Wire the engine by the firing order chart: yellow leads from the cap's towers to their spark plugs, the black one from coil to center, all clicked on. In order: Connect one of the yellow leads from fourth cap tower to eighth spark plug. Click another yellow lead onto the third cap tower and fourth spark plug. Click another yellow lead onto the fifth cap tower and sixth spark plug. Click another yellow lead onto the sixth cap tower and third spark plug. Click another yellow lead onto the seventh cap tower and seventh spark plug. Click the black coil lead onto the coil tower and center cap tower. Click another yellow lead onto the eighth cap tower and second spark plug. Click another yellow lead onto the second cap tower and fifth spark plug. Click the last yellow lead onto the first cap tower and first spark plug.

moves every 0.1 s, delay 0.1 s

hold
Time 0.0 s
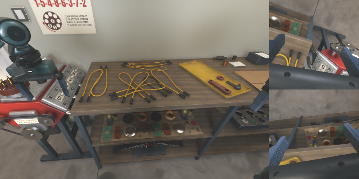C539 R609573314500600499402500481110e631522243 L423576329500600499402500481110e383531267 E489539

E508500
E526501
E544502
E546502
hold
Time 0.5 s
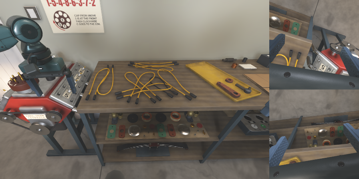C539 R616573305500600499401500489110e632521232 L432576335500600499401500489110e387531276 E494539

hold
hold
hold
hold
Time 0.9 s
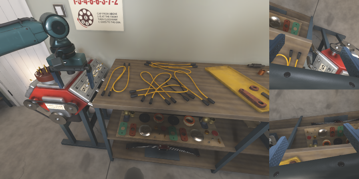C539 R624573292500600499400500500110e632521218 L445576342500600499400500500110e393531288 E500539

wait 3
R499501500500499501500
R498502500500498502500
R496503501500496503500e502507501
R493504501500494504500e503511503
R491506501500492505500e504514502
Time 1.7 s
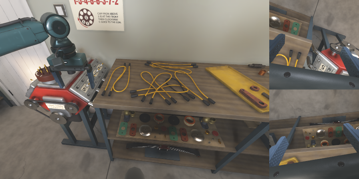C539 R623574292497600499400497497110e632522218 L445576342500600499400500500110e393531288 E500539

R488507502500490506500e504514503
R485507503501488507500e504517506
R483507505501486508500e504518509
R481506506501483508500e504518512
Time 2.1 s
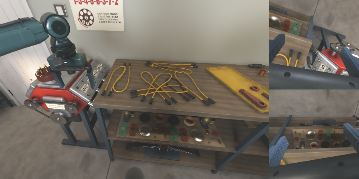C539 R618577293488599499402488483110e634529220 L445576342500600499400500500110e393531288 E500539

R478505507502481508500e504520514
R475503509502479508500e504520517
R473501510503477508500e503516521
R472499510503475507500e502512523
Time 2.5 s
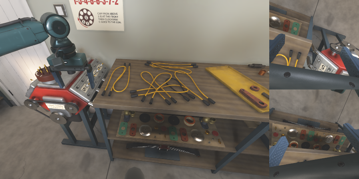C539 R609579296477597497412478458110e635537225 L445576342500600499400500500110e393531289 E500539

R472496510503474506500
R472493509503473505500
R473491509504473504500e498502527 Le501500500
R475489508504472502500e497497527 Le501500500
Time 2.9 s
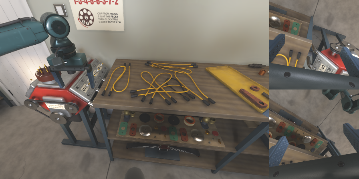C539 R597577300470595491436473427110e635541236 L445576342500600499400500500110e393531288 E500539

R477487507504472500500e496492527 Le500500499
R480485505503473499500e494490526
R483484504503475498500e493485524
R486484503502477497500e493482521
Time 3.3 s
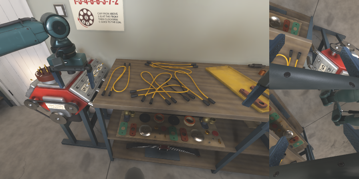C539 R587572303474595485471477407110e634539247 L445576342500600499400500500110e393531288 E500539

R489484502502478496500e493479517
R491484501502480495500e493480514
R493484500502482495500e493482512
R495485500501484495500e493480509
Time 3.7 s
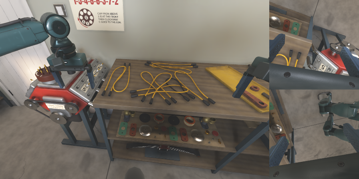C539 R582565304485597481502481402110e631531255 L445576342500600499400500500110e393531288 E500539

R498487500501487495500e494482506
R499488499500489496500e494483504
R499490498500491497500e495487503
R500492499500493497500e496489502
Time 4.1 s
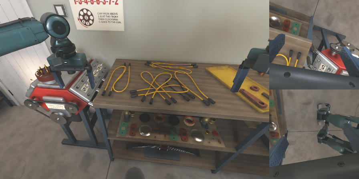C539 R581560304495598480520481404110e628523258 L445576342500600499400500500110e393531288 E500539

R500495499500496498500e497492501
R500497500500498499500
hold
hold
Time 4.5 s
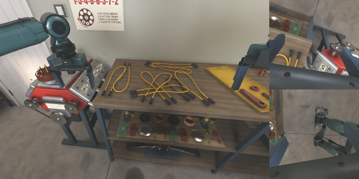C539 R581557304499598480527481406110e627519258 L445576342500600499400500500110e393531288 E500539

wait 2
L498498498500503500500
L494495495499507501500
L489491491499512501500e493491492
L486488487498517502500e491486488
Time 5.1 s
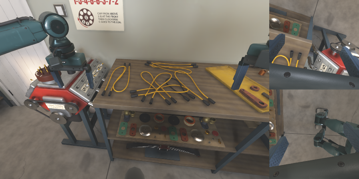C539 R581557304500598480527481406110e627520258 L444575341499600499400499505110e393531288 E500539

L483485483498522502500e489485485
L481484479496526501500e487486482
L479483475495529500500e486486480
L479483472495530500500e485487477
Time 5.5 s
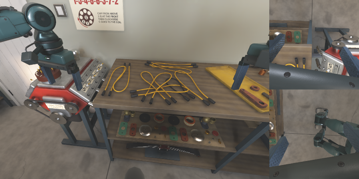C539 R581557304499598480527481406110e627519258 L437569334497600496406498535110e388525282 E500539

L479483470495532499500e485487475
L480485468494533498500e486489475
L483487468493532496500e487492476
L485489469493531495500e488495477
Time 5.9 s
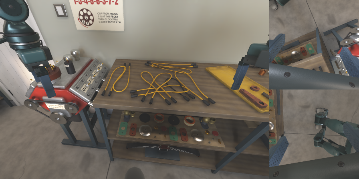C539 R581557304499598480527481406110e627520258 L428562322496599491431504573110e381520271 E500539

L487490471494530495500e489497478
L490493474495526495500e491498480
L493495478496522495500e492499483
L495496482497518495500e494501487
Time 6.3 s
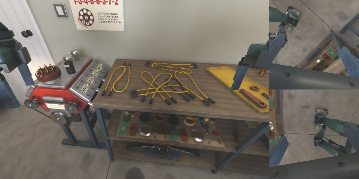C539 R581557304500598480527481406110e627520258 L422558310498599484468515594110e377518262 E500539

L496497487498513496500e496501491
L498499493498507498500
L499499498
hold
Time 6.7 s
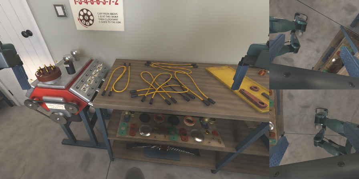C539 R581557304500598480527481406110e627520258 L421557304500598480488519597110e375519257 E500539

L500500500500500500500
hold
B501500500
B508500502
B521499506
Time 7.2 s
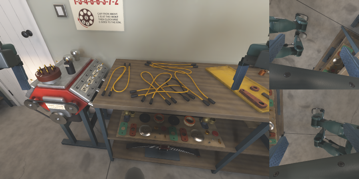C539 R581557304500598480527481406110e627520258 L421557304500598480489520597110e375519257 E500539

B536499511
B548498514
B557498516
B562498518
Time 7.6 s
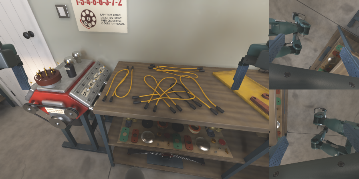C539 R581557304500598480527481406110e627520255 L421557304500598480488520597110e375519255 E500539

B561499518
B556499517
B548499514
B536499510
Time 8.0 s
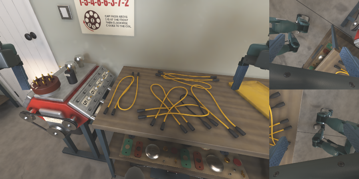C540 R581557304500598480527481406110e627520255 L421557304500598480488520597110e375519255 E500539

B521499506
hold
hold
hold
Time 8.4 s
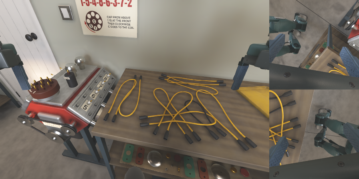C540 R581557304500598480527481406110e627519258 L421557304500598480488520597110e375519257 E500539

hold
hold
hold
hold
L506503504500493499460
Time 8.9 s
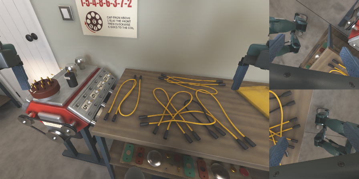C539 R581557304500598480527481406110e627520258 L421557304500598480488520597110e375519257 E500539

L514507508499484499460
L522511513498475498460
L528514517497469498460
L530515518496465498460e511493517
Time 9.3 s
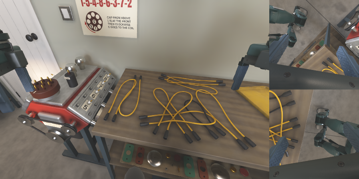C539 R581557304500598480527481406110e627520258 L426560307506598479469521593091e376518261 E500539

L531515518495464498460e511493516
L531515518494465497467e512495517
L530515519493465497500
L530515519491465498500
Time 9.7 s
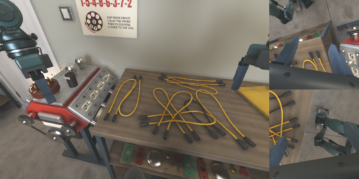C539 R581557304500598480527481406110e627520258 L439566314519596478429529564055e381515268 E500539

L531514518490466498500
L531515518489466498500e515497518
L530515519488466498500e515500518
L530514519487466498500e512509519
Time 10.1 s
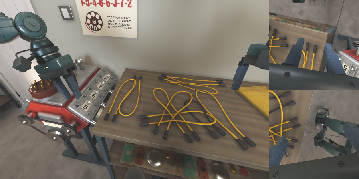C539 R581557304500598480527481406110e627520258 L452573322532592477408536517040e387515276 E500539

L531515518486467498500
L530514518485468498500
L530514518484468498500e514515519
L530514519482469498500e514517518
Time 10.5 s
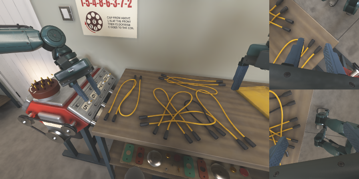C539 R581557304500598480527481406110e627520258 L464579330545586478413536466040e393518285 E500539

L530514519481470498500e514519517
L530514519481470498500e514522517
L529515518480471498500e514525516
L527517517481474498500e514526514
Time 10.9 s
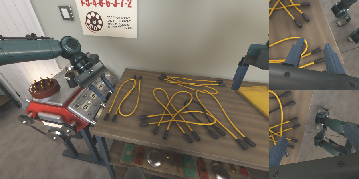C539 R581557304500598480527481406110e627520258 L477585338557579478439522424040e400527293 E500539

L524520514483477498500e513526512
L516529510488484498500e509528508
L508535506493492499500e506528505
L503533503497497500500
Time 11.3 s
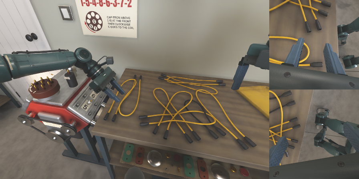C539 R581557304500598480527481406110e627519258 L487593344566572479467502406040e405537298 E500539

L501525500
L500514499
L499505500
hold
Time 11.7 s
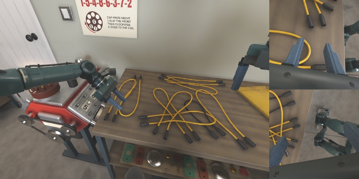C539 R581557304500598480527481406110e627520258 L488605344566572479470500405040e407545299 E500539

hold
L499516501500500500484
L499531501
L499534501
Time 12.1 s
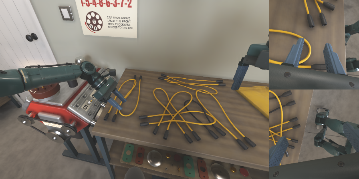C539 R581557304500598480527481406110e627520258 L487607345566572479470500405037e407546299 E500539

L500526501
L500522500
L500519500e504508500
L500511500e503503501
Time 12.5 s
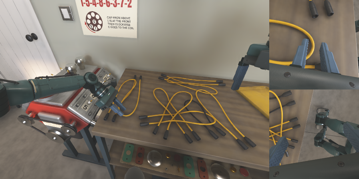C539 R581557304500598480527481406110e627520258 L487619345566572479470500405024e409554299 E500539

L500504500
hold
L500499500500500500476
L500500500
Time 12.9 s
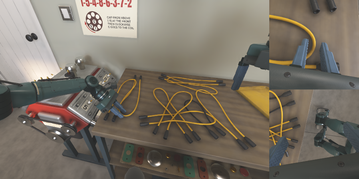C539 R581557304500598480527481406110e627520258 L487622345566572479470500405024e410554299 E500539

hold
hold
hold
hold
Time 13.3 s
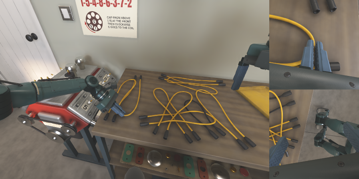C539 R581557304500598480527481406110e627520258 L487622345566572479470500405005e410554299 E500539

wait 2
L500491500
L501481499
L502465496500499500500
L503453492e486471495
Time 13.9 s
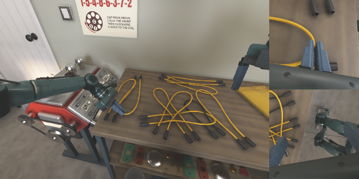C539 R581557304500598480527481406110e627520258 L487619344566572479470500405005e409552299 E500539

L505448487500498500500e483467493
L507451480500498500500e483468490
L508461469500497500500
L509470458500496500500
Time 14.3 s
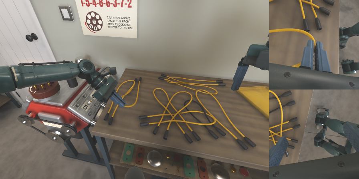C539 R581557304500598480527481406110e627520258 L489599339567572481472500404005e403540297 E500539

L510483449500496500500
L511492445500496499500
L510503445499496499500e486487486
L509511447499497500500
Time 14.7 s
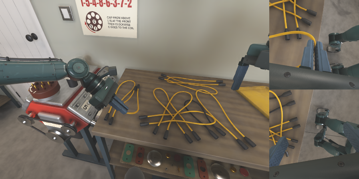C539 R581557304499598480527481406110e627520258 L493590319568572486479501402005e394532289 E500539

L507521454499497500500
L505530462500498500500
L504539468500498500500
L503543473e517499514
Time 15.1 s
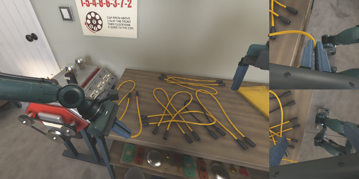C539 R581557304500598480527481406110e627520258 L496598300569572488483500401005e392529287 E500539

L502541479e520500516
L501536486
L500527493
L500518498
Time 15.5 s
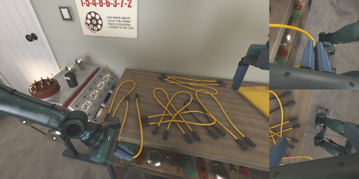C539 R581557304500598480527481406110e627520258 L497615291569572489484500401005e400530293 E500539

L500509500
hold
hold
hold
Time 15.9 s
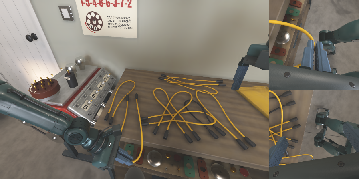C539 R581557304500598480527481406110e627520258 L497620290569572489484500401005e403531295 E500539

hold
Le493507497
Le486519493
L500500500500499500500e480529489
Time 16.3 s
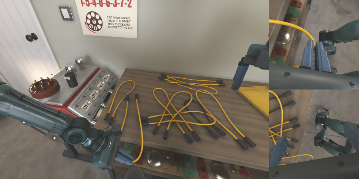C539 R581557304499598480527481406110e627519258 L497620290569572489484500401005e402532295 E500539

L499500501e479532487
Le480532485
Le484532485
Le486531485
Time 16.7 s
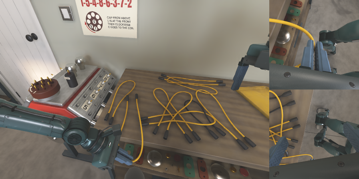C539 R581557304500598480527481406110e627520258 L497620290569572490485500401005e394544290 E500539

Le488530485
Le491530485
L500500500e494529485
Le495528485
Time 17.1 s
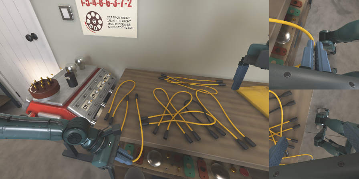C539 R581557304499598480527481406110e627520258 L498619290569572489485500401005e389557284 E500539

Le497528485
Le498528484
L500500501e500528484
Le502528483
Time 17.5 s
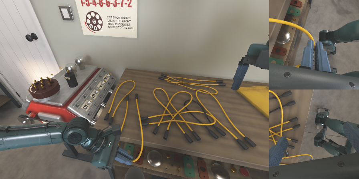C539 R581557304499598480527481406110e627520258 L498619290569572489485500401005e388569277 E500539

L500501500e503527483
Le505527483
L500500500e507528483
Le509528482
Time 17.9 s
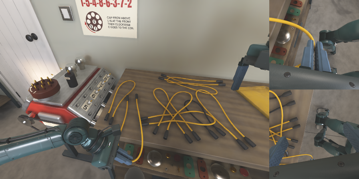C539 R581557304500598480527481406110e627520258 L497620290569572489484500401005e389580270 E500539

L500500500e511528481
Le513528481
L500501499e515528480
L499500491e511522479
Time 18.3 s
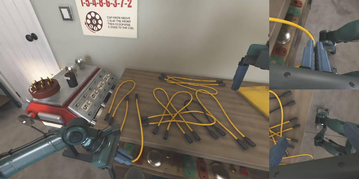C539 R581557304500598480527481406110e627520258 L497620290569572489484500401005e393592263 E500539

L499500483e503512482
L499500485
hold
hold
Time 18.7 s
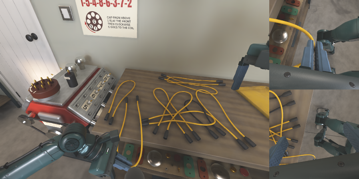C539 R581557304500598480527481406110e627520258 L497619285569572490484501401005e396598255 E500539

hold
L500500500500500500519
hold
hold
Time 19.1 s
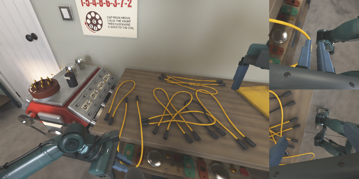C539 R581557304500598480527481406110e627520258 L497620285569572489484500401017e395598255 E500539

hold
hold
hold
L500499500
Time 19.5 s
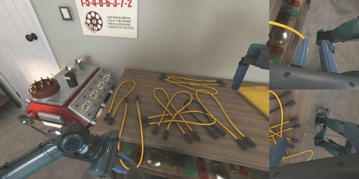C539 R581557304500598480527481406110e627520258 L497620285569572489484500401024e395598255 E500539

L500490500
L500478500500500500524
L499464500502502501500
L495455501504505501500
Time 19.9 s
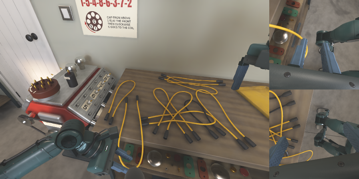C539 R581557304500598480527481406110e627520258 L497613285569572489484501401033e395597257 E500539

L488460503510512502500
L481471505516520503500
L476479506520526503500
L474482506521528503500
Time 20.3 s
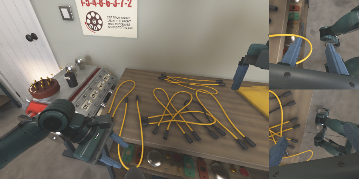C539 R581557304500598480527481406110e627520258 L491598287564576488464517408048e394590266 E500539

L474483506520529503500
L474483506519529503500
L474483506519530503500
L474483506519531503500
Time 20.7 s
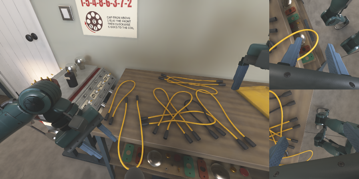C539 R581557304500598480527481406110e627520258 L480591289556582487430538439048e389581269 E500539

L474483506518532503500
L474484507516532503500
L473484507516532503500
L473483506515532503500e490477502
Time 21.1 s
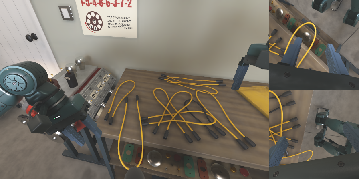C539 R581557304500598480527481406110e627520258 L469584292546588485411544487048e386575271 E500539

L474483506514533502500e486468500
L473483506513534502500e486466498
L473483507513534502500e488470497
L474482507512534502500e490471497
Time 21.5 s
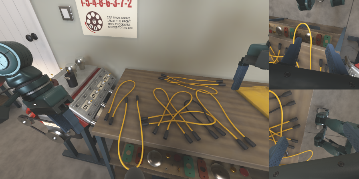C539 R581557304500598480527481406110e627520258 L457577295536592483417540539048e381563271 E500539

L474483506510535502500e492470497
L473483506509535502500e492471495
L473483506509535502500e493473494
L473482507508535501500e494475494
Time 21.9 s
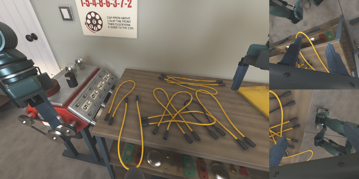C539 R581557304500598480527481406110e627520258 L446570298525595482446529579048e377551269 E500539

L474482506507536501500e495476495
L474482506506536502500e498478494
L473482506505536502500e498478495
L473483507504536501500e498476493
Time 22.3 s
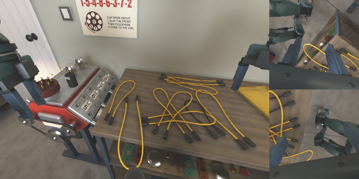C539 R581557304500598480527481406110e627520258 L435562300514597481492520598048e375541267 E500539

L474483507503536501500e497469488
L474483506502535501500e499464486
L478485505501530501500e500469487
L484488504501522501500e501478491
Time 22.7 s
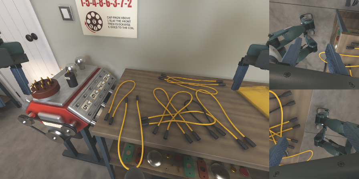C539 R581557304500598480527481406110e627520258 L424555303504598480541517590048e374528263 E500539

L491494503500512500500e501489496
L497498501500505500500e500496498
hold
hold
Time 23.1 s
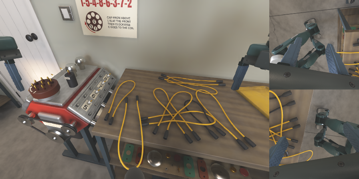C539 R581557304500598480527481406110e627520258 L421553304500598480554517582048e375523260 E500539

hold
hold
L509505508504503500500
L519510517509508499500
L531515527514513499500
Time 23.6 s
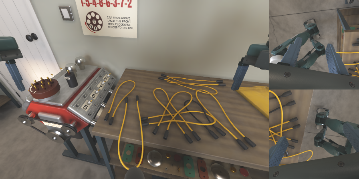C539 R581557304500598480527481406110e627520258 L422553305500598482555515582048e375522261 E500539

L540519535517516500500
L544521538519517501500e516494525
L544520539520517502500e518494525
L544520539520518503500e520495526
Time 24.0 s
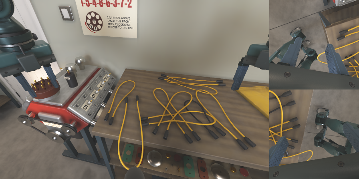C539 R581557304500598480527481406110e627520258 L437561318499600505572498570048e380521270 E500539

L545520539520518504500
L545520539520517505500
L544519539520516506500
L544519539520516507500
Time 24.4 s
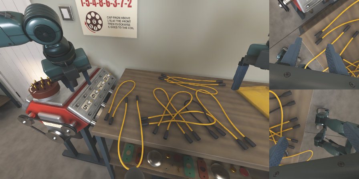C539 R581557304500598480527481406110e627520258 L456569334498594533587486546048e390520282 E500539

L544518539520516509500
L544518538520515510500
L544518537520514510500e544506527
L539521534518512510500
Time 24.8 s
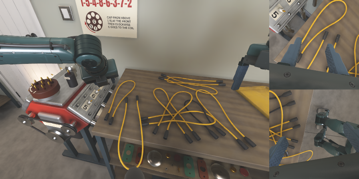C539 R581557304500598480527481406110e627520258 L474577350497581558597488521048e405522295 E500539

L533524529515509510500
L523530521511506507500
L515535513508504504500
L506540507504502502500
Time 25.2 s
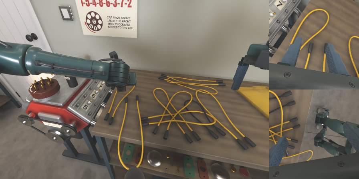C539 R581557304500598480527481406110e627520258 L488587362497567574600498505048e421527303 E500539

L501541503
L500534501
L500525500
L499513499
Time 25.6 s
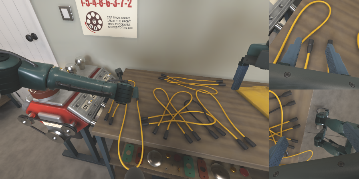C539 R581557304500598480527481406110e627520258 L490603364497565576600500504048e425537305 E500539

hold
L500500500
hold
L500501501500500500473
L499505504
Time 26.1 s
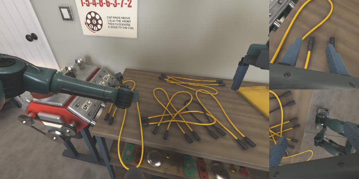C539 R581557304500598480527481406110e627520258 L490607364497564576600500504048e425539306 E500539

L499512509500501500500
L500519514
L499524517500502500500
L499524515e509513502
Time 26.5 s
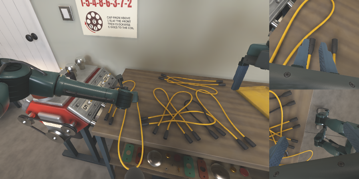C539 R581557304500598480527481406110e627520258 L489613368498564576600500503021e426542306 E500539

L499521511
L500517506
L500514502
L500511500
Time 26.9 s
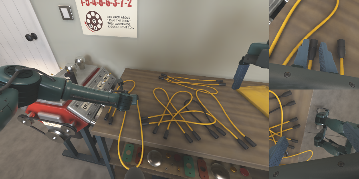C539 R581556304500598480527481406110e627519258 L489621372499564576600500501021e429547306 E500539

L500507500
hold
L500503500500501500479
hold
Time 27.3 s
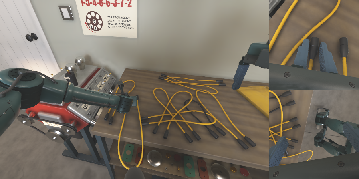C539 R581556304500598480527481406110e627519259 L489623372499564577600500501021e430549307 E500539

hold
hold
hold
hold
R490504509504496500462 L501497500
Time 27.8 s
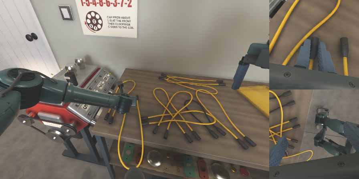C539 R581557304500598480527481406110e627519259 L489623372499564577600501501016e429549307 E500539

R479509518508491500500 L500489499
R465514528513485500500 L496480498499502500500
R456517536517481500500e482488527 L490477494499505500500
R452518540518479498500e478487531 L480483487499510500500
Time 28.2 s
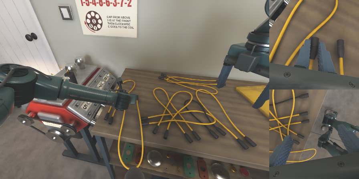C539 R570561313502600494541494409085e624518263 L488617371501565576600500498016e427546306 E500539

R450518541519478497500e474489533 L470490481499514500500
R450519540519478496500e469492534 L464495477500517500500
R450518540519479495500 L464495476500518500500
R450517540519480493500 L464495476500519500500
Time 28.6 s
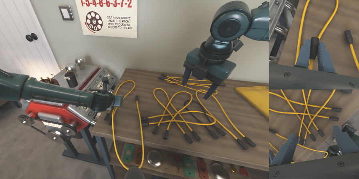C539 R550569329505598521567512427072e613513277 L476614363517565574598500478016e409539300 E500539

R450517540518480491500 L465495477500518500500
R451517540518481490500 L471497480501515500500e459500465
R451517540518481489500e452500529 L479498486501511500500e472503473
R451516540518482488500 L489499493
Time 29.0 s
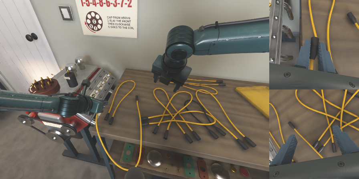C539 R530576346508588547586517453072e596513291 L462611354534564568590500456016e390536286 E500539

R451516539518483487500 L496499498
R454519536517485486500
R459521532515487487500
R470527524512490490500
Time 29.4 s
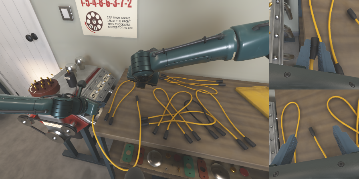C539 R511584362511572568597507478072e574516302 L461611353536564568588500453016e386537282 E500539

R481534516508494493500 L501500500500501500500
R492540509e480523507
R497543503502499499500
R500537501
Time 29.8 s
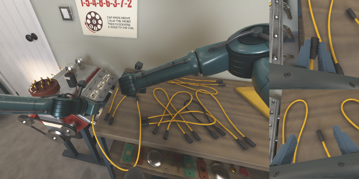C539 R504599368511565575599500486072e560525306 L461612353536564567588500453016e386537282 E500539

R500527500
R500513500
hold
R501500500
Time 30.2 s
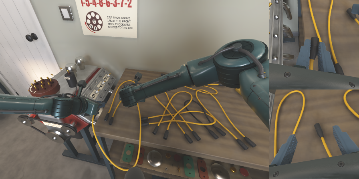C539 R504608368511564576599500486072e558533307 L461611353536564567588500453016e386537282 E500539

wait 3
R501504504499498500460
R502509508498496500460
R504514512498493500460
R505517515498491501464
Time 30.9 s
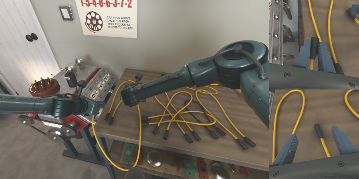C539 R504610369509565575599500489063e559534308 L461612353536564567588500453016e386537282 E500539

R505519517498490501500e512516501
R505519515498491500500e514519500
R503518510498494500500e508518500
R502517506499497500500
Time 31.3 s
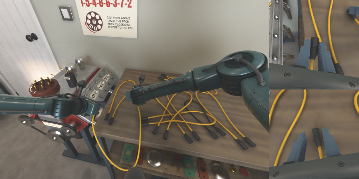C539 R506618376498568574600500502027e563540308 L461612353536564567588500453016e386537282 E500539

R500513502500498500500
R500510500
hold
hold
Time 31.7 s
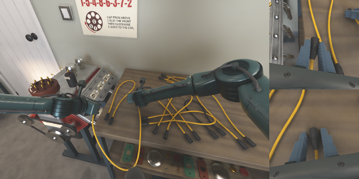C539 R507623377496568573600500506027e564544308 L461611353536564567588500453016e386537282 E500539

hold
R500504500499500500473
hold
hold
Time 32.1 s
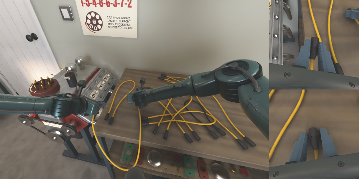C539 R507623377497568573600499505021e564544308 L461611353536564567588500453016e386537282 E500539

L499500501
hold
hold
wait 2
R498496499 L500495501
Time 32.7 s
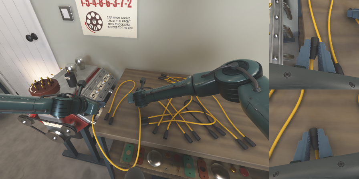C539 R507623377497568573600499505016e564544308 L460611353536564567588500453016e386537282 E500539

R498487499499500501500 L500489501e498496497
R502474499499502502500 L500480500e497493495
R507468497498505505500 L500475499499499500500e498488495
R514470494496511511500 L502475500497497498500e500487497
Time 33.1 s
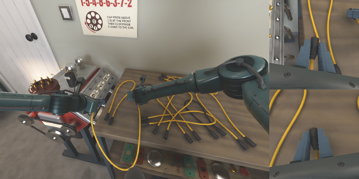C540 R507618377496569573600501505016e565540308 L461607353536564567588500453016e385535281 E500539

R521478490493518517500 L505479499494494496500e501490499
R526484488491522520500 L507483500491490493500e503491502
R529486487490524521500 L510487500488488491500
R530487486490526521500 L511489500486486490500
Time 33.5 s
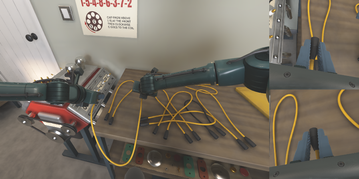C539 R515608373497574567596522481016e577535305 L462598353534568565592491461016e385530280 E500539

R530487486490527521500 L511489500485484490500
R529487485490527520500e530496487 L511490499485483490500
R529486485489528519500e528494486 L511490499486483491500
R529486486490528518500 L511490499486483491500
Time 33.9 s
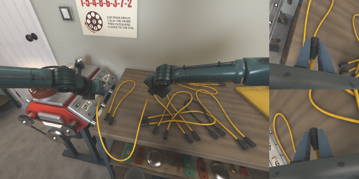C539 R527602367497582558570543443016e591534300 L467593353531576558595472486016e390525284 E500539

R530487486490529517500 L511490500486482492500
R530487486490529516500 L511490500487482492500
R529487485490530515500 L511489499487482493500
R529487485490531514500e519495485 L510489499487481493500
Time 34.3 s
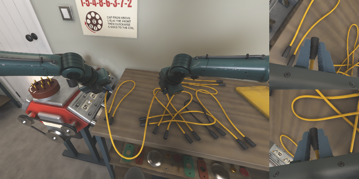C539 R539596360497588547528545415016e602533294 L471589353526583549591461517016e395522288 E500539

R529487485490531513500 L511489499487480494500
R530486485490531512500 L511490500488480494500e517491509
R530486485490532511500 L511490500488480495500e517490508
R529486486490532510500 L510490499488480495500e518491508
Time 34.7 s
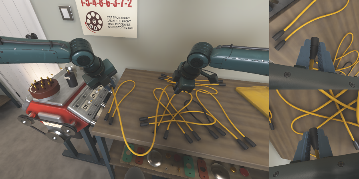C539 R552591354498594535479534408016e610531287 L476584352521589540577460549016e402519292 E500539

R529486486491532509500 L510489499488479496500
R530486485491533507500 L510489499489479497500
R530486485492533506500 L511489499489479497500
R530486487493533505500 L511490499490479497500
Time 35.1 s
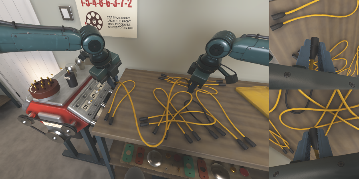C539 R564585348499597523435517426016e616530281 L480580352516594530555467576016e409516295 E500539

R530486488494533504500e510495486 L511489499490479498500
R530486489496533504500e510495485 L511489499490478499500
R531487490498534505500e512497482 L511489499490478499500
R531487492500534505500e512499481 L511489499491478500500
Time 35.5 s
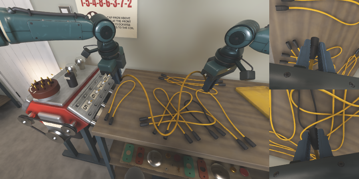C539 R576579342501599515407507464016e620529275 L485575352510597520527478594016e418513298 E500539

R531486494501533505500 L511488500492478501500
R532486495503533505500 L512488501493479500500e524493503
R532486496505533505500 L514488502494480498500
R533486498508533504500 L517487504496481496500
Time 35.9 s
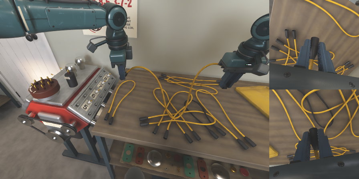C540 R590573339501599515401499512016e625529266 L489570352505599510496490599016e428511299 E500539

R533486499509532503500 L519487507498481495500
R534486500511532503500 L522485509501483492500
R535487501512532503500 L525484511504484490500
R535486503514531505500 L527483514506485488500e509494499
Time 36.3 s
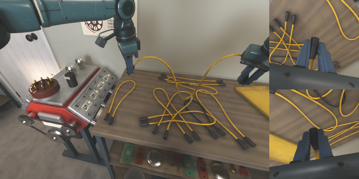C539 R604567339506596526417490556016e630531258 L497565354510599509469494595016e435510300 E500539

R534486504516530506500 L529482517508487486500e508493498
R535486504517529508500 L532480519510488484500
R535485504518529510500 L533480519510489482500
R535485504519528511500 L534479520510489480500
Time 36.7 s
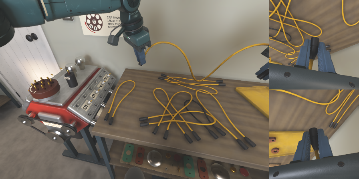C539 R618562340513590542450469581016e633534249 L510557361526594523449493586016e438508300 E500539

R534486503518526512500 L533480519510490481500
R528488503515521511500 L527483516508492484500
R520491502511515508500 L520487511505495488500
R510496501506508504500 L510493506503497493500
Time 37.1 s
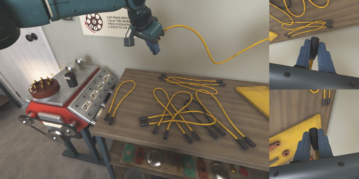C539 R632556341518580558489444582016e635538241 L523549369544581540436497577016e440508300 E500539

L503498502
hold
hold
R500500500500500500500
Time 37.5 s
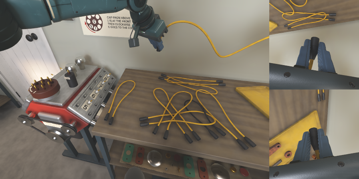C539 R635555342520577560497439579016e635538239 L526547370548577543434499575016e440509300 E500539

hold
R500499500
hold
hold
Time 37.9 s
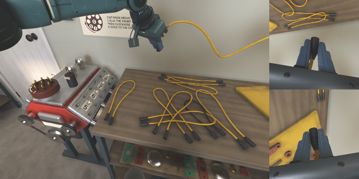C539 R635555342520577560497439579016e635538239 L526547370547577543434499575016e440509300 E500539

hold
B501502503
B504506512
B509512523
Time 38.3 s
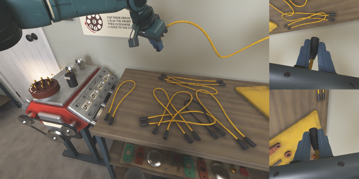C539 R635555342520577560497439579016e635538239 L525547370547577543434499575016e440509300 E500539

L498500501 B513519534
B517524543
B520529552
B522533559
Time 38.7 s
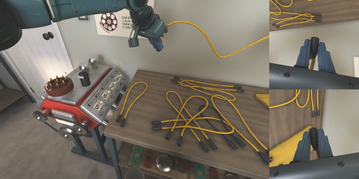C539 R635555342520577560497439579016e635538239 L525547370547577543434499575016e440509300 E500539

B523536564
B525537567
B525538569
B525539570
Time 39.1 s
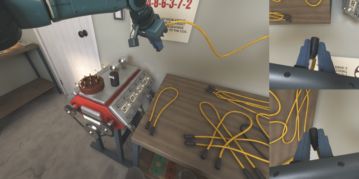C539 R635555342520577560497439579016e635538239 L525547370547577543434499575016e440509300 E500539

B525538568
R499499499501500500500 B524535563
B521532557
B518528550
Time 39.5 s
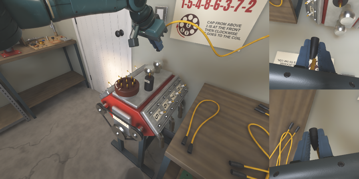C540 R635555342520577560496439579016e635538239 L525547370548577543434499575016e441509300 E500539

B516523542
B513517533
B509511522
B504505511
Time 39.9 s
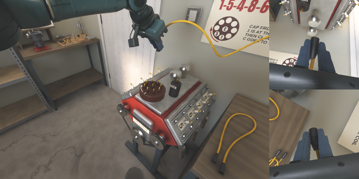C540 R635555341520577561497439579016e635538239 L526547370548577543434499575016e441509300 E500539

hold
hold
hold
hold
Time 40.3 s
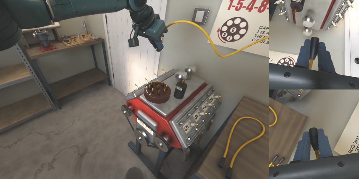C539 R635555342520577561497438579016e635539239 L526547370547577543434499575016e440509300 E500539

hold
hold
hold
hold
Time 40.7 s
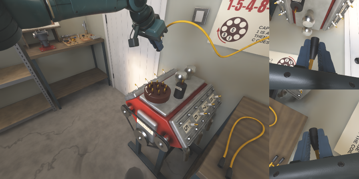C539 R635555341520577561497438579016e635539239 L526547370547577543434499575016e440509300 E500539

R500502500 L500501500
R500512500 L500504500
R500525500 L501510501
R500541500 L502516502
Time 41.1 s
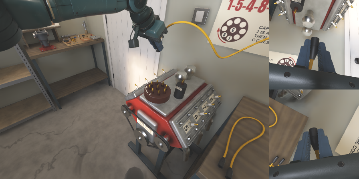C539 R635558342520577561497438579016e635539239 L526548370547577543434499575016e440509300 E500539

R500552501 L503521502
R500558501 L503522502500499499500
R499558501500500501500 L502521502
R499558500 L501520502
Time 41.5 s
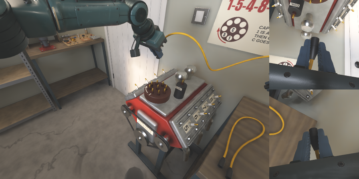C539 R635580342520577561497439579016e636542235 L527557371548577543433499574016e440512302 E500539

R499556501 L501519502499500500500e502505502
R499552504 L501518501e503504502
R499547508 L501516500e502505502
R498538512 L501515500500499500500
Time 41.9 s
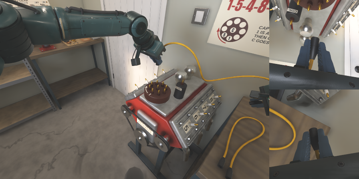C539 R634603343520577561497439579016e635543237 L527565372547577543433500574016e441515303 E500539

R498529517 L501513501
R498519523500500501500e496499529 L501513501
R498512528e493498532 L500513501
R497505531 L500513500
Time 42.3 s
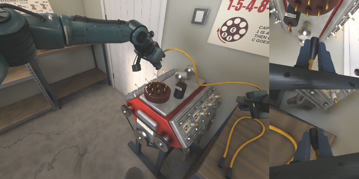C539 R634614351519577561498439579016e634544247 L527571372547577543432500574016e442517304 E500539

R497505531 L500512500
R498505531 L500512500
R498504532 L500512501
R497504531 L500513501
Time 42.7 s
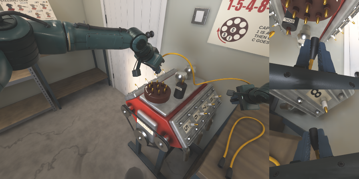C539 R633616364519577561497439579016e630544260 L527576372547577543433500574016e442520305 E500539

R497504530 L501512500
R498504525e485503526 L501509500
R499502518e488500520 L500507500
R499500510e493499510
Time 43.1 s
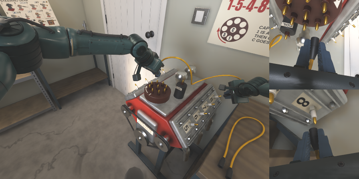C540 R632618375520577561497439579016e623546272 L528580372547577543432500574016e442522305 E500539

Re498501503
hold
hold
hold
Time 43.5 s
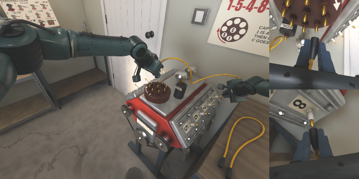C539 R632618377520577561497438579016e621546275 L528581372547577543433500574016e442523305 E500539

L500500500
R501500499
hold
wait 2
R505504502500500501500 L504504504500500499500
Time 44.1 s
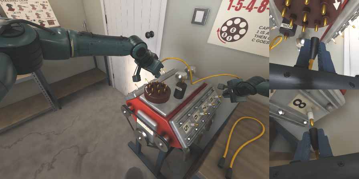C539 R632618377520577561497438579016e622546275 L528581372547577543432500574016e442523305 E500539

R510508505 L507508507
R508510507499500501500 L507511506
R503509506 L504510504
R500505503 L501505502
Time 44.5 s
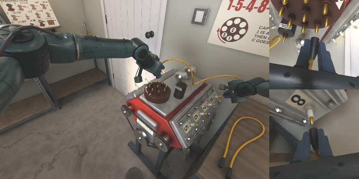C540 R635620379519577561498439579016e620548277 L530584374548577543433500574016e445526306 E500539

hold
hold
hold
hold
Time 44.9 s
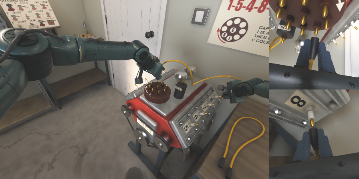C539 R635622379519577560498439579016e619549278 L530585375548577543432500574016e445527306 E500539

hold
R500502502501501500500 L500503500500501500500
R499504503 L500506500
R497506504 L500508500
R496506504 L500508500
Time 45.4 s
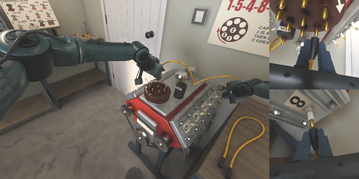C539 R635623380520577561498438579016e618550279 L530587375548577543433500574016e445528307 E500539

R496504503 L500505500
hold
hold
R499502501 L500502500
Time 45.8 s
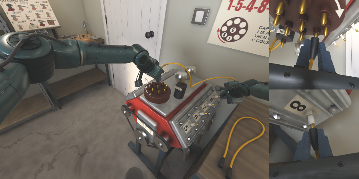C539 R634624381520577561498438579016e617551280 L530589375548577543433500574016e446529307 E500539

R498503502 L500505500
R496505504 L500509500
R495508505 L500512500e503504501
R493510507 L500514500e504503501
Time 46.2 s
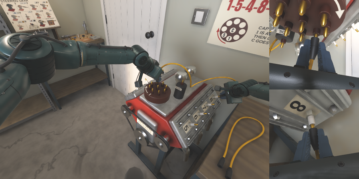C539 R634624382520577561499438578016e617551281 L530589375548576544433500574016e446530307 E500539

R493512508 L500517500
R491514509 L501521500
R490516510 L501524500
R489518511 L501523500
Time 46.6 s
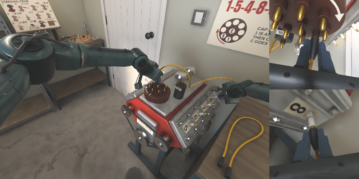C539 R634625384521576561499438578016e615553284 L530591376549574545433500574016e446530308 E500539

R489518512 L501524500
R489518511
hold
hold
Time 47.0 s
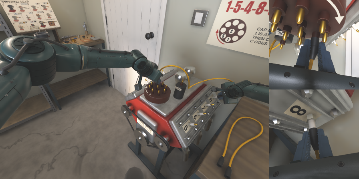C539 R633626385522576561499438578016e614553285 L530592377550574546433500574016e446531309 E500539

R493512507 L501518500
R496507505 L501512500
R499503502 L501505500
R501499500 L500499500
R501498500 L500498500
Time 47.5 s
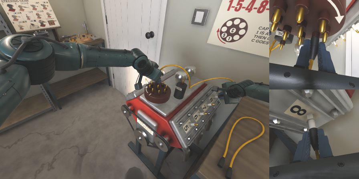C539 R633626383521577561498438579016e615552282 L530591375549575544433500574016e446530308 E500539

hold
hold
R500498500500500500510 L499498500500500500510
R500498500500500500506 L499499500500500500506
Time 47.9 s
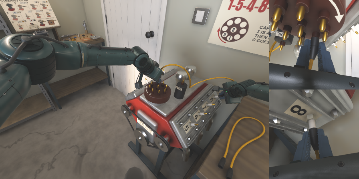C540 R633626382520577560498439579016e616552281 L530591375548577543433500574016e446530307 E500539

hold
R499502500
R499501499 L499500499
R498497496 L497496496
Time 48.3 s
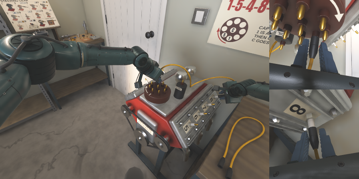C539 R633625383520577561498439579022e616552281 L530591375548577543433500574022e446530307 E500539

R497488490 L492487492
R495480483e516482483 L487479488e483478495
R494474475 L481469484e476470491
R492471467 L478462480
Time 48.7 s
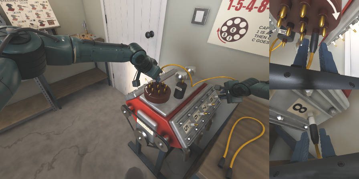C540 R632621379520577560498439579022e620548277 L527586372548577543433500574022e441524306 E500539

R492469458500500499500 L475455478
R491466452 L474451476
R491466449 L472450474500501501500e465471479
R491466448500500500500 L469454473500502502526e466474477
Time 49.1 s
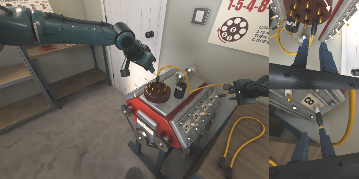C539 R628608362520577561498439579022e630541259 L517567363548576543433500574022e428511300 E500539

R491466448 L464462472499505505500e465482477
R490467449499499499500 L459473472497508508500e465490478
R490469453498497497500 L453483470496511511500
R490473458496493495526 L448493468496514514500
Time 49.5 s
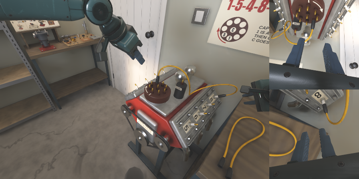C539 R623594341520577561498438579022e635542237 L502551352546580539438497578042e413503290 E500539

R489478466492488492500 L444500467495517515500
R488481474489484489500 L442503467494518516500e467506478
R487485483487479486500 L441505467493519515500e470506477
R487488489486474485500 L440505466493520515500e472508477
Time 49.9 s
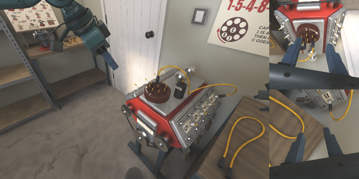C539 R618584326519580557479447582041e636545226 L479550338536590525458492590048e398505281 E500539

R486490492485472485500 L440504466492521514500e473511478
R486489492485471485500 L440504466491521514500e475511478
R486490492485470486500 L440504465490521512500e477512478
R486490492485469487500 L440504465489521512500e479512477
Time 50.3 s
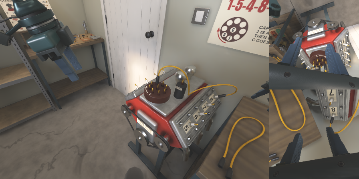C539 R612579322516587546439472574048e636543230 L455551324522597507487496599048e386509271 E500539

R486489492486469488500 L440503466489521511500
R486489493486469489500 L442502467489520510500
R486490492486469490500 L452501473490517507500
R486489492487468490500 L465501480492513505500
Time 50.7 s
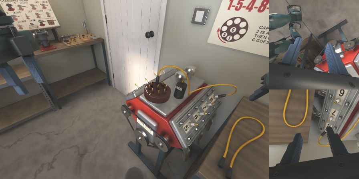C539 R606574319513593535409498542048e635540237 L430552309506599488516511598048e378515262 E500539

R487489492487467492500 L481501489495507503500
R487489492487467493500
R486490492487467494500 L499500500
R486489493488467495500e496489515
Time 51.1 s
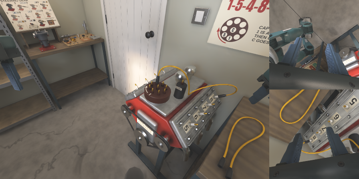C539 R601569315511597522401512494048e634537243 L421553304500598481527518595048e375519258 E500539

R486489493488466497500e495488515
R486489492488466498500e495488514
R486489491488466498500e496491513
R486489492489466499500
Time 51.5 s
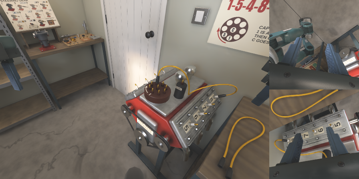C539 R595564312507599510417512446048e633533249 L421553304500598480527519595048e375519258 E500539

R486489492489465501500
R486489492489466502500
R486488492490466503500
R486488492490466504500
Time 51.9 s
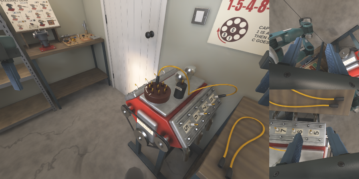C539 R589560309504600497453500412048e630530255 L421553304500598480526519595048e375519258 E500539

R486488492490465505500e494490511
R487489492491467506500e493485508
R489490493493473506500e494484504
R492493495495480504500e495487503
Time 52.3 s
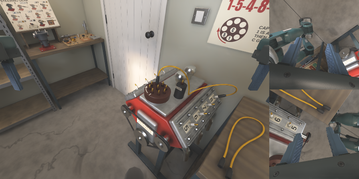C539 R583555305501599485502485401048e628525260 L421553304500598480526519595048e375519258 E500539

R496496498497489502500
hold
hold
hold
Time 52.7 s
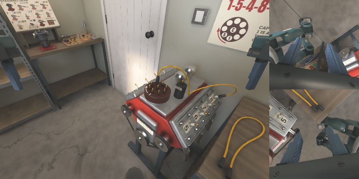C539 R581552304500598480521481404048e626522261 L421553304500598480526519595048e375518258 E500539

hold
B499499499
B497495495
B494490489
B491484483
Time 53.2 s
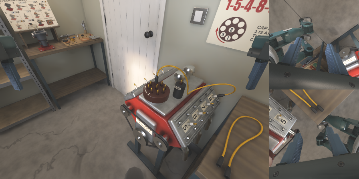C540 R581552304501598480520481404048e626522262 L421553304500598480527519595048e375518258 E500539

B488479477
B485475472
B482472468
R500500499 B480468465
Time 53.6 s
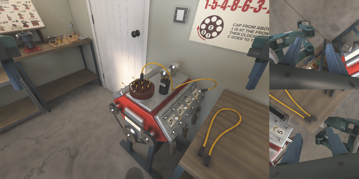C540 R581553304500598480520481404048e625522263 L421553304500598480526519595048e373518257 E500539

B479465462
B478464460
B477463459
B477463460
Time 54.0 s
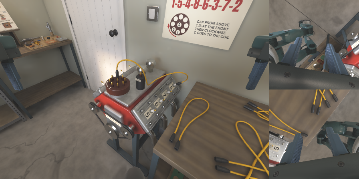C540 R581553304500598480520481404048e624522264 L421553304500598480526519595048e372518257 E500539

B478464460
B479466461
B480468463
B482470467
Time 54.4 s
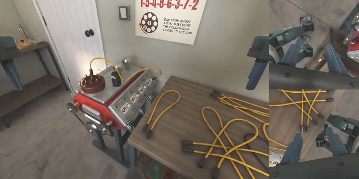C539 R581553304500598480520481404048e624522263 L421553304500598480526519595048e373518257 E500539

B484474471
B487478476
B490483481
B493488487
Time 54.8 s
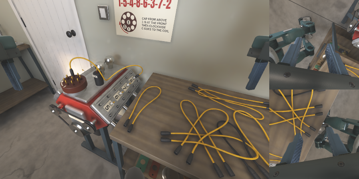C539 R581553304500598480520481404048e625522262 L421552304500598480526519595048e374518258 E500539

B496493493
hold
hold
hold
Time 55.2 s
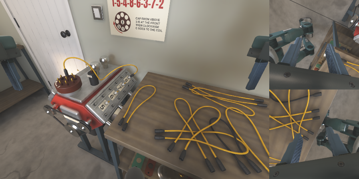C539 R581553304500598480520481404048e627522261 L421552304500598480526519595048e375518258 E500539

hold
hold
R504507510500503498492
R508515521501506495500e495496508
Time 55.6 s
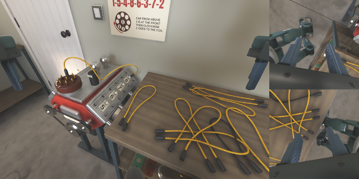C539 R581553304501598480520481404048e626522261 L421553304500598480526519595048e375519258 E500539

R514524534501510491500e491493514
R518529543502512489500e487495521
R520533547502514488500e485499526
R520534548503514488500e483501528
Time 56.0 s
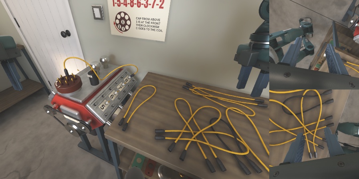C539 R587563319511598481503480402040e623520267 L421552304500598480526519595048e375518258 E500539

R519534548504514488500
R519534549505513487500
R519533549506513487500
R519534548506513488500
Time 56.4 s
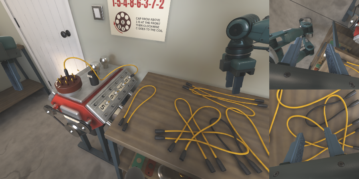C539 R596578339525595482480487403040e615522279 L421553304500598480526519595048e375519258 E500539

R518535543506512490500
R515537537505510491500
R510540525504507493500
R505542514503504496500
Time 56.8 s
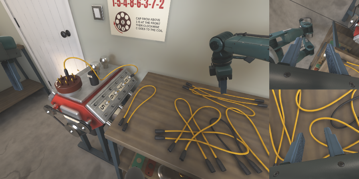C539 R603592356536592483464497407040e603529292 L421553304500598480526519595048e375519258 E500539

R502535506
R500526502
R499514501
hold
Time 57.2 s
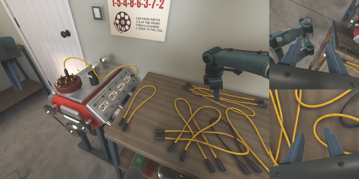C539 R604605358538591484462500408040e600537296 L421553304500598480526519595048e375519258 E500539

hold
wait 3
R499500500
hold
hold
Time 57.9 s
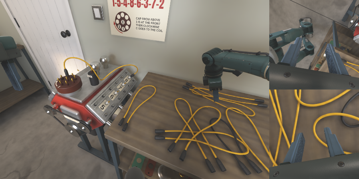C539 R604606358538591485462500408040e600537296 L421553304500598480526519595048e375519258 E500539

hold
R501506501500500500484
R502514501
R504523501
R505527502
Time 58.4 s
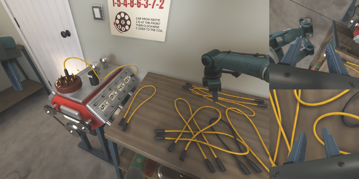C539 R604608358538591484462500408027e599539296 L421553304500598480526519595048e375519258 E500539

R504527501
R503524501e494511504
R501520501e494507503
R500516500
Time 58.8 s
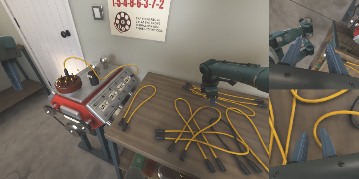C539 R606619359538591484462500408024e597545297 L421553304500598480526519595048e375519258 E500539

R500511500
R500507500
R500506500
hold
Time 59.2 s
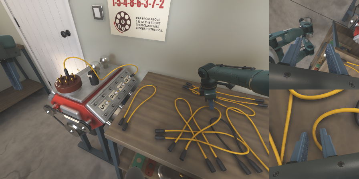C539 R606623359538591485462500408024e596546298 L421552304500598481526519595048e375518259 E500539

R500506500500500501476
hold
R501506501500500500500
hold
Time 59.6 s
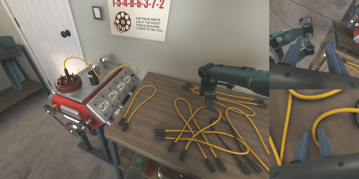C539 R606623359537591484461500408012e596547299 L421552304500598481526519595048e375518259 E500539

hold
hold
hold
hold
R501498500
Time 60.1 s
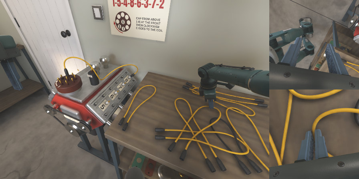C539 R606623359538591484461500408005e595547299 L421552304500598481526519595048e375518259 E500539

R501489500
R500472500502500499500
R498458499504500499500
R498449497506500498500
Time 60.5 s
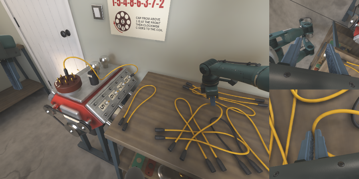C540 R606615359538591486462502408005e597543297 L421552304500598480526519595048e375518258 E500539

R498446496507500497500e518466484
R497444496508500497500
R496443496508500497500
R496444496508500497500
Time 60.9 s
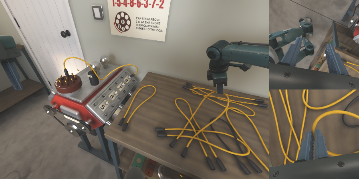C539 R604593357542591496462513408005e605531291 L421552304500598480526519595048e375518258 E500539

R496446496508501497500
R496447496507501497500e504476488
R496449496507500497500e502476489
R496450496507500497500e501479489
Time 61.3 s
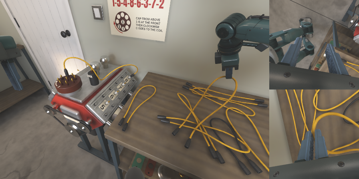C539 R603571356545589506462525411005e609521285 L421553304500598480526519595048e375519258 E500539

R496452495506500498500e500482491
R496453495506500498500e499482491
R496453496506500498500e498482492
R495452496507500497500e496482493
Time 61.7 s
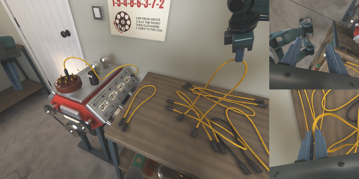C539 R601550354548587514463535414005e609512281 L421552304500598480526519595048e375518258 E500539

R495453496507500498500e495482493
R496454496506500498500
R496453496506500498500e491478492
R495453496506500498500e489475490
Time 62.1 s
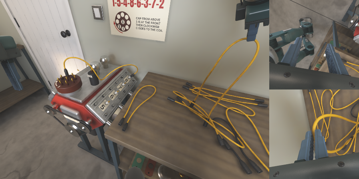C539 R599531352550583522465543417005e607505278 L421553304500598480526519595048e375519258 E500539

R495452495507500498500e489477490
R495453496507500498500e489481492
R496455496506500498500e487481492
R497463497505500498500e487481491
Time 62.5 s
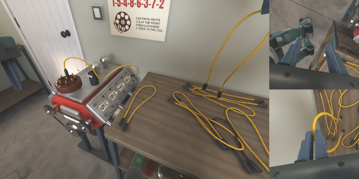C539 R597511351553579530466552422005e603496274 L421553304500598480526519595048e375519258 E500539

R497473497504500499500e490486492
R498486499
hold
hold
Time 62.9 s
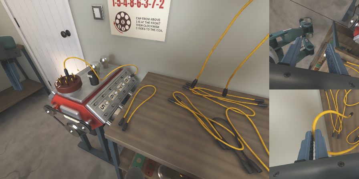C539 R596501350554577534467556424005e598490271 L421552304500598480526519595048e375519258 E500539

hold
hold
hold
hold
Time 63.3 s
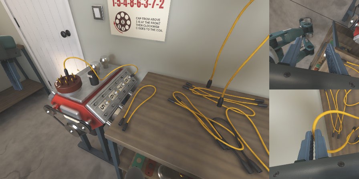C539 R596501350554577534467556424005e598490271 L421552304500598480526519595048e375518258 E500539

hold
hold
hold
hold
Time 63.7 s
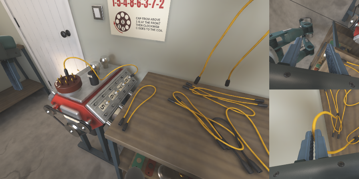C539 R596501350554577534467556424005e598490271 L421552304500598480526519595048e375518258 E500539

hold
hold
hold
hold
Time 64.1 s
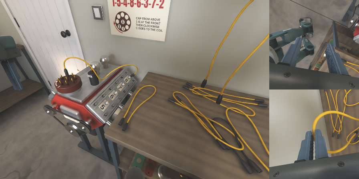C539 R596501350554577534467556424005e598490271 L421552304500598480526519595048e375518258 E500539

hold
hold
hold
hold
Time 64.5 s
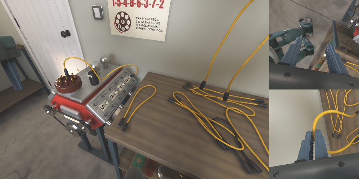C539 R596501350554577534467556424005e598490271 L421552304500598480526519595048e375518258 E500539

hold
hold
hold
hold
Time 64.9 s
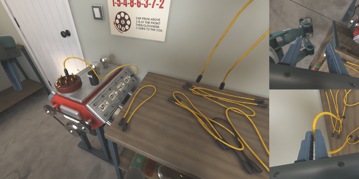C539 R596501350554577534467556424005e598490271 L421552304500598480526519595048e375518258 E500539

hold
hold
hold
hold
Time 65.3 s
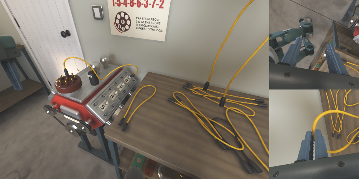C539 R596501350554577534467556424005e598490271 L421552304500598480526519595048e375518258 E500539

hold
hold
hold
hold
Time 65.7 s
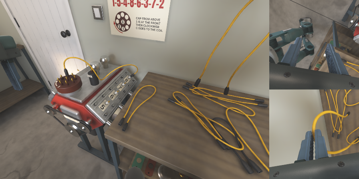C539 R596501350554577534467556424005e598490271 L421552304500598480526519595048e375518258 E500539

R490503493500503504500
R478507486500507509500
R463512477499511514500e493492496
R454516471497515517500e488486493
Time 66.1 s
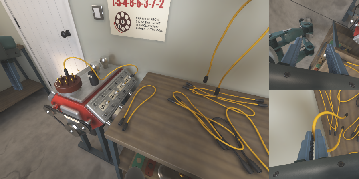C539 R590503346549582530457553427005e598490271 L421552304500598480526519595048e375518258 E500539

R449517468496518518500e487486494
R448517468495518518500e490492498
R449517469494519517500e492496502
R450516471494519517500e492498504
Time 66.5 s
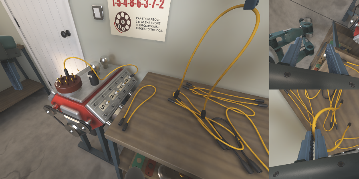C539 R569510333533593515429535439005e594485269 L421552304500598480526519595048e375518258 E500539

R453514476494520516500e492499505
R456513481494520515500e491500507
R460511489495520514500e491500508
R464509496496520513500e491500508
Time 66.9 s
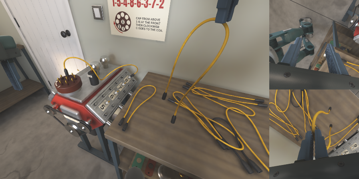C539 R549516324514599500409513461005e590484271 L421552304500598480526519595048e375518258 E500539

R469507503497521512500
R473506509497521511500
R477504516498521511500
R480502521499521510500
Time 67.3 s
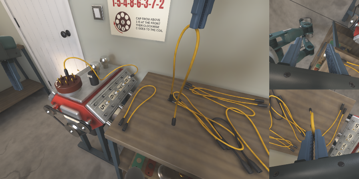C539 R536519326497600494401496490005e586485275 L421553304500598480526519595048e375519258 E500539

R483501525499521509500
R484501527498521509500
R485501529497521509500
R486502527497520508500
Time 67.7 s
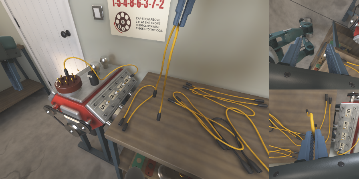C539 R529519337481598495404483521005e581487280 L421553304500598480526519595048e375519258 E500539

R489508520496517507500
R495517511496514505500e507514510
R504532498497508502500e524515503
R512545485497503500500e535513495
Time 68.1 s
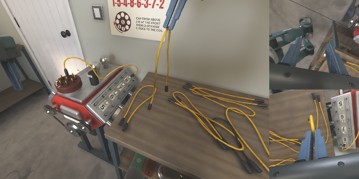C539 R526524344472596495413477544005e579492286 L421553304500598480526519595048e375519258 E500539

R517548477497500499500e537511490
R518544475497500498500e533510489
R511527484
R504509494
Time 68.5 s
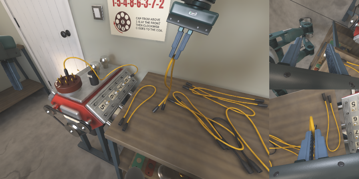C539 R532544335473596491413480546005e593497283 L421552304500598480526519595048e375519258 E500539

hold
hold
R511514486499500499500
R523528472498500498500
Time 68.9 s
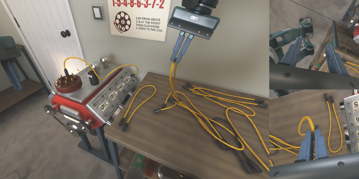C539 R533544334474596491413481546005e595498282 L421553304500598480526519595048e375518258 E500539

R531531462497500498500
R533527460497500498500e536511473
R533525458497500497500e534511470
R533524458498500497500e535521470
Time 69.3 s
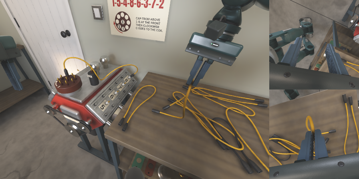C539 R545557318476596487413485547005e609502273 L421553304500598480526519595048e375519258 E500539

R534524458498500497500e536530470
R535524459497500497500e533533469
R534525460497501497500
R532527461497501497500e526541467
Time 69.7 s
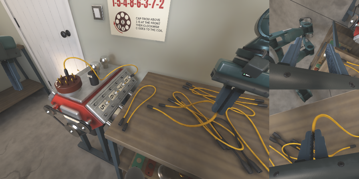C539 R559568300480597484412490547005e624513260 L421553304500598480526519595048e375519258 E500539

R531529464497500497500
R531531467496500498500
R529532469495500499500
R528534471495500499500
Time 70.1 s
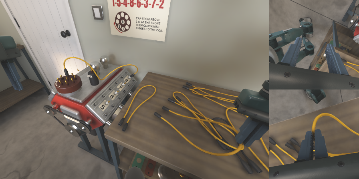C539 R572580285482596479412494548005e633531245 L421553304500598480526519595048e375519258 E500539

R527536474496500499500
R526537476495500500500e502530462
R525538477495500500500e498519466
R525539479495500500500e497511468
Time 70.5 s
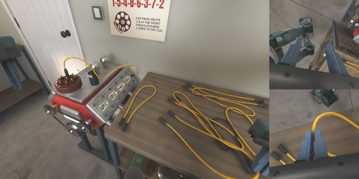C539 R583596273482594473412497548005e635547229 L421553304500598480526519595048e375519258 E500539

R524540480495500501500e497505471
R523540481495500501500e497501478
R519537484496500500500e498498487
R512533489497500500500e500495497
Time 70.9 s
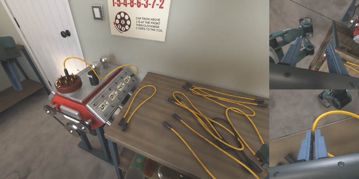C539 R592612265480592466413499549005e634549217 L421553304500598480526519595048e375518258 E500539

R506525495e501494504
R502517499
R500508501
hold
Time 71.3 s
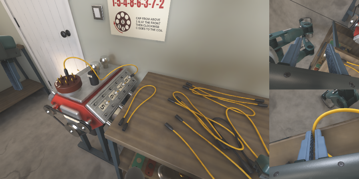C539 R595622262481591464413500548005e634547217 L421552304500598480526519595048e375518258 E500539

R500500500
hold
R500500500500500500519
hold
hold
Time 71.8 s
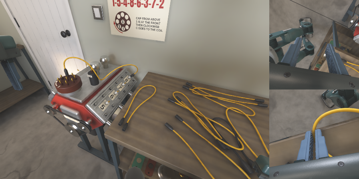C539 R595622263481591464413500549011e634547218 L421552304500598480526519595048e375518258 E500539

hold
hold
hold
R500498500
R500491500
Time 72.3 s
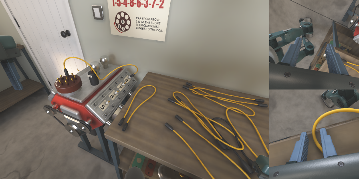C539 R595622262481591464413500548024e634547218 L421552304500598480526519595048e375518258 E500539

R500481500
R500466501501498501500
R499455503501494502523
R497457507503486504500
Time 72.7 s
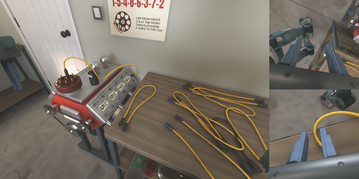C539 R595612263480592465412499547025e634548215 L421552304500598480526519595048e375518258 E500539

R495465512505478506500
R494471516507472508500
R494475518507469508500
R494477518507467508500
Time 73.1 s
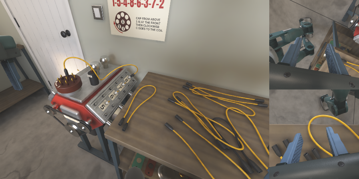C539 R593597268483593467402487515047e635547218 L421552304500598480526519595048e375518258 E500539

R493477518507467508500
R493477519507467509500
R493477519506467508500
R493477518506467507500
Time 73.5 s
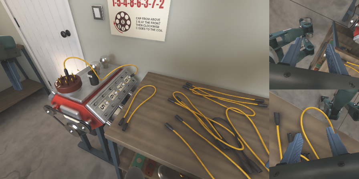C539 R590587277487594470409476466047e636544228 L421552304500598480526519595048e375518258 E500539

R493476518506467507500
R494476518505467507500
R493477519505467507500
R493477519505467507500e495484522
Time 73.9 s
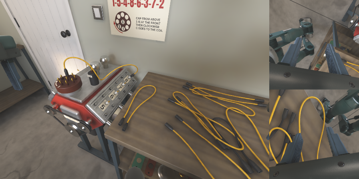C539 R588577284491596472438473426047e635540238 L421552304500598480526519595048e375518258 E500539

R493477519504466506500
R494476518504466506500
R493477518504466506500
R493477518504466506500
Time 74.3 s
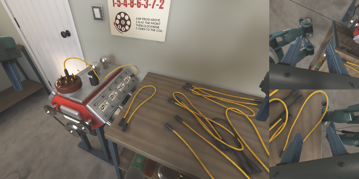C539 R585568292494597475483475405047e633534248 L421553304500598480526519595048e375519258 E500539

R493477518503466505500e491484520
R493477518503466505500
R494477518503467504500
R495481515502473503500e491485514
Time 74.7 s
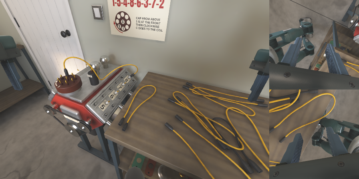C539 R582557300498598479532480407047e630527257 L421552304500598480526519595048e375518258 E500539

R496487511501481502500e493485508
R498493505501489502500
hold
R500500500500500500500
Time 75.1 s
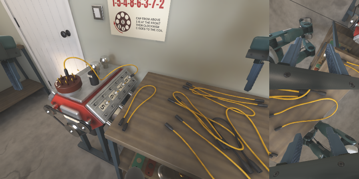C539 R581552304500598480555484418047e627522261 L421553304500598480526519595048e375518258 E500539

hold
hold
hold
B498495500
B493487500
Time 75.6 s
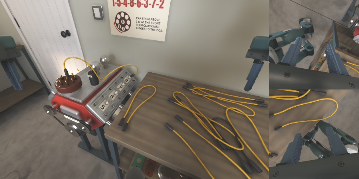C539 R581552304500598480554483418047e627522261 L421553304500598480526519595048e375519258 E500539

B489479501
B487475501
B489477501
B492484500
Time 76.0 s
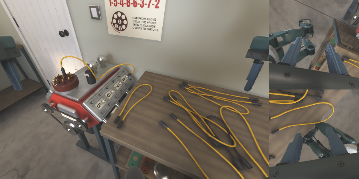C539 R581553304500598480554483418047e626522261 L421552304500598480526519595048e375519258 E500539

B497493498
B498495488
B496490471
R502501500 B493483453
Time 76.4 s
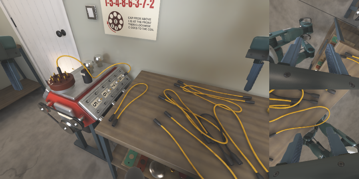C539 R581552304500598480554483418047e627522261 L421553304500598480527519595048e375518258 E500539

B491479443
B490479442
B491482451
B494487467
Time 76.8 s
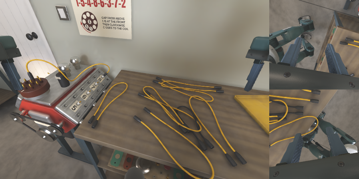C540 R581553304500598480554483417047e626522261 L421552304500598480526519595048e375518258 E500539

B498494486
hold
hold
hold
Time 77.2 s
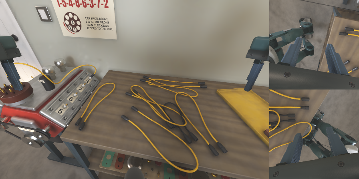C539 R581553304500598480554483417047e626522261 L421552304500598480526519595048e375518258 E500539

hold
hold
hold
L509505504503502502500
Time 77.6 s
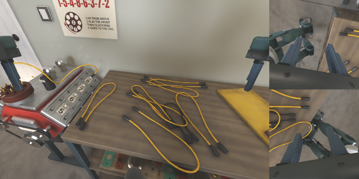C539 R581553304500598480554483418047e627522261 L421552304500598480526519595048e375518258 E500539

L521510509506504505500
L535516515509506509500
L544520519511508511500
L548521520512509512500e533478536
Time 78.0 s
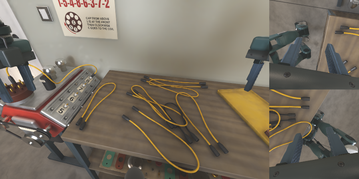C539 R581553304500598480554483418047e627522261 L429556307492599488530514594048e379516264 E500539

L549522520512509512500e540478538
L548521521512508513500e547481540
L548522521512508513500e553485540
L549521521512508513500e559488537
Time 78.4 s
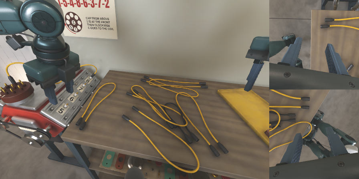C539 R581553304500598480554483418047e627522261 L449566316474596507540505591048e395507280 E500539

L549521520511509513500e565493534
L549520520511508514500e569498529
L548519520511508514500e572503524
L548520520511508514500e574509518
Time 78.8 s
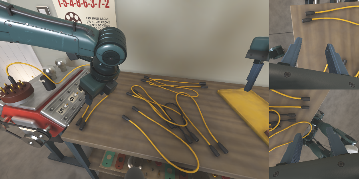C539 R581553304500598480554483418047e627522261 L469574324457587526551499586048e422504294 E500539

L548520520510507514500e573514512
L543522518509506513500
L537525515508505512500
L525530510505504508500
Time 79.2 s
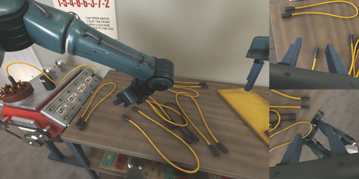C539 R581553304500598480554483418047e626522261 L488583332445572542560499580048e452509300 E500539

L515535507503503505500
L505539504
L501540502
L500533501e502530507
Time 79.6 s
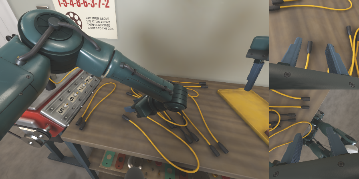C539 R581552304500598480554483418047e627522261 L496597335440564548563500577048e466521302 E500539

L500525500
L499514500
hold
hold
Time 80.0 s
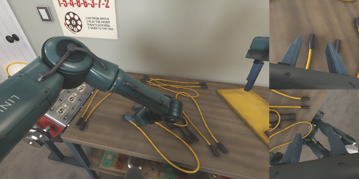C539 R581553304500598480554483418047e627522261 L496608335441564548563500577048e467530303 E500539

hold
L491512507501498501479
L483523513502497502500e490526506
L481528514502497503500
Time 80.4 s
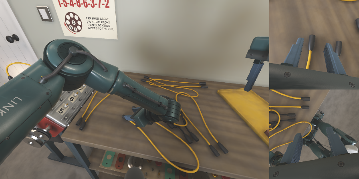C539 R581553304500598480554483418047e627522261 L494612337439563548562500578037e466532304 E500539

L485525511502498502500e492527504
Re500500500 L492521506501499501500e494524502
L497517502e496520501
L499510501e499511500
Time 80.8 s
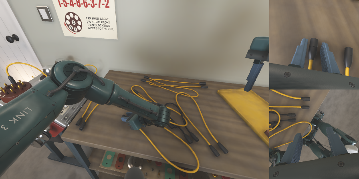C539 R581553304500598480554483418047e627522261 L488621341436561547560500580027e463544306 E500539

L500504500e500503500
L500503500500500499473e501499499
hold
hold
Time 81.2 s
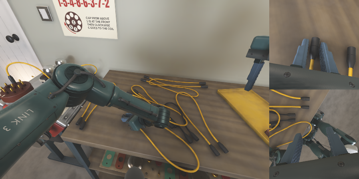C539 R581553304500598480554483417047e627523261 L488623341436561547560500580018e463547306 E500539

hold
hold
hold
R490504507503494503525 L501496501
R479510513507487507500 L500488500500501499500
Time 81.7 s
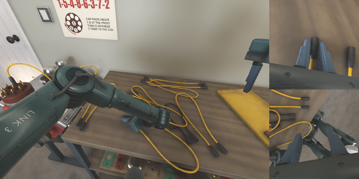C539 R581554304500598480554483417047e627523261 L488624341436560548560500580016e463547306 E500539

R467516520512480510500 L495479497500504500500
R458519525516474511500 L489477491499508500500
R453521528518471511500 L480482484499514500500
R452522529519471510500e493504515 L472489478500520500500
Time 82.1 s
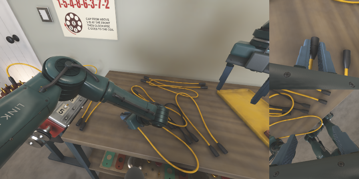C539 R568560312491599495575503434072e625524265 L486617339440561551565500576016e458540307 E500539

R452521529521471508500e492505516 L467492473500523500500
R452520528523472507500e490505517 L468494472500523500500
R452520528524472505500 L474496476500519501500
R452520529524473503500 L481497482501514501500
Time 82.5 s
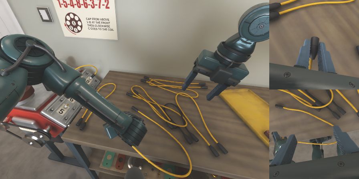C539 R549568324477596517593527474072e622526272 L474613329459562567585499553016e442529307 E500539

R453520529525474502500 L490498491500507501500
R453520529526475500500 L496499497
R453519528528476498500e480509524 L500500500500500500500
R453518528528477497500
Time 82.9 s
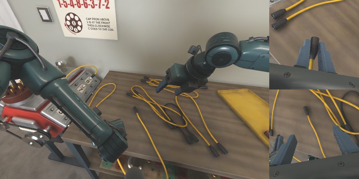C539 R529577336465585538593529521072e615531281 L469612324467561572591500541016e437526306 E500539

R456520525527480496500
R462524522524484496500
R472529517519488496500
R481535512513492497500
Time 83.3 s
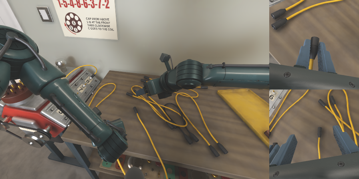C539 R511586346456570556583509555072e606536291 L469611324467561572591500541016e437526306 E500539

R491541507507496499500
R497543503
R500536501
R500527500
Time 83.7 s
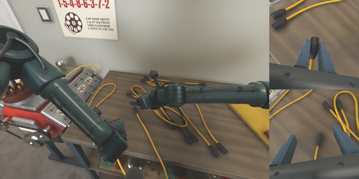C539 R506602349453565560579500562072e601548295 L469611324467561572591500541016e437526306 E500539

R501514500
R501505500
hold
hold
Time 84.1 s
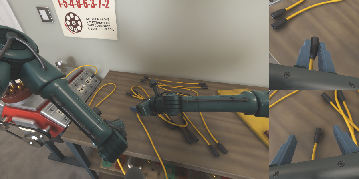C539 R506609349453564560579500562072e601553294 L469611324467561572591500541016e437526306 E500539

R499501498500510500500
R499503495499520500500
R498504492499525500500
R499502493500523501500
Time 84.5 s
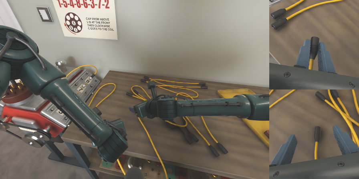C539 R506610348464565567588500547072e598556296 L469611324467561572591500541016e437526306 E500539

R499500495501515501500
hold
hold
hold
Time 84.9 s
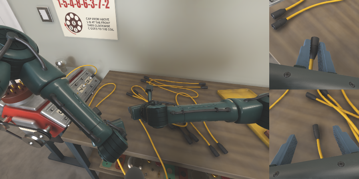C539 R506610346477564573595500530072e591561298 L469611324467561572591500541016e437526306 E500539

R499504503500500500460
R498509507500500500460
R496514511500500500460
R495517514
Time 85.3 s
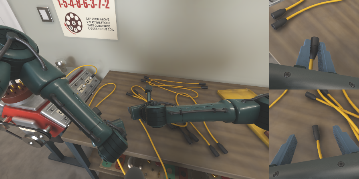C539 R505613348477564573595500530072e591562298 L469611324467561572591500541016e437526306 E500539

R495519515
R496519514500499500460
R497518510500499500468
R499517505
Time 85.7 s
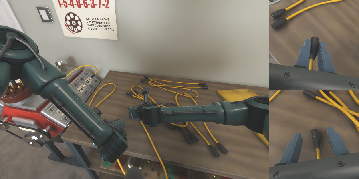C539 R503621354476564573595500531045e587565299 L469611324467561572591500541016e437526306 E500539

R499513501
R500509500
R500505500
R498505499499500500500
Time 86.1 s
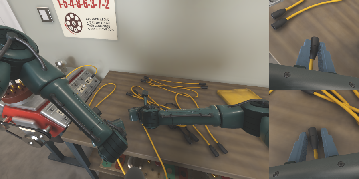C539 R503624355477564574595500531027e586568299 L469611324467561572591500541016e437526306 E500539

R498505499499500500473
hold
R496505498498499501500
hold
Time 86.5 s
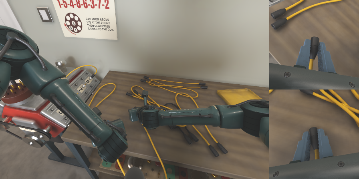C539 R504624355478563574595499530016e585568298 L469611324467561572591500541016e437526306 E500539

R497505499
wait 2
R498497499 L500492500
R498487499 L499483500e497484496
R500473499498502502500 L498474501500499498500
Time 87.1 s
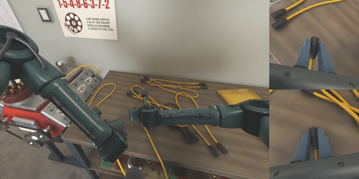C539 R503624355477564573595500531015e585568298 L469610324467561572591500541016e436525306 E500539

R501467496496505505500 L495469502500496495500
R502471493492511510500 L488473504499490488500
R502476491488517515500 L482480507499485481500
R503481488485521518500 L477487509499481476500
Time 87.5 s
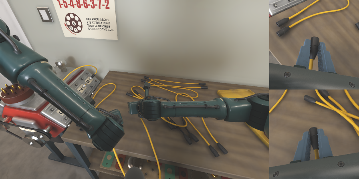C539 R503613353477567571597509523015e587563299 L466599325468564570588492547016e428516302 E500539

R503483487484523519500 L476489510498478474500
R504483487484525519500 L476489509497476475500
R503483486484526519500 L475489509497476476500
R503484486484527518500 L475489510497474477500e462504474
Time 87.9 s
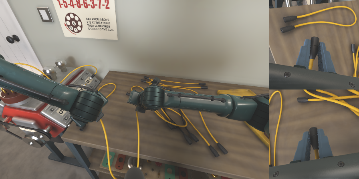C539 R505605348480576562592536485015e588564298 L457594328473577558561467572016e406516293 E500539

R503484486484527516500 L475489509497473478500e468504475
R504483486484528515500 L476488509496473480500
R503483486485529515500 L475488509495472481500
R503483486485530514500 L475488509494471481500
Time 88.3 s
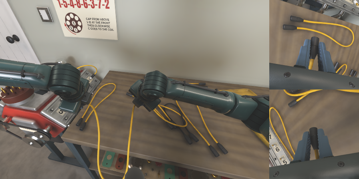C539 R506598342483584551567548443015e587565299 L447589332479587545517458589016e391519282 E500539

R503484486486530512500e491499504 L476489509494471483500
R503483486486531511500 L476489508494470484500
R503483486486532511500e491491506 L476488508493469486500
R503483486486532510500e497480507 L475488508493469487500e496499494
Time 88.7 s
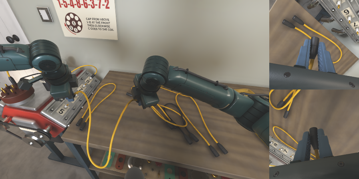C539 R507590336487591540525542413015e583566300 L436584336486594530468467589016e384521276 E500539

R503482486487532509500e502471507 L475488509493469489500
R503482486487532507500e501465507 L475487509494469489500
R503483486487533506500e504462505 L475487509496470489500
R503483485488534505500e504461503 L474487509499470488500
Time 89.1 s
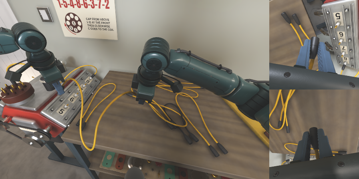C539 R508583330491596527477525406015e582555303 L426579340493599515427485567016e382521273 E500539

R503482485489534504500e503461501 L473486509500470488500e494503493
R502482485489534503500e500465500 L473486509503470487500e490504486
R501482486490533503500e500466498 L473486510505471487500
R497481485493529503500e496475499 L471486510508471487500
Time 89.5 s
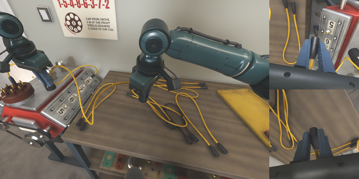C539 R509575324496599514434508426015e583539304 L415573344504599514404500529016e379523269 E500539

R492479484497525504500e494484500 L470484510510472487500
R482479483502518506500e491487501 L469484510511472487500
R474478483507511508500 L469484511512473486500
R464476482513504511500 L469483511513473483500
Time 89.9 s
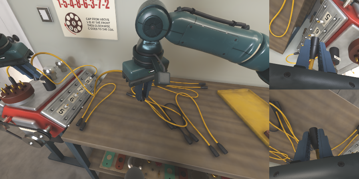C539 R506567318495599511411500454015e581530304 L402567348514594531402518489016e373526260 E500539

R456473481519498513500 L468482510513474481500
R450471480524494513500 L468482509513476479500
R449472480526492512500 L470483509512478478500
R457477483522492510500 L475486508509482481500
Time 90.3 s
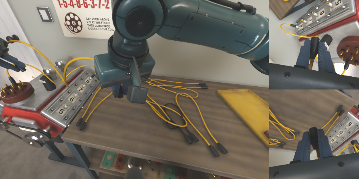C539 R488556310479591536411497454015e571522304 L389560353521581554421547460016e369532250 E500539

R469482488516494507500 L482490506506488485500
R485490494508497504500 L491495504504494492500
R495497498503499502500
hold
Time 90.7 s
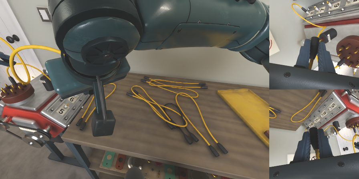C539 R475548305466577554416501446015e562516303 L381555355526570566442567453016e368535246 E500539

hold
L500500500499500500500
hold
hold
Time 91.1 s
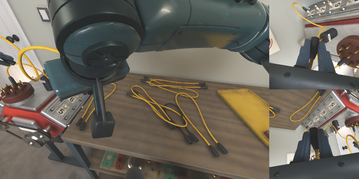C539 R474548305466577554416501446015e562516303 L381555355526570566443567452016e368535246 E500539

hold
hold
hold
B500502500
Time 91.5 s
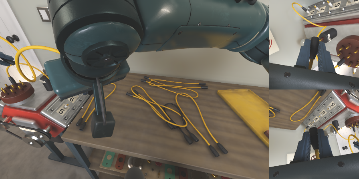C539 R474548305466577554416501446015e562516303 L381555355526570566443566452016e368535246 E500539

B500504499
B501506498
B501507497
B501510497
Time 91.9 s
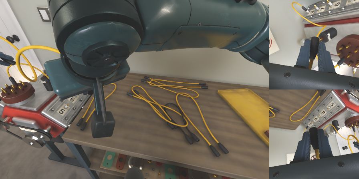C539 R475548305466577554416501446015e562516304 L381555355526570566443566452016e368535246 E500539

B501512496
B501514496
L500500500 B501515495
B502518494
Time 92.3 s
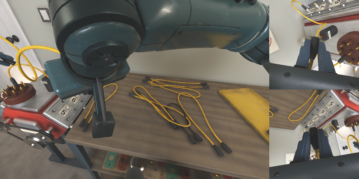C539 R475548305466577554416501446015e562516303 L381555355526570566443566452016e368535246 E500539

B502520493
B502522493
B502523493
B503525492
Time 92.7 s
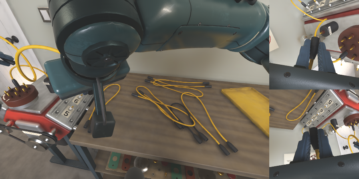C540 R475548305466577554416501446015e562516303 L381555355526570566442566452016e368535246 E500539

B503526491
B503528490
B503530490
B503531490
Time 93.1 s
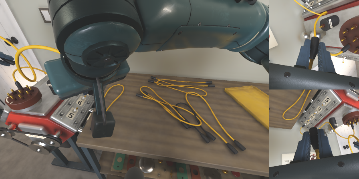C540 R475548305466577554416501446015e562516303 L381555355526570566442566452016e368535246 E500539

B503532490
B503534489
B504535488
B504536488
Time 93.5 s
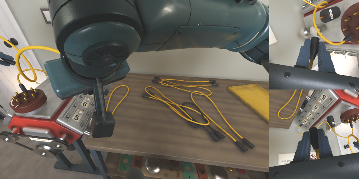C539 R474548305466577554416501446015e561516303 L381555355526570566442566452016e368535246 E500539

B504537488
B504538487
B504539487
B504540487
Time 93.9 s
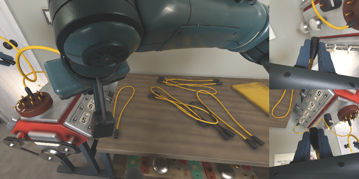C539 R474548305466577554416501446015e562516304 L381555355526570566442566452016e368535246 E500539

B504541487
B504541486
B504541486
B504541486
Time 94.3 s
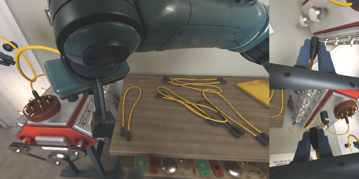C539 R475548305466577554416501446015e562516303 L381555355526570566443566452016e368535246 E500539

B504542487
B504542487
B505542486
B505542486
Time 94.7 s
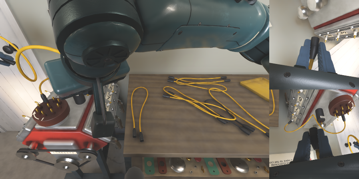C539 R475548305466577554416501446015e562516303 L381555355526570566443566452016e368535246 E500539

B504542486
B504542486
B504541486
B504541487
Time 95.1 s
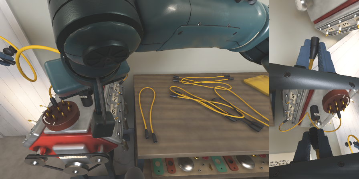C539 R475548305466577554416501446015e562516304 L381555355526570566443566452016e368535246 E500539

B504540487
B504539487
B504539487
B504538487
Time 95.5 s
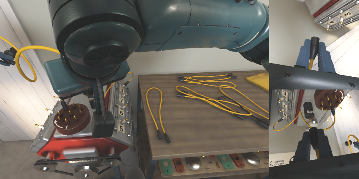C539 R475548305466577554416501446015e562516304 L381555355526570566443566452016e368535246 E500539

B504537488
B504535488
B504534489
B503533489
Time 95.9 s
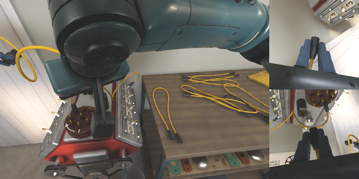C539 R475548305466577554416501446015e562516303 L381555355526570566443566452016e368535246 E500539

B503532490
B503531490
B503529490
B503528491
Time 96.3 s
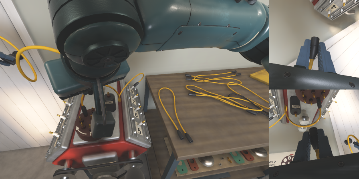C539 R475548305466577554416501446015e562516304 L381555355526570566443566452016e368535246 E500539

B503526492
B502524492
B502522492
B502521493
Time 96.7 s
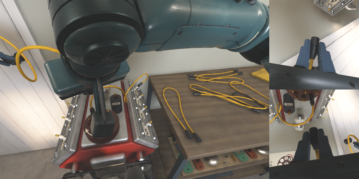C540 R475548305466577554416501446015e562516303 L381555355526570566443566452016e368535246 E500539

B502519494
B501517495
B501515495
B501513495
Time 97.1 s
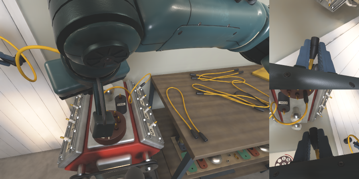C540 R475548305466577554416501446015e562516303 L381555355526570566443566452016e368535246 E500539

B501511496
B501509497
B501507498
B501504499
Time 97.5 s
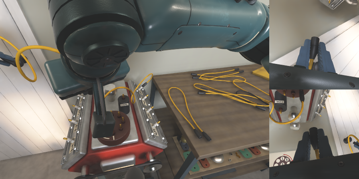C539 R475548305466577554416501446015e562516303 L381555355526570566443566452016e368535246 E500539

B500502499
hold
hold
hold
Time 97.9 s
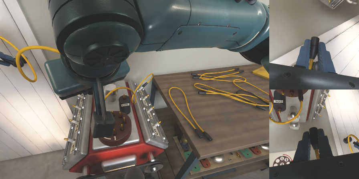C539 R474548305466577554416501446015e562516303 L381555355526570566442566452016e368535246 E500539

hold
R500504501 L500512500
R500510502 L500526501
R500516504 L500542502
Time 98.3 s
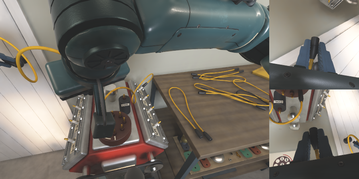C539 R474549305466577554416501446015e562517304 L381558355526570566442566452016e368535246 E500539

R500520505 L501552502
R500522505500501501500 L501558501
R499522504 L501559501
R499520504 L501559502
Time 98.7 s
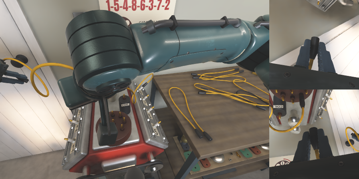C539 R475558307466577555415500447015e562521305 L381580356526570566443566452016e367539244 E500539

R500519503 L501557503
R500518503 L503552504500499499500e503505514
R500517503 L505546507e504504519
R500515502 L508538511e506504522
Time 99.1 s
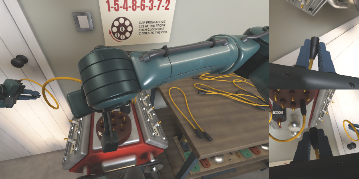C539 R474566309466577555415500447015e562526306 L383604357526570566444567452016e368542248 E500539

R500514501 L512529515
R500513501 L516519519
R500512501 L518510522
R500512501 L519506524
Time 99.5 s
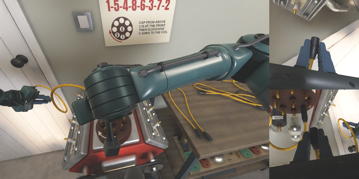C539 R474572309466577555415500447015e563529307 L388615364526570566443567452016e371544258 E500539

R500512501 L520505525
R500513501 L520504525
R500513500 L520504525
R500512500e499503500 L520504525
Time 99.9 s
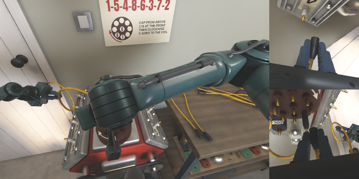C539 R475577309466577555415500447015e562532307 L396617375526570566443567452016e376545269 E500539

R500512501 L520504524e518502526
R500510501 L516503520
R500507501 L512502514
R499504500 L506501507
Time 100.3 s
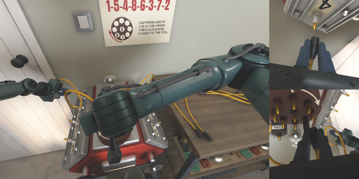C539 R475582310466577555415500447015e562534307 L403619384526570566443567452016e383547279 E500539

hold
L500500500
hold
hold
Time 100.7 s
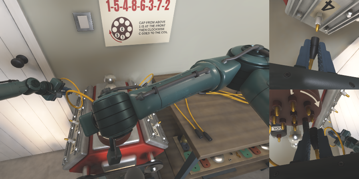C539 R474583310466577555415500447015e562535308 L405619385526570567443567452016e385547281 E500539

hold
R498503505500501500500 L501505505
R495507509 L501510509500500499500
R495510508 L503513510
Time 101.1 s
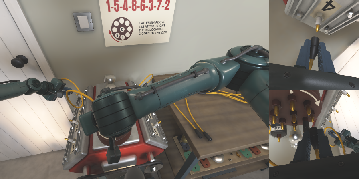C539 R474584311467577555415500447015e562535308 L405620386526570566443567452016e385548282 E500539

R497509505500500501500 L504510507
R499505501 L503505503
hold
hold
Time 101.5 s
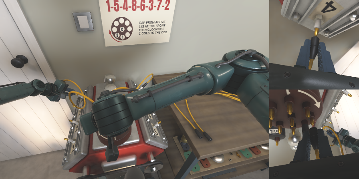C539 R473587313466576555415500447015e561538308 L406624389527570567444567452016e389553284 E500539

hold
hold
hold
R500503501500501500500 L502501500
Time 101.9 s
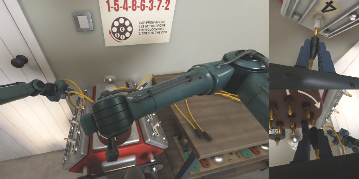C539 R473587313466576555415500447015e561538308 L406624389527570567444567452016e389553284 E500539

R500506501 L504502500
R500508501 L506504501500500501500
R500508500 L506505501
R500505500
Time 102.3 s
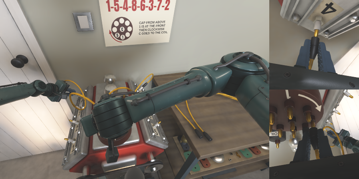C539 R473589313467577555414500448015e561539308 L407624389525570567443567452016e389553285 E500539

hold
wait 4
R501500502
L506505501
hold
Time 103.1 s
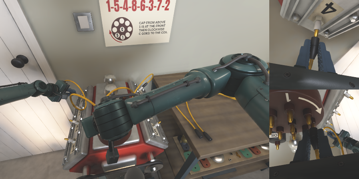C539 R473590313467577555415500448015e561540308 L407624389525570567443567452016e389552285 E500539

hold
L503502500
L500499499
hold
L501499498
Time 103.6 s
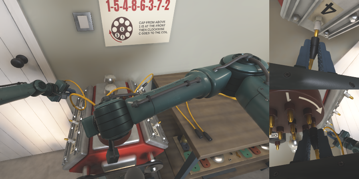C539 R473590313466577555415500448015e561540308 L407624389526570567443567452016e389552285 E500539

L504502499
L505505500
L505505501
hold
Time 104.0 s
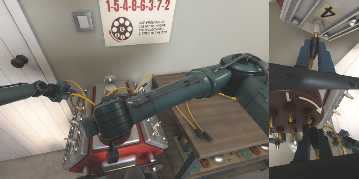C539 R473590313466577555415500448015e561540308 L408625388526570567443567452016e389552285 E500539

hold
R500502501 L502502500
R500505501 L504504501
R500508501 L506506501
R500511500 L508508502
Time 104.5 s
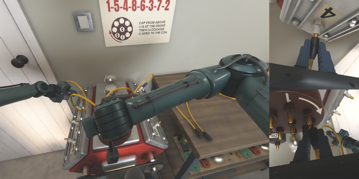C539 R473591313466576555415500448015e561540308 L409626389526570567443567452016e389553285 E500539

R501515500 L509510502
R501517501 L511512503
R500520501 L513514503
R500523501 L514516503
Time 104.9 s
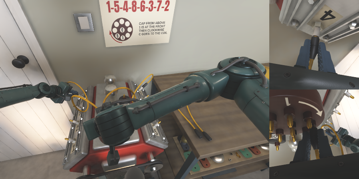C539 R473592314465574558414500448015e561542309 L410627390525569568443567452016e390554287 E500539

R500525501 L514515503
R500525501 L515516503
R500524501
L515517504
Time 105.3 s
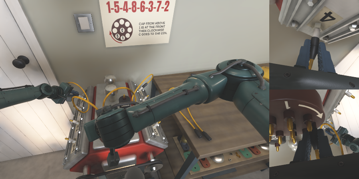C539 R472593315465573559414500449015e561544310 L410627390523569569444567452016e391554288 E500539

hold
hold
R500517501 L511512503
R500511501e499497501 L507507502
R501505502 L503503501e500500501
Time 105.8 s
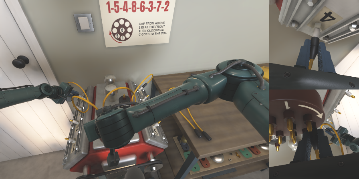C539 R472593314465573559414500448015e561544309 L410627390524569569443567452016e390554288 E500539

R501499502 L500499500e500496501
R501498502 L499498500e500497501
hold
hold
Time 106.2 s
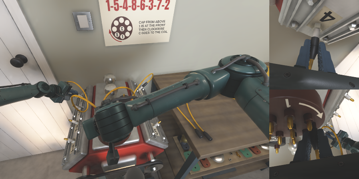C540 R473592313466577554415499448015e561541308 L410626388526570567443567452016e390552286 E500539

hold
R500500500500500500500
hold
L499498500
hold
R500500500500500500510 L499498500500500500510
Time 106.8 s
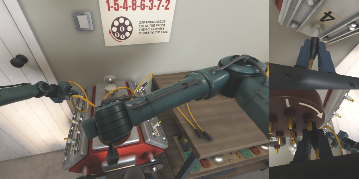C540 R473593313466577554415499448015e561541308 L410626388526570566443567452016e390552286 E500539

R500499501501500500506 L499498500500500500506
L499500499
R500501500500500500500 L500503499
L501502499
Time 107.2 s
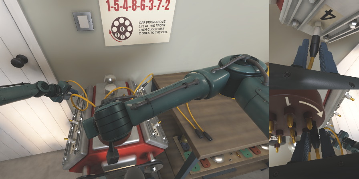C539 R473592313466577555415500448021e561541308 L409626389526570566443567452022e390552286 E500539

R501500498 L501500498
R503496496 L499496494
R506488490 L495488486
R510481484498500499500 L492482478
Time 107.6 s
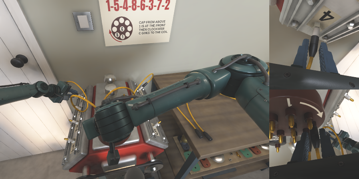C540 R473591312466577554415500448021e561540308 L409625387526570566443567452022e389551285 E500539

R514479478492500495500 L490482468
R517481474486500491500 L489486458500500500500
R520483469478500486500 L486489449e470485453
R523483465473499482500 L486491442e469497443
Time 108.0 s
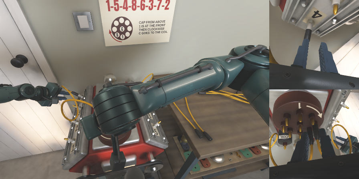C539 R479583302473586543415499448021e563535307 L405617372526570567443567452022e380541275 E500539

R524482463471499481500 L486492439e470509434
R526481465472497482500 L486491440e478513430
R530482470475495484500e503495499 L484491439
R534482478478493487526e513489497 L485490441500501501500
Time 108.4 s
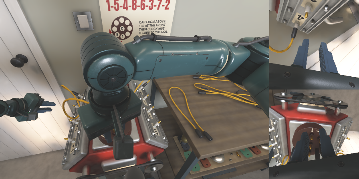C539 R490574288496600504416499446021e562531307 L399613347526570567444567452022e368542248 E500539

R538483485482490490500e525481494 L487490444500502503500
R542485493486486494500e534481491 L490490450499505506526
R547487501490483497500e543485488 L493488458499510509500e506503455
R551488507493481501500e550488483 L497486469499514514500e505500469
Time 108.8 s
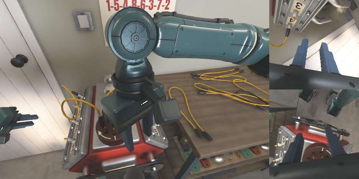C539 R506567283509598481426494433047e572525305 L394609325525571565438564455029e367547221 E500539

R555489513495479504500e557492477 L502486480499519518500
R556490517497477506500e558494471 L506484488499523521500
R557490519498476507500e556495465 L508483493499527523500
R557490519499476507500e552498462 L509482495499528523500
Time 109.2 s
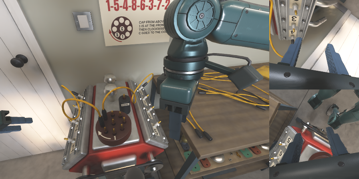C539 R529562288508597478450485415047e595521295 L396602317524578558413544476048e368547212 E500539

R558490518499476507500e545501461 L510482495498529522500
R557490518500475506500e540501460 L510482496498529520500
R557490519500475506500e535500459 L510482496498530519500
R557490519500476507500e527503463 L509482496498531518500
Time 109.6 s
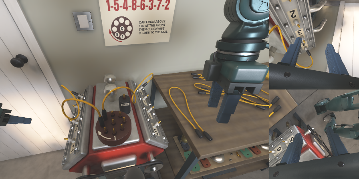C539 R553558295504598479485480403047e615521279 L400594315521586547402514516048e367546216 E500539

R557490519500476507500e523505466 L509482495497532518500
R553491518500478506500e517506473 L510483495497532517500
R542492515500482504500e511503481 L510482495497532515500
R528495510501487503500e505499488 L510482495497533514500
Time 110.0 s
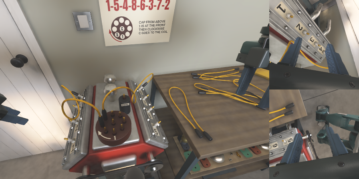C539 R575554302500598479519480404047e625523264 L404587313517592535420493559048e366544224 E500539

R514497506 L510482495496534513500
L509482495496534512500
R500500501500500499500 L509482496495534511500
L510482495495534510500
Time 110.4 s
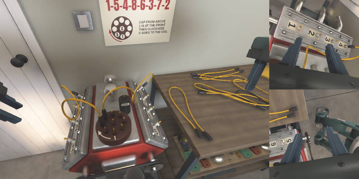C539 R581553304499598480527481406047e627523261 L408579310514597522459485590048e366542232 E500539

L510481495495534509500
L510481495495535508500
L510481495494535506500
L510482495494535505500
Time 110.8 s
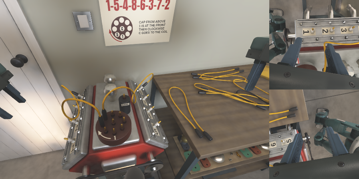C539 R581553304500598480527481406047e627523261 L412571309509599509510490599048e367538242 E500539

L510481495494535504500e506487521
L510481495493536503500
L509481495493536502500
L509481495492535501500
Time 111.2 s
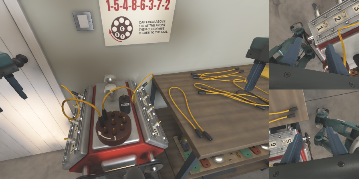C539 R581553304500598480527481406047e627523261 L416563306505600495558501581048e369534252 E500539

L510481495492535499500e509486519
L509482495493533498500e509480513
L507486496494526498500e508479508
L504490497496517499500e506483504
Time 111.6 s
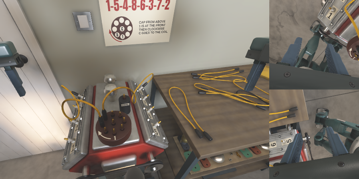C539 R581554304500598480527481406047e627523261 L420555304501599483590506544048e373527259 E500539

L502495499498508499500e503490501
hold
hold
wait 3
R500500499 L501501501
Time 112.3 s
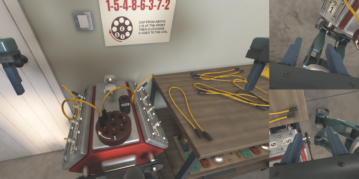C539 R581553304500598480527481406047e627523261 L421553304500598480594506534048e374523260 E500539

hold
hold
hold
B500499499
B500495496
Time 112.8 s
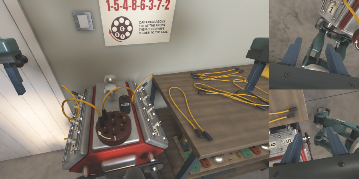C539 R581553304500598480527481406047e627523261 L421554304501598480594506534048e375523260 E500539

B499489491
B497483487
B496478483
B496473479
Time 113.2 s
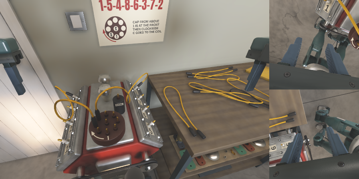C540 R581553304500598480527481406047e625523262 L421554304501598480594506534048e373523260 E500539

B495468476
B494465474
B494464472
B494464472
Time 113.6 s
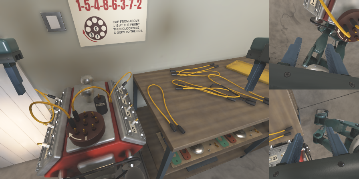C540 R581553304500598480527481406047e624523262 L421553304500598480594506534048e372523259 E500539

B495465472
B495467474
B495469476
B495473480
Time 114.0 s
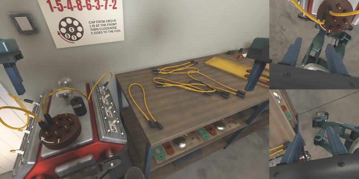C540 R581554304500598480527481406047e625523262 L421553304500598480594507534048e372523259 E500539

B497478483
B498484487
B499491492
B500496497
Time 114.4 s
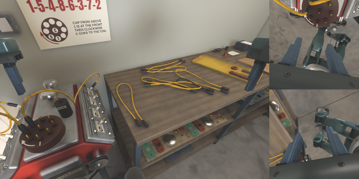C540 R581554304500598480527481406047e626523261 L421553304500598480594507534048e374523260 E500539

L499500499500500500500 B502496496
B506490491
B511482483
B515474477
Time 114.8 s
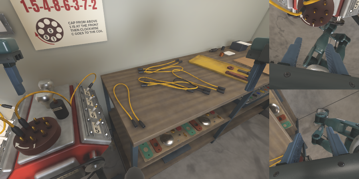C539 R581553304500598480527481406047e626523261 L421554304500598480594506534048e374523259 E500539

B518469473
B520466470
B520465468
B520465468
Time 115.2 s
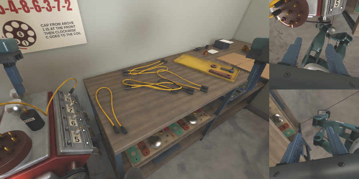C539 R581553304500598480527481406047e625523261 L421553304500598480594507534048e372523258 E500539

L500500500 B519467470
B518470473
B515475477
B511481482
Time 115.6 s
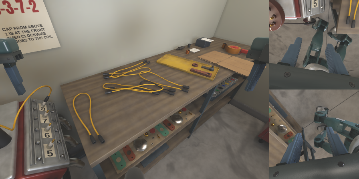C540 R581554304500598480527481406047e625523261 L421553304500598480594507534048e373523258 E500539

B507488489
hold
hold
hold
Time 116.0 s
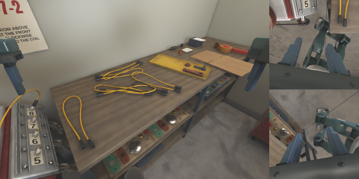C540 R581554304500598480527481406047e627523261 L421553304500598480594507534048e374523260 E500539

hold
hold
hold
hold
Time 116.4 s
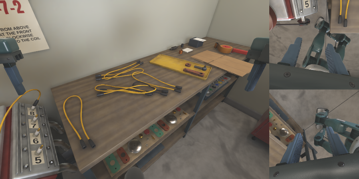C539 R581553304500598480527481406047e627523261 L421553304500598480594507534048e374523260 E500539

L502505513504501500492
L505511528508503499500
L507518545512505499500
L509523556515506500500
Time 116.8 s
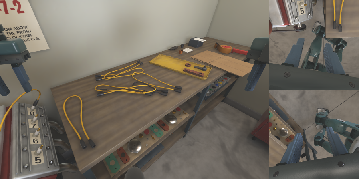C539 R581553304500598480527481406047e627523261 L422556312501599488595503532040e375523262 E500539

L510525562518507500500e511501520
L511525564519507500500e511501519
L511524564519507500500
L511524563519507501500
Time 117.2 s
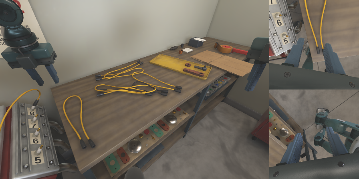C539 R581553304500598480527481406047e627523261 L426567337501599512597497523040e380524271 E500539

L510523563519506501500
L510523564519506502500e516508522
L511523564519506502500
L511523563519506503500
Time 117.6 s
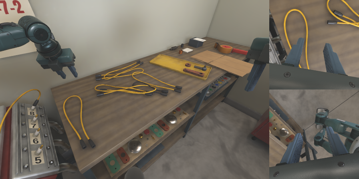C539 R581553304500598480527481406047e627523261 L431577364501593537599494512040e386528281 E500539

L510523563519506503500
L510522562519506503500
L510524558517505503500e526518522
L509527551515504503500e527518520
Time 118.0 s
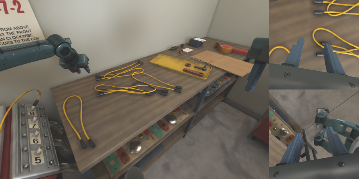C539 R581553304500598480527481406047e627523261 L435587389502581559600497502040e395534291 E500539

L506533535511503503500
L503538520507502502500
L500534508
L500526503
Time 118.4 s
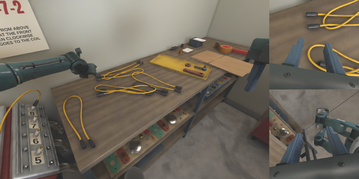C539 R581554304500598480527481406047e627523261 L437601402502572569600500498040e405543298 E500539

L500514500
hold
hold
L500500500
L500501500500500500484
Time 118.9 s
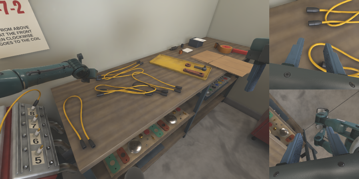C539 R581554304500598480527481406047e627523261 L437606402502572570600500498040e406547298 E500539

L500507500
L500514500
L500522500
L500526500
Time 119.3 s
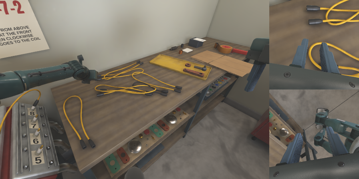C539 R581554304500598480527481406047e627523261 L437609402502572570600500498024e407548298 E500539

L500526499
L500521500
L501517500
L500515500
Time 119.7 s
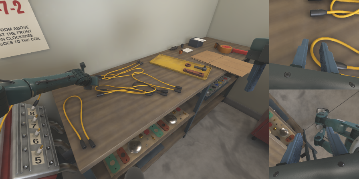C539 R581554304500598480527481406047e627523261 L437619402502572570600500498024e409554299 E500539

L500511500
L500508500
hold
L500502500
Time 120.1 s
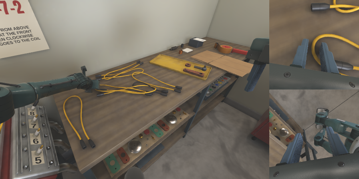C539 R581554304500598480527481406047e627523261 L438624402502572570600500498024e411557299 E500539

hold
L500502500500500500476
hold
hold
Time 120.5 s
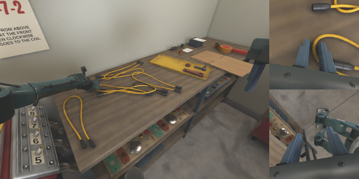C539 R581554304500598480527481406047e627523261 L437624402501571570600500498014e411557299 E500539

hold
hold
hold
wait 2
L503495500
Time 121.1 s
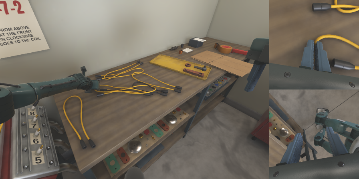C539 R581554304500598480527481406047e627523261 L437624402501571570600500498005e410557299 E500539

L503486499
L501471497502500500500e488482498
L502461492505500500500
L503452486509500500500
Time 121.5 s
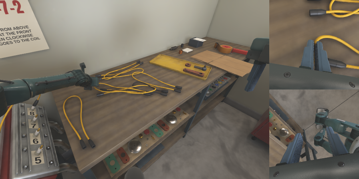C539 R581554304500598480527481406047e627523261 L438616401501570571600500498005e408553299 E500539

L505448482512500500500
L505446481513500500500
L505447481513500500500
L506447482513500500500
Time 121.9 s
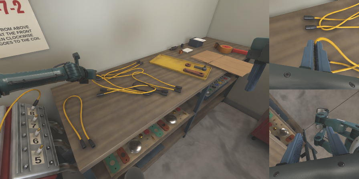C539 R581553304500598480527481406047e627523261 L440594394501557582600501498005e396545292 E500539

L506449483512500500500
L506449485512500500500
L505450486513500499500
L505450487513500499500
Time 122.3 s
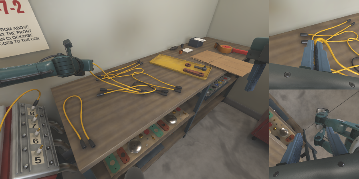C539 R581553304500598480527481406047e627523261 L442573387501542591600501498005e389541285 E500539

L506451488512500499500
L506451489512500500500e495490494
L506453490512500500500e498489496
L506452491512500499500e499490497
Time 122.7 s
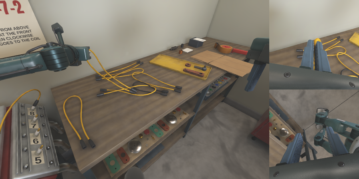C539 R581554304500598480527481406047e627523261 L445552382502524597600500498005e385538282 E500539

L506453491512500499500e497492496
L506451490512500499500e498491497
L505453490512500499500e499492498
L506453490512500499500e499492498
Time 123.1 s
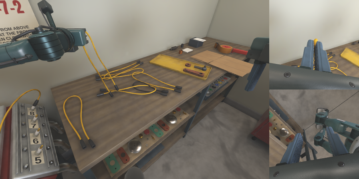C539 R581553304500598480527481406047e627523261 L447532378502508600600499498005e385533280 E500539

L506454490512501499500e501491499
L505462492510501499500
L503472494507500500500
L502486497504500500500
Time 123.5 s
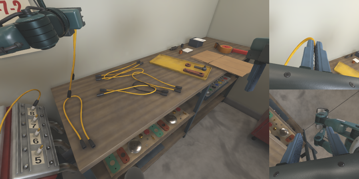C539 R581554304500598480527481406047e627523261 L449515374503492600600498497005e385530280 E500539

L501495499
hold
hold
hold
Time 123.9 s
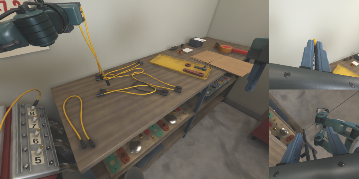C539 R581554304500598480527481406047e627523261 L450512374503490599600498497005e385529280 E500539

hold
L499500500
hold
L499500499
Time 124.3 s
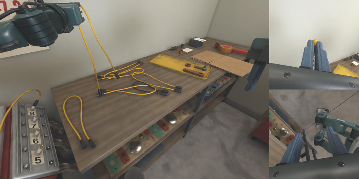C539 R581554304500598480527481406047e627523261 L449512374503490599600498497005e385530280 E500539

hold
hold
hold
hold
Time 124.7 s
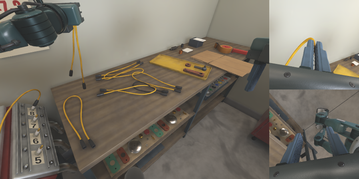C539 R581554304500598480527481406047e627523261 L449512374503490599600498497005e385530280 E500539

hold
hold
hold
hold
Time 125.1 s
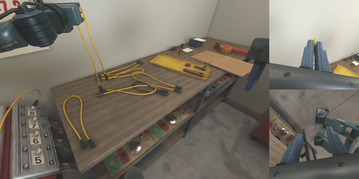C539 R581554304500598480527481406047e627523261 L449512374503490599600498497005e385530280 E500539

hold
hold
hold
hold
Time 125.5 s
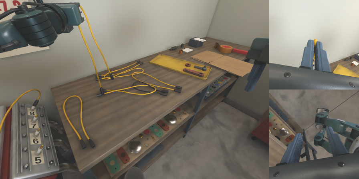C539 R581554304500598480527481406047e627523261 L449512374503490599600498497005e385530280 E500539

hold
hold
hold
hold
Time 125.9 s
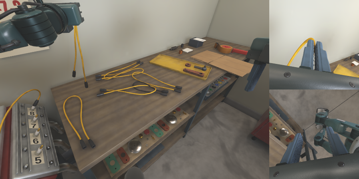C539 R581554304500598480527481406047e627523261 L449512374503490599600498497005e385530280 E500539

hold
hold
L510499499498498495500
L520499496496496489500
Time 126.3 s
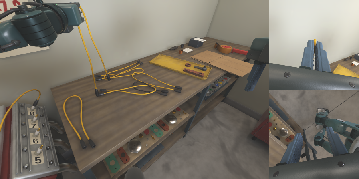C539 R581554304500598480527481406047e627523261 L449512374502490600600497497005e385530280 E500539

L534499494493493482500
L542499492492491477500
L546499491492489475500
L546499490492488475500e556486531
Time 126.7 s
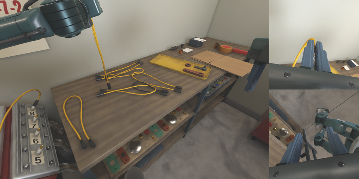C539 R581554304500598480527481406047e627523261 L464512371491501600595470509005e397526290 E500539

L543499491494487475500
L539498492496486476500
L531500495496485478500
L524501497496484479500
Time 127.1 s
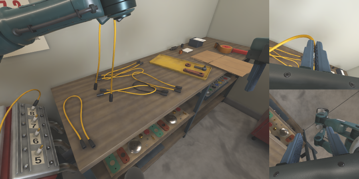C539 R581554304500598480527481406047e627523261 L482511367474516595575441530005e421522302 E500539

L515503500497484479500
L508504502497484480500
L498504506497484482500
L491504508496484483500
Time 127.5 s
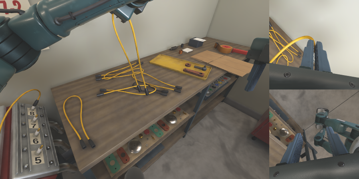C539 R581554304500598480527481406047e627523261 L487512368459531586546425548005e439522305 E500539

L482506511496484484500
L475507513496484485500
L468507515497483486500
L464507516497482487500
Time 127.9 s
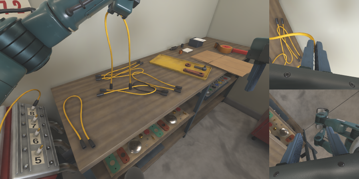C539 R581554304500598480527481406047e627523261 L479515373449546573514421560005e445522305 E500539

L462507517497482489500
L462508517497481490500
L467513512497483492500
L474519504497486494500e499501501
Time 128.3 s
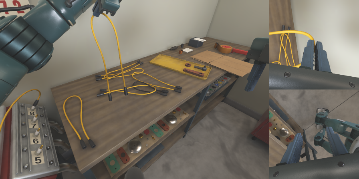C539 R581554304500598480527481406047e627523261 L463518380440558555484424563005e446522305 E500539

L485529494495492496500e483498500
L495537484493497499500e472492497
L500543476491500500500e469489495
L501547470490500500500e472491495
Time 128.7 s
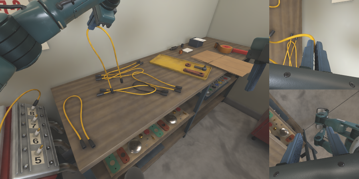C539 R581553304500598480527481406047e627523261 L458531376437564544476430567005e441520305 E500539

L501536476492500499500e481495496
L500518488
L501504497
hold
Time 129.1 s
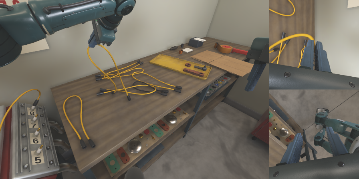C539 R581553304500598480527481406047e627523261 L457543368437568538475436573005e432518303 E500539

hold
hold
hold
L500499500
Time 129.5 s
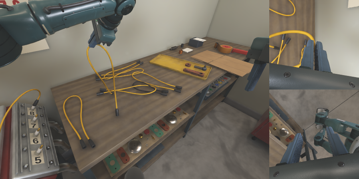C539 R581553304500598480527481406047e627523261 L458543368437568538475436573005e432518303 E500539

hold
hold
hold
L502514483497500500500e493493497
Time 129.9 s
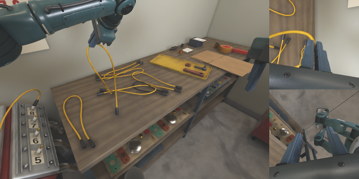C539 R581553304500598480527481406047e627523261 L458543368437568538475436573005e432518303 E500539

L503527464494500500500e484489493
L503531452492500500500e483487492
L504528448492500499500e484487491
L505526446492500499500e488483490
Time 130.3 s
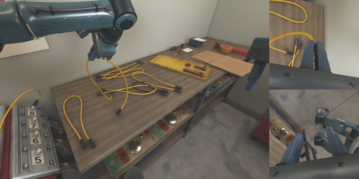C539 R581553304500598480527481406047e627523261 L459553353437571533476442578005e427515301 E500539

L505526445492501499500e493480489
L504525445493500499500e498477488
L505526446493500499500e504475487
L506527448492500499500e511474488
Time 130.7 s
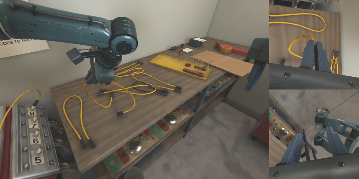C539 R581554304500598480527481406047e627523261 L460564331439574527476450583005e424507297 E500539

L506528449491500500500e516477490
L507530452491500500500e517490497
L508532454490500500500e516504506
L508534458489500501500e517514512
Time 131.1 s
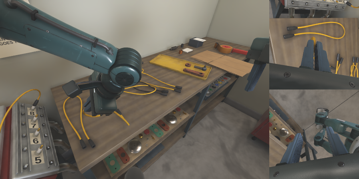C539 R581553304500598480527481406047e627523261 L463576310439577518476460589005e429498293 E500539

L509535461489500502500
L510537464488500503500
L512538466488500503500
L512539468488500502500
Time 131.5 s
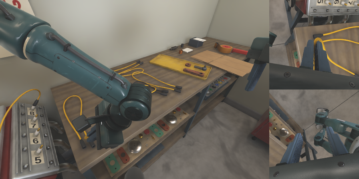C539 R581553304500598480527481406047e627523261 L467591294436576505477475594005e438506299 E500539

L513540469487500502500
L513541470487500502500
L512540472487499502500e521545510
L510537477490499501500
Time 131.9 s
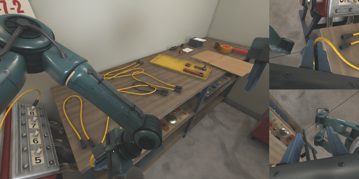C539 R581553304500598480527481406047e627523261 L472607280433574491478491597005e450521305 E500539

L507534484493500501500
L504525492
L501517498
L500508500
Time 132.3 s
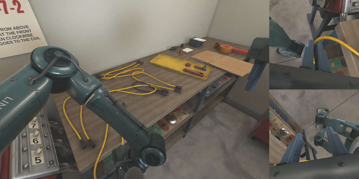C539 R581553304500598480527481406047e627523261 L475620275432571485478499597005e456536307 E500539

hold
L500500500499500500500
hold
hold
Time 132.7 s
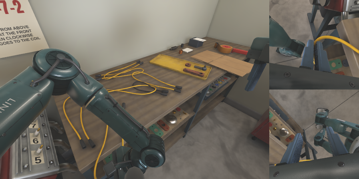C539 R581553304500598480527481406047e627523261 L475621275432571484478500597005e456537307 E500539

L500500500500500500519
hold
hold
hold
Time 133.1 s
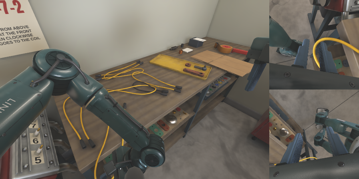C539 R581553304500598480527481406047e627523261 L475621275432571484478500597024e456537307 E500539

hold
hold
L500498500
L500490500
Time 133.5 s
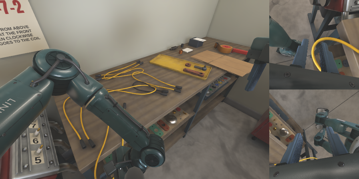C539 R581553304500598480527481406047e627523261 L475621275432571484478500597024e456537307 E500539

L499478501500500499524
L496463502500501498500
L492452504498502497500
L482451509495505492500e455462494
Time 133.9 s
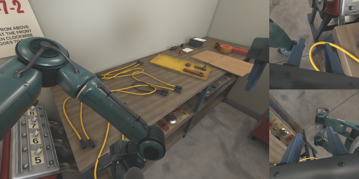C539 R581553304500598480527481406047e627523261 L474610275433573485479501598042e452531307 E500539

L471456515492508487500
L463461519490510484500
L460463521490512483500
L460464521491513483500
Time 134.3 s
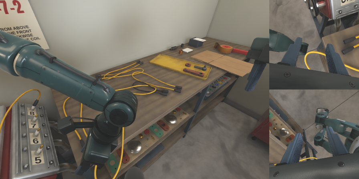C539 R581553304500598480527481406047e627523261 L461592282447583482492516598048e427518302 E500539

L460464521492513483500
L460463521493513482500
L460463521494514482500e442506449
L460463521495515482500
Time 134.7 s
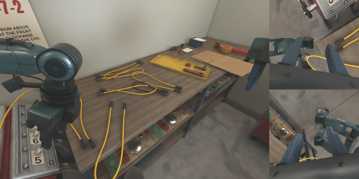C539 R581553304500598480527481406047e627523261 L445577290468593481516525595048e394517284 E500539

L460463521496515482500
L460462521497515482500
L462464520498515483500
L469470516498513486500
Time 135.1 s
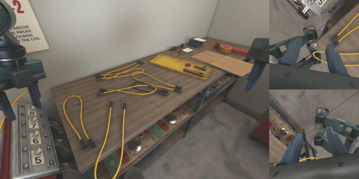C539 R581553304500598480527481406047e627523261 L428561299490598481542522588048e378522266 E500539

L478479512499509490500e495500489
L489489507500505495500
L497496503
hold
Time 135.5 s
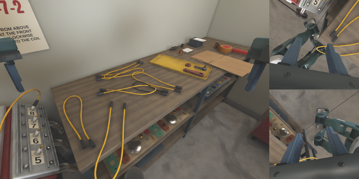C539 R581553304500598480527481406047e627523261 L420553304500598480554516582048e374523260 E500539

hold
hold
hold
R489504506503496501500
R477509512507491502500
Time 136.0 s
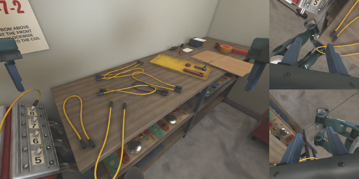C539 R581553304500598480527481406047e627523261 L421553304500598480554517582048e374523260 E500539

R463515519512485502500
R453518524516481502500
R448520527517479501500e482493526
R447519528518478500500e479492528
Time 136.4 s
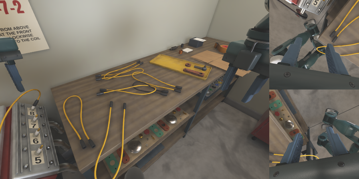C539 R567559311500600496545496411047e623522268 L421553304500598480554517582048e374523260 E500539

R447519528518478499500e476494530
R447519527518479498500e472497532
R447519527518479496500e467498533
R446518527518480495500e463498533
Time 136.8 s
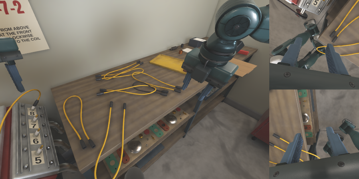C539 R545567323500598521570515430047e613519280 L421553304500598480554517582048e374523260 E500539

R446518527518480494500e460499532
R447518527518480493500e456500530
R447518527518481491500e452501528
R447517527518482490500e448501525
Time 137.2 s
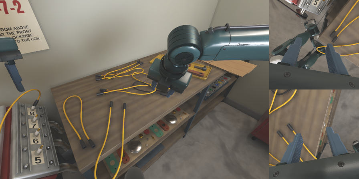C539 R523575334499590544589521459047e596519294 L421553304500598480554517582048e375523260 E500539

R447517527518483489500
R448517526518484488500
R452519524517485488500
R458522521515488489500
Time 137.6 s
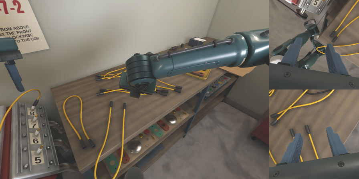C539 R501582345499576565598512487047e574520303 L421553304500598480554517582048e374523260 E500539

R470529515511492492500
R482535510507495495500
R493540505
R498541502
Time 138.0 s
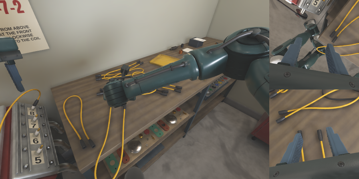C539 R488594352498565576600500502047e557528307 L421553304500598480554517582048e375523260 E500539

R499535501
R500526500
R501513500
hold
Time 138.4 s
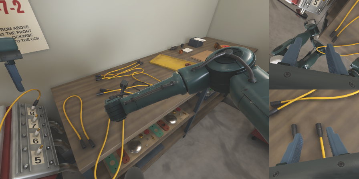C539 R487609352498564576600500502047e554537308 L421553304500598480554517582048e375523260 E500539

R500500500
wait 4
R499499501
hold
hold
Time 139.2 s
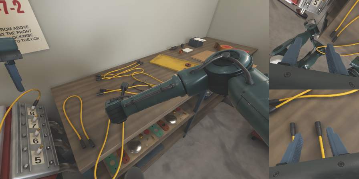C539 R487610352498564576600500502047e554538308 L421553304500598480554517582048e374523260 E500539

hold
R501505504500500500479
R502510509
R503515516
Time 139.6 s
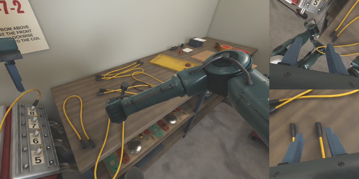C539 R488611354498564576600500502039e553538308 L421553304500598480554517582048e375523260 E500539

R503519520
R503520519
R503519516e494512500
R502516510e495508499
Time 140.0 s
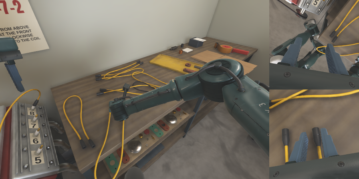C539 R489618361498564576600500502026e553544308 L421553304500598480554517582048e374523260 E500539

R501513503
R500510500
R500509499
R500504500
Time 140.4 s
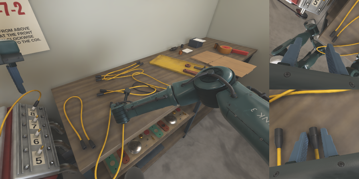C539 R489625363498564577600500502027e551548308 L421555304500598480554517582048e374523260 E500539

R500504500500500500473
hold
hold
hold
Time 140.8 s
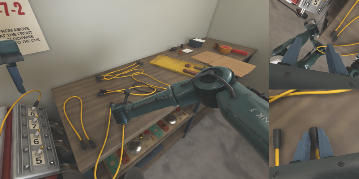C539 R490625363499563577600499502016e551549308 L421554304500598480554517582048e374523260 E500539

hold
hold
R498496500 L508506510505504500524
R499489500 L518514520511508501500
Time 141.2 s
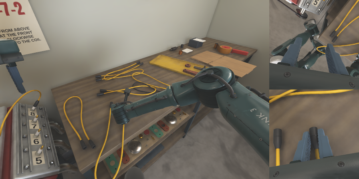C539 R490625363499563577600499502016e551549308 L421554304500598481554516582048e374523260 E500539

R506480502499497500500 L529521532517513503500
R514477503499492500500 L537525540522517505500
R526481507499485500500 L542528545524518506500
R537488509500480500500 L543528545524518507500e521496530
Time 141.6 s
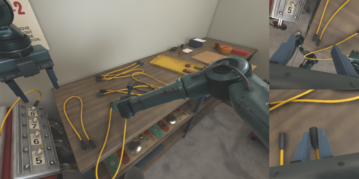C539 R493617363492565576599500510016e557543308 L434564318493599508570499571072e378523267 E500539

R543492510500477500500 L543527545524518509500e525495532
R543493508501476500500 L543526545524518511500
R535495506501480500500 L542526545524518513500
R525497504501486500500 L542526544523517514500
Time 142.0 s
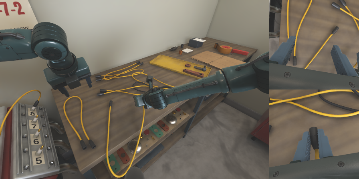C539 R511614367469565570591500541016e581535304 L451575337486590542587490549072e388521281 E500539

R512498503501493500500 L540527542522515514500
L536528537520512513500
R500500500 L527533528515509510500
R500500500 L517538519510506507500
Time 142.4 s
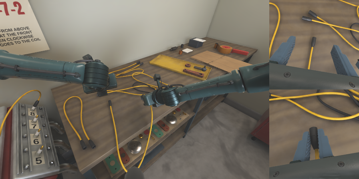C539 R515613368462564567587499550016e589534301 L467587353482570569596497528072e405525296 E500539

L508543510506503504500
L503545504e511522508
L500538501
L499527500
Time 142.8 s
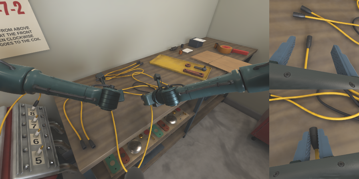C539 R515613368462564567587500549016e589533301 L471604356482564574597500524072e414535302 E500539

L500514499
hold
hold
L499500501
L499501501500500500460
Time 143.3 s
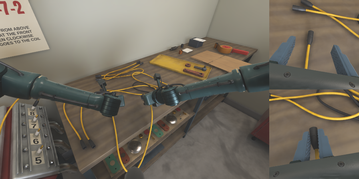C539 R515612368462564567587500549016e589533301 L471609356482564575597500524072e415539303 E500539

L498504505500500500460
L496509509500499500460
L494515515500499500465
L492519519500499500500
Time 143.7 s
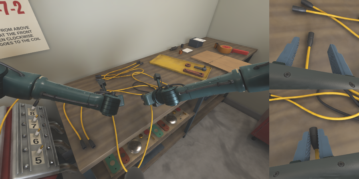C539 R515613368462564567587500549016e589533301 L470611358481564574597500524053e415540303 E500539

L492520521500498500500
L493521519
L495519513
R500500500500499500500 L497517506
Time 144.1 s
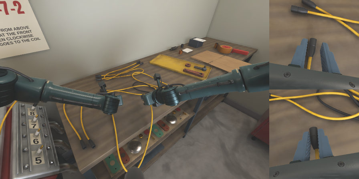C539 R515613368462564567587500549016e589533301 L467619366480564574596500526027e417545303 E500539

L499514502
L500510501
L500507500
L500507500499500499473
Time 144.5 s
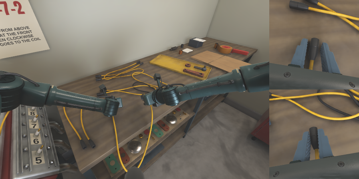C539 R515612368462564567587500550016e589533302 L466624369479563574596500526027e418549304 E500539

hold
hold
hold
L503507501
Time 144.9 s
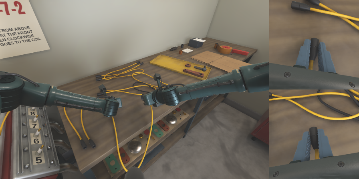C539 R515612368462564567587499550016e589533302 L465624368479563574596501527016e418549304 E500539

hold
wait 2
R500492501 L503499501
R500483501499500500500 L503491501
R501474500498502501500e504478495 L501478500499499498500
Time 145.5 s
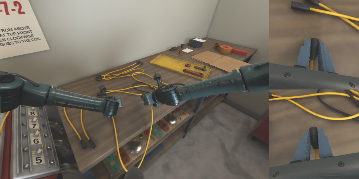C539 R515611368462564567587500550016e589532301 L465624368479564574596500527016e418548304 E500539

R502470497495505504500e505479494 L498469497500497496500
R504474496490511508500e508483493 L497470495499492491500
R506484494485516512500e508492494 L495477492498487485500
R507490493482521515500e508494494 L494481490498482480500
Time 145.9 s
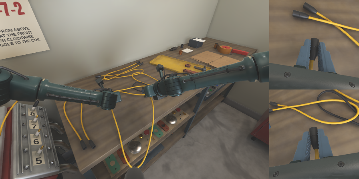C539 R516601367463567565590509542016e591525299 L465615367480566572595494532016e414543302 E500539

R507491492481524517500e506493495 L493483488498480478500
R507492492480525516500 L493484487497478477500
R508493492481525515500 L492485487497477478500
R508493492481526514500 L492486488497477479500
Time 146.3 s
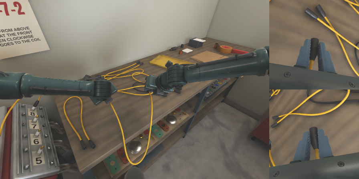C539 R519597364467575558593537505016e594522297 L462607362482574565576469557016e407542299 E500539

R508492492482527514500e502499498 L493485488497476480500e487497492
R508492492482528513500e503497497 L493485487496475480500e489496493
R508492492482529512500e503497497 L493484487496475481500
R508492492483529512500e502497498 L493484487496475482500
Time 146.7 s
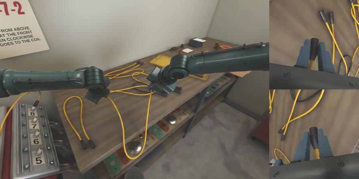C539 R522593360472583549576550459016e596521295 L459600357484582555540454580016e401541295 E500539

R508492492484529511500e501495498 L492485487496474483500
R508492492484530510500 L493485487495474483500
R508492492485531509500 L493485487495473484500
R508492492485531508500 L493485487495472485500
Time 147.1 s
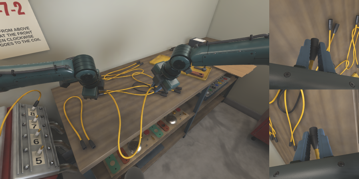C539 R526590357477589539541545421016e596519294 L456594351488589544495455589016e397541292 E500539

R508492492485532507500e497491498 L493484487495472486500
R508491491486532506500 L493484487494472487500
R507491491487532505500 L492484487494472488500
R508491492487533505500 L493484487494471488500
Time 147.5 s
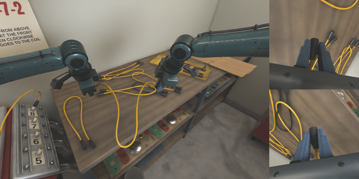C539 R529586353484594529495529404016e595516293 L453587346491594533451467581016e394540290 E500539

R508492492488534504500e495491499 L493484487494470489500e495493495
R508492492488534503500e494489498 L493484487493470490500
R508491492489533502500 L493484486493471492500
R508491491489534501500 L493484487493470493500
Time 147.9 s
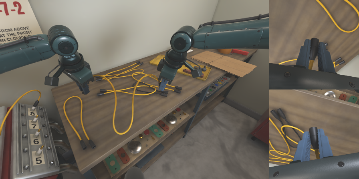C539 R532582350490598519449511415016e594512293 L450580340494598521418483554016e392538288 E500539

R507491492491534500500 L493483487493470494500
R505490494492534501500e495490498 L493483488495471495500
R503489496494533502500e496489497 L493482489498472497500
R499487498497531505500e500490495 L493482491502473500500
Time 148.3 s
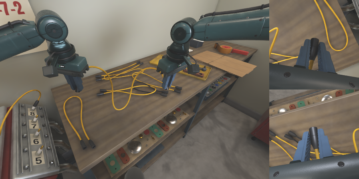C539 R535578347495599509414500449016e592509292 L447573335496599510401495515016e390536287 E500539

R495486501500530508500e504492493 L493481492505474502500e496484493
R491483505503529512500e507492491 L492480494509475504500e497478492
R488481507506528515500 L492479496513476506500e499474492
R484479510509527518500 L492478498517478508500e502468491
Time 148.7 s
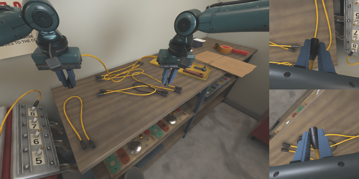C539 R533573347488599511401489491016e592505289 L444565332490598514403493477016e389529284 E500539

R481478514511526520500 L493477498519480510500e504466491
R479476515511524523500 L493476499522481510500e506465490
R479476514510522524500 L493476499523483509500e507464488
R482480511508518521500 L494480499520487507500e507468488
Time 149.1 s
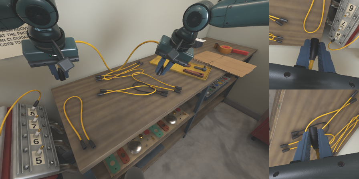C539 R526563353469589533411461523016e597502284 L441556331470589534416491447016e390516280 E500539

R487485508505513516500 L495485499515490505500e507476491
R493492505502506509500 L497492500508495502500e504488495
R498497502501502504500
hold
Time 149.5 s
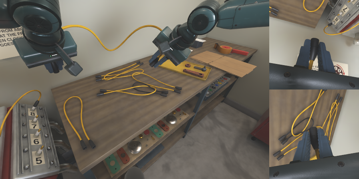C539 R520557356458577547428440535016e599501282 L439549331457577547425499434016e393506276 E500539

L500501500500500500500
hold
hold
hold
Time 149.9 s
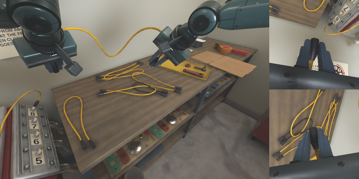C539 R520557356457577548429439535016e599501282 L439549331457577548425499434016e393506276 E500539

hold
hold
hold
hold
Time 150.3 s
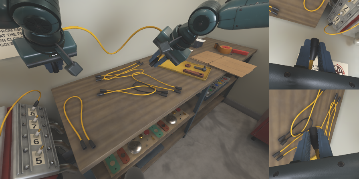C539 R520557356457577548429439535016e599501282 L439549331457577548425499434016e393506276 E500539

B499502503
B496507514
B491514528
B486521543
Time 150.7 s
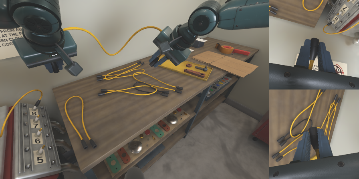C540 R520557356457577547429439535016e598501281 L439549331457577548425499434016e392506276 E500539

B483527554
B480530563
B478532567
B478533568
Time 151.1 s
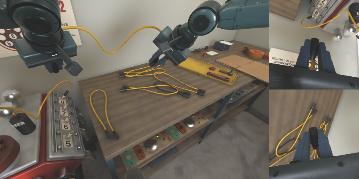C540 R520557356457577547429439535016e599501282 L439549331457577548425499434016e393506276 E500539

B479531565
B482528558
B485523549
L502499500 B489517536
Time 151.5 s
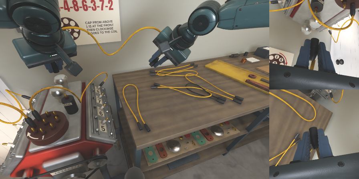C539 R520557356457577547429439535016e599501282 L439549331457577548425499434016e393506276 E500539

B493510521
hold
hold
hold
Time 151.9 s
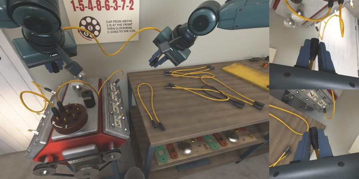C539 R520557356457577548429439535016e599501282 L439549331457577548425499434016e393506276 E500539

hold
hold
hold
hold
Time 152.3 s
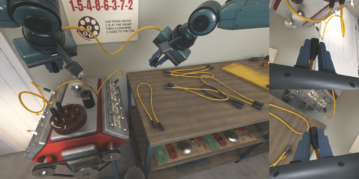C539 R520557356457577548429439535016e599501282 L439549331457577548425499434016e393506276 E500539

hold
hold
hold
R500512500 L499505501
R499526500 L498510501
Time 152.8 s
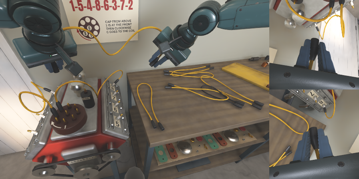C539 R520557356457577548429439535016e599501282 L439549331457577548425499434016e393506276 E500539

R498542501e501517512 L497516502
R498551502e502527517 L496520502500499500500
R499557502500500501500e502533518 L496523503
R499558502e501537518 L496522503501499500500
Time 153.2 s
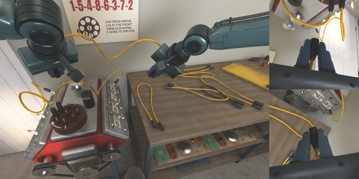C539 R520573357457577547429439535016e599508287 L438555331457577547425499434016e392508277 E500539

R498558501e499536517 L496521502
R497556501e494532516 L496519502
R495551503500501500500e490529515 L497518502500500499500
R492545505e489529514 L498517501
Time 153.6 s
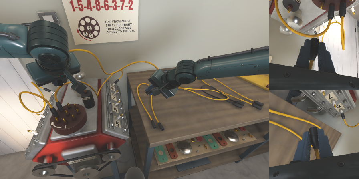C539 R519597357457577547429439535016e598522294 L436564332456576547426499433016e391512279 E500539

R487536507e485526514 L498516501
R483527508500500501500e482521513 L499515501
R478518510e477515513 L499513500
R475511512 L499513500
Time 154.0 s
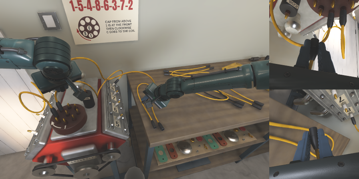C539 R514613360457577547430439536016e592533300 L435571333457577547426500433016e390515280 E500539

R472506513 L499513500
R471504514 L499513501
R471504514 L500513501
R472504514e470507508 L500512501
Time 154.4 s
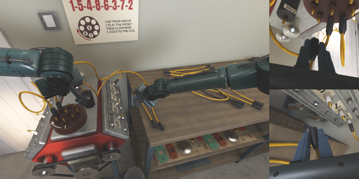C539 R502617365457577547430439536016e581537304 L435577333457577547426500433016e390517281 E500539

R472505514e467505507 L499512500
R472504513500500500500e470508505 L499512500
R477503511e477510503 L499510501
R484502508e483508502 L500507501
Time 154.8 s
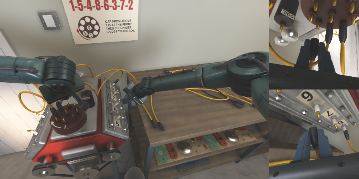C539 R491619371457577547429439535016e567540307 L434582333457577547426500433016e390520282 E500539

R492501505e490503501 L500504500
hold
R500500500
L500500500500499500500
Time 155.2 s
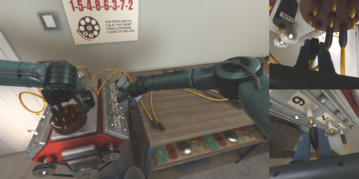C539 R486619374457577547429439535016e563542308 L434584333457577548426500433016e390521282 E500539

hold
hold
hold
hold
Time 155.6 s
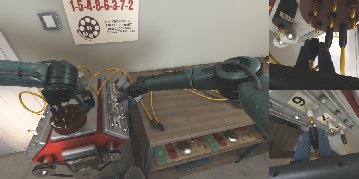C539 R486620373457577547429439535016e563542308 L434584333457577547426500432016e390521283 E500539

hold
R501500501
hold
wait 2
R499504504 L496503502
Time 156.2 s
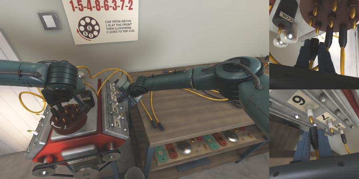C539 R486620374457577547429439535016e563542308 L434584333457577547426500432016e390521283 E500539

R499508507499501500500 L493507504
R497510506 L493509504
R496508503 L497508503
R497505501
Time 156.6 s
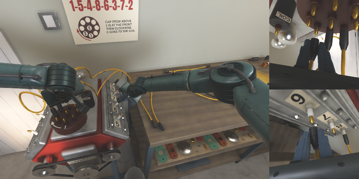C540 R486623376457577547430439537016e561545308 L432587335456577547426500432016e389522282 E500539

R499501501 L500501500
hold
L500500500
hold
hold
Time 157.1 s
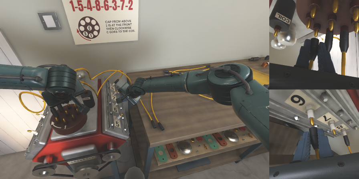C539 R485623376457577547430439536016e560546308 L432588335457577547426500432016e389523282 E500539

R498502500 L500502500
R496504500 L500505500
R494506499500500501500 L500508500501500500500
R495505499 L500509500
R497503499
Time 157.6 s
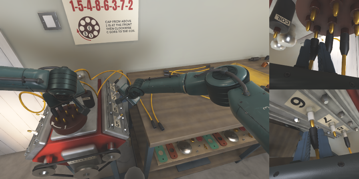C539 R484625376457577547430439536016e558548308 L432589335456576548426500432016e389524283 E500539

hold
hold
hold
R498501500 L500502500
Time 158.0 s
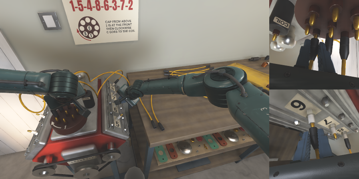C539 R483626376457577547430438536016e558548308 L432591335456576548426500432016e389525283 E500539

R497503499 L500505500e502499501
R494505498 L500509500
R492508498 L500512500
R490510497 L501516500
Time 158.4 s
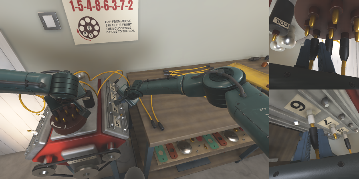C539 R482626376457577548430438536016e557549308 L431591335456575548427500432016e390524284 E500539

R489512498 L501518500498501499500
R487514497 L501522500
R485517496 L501523500
R483518496 L501525500
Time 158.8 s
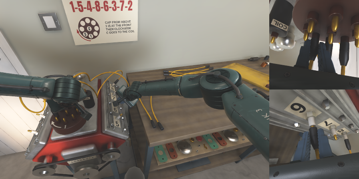C539 R481627377458576549430438536016e555550309 L431594336454574550427500432016e390526286 E500539

R483519496 L502527500
L501528500
hold
L501522500
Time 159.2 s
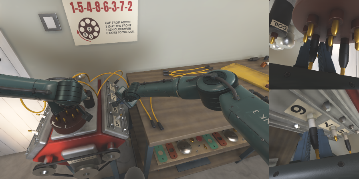C539 R480628377458576550430438536016e553551309 L431595336453572551427501432017e390527287 E500539

hold
hold
R489512497 L501516500
R493508498e498502500 L500510500
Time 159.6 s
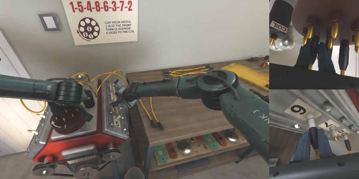C539 R480627377458576550430438536016e553551309 L431595336453573550427501431016e390527287 E500539

R497503499e502498500 L500504500
R500499500 L500499501
R501498501 L499498501
hold
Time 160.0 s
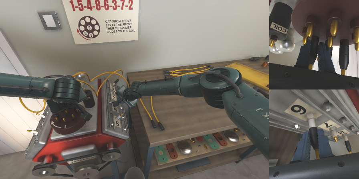C539 R481627375457577548430439536016e556549308 L432595335456576548426500432016e390526284 E500539

L499498501
hold
R500500500500500500500 L500500500500500500500
hold
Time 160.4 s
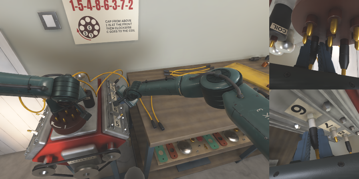C540 R481627375457577547430439536016e556549308 L432595335457577547426500433016e390526284 E500539

hold
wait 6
R501499500500500500510 L500499500500500500510
R501499501500500500506 L500499501501500500506
hold
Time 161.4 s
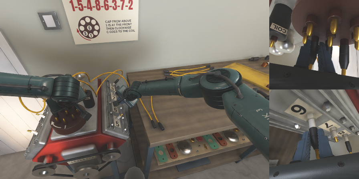C539 R481627375457577547430439536016e556550308 L432595335457577547426500433018e390526284 E500539

R500501499 L500501499500500500500
R501500497 L501500497
R503496496 L503496495
R508487492 L508487491
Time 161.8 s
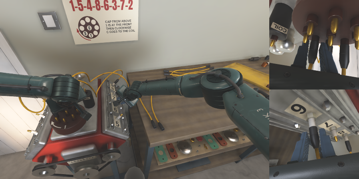C539 R481627375457577547430439536022e556549308 L432595335457577548426500433022e390526284 E500539

R513479486 L512478487
R520474479 L514468484
R527472473 L515459482e506478497
R533471467 L516451481e507472495
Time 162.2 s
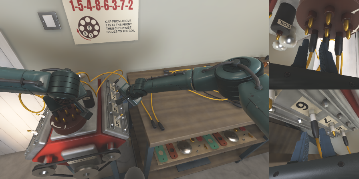C539 R487619369457577547430439537022e565541308 L436586330457576548426500433022e391522284 E500539

R537469462501500500500 L517446480499500500500e508471493
R539469459 L515448480497502501500e509467489
R539469459 L511454482495505502526e507466484
R539469460 L506465485491510504500e502476485
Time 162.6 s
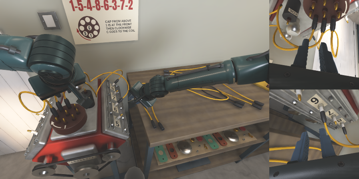C539 R501607354457577548430438536022e585529302 L443564322457577547425499434022e394510280 E500539

R540470460500499499500 L501476488487515505500e497483483
R538471462500497497500 L495487491483519506500e493490483
R536473465501494495526 L491495492480523507500e489499486
R533477471502490492500e535493464 L489500493478527507500
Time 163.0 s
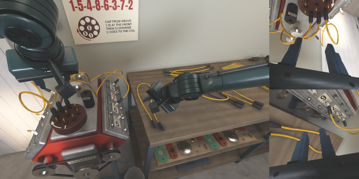C539 R517594337457577547429439535022e605520288 L444553316461582541414484451048e393501273 E500539

R530481477503485488500e531499467 L488502494478529507500
R526485483505479484500 L488502495479530505500
R523487487506473482500e515499479 L487502494480531504500
R521489490506470481500e512502484 L486502494481531503500
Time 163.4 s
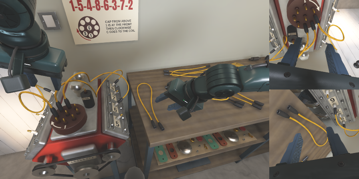C539 R529585327459581543415449516048e617517275 L439553313468590529405467497048e387506269 E500539

R521490492506469481500 L488502494481532502500
R520489492506468482500 L488502494481532501500
R520489492505467482500 L487502494482533500500
R520489492505467483500 L488501494484533499500
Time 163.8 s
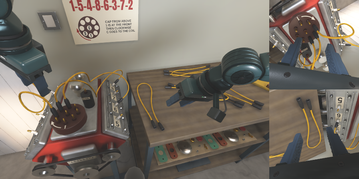C539 R538580323464587533408473472048e621518268 L434554311477596516417472548048e382512266 E500539

R520489492505466484500 L488501494484533497500e492509493
R520489491504466486500 L488501494485533496500
R520489492503465486500 L488501493486534495500
R520489492502465487500e502499494 L488501493487534494500
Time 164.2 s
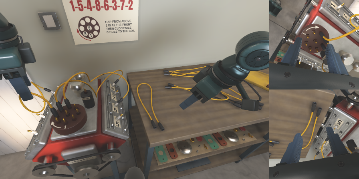C539 R546575319471593523429495430048e624519264 L429554308485599502448491585048e378517263 E500539

R520489492502464488500e502498494 L488501494487534492500
R520489491501464489500e502498494 L488501494488534491500
R521489491501464490500 L489500494489533490500
R520489492500464491500 L491500495492527491500
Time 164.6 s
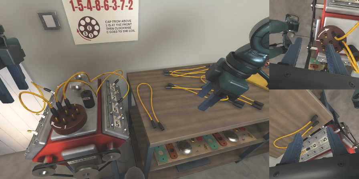C539 R555570316477597513473506404048e625518261 L424555306495599488495511599048e375521261 E500539

R520488492499464492500 L493500496494520494500
R520489491499463492500 L496500498497511497500
R520489491498463494500e501499497
R520488492497463495500e500497498
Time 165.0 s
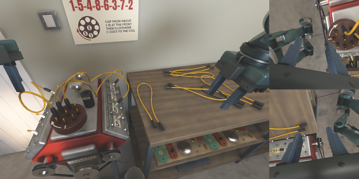C539 R563565312484599502526506404048e626519260 L421554304500598480526519595048e374524260 E500539

R520488492497463496500e500495497
R520488492497463496500e500497498
R520488491496464497500e500499499
R520488491494464499500
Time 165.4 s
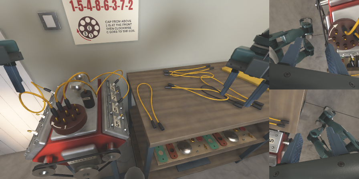C539 R572561308492599492572500430048e626518259 L421555304500598480527519594048e374524260 E500539

R519489492494464500500
R516491493495470500500
R511493495496479500500
R506496497498489500500
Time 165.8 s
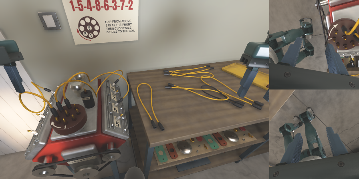C539 R579556305498598482596497473048e627519259 L421555304500598480526519595048e374524260 E500539

R502499500499496500500
hold
R500500500
hold
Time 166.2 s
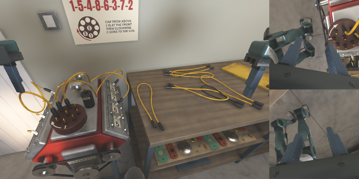C539 R581555304500598480598496483048e626519259 L421555304500598480526519595048e374524260 E500539

B501497500
B503491500
B506484501
B508477501
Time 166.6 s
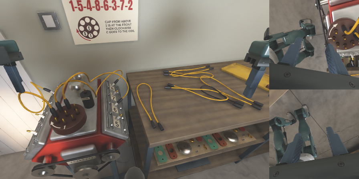C539 R581555304500598480598496483048e627519259 L421555304500598480526519595048e375524261 E500539

B510472501
B512469501
B513466502
B513464502
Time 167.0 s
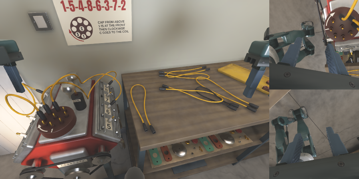C539 R581555304500598480598496483048e627519259 L421555304500598480526519595048e374524261 E500539

B513464501
B512466501
B512469501
B510472501
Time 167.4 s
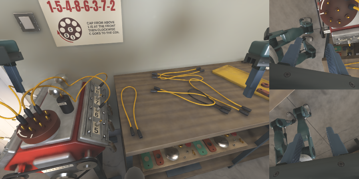C539 R581555304500598480598497483048e626519259 L421555304500598480526519595048e374524260 E500539

B509477501
B506482501
B504489501
hold
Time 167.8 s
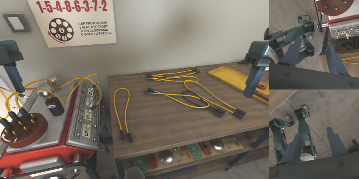C540 R581555304500598480598497483048e626519259 L421555304500598480526519595048e374524260 E500539

hold
hold
R503506510501504499492 B500499500
R507514522503509498500
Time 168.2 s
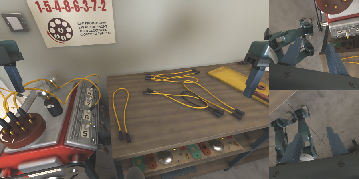C539 R581555304500598480598496483048e627519259 L421555304500598480526519595048e375524260 E500539

R511524536504515497500
R513529545506519496500
R514531550507521496500e491501519
R515532551507521496500e489501521
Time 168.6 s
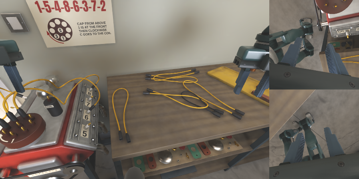C539 R585563317501599485593494464040e625521264 L421555304500598480526519595048e374524260 E500539

R515533551507521497500e487503523
R514533551507521497500e486506524
R514532551508521497500e484507526
R514533550508521498500e483510526
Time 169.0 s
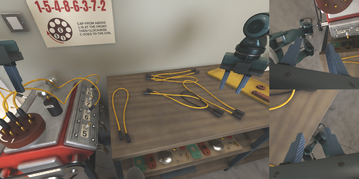C539 R592577338503600493577493437040e619522273 L421555304500598480526519595048e374524260 E500539

R513534546507520499500e482512525
R511536539506517499500
R507538526505511499500
R504540514503506500500
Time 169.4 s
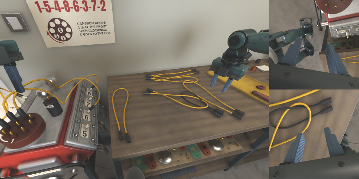C539 R598591357505600501556498417040e612527284 L421555304500598480526519595048e374524260 E500539

R501534506
R500525502
R500513501
hold
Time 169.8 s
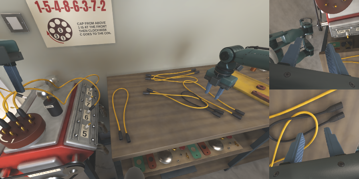C539 R599605361506600503552500415040e610534287 L421555304500598480526519595048e374524260 E500539

hold
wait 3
R499500499
hold
R499500500
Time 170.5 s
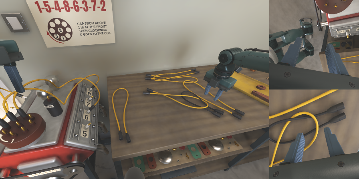C539 R599607361506600503552500415040e610534287 L421555304500598480526519595048e374524260 E500539

hold
hold
R500507499500500500484
R501514498
R501523497e500506500
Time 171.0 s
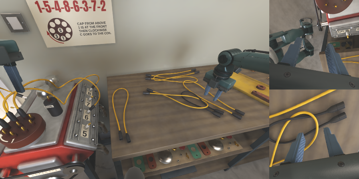C539 R599608360506600503552500415033e610535288 L421555304500598480526519595048e374524260 E500539

R501528497e499508501
R500526498
R500521500
R500518500
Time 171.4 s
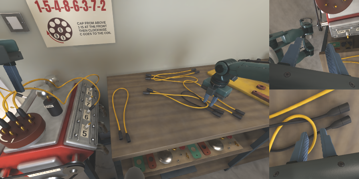C539 R599618359506600503552500415024e610538288 L421554304500598480526519595048e374524260 E500539

R500516500
R500512500
R500508500
R500504500
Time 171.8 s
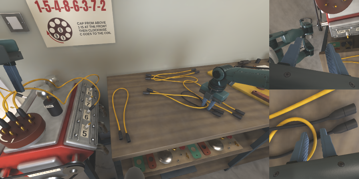C539 R599624359506600503552500415024e609541289 L421554304500598480526519595048e374524260 E500539

hold
R500502500500500500476
hold
hold
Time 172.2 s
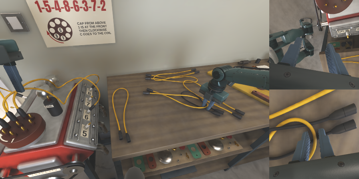C539 R599625359506600503552500415014e609542289 L421554304500598480526519595048e374524261 E500539

hold
hold
hold
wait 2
R500495501
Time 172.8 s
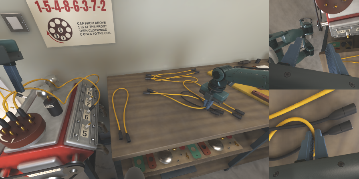C539 R599625359506600503552499415005e609542289 L421554304500598480526519595048e374524261 E500539

R499486501
R499471501502500500500e506484494
R498458500504500499500e509476490
R497449501507500498500e511473487
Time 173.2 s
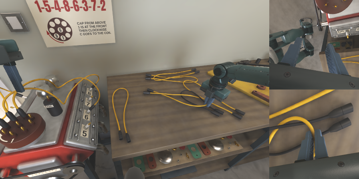C540 R599619359506600505552501415005e610539288 L421554304500598480526519595048e374524260 E500539

R496445501508500497500
R495444501508500497500
R494443502509500497500
R494445502509500498500e505478487
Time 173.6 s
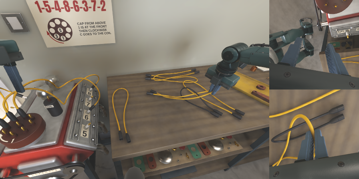C539 R597597360510598515552508415005e614528282 L421555304500598480526519595048e374524260 E500539

R494446502508500498500
R494448502508500498500
R494449503508500498500
R495451503508500498500e498483494
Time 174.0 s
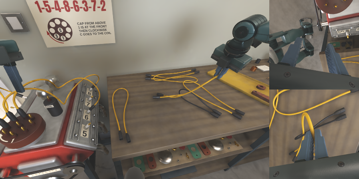C539 R594574361513595528553517417005e616520277 L421555304500598480526519595048e374524260 E500539

R494452502507500498500e497482494
R493453502507500499500e496483495
R494453502507500499500e495484496
R494452503508500499500e494485497
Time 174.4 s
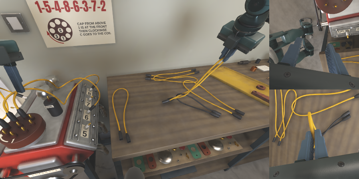C539 R592554362515591538553525419005e615513274 L421555304500598480526519595048e374524260 E500539

R494452503508500498500e493485497
R494453502507500498500e492484498
R494453502507500499500e491483498
R493452503508500499500e490483498
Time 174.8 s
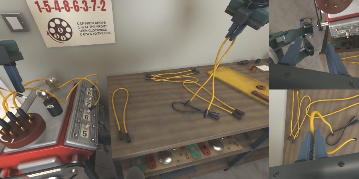C539 R589534363517586547554532422005e612507273 L421555304500598480526519595048e374524260 E500539

R494454502507500499500e489485499
R495462502506500499500e490487499
R496473502504500499500
R498486501
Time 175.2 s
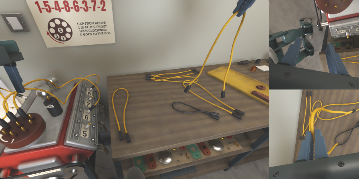C539 R587515364518581556554539426005e608500273 L421555304500598480526519595048e374524260 E500539

R499496500501500500500
R501500500
R501500500
hold
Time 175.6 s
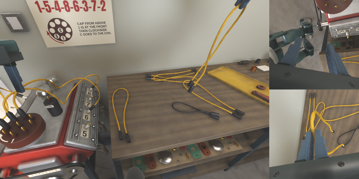C539 R586511365518580558554541427005e607499272 L421555304500598480526519595048e374524260 E500539

hold
hold
hold
hold
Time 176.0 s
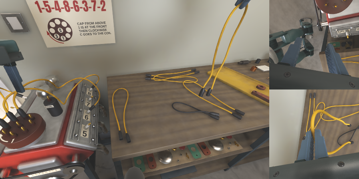C539 R586511365518580558554541427005e607499273 L421555304500598480526519595048e374524260 E500539

hold
hold
hold
hold
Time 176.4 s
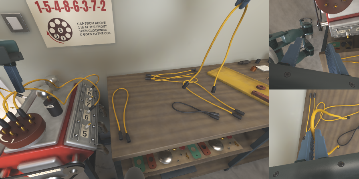C539 R586511365518580558554541427005e607499273 L421555304500598480526519595048e374524260 E500539

hold
hold
hold
hold
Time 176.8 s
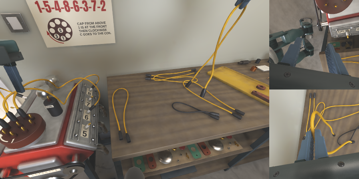C539 R586511365518580558554541427005e607499273 L421555304500598480526519595048e374524260 E500539

hold
hold
hold
hold
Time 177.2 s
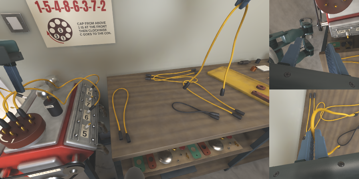C539 R586511365518580558554541427005e607499273 L421555304500598480526519595048e374524260 E500539

hold
hold
hold
hold
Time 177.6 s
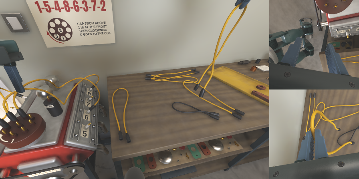C539 R586511365518580558554541427005e607499273 L421555304500598480526519595048e374524260 E500539

hold
hold
hold
hold
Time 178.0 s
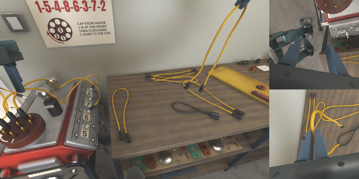C539 R586511365518580558554541427005e607499273 L421555304500598480526519595048e374524260 E500539

R488501501501503503500
R474502502501506508500
R458503504501510513500
R447504504501513516500e478492514
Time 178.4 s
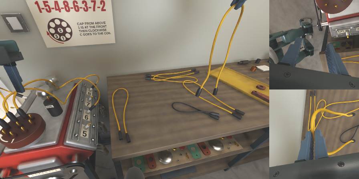C539 R581512365517580558549544425005e605499274 L421555304500598480526519595048e374524260 E500539

R442505504501515517500e474491514
R442504505501515518500e473493515
R443504505500515518500e471495516
R446504505499515518500e470496515
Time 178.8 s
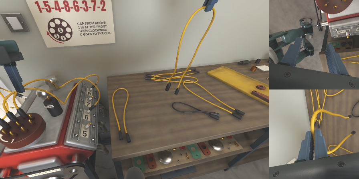C539 R559513367509582556521554418005e595495280 L421555304500598480526519595048e374524260 E500539

R451504506499516517500e470497514
R459503506499516516500
R468502507499516515500
R476502508499516515500
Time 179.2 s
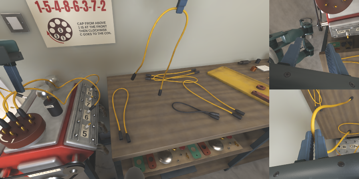C539 R538515370502584554488554417005e582494286 L421555304500598480526519595048e374524260 E500539

R484501510499517514500
R492500510499517512500
R501499511499517511500
R508498512499517511500
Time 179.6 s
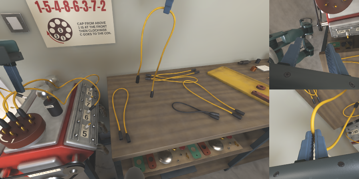C539 R530515374498585553458548422005e575495290 L421555304500598480526519595048e374524260 E500539

R514498513499518511500
R517498513499518510500
R519498513499518509500e494500502
R518498513499518509500
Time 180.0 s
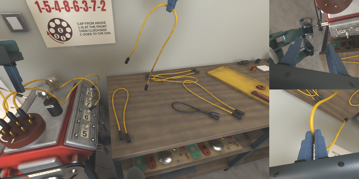C539 R535515379498585552433538436005e573497292 L421555304500598480526519595048e374524260 E500539

R517500511499517508500
R514508507499514507500
R506526496498508504500
R499543485496503502500
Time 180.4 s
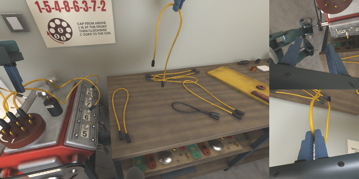C539 R542515383501586551416528454005e571498293 L421555304500598480526519595048e374524260 E500539

R495551479494500501500e531509496
R493548478494500501500e524508496
R495530485
R498511494
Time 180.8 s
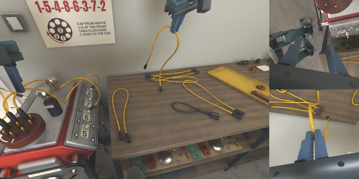C539 R541535376500589545414523455005e583501292 L421555304500598480526519595048e374524260 E500539

hold
hold
hold
hold
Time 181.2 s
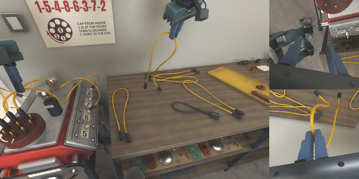C539 R540538374500590544414522454005e584502292 L421555304500598480526519595048e374524260 E500539

R495517488498499501500
R489533474496499501500
R486538464495500501500e516504495
R483533459495500502500e513501494
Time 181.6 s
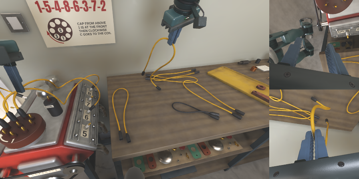C539 R538545369499591541414520453005e588504291 L421555304500598480526519595048e374524260 E500539

R480528455495499502500e511500494
R479526453494499502500e509500495
R479525452494499502500e506499496
R479525451495499502500e503499497
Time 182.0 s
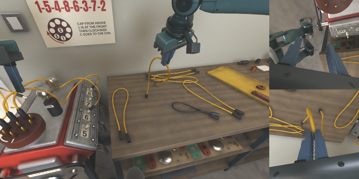C539 R530557351497594535414515451005e592504288 L421555304500598480526519595048e374524260 E500539

R478524452495499502500
R478525453494499502500
R478526455494499502500
R478528457494500501500e487500507
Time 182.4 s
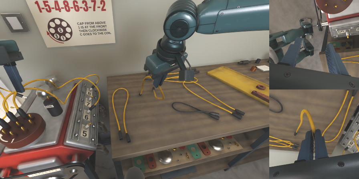C539 R521568331494596527414509450005e593504288 L421555304500598480526519595048e374524260 E500539

R478530460494500500500e482500510
R478532463494499500500e478503513
R478533466493499499500e475507515
R479535468493500498500e470511517
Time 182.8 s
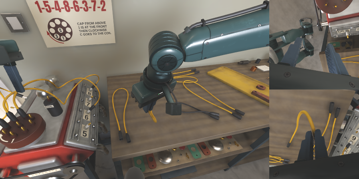C539 R511580314493598519414504449005e586504292 L421555304500598480526519595048e374524260 E500539

R479536471493500498500e467513517
R478538473493500498500e465515517
R478539474492500497500e463520516
R479539476492500497500e463524514
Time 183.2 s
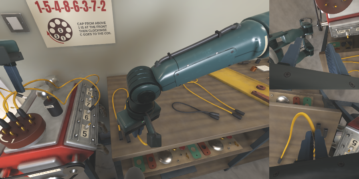C539 R502596301496600509414502448005e572510299 L421555304500598480526519595048e374524260 E500539

R479539476492500497500
R480538477493500497500
R483536481494500497500
R488532487496500498500
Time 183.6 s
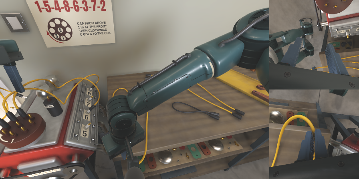C539 R493612291502600498414500448005e556520305 L421555304500598480526519595048e374524260 E500539

R494524494
R498517498
R500508500
hold
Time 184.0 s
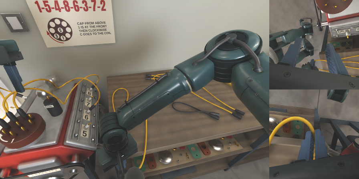C539 R490623288504600494414500448005e550528306 L421555304500598480526519595048e374524260 E500539

hold
hold
hold
R499500496
R498500492e494498499
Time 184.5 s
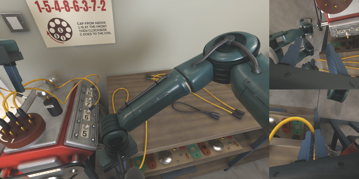C539 R490624288504600495414500448005e550529306 L421555304500598480526519595048e374524260 E500539

R498500493e494498499
R499500497499500500500e496499499
hold
hold
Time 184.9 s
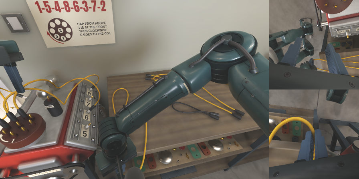C539 R490624286504600494414500448005e548528306 L421555304500598480526519595048e374524260 E500539

hold
R500500500500500500519
hold
hold
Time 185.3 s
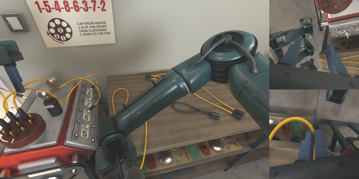C539 R490624286504600494414500448010e548528306 L421555304500598480526519595048e374524260 E500539

hold
hold
hold
hold
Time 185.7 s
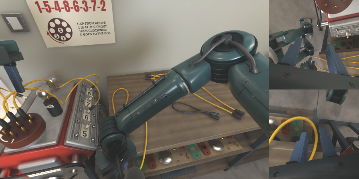C539 R490624286504600494414500448024e548528306 L421555304500598480526519595048e374524260 E500539

hold
R500496500
R500487500
R502473501500499500500
R505458501500497500500
R515453503500493501524
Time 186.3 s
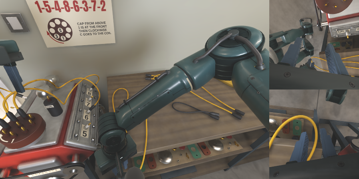C539 R490618286504600494415500448024e550525306 L421555304500598480526519595048e374524260 E500539

R529458506499486501500
R541465509497480501500e553483491
R548469511497476502500e560488487
R550471511497475502500
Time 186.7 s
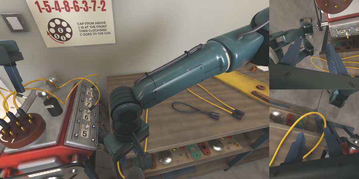C539 R500600288503600492426497433042e567516303 L421555304500598480526519595048e374524260 E500539

R551472511497474502500
R552472511497474502500
R552472511497474502500
R552472511497474502500e551504467
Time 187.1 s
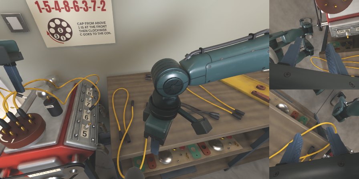C539 R521588292502599489455491411048e593515294 L421555304500598480526519595048e374524260 E500539

R552472511498474502500e546504464
R552471511498474503500e540507464
R552471511497475503500e535510465
R552471511497475503500e528510468
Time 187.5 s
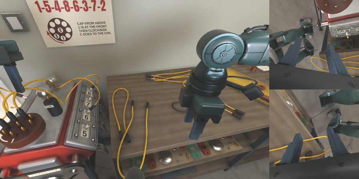C539 R543576296501599486492487401048e613517279 L421555304500598480526519595048e374524260 E500539

R552471511497474503500e524510470
R552471511497474504500e519509474
R552471511497475504500e514507478
R546474510497477503500
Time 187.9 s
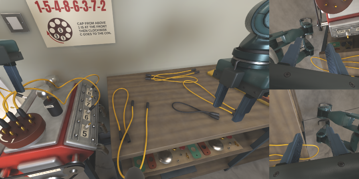C539 R564564300500599483529484406048e624522266 L421555304500598480526519595048e374524260 E500539

R536480508498482502500
R523488506499489502500
R511495503
hold
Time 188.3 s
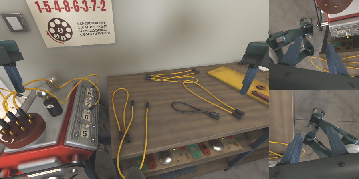C539 R580555304499598480553484417048e627524261 L421555304500598480526519595048e374524260 E500539

R500500500500500499500
hold
R495503504502498499500
R486508512507495500500
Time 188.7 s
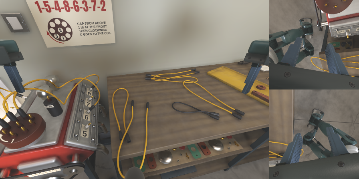C539 R580555304500598480554483417048e627524261 L421555304500598480526519595048e374524260 E500539

R474515522512490499500
R462521530517485499500
R455524536520483498500e484494525
R453525538522483497500
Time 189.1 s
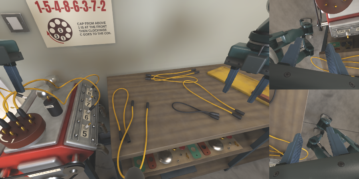C539 R571561312503600496564495424048e624523267 L421555304500598480526519595048e374524260 E500539

R453525538522482495500
R453524537522482494500
R453523537521483493500
R452523537521484492500e464499535
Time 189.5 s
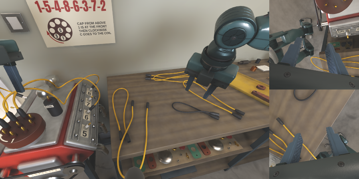C539 R551571328507596528582510444048e614522280 L421555304500598480526519595048e374524260 E500539

R452523537521484490500
R452523537522485489500
R455524535520486489500
R459525532518488488500
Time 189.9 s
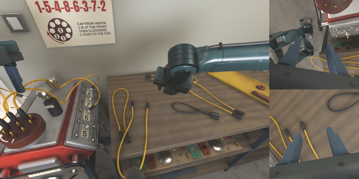C539 R532581343511582556594510467048e597523294 L421555304500598480526519595048e374524260 E500539

R467528526515491490500
R476534518511494493500
R487539510507497497500
R495543505
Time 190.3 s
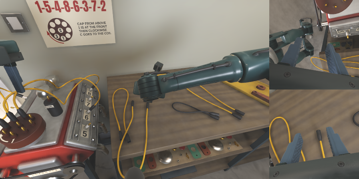C539 R518593354513567573598501482048e580530304 L421555304500598480526519595048e374524260 E500539

R500540502e492520504
R500532500e492516503
R500520500
hold
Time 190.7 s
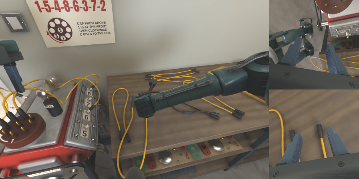C540 R517609355513564576599500483048e575539306 L421555304500598480526519595048e374524260 E500539

hold
R500499500
hold
R501502502500500500479
R503506507
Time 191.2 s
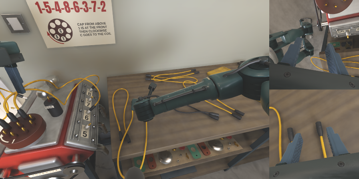C539 R517612355512564576599500483048e575541306 L421556304500598480526519595048e374524260 E500539

R506512512500499499500
R508517517
R508520519500499500500
R507519517
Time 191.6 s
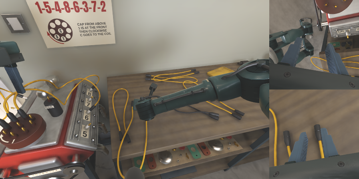C539 R519617360512564576599500484027e575543306 L421556304500598480526519595048e374524260 E500539

R505517512
R502514506
R500512501
R499509500
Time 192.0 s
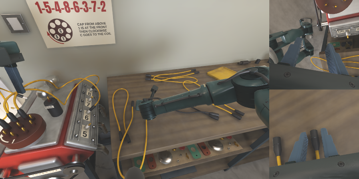C539 R521624365512564576599500485027e575548306 L421555304500598480526519595048e374524260 E500539

R500505500
hold
hold
R500502500499500500473
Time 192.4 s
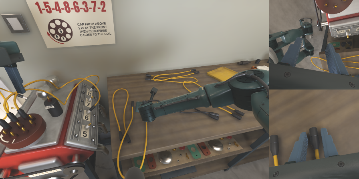C539 R521626365512564576599500485027e574549306 L421556304500598480526519595048e374524260 E500539

hold
hold
hold
hold
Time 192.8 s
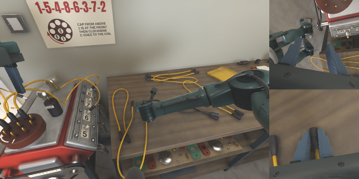C539 R521626365512564576599499485016e574549306 L421556304500598480526519595048e374524260 E500539

hold
R499495500 L510505508504504500524
R500488500500499501500 L521510516508509500500
R506479500500497500500 L535515525513516500500
R512477501500493500500 L544519532517520500500
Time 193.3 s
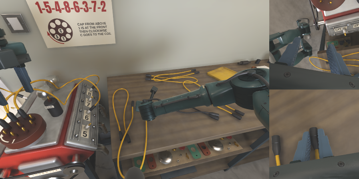C539 R521624365511565576599500485016e575548306 L425558307499599486532514594057e376523263 E500539

R523481502499486500500 L549521535519521501500
R534488503499480500500 L550522536519522503500
R540492502500476500500 L550521536519522504500e527494531
R540493501501476500500e555493467 L550520536519522506500
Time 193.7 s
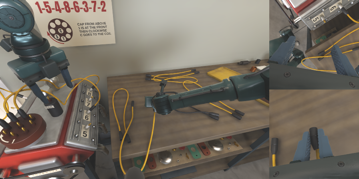C539 R530616365497565576600500503016e590540301 L444566321496599511558493581072e383522275 E500539

R533494501501480500500e542497471 L550519536519521507500
R523495501501485500500 L550519535519520508500
R512498500501492500500 L549520536519520510500
R504500500 L549520535518519512500
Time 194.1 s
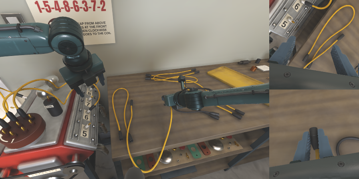C539 R544613365475565572595500532016e608537289 L465574336494592538581482556072e397520289 E500539

L550519536518519513500
L549519535518518513500
L545521532517516514500
L540523528515513513500
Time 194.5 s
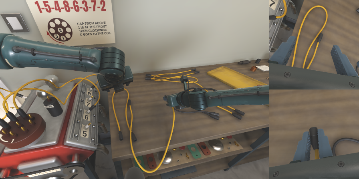C539 R545613365474564572594500534016e609537288 L485582350492578562595488527072e418522301 E500539

L530529521512509510500
L519535514508506506500e528518508
L508541507504503503500
L502543503
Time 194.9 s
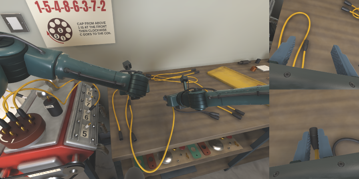C539 R545613365474564572594500534016e609537288 L498594359492566575599499512072e434529306 E500539

L500537500
L499526500
L500513500
L500505500
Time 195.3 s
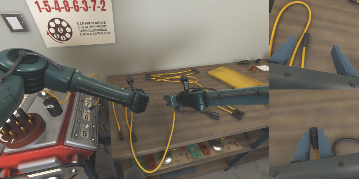C539 R545613365474564572594500534016e609537288 L499609359492564576599500511072e438538308 E500539

hold
hold
L498503503500500500460
L496507507500500500460
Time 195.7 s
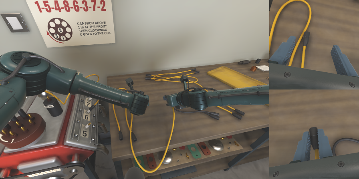C539 R545613365474564572594500534016e609537288 L499610359492564576599500511072e438539308 E500539

L493511512500499500460
L492514515500499500460
L492516516500500500468
L492517515500500500500
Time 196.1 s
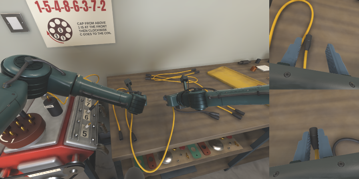C539 R545613365474564572594500534016e609537288 L496615364491564576599500512044e438542308 E500539

L493516513
L495515510
L499513505
L503510502
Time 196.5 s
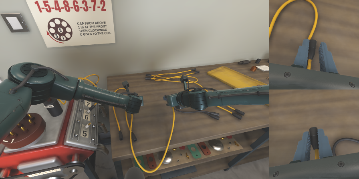C539 R545613365474564572594500534016e609537288 L494621369491565576599500512021e438546308 E500539

L507508501
L509506501
L508509500
L506511500499500499478
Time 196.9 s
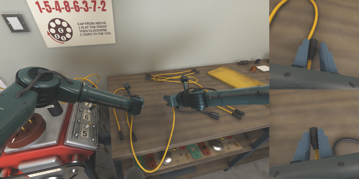C539 R545613366474564572594500534016e609537289 L495624371490564577599501512022e440549308 E500539

L505511499
hold
hold
hold
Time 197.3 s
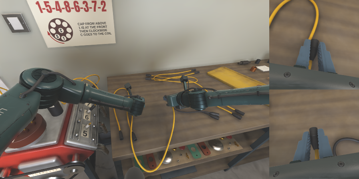C539 R545613366474564572594500534016e610537289 L495624371488562577599502514016e442549308 E500539

hold
R509501503 L505506499498502498500
R517501505e509501492 L504502500499501498500
R522501506e512504489 L508499501500500499500
R520501505e509502491 L514497503
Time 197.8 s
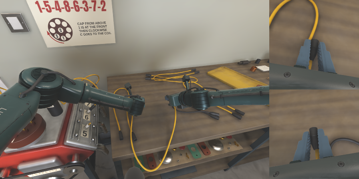C539 R548613366474564572594500534016e611537287 L495624371488563577599502514016e442549308 E500539

R512500503e505500495 L518498504e519500500
Re501499499 L519499505500499501510
L514502503500499501508
R500501500 L506504501500500500532
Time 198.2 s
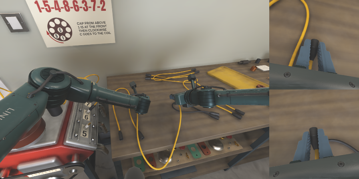C539 R553613367474564572594501534016e614537284 L502623372487562577599502514016e448549308 E500539

L500499500
L499495499
L501486497
L501478494
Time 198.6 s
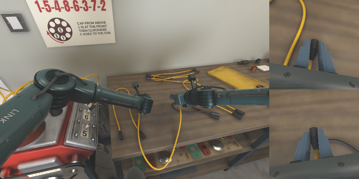C539 R553613367474564572594500534016e614537284 L503623372487562577599502514021e450550307 E500539

L502475486
L503476481
L503480482
L502486487
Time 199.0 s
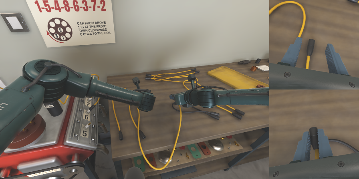C539 R553613367474564572594500534016e614537284 L504613367488562577599502514048e447543308 E500539

L501493493
hold
hold
hold
hold
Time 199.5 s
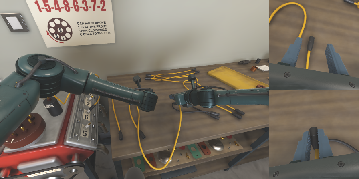C539 R553613367474564572594500534016e613537284 L505609364487562577599502514048e446540308 E500539

L499505504500500500479
L498511508499501499500
L497519513
L496523516499501499500
L496524516499501499500
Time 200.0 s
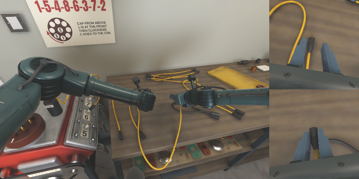C539 R553613367474564572594500534016e613537285 L504613367488563577599502514027e446543308 E500539

L496522514499501498500
L498519508
L499514503e503507499
L500510500500501500500e505503500
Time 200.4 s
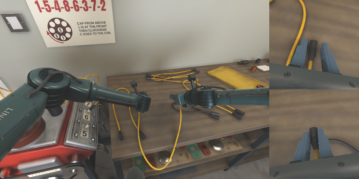C539 R553613367474564572594500534016e614537284 L502623372490564576599500513027e447550308 E500539

L501507500e504503500
L500505499
hold
L500505499499500500473
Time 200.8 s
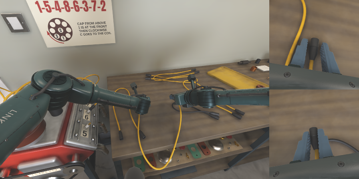C539 R553613367474564572594500534016e613537285 L502625373491564577599500512027e448551308 E500539

hold
hold
hold
hold
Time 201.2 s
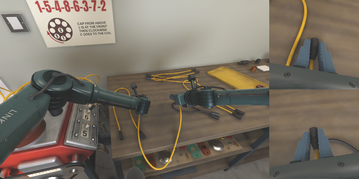C539 R553613367474564572594500534016e614537285 L502625372490563577599501512016e448550308 E500539

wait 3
R501492501 L502497500
R500483500e503491496 L501487500498500499500
R499474498498501501500e504487494 L497472499498498497500
R496469496496504504500e505488493 L490464496498496495500
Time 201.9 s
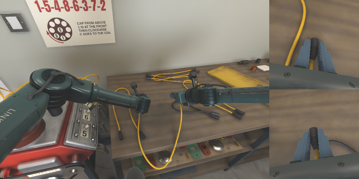C540 R553610367474564572594500534016e614535283 L502623372491564576599500512016e447549307 E500539

R492473493491511509500e503490495 L477462494496490489500
R487481489487517514500e500492499 L465464491493484482500
R483486487484521518500e496493503 L456466489490480478500
R482487486483523519500e494493505 L452465487489477478500
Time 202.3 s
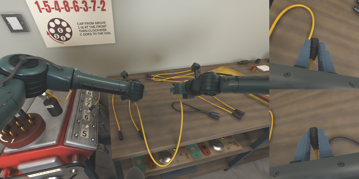C539 R550599365476569568597516519016e615531282 L494608370491570571596486526016e434539307 E500539

R482489485483525519500e493493506 L451466486488475478500
R482489485483526517500 L452466486488474479500
R482489485484527516500 L451466486488473481500
R483489485484527516500 L451466486488472482500
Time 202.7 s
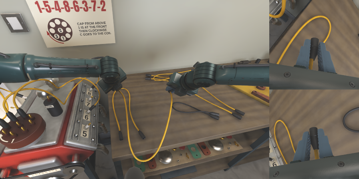C539 R542594359479578559588541478016e612528285 L474594364494583556572466560016e412533301 E500539

R483489485484528515500 L451466485488471484500
R483489485484529514500 L452466485488470485500
R482488485485529513500e485490509 L451466486488470487500e477487480
R482488485486530513500e486489508 L451467486488469489500
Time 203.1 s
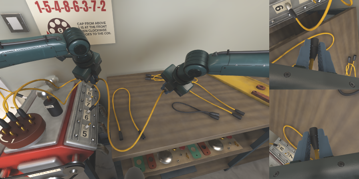C539 R535589352483586548560547436016e607526288 L454579358495592539532465588016e397530291 E500539

R483488485486531511500e484490509 L453468487489469491500
R483489484486531510500e483490509 L455469489490469491500
R482488485486531509500 L457472492492469490500
R482488485487532508500 L458474493493469489500
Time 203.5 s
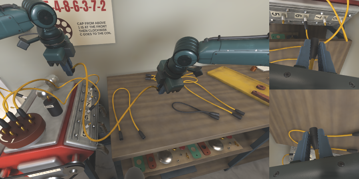C539 R528584346487592536518538409016e600522292 L434565353496598522486478597016e390525283 E500539

R482488485487533507500 L459476494495469488500
R483488485487534507500 L461477496496469488500
R483488484488534506500e480488506 L463480499498469487500
R483488484489533504500 L465482502500470487500
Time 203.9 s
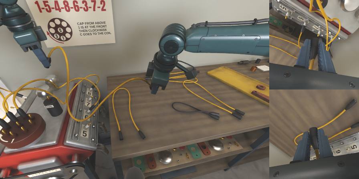C539 R520578340491597524469520407016e592518296 L417555350505599514442492581016e385524278 E500539

R482488485489533502500 L465484503502470487500
R482488485489533502500 L466486505504470487500
R479486485492532502500 L468488507506470486500e489501484
R476485486497529502500e478484500 L469490508507470486500
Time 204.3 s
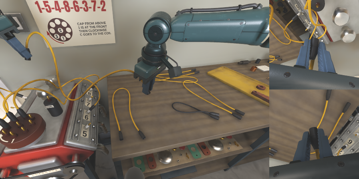C539 R513573333496599511428505430016e583514298 L402548352517596521412505548016e381525272 E500539

R470482488503523504500e478481498 L470491509507470484500
R464480490508517506500e479480496 L470492510506471482500
R457478492514511509500e477479493 L471492511505473479500
R451475493520507510500 L471491511505474478500
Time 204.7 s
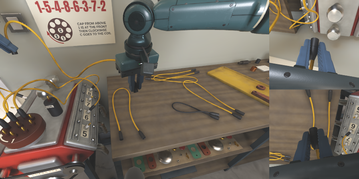C539 R500566328495599515409501459016e574506297 L389544356525589539403524508016e376526266 E500539

R446472494525503511500 L470492510504474476500
R445471495527500511500 L472491510503476476500
R455476496523499509500 L477493508502481480500
R467482497517499507500e476483488 L484495506501487485500
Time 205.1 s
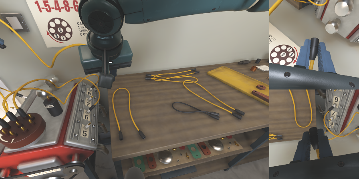C539 R479554326483587547406501465016e561496293 L377540360536576555420555476016e375529263 E500539

R483490498509500504500e487490492 L492497503501493492500
L497499501
hold
hold
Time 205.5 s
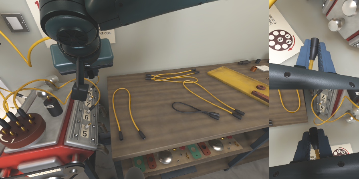C539 R469549325478577560406501465016e555492289 L372539362539570561433566467016e374530263 E500539

hold
hold
hold
hold
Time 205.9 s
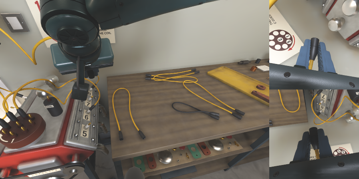C539 R470549325478577560406501465016e555492289 L372539362538570561432566467016e374530263 E500539

hold
hold
hold
B498504503
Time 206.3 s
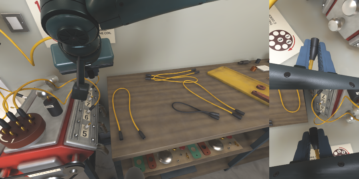C539 R470549325478577560406501465016e555492289 L373539362539570560432566467016e374530263 E500539

B495512508
B490520514
L497501499500500499500 B487526519
B485530522
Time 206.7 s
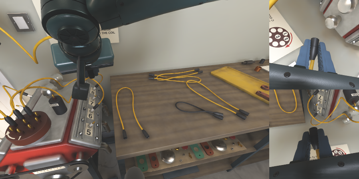C540 R470549325478577560406500465016e555492289 L373539362538570560432566467016e374530263 E500539

B485530522
B485528521
B488523517
B492516512
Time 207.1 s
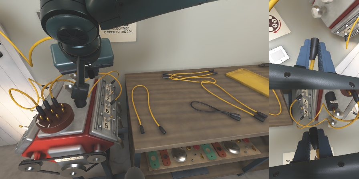C539 R470549325478577560406501465016e555492289 L373539362539570560432566467016e375530263 E500539

hold
B502504504
B507510507
B511519513
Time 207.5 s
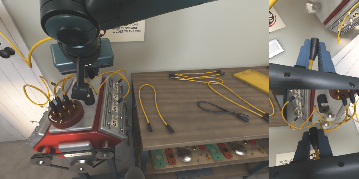C539 R470549325478577560406501465016e554492290 L372539362539570560432566467016e374530263 E500539

B515527517
B517531520
B518532521
B516530520
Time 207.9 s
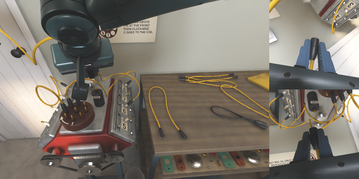C539 R470549325478577560406501465016e555492289 L372539362539570560432566467016e374530263 E500539

B514526517
B510519513
B506510507
hold
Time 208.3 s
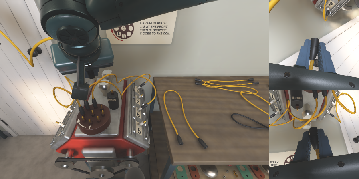C540 R470549325478577560406501465016e555492289 L373539362539570560433566467016e375530263 E500539

hold
hold
hold
hold
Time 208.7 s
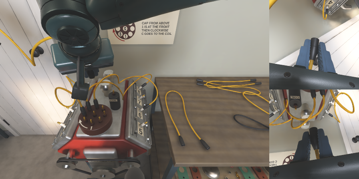C539 R470549325478577560406501465016e555492290 L373539362539570560432566467016e374530263 E500539

hold
hold
R500504501 L500512500
R501509502 L500527500
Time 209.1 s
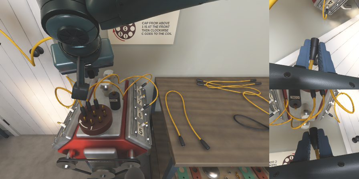C539 R470549325478577560406501465016e555492289 L373539362539570560432566467016e374530263 E500539

R501515502 L500544500
R501518503 L500554500
R501520504 L500559500
R502520504500501501500 L500561501
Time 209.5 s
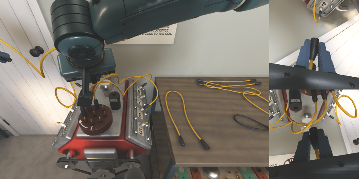C539 R470556327478577560406501465016e554494291 L373558362539570560432566467016e371536259 E500539

R501519503 L500561501
R501518503e497505503 L500560500e499511496
R501517502 L500560500
R501516502 L500559500
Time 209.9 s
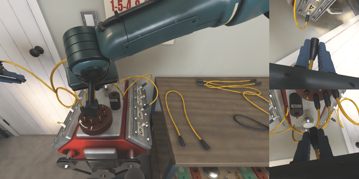C539 R471564328478577560406500466016e554497293 L373584362539570560432566467016e370543256 E500539

R501515502 L502557502
R501514501 L505552504
R500512501 L509543506
R500512501 L512534509
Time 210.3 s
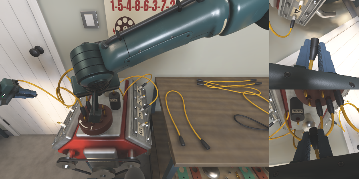C539 R471570329478577560406500466016e553499295 L374607363539570560432566467016e372549259 E500539

R500511501 L517522514
R500511500 L521514518
R500511500 L524508520e510502519
R500512501 L525506520
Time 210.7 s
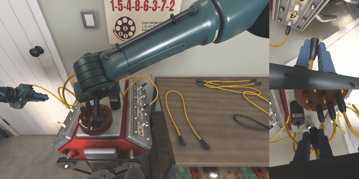C539 R471575329478577560406500466016e551502296 L382616369539570560432566467016e375554265 E500539

R501512501 L526504521
R501511501e497503501 L526505521
R500511500e496502501 L526504521
R500511500 L525504520
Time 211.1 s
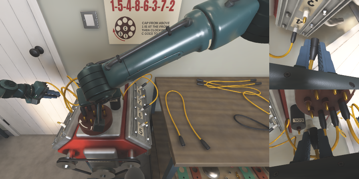C539 R471580329478577560406500466016e550504297 L393618378539570560432566467016e380556273 E500539

R500509500 L520503517500499500500
R500507501 L515503512
L508501506
R500501500
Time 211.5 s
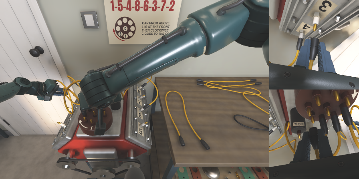C539 R471584330478577560406500466016e549506298 L400620384538570560433566467016e385557280 E500539

hold
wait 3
R501500500
hold
hold
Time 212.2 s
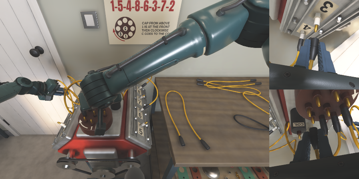C539 R472584330478577560406500466016e549506299 L401620384538570560433566467016e386557280 E500539

hold
R497503506 L502504504
R495505511500500501500 L504508508
R495508511 L506510508
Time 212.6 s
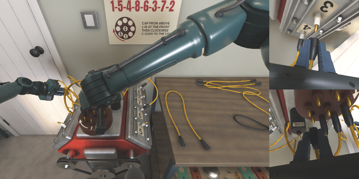C539 R471584331478577560406500466016e549507299 L401621385539570561433566467016e386558281 E500539

R497508506 L506509504
R498505502
L501501501
hold
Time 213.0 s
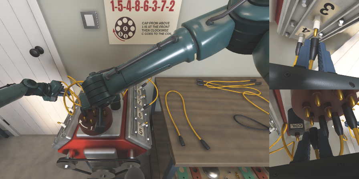C539 R470587333478577560406500466016e548509300 L403624387538570560433566467016e390560283 E500539

hold
R501503500 L502502499499500499500
R501506500 L504504499
R500508501 L506505500
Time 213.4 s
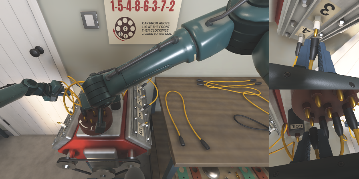C539 R470588333478577560406500466016e548510300 L404624387539570560433566466016e390560284 E500539

R500507500 L506505500
R500505500501501500500 L504504500
hold
R500501500500500500500
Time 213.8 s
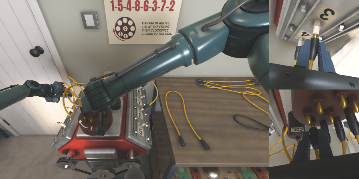C539 R470590333478576561406500466016e547511301 L405626387539570560433566466016e390561284 E500539

R500500500
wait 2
R500502500 L501502500
R500504500e497500499 L503503500
R500508500 L506506500
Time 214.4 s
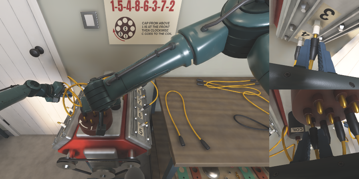C539 R470591334478576561406500466016e547512301 L405626387539570560433566466016e391561284 E500539

R500511500 L508508500
R500514500 L510510500
R500515500 L511512500
R500519500 L514515500
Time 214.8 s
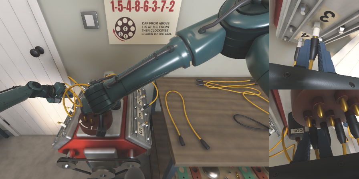C539 R470592334478575562406500466016e546512302 L406627388538569561433567466016e391562284 E500539

R500522500 L515516500
R500523500 L515516499
R499523501 L516517499
L517518499
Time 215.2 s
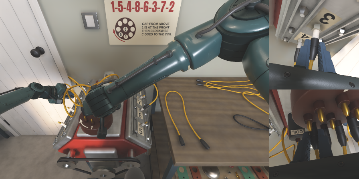C539 R470593335478574564406500466016e546514303 L407628388537569563433567466016e391563285 E500539

hold
hold
R500516500 L512513500
R500510500 L508508500
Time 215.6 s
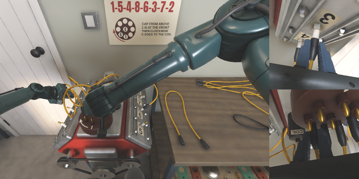C539 R470593335478574564406500466016e545514303 L407628389536568563434567466016e391563285 E500539

R500504500e500497499 L503504500e503497504
R501499500e500494498 L500500500
R501498500 L499499500
hold
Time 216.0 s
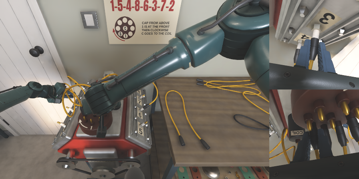C539 R470593334478576561406500466016e546512301 L407627387539570560433566466016e391561284 E500539

hold
hold
R500500500500500500500 L499498500
hold
hold
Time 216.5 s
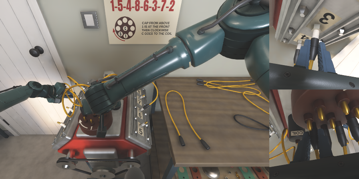C540 R470593333478577560406500466016e546512301 L407628387539570560433566466016e391561284 E500539

hold
R500499500500500500510 L499499500501500500510
R501498500500500500506 L499499500501500500506
R501499500 L499499499500500500500
R500501499
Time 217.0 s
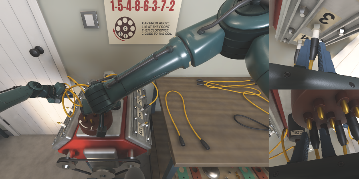C539 R470593334478576561406500466022e546512301 L407628387539570560433566467016e391562284 E500539

R500500497 L499499498
R502497495 L498496496
R505489490 L495491490
R507480483 L491484485
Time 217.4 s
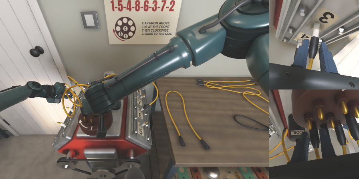C539 R470592333478576560406500466022e547511301 L407627386539570560433566467022e390561284 E500539

R511472475 L488479482
R515469470e514473486 L488479481
R519466467500499499500 L486482475
R523465464500497497526 L484484468
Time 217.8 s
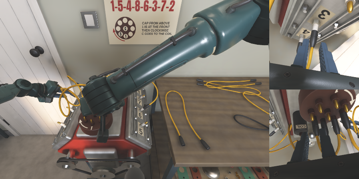C539 R475581323478576560406499466022e552503297 L402619380539570560433566466022e382555276 E500539

R528469468500493494500 L479486458
R533476476499488489500 L476489450
R537485487498481484500 L474491445
R540491494497475480500e545496487 L475491445
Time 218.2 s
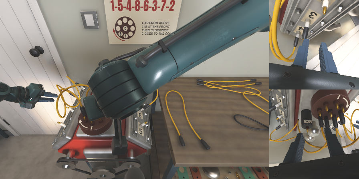C539 R486568310478579558410507457045e564493290 L394613363539570560433566466022e372550259 E500539

R542494498497472479500e547501487 L474491445
R543495498497470479500 L474491444500501500500
R543496499496469480500 L476491446500502501500
R543496499496468481500 L479490449500503503526
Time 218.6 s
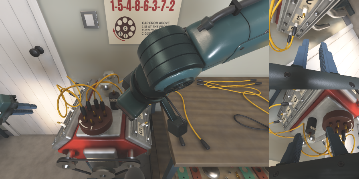C539 R503565308481587546438526426048e584493285 L383609339539570560433566466022e366544236 E500539

R543495499496468483500 L487488457500506506500e501492461
R543495499495467484500 L494486465500510510500
R543495499495467485500 L504483475500516514500
R543495499495466486500 L511481482500520518500
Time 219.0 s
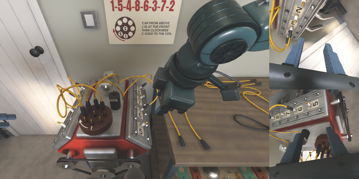C539 R521563307484594531486529405048e603501279 L377604321538573557425560473044e367540219 E500539

R543495499494465487500e527517482 L518479489500524521500
R543495498493465488500 L522477492499527522500
R542494499493465490500 L523477494498529521500
R542494499493465492500 L523477494498530520500
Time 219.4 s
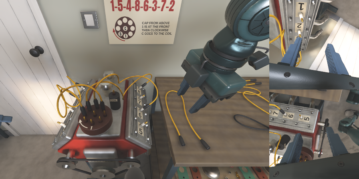C539 R539561306489598516537519409048e615509272 L384595315533583545407536502048e367538216 E500539

R543494499493465493500 L524476494498531518500
R543494498492464494500e515513485 L523476494497531517500
R542494498492464496500 L523476494496532515500
R542494498491464497500 L523477493496532514500
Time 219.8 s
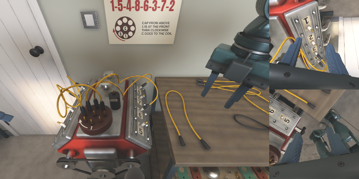C539 R557558305493600501579506438048e622517266 L393584312525592529411511543048e366539222 E500539

R543494498491464498500 L523476493495533512500
R542494498491466500500 L524476493494533511500
R534495499492472501500 L523476493493533510500
R524496499494479501500 L523476493493534509500
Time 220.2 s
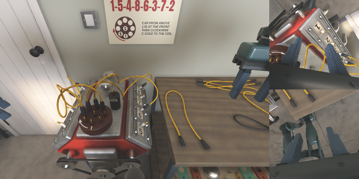C539 R574556304498599486599500484048e626522261 L403574309518598512440501580048e366541235 E500539

R512498499497489500500 L523476493492534507500
R504499500 L522476493492533506500e511493539
L520479494492529504500e510483529
R500500500500500500500 L517481495492525502500e509472520
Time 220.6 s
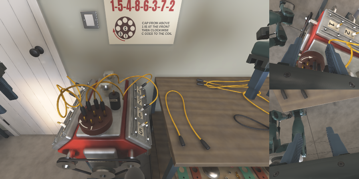C539 R581555304500598480600501504048e627524260 L413564306508600495485506599048e369541253 E500539

L515483495493523502500e508468512
Re499496499 L514484496494520501500e509469510
L511487497495517500500e508476508
L506493498496510500500e505485504
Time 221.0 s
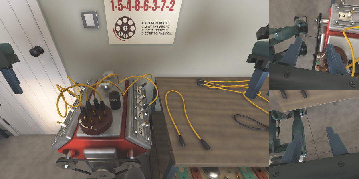C539 R581554304500598480600501504048e627523260 L419556304501599483518516597048e373528259 E500539

L502498499
hold
hold
hold
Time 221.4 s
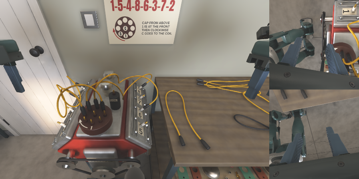C539 R581554304500598480600501504048e627523260 L421554304500598480527520594048e374524261 E500539

B500498500
B499495502
B498492504
B497489507
B496486508
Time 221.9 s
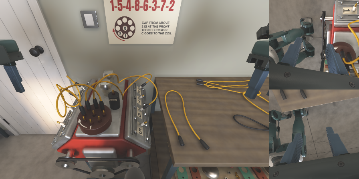C540 R581554304500598480600501503048e627523260 L421555304500598480527520594048e374524261 E500539

B495482510
B494479512
B494476514
B493474515
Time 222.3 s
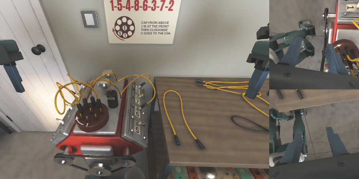C539 R581554304500598480600501504048e627523260 L421555304500598480527519594048e374524261 E500539

B493472516
B492470517
B491467518
B491465519
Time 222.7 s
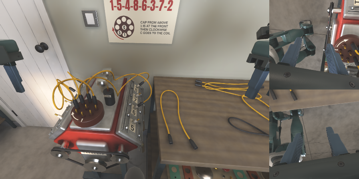C539 R581554304500598480600501504048e627523260 L421555304500598480527519594048e374524261 E500539

B491463521
B490462522
B490461522
B490460522
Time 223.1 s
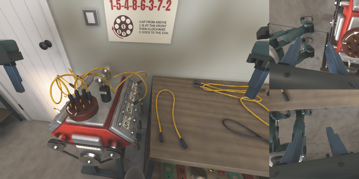C540 R581554304500598480600501504048e627523260 L421555304500598480527520594048e374524260 E500539

B490459523
B489459523
B489460523
B490460523
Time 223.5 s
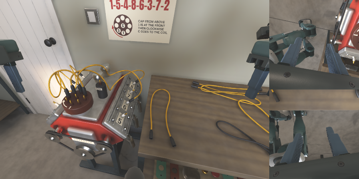C540 R581554304500598480600501504048e627523260 L421555304500598480527519594048e374524261 E500539

B490460523
B490460522
B490462521
B491463521
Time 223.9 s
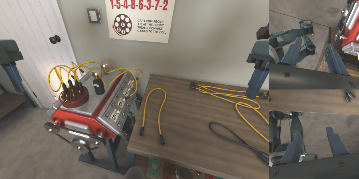C540 R581554304500598480600501504048e627523260 L421555304500598480527519594048e374524261 E500539

B491465521
B491466519
B492468518
B492470517
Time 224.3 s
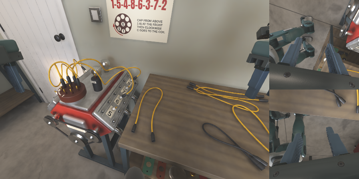C539 R581554304500598480600501504048e627523260 L421555304500598480527519594048e374524261 E500539

B493473515
B494476513
B494479512
B495482511
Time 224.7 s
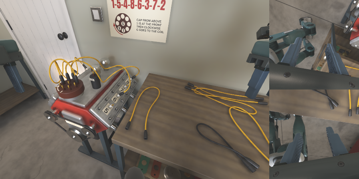C539 R581554304500598480600501504048e627523260 L421554304500598480527519594048e374524261 E500539

B496485509
B497487507
B497490505
B498494503
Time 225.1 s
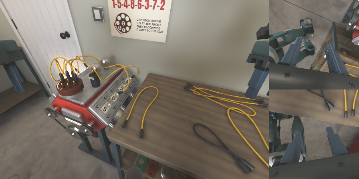C539 R581554304500598480600501504048e627523260 L421555304500598480527519594048e374524261 E500539

hold
hold
hold
hold
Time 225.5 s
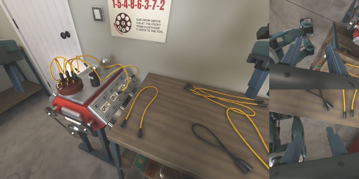C539 R581554304500598480600501504048e627523260 L421555304500598480527519594048e374524261 E500539

hold
R509505506502503498492
R520511513504506497500
R534518520507510495500
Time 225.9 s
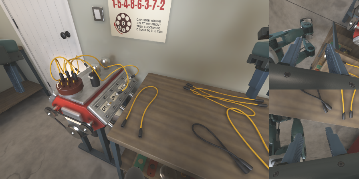C539 R584556305501598482600499501041e627523260 L421555304500598480527519594048e375524261 E500539

R543522526509512494500
R546524529511513493500
R546524529511514494500
R547524529511514494500
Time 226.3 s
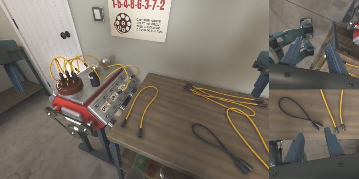C539 R601565316507600494598492483040e630528256 L421555304500598480527519594048e374524261 E500539

R548524529512514494500e504507491
R547525530512513495500
R547524530512513496500
R547524530513513496500
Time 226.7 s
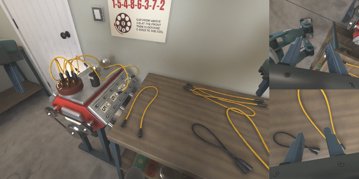C539 R621576328515599507592489463040e632532252 L421555304500598480527519594048e374524261 E500539

R547524529513514496500
R546524529513514497500
R545524530514513498500
R540526527513511499500
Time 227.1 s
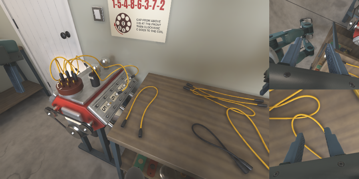C539 R641586339522595521582493443040e632535253 L421555304500598480527519594048e374524261 E500539

R533529522511509499500
R522534515507506499500e497504509
R512537509504503499500
R503532505
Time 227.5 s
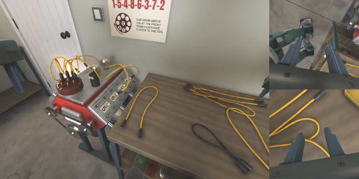C539 R653599347527592529575499434040e631538256 L421555304500598480527519594048e374524261 E500539

R500525501
R499513500
hold
hold
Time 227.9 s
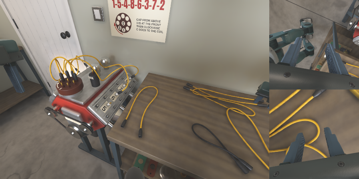C539 R654608347528591530575499434040e630540258 L421555304500598480527519594048e374524261 E500539

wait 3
R500500501
hold
R499500501
hold
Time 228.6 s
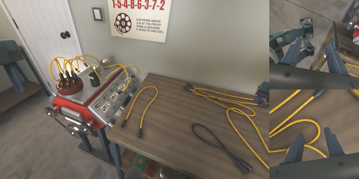C539 R654608347528591530575499434040e630540259 L421555304500598480527519594048e374524261 E500539

hold
R501506500500500501484
R503514500
R505524500
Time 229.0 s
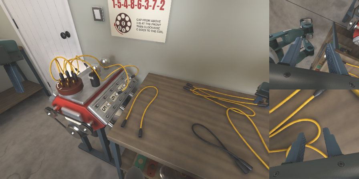C539 R654609348527591530575500434031e630540259 L421555304500598480527519594048e374524261 E500539

R506529500
R504526500
R502521500
R500518500
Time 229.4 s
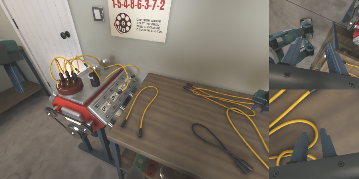C539 R656620348527591530575500434024e629543261 L421555304500598480527519594048e374524261 E500539

R500516500
R500512500
R500509500
hold
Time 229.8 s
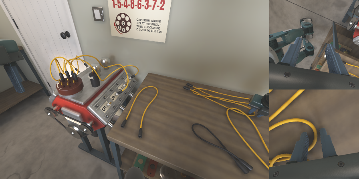C539 R656625348527591530575500434024e628546263 L421555304500598480527519594048e374524261 E500539

R500504500
hold
R500504500500500500476
hold
hold
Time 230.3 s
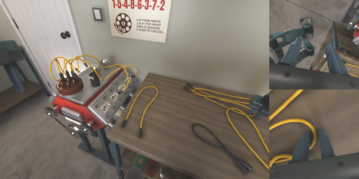C539 R657626347528591530574499433015e628546264 L421555304500598480527519594048e375524261 E500539

hold
hold
R496504503
hold
hold
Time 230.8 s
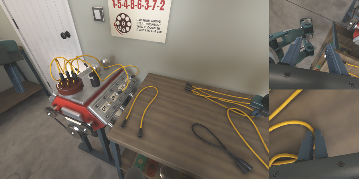C539 R657626347528591530574499433005e629546263 L421555304500598480527519594048e374524261 E500539

R500500504
R506496505
R519494506
R530494505e494501512
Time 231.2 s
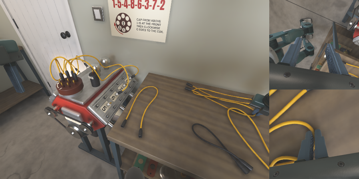C540 R658625348527591531575500434005e628546263 L421555304500598480527520594048e374524260 E500539

R536495505
R533491506500500500500
R520479502
R507465497
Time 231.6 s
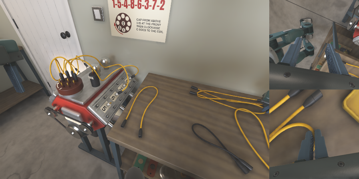C540 R672621350527591530575500434005e625548269 L421555304500598480527519594048e374524261 E500539

R497454494
R491451494501500499500
R485452495503500498500
R481454496504500496500e510486476
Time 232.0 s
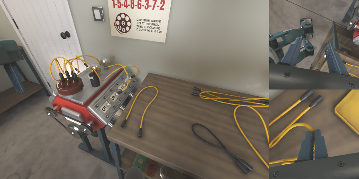C539 R670603348528591532575500434005e628541263 L421555304500598480527520594048e374524261 E500539

R475456497506501495500e508488475
R470457499508501494500
R469459499509500493500
R471458500509500493500
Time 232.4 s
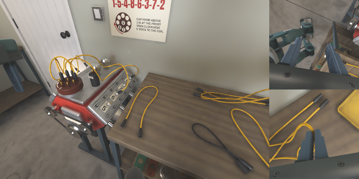C539 R658584348535585540574501433005e632536252 L421554304500598480527520594048e374524261 E500539

R477457500509500494500
R483456501508500495500
R489455501506500496500
R493455502506500496500
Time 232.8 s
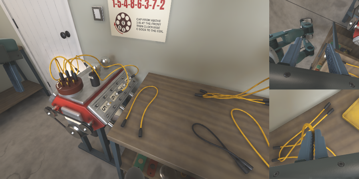C539 R649566348542576550575503434005e634536247 L421554304500598480527519594048e374524261 E500539

R494454502506500496500
R494454501506500496500
R494454501505500496500
R494454502505500497500e497486505
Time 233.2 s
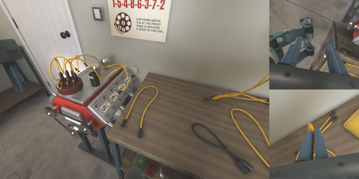C539 R647546349545569556575504434005e633533248 L421554304500598480527520594048e374524261 E500539

R495453502506500497500
R495453501506500496500
R495454501506500496500
R494454502506500496500
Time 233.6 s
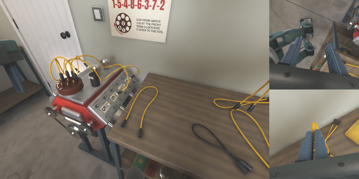C539 R645527350549562561575505434005e632528250 L421555304500598480527520594048e374524261 E500539

R494454502506500497500
R494455501505500497500
R495463501504500497500e493483506
R496473501503500498500
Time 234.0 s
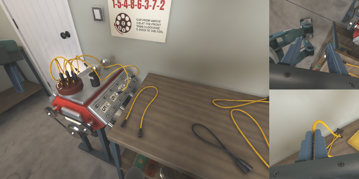C539 R642508350551555566576507435005e629522254 L421555304500598480527520594048e374524261 E500539

R498486500502500499500
hold
hold
hold
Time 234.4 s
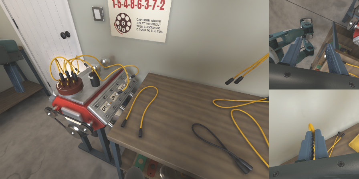C539 R642503350552553567576508435005e628518255 L421555304500598480527520594048e374524261 E500539

hold
hold
hold
hold
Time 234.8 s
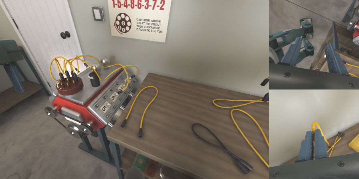C539 R642503350552553567576508435005e628518255 L421555304500598480527519594048e374524261 E500539

hold
hold
hold
R500500500
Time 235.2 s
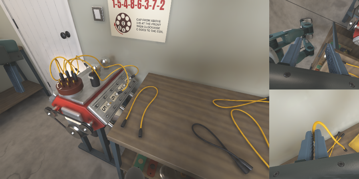C539 R642503350552553567576508435005e628518255 L421555304500598480527519594048e374524261 E500539

hold
hold
hold
hold
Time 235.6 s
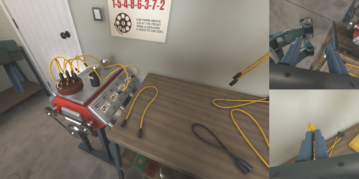C539 R642503351552553567576508435005e628518255 L421555304500598480527520594048e374524261 E500539

hold
hold
R500500500
hold
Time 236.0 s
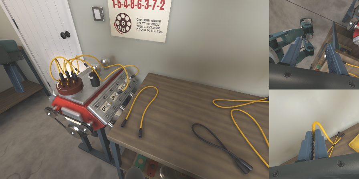C539 R642503351552553567576508435005e628518255 L421555304500598480527519594048e374524261 E500539

hold
hold
hold
hold
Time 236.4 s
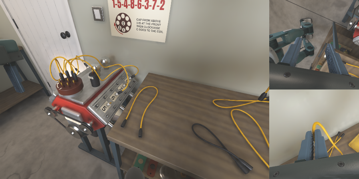C539 R642503351552553567576508435005e628518255 L421555304500598480527519594048e374524261 E500539

hold
hold
hold
hold
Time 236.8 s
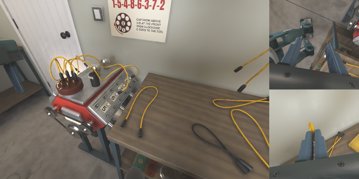C539 R642503351552553567576508435005e628519255 L421555304500598480527519594048e374524261 E500539

hold
hold
hold
hold
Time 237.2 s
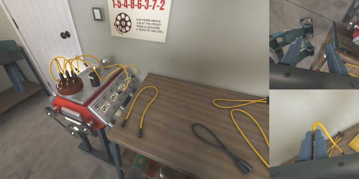C539 R642503351552553567576508435005e628519255 L421555304500598480527519594048e374524261 E500539

hold
hold
R491501503501501502500
R480503507502503505500
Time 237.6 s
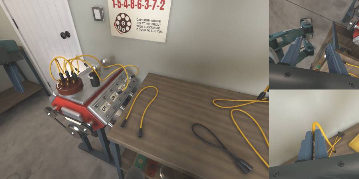C539 R641503351552553567576508435005e628518255 L421555304500598480527519594048e374524261 E500539

R467504511503506509500
R459505513504508512500
R455506515504509513500
R455507515504509513500
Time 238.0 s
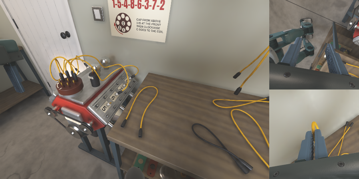C539 R627505355551557565567521429005e624516261 L421555304500598480527520594048e374524261 E500539

R455507515504509513500e481486522
R455507515504509512500
R455505514504509512500
R454506514504510512500
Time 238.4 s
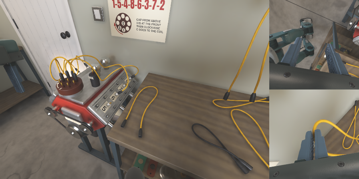C539 R608508362549562562552536423005e616510270 L421555304500598480527519594048e374524261 E500539

R455506514503510512500
R456507514503510512500
R460507513503511512500e472492520
R464506511503511511500
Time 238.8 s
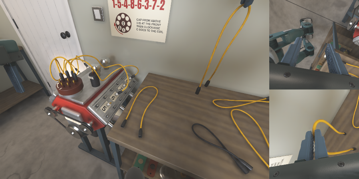C539 R590511368547567557532548418005e605507281 L421555304500598480527520594048e374524261 E500539

R469505508503511510500
R473506507503510510500
R477506506502510510500
R481506504502511510500
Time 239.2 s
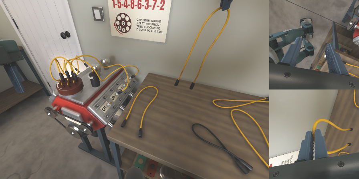C539 R577513371545572553511555417005e595505288 L421555304500598480527520594048e374524261 E500539

R486506501502511509500
R490506500501510509500
R495505498501510509500
R497505497501511509500
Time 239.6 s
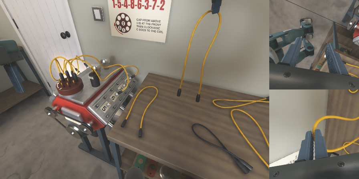C539 R572515372543577548491556418005e589506292 L421555304500598480527519594048e374524261 E500539

R500506496501511508500
R502506495500511508500
R503506495500511507500
R502505494500512507500e499499499
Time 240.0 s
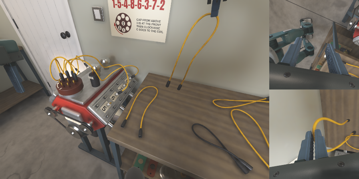C539 R572518370541581542471555422005e588507293 L421555304500598480527520594048e374524261 E500539

R502506495500512507500e499496498
R502505495500512507500e500495497
R502505495500512507500e500497498
R502505495500511506500e500497498
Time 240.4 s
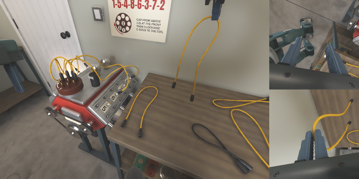C539 R572520368540585535452551429005e587506292 L421555304500598480527519594048e374524261 E500539

R501503497500507504500e500498498
hold
R500500499
hold
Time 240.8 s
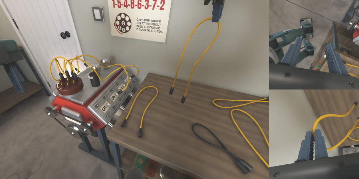C539 R573521367538587532444549433005e587505292 L421555304500598480527520594048e374524261 E500539

R500500500
R500501500
R498508496499503501500e503500498
R497517491498506503500e507499496
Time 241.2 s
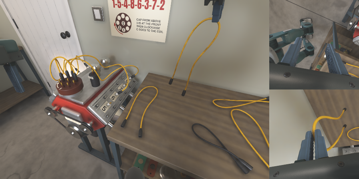C539 R573522367538587531444549433005e588505292 L421555304500598480527519594048e374524261 E500539

R492532486497504503500e513501494
R488545481495501503500e517507495
R484551477493500503500e517514498
R482549474493500503500e514515500
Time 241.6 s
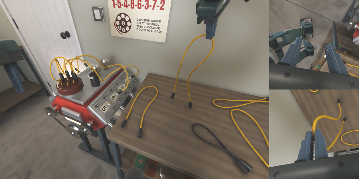C539 R569537360536590525439543434005e593506290 L421555304500598480527520594048e374524261 E500539

R478543470494499503500e510507498
R474537467494499503500e506502497
R471531463494500503500e503502499
R468528460494500503500
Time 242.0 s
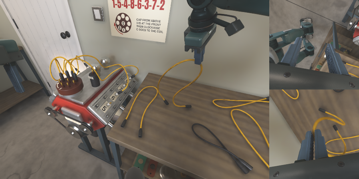C539 R559554347533593517438535430005e597509289 L421555304500598480527519594048e374524261 E500539

R466526458495499504500
R465525458495499504500
R466525458495499504500
R465524458494499504500e489503508
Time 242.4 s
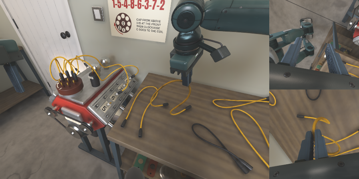C539 R545565330528595510437526427005e597512290 L421554304500598480527519594048e374524261 E500539

R466526459494499503500
R466527462494499503500
R467529465494499502500
R468530467494500501500
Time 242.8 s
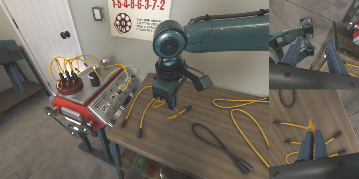C539 R530576313524597503437518425005e591514295 L421554304500598480527520594048e374524261 E500539

R469532469493500501500
R469534472493500500500
R470536475492499499500e465516515
R471537478492499498500e464526515
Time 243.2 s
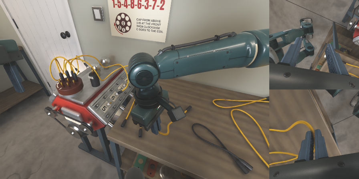C539 R517590300524597494437511423005e579520302 L421554304500598480527519594048e374524261 E500539

R472537480492500498500
R473539481492501497500
R473539482492500497500
R473538482493500497500
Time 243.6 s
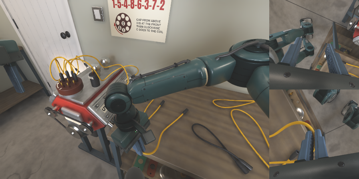C539 R506607292529594482437504422005e563532307 L421555304500598480527520594048e374524261 E500539

R477537485494500498500
R484534490495500499500
R492526495
R497518498
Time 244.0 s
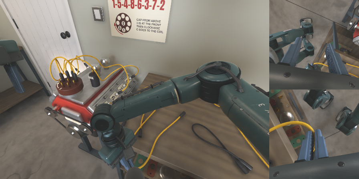C539 R498622286532591474437500422005e551545308 L421555304500598480527519594048e374524261 E500539

R500509500
hold
hold
hold
hold
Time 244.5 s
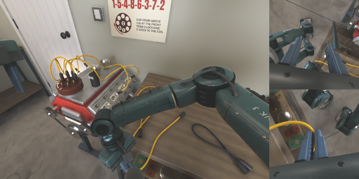C539 R497625286531591474437500422005e549548307 L421555304500598480527519594048e374524261 E500539

hold
hold
R499499500
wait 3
R500500500500500499519
hold
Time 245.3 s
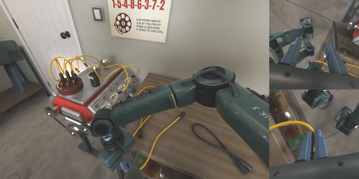C539 R497625286531591474437500422005e549548307 L421555304500598480527519594048e374524261 E500539

R500500500500500500500
hold
hold
hold
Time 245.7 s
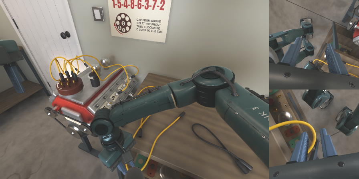C539 R497625286532591475437500422024e549548307 L421555304500598480527519594048e374524261 E500539

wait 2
R500495500
R501483500
R503468501500499500524e506480502
R508456502499497501500e513471501
R518452504498493504500
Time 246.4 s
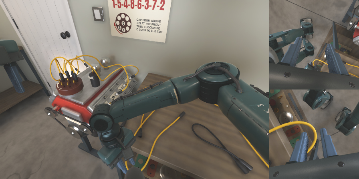C539 R498618286532591475438500422029e551544308 L421555304500598480527520594048e374524261 E500539

R534456508497487507500
R545463510496483509500
R551467511495481510500
R552468511495480510500
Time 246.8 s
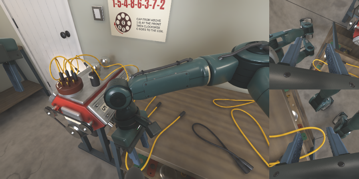C539 R510598289527593476452491413048e568532307 L421554304500598480527519594048e374524261 E500539

R553468512496479510500e565488476
R553468512497479510500
R552467512497479510500
R552468511497479509500
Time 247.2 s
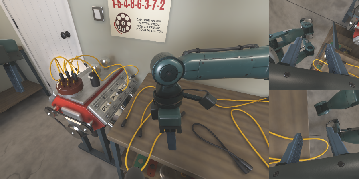C539 R532585294518596477482480404048e595529297 L421554304500598480527519594048e374524261 E500539

R553468511498479509500e545495460
R553468511498479509500e540491457
R552467512498479510500e534494458
R552467511499479509500e528495460
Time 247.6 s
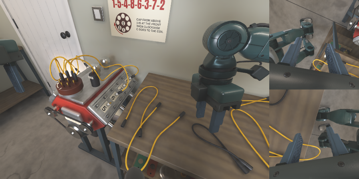C539 R553572298510597479514477404048e616527280 L421554304500598480527520594048e374524261 E500539

R552467511500478509500e522497464
R547470510500480508500e516496470
R537477508499484506500e509495480
R524485506500490504500e505495487
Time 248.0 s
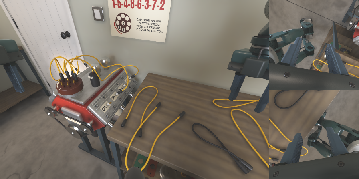C539 R574558302502598480545481413048e626526265 L421554304500598480527519594048e374524261 E500539

R511493503500495502500e502497494
hold
hold
hold
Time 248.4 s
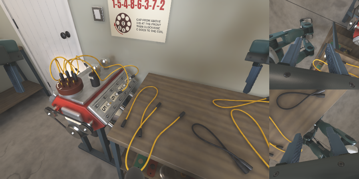C539 R581554304499598480554484418048e627524261 L421555304500598480527519594048e374524261 E500539

hold
R494508509505499496500
R488517518510497491500
R481527529516495486500
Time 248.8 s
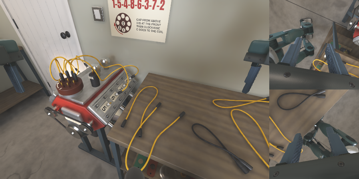C539 R580556305502598483554484417048e627524262 L421555304500598480527519594048e374524261 E500539

R476533536520494482500
R473536540523493481500e475491534
R471536541523493480500e469493539
R471534540523493480500
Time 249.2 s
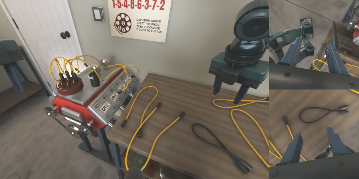C539 R571569319526596509558492419048e619522273 L421555304500598480527520594048e374524261 E500539

R471534539522493480500
R473535536521494482500
R477536531518495485500
R483538522513497489500
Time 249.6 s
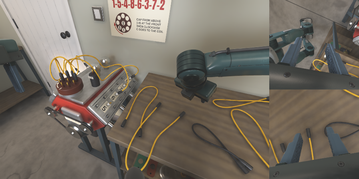C539 R560583335550577540565498424048e602523291 L421554304500598480527519594048e374524261 E500539

R490540513508498493500
R496543506504499497500
R499543502e489522508
R500535501
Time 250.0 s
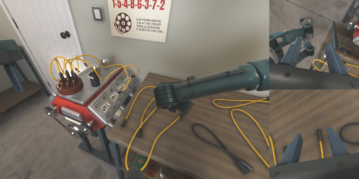C539 R555600341557565551567500426048e590532300 L421554304500598480527519594048e374524261 E500539

R500525500
R500513499
R500505500
hold
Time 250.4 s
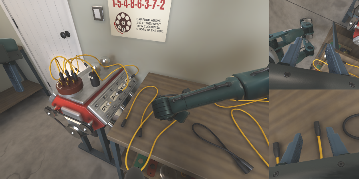C539 R555610341557564552567500426048e588538302 L421554304500598480527519594048e374524261 E500539

hold
R504504503500500500479
R509508506500501500500
R514514510
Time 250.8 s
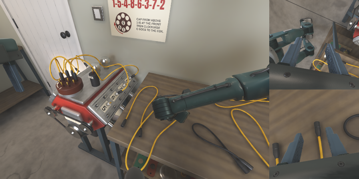C539 R556612342557564552567500426041e588538302 L421554304500598480527519594048e374524261 E500539

R517517512500501500500
R516519512500501500500
R513518510500501500500
R508515506
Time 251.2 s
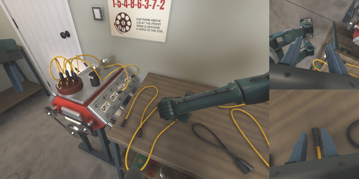C539 R563619347558564550566500425027e590541301 L421554304500598480527519594048e374524261 E500539

R503513501
R500510500
R499507500
R500504500
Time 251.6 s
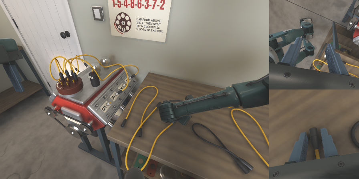C539 R564624348558564550566500425027e590545301 L421554304500598480527519594048e374524261 E500539

hold
hold
R500502500500500500473
hold
hold
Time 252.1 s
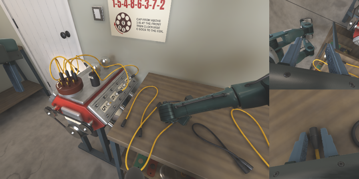C539 R564624348558564550566500425023e590545301 L421554304500598480527519594048e374524261 E500539

hold
hold
R499502501
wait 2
R501487499 L511504506503505498524
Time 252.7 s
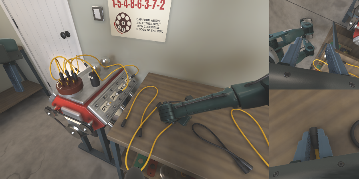C539 R564624348558564550566500424016e590545301 L421554304500598480527519594048e374524261 E500539

R504474496e511480495 L524508513506511495500
R515473485 L539512519510518493500
R526483472 L549516523513523491500
R535491464 L555518526515526491500
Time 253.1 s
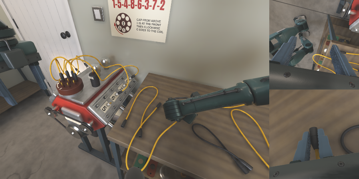C539 R568616343558564551566500425016e595540299 L433559310505599490545507589071e377524265 E500539

R535493465 L555517527516526492500e517498525
R522496477 L555516527517526494500e519498526
R508499491 L555516527518526495500e521500527
L555517528518526496500e522503528
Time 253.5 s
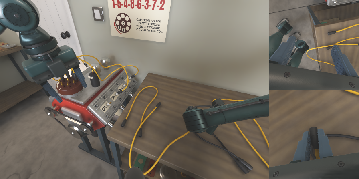C539 R579614331557565551566500425016e608537290 L455565321514599509574483565072e383523276 E500539

L555517528519526497500e525504528
L555516527520525499500
L555516527521524500500
L555515528521524501500
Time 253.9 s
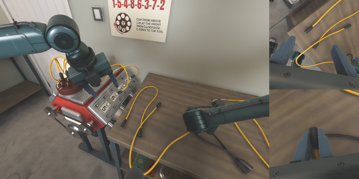C539 R579614331558564550566500425016e608537289 L478573332524593528591469527072e394524287 E500539

L555515528521523503500e536507526
L555515527522522504500e539506524
L555515527523522505500e539506521
R500500500 L554516527524521506500
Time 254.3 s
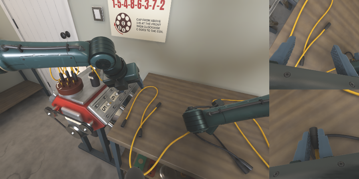C539 R579614331558564550566500425016e608537289 L501579343532583545595471486072e409528298 E500539

L553515527524519507500
L549517524522517507500
L542520521520514507500
L530528516515509506500
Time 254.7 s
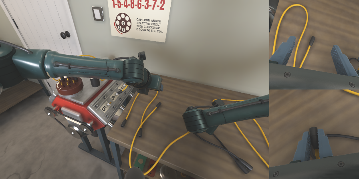C539 R579614331558564550566500425016e608537289 L523586353539570560588490454072e427532305 E500539

L518535510509506504500
L508540506
L502541503502501500500
L500536501
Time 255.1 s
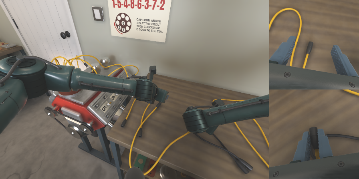C539 R579614331558564550566500425016e608537289 L530601357541565564584500446072e437541308 E500539

L499526500
L499514500
hold
hold
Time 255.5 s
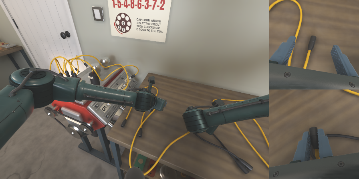C539 R579614331558564550566500425016e608537289 L530610357541564565584500446072e438549307 E500539

hold
L502503503500501500460
L504508506500502500460
L506514509500504500460
L508517511500505500467
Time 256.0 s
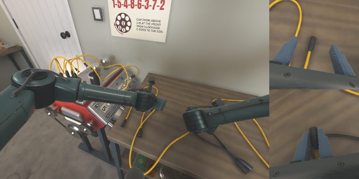C539 R579614331558564550566500425016e608537289 L531612358542564564584500445060e439550307 E500539

L508519512500505500500
L508519512500505500500
L505518508500504500500
L503517504
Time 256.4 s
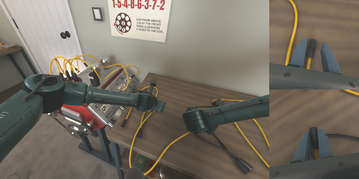C539 R579614331558564550566500425016e608537289 L534619363547564561579500439027e443554307 E500539

L501514502500501500500
L500510501
L500505500
L500504500500500500473
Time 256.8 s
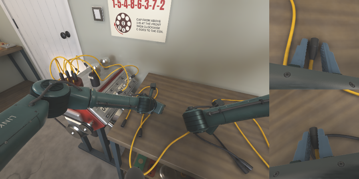C539 R579614331558564550566500425016e608537290 L535625364548564560578500437027e445557307 E500539

hold
hold
hold
hold
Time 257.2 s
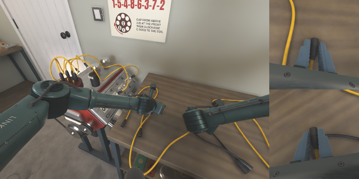C539 R579614331558564550566500425016e608537290 L535625364549563560578500437016e445558307 E500539

hold
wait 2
R501492501 L499497501
R501482501 L499489501
R500473500501502502500 L499476500498499500500
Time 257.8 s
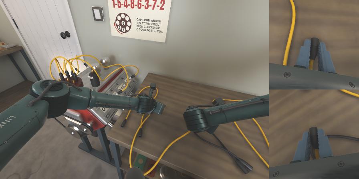C540 R579611331558564550566500425016e609536289 L535624364548564560578500437016e445557306 E500539

R500469499503505505500e508484490 L498469498497497498500
R500474500505511511500e509488489 L494471496492493496500
R501481501508516517500e511495487 L489477494487488493500
R500487502510521521500 L485481493484484491500
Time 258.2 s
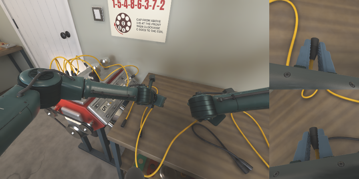C539 R579600331556568548556511418016e612531285 L533613363546567558582492444016e442549308 E500539

R500489502510523523500 L483484492481481490500
R500490501510525523500 L482484492480479490500
R500491501509526522500 L483484491481478490500
R499491501508526521500 L483485490481477491500
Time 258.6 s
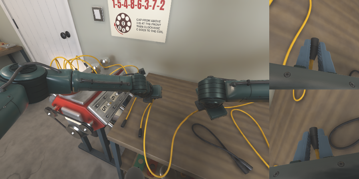C539 R579596332547578541518537409016e617532279 L526606360541575551591468474016e435545307 E500539

R499490502507527521500 L482485491481477491500
R500489502507528520500e506498492 L482484492482477492500
R499490501506529519500e502498496 L482484491483476493500e490490498
R499489501505530518500e504500495 L482484491483475494500e491489499
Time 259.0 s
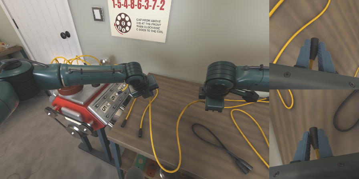C539 R579592333538587533469545416016e620532276 L518599356535583543588455516016e430543307 E500539

R499490501504530518500e503499495 L482485490483475494500e491491499
R499490501504530517500 L482485491484474495500e493491498
R499489501503531517500 L482484491485474495500
R499489501501532516500 L482484491485473496500
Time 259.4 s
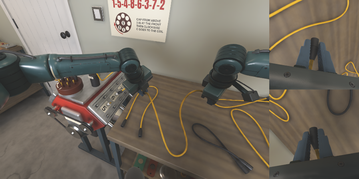C539 R578587333527593524426536443016e621531274 L510592352527590534570457557016e426538306 E500539

R499489501500532515500 L482484491486473497500
R499489501500532513500 L482484491486473498500
R500489501499532512500 L482484490487473498500
R501489501498533511500e500497500 L482484491487472498500
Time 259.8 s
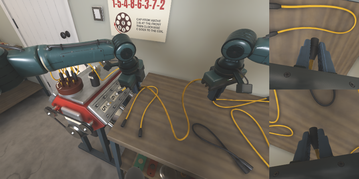C539 R578582334517598514403519484016e622532274 L503585348519595525540470586016e423535305 E500539

R502489501498533510500e500494499 L481484491488471499500
R505488501500533509500 L482483491489471501500
R508487501501533509500 L482483490489471501500e497487497
R511486501503534508500 L483483490490471502500e496486496
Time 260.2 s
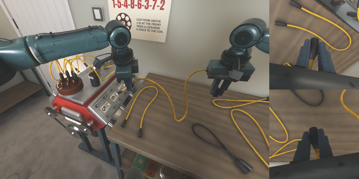C539 R579577334507600507405505531016e622530273 L495578344511598515500485599016e421531304 E500539

R513486501504534507500 L483484491491471502500e498487497
R516485501505534506500 L489483493493473500500
R519485502506534505500 L496481495496476498500
R523485502508534504500 L506479497501479494500
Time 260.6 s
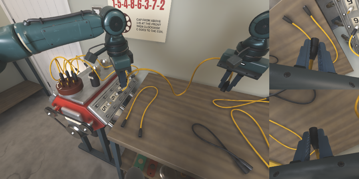C539 R585571335502599510432493573016e625530268 L489571341506600507461496592016e420526303 E500539

R526484501509533503500 L516478500505482490500
R527483501510533504500 L528475504510486485500
R527483502510533506500 L538473507514490481500
R528484502511533507500 L545472508517492478500e501495499
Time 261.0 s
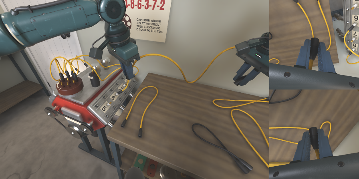C539 R596565335504597522474480594016e628531261 L498561341520596519439497579016e419523302 E500539

R528484502511532507500 L546472508517494477500e503496500
R522486501509526506500 L539476507515496480500
R516490501506518505500 L529482505511497485500
R508495501504510503500 L515490503506498492500
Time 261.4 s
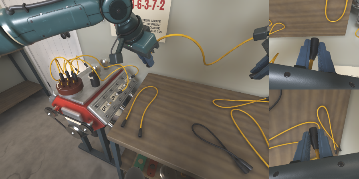C539 R606559336506594533516466593016e631533254 L515551345543580542432499573016e420522302 E500539

hold
hold
hold
R500500500
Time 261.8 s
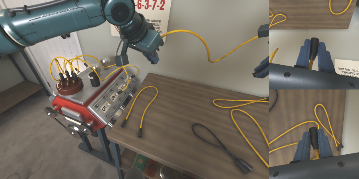C539 R607558336507593535522464591016e632533253 L518549345546577545431499572016e421522302 E500539

hold
L500501501
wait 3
B501501500
B502504502
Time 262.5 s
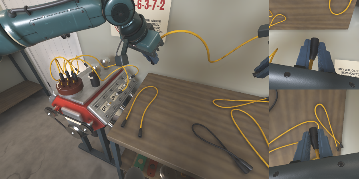C539 R607558336507593535522464591016e632533253 L517549345546577545431499572016e421522302 E500539

B504509504
R499500500 L498500500500500499500 B506513506
L498500500 B508518508
B511522510
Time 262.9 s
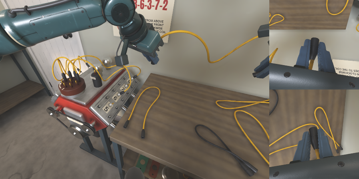C539 R607558336507593535522464591016e632533253 L517549345546577545431499572016e421522302 E500539

B512526511
B514529513
B515531514
B516534515
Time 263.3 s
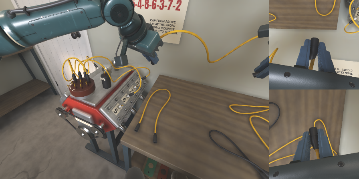C539 R607558336507593535522464591016e632533253 L517549345546577545431499572016e421522302 E500539

B517536516
B518538517
B519539518
B518539518
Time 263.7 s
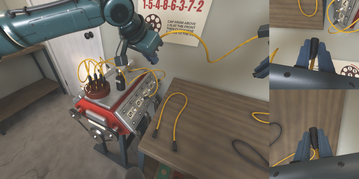C539 R607558336507593535522464591016e632533253 L517549345546577545431499572016e421522302 E500539

B518539518
B518539517
L500500500 B518537516
B517535516
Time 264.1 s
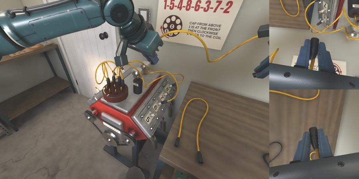C539 R607558336507593535522464591016e632533253 L517549345546577545431500572016e421522302 E500539

B516533515
B514531514
B513528512
B511523511
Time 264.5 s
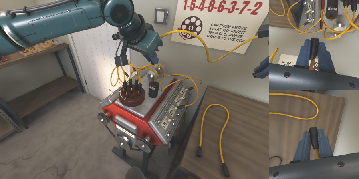C540 R607558336507593535522464591016e632533253 L517549345546577545431500572016e421522302 E500539

B510519509
B507515507
B505512505
B503507503
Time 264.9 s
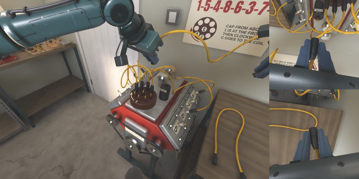C540 R607558336507593535522464591016e632533253 L517549345546577545431500573016e421522302 E500539

hold
hold
hold
hold
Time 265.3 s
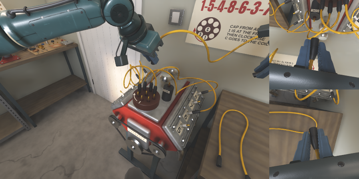C540 R607558336507593535522464591016e632533253 L517549345546577545431500572016e421522302 E500539

hold
hold
R501513500 L501505500
R501527500 L501511501
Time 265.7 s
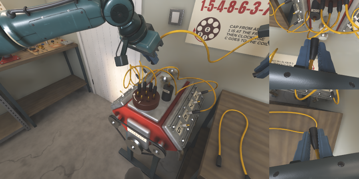C539 R607558336507593535522464591016e632533253 L517549345546577545431499572016e421522302 E500539

R501545500 L502518502
R501556500 L503522502
R501562500500501501500 L503524502
R501562500 L503524502
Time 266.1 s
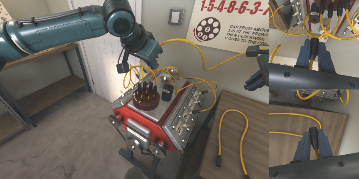C539 R608575336507593535522464591016e633538249 L518556346546577545431500572016e421526303 E500539

R501560501 L503522502
R501558503 L502521501
R499549508e498505511 L502518501
R497540513e496503518 L501516501
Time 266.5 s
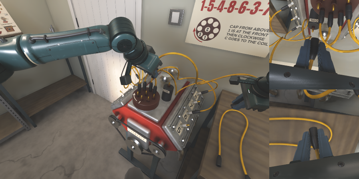C539 R608600336507594535523465591016e633542249 L519566346546577545431500572016e421531304 E500539

R494528520 L501515500
R493519525500501500500 L500515500e499504500
R492511529 L501513500
R492506532 L500513501
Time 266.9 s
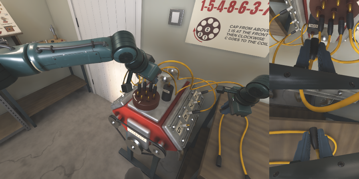C539 R607614344507594535523465591016e631544258 L520572346546577544431500573016e421533304 E500539

R491504533 L501514501
R490504533500500501500 L500515501
R491504533e481501531 L500514500
R492504532 L500513500
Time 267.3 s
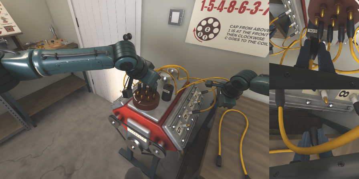C539 R603616357507594534524465591016e624545271 L520578347546577544431500573016e421536304 E500539

R493503527 L501511500
R494503519 L501508500
R497502510
L500501500
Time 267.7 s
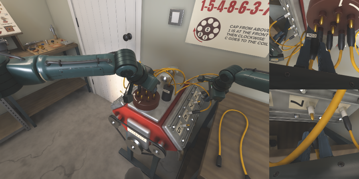C540 R600618369507594534524465591016e617546281 L520583347546577544431500573016e422539305 E500539

hold
hold
hold
hold
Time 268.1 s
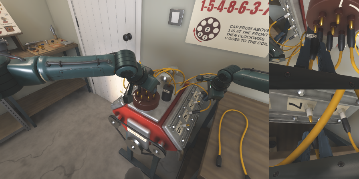C539 R600618370507594535524465590016e616547281 L520583347546577544431500573016e422539305 E500539

R501500500
L501499499
hold
hold
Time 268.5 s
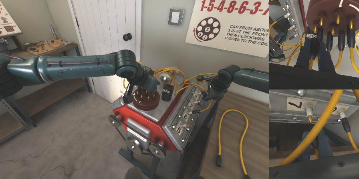C539 R600618370507594535524465590016e616547281 L520583347546577544431500573016e422539305 E500539

hold
R502506500 L503504504
R503512501 L506508507
R501514502 L506511506
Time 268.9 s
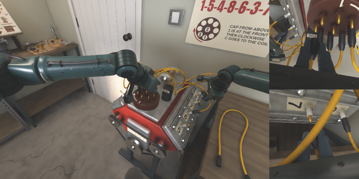C539 R601619370507593535524465590016e617547281 L521583347546577545431500573016e422539305 E500539

R497511502 L503509503
R497505502 L501505500
hold
hold
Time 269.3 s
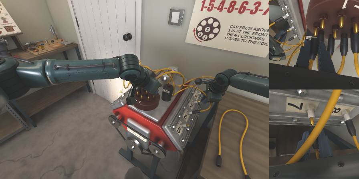C539 R600623370507594535524465591016e615549283 L522587349546577545431500573016e424541306 E500539

L500500500
hold
R500501500
R499503501500499500500 L500503500
R498505502 L500506501500500501500
R496507503 L500508501
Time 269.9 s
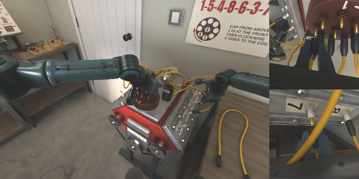C539 R600623371507594535523465591016e615549283 L522587349546577544431500573016e424542306 E500539

R495507504 L500507500
L500505500
hold
R500501500
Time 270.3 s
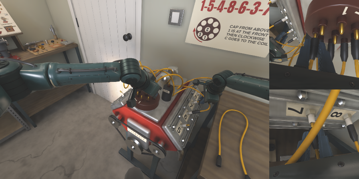C539 R599626372507594534523465591016e613550284 L523590349546577545431499573016e425543306 E500539

hold
hold
R499502501 L500502500
R497504502 L500504500
R495507503 L500508500
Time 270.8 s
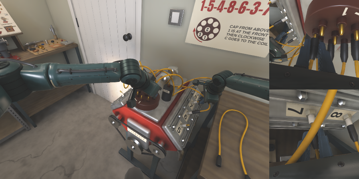C539 R599626372507594534523465591016e613551285 L523591349546577545431499573016e425543306 E500539

R493509505 L500511500
R491511506 L500514500
R491513506 L499516500
R489516507 L500519500
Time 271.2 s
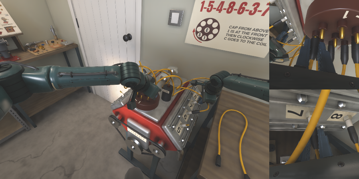C539 R598627374508594534523465591016e612552287 L523592350547575546431498572016e425545307 E500539

R487518509 L500522500
R486519509 L500521500e501505500
R487519509 L500523500e501504500
R488518509
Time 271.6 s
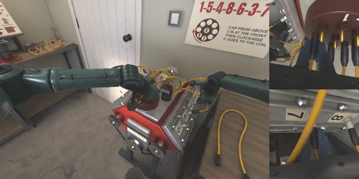C539 R597628375509594534524465591016e610552289 L523593351547574547431498572016e425546307 E500539

hold
hold
R491513506 L500517500
R495509504 L500511500
R498504501 L500505501
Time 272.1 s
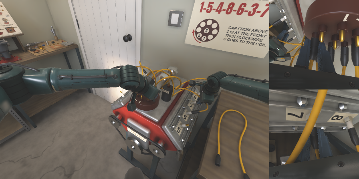C539 R597628375509594534524465591016e610552289 L523593350548574547431498572016e424546307 E500539

R501500500 L500499501
R501499499 L499498501
hold
hold
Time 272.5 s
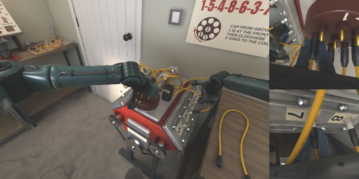C540 R597627373507594534523465591016e612552285 L523593349546577544431499573016e425544306 E500539

L500499499500500500500 B500500500
hold
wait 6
R501499500500500500510 L500499499500500500510
R501499499500500500506 L500499500500500500506
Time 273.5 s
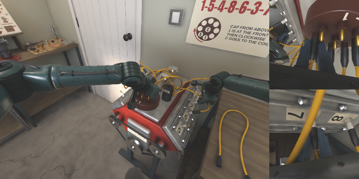C540 R597627373507594534523465591016e612552285 L523593349546577544431499573016e425544306 E500539

R502499499 L500498500
R501501500 L500500500
hold
R499500499 L500501499
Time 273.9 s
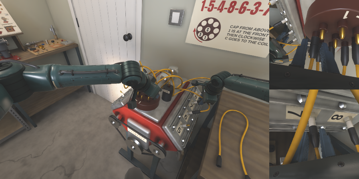C539 R598627373507594534523465591022e612552285 L523593349546577544431499573026e425544306 E500539

R498495498 L499499497
R498485495 L494491493
R498475491 L488482489
R495467484 L481480481499500501500
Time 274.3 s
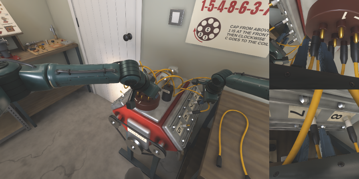C540 R597623371507594534523465591022e613550284 L521590347546577544431499573022e424543305 E500539

R491461478 L475483474497500503500
R487456473 L467488466494500506500
R484452469500500499500e515479480 L461491460492500508500e472482487
R482450466e514479479 L458492455491500509500
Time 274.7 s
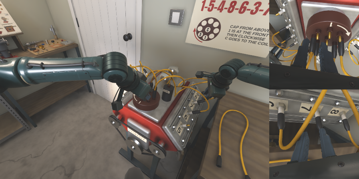C540 R593607361507594534523465591022e620544277 L510584335541582539431500573022e414538302 E500539

R481451466e511482482 L457493454491501510500
R481451466 L455492457491502510500
R481450466 L454490461492505510526
R482452466 L451488468492509511500
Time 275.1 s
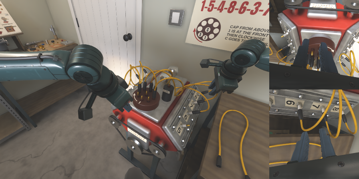C539 R585586347507594535523465591022e625537269 L491580317530591528433499574022e402532295 E500539

R483455467499498499526 L449486475492514512500
R486461469497493498500 L446483483493519512500
R490467471494488497500 L443481490493523511500
R494476474491482495500 L442479494493525510500e474498468
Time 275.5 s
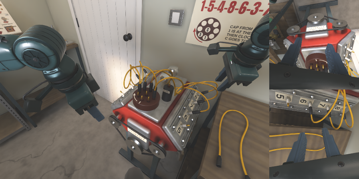C539 R578568334506594533516466593036e627532265 L470573307520597514451498587048e388529283 E500539

R497483477490476493500e499490498 L441478496492527509500e479498471
R500490479488471493500 L441477496491528508500
R503493480487468494500 L441477496491528507500
R504495481487467495500 L441478496490528506500
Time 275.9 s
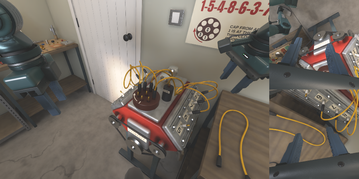C539 R577561324505598521479481596048e627528264 L446564305511599497488505599048e378529271 E500539

R504495481487467496500 L443478496490528505500e492497484
R504495480487466497500 L453482497491523503500e495488485
R504494480487466499500 L465486498494516502500e497482485
R504495480488466501500 L481492499497509501500e499486490
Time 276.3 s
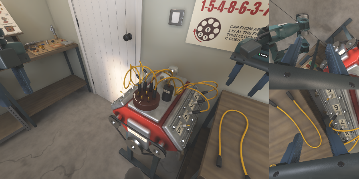C539 R579558316503600504435499576048e627528264 L424556304502598482522517596048e375528263 E500539

R504495481488466502500 L493497500
R504494481488466503500
R504494482488467504500e500493497
R503496484490473504500e501488493
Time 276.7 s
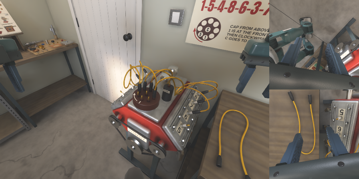C539 R580556308501599488407505536048e627528263 L421554304501598480527519595048e374524260 E500539

R502496488493480503500e500488494
R501498494497489502500e500493496
hold
hold
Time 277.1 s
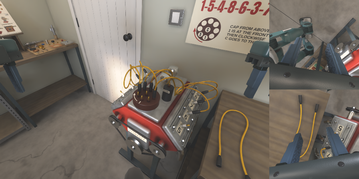C539 R581555304500598480401502511048e627524261 L421554304501598480527519595048e374524260 E500539

hold
hold
hold
R499500501
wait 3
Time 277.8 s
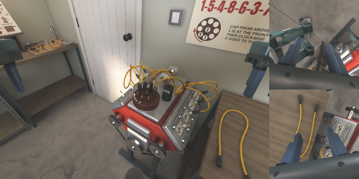C539 R581555304500598481401502512048e627524261 L421554304501598481527519595048e374524261 E500539

B499500499
B491500490
B476501474
R501500498500500500500 B460503457
R501499496 B449504446
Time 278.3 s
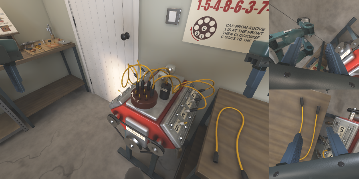C540 R581555304500598480401503512048e627524260 L421555304501598480527519594048e374524259 E500539

B447504444
B454504451
B468503465
B485501483
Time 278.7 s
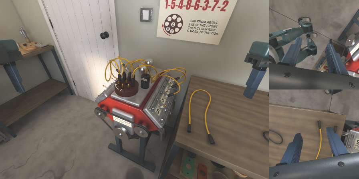C539 R581555304500598481401502512048e627524261 L421554304500598481527519595048e374524261 E500539

L499502503499500500500
hold
hold
hold
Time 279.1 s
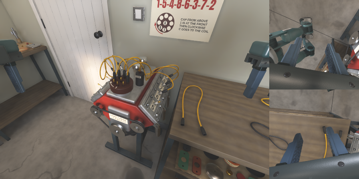C540 R581555304500598480401502512048e627524261 L421555304500598480527519594048e374524260 E500539

hold
hold
E499500
E485500
E460500
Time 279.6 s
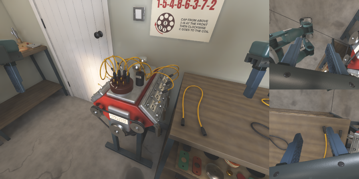C539 R581555304500598480401502512048e627524261 L421555304500598480527519594048e374524261 E500539

E437500
E432500
E450500
hold
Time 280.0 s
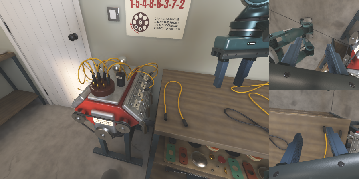C539 R563555319504598481400502492048e617524286 L407555286504598480507519598048e370524235 E488539

hold
hold
hold
hold
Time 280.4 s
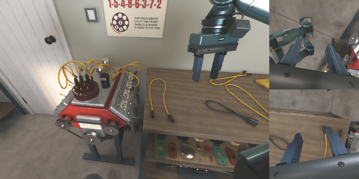C539 R554555324506598481402502482048e611524297 L401555277506598481498519598048e369524222 E483539

hold
R507506507501504500492
R516514515502508500500
R526523524502513500500
R532528531503516499500
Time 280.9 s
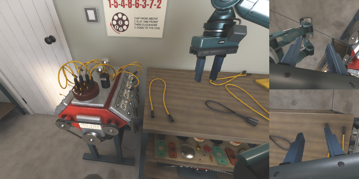C539 R559559328504598482401503490040e613526295 L401555277506598481498519598048e369524222 E483539

R535531534504518499500
R536532534504519499500
R536532534504519500500
R535532535503519500500
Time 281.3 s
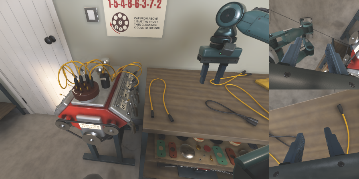C539 R573572342502599486401504517040e617532292 L401555277506598481498519598048e369524222 E483539

R535532535503518500500
R535532535503518500500e498503503
R535531535504519501500
R534531535504519501500
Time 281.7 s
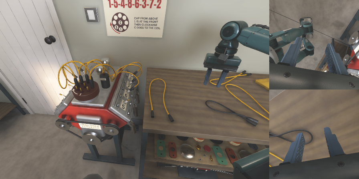C539 R589586356498599490409503542040e617535292 L401555277506598481498519598048e369524222 E483539

R530534531503517501500
R525536527502514501500
R516538518501509500500
R508539510501505500500
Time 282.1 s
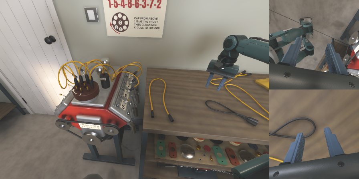C539 R601600368496600494421501562040e613538297 L401555277506598481498519598048e369524222 E483539

R502534504
R500525502
R499513501
hold
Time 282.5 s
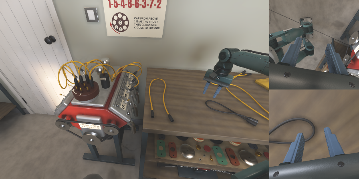C539 R603612369496600494423500564040e611542300 L401555277506598481498519598048e369524222 E483539

hold
hold
R503513501500500500484e498501503
R506526502e494505507
R506529502
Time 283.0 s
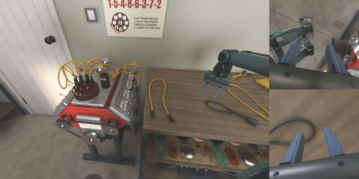C539 R603614370496600495423500564036e611543300 L401555277506598481498519598048e369524222 E483539

R504524501
R502519500
R500516500
R499510500
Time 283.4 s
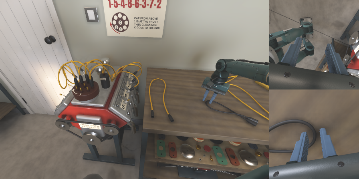C539 R605625370496600494423500564024e608546302 L401555277506598481498519598048e369524222 E483539

hold
R500505500500500501476
hold
hold
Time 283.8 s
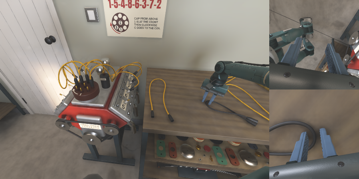C539 R605626370496600495423500564023e608547303 L401555277506598481498519598048e370524222 E483539

hold
R495505503500499501500
hold
hold
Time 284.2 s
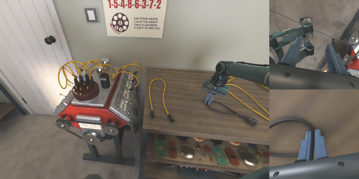C539 R606626370496600494423501564005e608547303 L401555277506598481498519598048e370524222 E483539

hold
R495498503
R495489503501499501500
R500474501503500499500
R503461499506500498500
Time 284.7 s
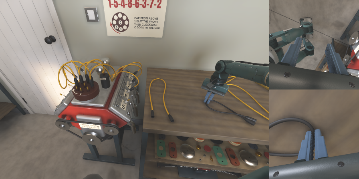C540 R605625370496600495423500564005e609546302 L401555277506598481498519598048e369524222 E483539

R505453498509500496500
R506449497512500495500
R506448496513500494500
R507449496514500494500
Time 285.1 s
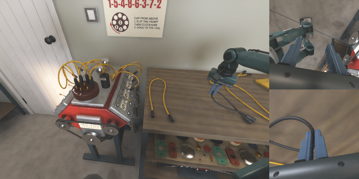C540 R606607369501600507423496563005e617541292 L401554277506598481498519598048e369524222 E483539

R507453497513501494500
R506454496512501494500
R506455496511500494500
R506455496511500494500
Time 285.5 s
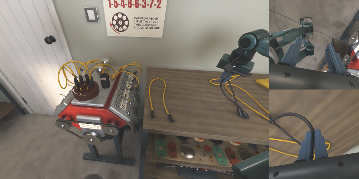C539 R609586368509596526423491563005e623540282 L401554277506598481498519598048e369524222 E483539

R506456496512500494500
R506457496511500494500
R505465496509500495500
R503474497507501497500
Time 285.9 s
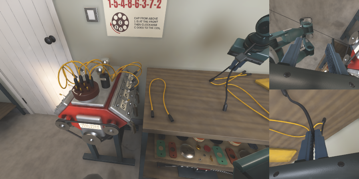C539 R611568366517590541421487560005e626540276 L401555277506598481498519598048e369524222 E483539

R502487499
R501495500501500499500
hold
hold
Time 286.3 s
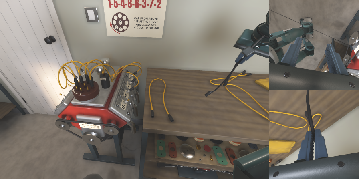C539 R612561365520586546421486560005e626540275 L401555277506598481498519598048e369524222 E483539

hold
hold
hold
R499501500
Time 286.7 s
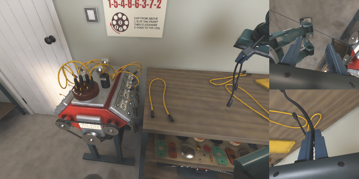C539 R612561366520586547421486560005e626540275 L401555277506598481498519598048e369524222 E483539

hold
hold
hold
hold
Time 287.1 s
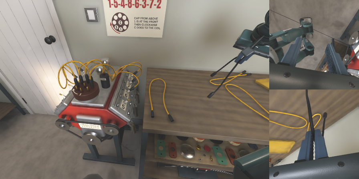C539 R612561366520586547421486560005e626540275 L401555277506598481498519598048e369524222 E483539

hold
hold
hold
hold
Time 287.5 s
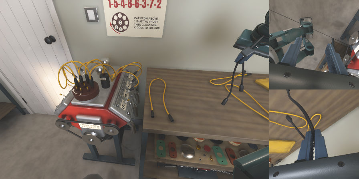C539 R612561366520586547421486560005e626540275 L401555277506598481498519598048e369524222 E483539

hold
hold
hold
hold
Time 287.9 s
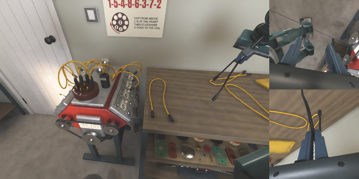C539 R612561366520586547421486560005e626540275 L401555277506598481498519598048e369524222 E483539

hold
R503500501499495497500
R506499502497490493500
R509499503495484488500
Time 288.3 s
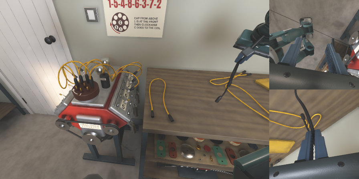C539 R612561366520586547419488558005e626540275 L401555277506598481498519598048e369524222 E483539

R510499503494480485500
R511499503493478484500
R512499504492477484500
R510499505492477484500
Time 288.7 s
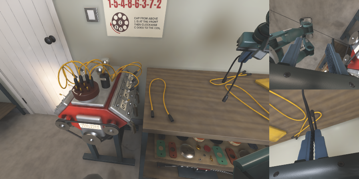C539 R616560367524586545406508534005e626540276 L401555277506598481498519598048e369524222 E483539

R507499506492477484500
R503499508492477485500
R498499511493476486500
R492499514493476486500
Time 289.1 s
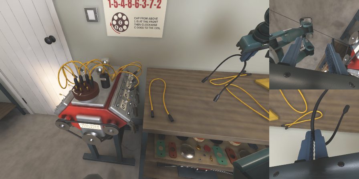C539 R619560369528585544405532499005e625539278 L401555277506598481498519598048e369524222 E483539

R487500517494476487500
R481500520494476487500
R477500523495475488500
R471500526495475489500e486489521
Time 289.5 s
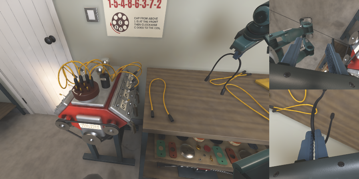C539 R614560376528584546419547464005e622537284 L401555277506598481498519598048e369524222 E483539

R466500528495475490500e483488524
R462499531496475489500
R459501532497475489500
R458501532497475490500
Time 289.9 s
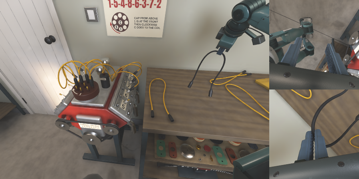C539 R601560388524584549446554435005e615533294 L401554277506598481498519598048e369524222 E483539

R457501532497475490500
R461507527497478491500
R468515518497482492500
R481531499495489496500
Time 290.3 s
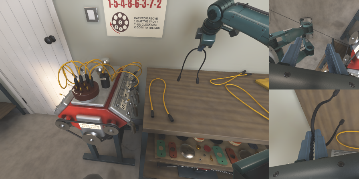C539 R584561401518583553480555419005e604531306 L401554277506598481498519598048e370524222 E483539

R491543482492496500500
R496546468491499502500
R496540461491500502500e519508484
R495534454492500501500
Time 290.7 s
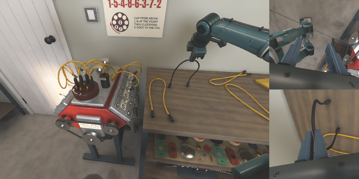C539 R578576396515587546490548413005e605535305 L401554277506598481498519598048e369524222 E483539

R494528449493500501500
R494526446492500501500
R494526447492501501500
R493528450491501501500
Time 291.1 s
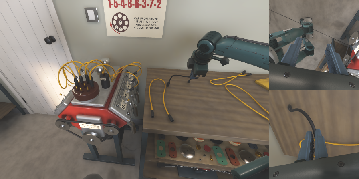C539 R575590375514592536490538408005e614539296 L401555277506598481498519598048e369524222 E483539

R494531452490500502500
R494533456488500502500
R494536459487500502500
R494539463485500503500
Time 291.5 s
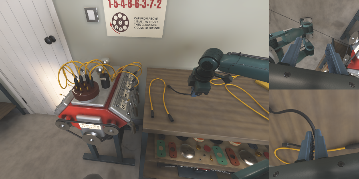C539 R573602355512597523488525404005e619542290 L401555277506598481498519598048e369524222 E483539

R495540466485500503500
R497538473487500503500
R497534482491500502500e497504505
R498525491e496501506
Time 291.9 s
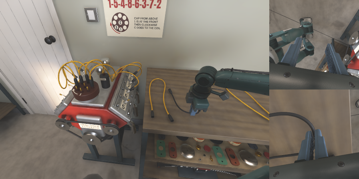C539 R571619341508600503488504401005e619545289 L401555277506598481498519598048e369524222 E483539

R499516497
R500508500
hold
hold
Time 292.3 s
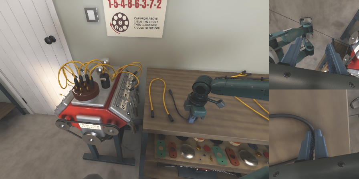C539 R570627338507600500487500401005e618545291 L401555277506598481498519598048e369524222 E483539

hold
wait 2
R501499501
hold
R500499500
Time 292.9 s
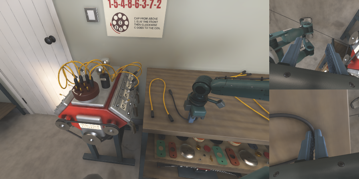C539 R570626338507600500488501401005e618545291 L401555277506598481498519598048e369524222 E483539

hold
hold
R500500500499500500519
hold
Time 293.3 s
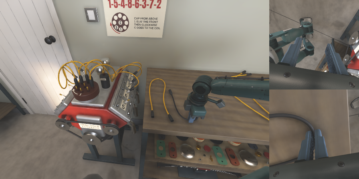C539 R570626338507600500488501401005e618545291 L401555277506598481498519598048e369524222 E483539

hold
hold
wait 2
R500499500
R500491500
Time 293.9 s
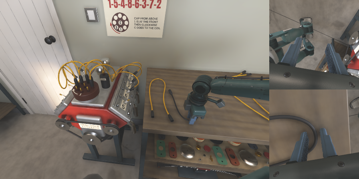C539 R570626338507600499488500401024e618545291 L401555277506598481498519598048e369524222 E483539

R500479500500499500524
R500461499500497500500
R498448497499495500500
R493441493497487500500
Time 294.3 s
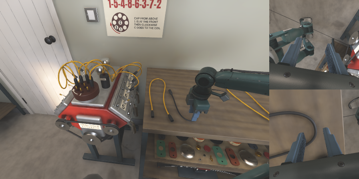C539 R570615338507600499490500400040e619544289 L401555277506598481498519598048e369524222 E483539

R489442488494479500500
R486443485493473501500
R484444484492471502500
R483444484492470502500e490483512
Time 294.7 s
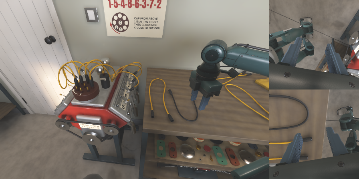C539 R565590333506600494521492403048e619540289 L401555277506598481498519598048e369524222 E483539

R483443485492470502500
R484443485492471503500
R484446485492472504500
R487456487494476504500e488478509
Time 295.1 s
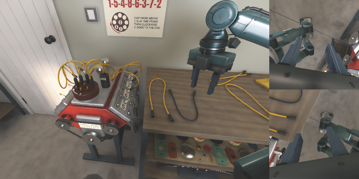C539 R558566327506599485560485422048e615532294 L401554277506598481498519598048e370524222 E483539

R490468491495483503500e492475503
R495483495497491502500e495482500
hold
R500500500500500500500
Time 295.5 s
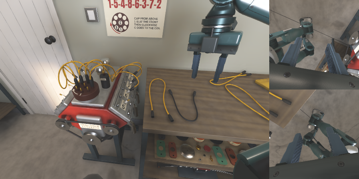C539 R554554324506598481576483438048e611524297 L401555277506598481498519598048e369524222 E483539

hold
E502500
E517500
E542500
E564500
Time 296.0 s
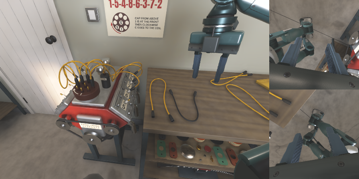C539 R556554323505598481575483436048e612524295 L402555278506598481499519598048e369524224 E484539

E567500
E548500
hold
hold
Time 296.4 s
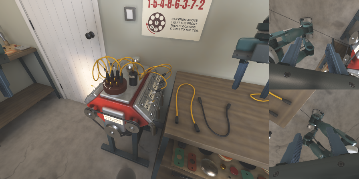C539 R578554307501598480557483419048e626524265 L418555301501598480523519595048e373524256 E498539

hold
hold
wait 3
B502496494
B504490483
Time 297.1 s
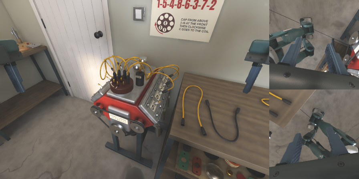C539 R581554304500598480554483418048e627524261 L421555304500598480527519594048e374524261 E500539

B505483469
B507476458
B508471449
B509467443
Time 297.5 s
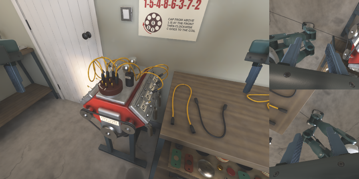C539 R581554304500598480554483418048e627524261 L421555304501598480527519594048e375524261 E500539

B509465440
R500500500 B510464439
B509466441
B508469445
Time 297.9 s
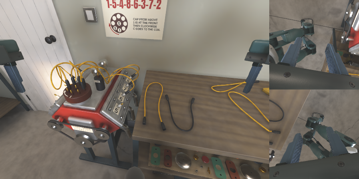C539 R581554304500598480554484418048e627524261 L421555304500598480527519594048e374524261 E500539

B507473453
B506479463
B504486474
B502493487
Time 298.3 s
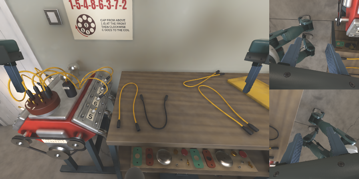C539 R581555304500598480554484418048e627524261 L421554304500598480527519594048e374524261 E500539

hold
hold
hold
hold
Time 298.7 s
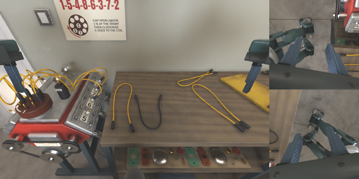C539 R581554304500598480554484418048e627524261 L421555304500598480527519594048e374524261 E500539

hold
R493505510504497499500
R485512522509494498500
R477519535514491496500
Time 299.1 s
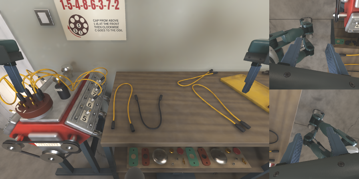C539 R580555305501598482555485418048e627524262 L421554304500598480527519594048e374524261 E500539

R471523544518488494500
R467525549520486493500e482496528
R466525550520486493500e479496529
R467525550520487492500e476498530
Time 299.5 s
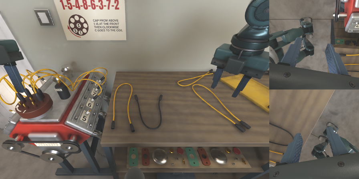C539 R569564322510599506567498426048e620523272 L421555304500598480527519594048e374524261 E500539

R467525549520487490500
R466524549520487489500
R466523550520488489500
R467523549519488489500
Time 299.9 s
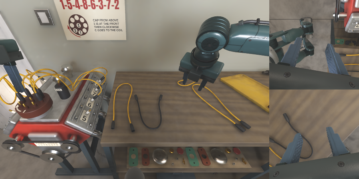C539 R556575343520591536580506441048e609522285 L421554304500598480527519594048e374524261 E500539

R467523548519489488500
R469525544517490488500e459510527
R472527539515492488500
R481531528512494491500
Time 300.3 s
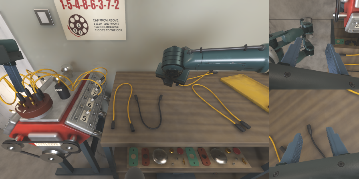C539 R542585363526575561590504456048e593527298 L421554304500598480527519594048e374524261 E500539

R488537518508496495500
R495542509504498498500
R498543503
R500536500
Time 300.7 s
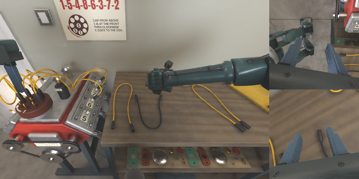C539 R536600371529564571593500462048e583536304 L421554304500598480527519594048e374524261 E500539

R500525500
R500514500
hold
hold
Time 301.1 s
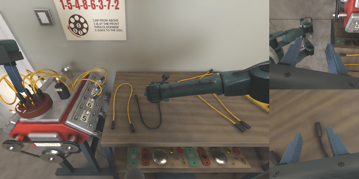C539 R536611371529564571593500463048e581542304 L421554304500598480527519594048e374524261 E500539

hold
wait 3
R500499499
hold
R500500500
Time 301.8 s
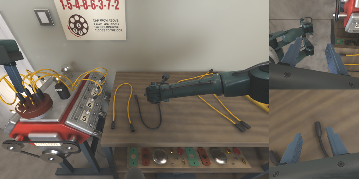C539 R536611371529564571593500463048e581542304 L421555304500598480527519594048e374524261 E500539

hold
R501501501500500500479
R503504504
R505509508
R508515514
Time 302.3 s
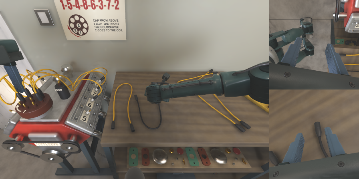C539 R537612372529564571593500462037e581543304 L421555304500598480527519594048e374524261 E500539

R510518518
R510519518
R508518515
R504516508500500500500
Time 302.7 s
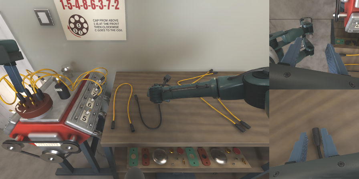C539 R541619379529564571593500462027e580547305 L421554304500598480527519594048e374524261 E500539

R501513502e495505501
R500510500
R501507500
R500504500
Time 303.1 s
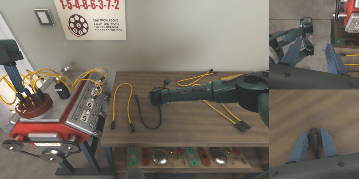C539 R542624381529564571593500462027e578550305 L421554304500598480527519594048e374524261 E500539

R500503500
hold
R500503500499500500473
hold
hold
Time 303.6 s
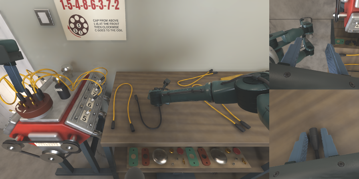C539 R542625381529564571593500462027e578551305 L421554304500598480527519594048e374524261 E500539

hold
hold
hold
R500489499 L509504508503503500524
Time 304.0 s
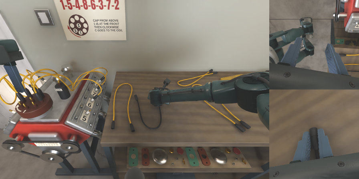C539 R542625381530564571592499462016e578551305 L421554304500598480527519594048e374524261 E500539

R505476498500500501500 L520509517507507501500
R521475496 L533514527512512502500
R535487491500502500500 L543517534515515502500
R546495488500502500500 L547519538516517503500e523491532
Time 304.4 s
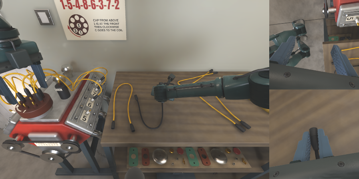C539 R548617379530564571592500462016e583546304 L431559312497600492538508592072e377523266 E500539

R547498488500502500500 L548520539516517504500e526491533
R531500491 L547519538516517505500
L547519538516517506500
R500500500 L546519539516517507500
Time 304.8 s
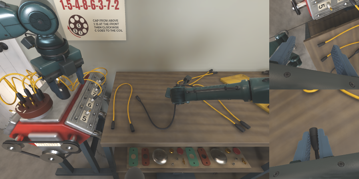C539 R563617375531564570591500460016e597543298 L450567328491598516560492580072e388520281 E500539

L547518539516517507500
L548518538515516508500e543499529
L547518538515515510500
L547517538515515511500
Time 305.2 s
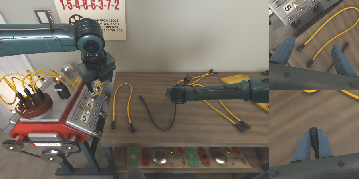C539 R563617375531564570591500459016e597543298 L470575344487591539578485561072e405520294 E500539

L547517538515515512500
L547517538515514512500
L546517537515514513500
L543519534513512513500e554510510
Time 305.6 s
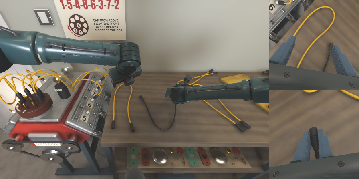C539 R563616375531564570591500459016e597543297 L490582359483578560591490540072e426522303 E500539

L537522530512510512500
L527528522509507509500
L516534514506504506500
L507540508
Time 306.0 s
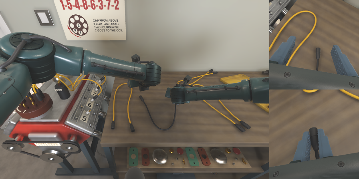C539 R563617375531564570591500459016e597543297 L504593370480566572596499527072e447529307 E500539

L502542503
L500536501
L500526500
L500514500
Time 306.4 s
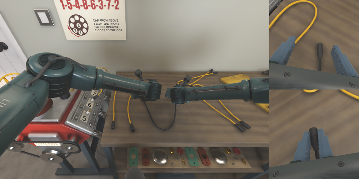C539 R563617375531564570591500459016e597543297 L505609371480565574597500526072e452540307 E500539

L500504500500501500500
hold
hold
L500500500
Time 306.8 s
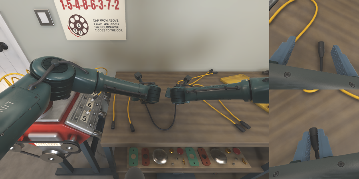C539 R563617375531564570591500459016e597543297 L505611371481565574597500525072e452542307 E500539

hold
L499500500
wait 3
L502504502500500500460
L504508505500500500460
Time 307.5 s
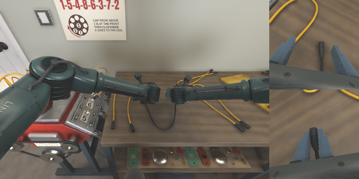C539 R563617375531564570591500459016e597543297 L505611371481565574597500525072e452542308 E500539

L508514509500500500461
L510516512
L510518512
L509518511
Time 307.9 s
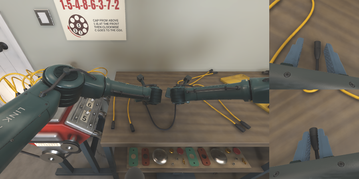C539 R563617375531564570591500459016e597543297 L508617375481565574597500525038e457547307 E500539

L506518508
L504517504
L501513502
L500510500e500512498
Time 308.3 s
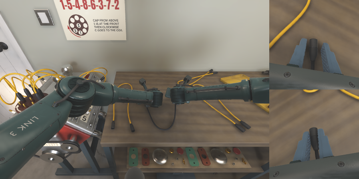C539 R563617375531564570591500459016e597543297 L511624378481565574597500525030e463554305 E500539

hold
hold
L500504500499500500470
hold
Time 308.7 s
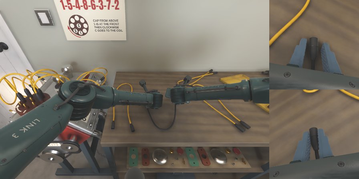C539 R563617375531564570591500459016e597543298 L511625378480564574597500525029e463556304 E500539

hold
hold
hold
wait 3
R501494501 L499496500
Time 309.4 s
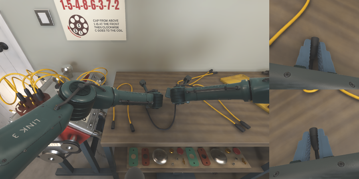C539 R563617375531564570591500459016e597543298 L511625378480564574597500525016e463557304 E500539

R501487501 L499486500500499499500
R499478500500500501500 L497472499500498497500
R498473499500501502500e504484497 L495465495498495494500
R494471501500502506500e505484496 L488466491496489487500
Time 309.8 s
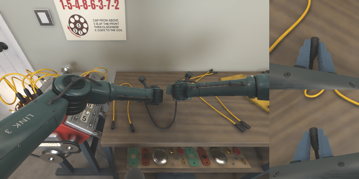C539 R562610375530564570591501459016e598541297 L510617378481565573596498527016e460553305 E500539

R490473502500504512500e505488496 L483472487495482480500
R484475502500506518500e505491496 L479475484494477476500
R480476502500507522500 L478476482493475475500
R478478502499508524500 L477477480492474476500
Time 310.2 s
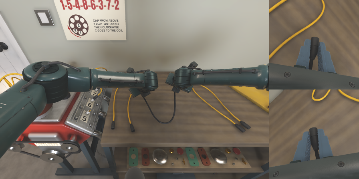C539 R557599375522570568586519453016e600535295 L503605372483576563581475552016e448545308 E500539

R478477503498509525500 L477477481492472477500
R478477503496510524500e501499499 L477477481492471478500e470493497
R477477503495510524500e498496501 L477477480491470479500e472492495
R476478503495511524500 L477477480490469481500
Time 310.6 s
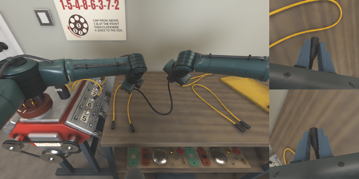C539 R548589377505577564567544441016e601534294 L494595364488587548543461582016e433542307 E500539

R477477502494511524500 L477477481490469483500
R478478502493511523500 L478477481490468484500
R478477502492511522500 L478476480490468486500
R477477502491511522500 L477476480489467488500
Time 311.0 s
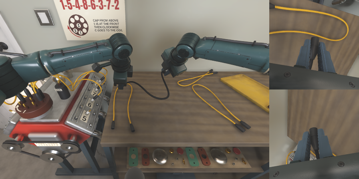C539 R538580378488581557538557427016e600533295 L484585355492595531492469595016e423540305 E500539

R477476502490511522500 L478476480488467489500
R478477502488512521500 L479475482489467490500e483491493
R477477501487512520500 L480475484491468491500
R477476501487512520500e486496507 L484474488496471490500
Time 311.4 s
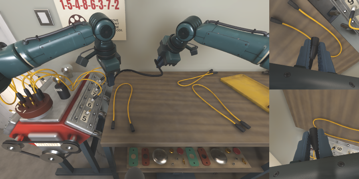C539 R529570379471583548507552415016e596533298 L475575348497599513445488583016e415537303 E500539

R477476501487511520500e486493506 L489473494502474488500
R478476502486511519500e484496507 L494471502511478486500
R478476502484511518500e480497508 L499471509517482485500
R478476501483511517500 L503468515523485483500
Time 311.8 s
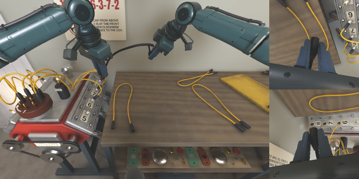C539 R519560380455581538480532407016e589531301 L471563346510597521419495558016e407535298 E500539

R478476501483511516500 L505468517526487483500
R482480501486509513500 L505472515523491485500
R487486501490506509500 L504480510517494488500
R494493501494503505500 L503490506509497493500
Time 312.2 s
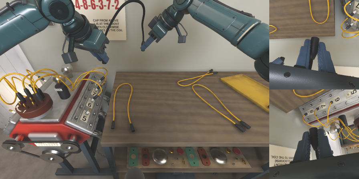C539 R511550380443578528462505408016e580529304 L473551353524581554409499542016e398536293 E500539

hold
hold
L500500500
hold
hold
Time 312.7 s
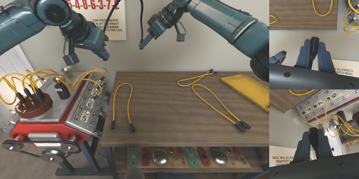C539 R510549380441577526461501408016e578529304 L474549353526577558409500541016e397537292 E500539

R500501500
hold
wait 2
B501502503
B503507513
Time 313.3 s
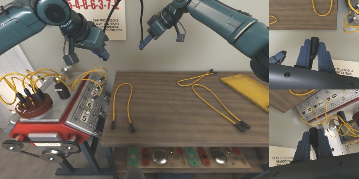C539 R510549380441577526461501408016e578529304 L474549353526577558409500541016e397537292 E500539

B506514527
B509522541
B511528552
B513532559
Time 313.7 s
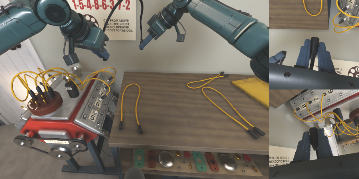C539 R509549380441577526461501408016e577529304 L473549353526577558409500541016e396537292 E500539

B514534564
B514535565
R500500500500501500500 B513534564
B512531558
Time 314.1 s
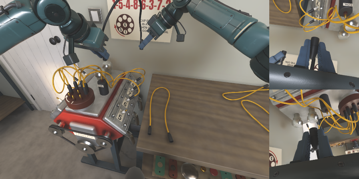C540 R509549380441577526461501408016e578529304 L474549353526577558409500541016e396537292 E500539

B510526549
B508520537
B505512524
B503505511
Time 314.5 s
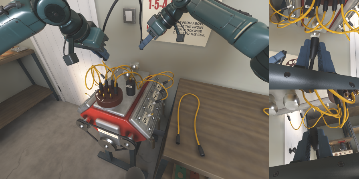C540 R510550380442577526460501408016e578529304 L474549353527577558409500541016e397537292 E500539

hold
hold
hold
hold
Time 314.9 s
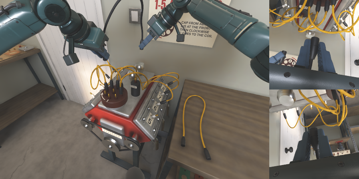C539 R510549380442577526460501408016e578529304 L474549353526577558409500541016e396537292 E500539

hold
hold
hold
R499511500 L500511501
R498525501 L501524503
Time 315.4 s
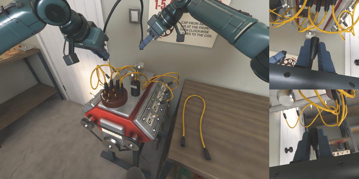C539 R510549380442577526460501408016e578529304 L474549353526577558409500541016e397537292 E500539

R497539503 L502538505
R496545503 L502545506500499499500
R497544502 L501544504
R498538501e504518499 L500537503
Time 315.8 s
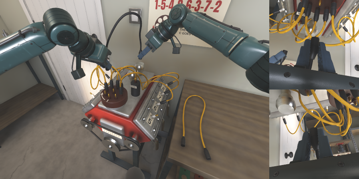C539 R508564381442577526460501408016e579537305 L474563355526577558409501541016e395544291 E500539

R499534501e503514499 L500533502e498512497
R499531501 L501531501
R499525501 L500524501
R499518500 L500518501
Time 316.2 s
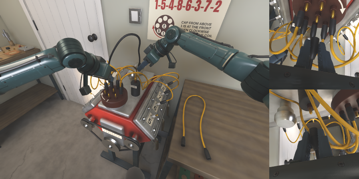C539 R508579381442577526460501408016e580544305 L474578356527577558409501540016e394550290 E500539

R499509500 L500509500
hold
hold
hold
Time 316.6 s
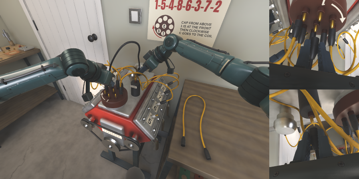C539 R507584381442577526460501408016e580546305 L474583356527577558409501540016e394553289 E500539

hold
hold
R501499500 L501499501
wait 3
R495504503 L502504503
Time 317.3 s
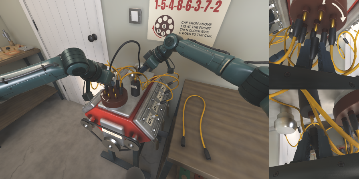C539 R508584381442577526460501408016e580546305 L475583356527577558409501540016e394552290 E500539

R490508506500500501500 L504508507500499500500
R489511506 L504511507
R493510504 L502509504
R496506501 L501505501
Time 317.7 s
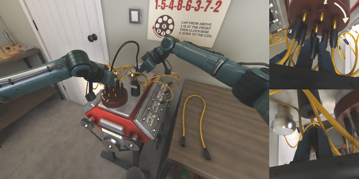C540 R505586383441577526461501408016e577548305 L476585358526577559408501540016e396554291 E500539

L500502500
hold
hold
R501503500 L500502500
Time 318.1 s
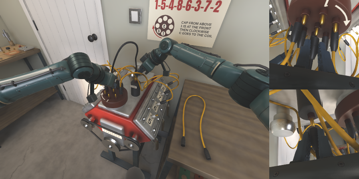C539 R504588384441577526460501408016e576549306 L476587358526577559408501540016e396555291 E500539

R501506500 L500505501
R500508500500501500500 L500508501
R500508500 L500508500
hold
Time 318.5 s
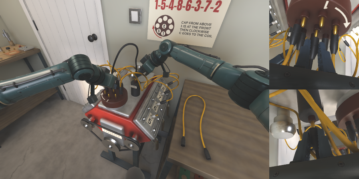C539 R504590384441577526460501408016e576550306 L476589359526577559408501540016e396555291 E500539

R500502500 L500502500
L500501500
hold
hold
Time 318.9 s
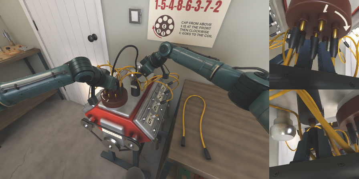C539 R504591384441576527460501408016e576551305 L476590359526577559408501540016e396556290 E500539

R500502500 L500502500
R500504500 L500505500
R500507500 L500508500
R500510500 L499511500
R501513500 L500514499
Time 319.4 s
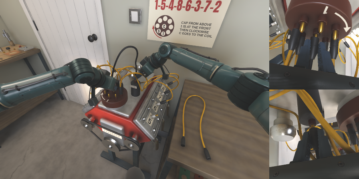C539 R504592384441576527460501408016e576551306 L476591359526576559408501540016e396557290 E500539

R501514500 L500516499499500501500
R501518500 L500520500
R501520500 L500521500
R501519500 L500523500
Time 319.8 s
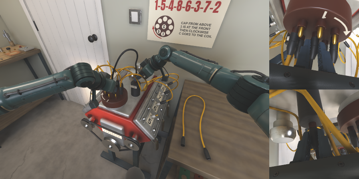C539 R504594384440575528460502409016e576553306 L476593360527575561408500540016e396559290 E500539

R501521500 L500525500
hold
hold
R501516500e498499501 L500519500
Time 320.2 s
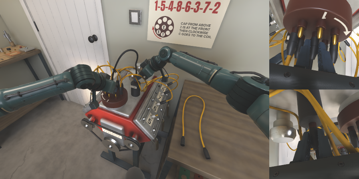C539 R504594385440574529459502409016e576554307 L476593360527573563408500540016e396559291 E500539

R500510500 L500512500
R500504500 L500505500
R500499500 L500499501
R500498500 L500497501
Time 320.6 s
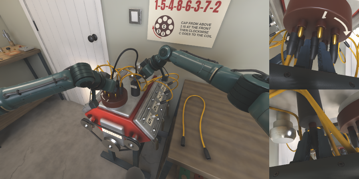C539 R504594384440576527460501409016e576552306 L476593359527575561408500540016e396558290 E500539

hold
hold
L500500500500500500500
hold
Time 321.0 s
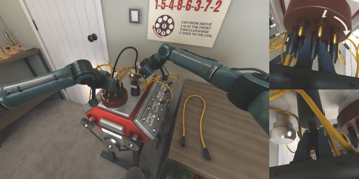C540 R504594384442577526460501408016e575551305 L476593359526577558408501540016e397558290 E500539

hold
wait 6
R500498500500500501510 L500499500500500500510
R501498500500500501506 L500499500501500500506
L501498500
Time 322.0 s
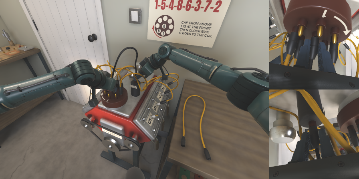C540 R503593384441576526460501408024e575551306 L476592359526577558408500540021e397558290 E500539

hold
hold
R500502500 L500501500
R501501499 L500501499
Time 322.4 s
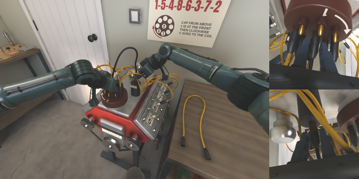C539 R504593384441576526460501408022e575551305 L476592359526577559408500540022e397558290 E500539

R503499499500500499500 L499500498
R508492497 L497493493
R513483494 L494484487
R517473490 L492474481
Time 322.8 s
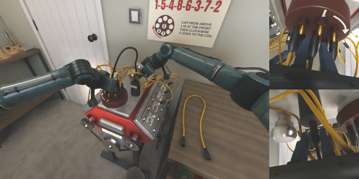C540 R506591383442577526460501408022e577550305 L476590357526577559408500540022e396557290 E500539

R517465486 L490467477
R516456482 L489461473
R516450478e526475490 L487455470e492490493
R517448475e525471488 L485452468499500500500e485474487
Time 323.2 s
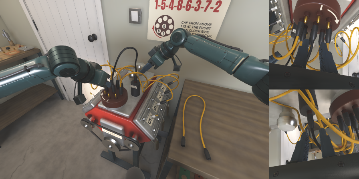C539 R513575376442577527460501409022e587545302 L471576347526576559408500540022e390552286 E500539

R519451473498501499500e523473487 L484452466498500500500
R523458470495503497526e522479486 L480456466495498500526
R529469466491506496500e522483485 L475467466490497501500
R535480463487509494500e524482481 L467477468484495501500
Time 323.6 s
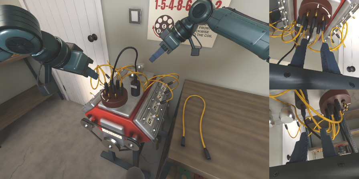C539 R522556364444579525456498410029e597534297 L463557333525579556408502538032e384542281 E500539

R540491458483511492500 L461488468478492502500
R544498455481513490500 L454496468472489503500
R547503454480515489500 L449502467469488505500
R549505453481517488500 L447505467467487507500e490488482
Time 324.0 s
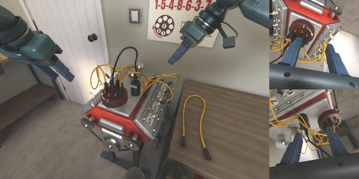C539 R538552346457589513441483421048e608528288 L446552319516594529403509524048e379536274 E500539

R549504453482518486500 L446506467467485509500e491483481
R549504453483518485500 L452504471471486509500e492477479
R547504454484518485500 L463503478478490508500e494473479
R548503454485518485500 L475501485486493506500e497476483
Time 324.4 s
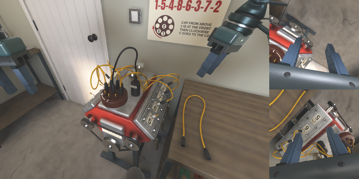C539 R558553327476597499419480444048e618526277 L426554307503599489400504502048e375531265 E500539

R549502453486518484500 L488500493493496503500e499487491
R545502457487517484500
R535502467490514487500e511496477
R523502478494509491500e507491481
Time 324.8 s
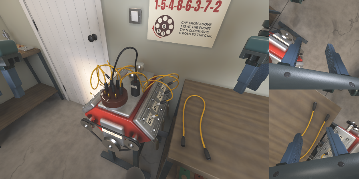C539 R577554308495599484405490469048e625526266 L421554304500598480400500497048e374524261 E500539

R511500489497504495500 L500501500
R503500497
hold
L500500500
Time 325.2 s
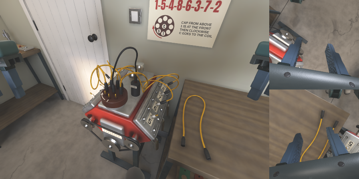C539 R581554304500598480403495475048e627524261 L421554304500598480400500498048e374524261 E500539

hold
hold
B500500493
B502500479
B503500462
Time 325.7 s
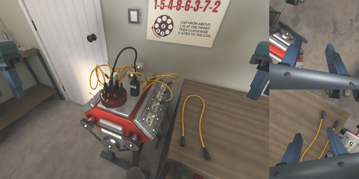C539 R581554304500598480403495475048e627524262 L421554304500598480400500498048e374524260 E500539

B504500447
B504500436
B505501430
B505501428
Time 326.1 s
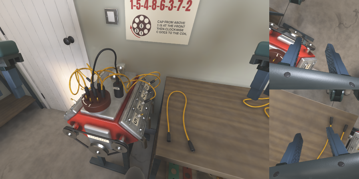C539 R581554304500598480403495475048e626524264 L421554304500598480400500498048e373524257 E500539

B505500430
B505500437
B504500447
B503500461
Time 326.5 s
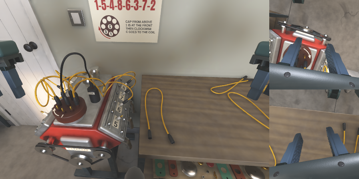C539 R581554304500598480403495475048e626524263 L421554304500598480400499498048e373524258 E500539

B502500477
hold
hold
hold
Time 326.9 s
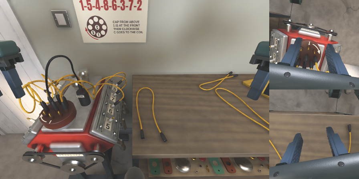C540 R581554304500598480403495475048e627524261 L421554304500598480400499498048e374524261 E500539

hold
hold
hold
R491506503498500499500
R480513507495499498500e488491519
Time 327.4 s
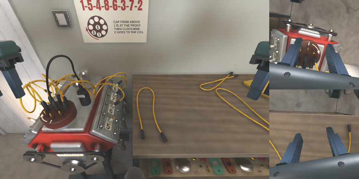C539 R581554304500598480403495475048e627524261 L421554304500598480400500498048e374524261 E500539

R467522512491498497500e478484531
R459527515489498496500e470487541
R455529516489498495500e462487545
R454529516489498495500e457491545
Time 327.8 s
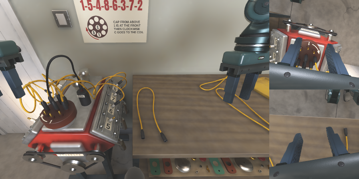C539 R569562308505595469404496473048e619519273 L421554304500598480400500498048e374524261 E500539

R454529516489498495500e452499545
R455530516488498496500e449508543
R455530516488498496500
R455529516489498496500
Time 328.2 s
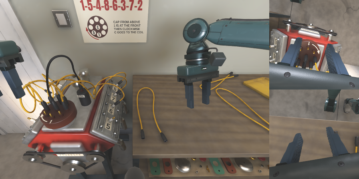C539 R550575315513588454404499471048e599518292 L421554304500598480400500498048e374524261 E500539

R459530514490498497500
R466532512491499497500
R477535509494499498500
R486539506497499499500e475525509
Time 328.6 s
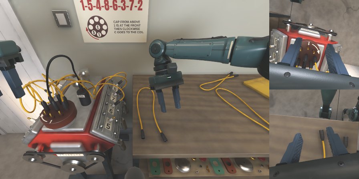C539 R533588321519579441405500468048e577528304 L421554304500598480400500498048e375524261 E500539

R494541503499500500500e486522505
R498541501e492522503
R500534500e495518502
R500525500
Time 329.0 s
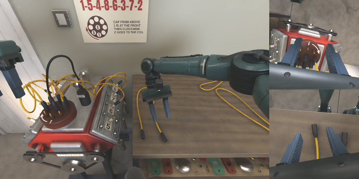C539 R529604323521576439405500468048e569539307 L421554304500598480400500498048e374524261 E500539

R500513500
hold
hold
hold
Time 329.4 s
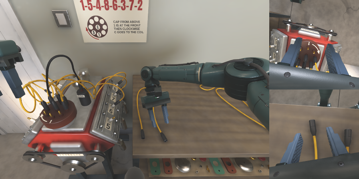C539 R530611323521577439405500468048e568542307 L421554304500598480400500498048e374524261 E500539

R505510491498502499479
R510520481496503499500
R511524480496503499500
R508521485497502499500
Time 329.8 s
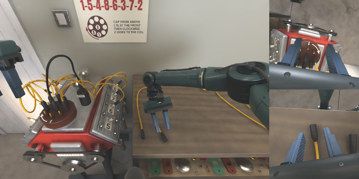C539 R532616318520574436405500470032e571545307 L421554304500598480400500498048e374524261 E500539

R504519492
R501516497499501500500
R500509500
hold
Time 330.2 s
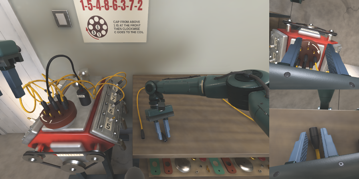C539 R534624315519572434404500472027e572550306 L421554304500598480400500498048e374524261 E500539

hold
R500500500500500500473
hold
hold
hold
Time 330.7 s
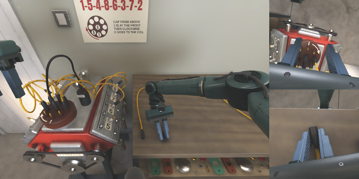C539 R534624315519573434404500472016e572550306 L421554304500598480400500498048e374524261 E500539

hold
hold
R500493500 L511504503499500500525
R501486500e502488501 L525509506498501500500
R505480502501503500500 L540515510496502500500
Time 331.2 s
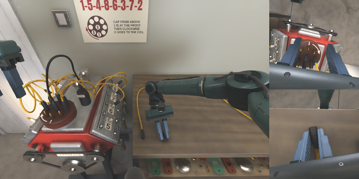C539 R534623315519572434404500472015e573550306 L423555304500598480400500498054e375524262 E500539

R512478502501507500500 L550519513495502500500
R524482504501514500500 L556521514495502500500e532491542
R534488505500520500500 L557520514496501500500e536492541
R540492506500523500500 L557520514496501500500e540496540
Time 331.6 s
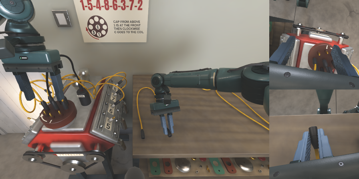C540 R539615316512574433402500482015e580543305 L442562309499596473400499500073e385521277 E500539

R539493507499523500500 L556521514495502500500e543501538
R533495506499520500500 L556521514495502499500e547503536
R524496504499515500500 L556520514495502499500
R513498502 L556520515495502499500
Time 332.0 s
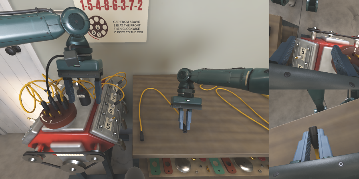C540 R554612318490573432401500515015e596542298 L465571315498594466400499503073e403520293 E500539

R504499501500502500500 L556521515495502500500
L556521515496501500500
L555521514496501499500
L551522513496501499500e557518511
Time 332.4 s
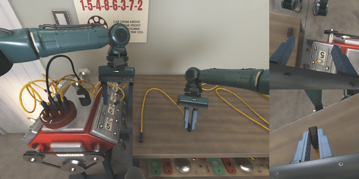C540 R558612319486573433402500521015e600542296 L489580321496591459400499506073e427526304 E500539

L545525512496502499500e553518505
L532531509498501500500e542521503
L520536506499500500500e528522501
L509541504e516523501
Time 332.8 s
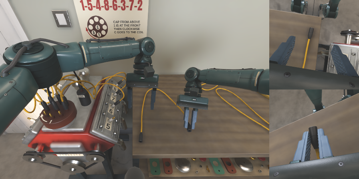C539 R557612319486573433402500521015e599542296 L508591325496589454400500508073e448534307 E500539

L502542502e506522501
L499537501e502519500
L500527501
L500514500
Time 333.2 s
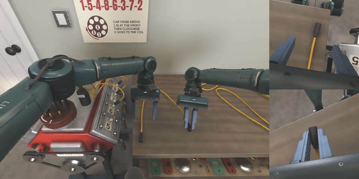C539 R558612319486573433402500521015e599542296 L510607326496589454400500508073e453543307 E500539

L500504500
hold
hold
hold
L499503496500501500460
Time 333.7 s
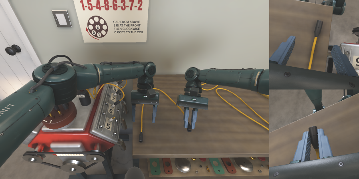C539 R558612319486573433402500521015e599542296 L510611326496589454400500507073e453545307 E500539

L497507491500501500460
L496512485500502500460
L495515481500502500465
L495516479500502500500
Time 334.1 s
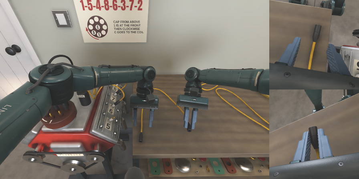C539 R558612319486573433402500521015e599542296 L509614322495589454400500510048e451546308 E500539

L495516480500502500500
L496517487
L498517493500501500500
L500513498e501504499
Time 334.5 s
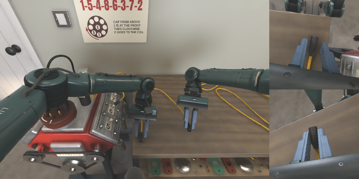C539 R558612319486573433402500521015e599542296 L507621315494589455401500512027e446549308 E500539

L500509499e503502500
L500505500
L500502500
hold
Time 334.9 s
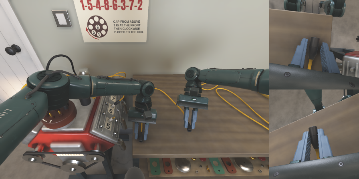C539 R558611319486573433402500521015e599542296 L507624314494589455401500512027e447551307 E500539

L500500500500500500473
L500500500
hold
hold
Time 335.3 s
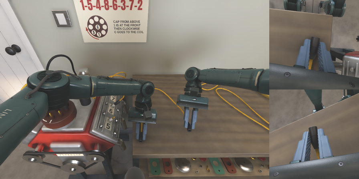C539 R558611319486573433402500521015e599542296 L507624314494589455401500512016e447551307 E500539

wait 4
L499500500
hold
hold
hold
R500495500 L500491500
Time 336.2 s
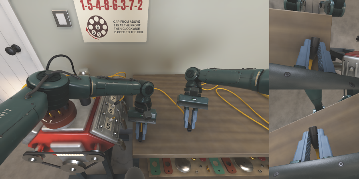C539 R558611319486573433402500521015e600542296 L507625314494589455401500512016e447551307 E500539

R500489500 L499481500
R500482500 L496470501
R499478500 L491462503501499500500
R495477500502500501500 L478457507503498501500
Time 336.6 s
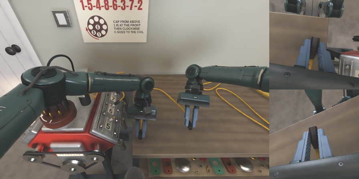C539 R557607319486573433402500521015e600540295 L506617314494589455401500512016e444547308 E500539

R490478500504500503500e504485496 L467456509505497501500e465466497
R483479500508499505500 L459457511506497501500e460465493
R477481500511498506500 L456457512506497501500e458468489
R471483501513497507500 L456457512506496501500
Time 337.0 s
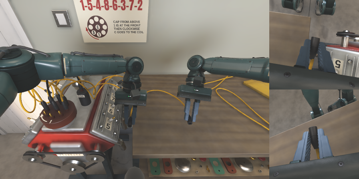C539 R553598319483576438402495520015e602534294 L494600318495592461400498508016e431534306 E500539

R468484501514497508500 L456456512506496501500
R466484501516497509500 L455457512506496501500
R467484502516497508500 L455457513506496501500
R466483502516497507500 L456456513506496501500e471479479
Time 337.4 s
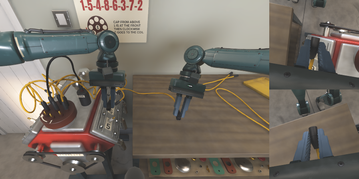C539 R540591319477585454403481513015e604530292 L475582323496595469400497502016e414524300 E500539

R466483501516497507500 L456457512506496501500e474479478
R466483501517496507500 L456456512507496501500
R466483501517496506500 L455456512507495501500
R466483502517496505500e491484501 L455457513506495500500e483481478
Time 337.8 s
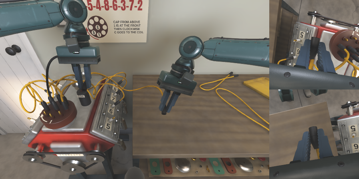C539 R526584320470592474405469502015e603526292 L456563329497597478400496496016e402516291 E500539

R467483502517496505500 L456457513506496500500e488477477
R467483502517496504500 L456456512507496500500e492474477
R467482501517496503500 L456457512507496501500e496474478
R466482501518496503500 L455458513507494501500e498479482
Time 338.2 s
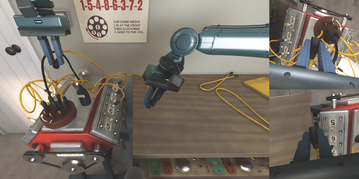C539 R512577321465594495407465488015e598519292 L438545334499599487401497489016e397507281 E500539

R466482501518496503500 L455460513508492501500e497487486
R467482502517496502500 L454464512509489501500e496492489
R467482502517496501500 L453468512510487501500e497493490
R467482502518496501500 L453473512511483502500e497494490
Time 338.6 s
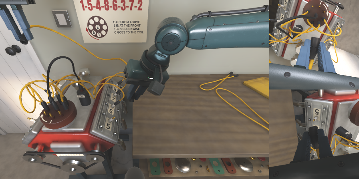C539 R498570322462591516409467474015e590511294 L419528339499600498402499478016e395501275 E500539

R467481501518497501500 L452476511512480502500e496495491
R467481501518497500500 L451479511513476502500e494497490
R467481501518497499500 L449482511514473502500e493498490
R467481502518497499500 L449486511516471502500e491500489
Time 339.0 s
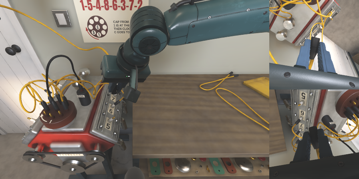C539 R484562323461584537411475462015e578502294 L398517344495599514413503451016e394499271 E500539

R468480501518497499500 L448488511517469501500e490502488
R468480501518498498500 L448489511518469498500e489507490
R469481501517498498500 L450489510519470497500
R474485501514498498500 L458492508517476496500
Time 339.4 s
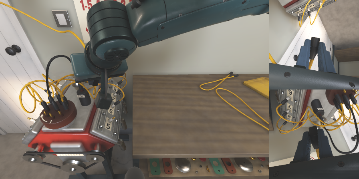C539 R470553323461573556412489453015e564494291 L377512349485593532441518421016e390500267 E500539

R481488500510499498500 L470493506513483497500
R491494500505500499500 L485495503507491499500
R497498500502500500500
L501500501
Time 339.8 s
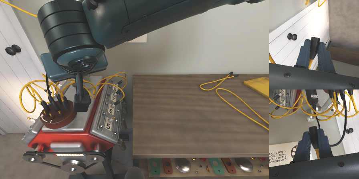C539 R462548324462565566413499451015e554491288 L363509351478587544465535413016e387502265 E500539

hold
hold
hold
hold
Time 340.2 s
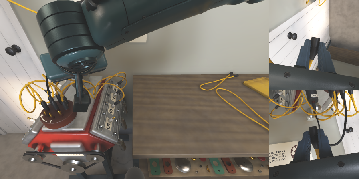C539 R462548324462565566413499451015e554491288 L363509351478587544465535413016e387502265 E500539

hold
hold
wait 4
B500502500
B499508501
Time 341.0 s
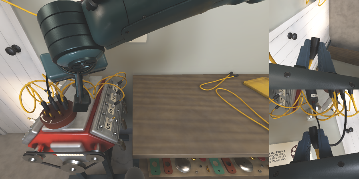C539 R462548324462565566413499451015e554491288 L363509351478587544464535413016e387502265 E500539

B497515501
B496523501
B495528501
B495532502
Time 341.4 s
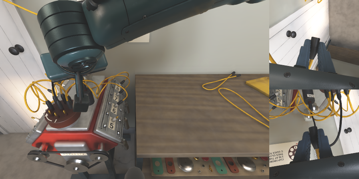C539 R462548324462565566413499451015e554491288 L363509351478587544464535413016e387502265 E500539

B494534502
B494534501
B495531501
B496526501
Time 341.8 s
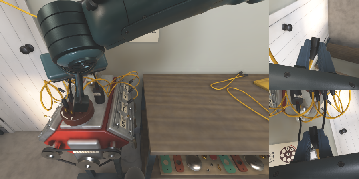C539 R462548324462565566413499451015e554491288 L363509351478587544465535413016e387502265 E500539

B496521501
L501499500 B497514501
hold
hold
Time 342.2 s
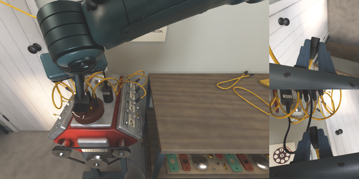C539 R462548324462565566413499451015e554491288 L363509351478587544465535413016e387502265 E500539

hold
hold
hold
hold
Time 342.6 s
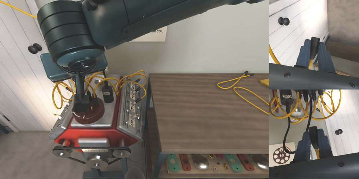C539 R462548324462565566413499451015e554491288 L363509351478587544464535413016e387502265 E500539

hold
hold
hold
hold
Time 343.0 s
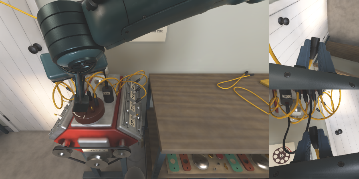C539 R462548324462565566413499451015e554491288 L363509351478587544464535413016e387502265 E500539

hold
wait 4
R500503501 L500512500
R500508502 L500527500
R499513502 L499544500
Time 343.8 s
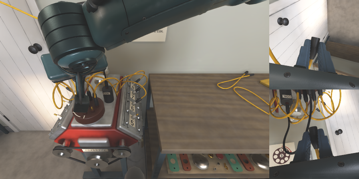C539 R462549324462565566413499451015e554491288 L363512351478587544464535413016e386503264 E500539

R498516503 L499555501
R499517503 L500561501e479529484
R499517504 L501562500e483525484
R499517503 L501562500
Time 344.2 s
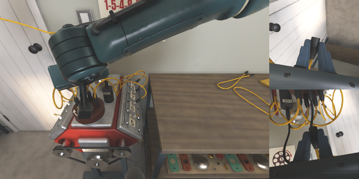C540 R461556325462565566413499451015e552494290 L363535352478587544464535413016e377514258 E500539

R499516503 L500561500
R499515503 L499561500
R500515503 L500561500
R500514502e496504503 L501561501
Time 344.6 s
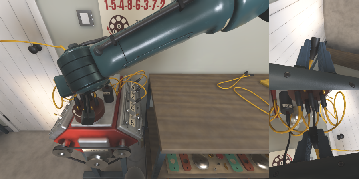C539 R461563327462565566413499451015e550497293 L363561351478587544464535413016e371525253 E500539

R500513502 L501561501
R499512501 L500562500
R500512501 L500561500e498519501
R500511501 L501558501
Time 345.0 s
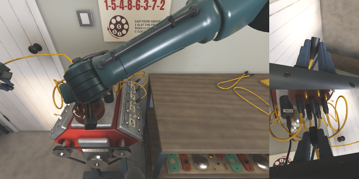C539 R461568327462565566413499451015e549499294 L364588351478587544464535413016e370532252 E500539

R500510501 L503554503
R499510501 L508545507
R500509501 L512536510
R500509501 L517525514
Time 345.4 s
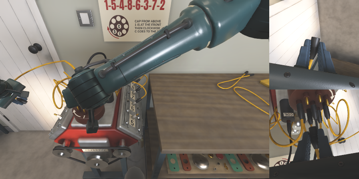C539 R461573328462565566413500451015e548502296 L366609353478587544464535413016e371538257 E500539

R500509500 L521516517
R500510500 L525509520
R500510501e496503501 L526505521
R500510501 L527504521
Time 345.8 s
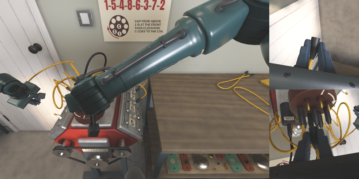C539 R461577328462565566413500451015e547504297 L375615361478587544464535413016e375539266 E500539

R500509501 L527504521
R500510500 L527504521
R500509501 L526504520
R500508501 L521503517
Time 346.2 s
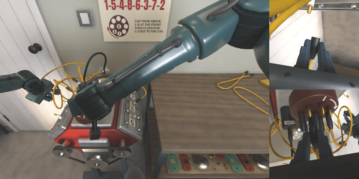C539 R461581328462565566413500451015e545506298 L386617369478587544464535413016e381540277 E500539

R500505501 L515503512
R500503500 L507501506
L502500502
L500500500
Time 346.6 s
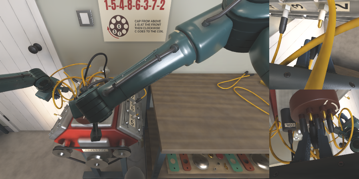C539 R461583329462565566413500451015e545508299 L391618374478587544464535413016e386541282 E500539

hold
hold
L500500500500499500500
hold
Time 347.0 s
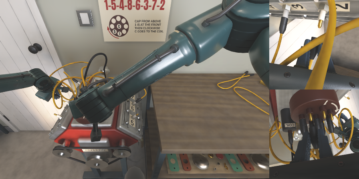C539 R461583329462565566413500451015e545508299 L391618374478587544464535413016e386541283 E500539

R498501504 L499503501
R496504509501500501500 L499509501
R495507510 L500512501
R497508507 L502510501
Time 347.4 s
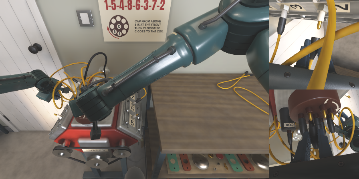C539 R460584331462564567413499451015e544509299 L391621374478587544465535413016e387542283 E500539

R498506504 L503505501
hold
R500501500
L500500500
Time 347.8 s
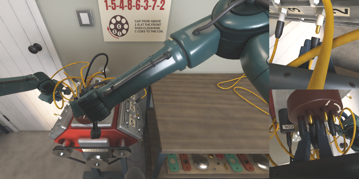C539 R459586332462564567413499451015e543512300 L392623374478587544465535413016e387543284 E500539

hold
R500502500 L501502500
R500504500499500500500 L502504500501500500500
R500507500 L504506500
R501508500e497503501 L505506500
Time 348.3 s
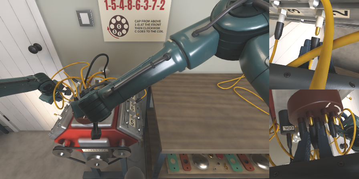C539 R459588332462565566413499451015e543512300 L393624374478587545465536413016e388543284 E500539

R500507500e497502500 L505505500
hold
hold
hold
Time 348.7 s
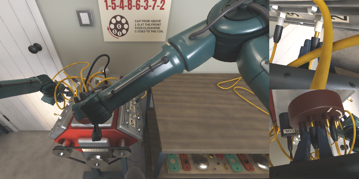C539 R459590332462565566413499451015e542513301 L394625375478586545465536414016e388544285 E500539

R500502500 L503501500
R500505500 L505503500
R500509500 L507506500
R500512500 L510509499
R499515501 L512511499
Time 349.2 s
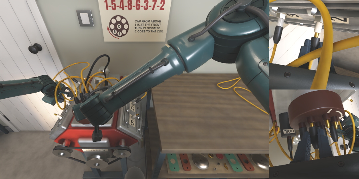C539 R459591333462564567413499451015e542514301 L394626375477586545465536414016e389545286 E500539

R499518501 L514513499
R499521501 L517516499
R499521501 L519518499
R499524501 L521520499
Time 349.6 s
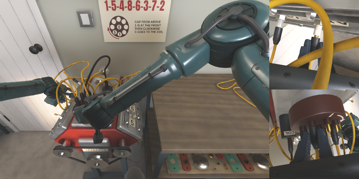C539 R459593333461562568413500451015e542517303 L395627376474585547466537414016e389546288 E500539

R499526501e494510502 L520519499
R499526501
hold
hold
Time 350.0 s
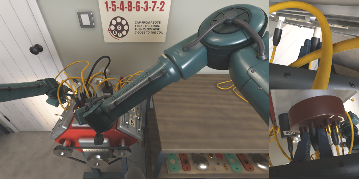C539 R459594334461560570413500451016e541518304 L396628376473584547466537414016e390547289 E500539

R499520501 L516516499
R499515501 L513513500
R500511501 L509509500
R500507501 L506506500
R500502501 L502502500
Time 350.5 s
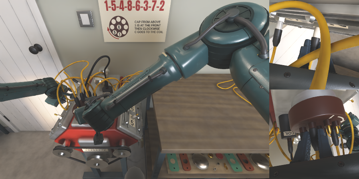C539 R459593333461562568413500450015e542517303 L395627375474585546465537414016e390546287 E500539

R500499501 L499500501
R501498500 L499499501
hold
hold
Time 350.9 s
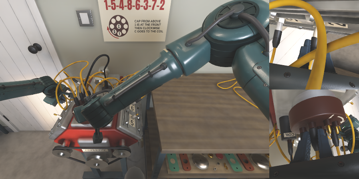C539 R459593332462565566413499450015e542516302 L395627375478587545465536413016e389546286 E500539

R500500500
hold
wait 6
R500500500500500500510 L498499500500500500510
R500499500500500500506 L498499500500500500506
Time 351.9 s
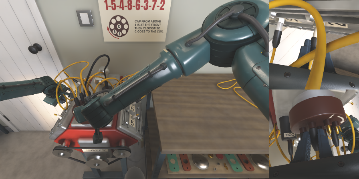C539 R459593332462565566413499451015e542516302 L396628375478587545465536413016e389546286 E500539

hold
L501501500
hold
R501500498 L502501500
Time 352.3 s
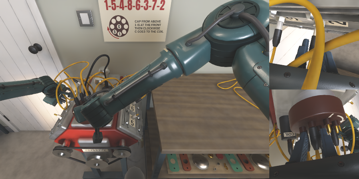C539 R459593332462565566413499451022e542516302 L395627375478587545465536413022e389546286 E500539

R503498495 L500500499
R507491489 L496493498
R511483483 L490485498
R517476476e515477493 L487480497
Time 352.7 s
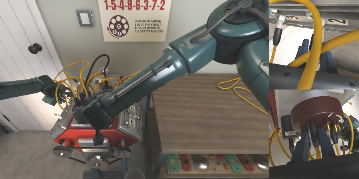C540 R461590329462565566413499451021e543515301 L394625374478587545465536413022e388545285 E500539

R522471472e519472490 L486480497
R527466469e524469487 L484482496
R529464467e528468484 L481483496
R526469471 L479485496
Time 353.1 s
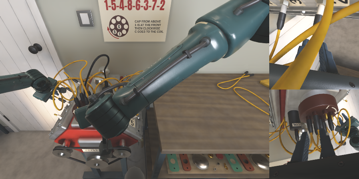C539 R471578317462565566413499451021e551504298 L388618373478587545465536413022e385542281 E500539

R519478478 L477486496
R510488489 L476487496
L475487496
R500500500 L476486496
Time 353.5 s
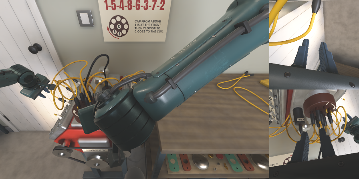C539 R477569309462565566413499451021e559496293 L378611371478587545465536414022e381540276 E500539

L477486496
L481489496
L486492498e498496497
L493496499e499497499
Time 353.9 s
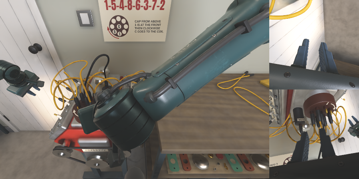C539 R477569309462565566413499451021e559496293 L370606370478587545465536413022e378540273 E500539

Le500498500
hold
hold
hold
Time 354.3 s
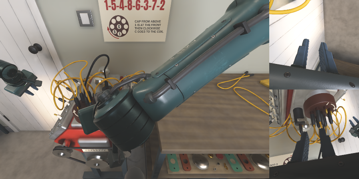C539 R477569309462565566413499451021e559496293 L368606370478587545465536413022e378539272 E500539

hold
R513499500497499498526 L500494489498500500500
R527497500494498495500e533494492 L500486476496500499500
R544494499490497493500e552492485 L500475460495500497500
R556494498487497491500e565495478 L500469449493500496500
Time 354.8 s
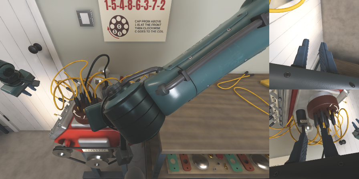C540 R482569309463569562414499450032e566495291 L368603365478588542465534413022e376537268 E500539

R562493498486497490500 L500467444492500496500
R562493498485497490500 L501467443491500496500
R562493498484496490500 L503466445491501496500
R563493498484496490500 L507466448491503497526
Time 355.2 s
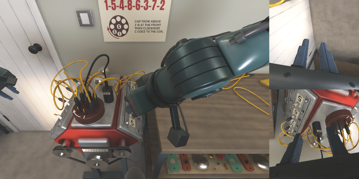C539 R506566308470584546416499446047e594495281 L369590343483593533467527410022e369537250 E500539

R563492498485497490500e546522471 L515466454489507498500
R563491498485497490500e538521472 L522465460488510498500
R563491498484496490500e531521475 L531464467487514499500
R564491498483496490500e525519478 L539463473486518500500
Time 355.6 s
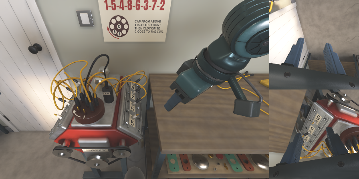C539 R532562307479595524419497441047e614505269 L374575324489597521459515410045e367538240 E500539

R564491497484497490500e519516481 L545463478485521500500
R563490497484497491500e515515484 L549462481485523499500
R563490497484497491500e511512487 L551461482485524497500e510472527
R562490498484496491500e507508491 L552461483486525496500e514463524
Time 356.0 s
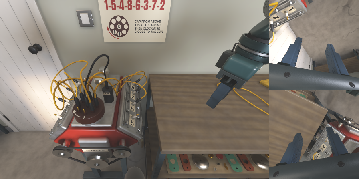C539 R558558305489599501422492438047e624513260 L392560314493600505436499424048e368532247 E500539

R552491498487497492500 L552461483486525495500e518454519
R538494498490498494500 L550462483487523494500e521451514
R520496499494499496500 L541468486489519495500e520458510
R507498500 L530477490492514496500e516470506
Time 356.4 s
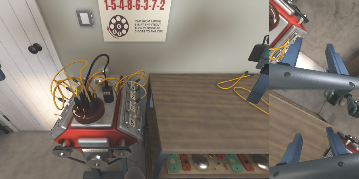C539 R579555304498598482424486436047e626516257 L413543307498599487413492451048e375515255 E500539

L515489495496507497500e509485503
L505496498
hold
hold
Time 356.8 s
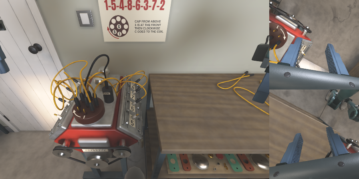C539 R581555304499598480424486436047e626516257 L421537304500598480407492463048e380507256 E500539

hold
B500499500
B500497499
B501494498
B501491498
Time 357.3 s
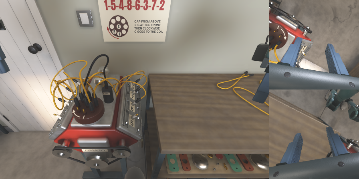C539 R581555304500598480424487436047e626516257 L421537304500598480407493463048e379507256 E500539

B502488498
L500500500500501500500 B502486497
B502484496
B502482496
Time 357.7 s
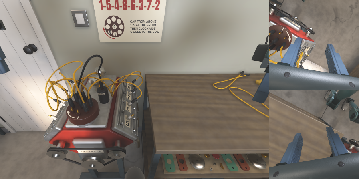C539 R581555304500598480424487436047e625516257 L421537304500598480407493464048e379507256 E500539

B503480496
B503478495
B503475495
B503473494
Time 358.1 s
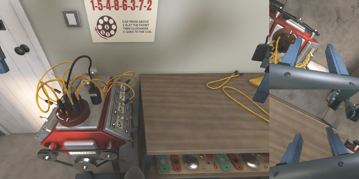C540 R581555304500598480424487436047e625516257 L421537304500598480407493464048e378507256 E500539

B504471494
B504469493
B504468493
B504466492
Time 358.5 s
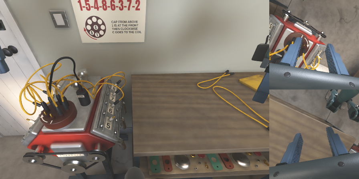C540 R581555304500598480424486436047e624516257 L421537304500598480407493464048e378507256 E500539

B504465492
B505464492
B505463492
B505461492
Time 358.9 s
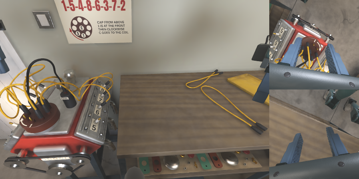C539 R581555304500598480424487436047e624516257 L421537304500598480407493464048e377507256 E500539

B505460492
B505459491
B505459491
B505459491
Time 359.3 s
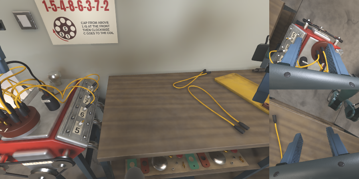C539 R581555304500598480424486436047e624516257 L421537304500598480407493464048e377507256 E500539

B505459491
B505458491
B505458491
B505458491
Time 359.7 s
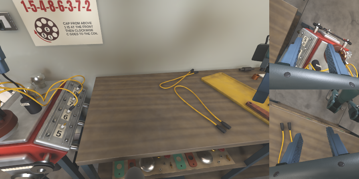C539 R581555304500598480424486436047e624516257 L421537304500598480407493464048e377507256 E500539

B505459491
R500500500 B505460491
B505461491
B505461491
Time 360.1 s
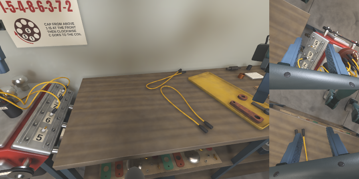C539 R581555304500598480424486436047e624516257 L421537304500598480407493464048e377507256 E500539

B505462492
B505463492
B504464492
B504466492
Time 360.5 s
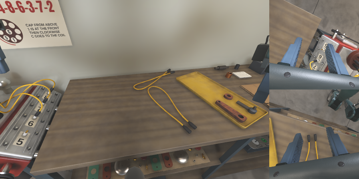C539 R581555304500598480424486436047e624516257 L421537304500598480407493464048e377507256 E500539

B504467493
B504469494
B504470494
B504472494
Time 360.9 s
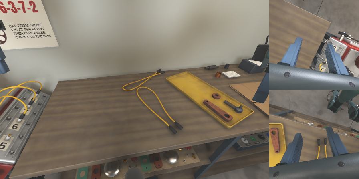C540 R581555304500598480424486436047e624516257 L421537304500598480407492464048e378507256 E500539

B503474494
B503477495
B503479495
B503481496
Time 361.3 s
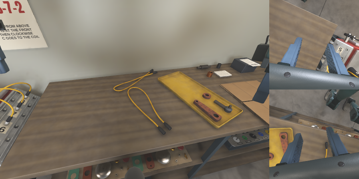C539 R581555304500598480424486436047e625516257 L421537304500598480407492464048e378507256 E500539

B502483496
B501486497
B501488497
B501490498
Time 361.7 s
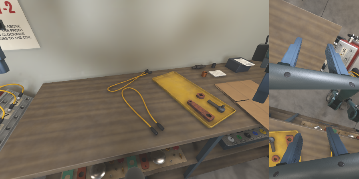C539 R581555304500598480424486436047e625516257 L421537304500598480407492464048e379507256 E500539

B501493499
B501496499
hold
hold
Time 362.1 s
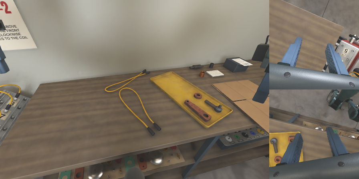C539 R581555304500598480424486436047e626516257 L421537304500598480407493464048e379507256 E500539

hold
hold
L511506503498499499500
L523513506496498497500
L537521511494497495500
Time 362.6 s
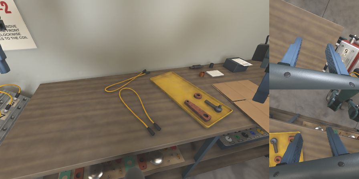C539 R581555304500598480424487436047e626516257 L422538304501598480407493463048e380507257 E500539

L547525513492497494500
L552528514491497493500e523494532
L554529514491496493500e526496533
L553529514491495493500e527502535
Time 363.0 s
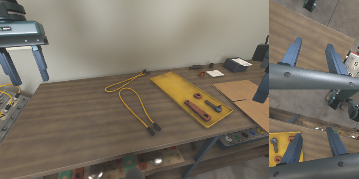C539 R581555304500598480424487436047e626516257 L440548309509595469408496460048e387505269 E500539

L553528514491496493500e529506536
L553528515491496493500e531509536
L553528515492496493500e531519537
L553528515491496493500e531527536
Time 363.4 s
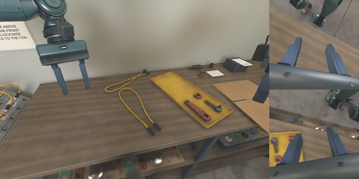C539 R581555304500598480424487436047e626516257 L462560315520588458411498455048e400506284 E500539

L553528515491496493500e533530534
L553528515491496493500e534536532
L553528514491496493500e535543529
L553528515491496494500e539547525
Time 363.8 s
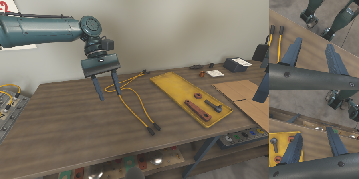C539 R581555304500598480424487436047e626516257 L484571321530580448413500450048e414519298 E500539

L552528515491496494500e543546520
L548530514491497494500
Re500500500 L541532512493497495500e543540508
L530535509495498496500
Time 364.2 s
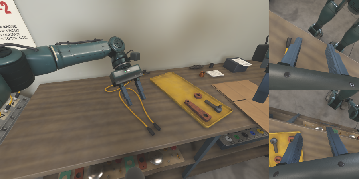C539 R581555304500598480424487436047e626516257 L506584327539569439416500446048e432537307 E500539

L518539506497498498500
L508542503499499499500
L503543501
L500536501
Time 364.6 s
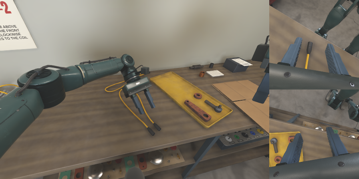C539 R581555304500598480424487436047e626516257 L515599329543564436417500444048e444551307 E500539

L500526501
L500514500
hold
hold
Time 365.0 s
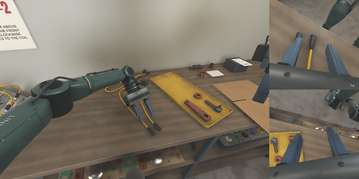C539 R581555304500598480424486436047e626516257 L515611329543564436417500444048e447557306 E500539

hold
L506511491500500500479
L512523483e499509498
L512527481
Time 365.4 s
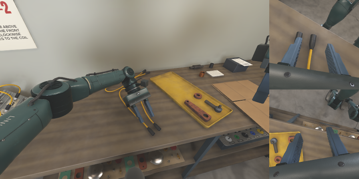C539 R581555304500598480424486436047e626516257 L516612328543564437417500444044e446558306 E500539

L510524486
L505521492
L502517497
L500509500
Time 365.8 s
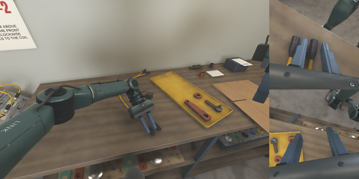C539 R581555304500598480424486436047e626516257 L520623322543564436417500444027e448563305 E500539

L500503500
hold
L500502500500500500473
hold
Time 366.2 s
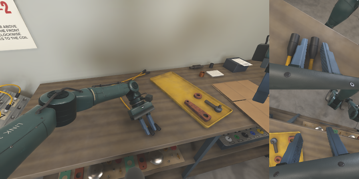C539 R581555304500598480424487436047e626516257 L520625322543564436417500444027e448564305 E500539

hold
hold
hold
hold
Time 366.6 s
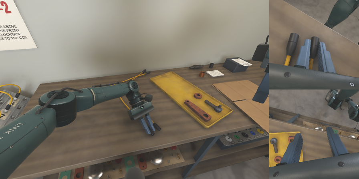C539 R581555304500598480424487436047e626516257 L519625322543564436417500444016e448564305 E500539

R491505505499499498524 L501495500
R481512510497499496500 L501488500
R468518516495498493500 L496480497500498500500
R460522520494498491500 L490478493500494500500e466483504
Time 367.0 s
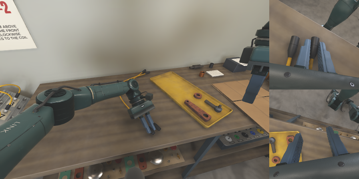C539 R576558306504597477424488436047e623514261 L520622321543564436417500444016e447563305 E500539

R456524521494497491500 L481482485501490501500
R457525521494497491500 L474490477501486501500
R457525520494497491500e447496545 L469494472500483500500
R456525521494498491500e442501543 L467495470500483500500
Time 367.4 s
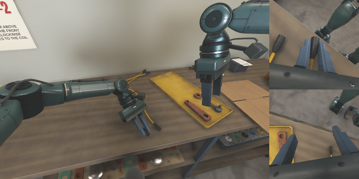C539 R558568315519593468426492434071e606509281 L511616314552566446428500431016e427557305 E500539

R455524521494498491500e439507539 L467495470500483499500
R456524521494497491500 L469495470499483499500
R456525522494497491500 L474495475499486499500
R457525522493498490500 L480497481499490499500
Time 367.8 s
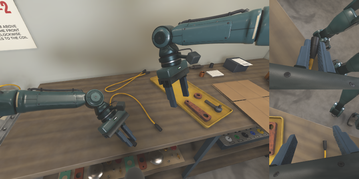C539 R540578324533586461427496431071e581511298 L498613302565565460448500415016e401553294 E500539

R461527519494498491500 L489498490499494499500
R467529516495498493500 L496500496
R478533512497498495500
R487537508498499497500e470529501
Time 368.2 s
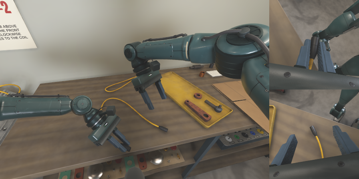C539 R524590332544578455429499430071e554525306 L494613298569564465454500411016e392552288 E500539

R495539504
R499540502
R500535500
R500526500
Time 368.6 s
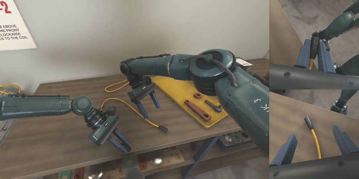C539 R522606334546576454429500429071e545538307 L494613298568564465454500411016e392552288 E500539

R500514500
hold
hold
hold
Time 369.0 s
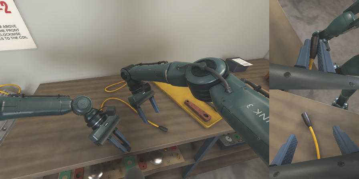C539 R522611334546577455430500429071e544542307 L494613298568564465454500411016e392552288 E500539

R513497496500486500500
R524495492500475500500e524472502
R519495493500480500500
R507498497
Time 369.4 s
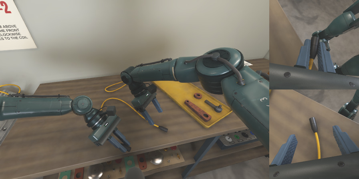C539 R528610331554577466447500415071e549537307 L494613298568564465454500411016e392552288 E500539

R500501500500499500500
hold
R501500499500500500460
R503503498500500500460
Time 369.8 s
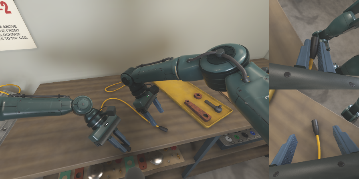C539 R529610331555577467449500414071e550535307 L494613298568564465454500411016e392552288 E500539

R505507497500500500461
R509512495
R512515493
R514517492
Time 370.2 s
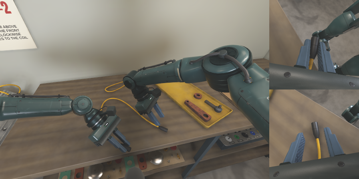C539 R531614329555577467449500414035e553536308 L494613298568564465454500411016e392552288 E500539

R513517492
R509517495
R505516497
R502513499e497505500
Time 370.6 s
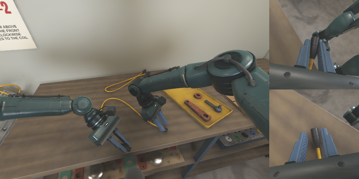C539 R536621327555576467449500414027e557538308 L494613298568564465454500411016e392552288 E500539

R500510500
R499505500
hold
R500500500500500500473
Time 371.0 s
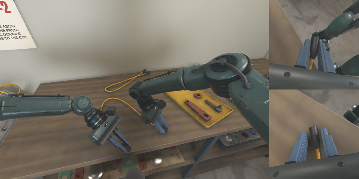C539 R536624326555576467449500414027e556540308 L494613298568564465454500411016e392552288 E500539

hold
hold
hold
hold
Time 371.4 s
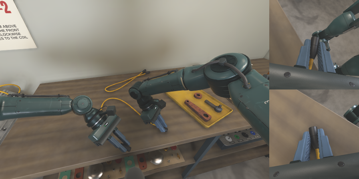C539 R536624327555576467449500414015e556540308 L494613298568564465454500411016e392552288 E500539

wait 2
R500492500 L500492500
R500482500 L500484500
R501472501502502500500 L498474502502501501500e498482500
R501467501505506500500 L495468505504503501500
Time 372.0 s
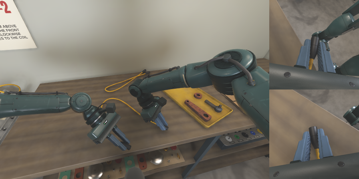C539 R536619327555577467449500414015e557538308 L494608299568564465454500411016e392550288 E500539

R501469502511513500500 L490465512509508501500
R501475503517519499500 L484466519515512502500
R502479504520524499500e516474494 L478467526520516503500
R502480504520528500500e517473492 L474468530522520504500
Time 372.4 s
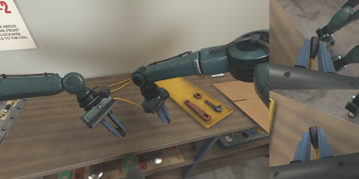C539 R537607328550582471432516428015e563528307 L488594305562571468443513419016e390542287 E500539

R502480504520530501500e518474491 L473467532522522505500
R501481504519530502500e523482491 L473467532521522506500
R501480504519530502500e526488491 L473467532521523506500
R502481505518531503500 L473468531520524506500
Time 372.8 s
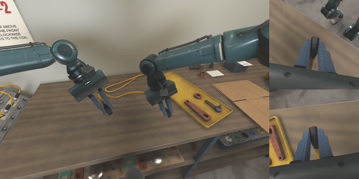C539 R537599329537590478410529469015e571518303 L477580318548584475420530448016e391533286 E500539

R502480505516532503500 L473467531518525507500
R501480504515532504500 L473467532517526508500
R501480504514532505500e517482487 L473467532516526509500e515479506
R501480504513533505500e516482486 L473467532515526509500e516479506
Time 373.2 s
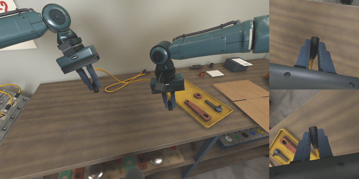C539 R538591331524596486405526519015e580512299 L466566331531594483405530489016e394526288 E500539

R502480505512534506500e516484486 L473466532513527510500e518480506
R501480505511533507500 L473467532512527510500e519482507
R501480505511532507500 L475469532512526509500e517484505
R499479504512529507500 L476470532513524506500e513486503
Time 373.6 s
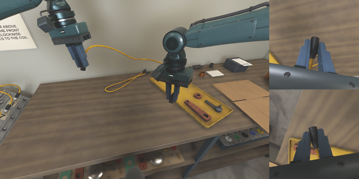C540 R538583333510599494425511565015e587505292 L454552345514599493406515531016e402518291 E500539

R496477504515526507500 L479473534515520502500
R494475505519522505500 L482476534517517498500
R493474506525517503500e508484481 L485479535520513492500
R491472507529513501500e503482481 L488480535522510487500
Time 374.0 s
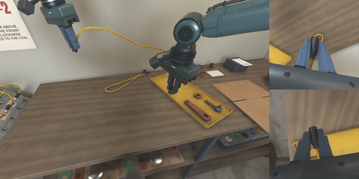C539 R536573335503599517452487587015e592498285 L446541359513599511419504558016e405514292 E500539

R488470507532510500500 L490482535523507483500
R487469506533508499500 L492483534524506482500
R489474504528506500500e489482489 L493486528520504484500
R492481503521504501500e495494497 L495490520515503488500
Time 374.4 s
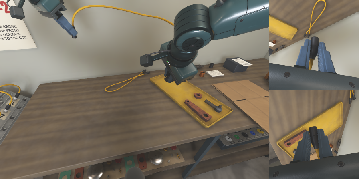C539 R532560338509581558463449577015e590489277 L442534374537584539426502567016e399518289 E500539

R496490502511502501500e499500501 L499494511508501494500
hold
hold
hold
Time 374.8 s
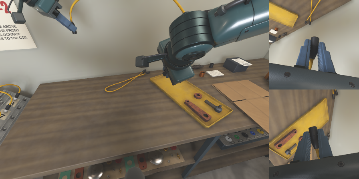C539 R530557338510573568465438571015e589487276 L441532377544577546427501568016e395522288 E500539

hold
L499500500500500499500
hold
R500501500
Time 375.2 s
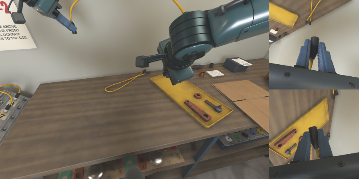C539 R530557338510573568465439571015e589487276 L441532377544577546427501568016e395522288 E500539

hold
hold
hold
hold
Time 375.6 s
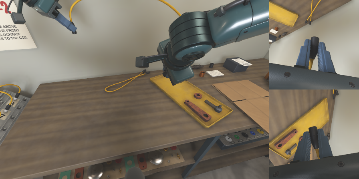C539 R530557338510573568465439571015e589488276 L441532377545577546427501568016e395522288 E500539

hold
hold
hold
hold
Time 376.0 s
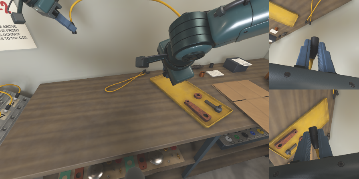C539 R530557338510573568465439571015e589488276 L441532377545577546427501568016e395522288 E500539

hold
hold
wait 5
B500501501
B500503503
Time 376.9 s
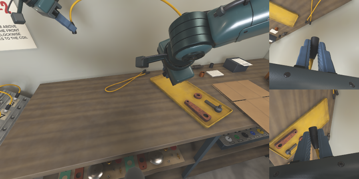C539 R530557338510573568465439571015e589488276 L441532377545577546427501568016e395522288 E500539

B499507507
B498511512
B498515517
B497519521
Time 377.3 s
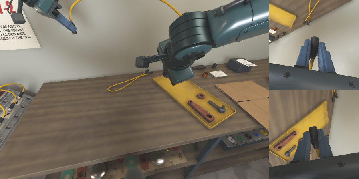C540 R530557338510573568465439571015e589488276 L441532377544577546427501568016e395522287 E500539

B497522524
B496525528
R500499500 B496528531
B495531534
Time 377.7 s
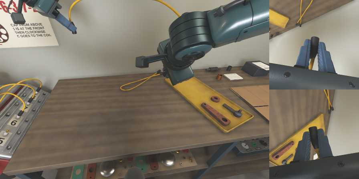C539 R530557338510573568465439571015e589488276 L441532377545577546427501568016e395522287 E500539

B495534537
B494535539
B494537541
B493538542
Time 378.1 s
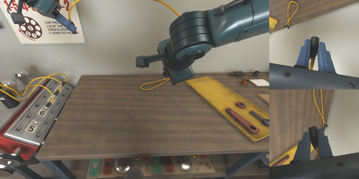C540 R530557338510573568465439571015e589488276 L441532377545577546427501568016e395522287 E500539

B493539543
B493539544
B494540544
B494539543
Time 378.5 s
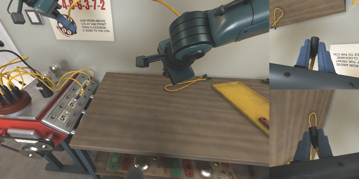C539 R530557338510573568465439571015e589488276 L441532377545577546427501568016e395522287 E500539

B494538542
B494537541
B494536540
B494534538
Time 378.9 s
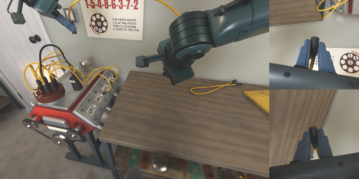C539 R530557338510573568465439571015e589488276 L441532377545577546427501568016e395522287 E500539

B495532535
B496529532
L501500500 B496526528
B496523525
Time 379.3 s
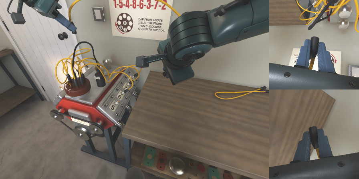C539 R530557338510573568465439571015e589488276 L441532377545576546427501568016e395522288 E500539

B497519522
B498515518
B499512513
B499509509
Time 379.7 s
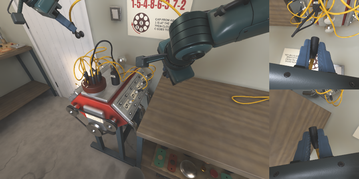C539 R530557338510573568465439571015e589488276 L441532377545576546427501568016e395522288 E500539

hold
hold
hold
hold
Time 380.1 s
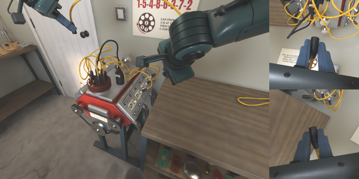C539 R530557338510573568465439571015e589488276 L441532377545577546427501568016e395522288 E500539

hold
hold
hold
hold
hold
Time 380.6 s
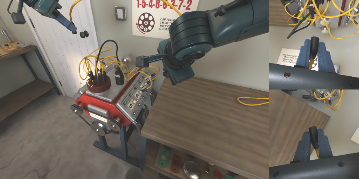C539 R530557338510573568465439571015e589488276 L441532377545577546427501568016e395522288 E500539

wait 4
R499512500e501509509 L500506500
R499525501e503519519 L499513501
R499537502e504531528 L499521502
R498543502500500501500e507544533 L499524502
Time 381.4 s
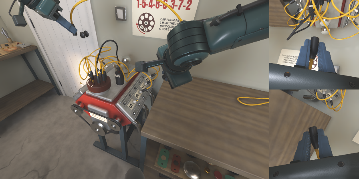C539 R530562338510573568465439571015e589491280 L441534378545577546427501568016e394523287 E500539

R497549501501501501500e512565538 L499526502
R498552502501501501500e512578535 L498528503
R498555503501501501500e509578526 L498530503
R498557503e503571517 L498530502
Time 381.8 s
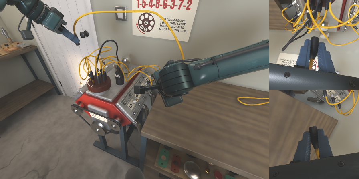C539 R529582339510573568465439571015e593516294 L440545378545577546427501568016e392528286 E500539

R496555503500501501500e501564510 L498529501500501500500
R495549506e499561504 L499528502e497507499
R493540510e497555500 L499527502e497511499
R492531514e494545498 L498524502
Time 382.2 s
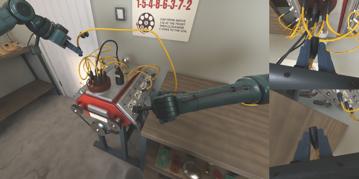C539 R528604341510573568466438571015e594544299 L440558379545577546428501569016e390533285 E500539

R489522519e491536498 L498523501
R487514524e488531499 L499522501
R486508527e485527500 L500522501500500501500
R485505528e483524500 L499520501
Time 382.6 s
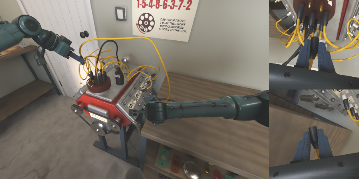C539 R523615348510573568466439571015e590560299 L439568380545577546428501569016e389538285 E500539

R485504527e481518501 L499518501
R485504527500501501500 L499517501
R485504528 L499518501
R485504529 L499517501
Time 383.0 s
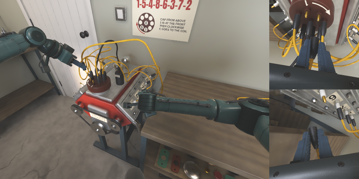C539 R517617360510573568466438571015e582568300 L439576380544577546428500569016e388541285 E500539

R486504525 L500515501
R489502519 L500511501
R493501512 L500507500
L500503500
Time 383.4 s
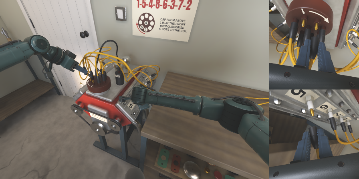C539 R512619371511573568467438571015e573569302 L439582380544577546428500569016e388543285 E500539

hold
hold
hold
hold
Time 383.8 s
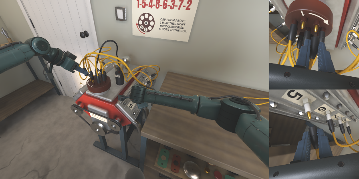C539 R511619372510573568467438571015e572569302 L439583381544577546428500569016e388544285 E500539

hold
hold
R501506504 L505504505
R502511507 L509508509
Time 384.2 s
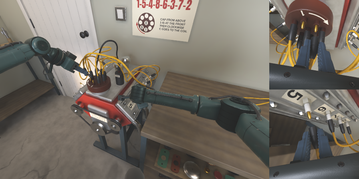C539 R511619372510573568467438571015e572569302 L439583381544577546428500569016e388544285 E500539

R500513507e495501501 L509511509
R498510505 L504510505501500500500
R498505503 L501506501
L500502500
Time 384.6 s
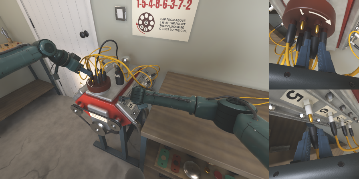C540 R511623375510572568467438571015e570569302 L442587384544577546428500569016e391545288 E500539

hold
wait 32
R499500500
R498501500 L499503500499501500500
R496503501 L499505500
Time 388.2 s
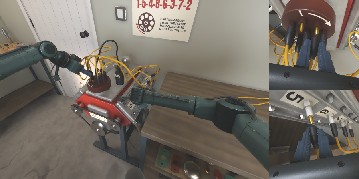C539 R511624375510572568467438571015e570570302 L442587384544577546428500569016e391546288 E500539

R494505502 L500507500
R494506502 L501507500
L500505500
hold
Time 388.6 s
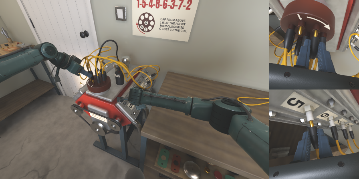C539 R509625376510572568467438571015e567571302 L442589384545577546428500570016e392547288 E500539

hold
hold
R499502501 L501505501
R497504502 L501507501
R495506502 L501511501
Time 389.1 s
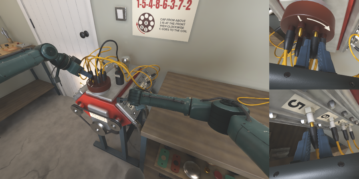C539 R508626376510572568467438571015e566571302 L442590384545577546428500570016e392547288 E500539

R493508503 L501513502
R492509504 L501517502
R491511504 L501520502
R489513505 L501523502
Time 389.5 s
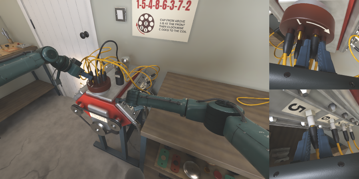C539 R507627377512572569467438571015e563572303 L441592384545576547428500570016e391549289 E500539

R489514505 L501527502
R488515506 L502530503
R487517506 L502531503
L502531503
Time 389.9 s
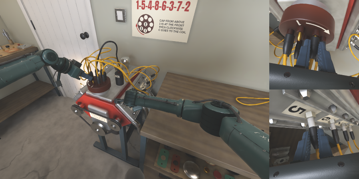C539 R506628379514571569467438571015e560573304 L441593385545574549428499569016e390550289 E500539

hold
hold
R489514505 L502523502
R491511504 L501518502
R494508503 L501513502e503496503
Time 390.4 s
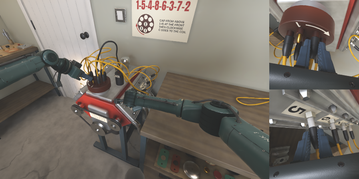C539 R506628378515571569467438571015e560573304 L441593385546575549428499569016e390550289 E500539

R496504502498497503500 L501508501
R499501501 L500503501
R501499500 L500499501
R501498500 L499498501
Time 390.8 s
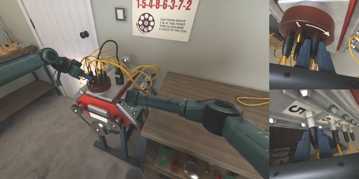C539 R507628377512572568466438571015e563572302 L442593383545576546428500570016e391548288 E500539

hold
hold
R500500500500500500500
hold
L500498500
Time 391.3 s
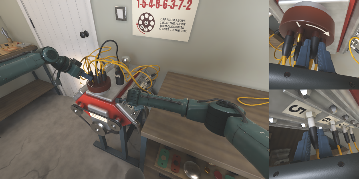C539 R507628376510573568466439571015e564572302 L442593383545577545428501570016e391548288 E500539

hold
hold
R501499499500500500510 L500498500500500500510
R502499500501500500506 L501498500500500500507
L501501499
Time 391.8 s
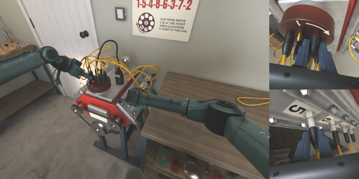C540 R507628376510573568466439571021e564572302 L442592383545577546428501570024e391548287 E500539

R499501499500500500500
R498500498 L499502499
R498497495 L497498497
R498489488 L493490493
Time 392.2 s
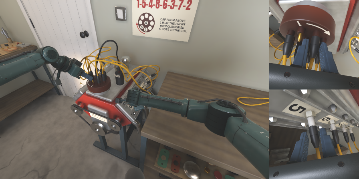C539 R507627376510573568466438571021e565572302 L442593383545577545428501570023e391548288 E500539

R498482481 L488482488
R497481470 L482478480
R498484460e515497499 L477479473
R498488449e515505496 L471480465
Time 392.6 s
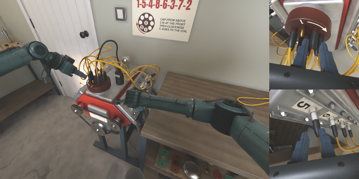C539 R506621366510573568466438571021e568571302 L436585377545577545428501570023e386545283 E500539

R499490442e512515491 L467481458
R500492440500500499500e508516491 L465482455
R501491443499498498526 L465482455
R505490451497494494500 L467482455499502502500
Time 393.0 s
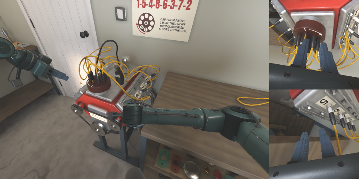C539 R505616342510573568465439571022e574575299 L422577359545577546428501570023e375543266 E500539

R509489460495489490500 L472481456499505504525
R513488471493484486500e512485504 L480478457498509508500
R517486481491480482500e516477506 L488477459496513511500
R520484488490475480500e520472505 L498475462494518516500
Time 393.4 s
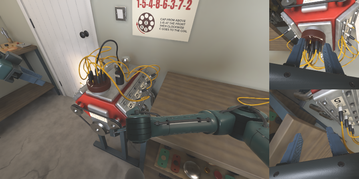C539 R509611327509576564444451567047e578574299 L411568341542581541435496575041e368541249 E500539

R522484492489473479500e524470503 L505474464493522519500
R523484494488471480500 L510471465491526520500
R523483494488471481500 L511471465490528520500
R523483494489470482500 L512470465488529518500
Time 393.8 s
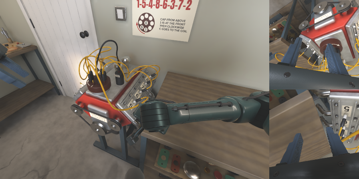C539 R519604323508584554412481543047e587562300 L413557326529594520464492593048e369538251 E500539

R522484493490470483500 L513470466487529516500e512480526
R519487494491475486500 L511474472488525512500e511471516
R515490496493480489500 L509480478490520509500e509463503
R512491497494482491500 L507482481491517507500e509459495
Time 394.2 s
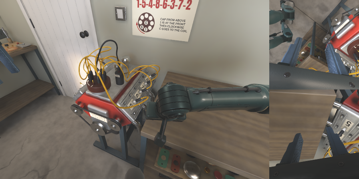C539 R527597320508589545400505507047e597551297 L418545313512599496502504600048e373529261 E500539

R514490496494481491500 L507483481492516506500e511458492
R518486495492475489500 L506483482491515505500e513458490
R521484494490470487500 L505486485492512504500e512465491
R523483493490467487500 L502492492496507502500e507481495
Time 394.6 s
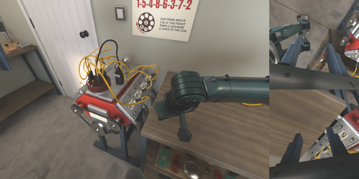C539 R534592319507592538405518473047e603545293 L420538305502598482523517596048e378511258 E500539

R523483493490467489500
R523483493490466490500
R523483494490466490500 L500500500
R523483493490466491500
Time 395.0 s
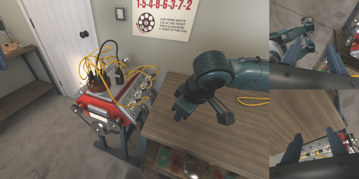C539 R543585315505596526433523430047e612539286 L421537304500598480527519594048e380507256 E500539

R523482493490465492500
R523482493490465493500
R523482493490465494500
R523483493491465495500e512494484
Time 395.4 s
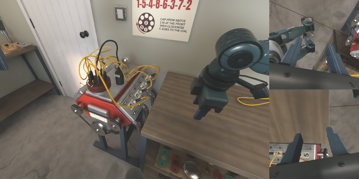C539 R553577313504599514478515404047e619537279 L421537304500598480527519594048e379507256 E500539

R523483493491464497500e509493485
R523482493491464498500
R523482493491464499500
R523482493491465499500
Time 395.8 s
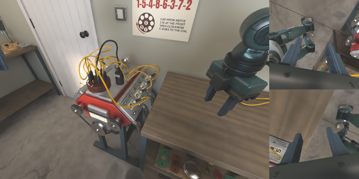C539 R562570310502600503529502404047e623535272 L421537304500598480527519594048e379507256 E500539

R523482493491464500500e505494490
R523482493491464502500e505489488
R523482493491465503500e505487487
R523482493491465504500e503489490
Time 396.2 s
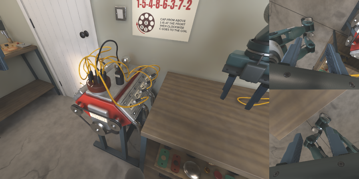C539 R572562307501600491572493431047e626532267 L421537304500598480527519594048e379507256 E500539

R521483494492467505500e503487489
R516487495494474504500e503483487
R511491496496482503500e501484490
R505496498498491501500
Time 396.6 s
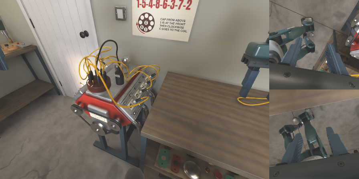C539 R580555304500598481594494467047e627526262 L421537304500598480527519594048e379507256 E500539

hold
R500500501500500500500
hold
R500500500
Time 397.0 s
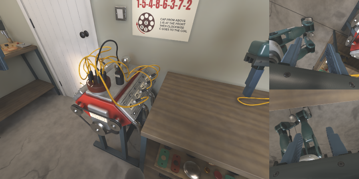C539 R581555304500598480596495472047e627524261 L421537304500598480527519594048e379507256 E500539

hold
hold
R499500500
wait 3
B501499500
B505494500
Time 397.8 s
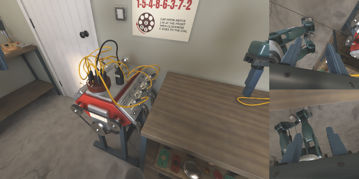C539 R581555304500598480596495472047e627524261 L421537304500598480527519594048e379507256 E500539

B510485500
B515477500
B518472500
B519470500
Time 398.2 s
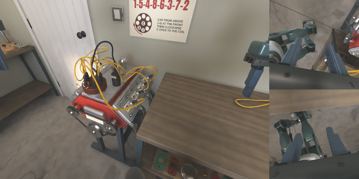C539 R581555304500598480596495472047e626524260 L421537304500598480527519594048e378507255 E500539

B519471500
B516476500
B511483500
B505492500
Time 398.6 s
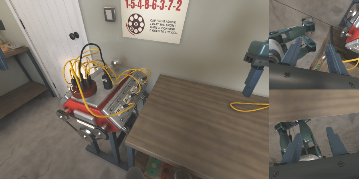C540 R580555304500598480596495472047e626524260 L421537304500598480527519594048e378507255 E500539

hold
hold
hold
hold
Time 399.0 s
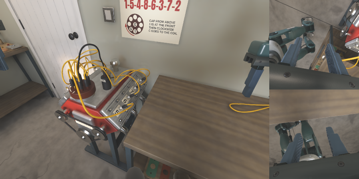C539 R581555304500598480596495472047e627525261 L421537304500598480527519594048e380507257 E500539

hold
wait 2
E488500
E468500
E452500
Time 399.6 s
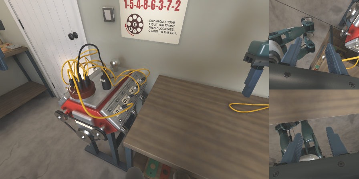C539 R580555305500598480596495473047e627524262 L420537303500598480526519595048e379507255 E500539

E454500
hold
hold
hold
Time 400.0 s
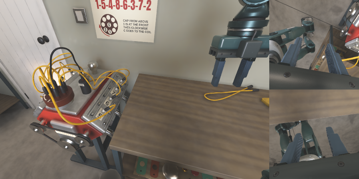C539 R565555317503598481599495490047e618524284 L408537288504598481509519598048e376507234 E489539

hold
hold
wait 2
R506506510503501499493
R512514522506502499500
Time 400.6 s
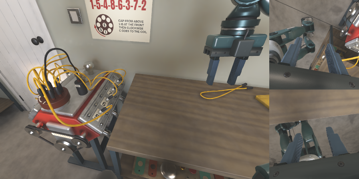C539 R563555318504598481600495492047e617524286 L407537286504598481507519598048e376507231 E488539

R520522536508503499500
R525528546511503498500
R528531551513504498500
R528531551513504498500
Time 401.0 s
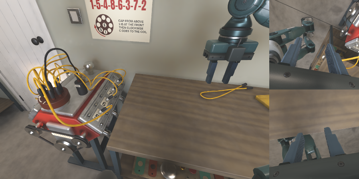C539 R571563332505600492599494488040e618528285 L407537286504598481507519598048e376507231 E488539

R528531551514504498500e502507499
R528531552514504498500
R529530552514504499500
R528530552514504499500
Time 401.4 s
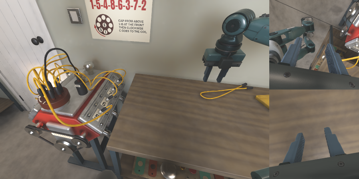C539 R583576353508599510598494480040e619532286 L407537286504598481507519598048e376507231 E488539

R528530552514504500500
R527531551514504500500
R525532547513504500500
R522534542512503500500
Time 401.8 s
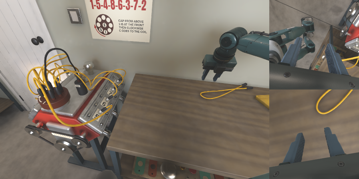C539 R595589374511596528596497474040e617536290 L407537286504598481507519598048e376507231 E488539

R515538529508502500500e491511511
R508541516505501500500e493510509
R502535507
R500526502
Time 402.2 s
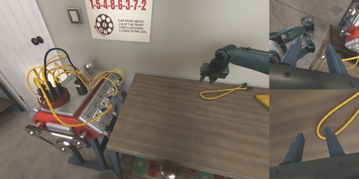C540 R602605387512592538596499471040e613541294 L407537286504598481507519598048e376507231 E488539

R500514500
R499505500
hold
hold
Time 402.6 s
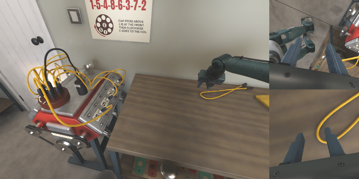C539 R602612387512591539596500471040e612543295 L407537286504598481507519598048e376507231 E488539

hold
hold
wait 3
R504512500500500500483
R508525499
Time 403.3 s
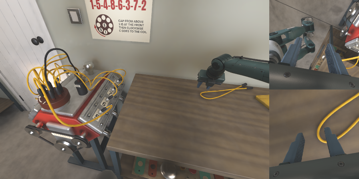C539 R602612387512591539596500471040e612543295 L407537286504598481507519598048e376507231 E488539

R507528499
R503522500
R501518500
R501516500
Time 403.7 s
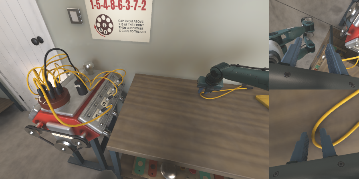C539 R605623387512591539596500471023e611547296 L407537286504598481507519598048e376507231 E488539

R500510500
hold
hold
R500501500500500500476
hold
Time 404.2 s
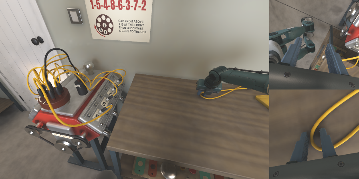C539 R605626387512591539596500471023e610549297 L407537286504598481507519598048e376507231 E488539

hold
hold
hold
hold
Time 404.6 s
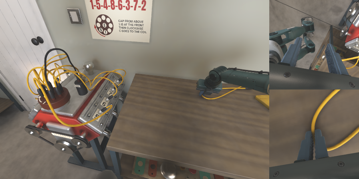C539 R605626387513591539596499471006e610549297 L407537286504598481507519598048e376507232 E488539

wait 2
R499494501
R499485501
R501472500
R502461499e508484493
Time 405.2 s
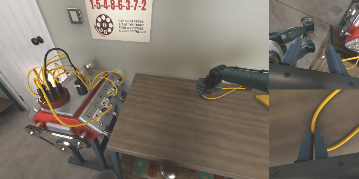C540 R605623387512591539596500471006e611548296 L407537286504598481507519598048e376507231 E488539

R504453498501500500500e510482491
R505448497501500499500e509482490
R505446497501500499500e508484490
R504447497501500499500e506486492
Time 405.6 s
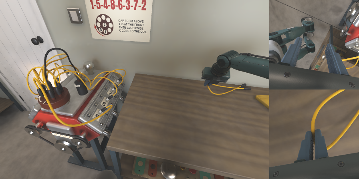C539 R606605386512591540596500471006e615541292 L407537286504598481507519598048e376507231 E488539

R504448498e504485492
R505449498501500500500
R505450497502500499500
R505452496
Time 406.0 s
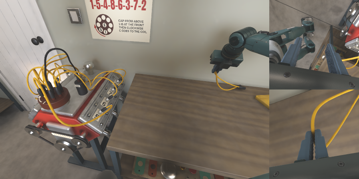C539 R608582385513590542596500471006e617535289 L407537286504598481507519598048e376507231 E488539

R504453497501500499500
R504454497501501500500
R504455496
R504455496501500499500
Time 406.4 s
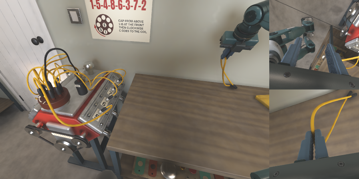C539 R609563384514589543596500470006e616530289 L407537286504598481507519598048e376507231 E488539

R504456496502500499500e495483502
R504456496e494482501
R504456496501500499500e492483502
R504456496501500499500e490482504
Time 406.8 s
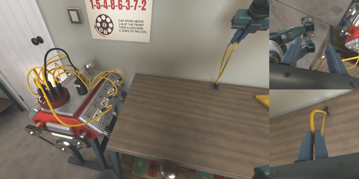C539 R611544382515588545595500470006e614524289 L407537286504598481507519598048e376507231 E488539

R504456496501500499500e488481504
R504457496e486480504
R503465497501500499500
R502474498
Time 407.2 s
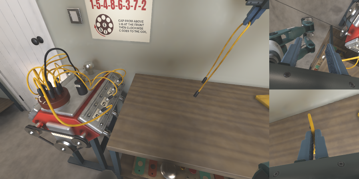C539 R613525381515587546596499470006e609516291 L407537286504598481507519598048e376507231 E488539

R502487499
hold
hold
hold
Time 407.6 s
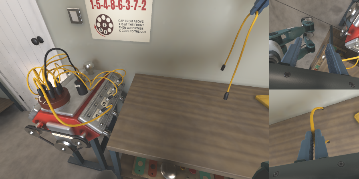C539 R614518380516587547595499470006e607512292 L407537286504598481507519598048e376507231 E488539

hold
hold
hold
hold
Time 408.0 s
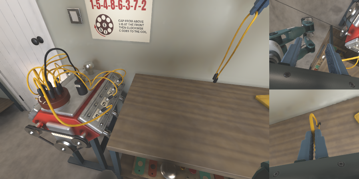C539 R614518380516587547595499470006e607512292 L407537286504598481507519598048e376507231 E488539

hold
hold
hold
hold
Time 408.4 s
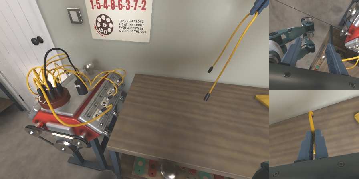C539 R614519380516587547595499470006e607512292 L407537286504598481507519598048e376507231 E488539

hold
hold
hold
hold
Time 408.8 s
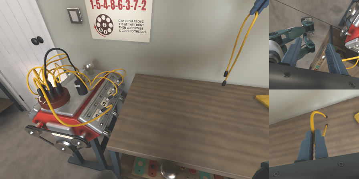C539 R614519380516587547595499470006e607512292 L407537286504598481507519598048e376507231 E488539

hold
hold
R493499496500497500500
R486498492500494500500
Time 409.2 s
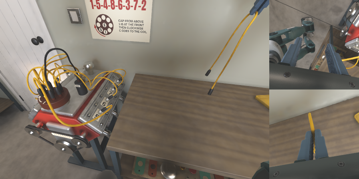C539 R614519380516587547595499470006e607512292 L407537286504598481507519598048e376507231 E488539

R477498487500490499500
R471498484500487499500
R464498484500486499500
R460498486500485500500e504499496
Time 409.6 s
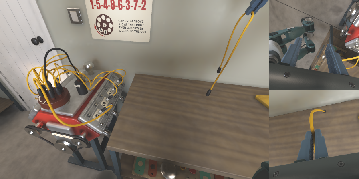C539 R605518375510587549599498483006e610514289 L407537286504598481507519598048e376507231 E488539

R454499490499485500500
R448499493499485500500
R442501497500486500500
R441502498500486500500
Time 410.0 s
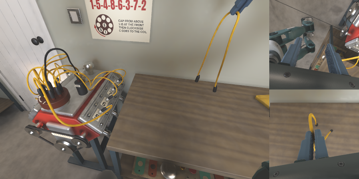C539 R586517371500587549600497505006e610514289 L407537286504598481507519598048e376507232 E488539

R447511496500488500500e491499509
R457522493500491500500e499504503
R471538488e509513498
R480549485499499501500e515520495
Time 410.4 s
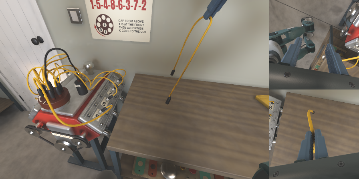C539 R564522369493587549598496521006e607514293 L407537286504598481507519598048e376507231 E488539

R482552481e515521494
R480548479499500501500e512517494
R475543475e508513496
R472538472499500501500e504509499
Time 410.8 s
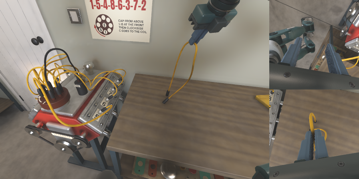C539 R554543362491587548597498522006e612522291 L407537286504598481507519598048e376507231 E488539

R468534468e499505503
R465529466498499501500e494501507
R462526464
R461525463499500501500
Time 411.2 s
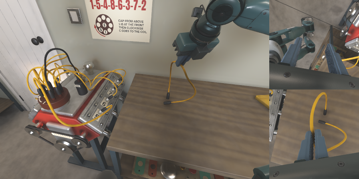C539 R541557349490588546597499523006e612524292 L407537286504598481507519598048e376507231 E488539

R461525463499500501500
R462525463
R462526464498500501500e471494522
R463528465e468494523
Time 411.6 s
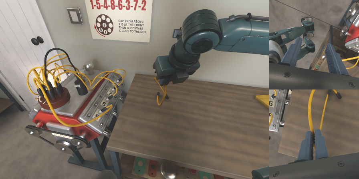C539 R525568333490589545597500523006e605523299 L407537286504598481507519598048e376507231 E488539

R464529467499500501500
R466531468499500501500
R468533471498500501500
R469534473
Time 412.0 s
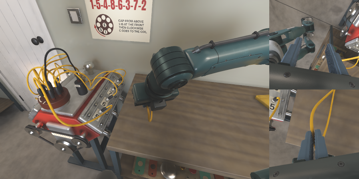C539 R510580319489589544597500522006e588522309 L407537286504598481507519598048e376507231 E488539

R470536475
R472538476498500500500
R474539478
R475540479498500500500
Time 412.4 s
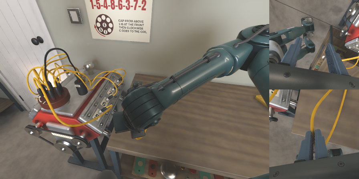C539 R497595308490590542597501522006e568529317 L407537286504598481507519598048e376507231 E488539

R475541480
R476541480498500499500
R480538484
R486534489
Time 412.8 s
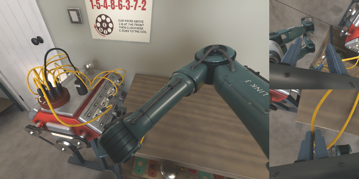C539 R487613300491591541597500522006e550540319 L407537286504598481507519598048e376507231 E488539

R493525494
R498517498
R500508500
R500503500
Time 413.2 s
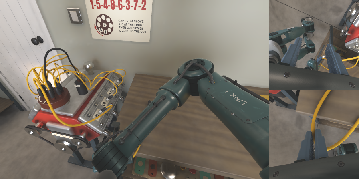C539 R483624297491591540597500523006e543548318 L407537286504598481507519598048e376507231 E488539

hold
hold
R500500500500500500518
hold
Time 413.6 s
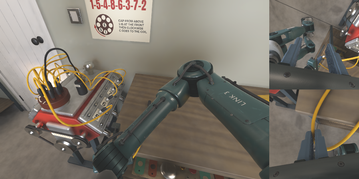C539 R483625297491591540597500523006e543549318 L407537286504598481507519598048e376507231 E488539

hold
hold
hold
hold
R500498500
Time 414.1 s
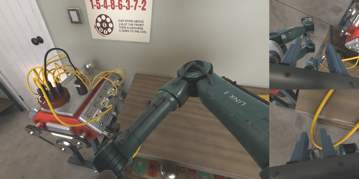C539 R483625297491591540597500522024e543549318 L407537286504598481507519598048e376507231 E488539

R501489500
R501477501500500500524
R505462502499501500500
R511453503497503501500
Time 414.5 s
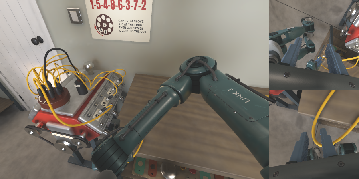C539 R484618297491591540597500522029e544546318 L407537286504598481507519598048e376507231 E488539

R525454507494508502500
R538461511491513502500
R547465514489516503500e566480492
R549467514488517503500
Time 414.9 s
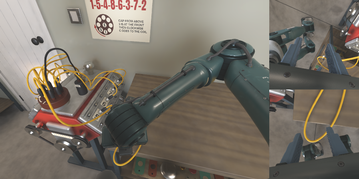C539 R495600300493595532600505509048e560536319 L407537286504598481507519598048e376507231 E488539

R551468514488518502500
R551469514488518500500
R551468515488518500500
R551468515488518499500
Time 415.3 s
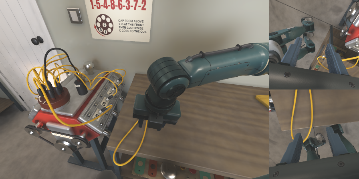C539 R516586305496599516598507482048e589530311 L407537286504598481507519598048e376507231 E488539

R551468514489519498500
R551468514489519497500e536494469
R551467514489519497500
R551467514489519497500
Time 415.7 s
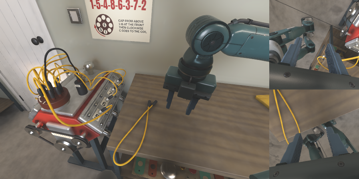C539 R537572311499600501590501456048e608529297 L407537286504598481507519598048e376507231 E488539

R551467514489519496500
R549468514489518495500
R540473511491515495500e506493490
R529481508494511495500e503486491
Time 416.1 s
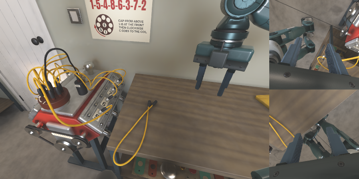C539 R558558316502599485575489435048e616528288 L407537286504598481507519598048e376507231 E488539

R516490505497506497500e501488494
Re500495498
R501500501
R500501501500500499500
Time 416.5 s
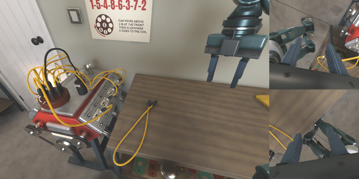C539 R563555318503598481570484430048e618525285 L407537286504598481507519598048e376507231 E488539

L502501501500501500500
R500500500 L511505507502505498500
L522510514505511495500
L536516523508518493500
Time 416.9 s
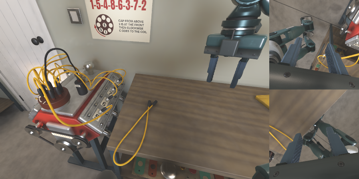C539 R563555318504598481570483430048e617525286 L410539288505598483513517598048e376507232 E488539

L547521530511524492500e508496522
L552523534513527492500e510496525
L553523534514527493500e511498528
L553523534515526493500e512500530
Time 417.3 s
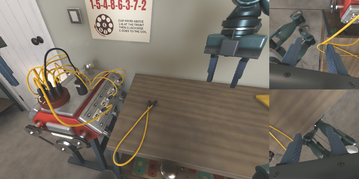C539 R563555318504598481569483430048e617524286 L429547300512599495546499589048e379506241 E488539

L553523534516526494500e514502531
L554523534516527495500e516503533
L553522534516527497500e519504535
L553522535517526498500e521505535
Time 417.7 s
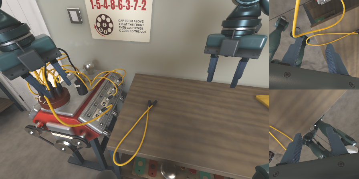C539 R563555318504598481569483430048e617525286 L451557314521597510575478563048e385506254 E488539

L553522535518525499500e524508535
L553522535519525500500e526509534
L553522534519525500500e529510533
L553522534519525501500e532510532
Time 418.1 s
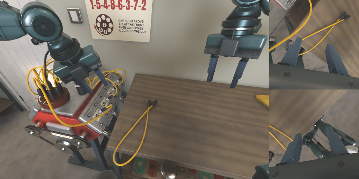C539 R563555318504598481569483430048e617525286 L473566328528593525591466524048e395509269 E488539

L553522534520524503500
L553521535521523504500
L552522535521523505500
L552522535522522506500e544514524
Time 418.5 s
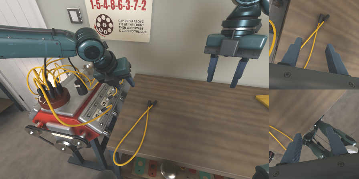C539 R563555318504598481569483430048e617525286 L495576342535585539593469482048e410514283 E488539

L551522534522521507500
L549522532521519508500
L543525529519516507500
L533530522515512506500
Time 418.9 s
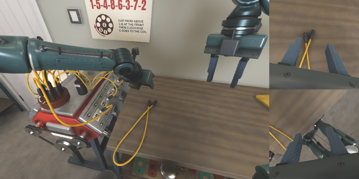C539 R563554318504598481569483430048e617524286 L516585356541576551585489449048e428521292 E488539

L521536515511508504500
L510542509506504502500e516525505
L502544504e510526504
L499538502e505523502
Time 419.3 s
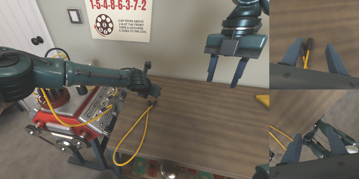C539 R563554318504598481570483430048e617524286 L524601361543571556580500439048e440532296 E488539

L499527501
L499515500
hold
hold
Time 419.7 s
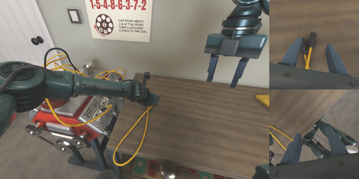C539 R563554318504598481569483430048e617524286 L524611361543571556580500440048e442540296 E488539

hold
L498506498500500501479
L495514495499501501500
L493523492497501502500
L492527492497501502500
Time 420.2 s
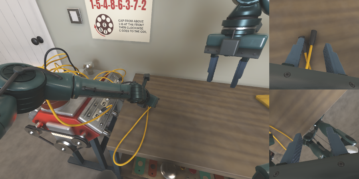C539 R563554318504598481569483430048e617524286 L523613360542571556579500439035e441541296 E488539

L495525494
L496519498499501500507
L495511503
L493505506500500500494
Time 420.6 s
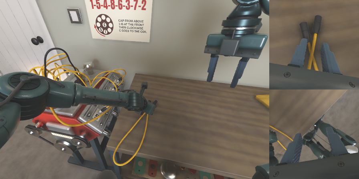C539 R563554318504598481569483430048e617524286 L521623357542574553578500438033e440546296 E488539

L497501505
L504500504
L510499503
L512498503
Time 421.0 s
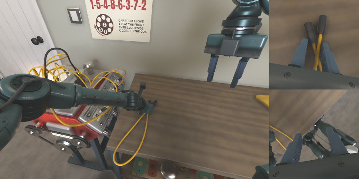C539 R563554318504598481569483430048e617524286 L520624360542574553578500438027e441547296 E488539

L513499506e514506500
L512501511e513513499
L512503513
L512504513
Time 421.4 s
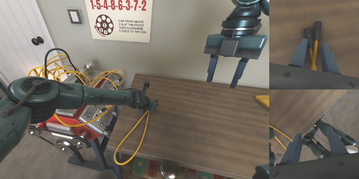C539 R563555318504598481569483430048e617525286 L525624363542574553579500438027e446549296 E488539

L512502512
L510502510
L506503507
L503505503
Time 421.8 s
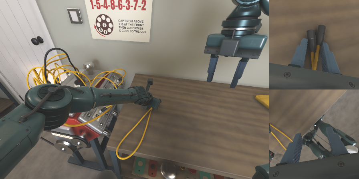C539 R563555318504598481569483430048e617525286 L529624368542574553579500438027e453553295 E488539

hold
L500503499
hold
L500503499499500501473
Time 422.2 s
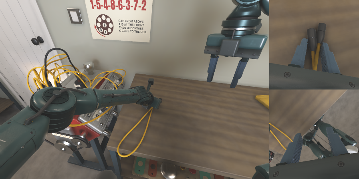C539 R563555318504598481569483430048e617525286 L530625369542573553578500438027e454555295 E488539

hold
hold
hold
hold
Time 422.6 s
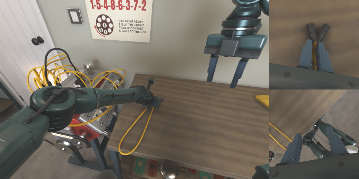C539 R563554318504598481569483430048e618525286 L530624369542574553579501438007e454554295 E488539

L500506500499500500500
hold
hold
hold
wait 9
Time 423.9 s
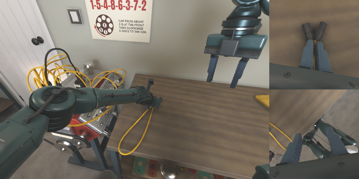C539 R563554318504598481569483430048e617525286 L530624369542573554579500438006e454554295 E488539

hold
hold
L500495500
L500484500
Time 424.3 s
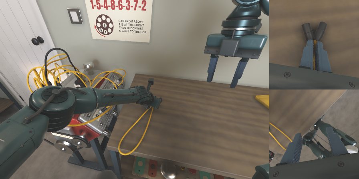C539 R563554318504598481569483430048e617525286 L530624369542573554579500438006e454554295 E488539

L500476500500500500500
L499474500
L499484500
L500494500
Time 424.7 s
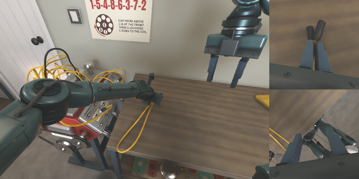C539 R563554318504598481569483430048e617525286 L530616368542574553579500438006e451549296 E488539

hold
hold
hold
hold
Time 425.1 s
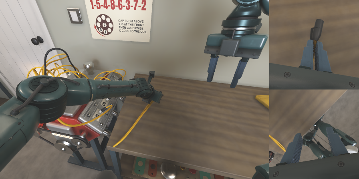C539 R563554318504598481569483430048e617525286 L530615368542574553579500438006e451548296 E488539

hold
hold
L503505498
L506510495
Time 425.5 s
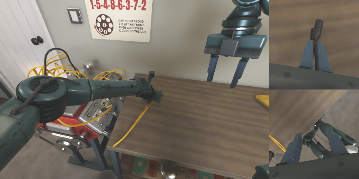C539 R563555318504598481570483430048e617525286 L530615368542574553579500438006e451548296 E488539

L510517492
L511520491500500500526
L507517493
L503511497
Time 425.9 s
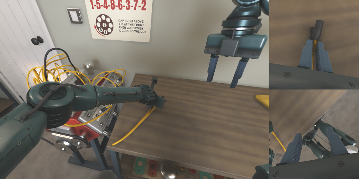C539 R563555318504598481569483430048e617525286 L534622365542574553579500438013e454551295 E488539

L500505500
hold
hold
L500497500
L500483500
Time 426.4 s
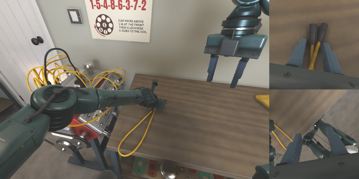C539 R563555318504598481569483430048e617525286 L534624365542574553579500438032e455553295 E488539

L500467500
L498457498
L494457496499499500516
L485460491496497499500
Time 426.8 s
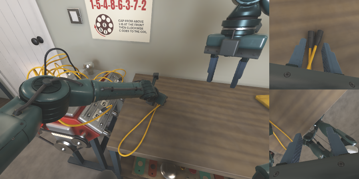C539 R563555318504598481569483430048e617525286 L534612364542573553579500438032e452546296 E488539

L476464485492495498500
L466469479489492498500e462471497
L458473474487490498500e456471493
L453475471486489497500e454473490
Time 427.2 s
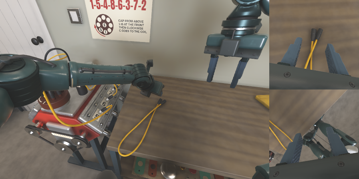C539 R563555318504598481569483430048e617525286 L524597359540578549583493445048e439534296 E488539

L450476470485488498500e452477486
L450477469485488498500e455480483
L449477469485488499500e456482480
L450476469485487499500e458483477
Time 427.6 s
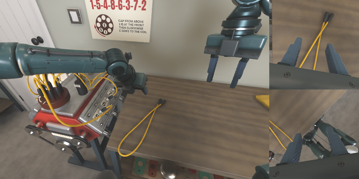C539 R563555318504598481569483430048e617525286 L504586346535585539590480462048e420524290 E488539

L450476469485487500500e461484475
L449476469485487501500e463486473
L449476469485486501500e465488471
L449476469486486501500e468488469
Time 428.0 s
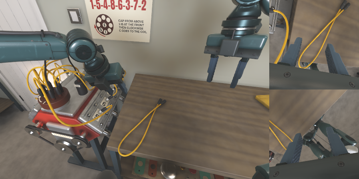C539 R563555318504598481569483430048e617525286 L483576333529592527595474484048e403517280 E488539

L449476469486486502500
L449476469487486503500
L449476469487485503500e475493467
L449475468487485504500e478493466
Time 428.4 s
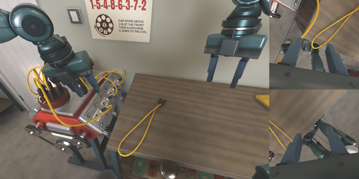C539 R563555318504598481569483430048e617525286 L462565320523596515597476509048e390513266 E488539

L449475469487485504500e480495467
L449475469487485504500e482497468
L448475469488485505500e484498468
L448475469488485506500e487500471
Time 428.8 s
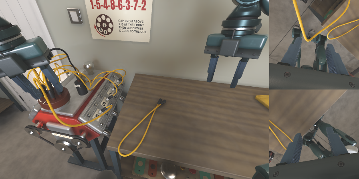C539 R563555318504598481569483430048e617525286 L441555307516599502593484533048e381511252 E488539

L449475469488485506500e489501473
L449474469489485507500e491500474
L450475470490485507500e492502477
L459479475491488506500e497495479
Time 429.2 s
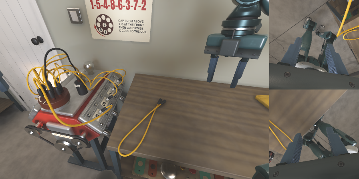C539 R563555318504598481569483430048e617525286 L420544294509599489585498553048e376511240 E488539

L470485482493491505500e502485480
L484492491496495503500e504485486
L494497497
hold
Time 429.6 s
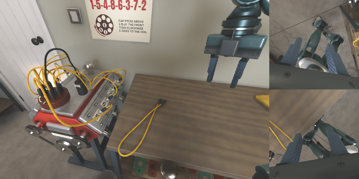C539 R563555318504598481570483430048e617525286 L407537286505598481577509564048e375507232 E488539

hold
R491508504501499500492
R480517509503499500500
R468527515504498500500
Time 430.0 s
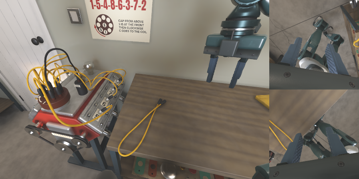C539 R562556319504598481570484430041e617525287 L407537286504598481577509564048e375507232 E488539

R460533519505497501500
R455537520506497501500e475499526
R455538520507497501500e472499526
R455538521507497501500
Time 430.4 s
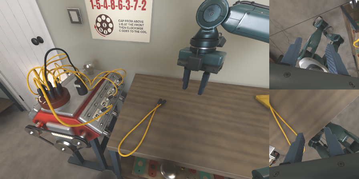C539 R547569326505599488572488432040e609524296 L407537286504598481577509564048e376507232 E488539

R455537521506498501500
R455538521506498501500
R455538520507497501500
R459538519506497500500
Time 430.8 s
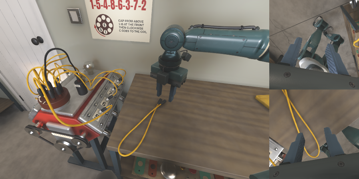C539 R528585335505600497575494434040e595527307 L407537286504598481577509564048e376507232 E488539

R464539516505498500500e466512517
R476541511504499501500
R487541506
R495535503
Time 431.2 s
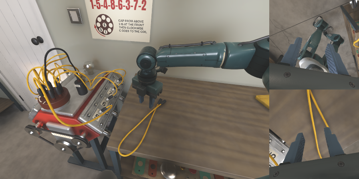C539 R514601341505600504577499436040e581533315 L407537286504598481577509564048e376507232 E488539

R499526502
R500513501
R500504500
hold
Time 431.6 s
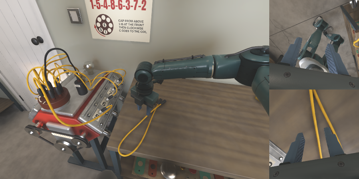C539 R513613342505600505577500436040e579539316 L407537286504598481577509564048e376507232 E488539

hold
R502513501500500500484
R503526501
R503528501e498511501
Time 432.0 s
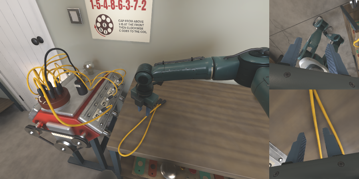C539 R514616342505600505577500436030e579540316 L407537286504598481577509564048e376507232 E488539

R501522501e496508501
R500517501e496508501
R500516500e499507500
R500510500
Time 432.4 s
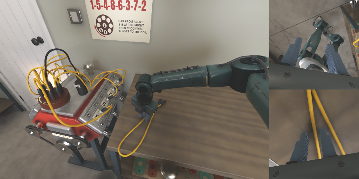C539 R514626342505600505577500436024e578545316 L407538286504598481577509564048e376507232 E488539

R500503500
hold
R500501500500500500476
hold
hold
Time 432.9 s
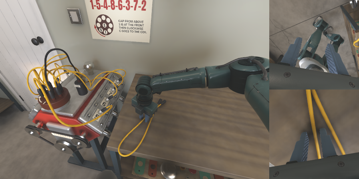C539 R514627342505600505577499436021e577545316 L407538286504598481577509564048e375507232 E488539

hold
hold
hold
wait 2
R500493501505500496500
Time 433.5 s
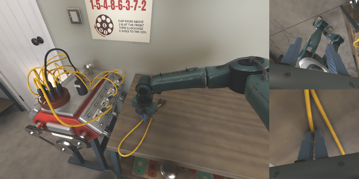C539 R514627342505600505577499436005e577545316 L407537286504598481577509564048e375507232 E488539

R500484501511500490500
R499473500517500484500
R499467500520500480500
R497468502519496481500
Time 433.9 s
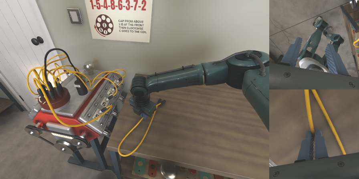C539 R514621342518597519577498436005e572540318 L407537286504598481577509564048e375507232 E488539

R493473505516490485500
R488485509509481492500e483486500
R484497512502475498500e497492499
R486510511494478504500e510501499
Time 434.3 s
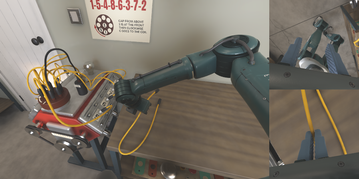C539 R511610344532584543585495447005e562532319 L407538286504598481577509564048e376507232 E488539

R490519508486484507500 L500500500
R495528505478491510500
R498533502474496512500
R499529500476499511500
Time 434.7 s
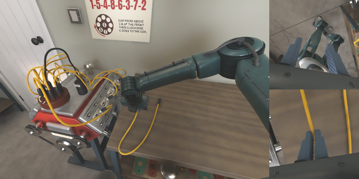C539 R507617348514594533595496470005e566536318 L407537286504598481577509564048e376507232 E488539

R499520499482500508500
R500510499491500504500
hold
R500500500
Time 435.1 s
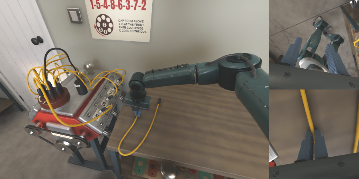C539 R506626348502600507596500471005e570544318 L407537286504598481577509564048e376507231 E488539

hold
R500500500500500500519
hold
hold
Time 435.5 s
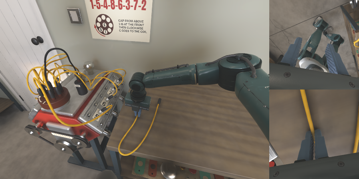C539 R506626348502600507596500471005e570544318 L407537286504598481577509564048e376507232 E488539

hold
hold
hold
hold
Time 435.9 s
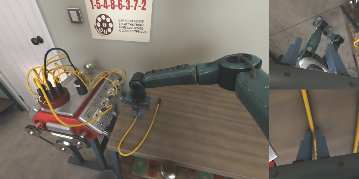C539 R506626348502600507596500471013e570544318 L407537286504598481577509564048e376507232 E488539

hold
hold
hold
R500498500
R500490500
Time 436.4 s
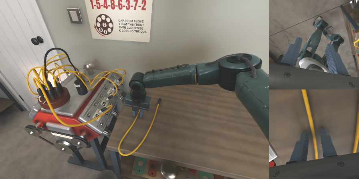C539 R507626348502600507596500471024e570544318 L407537286504598481577509564048e376507232 E488539

R501479500500500499523
R505463501501499499500
R510452501503498499500e516472495
R524452502508496498500e525468491
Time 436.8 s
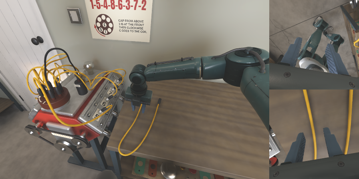C540 R508615348502600508596500472041e572540318 L407537286504598481577509564048e376507231 E488539

R538459503513493496500
R549464504516492494500
R552466504517491493500
R553466504517491493500
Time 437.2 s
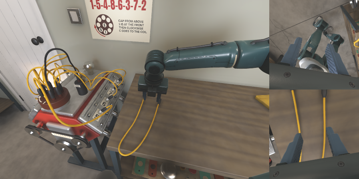C539 R524598349507596527598498482047e586528312 L407537286504598481577509564048e375507231 E488539

R551467504516492492500e545488468
R542473503513494493500
R531480502510495494500
R516490501
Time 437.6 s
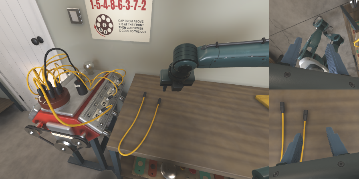C539 R543585350511587548599492492047e604524299 L407537286504598481577509564048e375507232 E488539

R505497501
R500500500
hold
E502500
E516500
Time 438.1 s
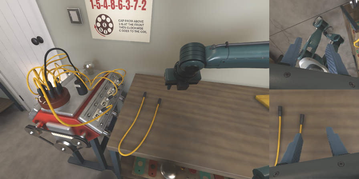C539 R546583350512586550599490493047e608524296 L407537286504598481577509564048e376507232 E488539

E536500
E549500
E543500
hold
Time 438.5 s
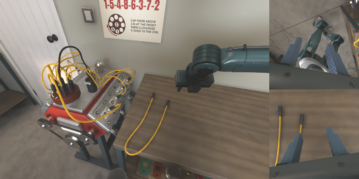C539 R559583344517586548598490482047e615524284 L414537296502598480583509555048e377507245 E495539

hold
hold
hold
hold
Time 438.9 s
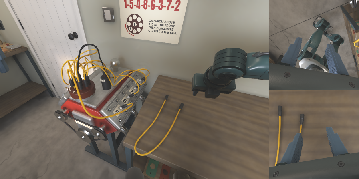C539 R570583339522586547596490473047e620524273 L421537304500598480588509547048e379507257 E500539

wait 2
B500503494
B502509482
B505516465
B507523450
B509528438
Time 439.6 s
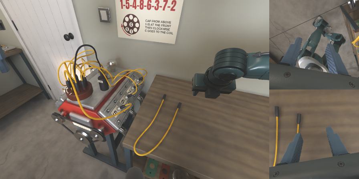C539 R570583339522586547596490473047e620524274 L421537304500598480588509547048e379507257 E500539

B510531431
B510532428
B510531430
B509529435
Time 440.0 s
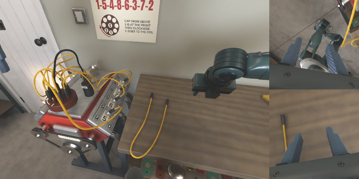C539 R570583339522586547596490473047e620524273 L421537304500598480588509547048e380507257 E500539

B508525445
B506519459
B504511475
hold
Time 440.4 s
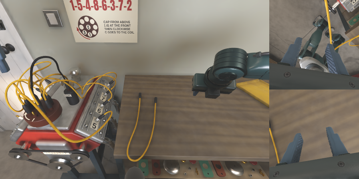C540 R570583339522586547596490473047e620524273 L421537304500598480588509547048e380507257 E500539

hold
hold
hold
hold
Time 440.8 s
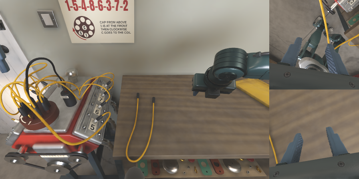C539 R570583339522586547596490473047e620524273 L421537304500598480588509547048e379507257 E500539

hold
R489501507503499500500
R475503515506498501500
R459505525509497501500
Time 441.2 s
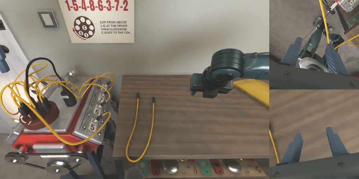C539 R567584341521584549596491474047e619524275 L421537304500598480588509547048e379507257 E500539

R450505532512496501500
R444505535513495501500
R444506534513495502500e457504535
R447508532513495502500e456507531
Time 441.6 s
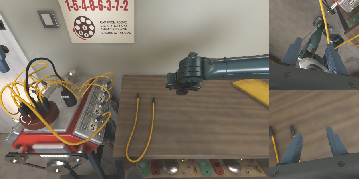C539 R546586354517575563598496479047e606524289 L421537304500598480588509547048e379507257 E500539

R452511529512496501500
R464520522509497501500
R477530514506498501500
R489539507
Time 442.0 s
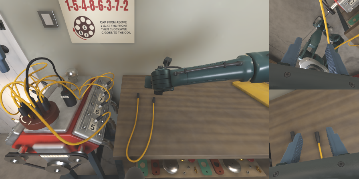C539 R529593365513566574599499483047e589529300 L421537304500598480588509547048e380507257 E500539

R497543503
R500537501
R500527500
R500514500
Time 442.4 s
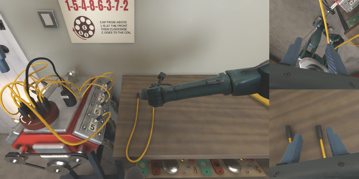C540 R527609366513564575599500484047e584539303 L421537304500598480588509547048e379507256 E500539

hold
hold
hold
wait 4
R505511511501500500479
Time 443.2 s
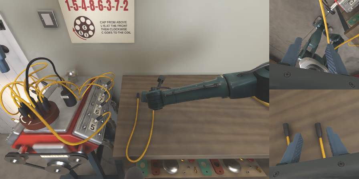C539 R527611366513564576599500484047e584542304 L421537304500598480588509547048e379507257 E500539

R509522521503500500500
R509527523503500500500
R506524517
R503520509501500500500
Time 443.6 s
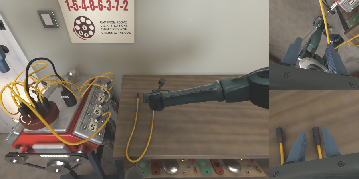C540 R530618372513562577599500484027e582547304 L421537304500598480588509547048e379507256 E500539

R501516503e494508501
R500510500
hold
hold
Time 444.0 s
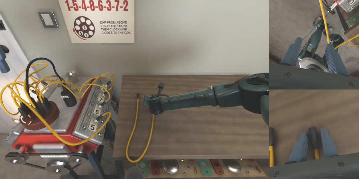C539 R531625375513561578599500484026e580551304 L421537304500598480588509547048e379507257 E500539

R500500500500500500474
hold
hold
hold
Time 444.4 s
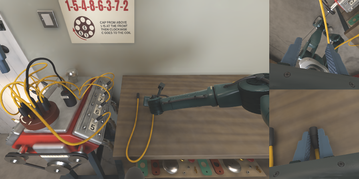C539 R531625375513561578599500484016e580551304 L421537304500598480588509547048e379507257 E500539

hold
hold
R502485500500498500500 L509505507503501500524
R507471501500494500500 L519512516507502500500
R522471503500485500500 L531519526511504501500
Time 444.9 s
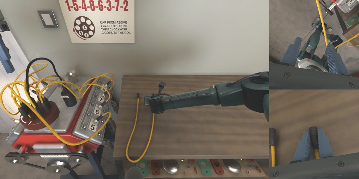C539 R532621375511561578599500486016e581550304 L423539306500599483588508547054e380507257 E500539

R537482504499476499500 L539524533514505501500
R547488504500469499500 L544526536515506501500e519491522
R546490503501468500500 L544526536515506502500e522490524
R530494500501479500500 L543525536516505502500e524491525
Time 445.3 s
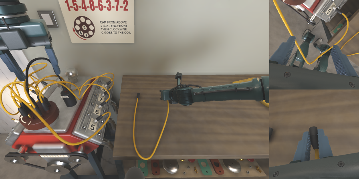C540 R547613376484562577598500521016e601540295 L439549319498600502591501541072e385504265 E500539

R511498500501492500500 L543525537516505502500e525493527
R499501500 L543526538516506502500e529495528
L544526537516506502500e532497528
L544525536516505502500e535499528
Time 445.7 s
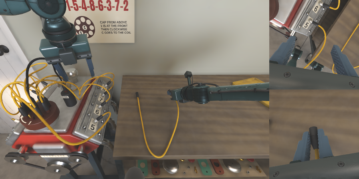C540 R552613376474561575594499534016e609538289 L457560335495597524594497533072e397501277 E500539

L544524536516505503500e538500529
L543524537516505503500e542502528
R500500500 L544525537516505504500
L543524536516505504500
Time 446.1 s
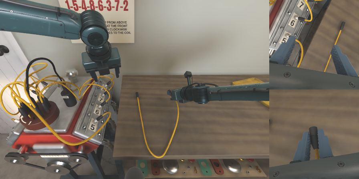C539 R552613376474561575594500533016e609538289 L475570350494589545597495524072e413501289 E500539

L543524536515505504500
L543524537515504504500
L543524536516504505500e554520517
L540525533515504505500e551522513
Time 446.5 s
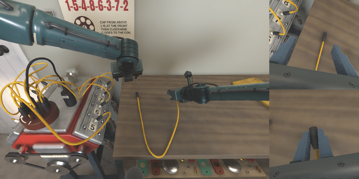C539 R552613376474561575594500533016e609538289 L493581364492577563599497517072e433507299 E500539

L534527528513503504500
L524532521509502503500
L515537513506501502500e517539510
L506540507e506539509
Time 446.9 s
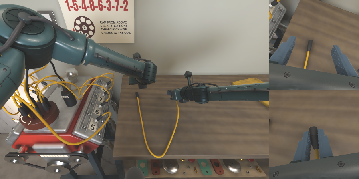C539 R552613376474561575594500533016e609538289 L506593375491566575599500512072e452518304 E500539

L501542503502500500500e501541508
L499534501e500532505
L499526500
L499512501
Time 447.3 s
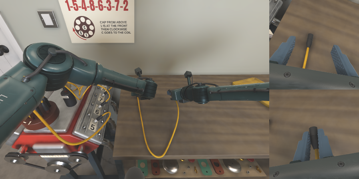C540 R552613376474561575594500533016e609538289 L507609376490564576599500512072e453534307 E500539

L500505500
hold
hold
L498503504500500500460
L497507508500500500460
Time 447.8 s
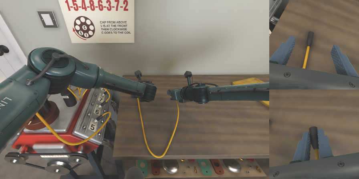C539 R552613376474561575594500533016e609538289 L507611376491564576599500512072e454537307 E500539

L496513514500500500460e499515500
Re500499500 L495516517500501500464e498523501
L494517518e500522500
L494517518e504520499
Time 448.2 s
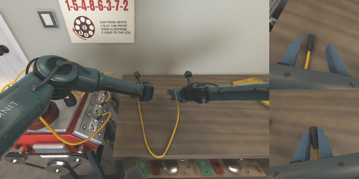C539 R552612376474561575594500533016e609538289 L506616381491564576599500511045e454543307 E500539

L497517512
L499516506
L500513502e500516498
L499510501e497513498
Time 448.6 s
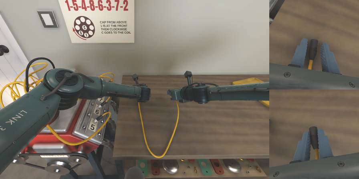C539 R552613376474561575594500533016e609538289 L504623386491564576599500511027e456550307 E500539

Le497508499
hold
hold
L500502500499500500473
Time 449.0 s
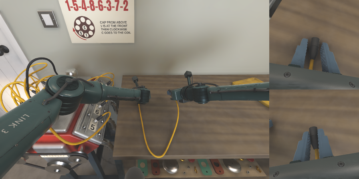C539 R552612376474561575594500533016e608538289 L504625386491564576599500511027e455554306 E500539

hold
hold
hold
hold
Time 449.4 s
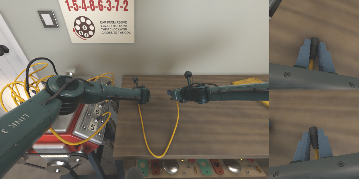C539 R552612376474561575594500533016e609538289 L504625386491564576599501511016e455554306 E500539

hold
R500492500 L500495500
R500483500 L500486500500500499500
R500473498498502502500e504483494 L498473499500499498500
R498468495496504505500e507484491 L495466496499497497500
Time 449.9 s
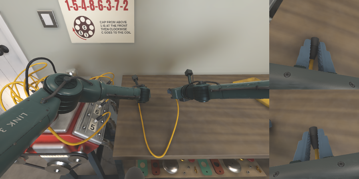C540 R552609376474561575594500533016e609535289 L504623386492564576599500511016e454552307 E500539

R496471491491510511500e508491491 L488463491497493492500
R493478486487516516500 L480462486494488486500
R492485482484520519500 L473462482492484482500
R491486481483522520500 L469462479491481481500
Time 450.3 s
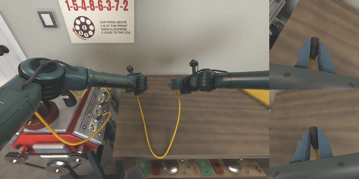C539 R550598372475565571597517519016e612530285 L499608383492568572597489521016e443541308 E500539

R491487481483524520500 L468462477491479481500e457476492
R491487481483525519500 L468462477491479481500e460477490
R491487481484526518500 L468463476491478482500
R491486481484527518500 L467463476490477482500
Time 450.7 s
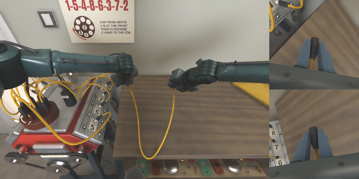C539 R546592365478575563587544478016e612527284 L486592373493579561581469549016e425532305 E500539

R491487480484527517500 L468463476490476483500
R491486481485528516500 L468462477489475485500
R490487481485528515500 L468462477489475486500
R491487481485529514500e494490502 L468462476490475486500e476484483
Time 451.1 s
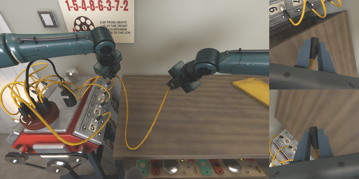C539 R543586356481583553557553437016e612525284 L473576364495588548551461577016e411526299 E500539

R491487481485530514500e493488502 L467462476490474487500
R491486481486531513500 L467461476489473489500
R491486480486531512500 L468461476489473490500
R491486480486531511500 L468462476489472491500
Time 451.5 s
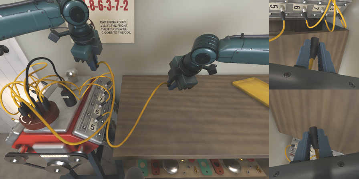C539 R539580349485589542513544411016e609520285 L460560354496594533512468594016e402519292 E500539

R491486480487532510500 L468463476489472492500
R491486481487533508500e490486503 L469463477490472493500
R491486481488533507500e488484503 L471466479491473492500e490485484
R491486481488533507500e489485502 L472468482492474491500e490482481
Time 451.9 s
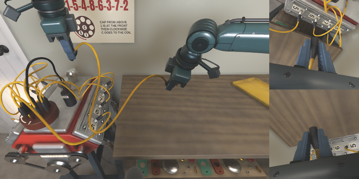C539 R535574340489594531466526410016e605516286 L447544344498598518471482594016e396515285 E500539

R491486480488534506500e489487502 L474471484493474490500e489486481
R491486480489534505500e488487501 L477474486495474489500e488493483
R491486480489534503500e488486501 L479477488496474487500e486499484
R491485481490534503500e487485500 L480479491498475486500e485502484
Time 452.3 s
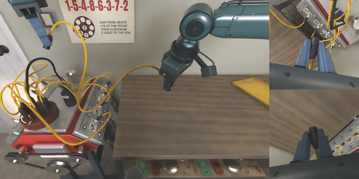C539 R531568332493598519425508434016e600510287 L436531337507599509436498577016e391509278 E500539

R490485481491534502500 L482482493500475485500e483505482
R489486480493533501500 L484485495501475484500e482508481
R485486480499529500500 L486487498503476482500e482510481
R480485480505524500500 L486488500504476481500e481513479
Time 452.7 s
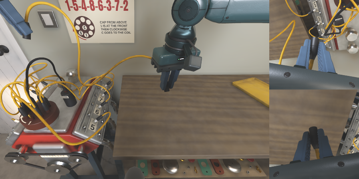C539 R527562324497600508403499477016e595504287 L428524334524596514414515549016e385511270 E500539

R472484480514517501500 L486489500503477479500e482514480
R466483480522512501500 L487490500501478478500
R460483480529506500500 L488490500499479476500
R458483480532502499500 L488490500498481476500
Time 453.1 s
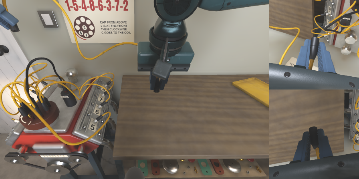C539 R515555316502596527400500504016e586492283 L422519334544585529410540519016e377517262 E500539

R464485483528500499500 L489492500498485480500
R474488488520500500500 L492494501499489485500
R487494494511500501500 L497497501499495492500
hold
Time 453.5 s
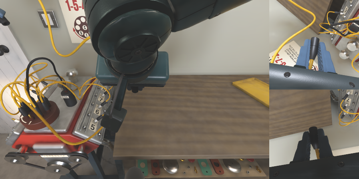C539 R501549309504579561400501506016e569479275 L418515334559571539424565498016e373523256 E500539

hold
hold
L500500500
hold
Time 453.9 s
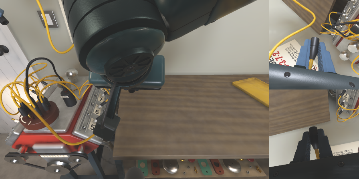C539 R500548308504577564400500506016e567478274 L418515334560569539425567497016e372524255 E500539

B500501502
B500504506
R499500500 B501510513
B501516520
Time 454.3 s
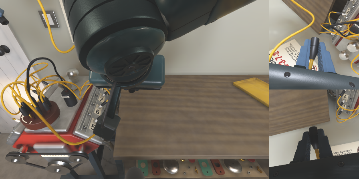C539 R500548308504577564400499506016e567478274 L418515334560570539425566497016e372524255 E500539

B501522526
B501526532
B502530538
B502533542
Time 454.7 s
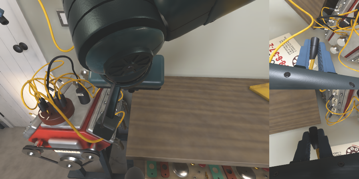C539 R499548308504577564400500506016e567478274 L418515334560570539425566497016e372524255 E500539

B502536545
B502537546
B501537547
B501537546
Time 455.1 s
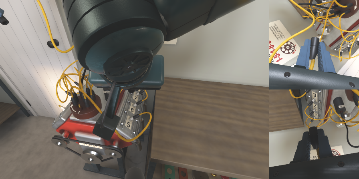C540 R500548308504577564400500506016e567478274 L418515334560570539425566497016e372524255 E500539

B501536545
L500500500500499500500 B502533542
B502530538
B502526532
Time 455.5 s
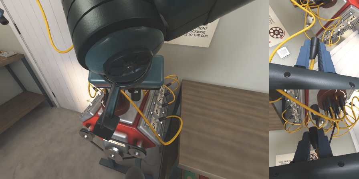C540 R500548308504577564400500506016e567478274 L418515334560569539425567497016e373524255 E500539

B501521527
B501516521
B500511514
L501499500
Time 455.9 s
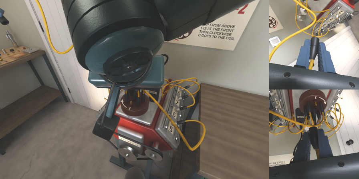C539 R500548308504577564400500506016e567478274 L418515334560569539425567496016e372524255 E500539

hold
hold
L501500500
hold
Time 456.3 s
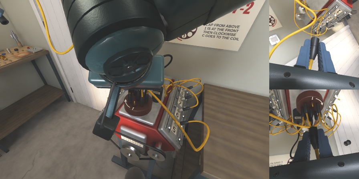C539 R500548308504577564400500506016e567478274 L418515334560570539425566496016e372524255 E500539

hold
hold
R500505501 L500512504
R500510503 L500527508
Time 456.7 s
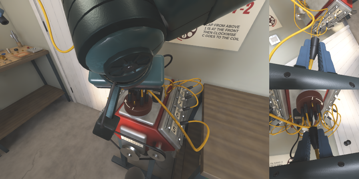C539 R500548308504577564400500506016e567478274 L418515334560570539425566496016e372524255 E500539

R500517505 L500544513
R500522506 L501555516
R500524506 L501561518
R500524506 L500561518
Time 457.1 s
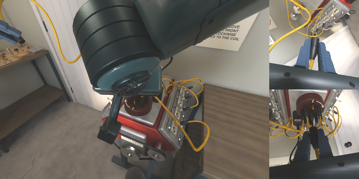C539 R500555310504577564400500506016e565480277 L418532339560570539425566496016e370530253 E500539

R501523506500501500500 L500561518e498512498
R501524506 L501561518e500508503
R500523507 L501561518
R500522507e490507508 L500561518
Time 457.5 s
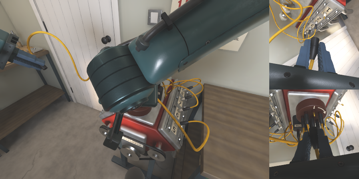C539 R500565313505577564400500507016e561484281 L419558346560570539426567496016e370535253 E500539

R500520507 L500561518
R500518508500500501500 L501560517
R501516509 L501560518
R501514510 L501560518
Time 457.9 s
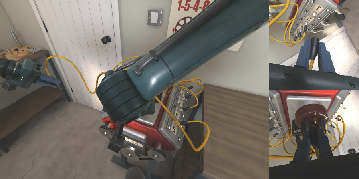C539 R500574316505577564400500507016e557487285 L419584354560570539425567497016e371540259 E500539

R501511510 L503556518e512515525
R501509511500501500500 L507549517
R501507512 L513538517
R501505512 L518529517
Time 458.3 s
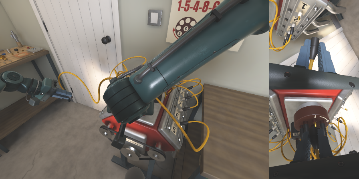C539 R501579320505577564400500508016e556490288 L420608361560570539425567496016e376547268 E500539

R501504512 L523517517
R502503513 L528510516
R501503514 L530505517
R501503513e501503501 L531504517
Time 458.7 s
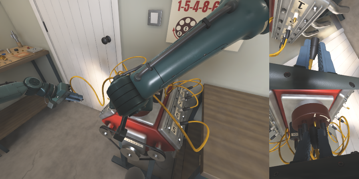C539 R501581326505577564400500508016e557493290 L430617368560570539425566496016e382552277 E500539

R501503513 L531504517e519500522
R501503513 L531504516
R501503513 L530503517500500500500
R501504512 L530504516
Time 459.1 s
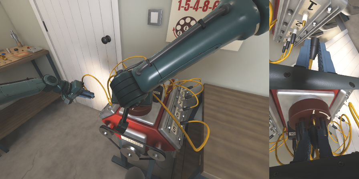C539 R502582331505577564400500508016e558494291 L443618375560570539425566497016e390553286 E500539

R501503511 L525503513
R501502508 L518503509
L509501505
hold
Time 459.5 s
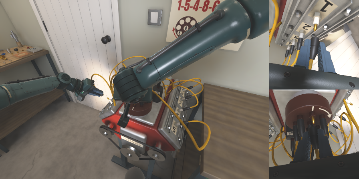C540 R502583336505577564400500508016e558496293 L453619381560570539425566496016e398555292 E500539

hold
hold
hold
hold
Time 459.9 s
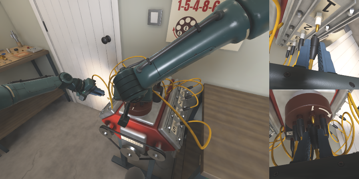C539 R502583336505577564400500508016e558496293 L454619381560570539425566496016e399555293 E500539

hold
R500503507 L503505503
R500506513 L506510506
R500508512 L508512505499500499500
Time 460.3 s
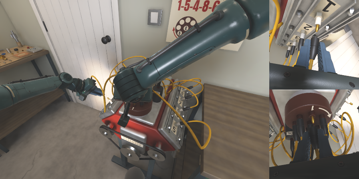C539 R502584337505577564400500508016e558496293 L454620382560570539425566496016e400555293 E500539

R500508507 L506509503
R500505503 L503504500500499500500
R500502501
hold
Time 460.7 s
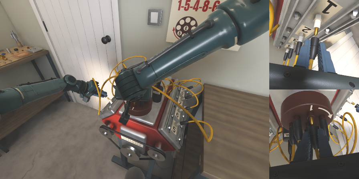C539 R502587340505577564400500508016e558499295 L457624383560570539426567496016e403558295 E500539

L500500500
hold
hold
hold
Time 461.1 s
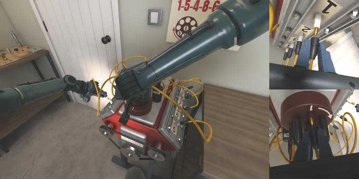C539 R502587340505577564400500508016e558499295 L457624383560570539426567495016e403558294 E500539

hold
hold
hold
R500503500 L502501500500501500500
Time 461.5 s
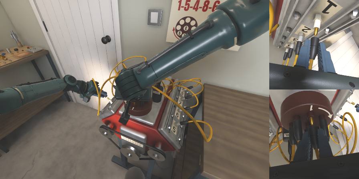C539 R502587340505577564400500508016e558499295 L457624383560570539426567495016e403558294 E500539

R500505500 L504503499
R500508500e496502501 L506505499
R500508500e496501501 L506506498
R500505500
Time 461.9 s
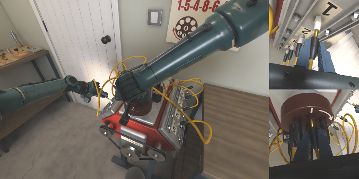C539 R502589340505577564400500508016e557500295 L458625383560570539426567496016e403559295 E500539

hold
hold
hold
L501501501
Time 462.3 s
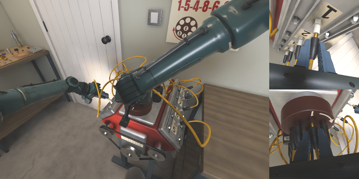C539 R502590340505577564400500508016e556500296 L459626382560570539425567496016e404559295 E500539

R500502501 L502502501
R500504501 L503503500
R500507501 L505506499
R500510501 L508509498
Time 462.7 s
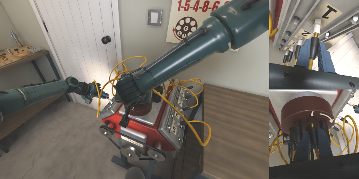C539 R502590340505576564400500508016e556501296 L459626382560570539425567496016e404559295 E500539

R500514501 L510511497
R500515502 L513514496
R500518502499499501500 L514516496
R500522502 L516519495
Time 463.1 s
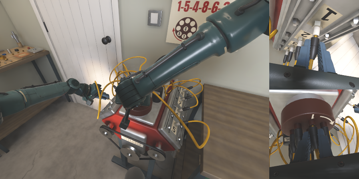C539 R503592341506575566400500509016e555502298 L460627383560569541425567496016e404560296 E500539

R500521502 L518520494e509506504
R499523503 L519522493e510506505
R499524502 L520522493
hold
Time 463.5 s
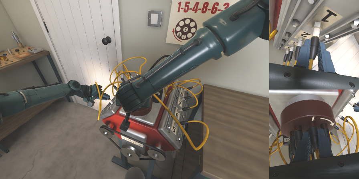C539 R503593342506573568400500509016e555503299 L460628383559568543426567496016e404560296 E500539

R500524502
hold
L518520495
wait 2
R500520502 L515516496
R500516502 L512513497
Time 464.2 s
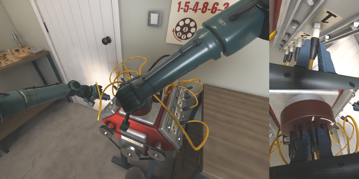C539 R503593342506573568400500509016e555503299 L461628383559568543426567496016e404560296 E500539

R500511502 L509509498
R500507501 L506506499
R500502501e502497499 L503502500
R500499501e501495498 L500499501
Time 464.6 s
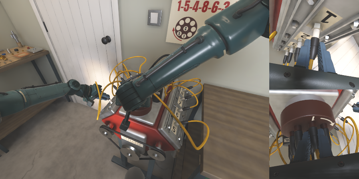C539 R502593340505574567400500508016e556503298 L460627382560569541425567496016e403559295 E500539

R501498500
L500499501
hold
hold
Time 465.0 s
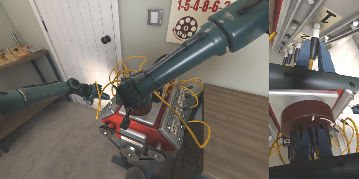C540 R502593340504576564400499507016e556502296 L460627381560570539425566496016e404559295 E500539

R500500500500500500500
hold
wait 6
R500499500500500500510 L499499501500500500510
R500499500500500500506 L499499501500500500506
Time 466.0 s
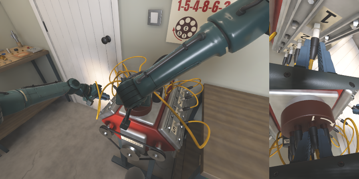C539 R502593340504576564400499507016e556502297 L460628381560570539425566496017e404559295 E500539

L501501499
hold
R500500498 L500501498
R500498496 L498499497
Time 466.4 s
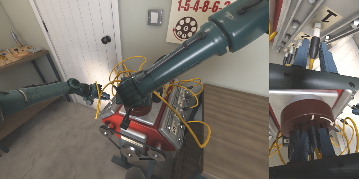C539 R502592340504576564400499507022e556502296 L460627381560570539425567496022e404559295 E500539

R500490490 L491491494
R499482482499500500500 L485484490
R497479471493500500500 L477482484
R495480461485500500500e512485489 L472485477
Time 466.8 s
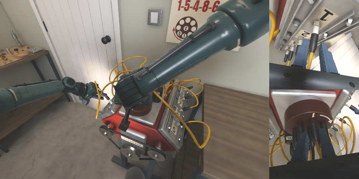C539 R502587334504577563400499507022e557499295 L456623378560570539425566496022e399557293 E500539

R493482450476500501500e516490492 L464490470
R491483440469500501500e517498497 L459493464
R489482434466500502500e516506503 L456495460
R489481434465500502500e511511507 L456495460
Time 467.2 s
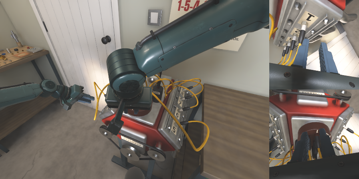C539 R498579312502595532400500508022e563494291 L440619365560570539425566496022e385552281 E500539

R494481439467501501500e510512508 L456495460
R500481446470503501526e511513507 L455495460
R511483459476507500500e518510503 L455495459
R523484473481511499500e527506498 L455495459
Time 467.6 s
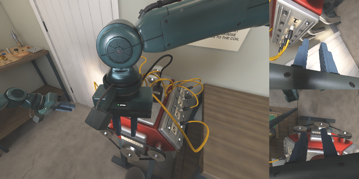C539 R496571288499599489401501511030e568498294 L422616348560570539426567496022e373549262 E500539

R537487490488516497500 L456495460
R547489503495519496500 L458495461
R555490512499521494500 L465496468
R558490516500522494500e551501472 L474497477
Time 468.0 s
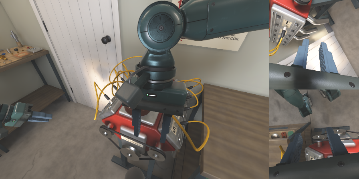C539 R512566285498597475406507534048e584500290 L403614331560570539426567496022e367546243 E500539

R560491518501523493500e548503469 L486499488
R560491518502523493500e545506467
R560491518502522493500e541509467
R560491518502522493500e536512468
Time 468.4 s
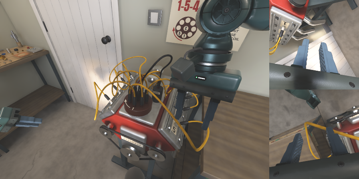C539 R537562292498597476423514562048e605502277 L398614326561570539426567496022e366545237 E500539

R560491518502523493500e532514469
R560490518502523494500e528515470
R560490518502523494500
R559491518502522494500
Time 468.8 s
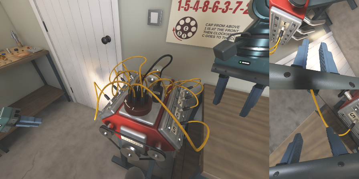C539 R562558298499598479448518584048e619508264 L398614327561570538426567496022e366545237 E500539

R549492515501518495500
R536494511501513496500
R519497507501508497500 L500500500
R507499503
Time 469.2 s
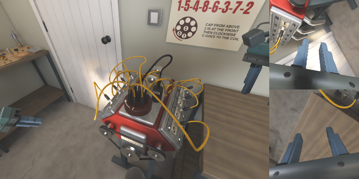C539 R580555303499598480470519593048e625514256 L398614327561570539426567496022e366545237 E500539

hold
hold
L500500500500500501538
hold
hold
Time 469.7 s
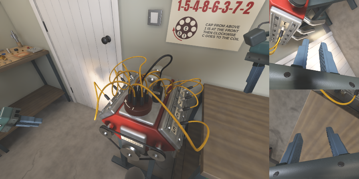C539 R581555304500598480471519594048e626514256 L398614327560570538425566496025e366545237 E500539

hold
hold
hold
hold
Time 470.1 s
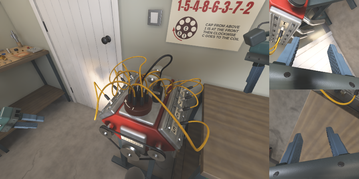C539 R581555304500598480471519594048e626514256 L398614327560570539425566496060e366545237 E500539

hold
hold
hold
hold
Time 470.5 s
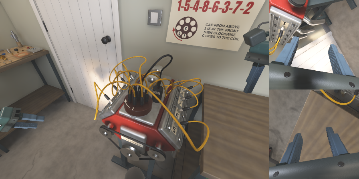C539 R581555304500598480471519594048e626514256 L398614327560570539425566496060e366545237 E500539

hold
hold
hold
hold
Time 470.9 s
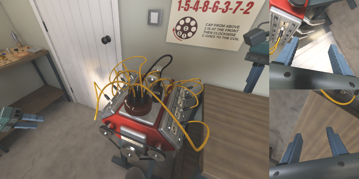C539 R581555304500598480471519594048e626514256 L398614327560570539425566496060e366545237 E500539

done
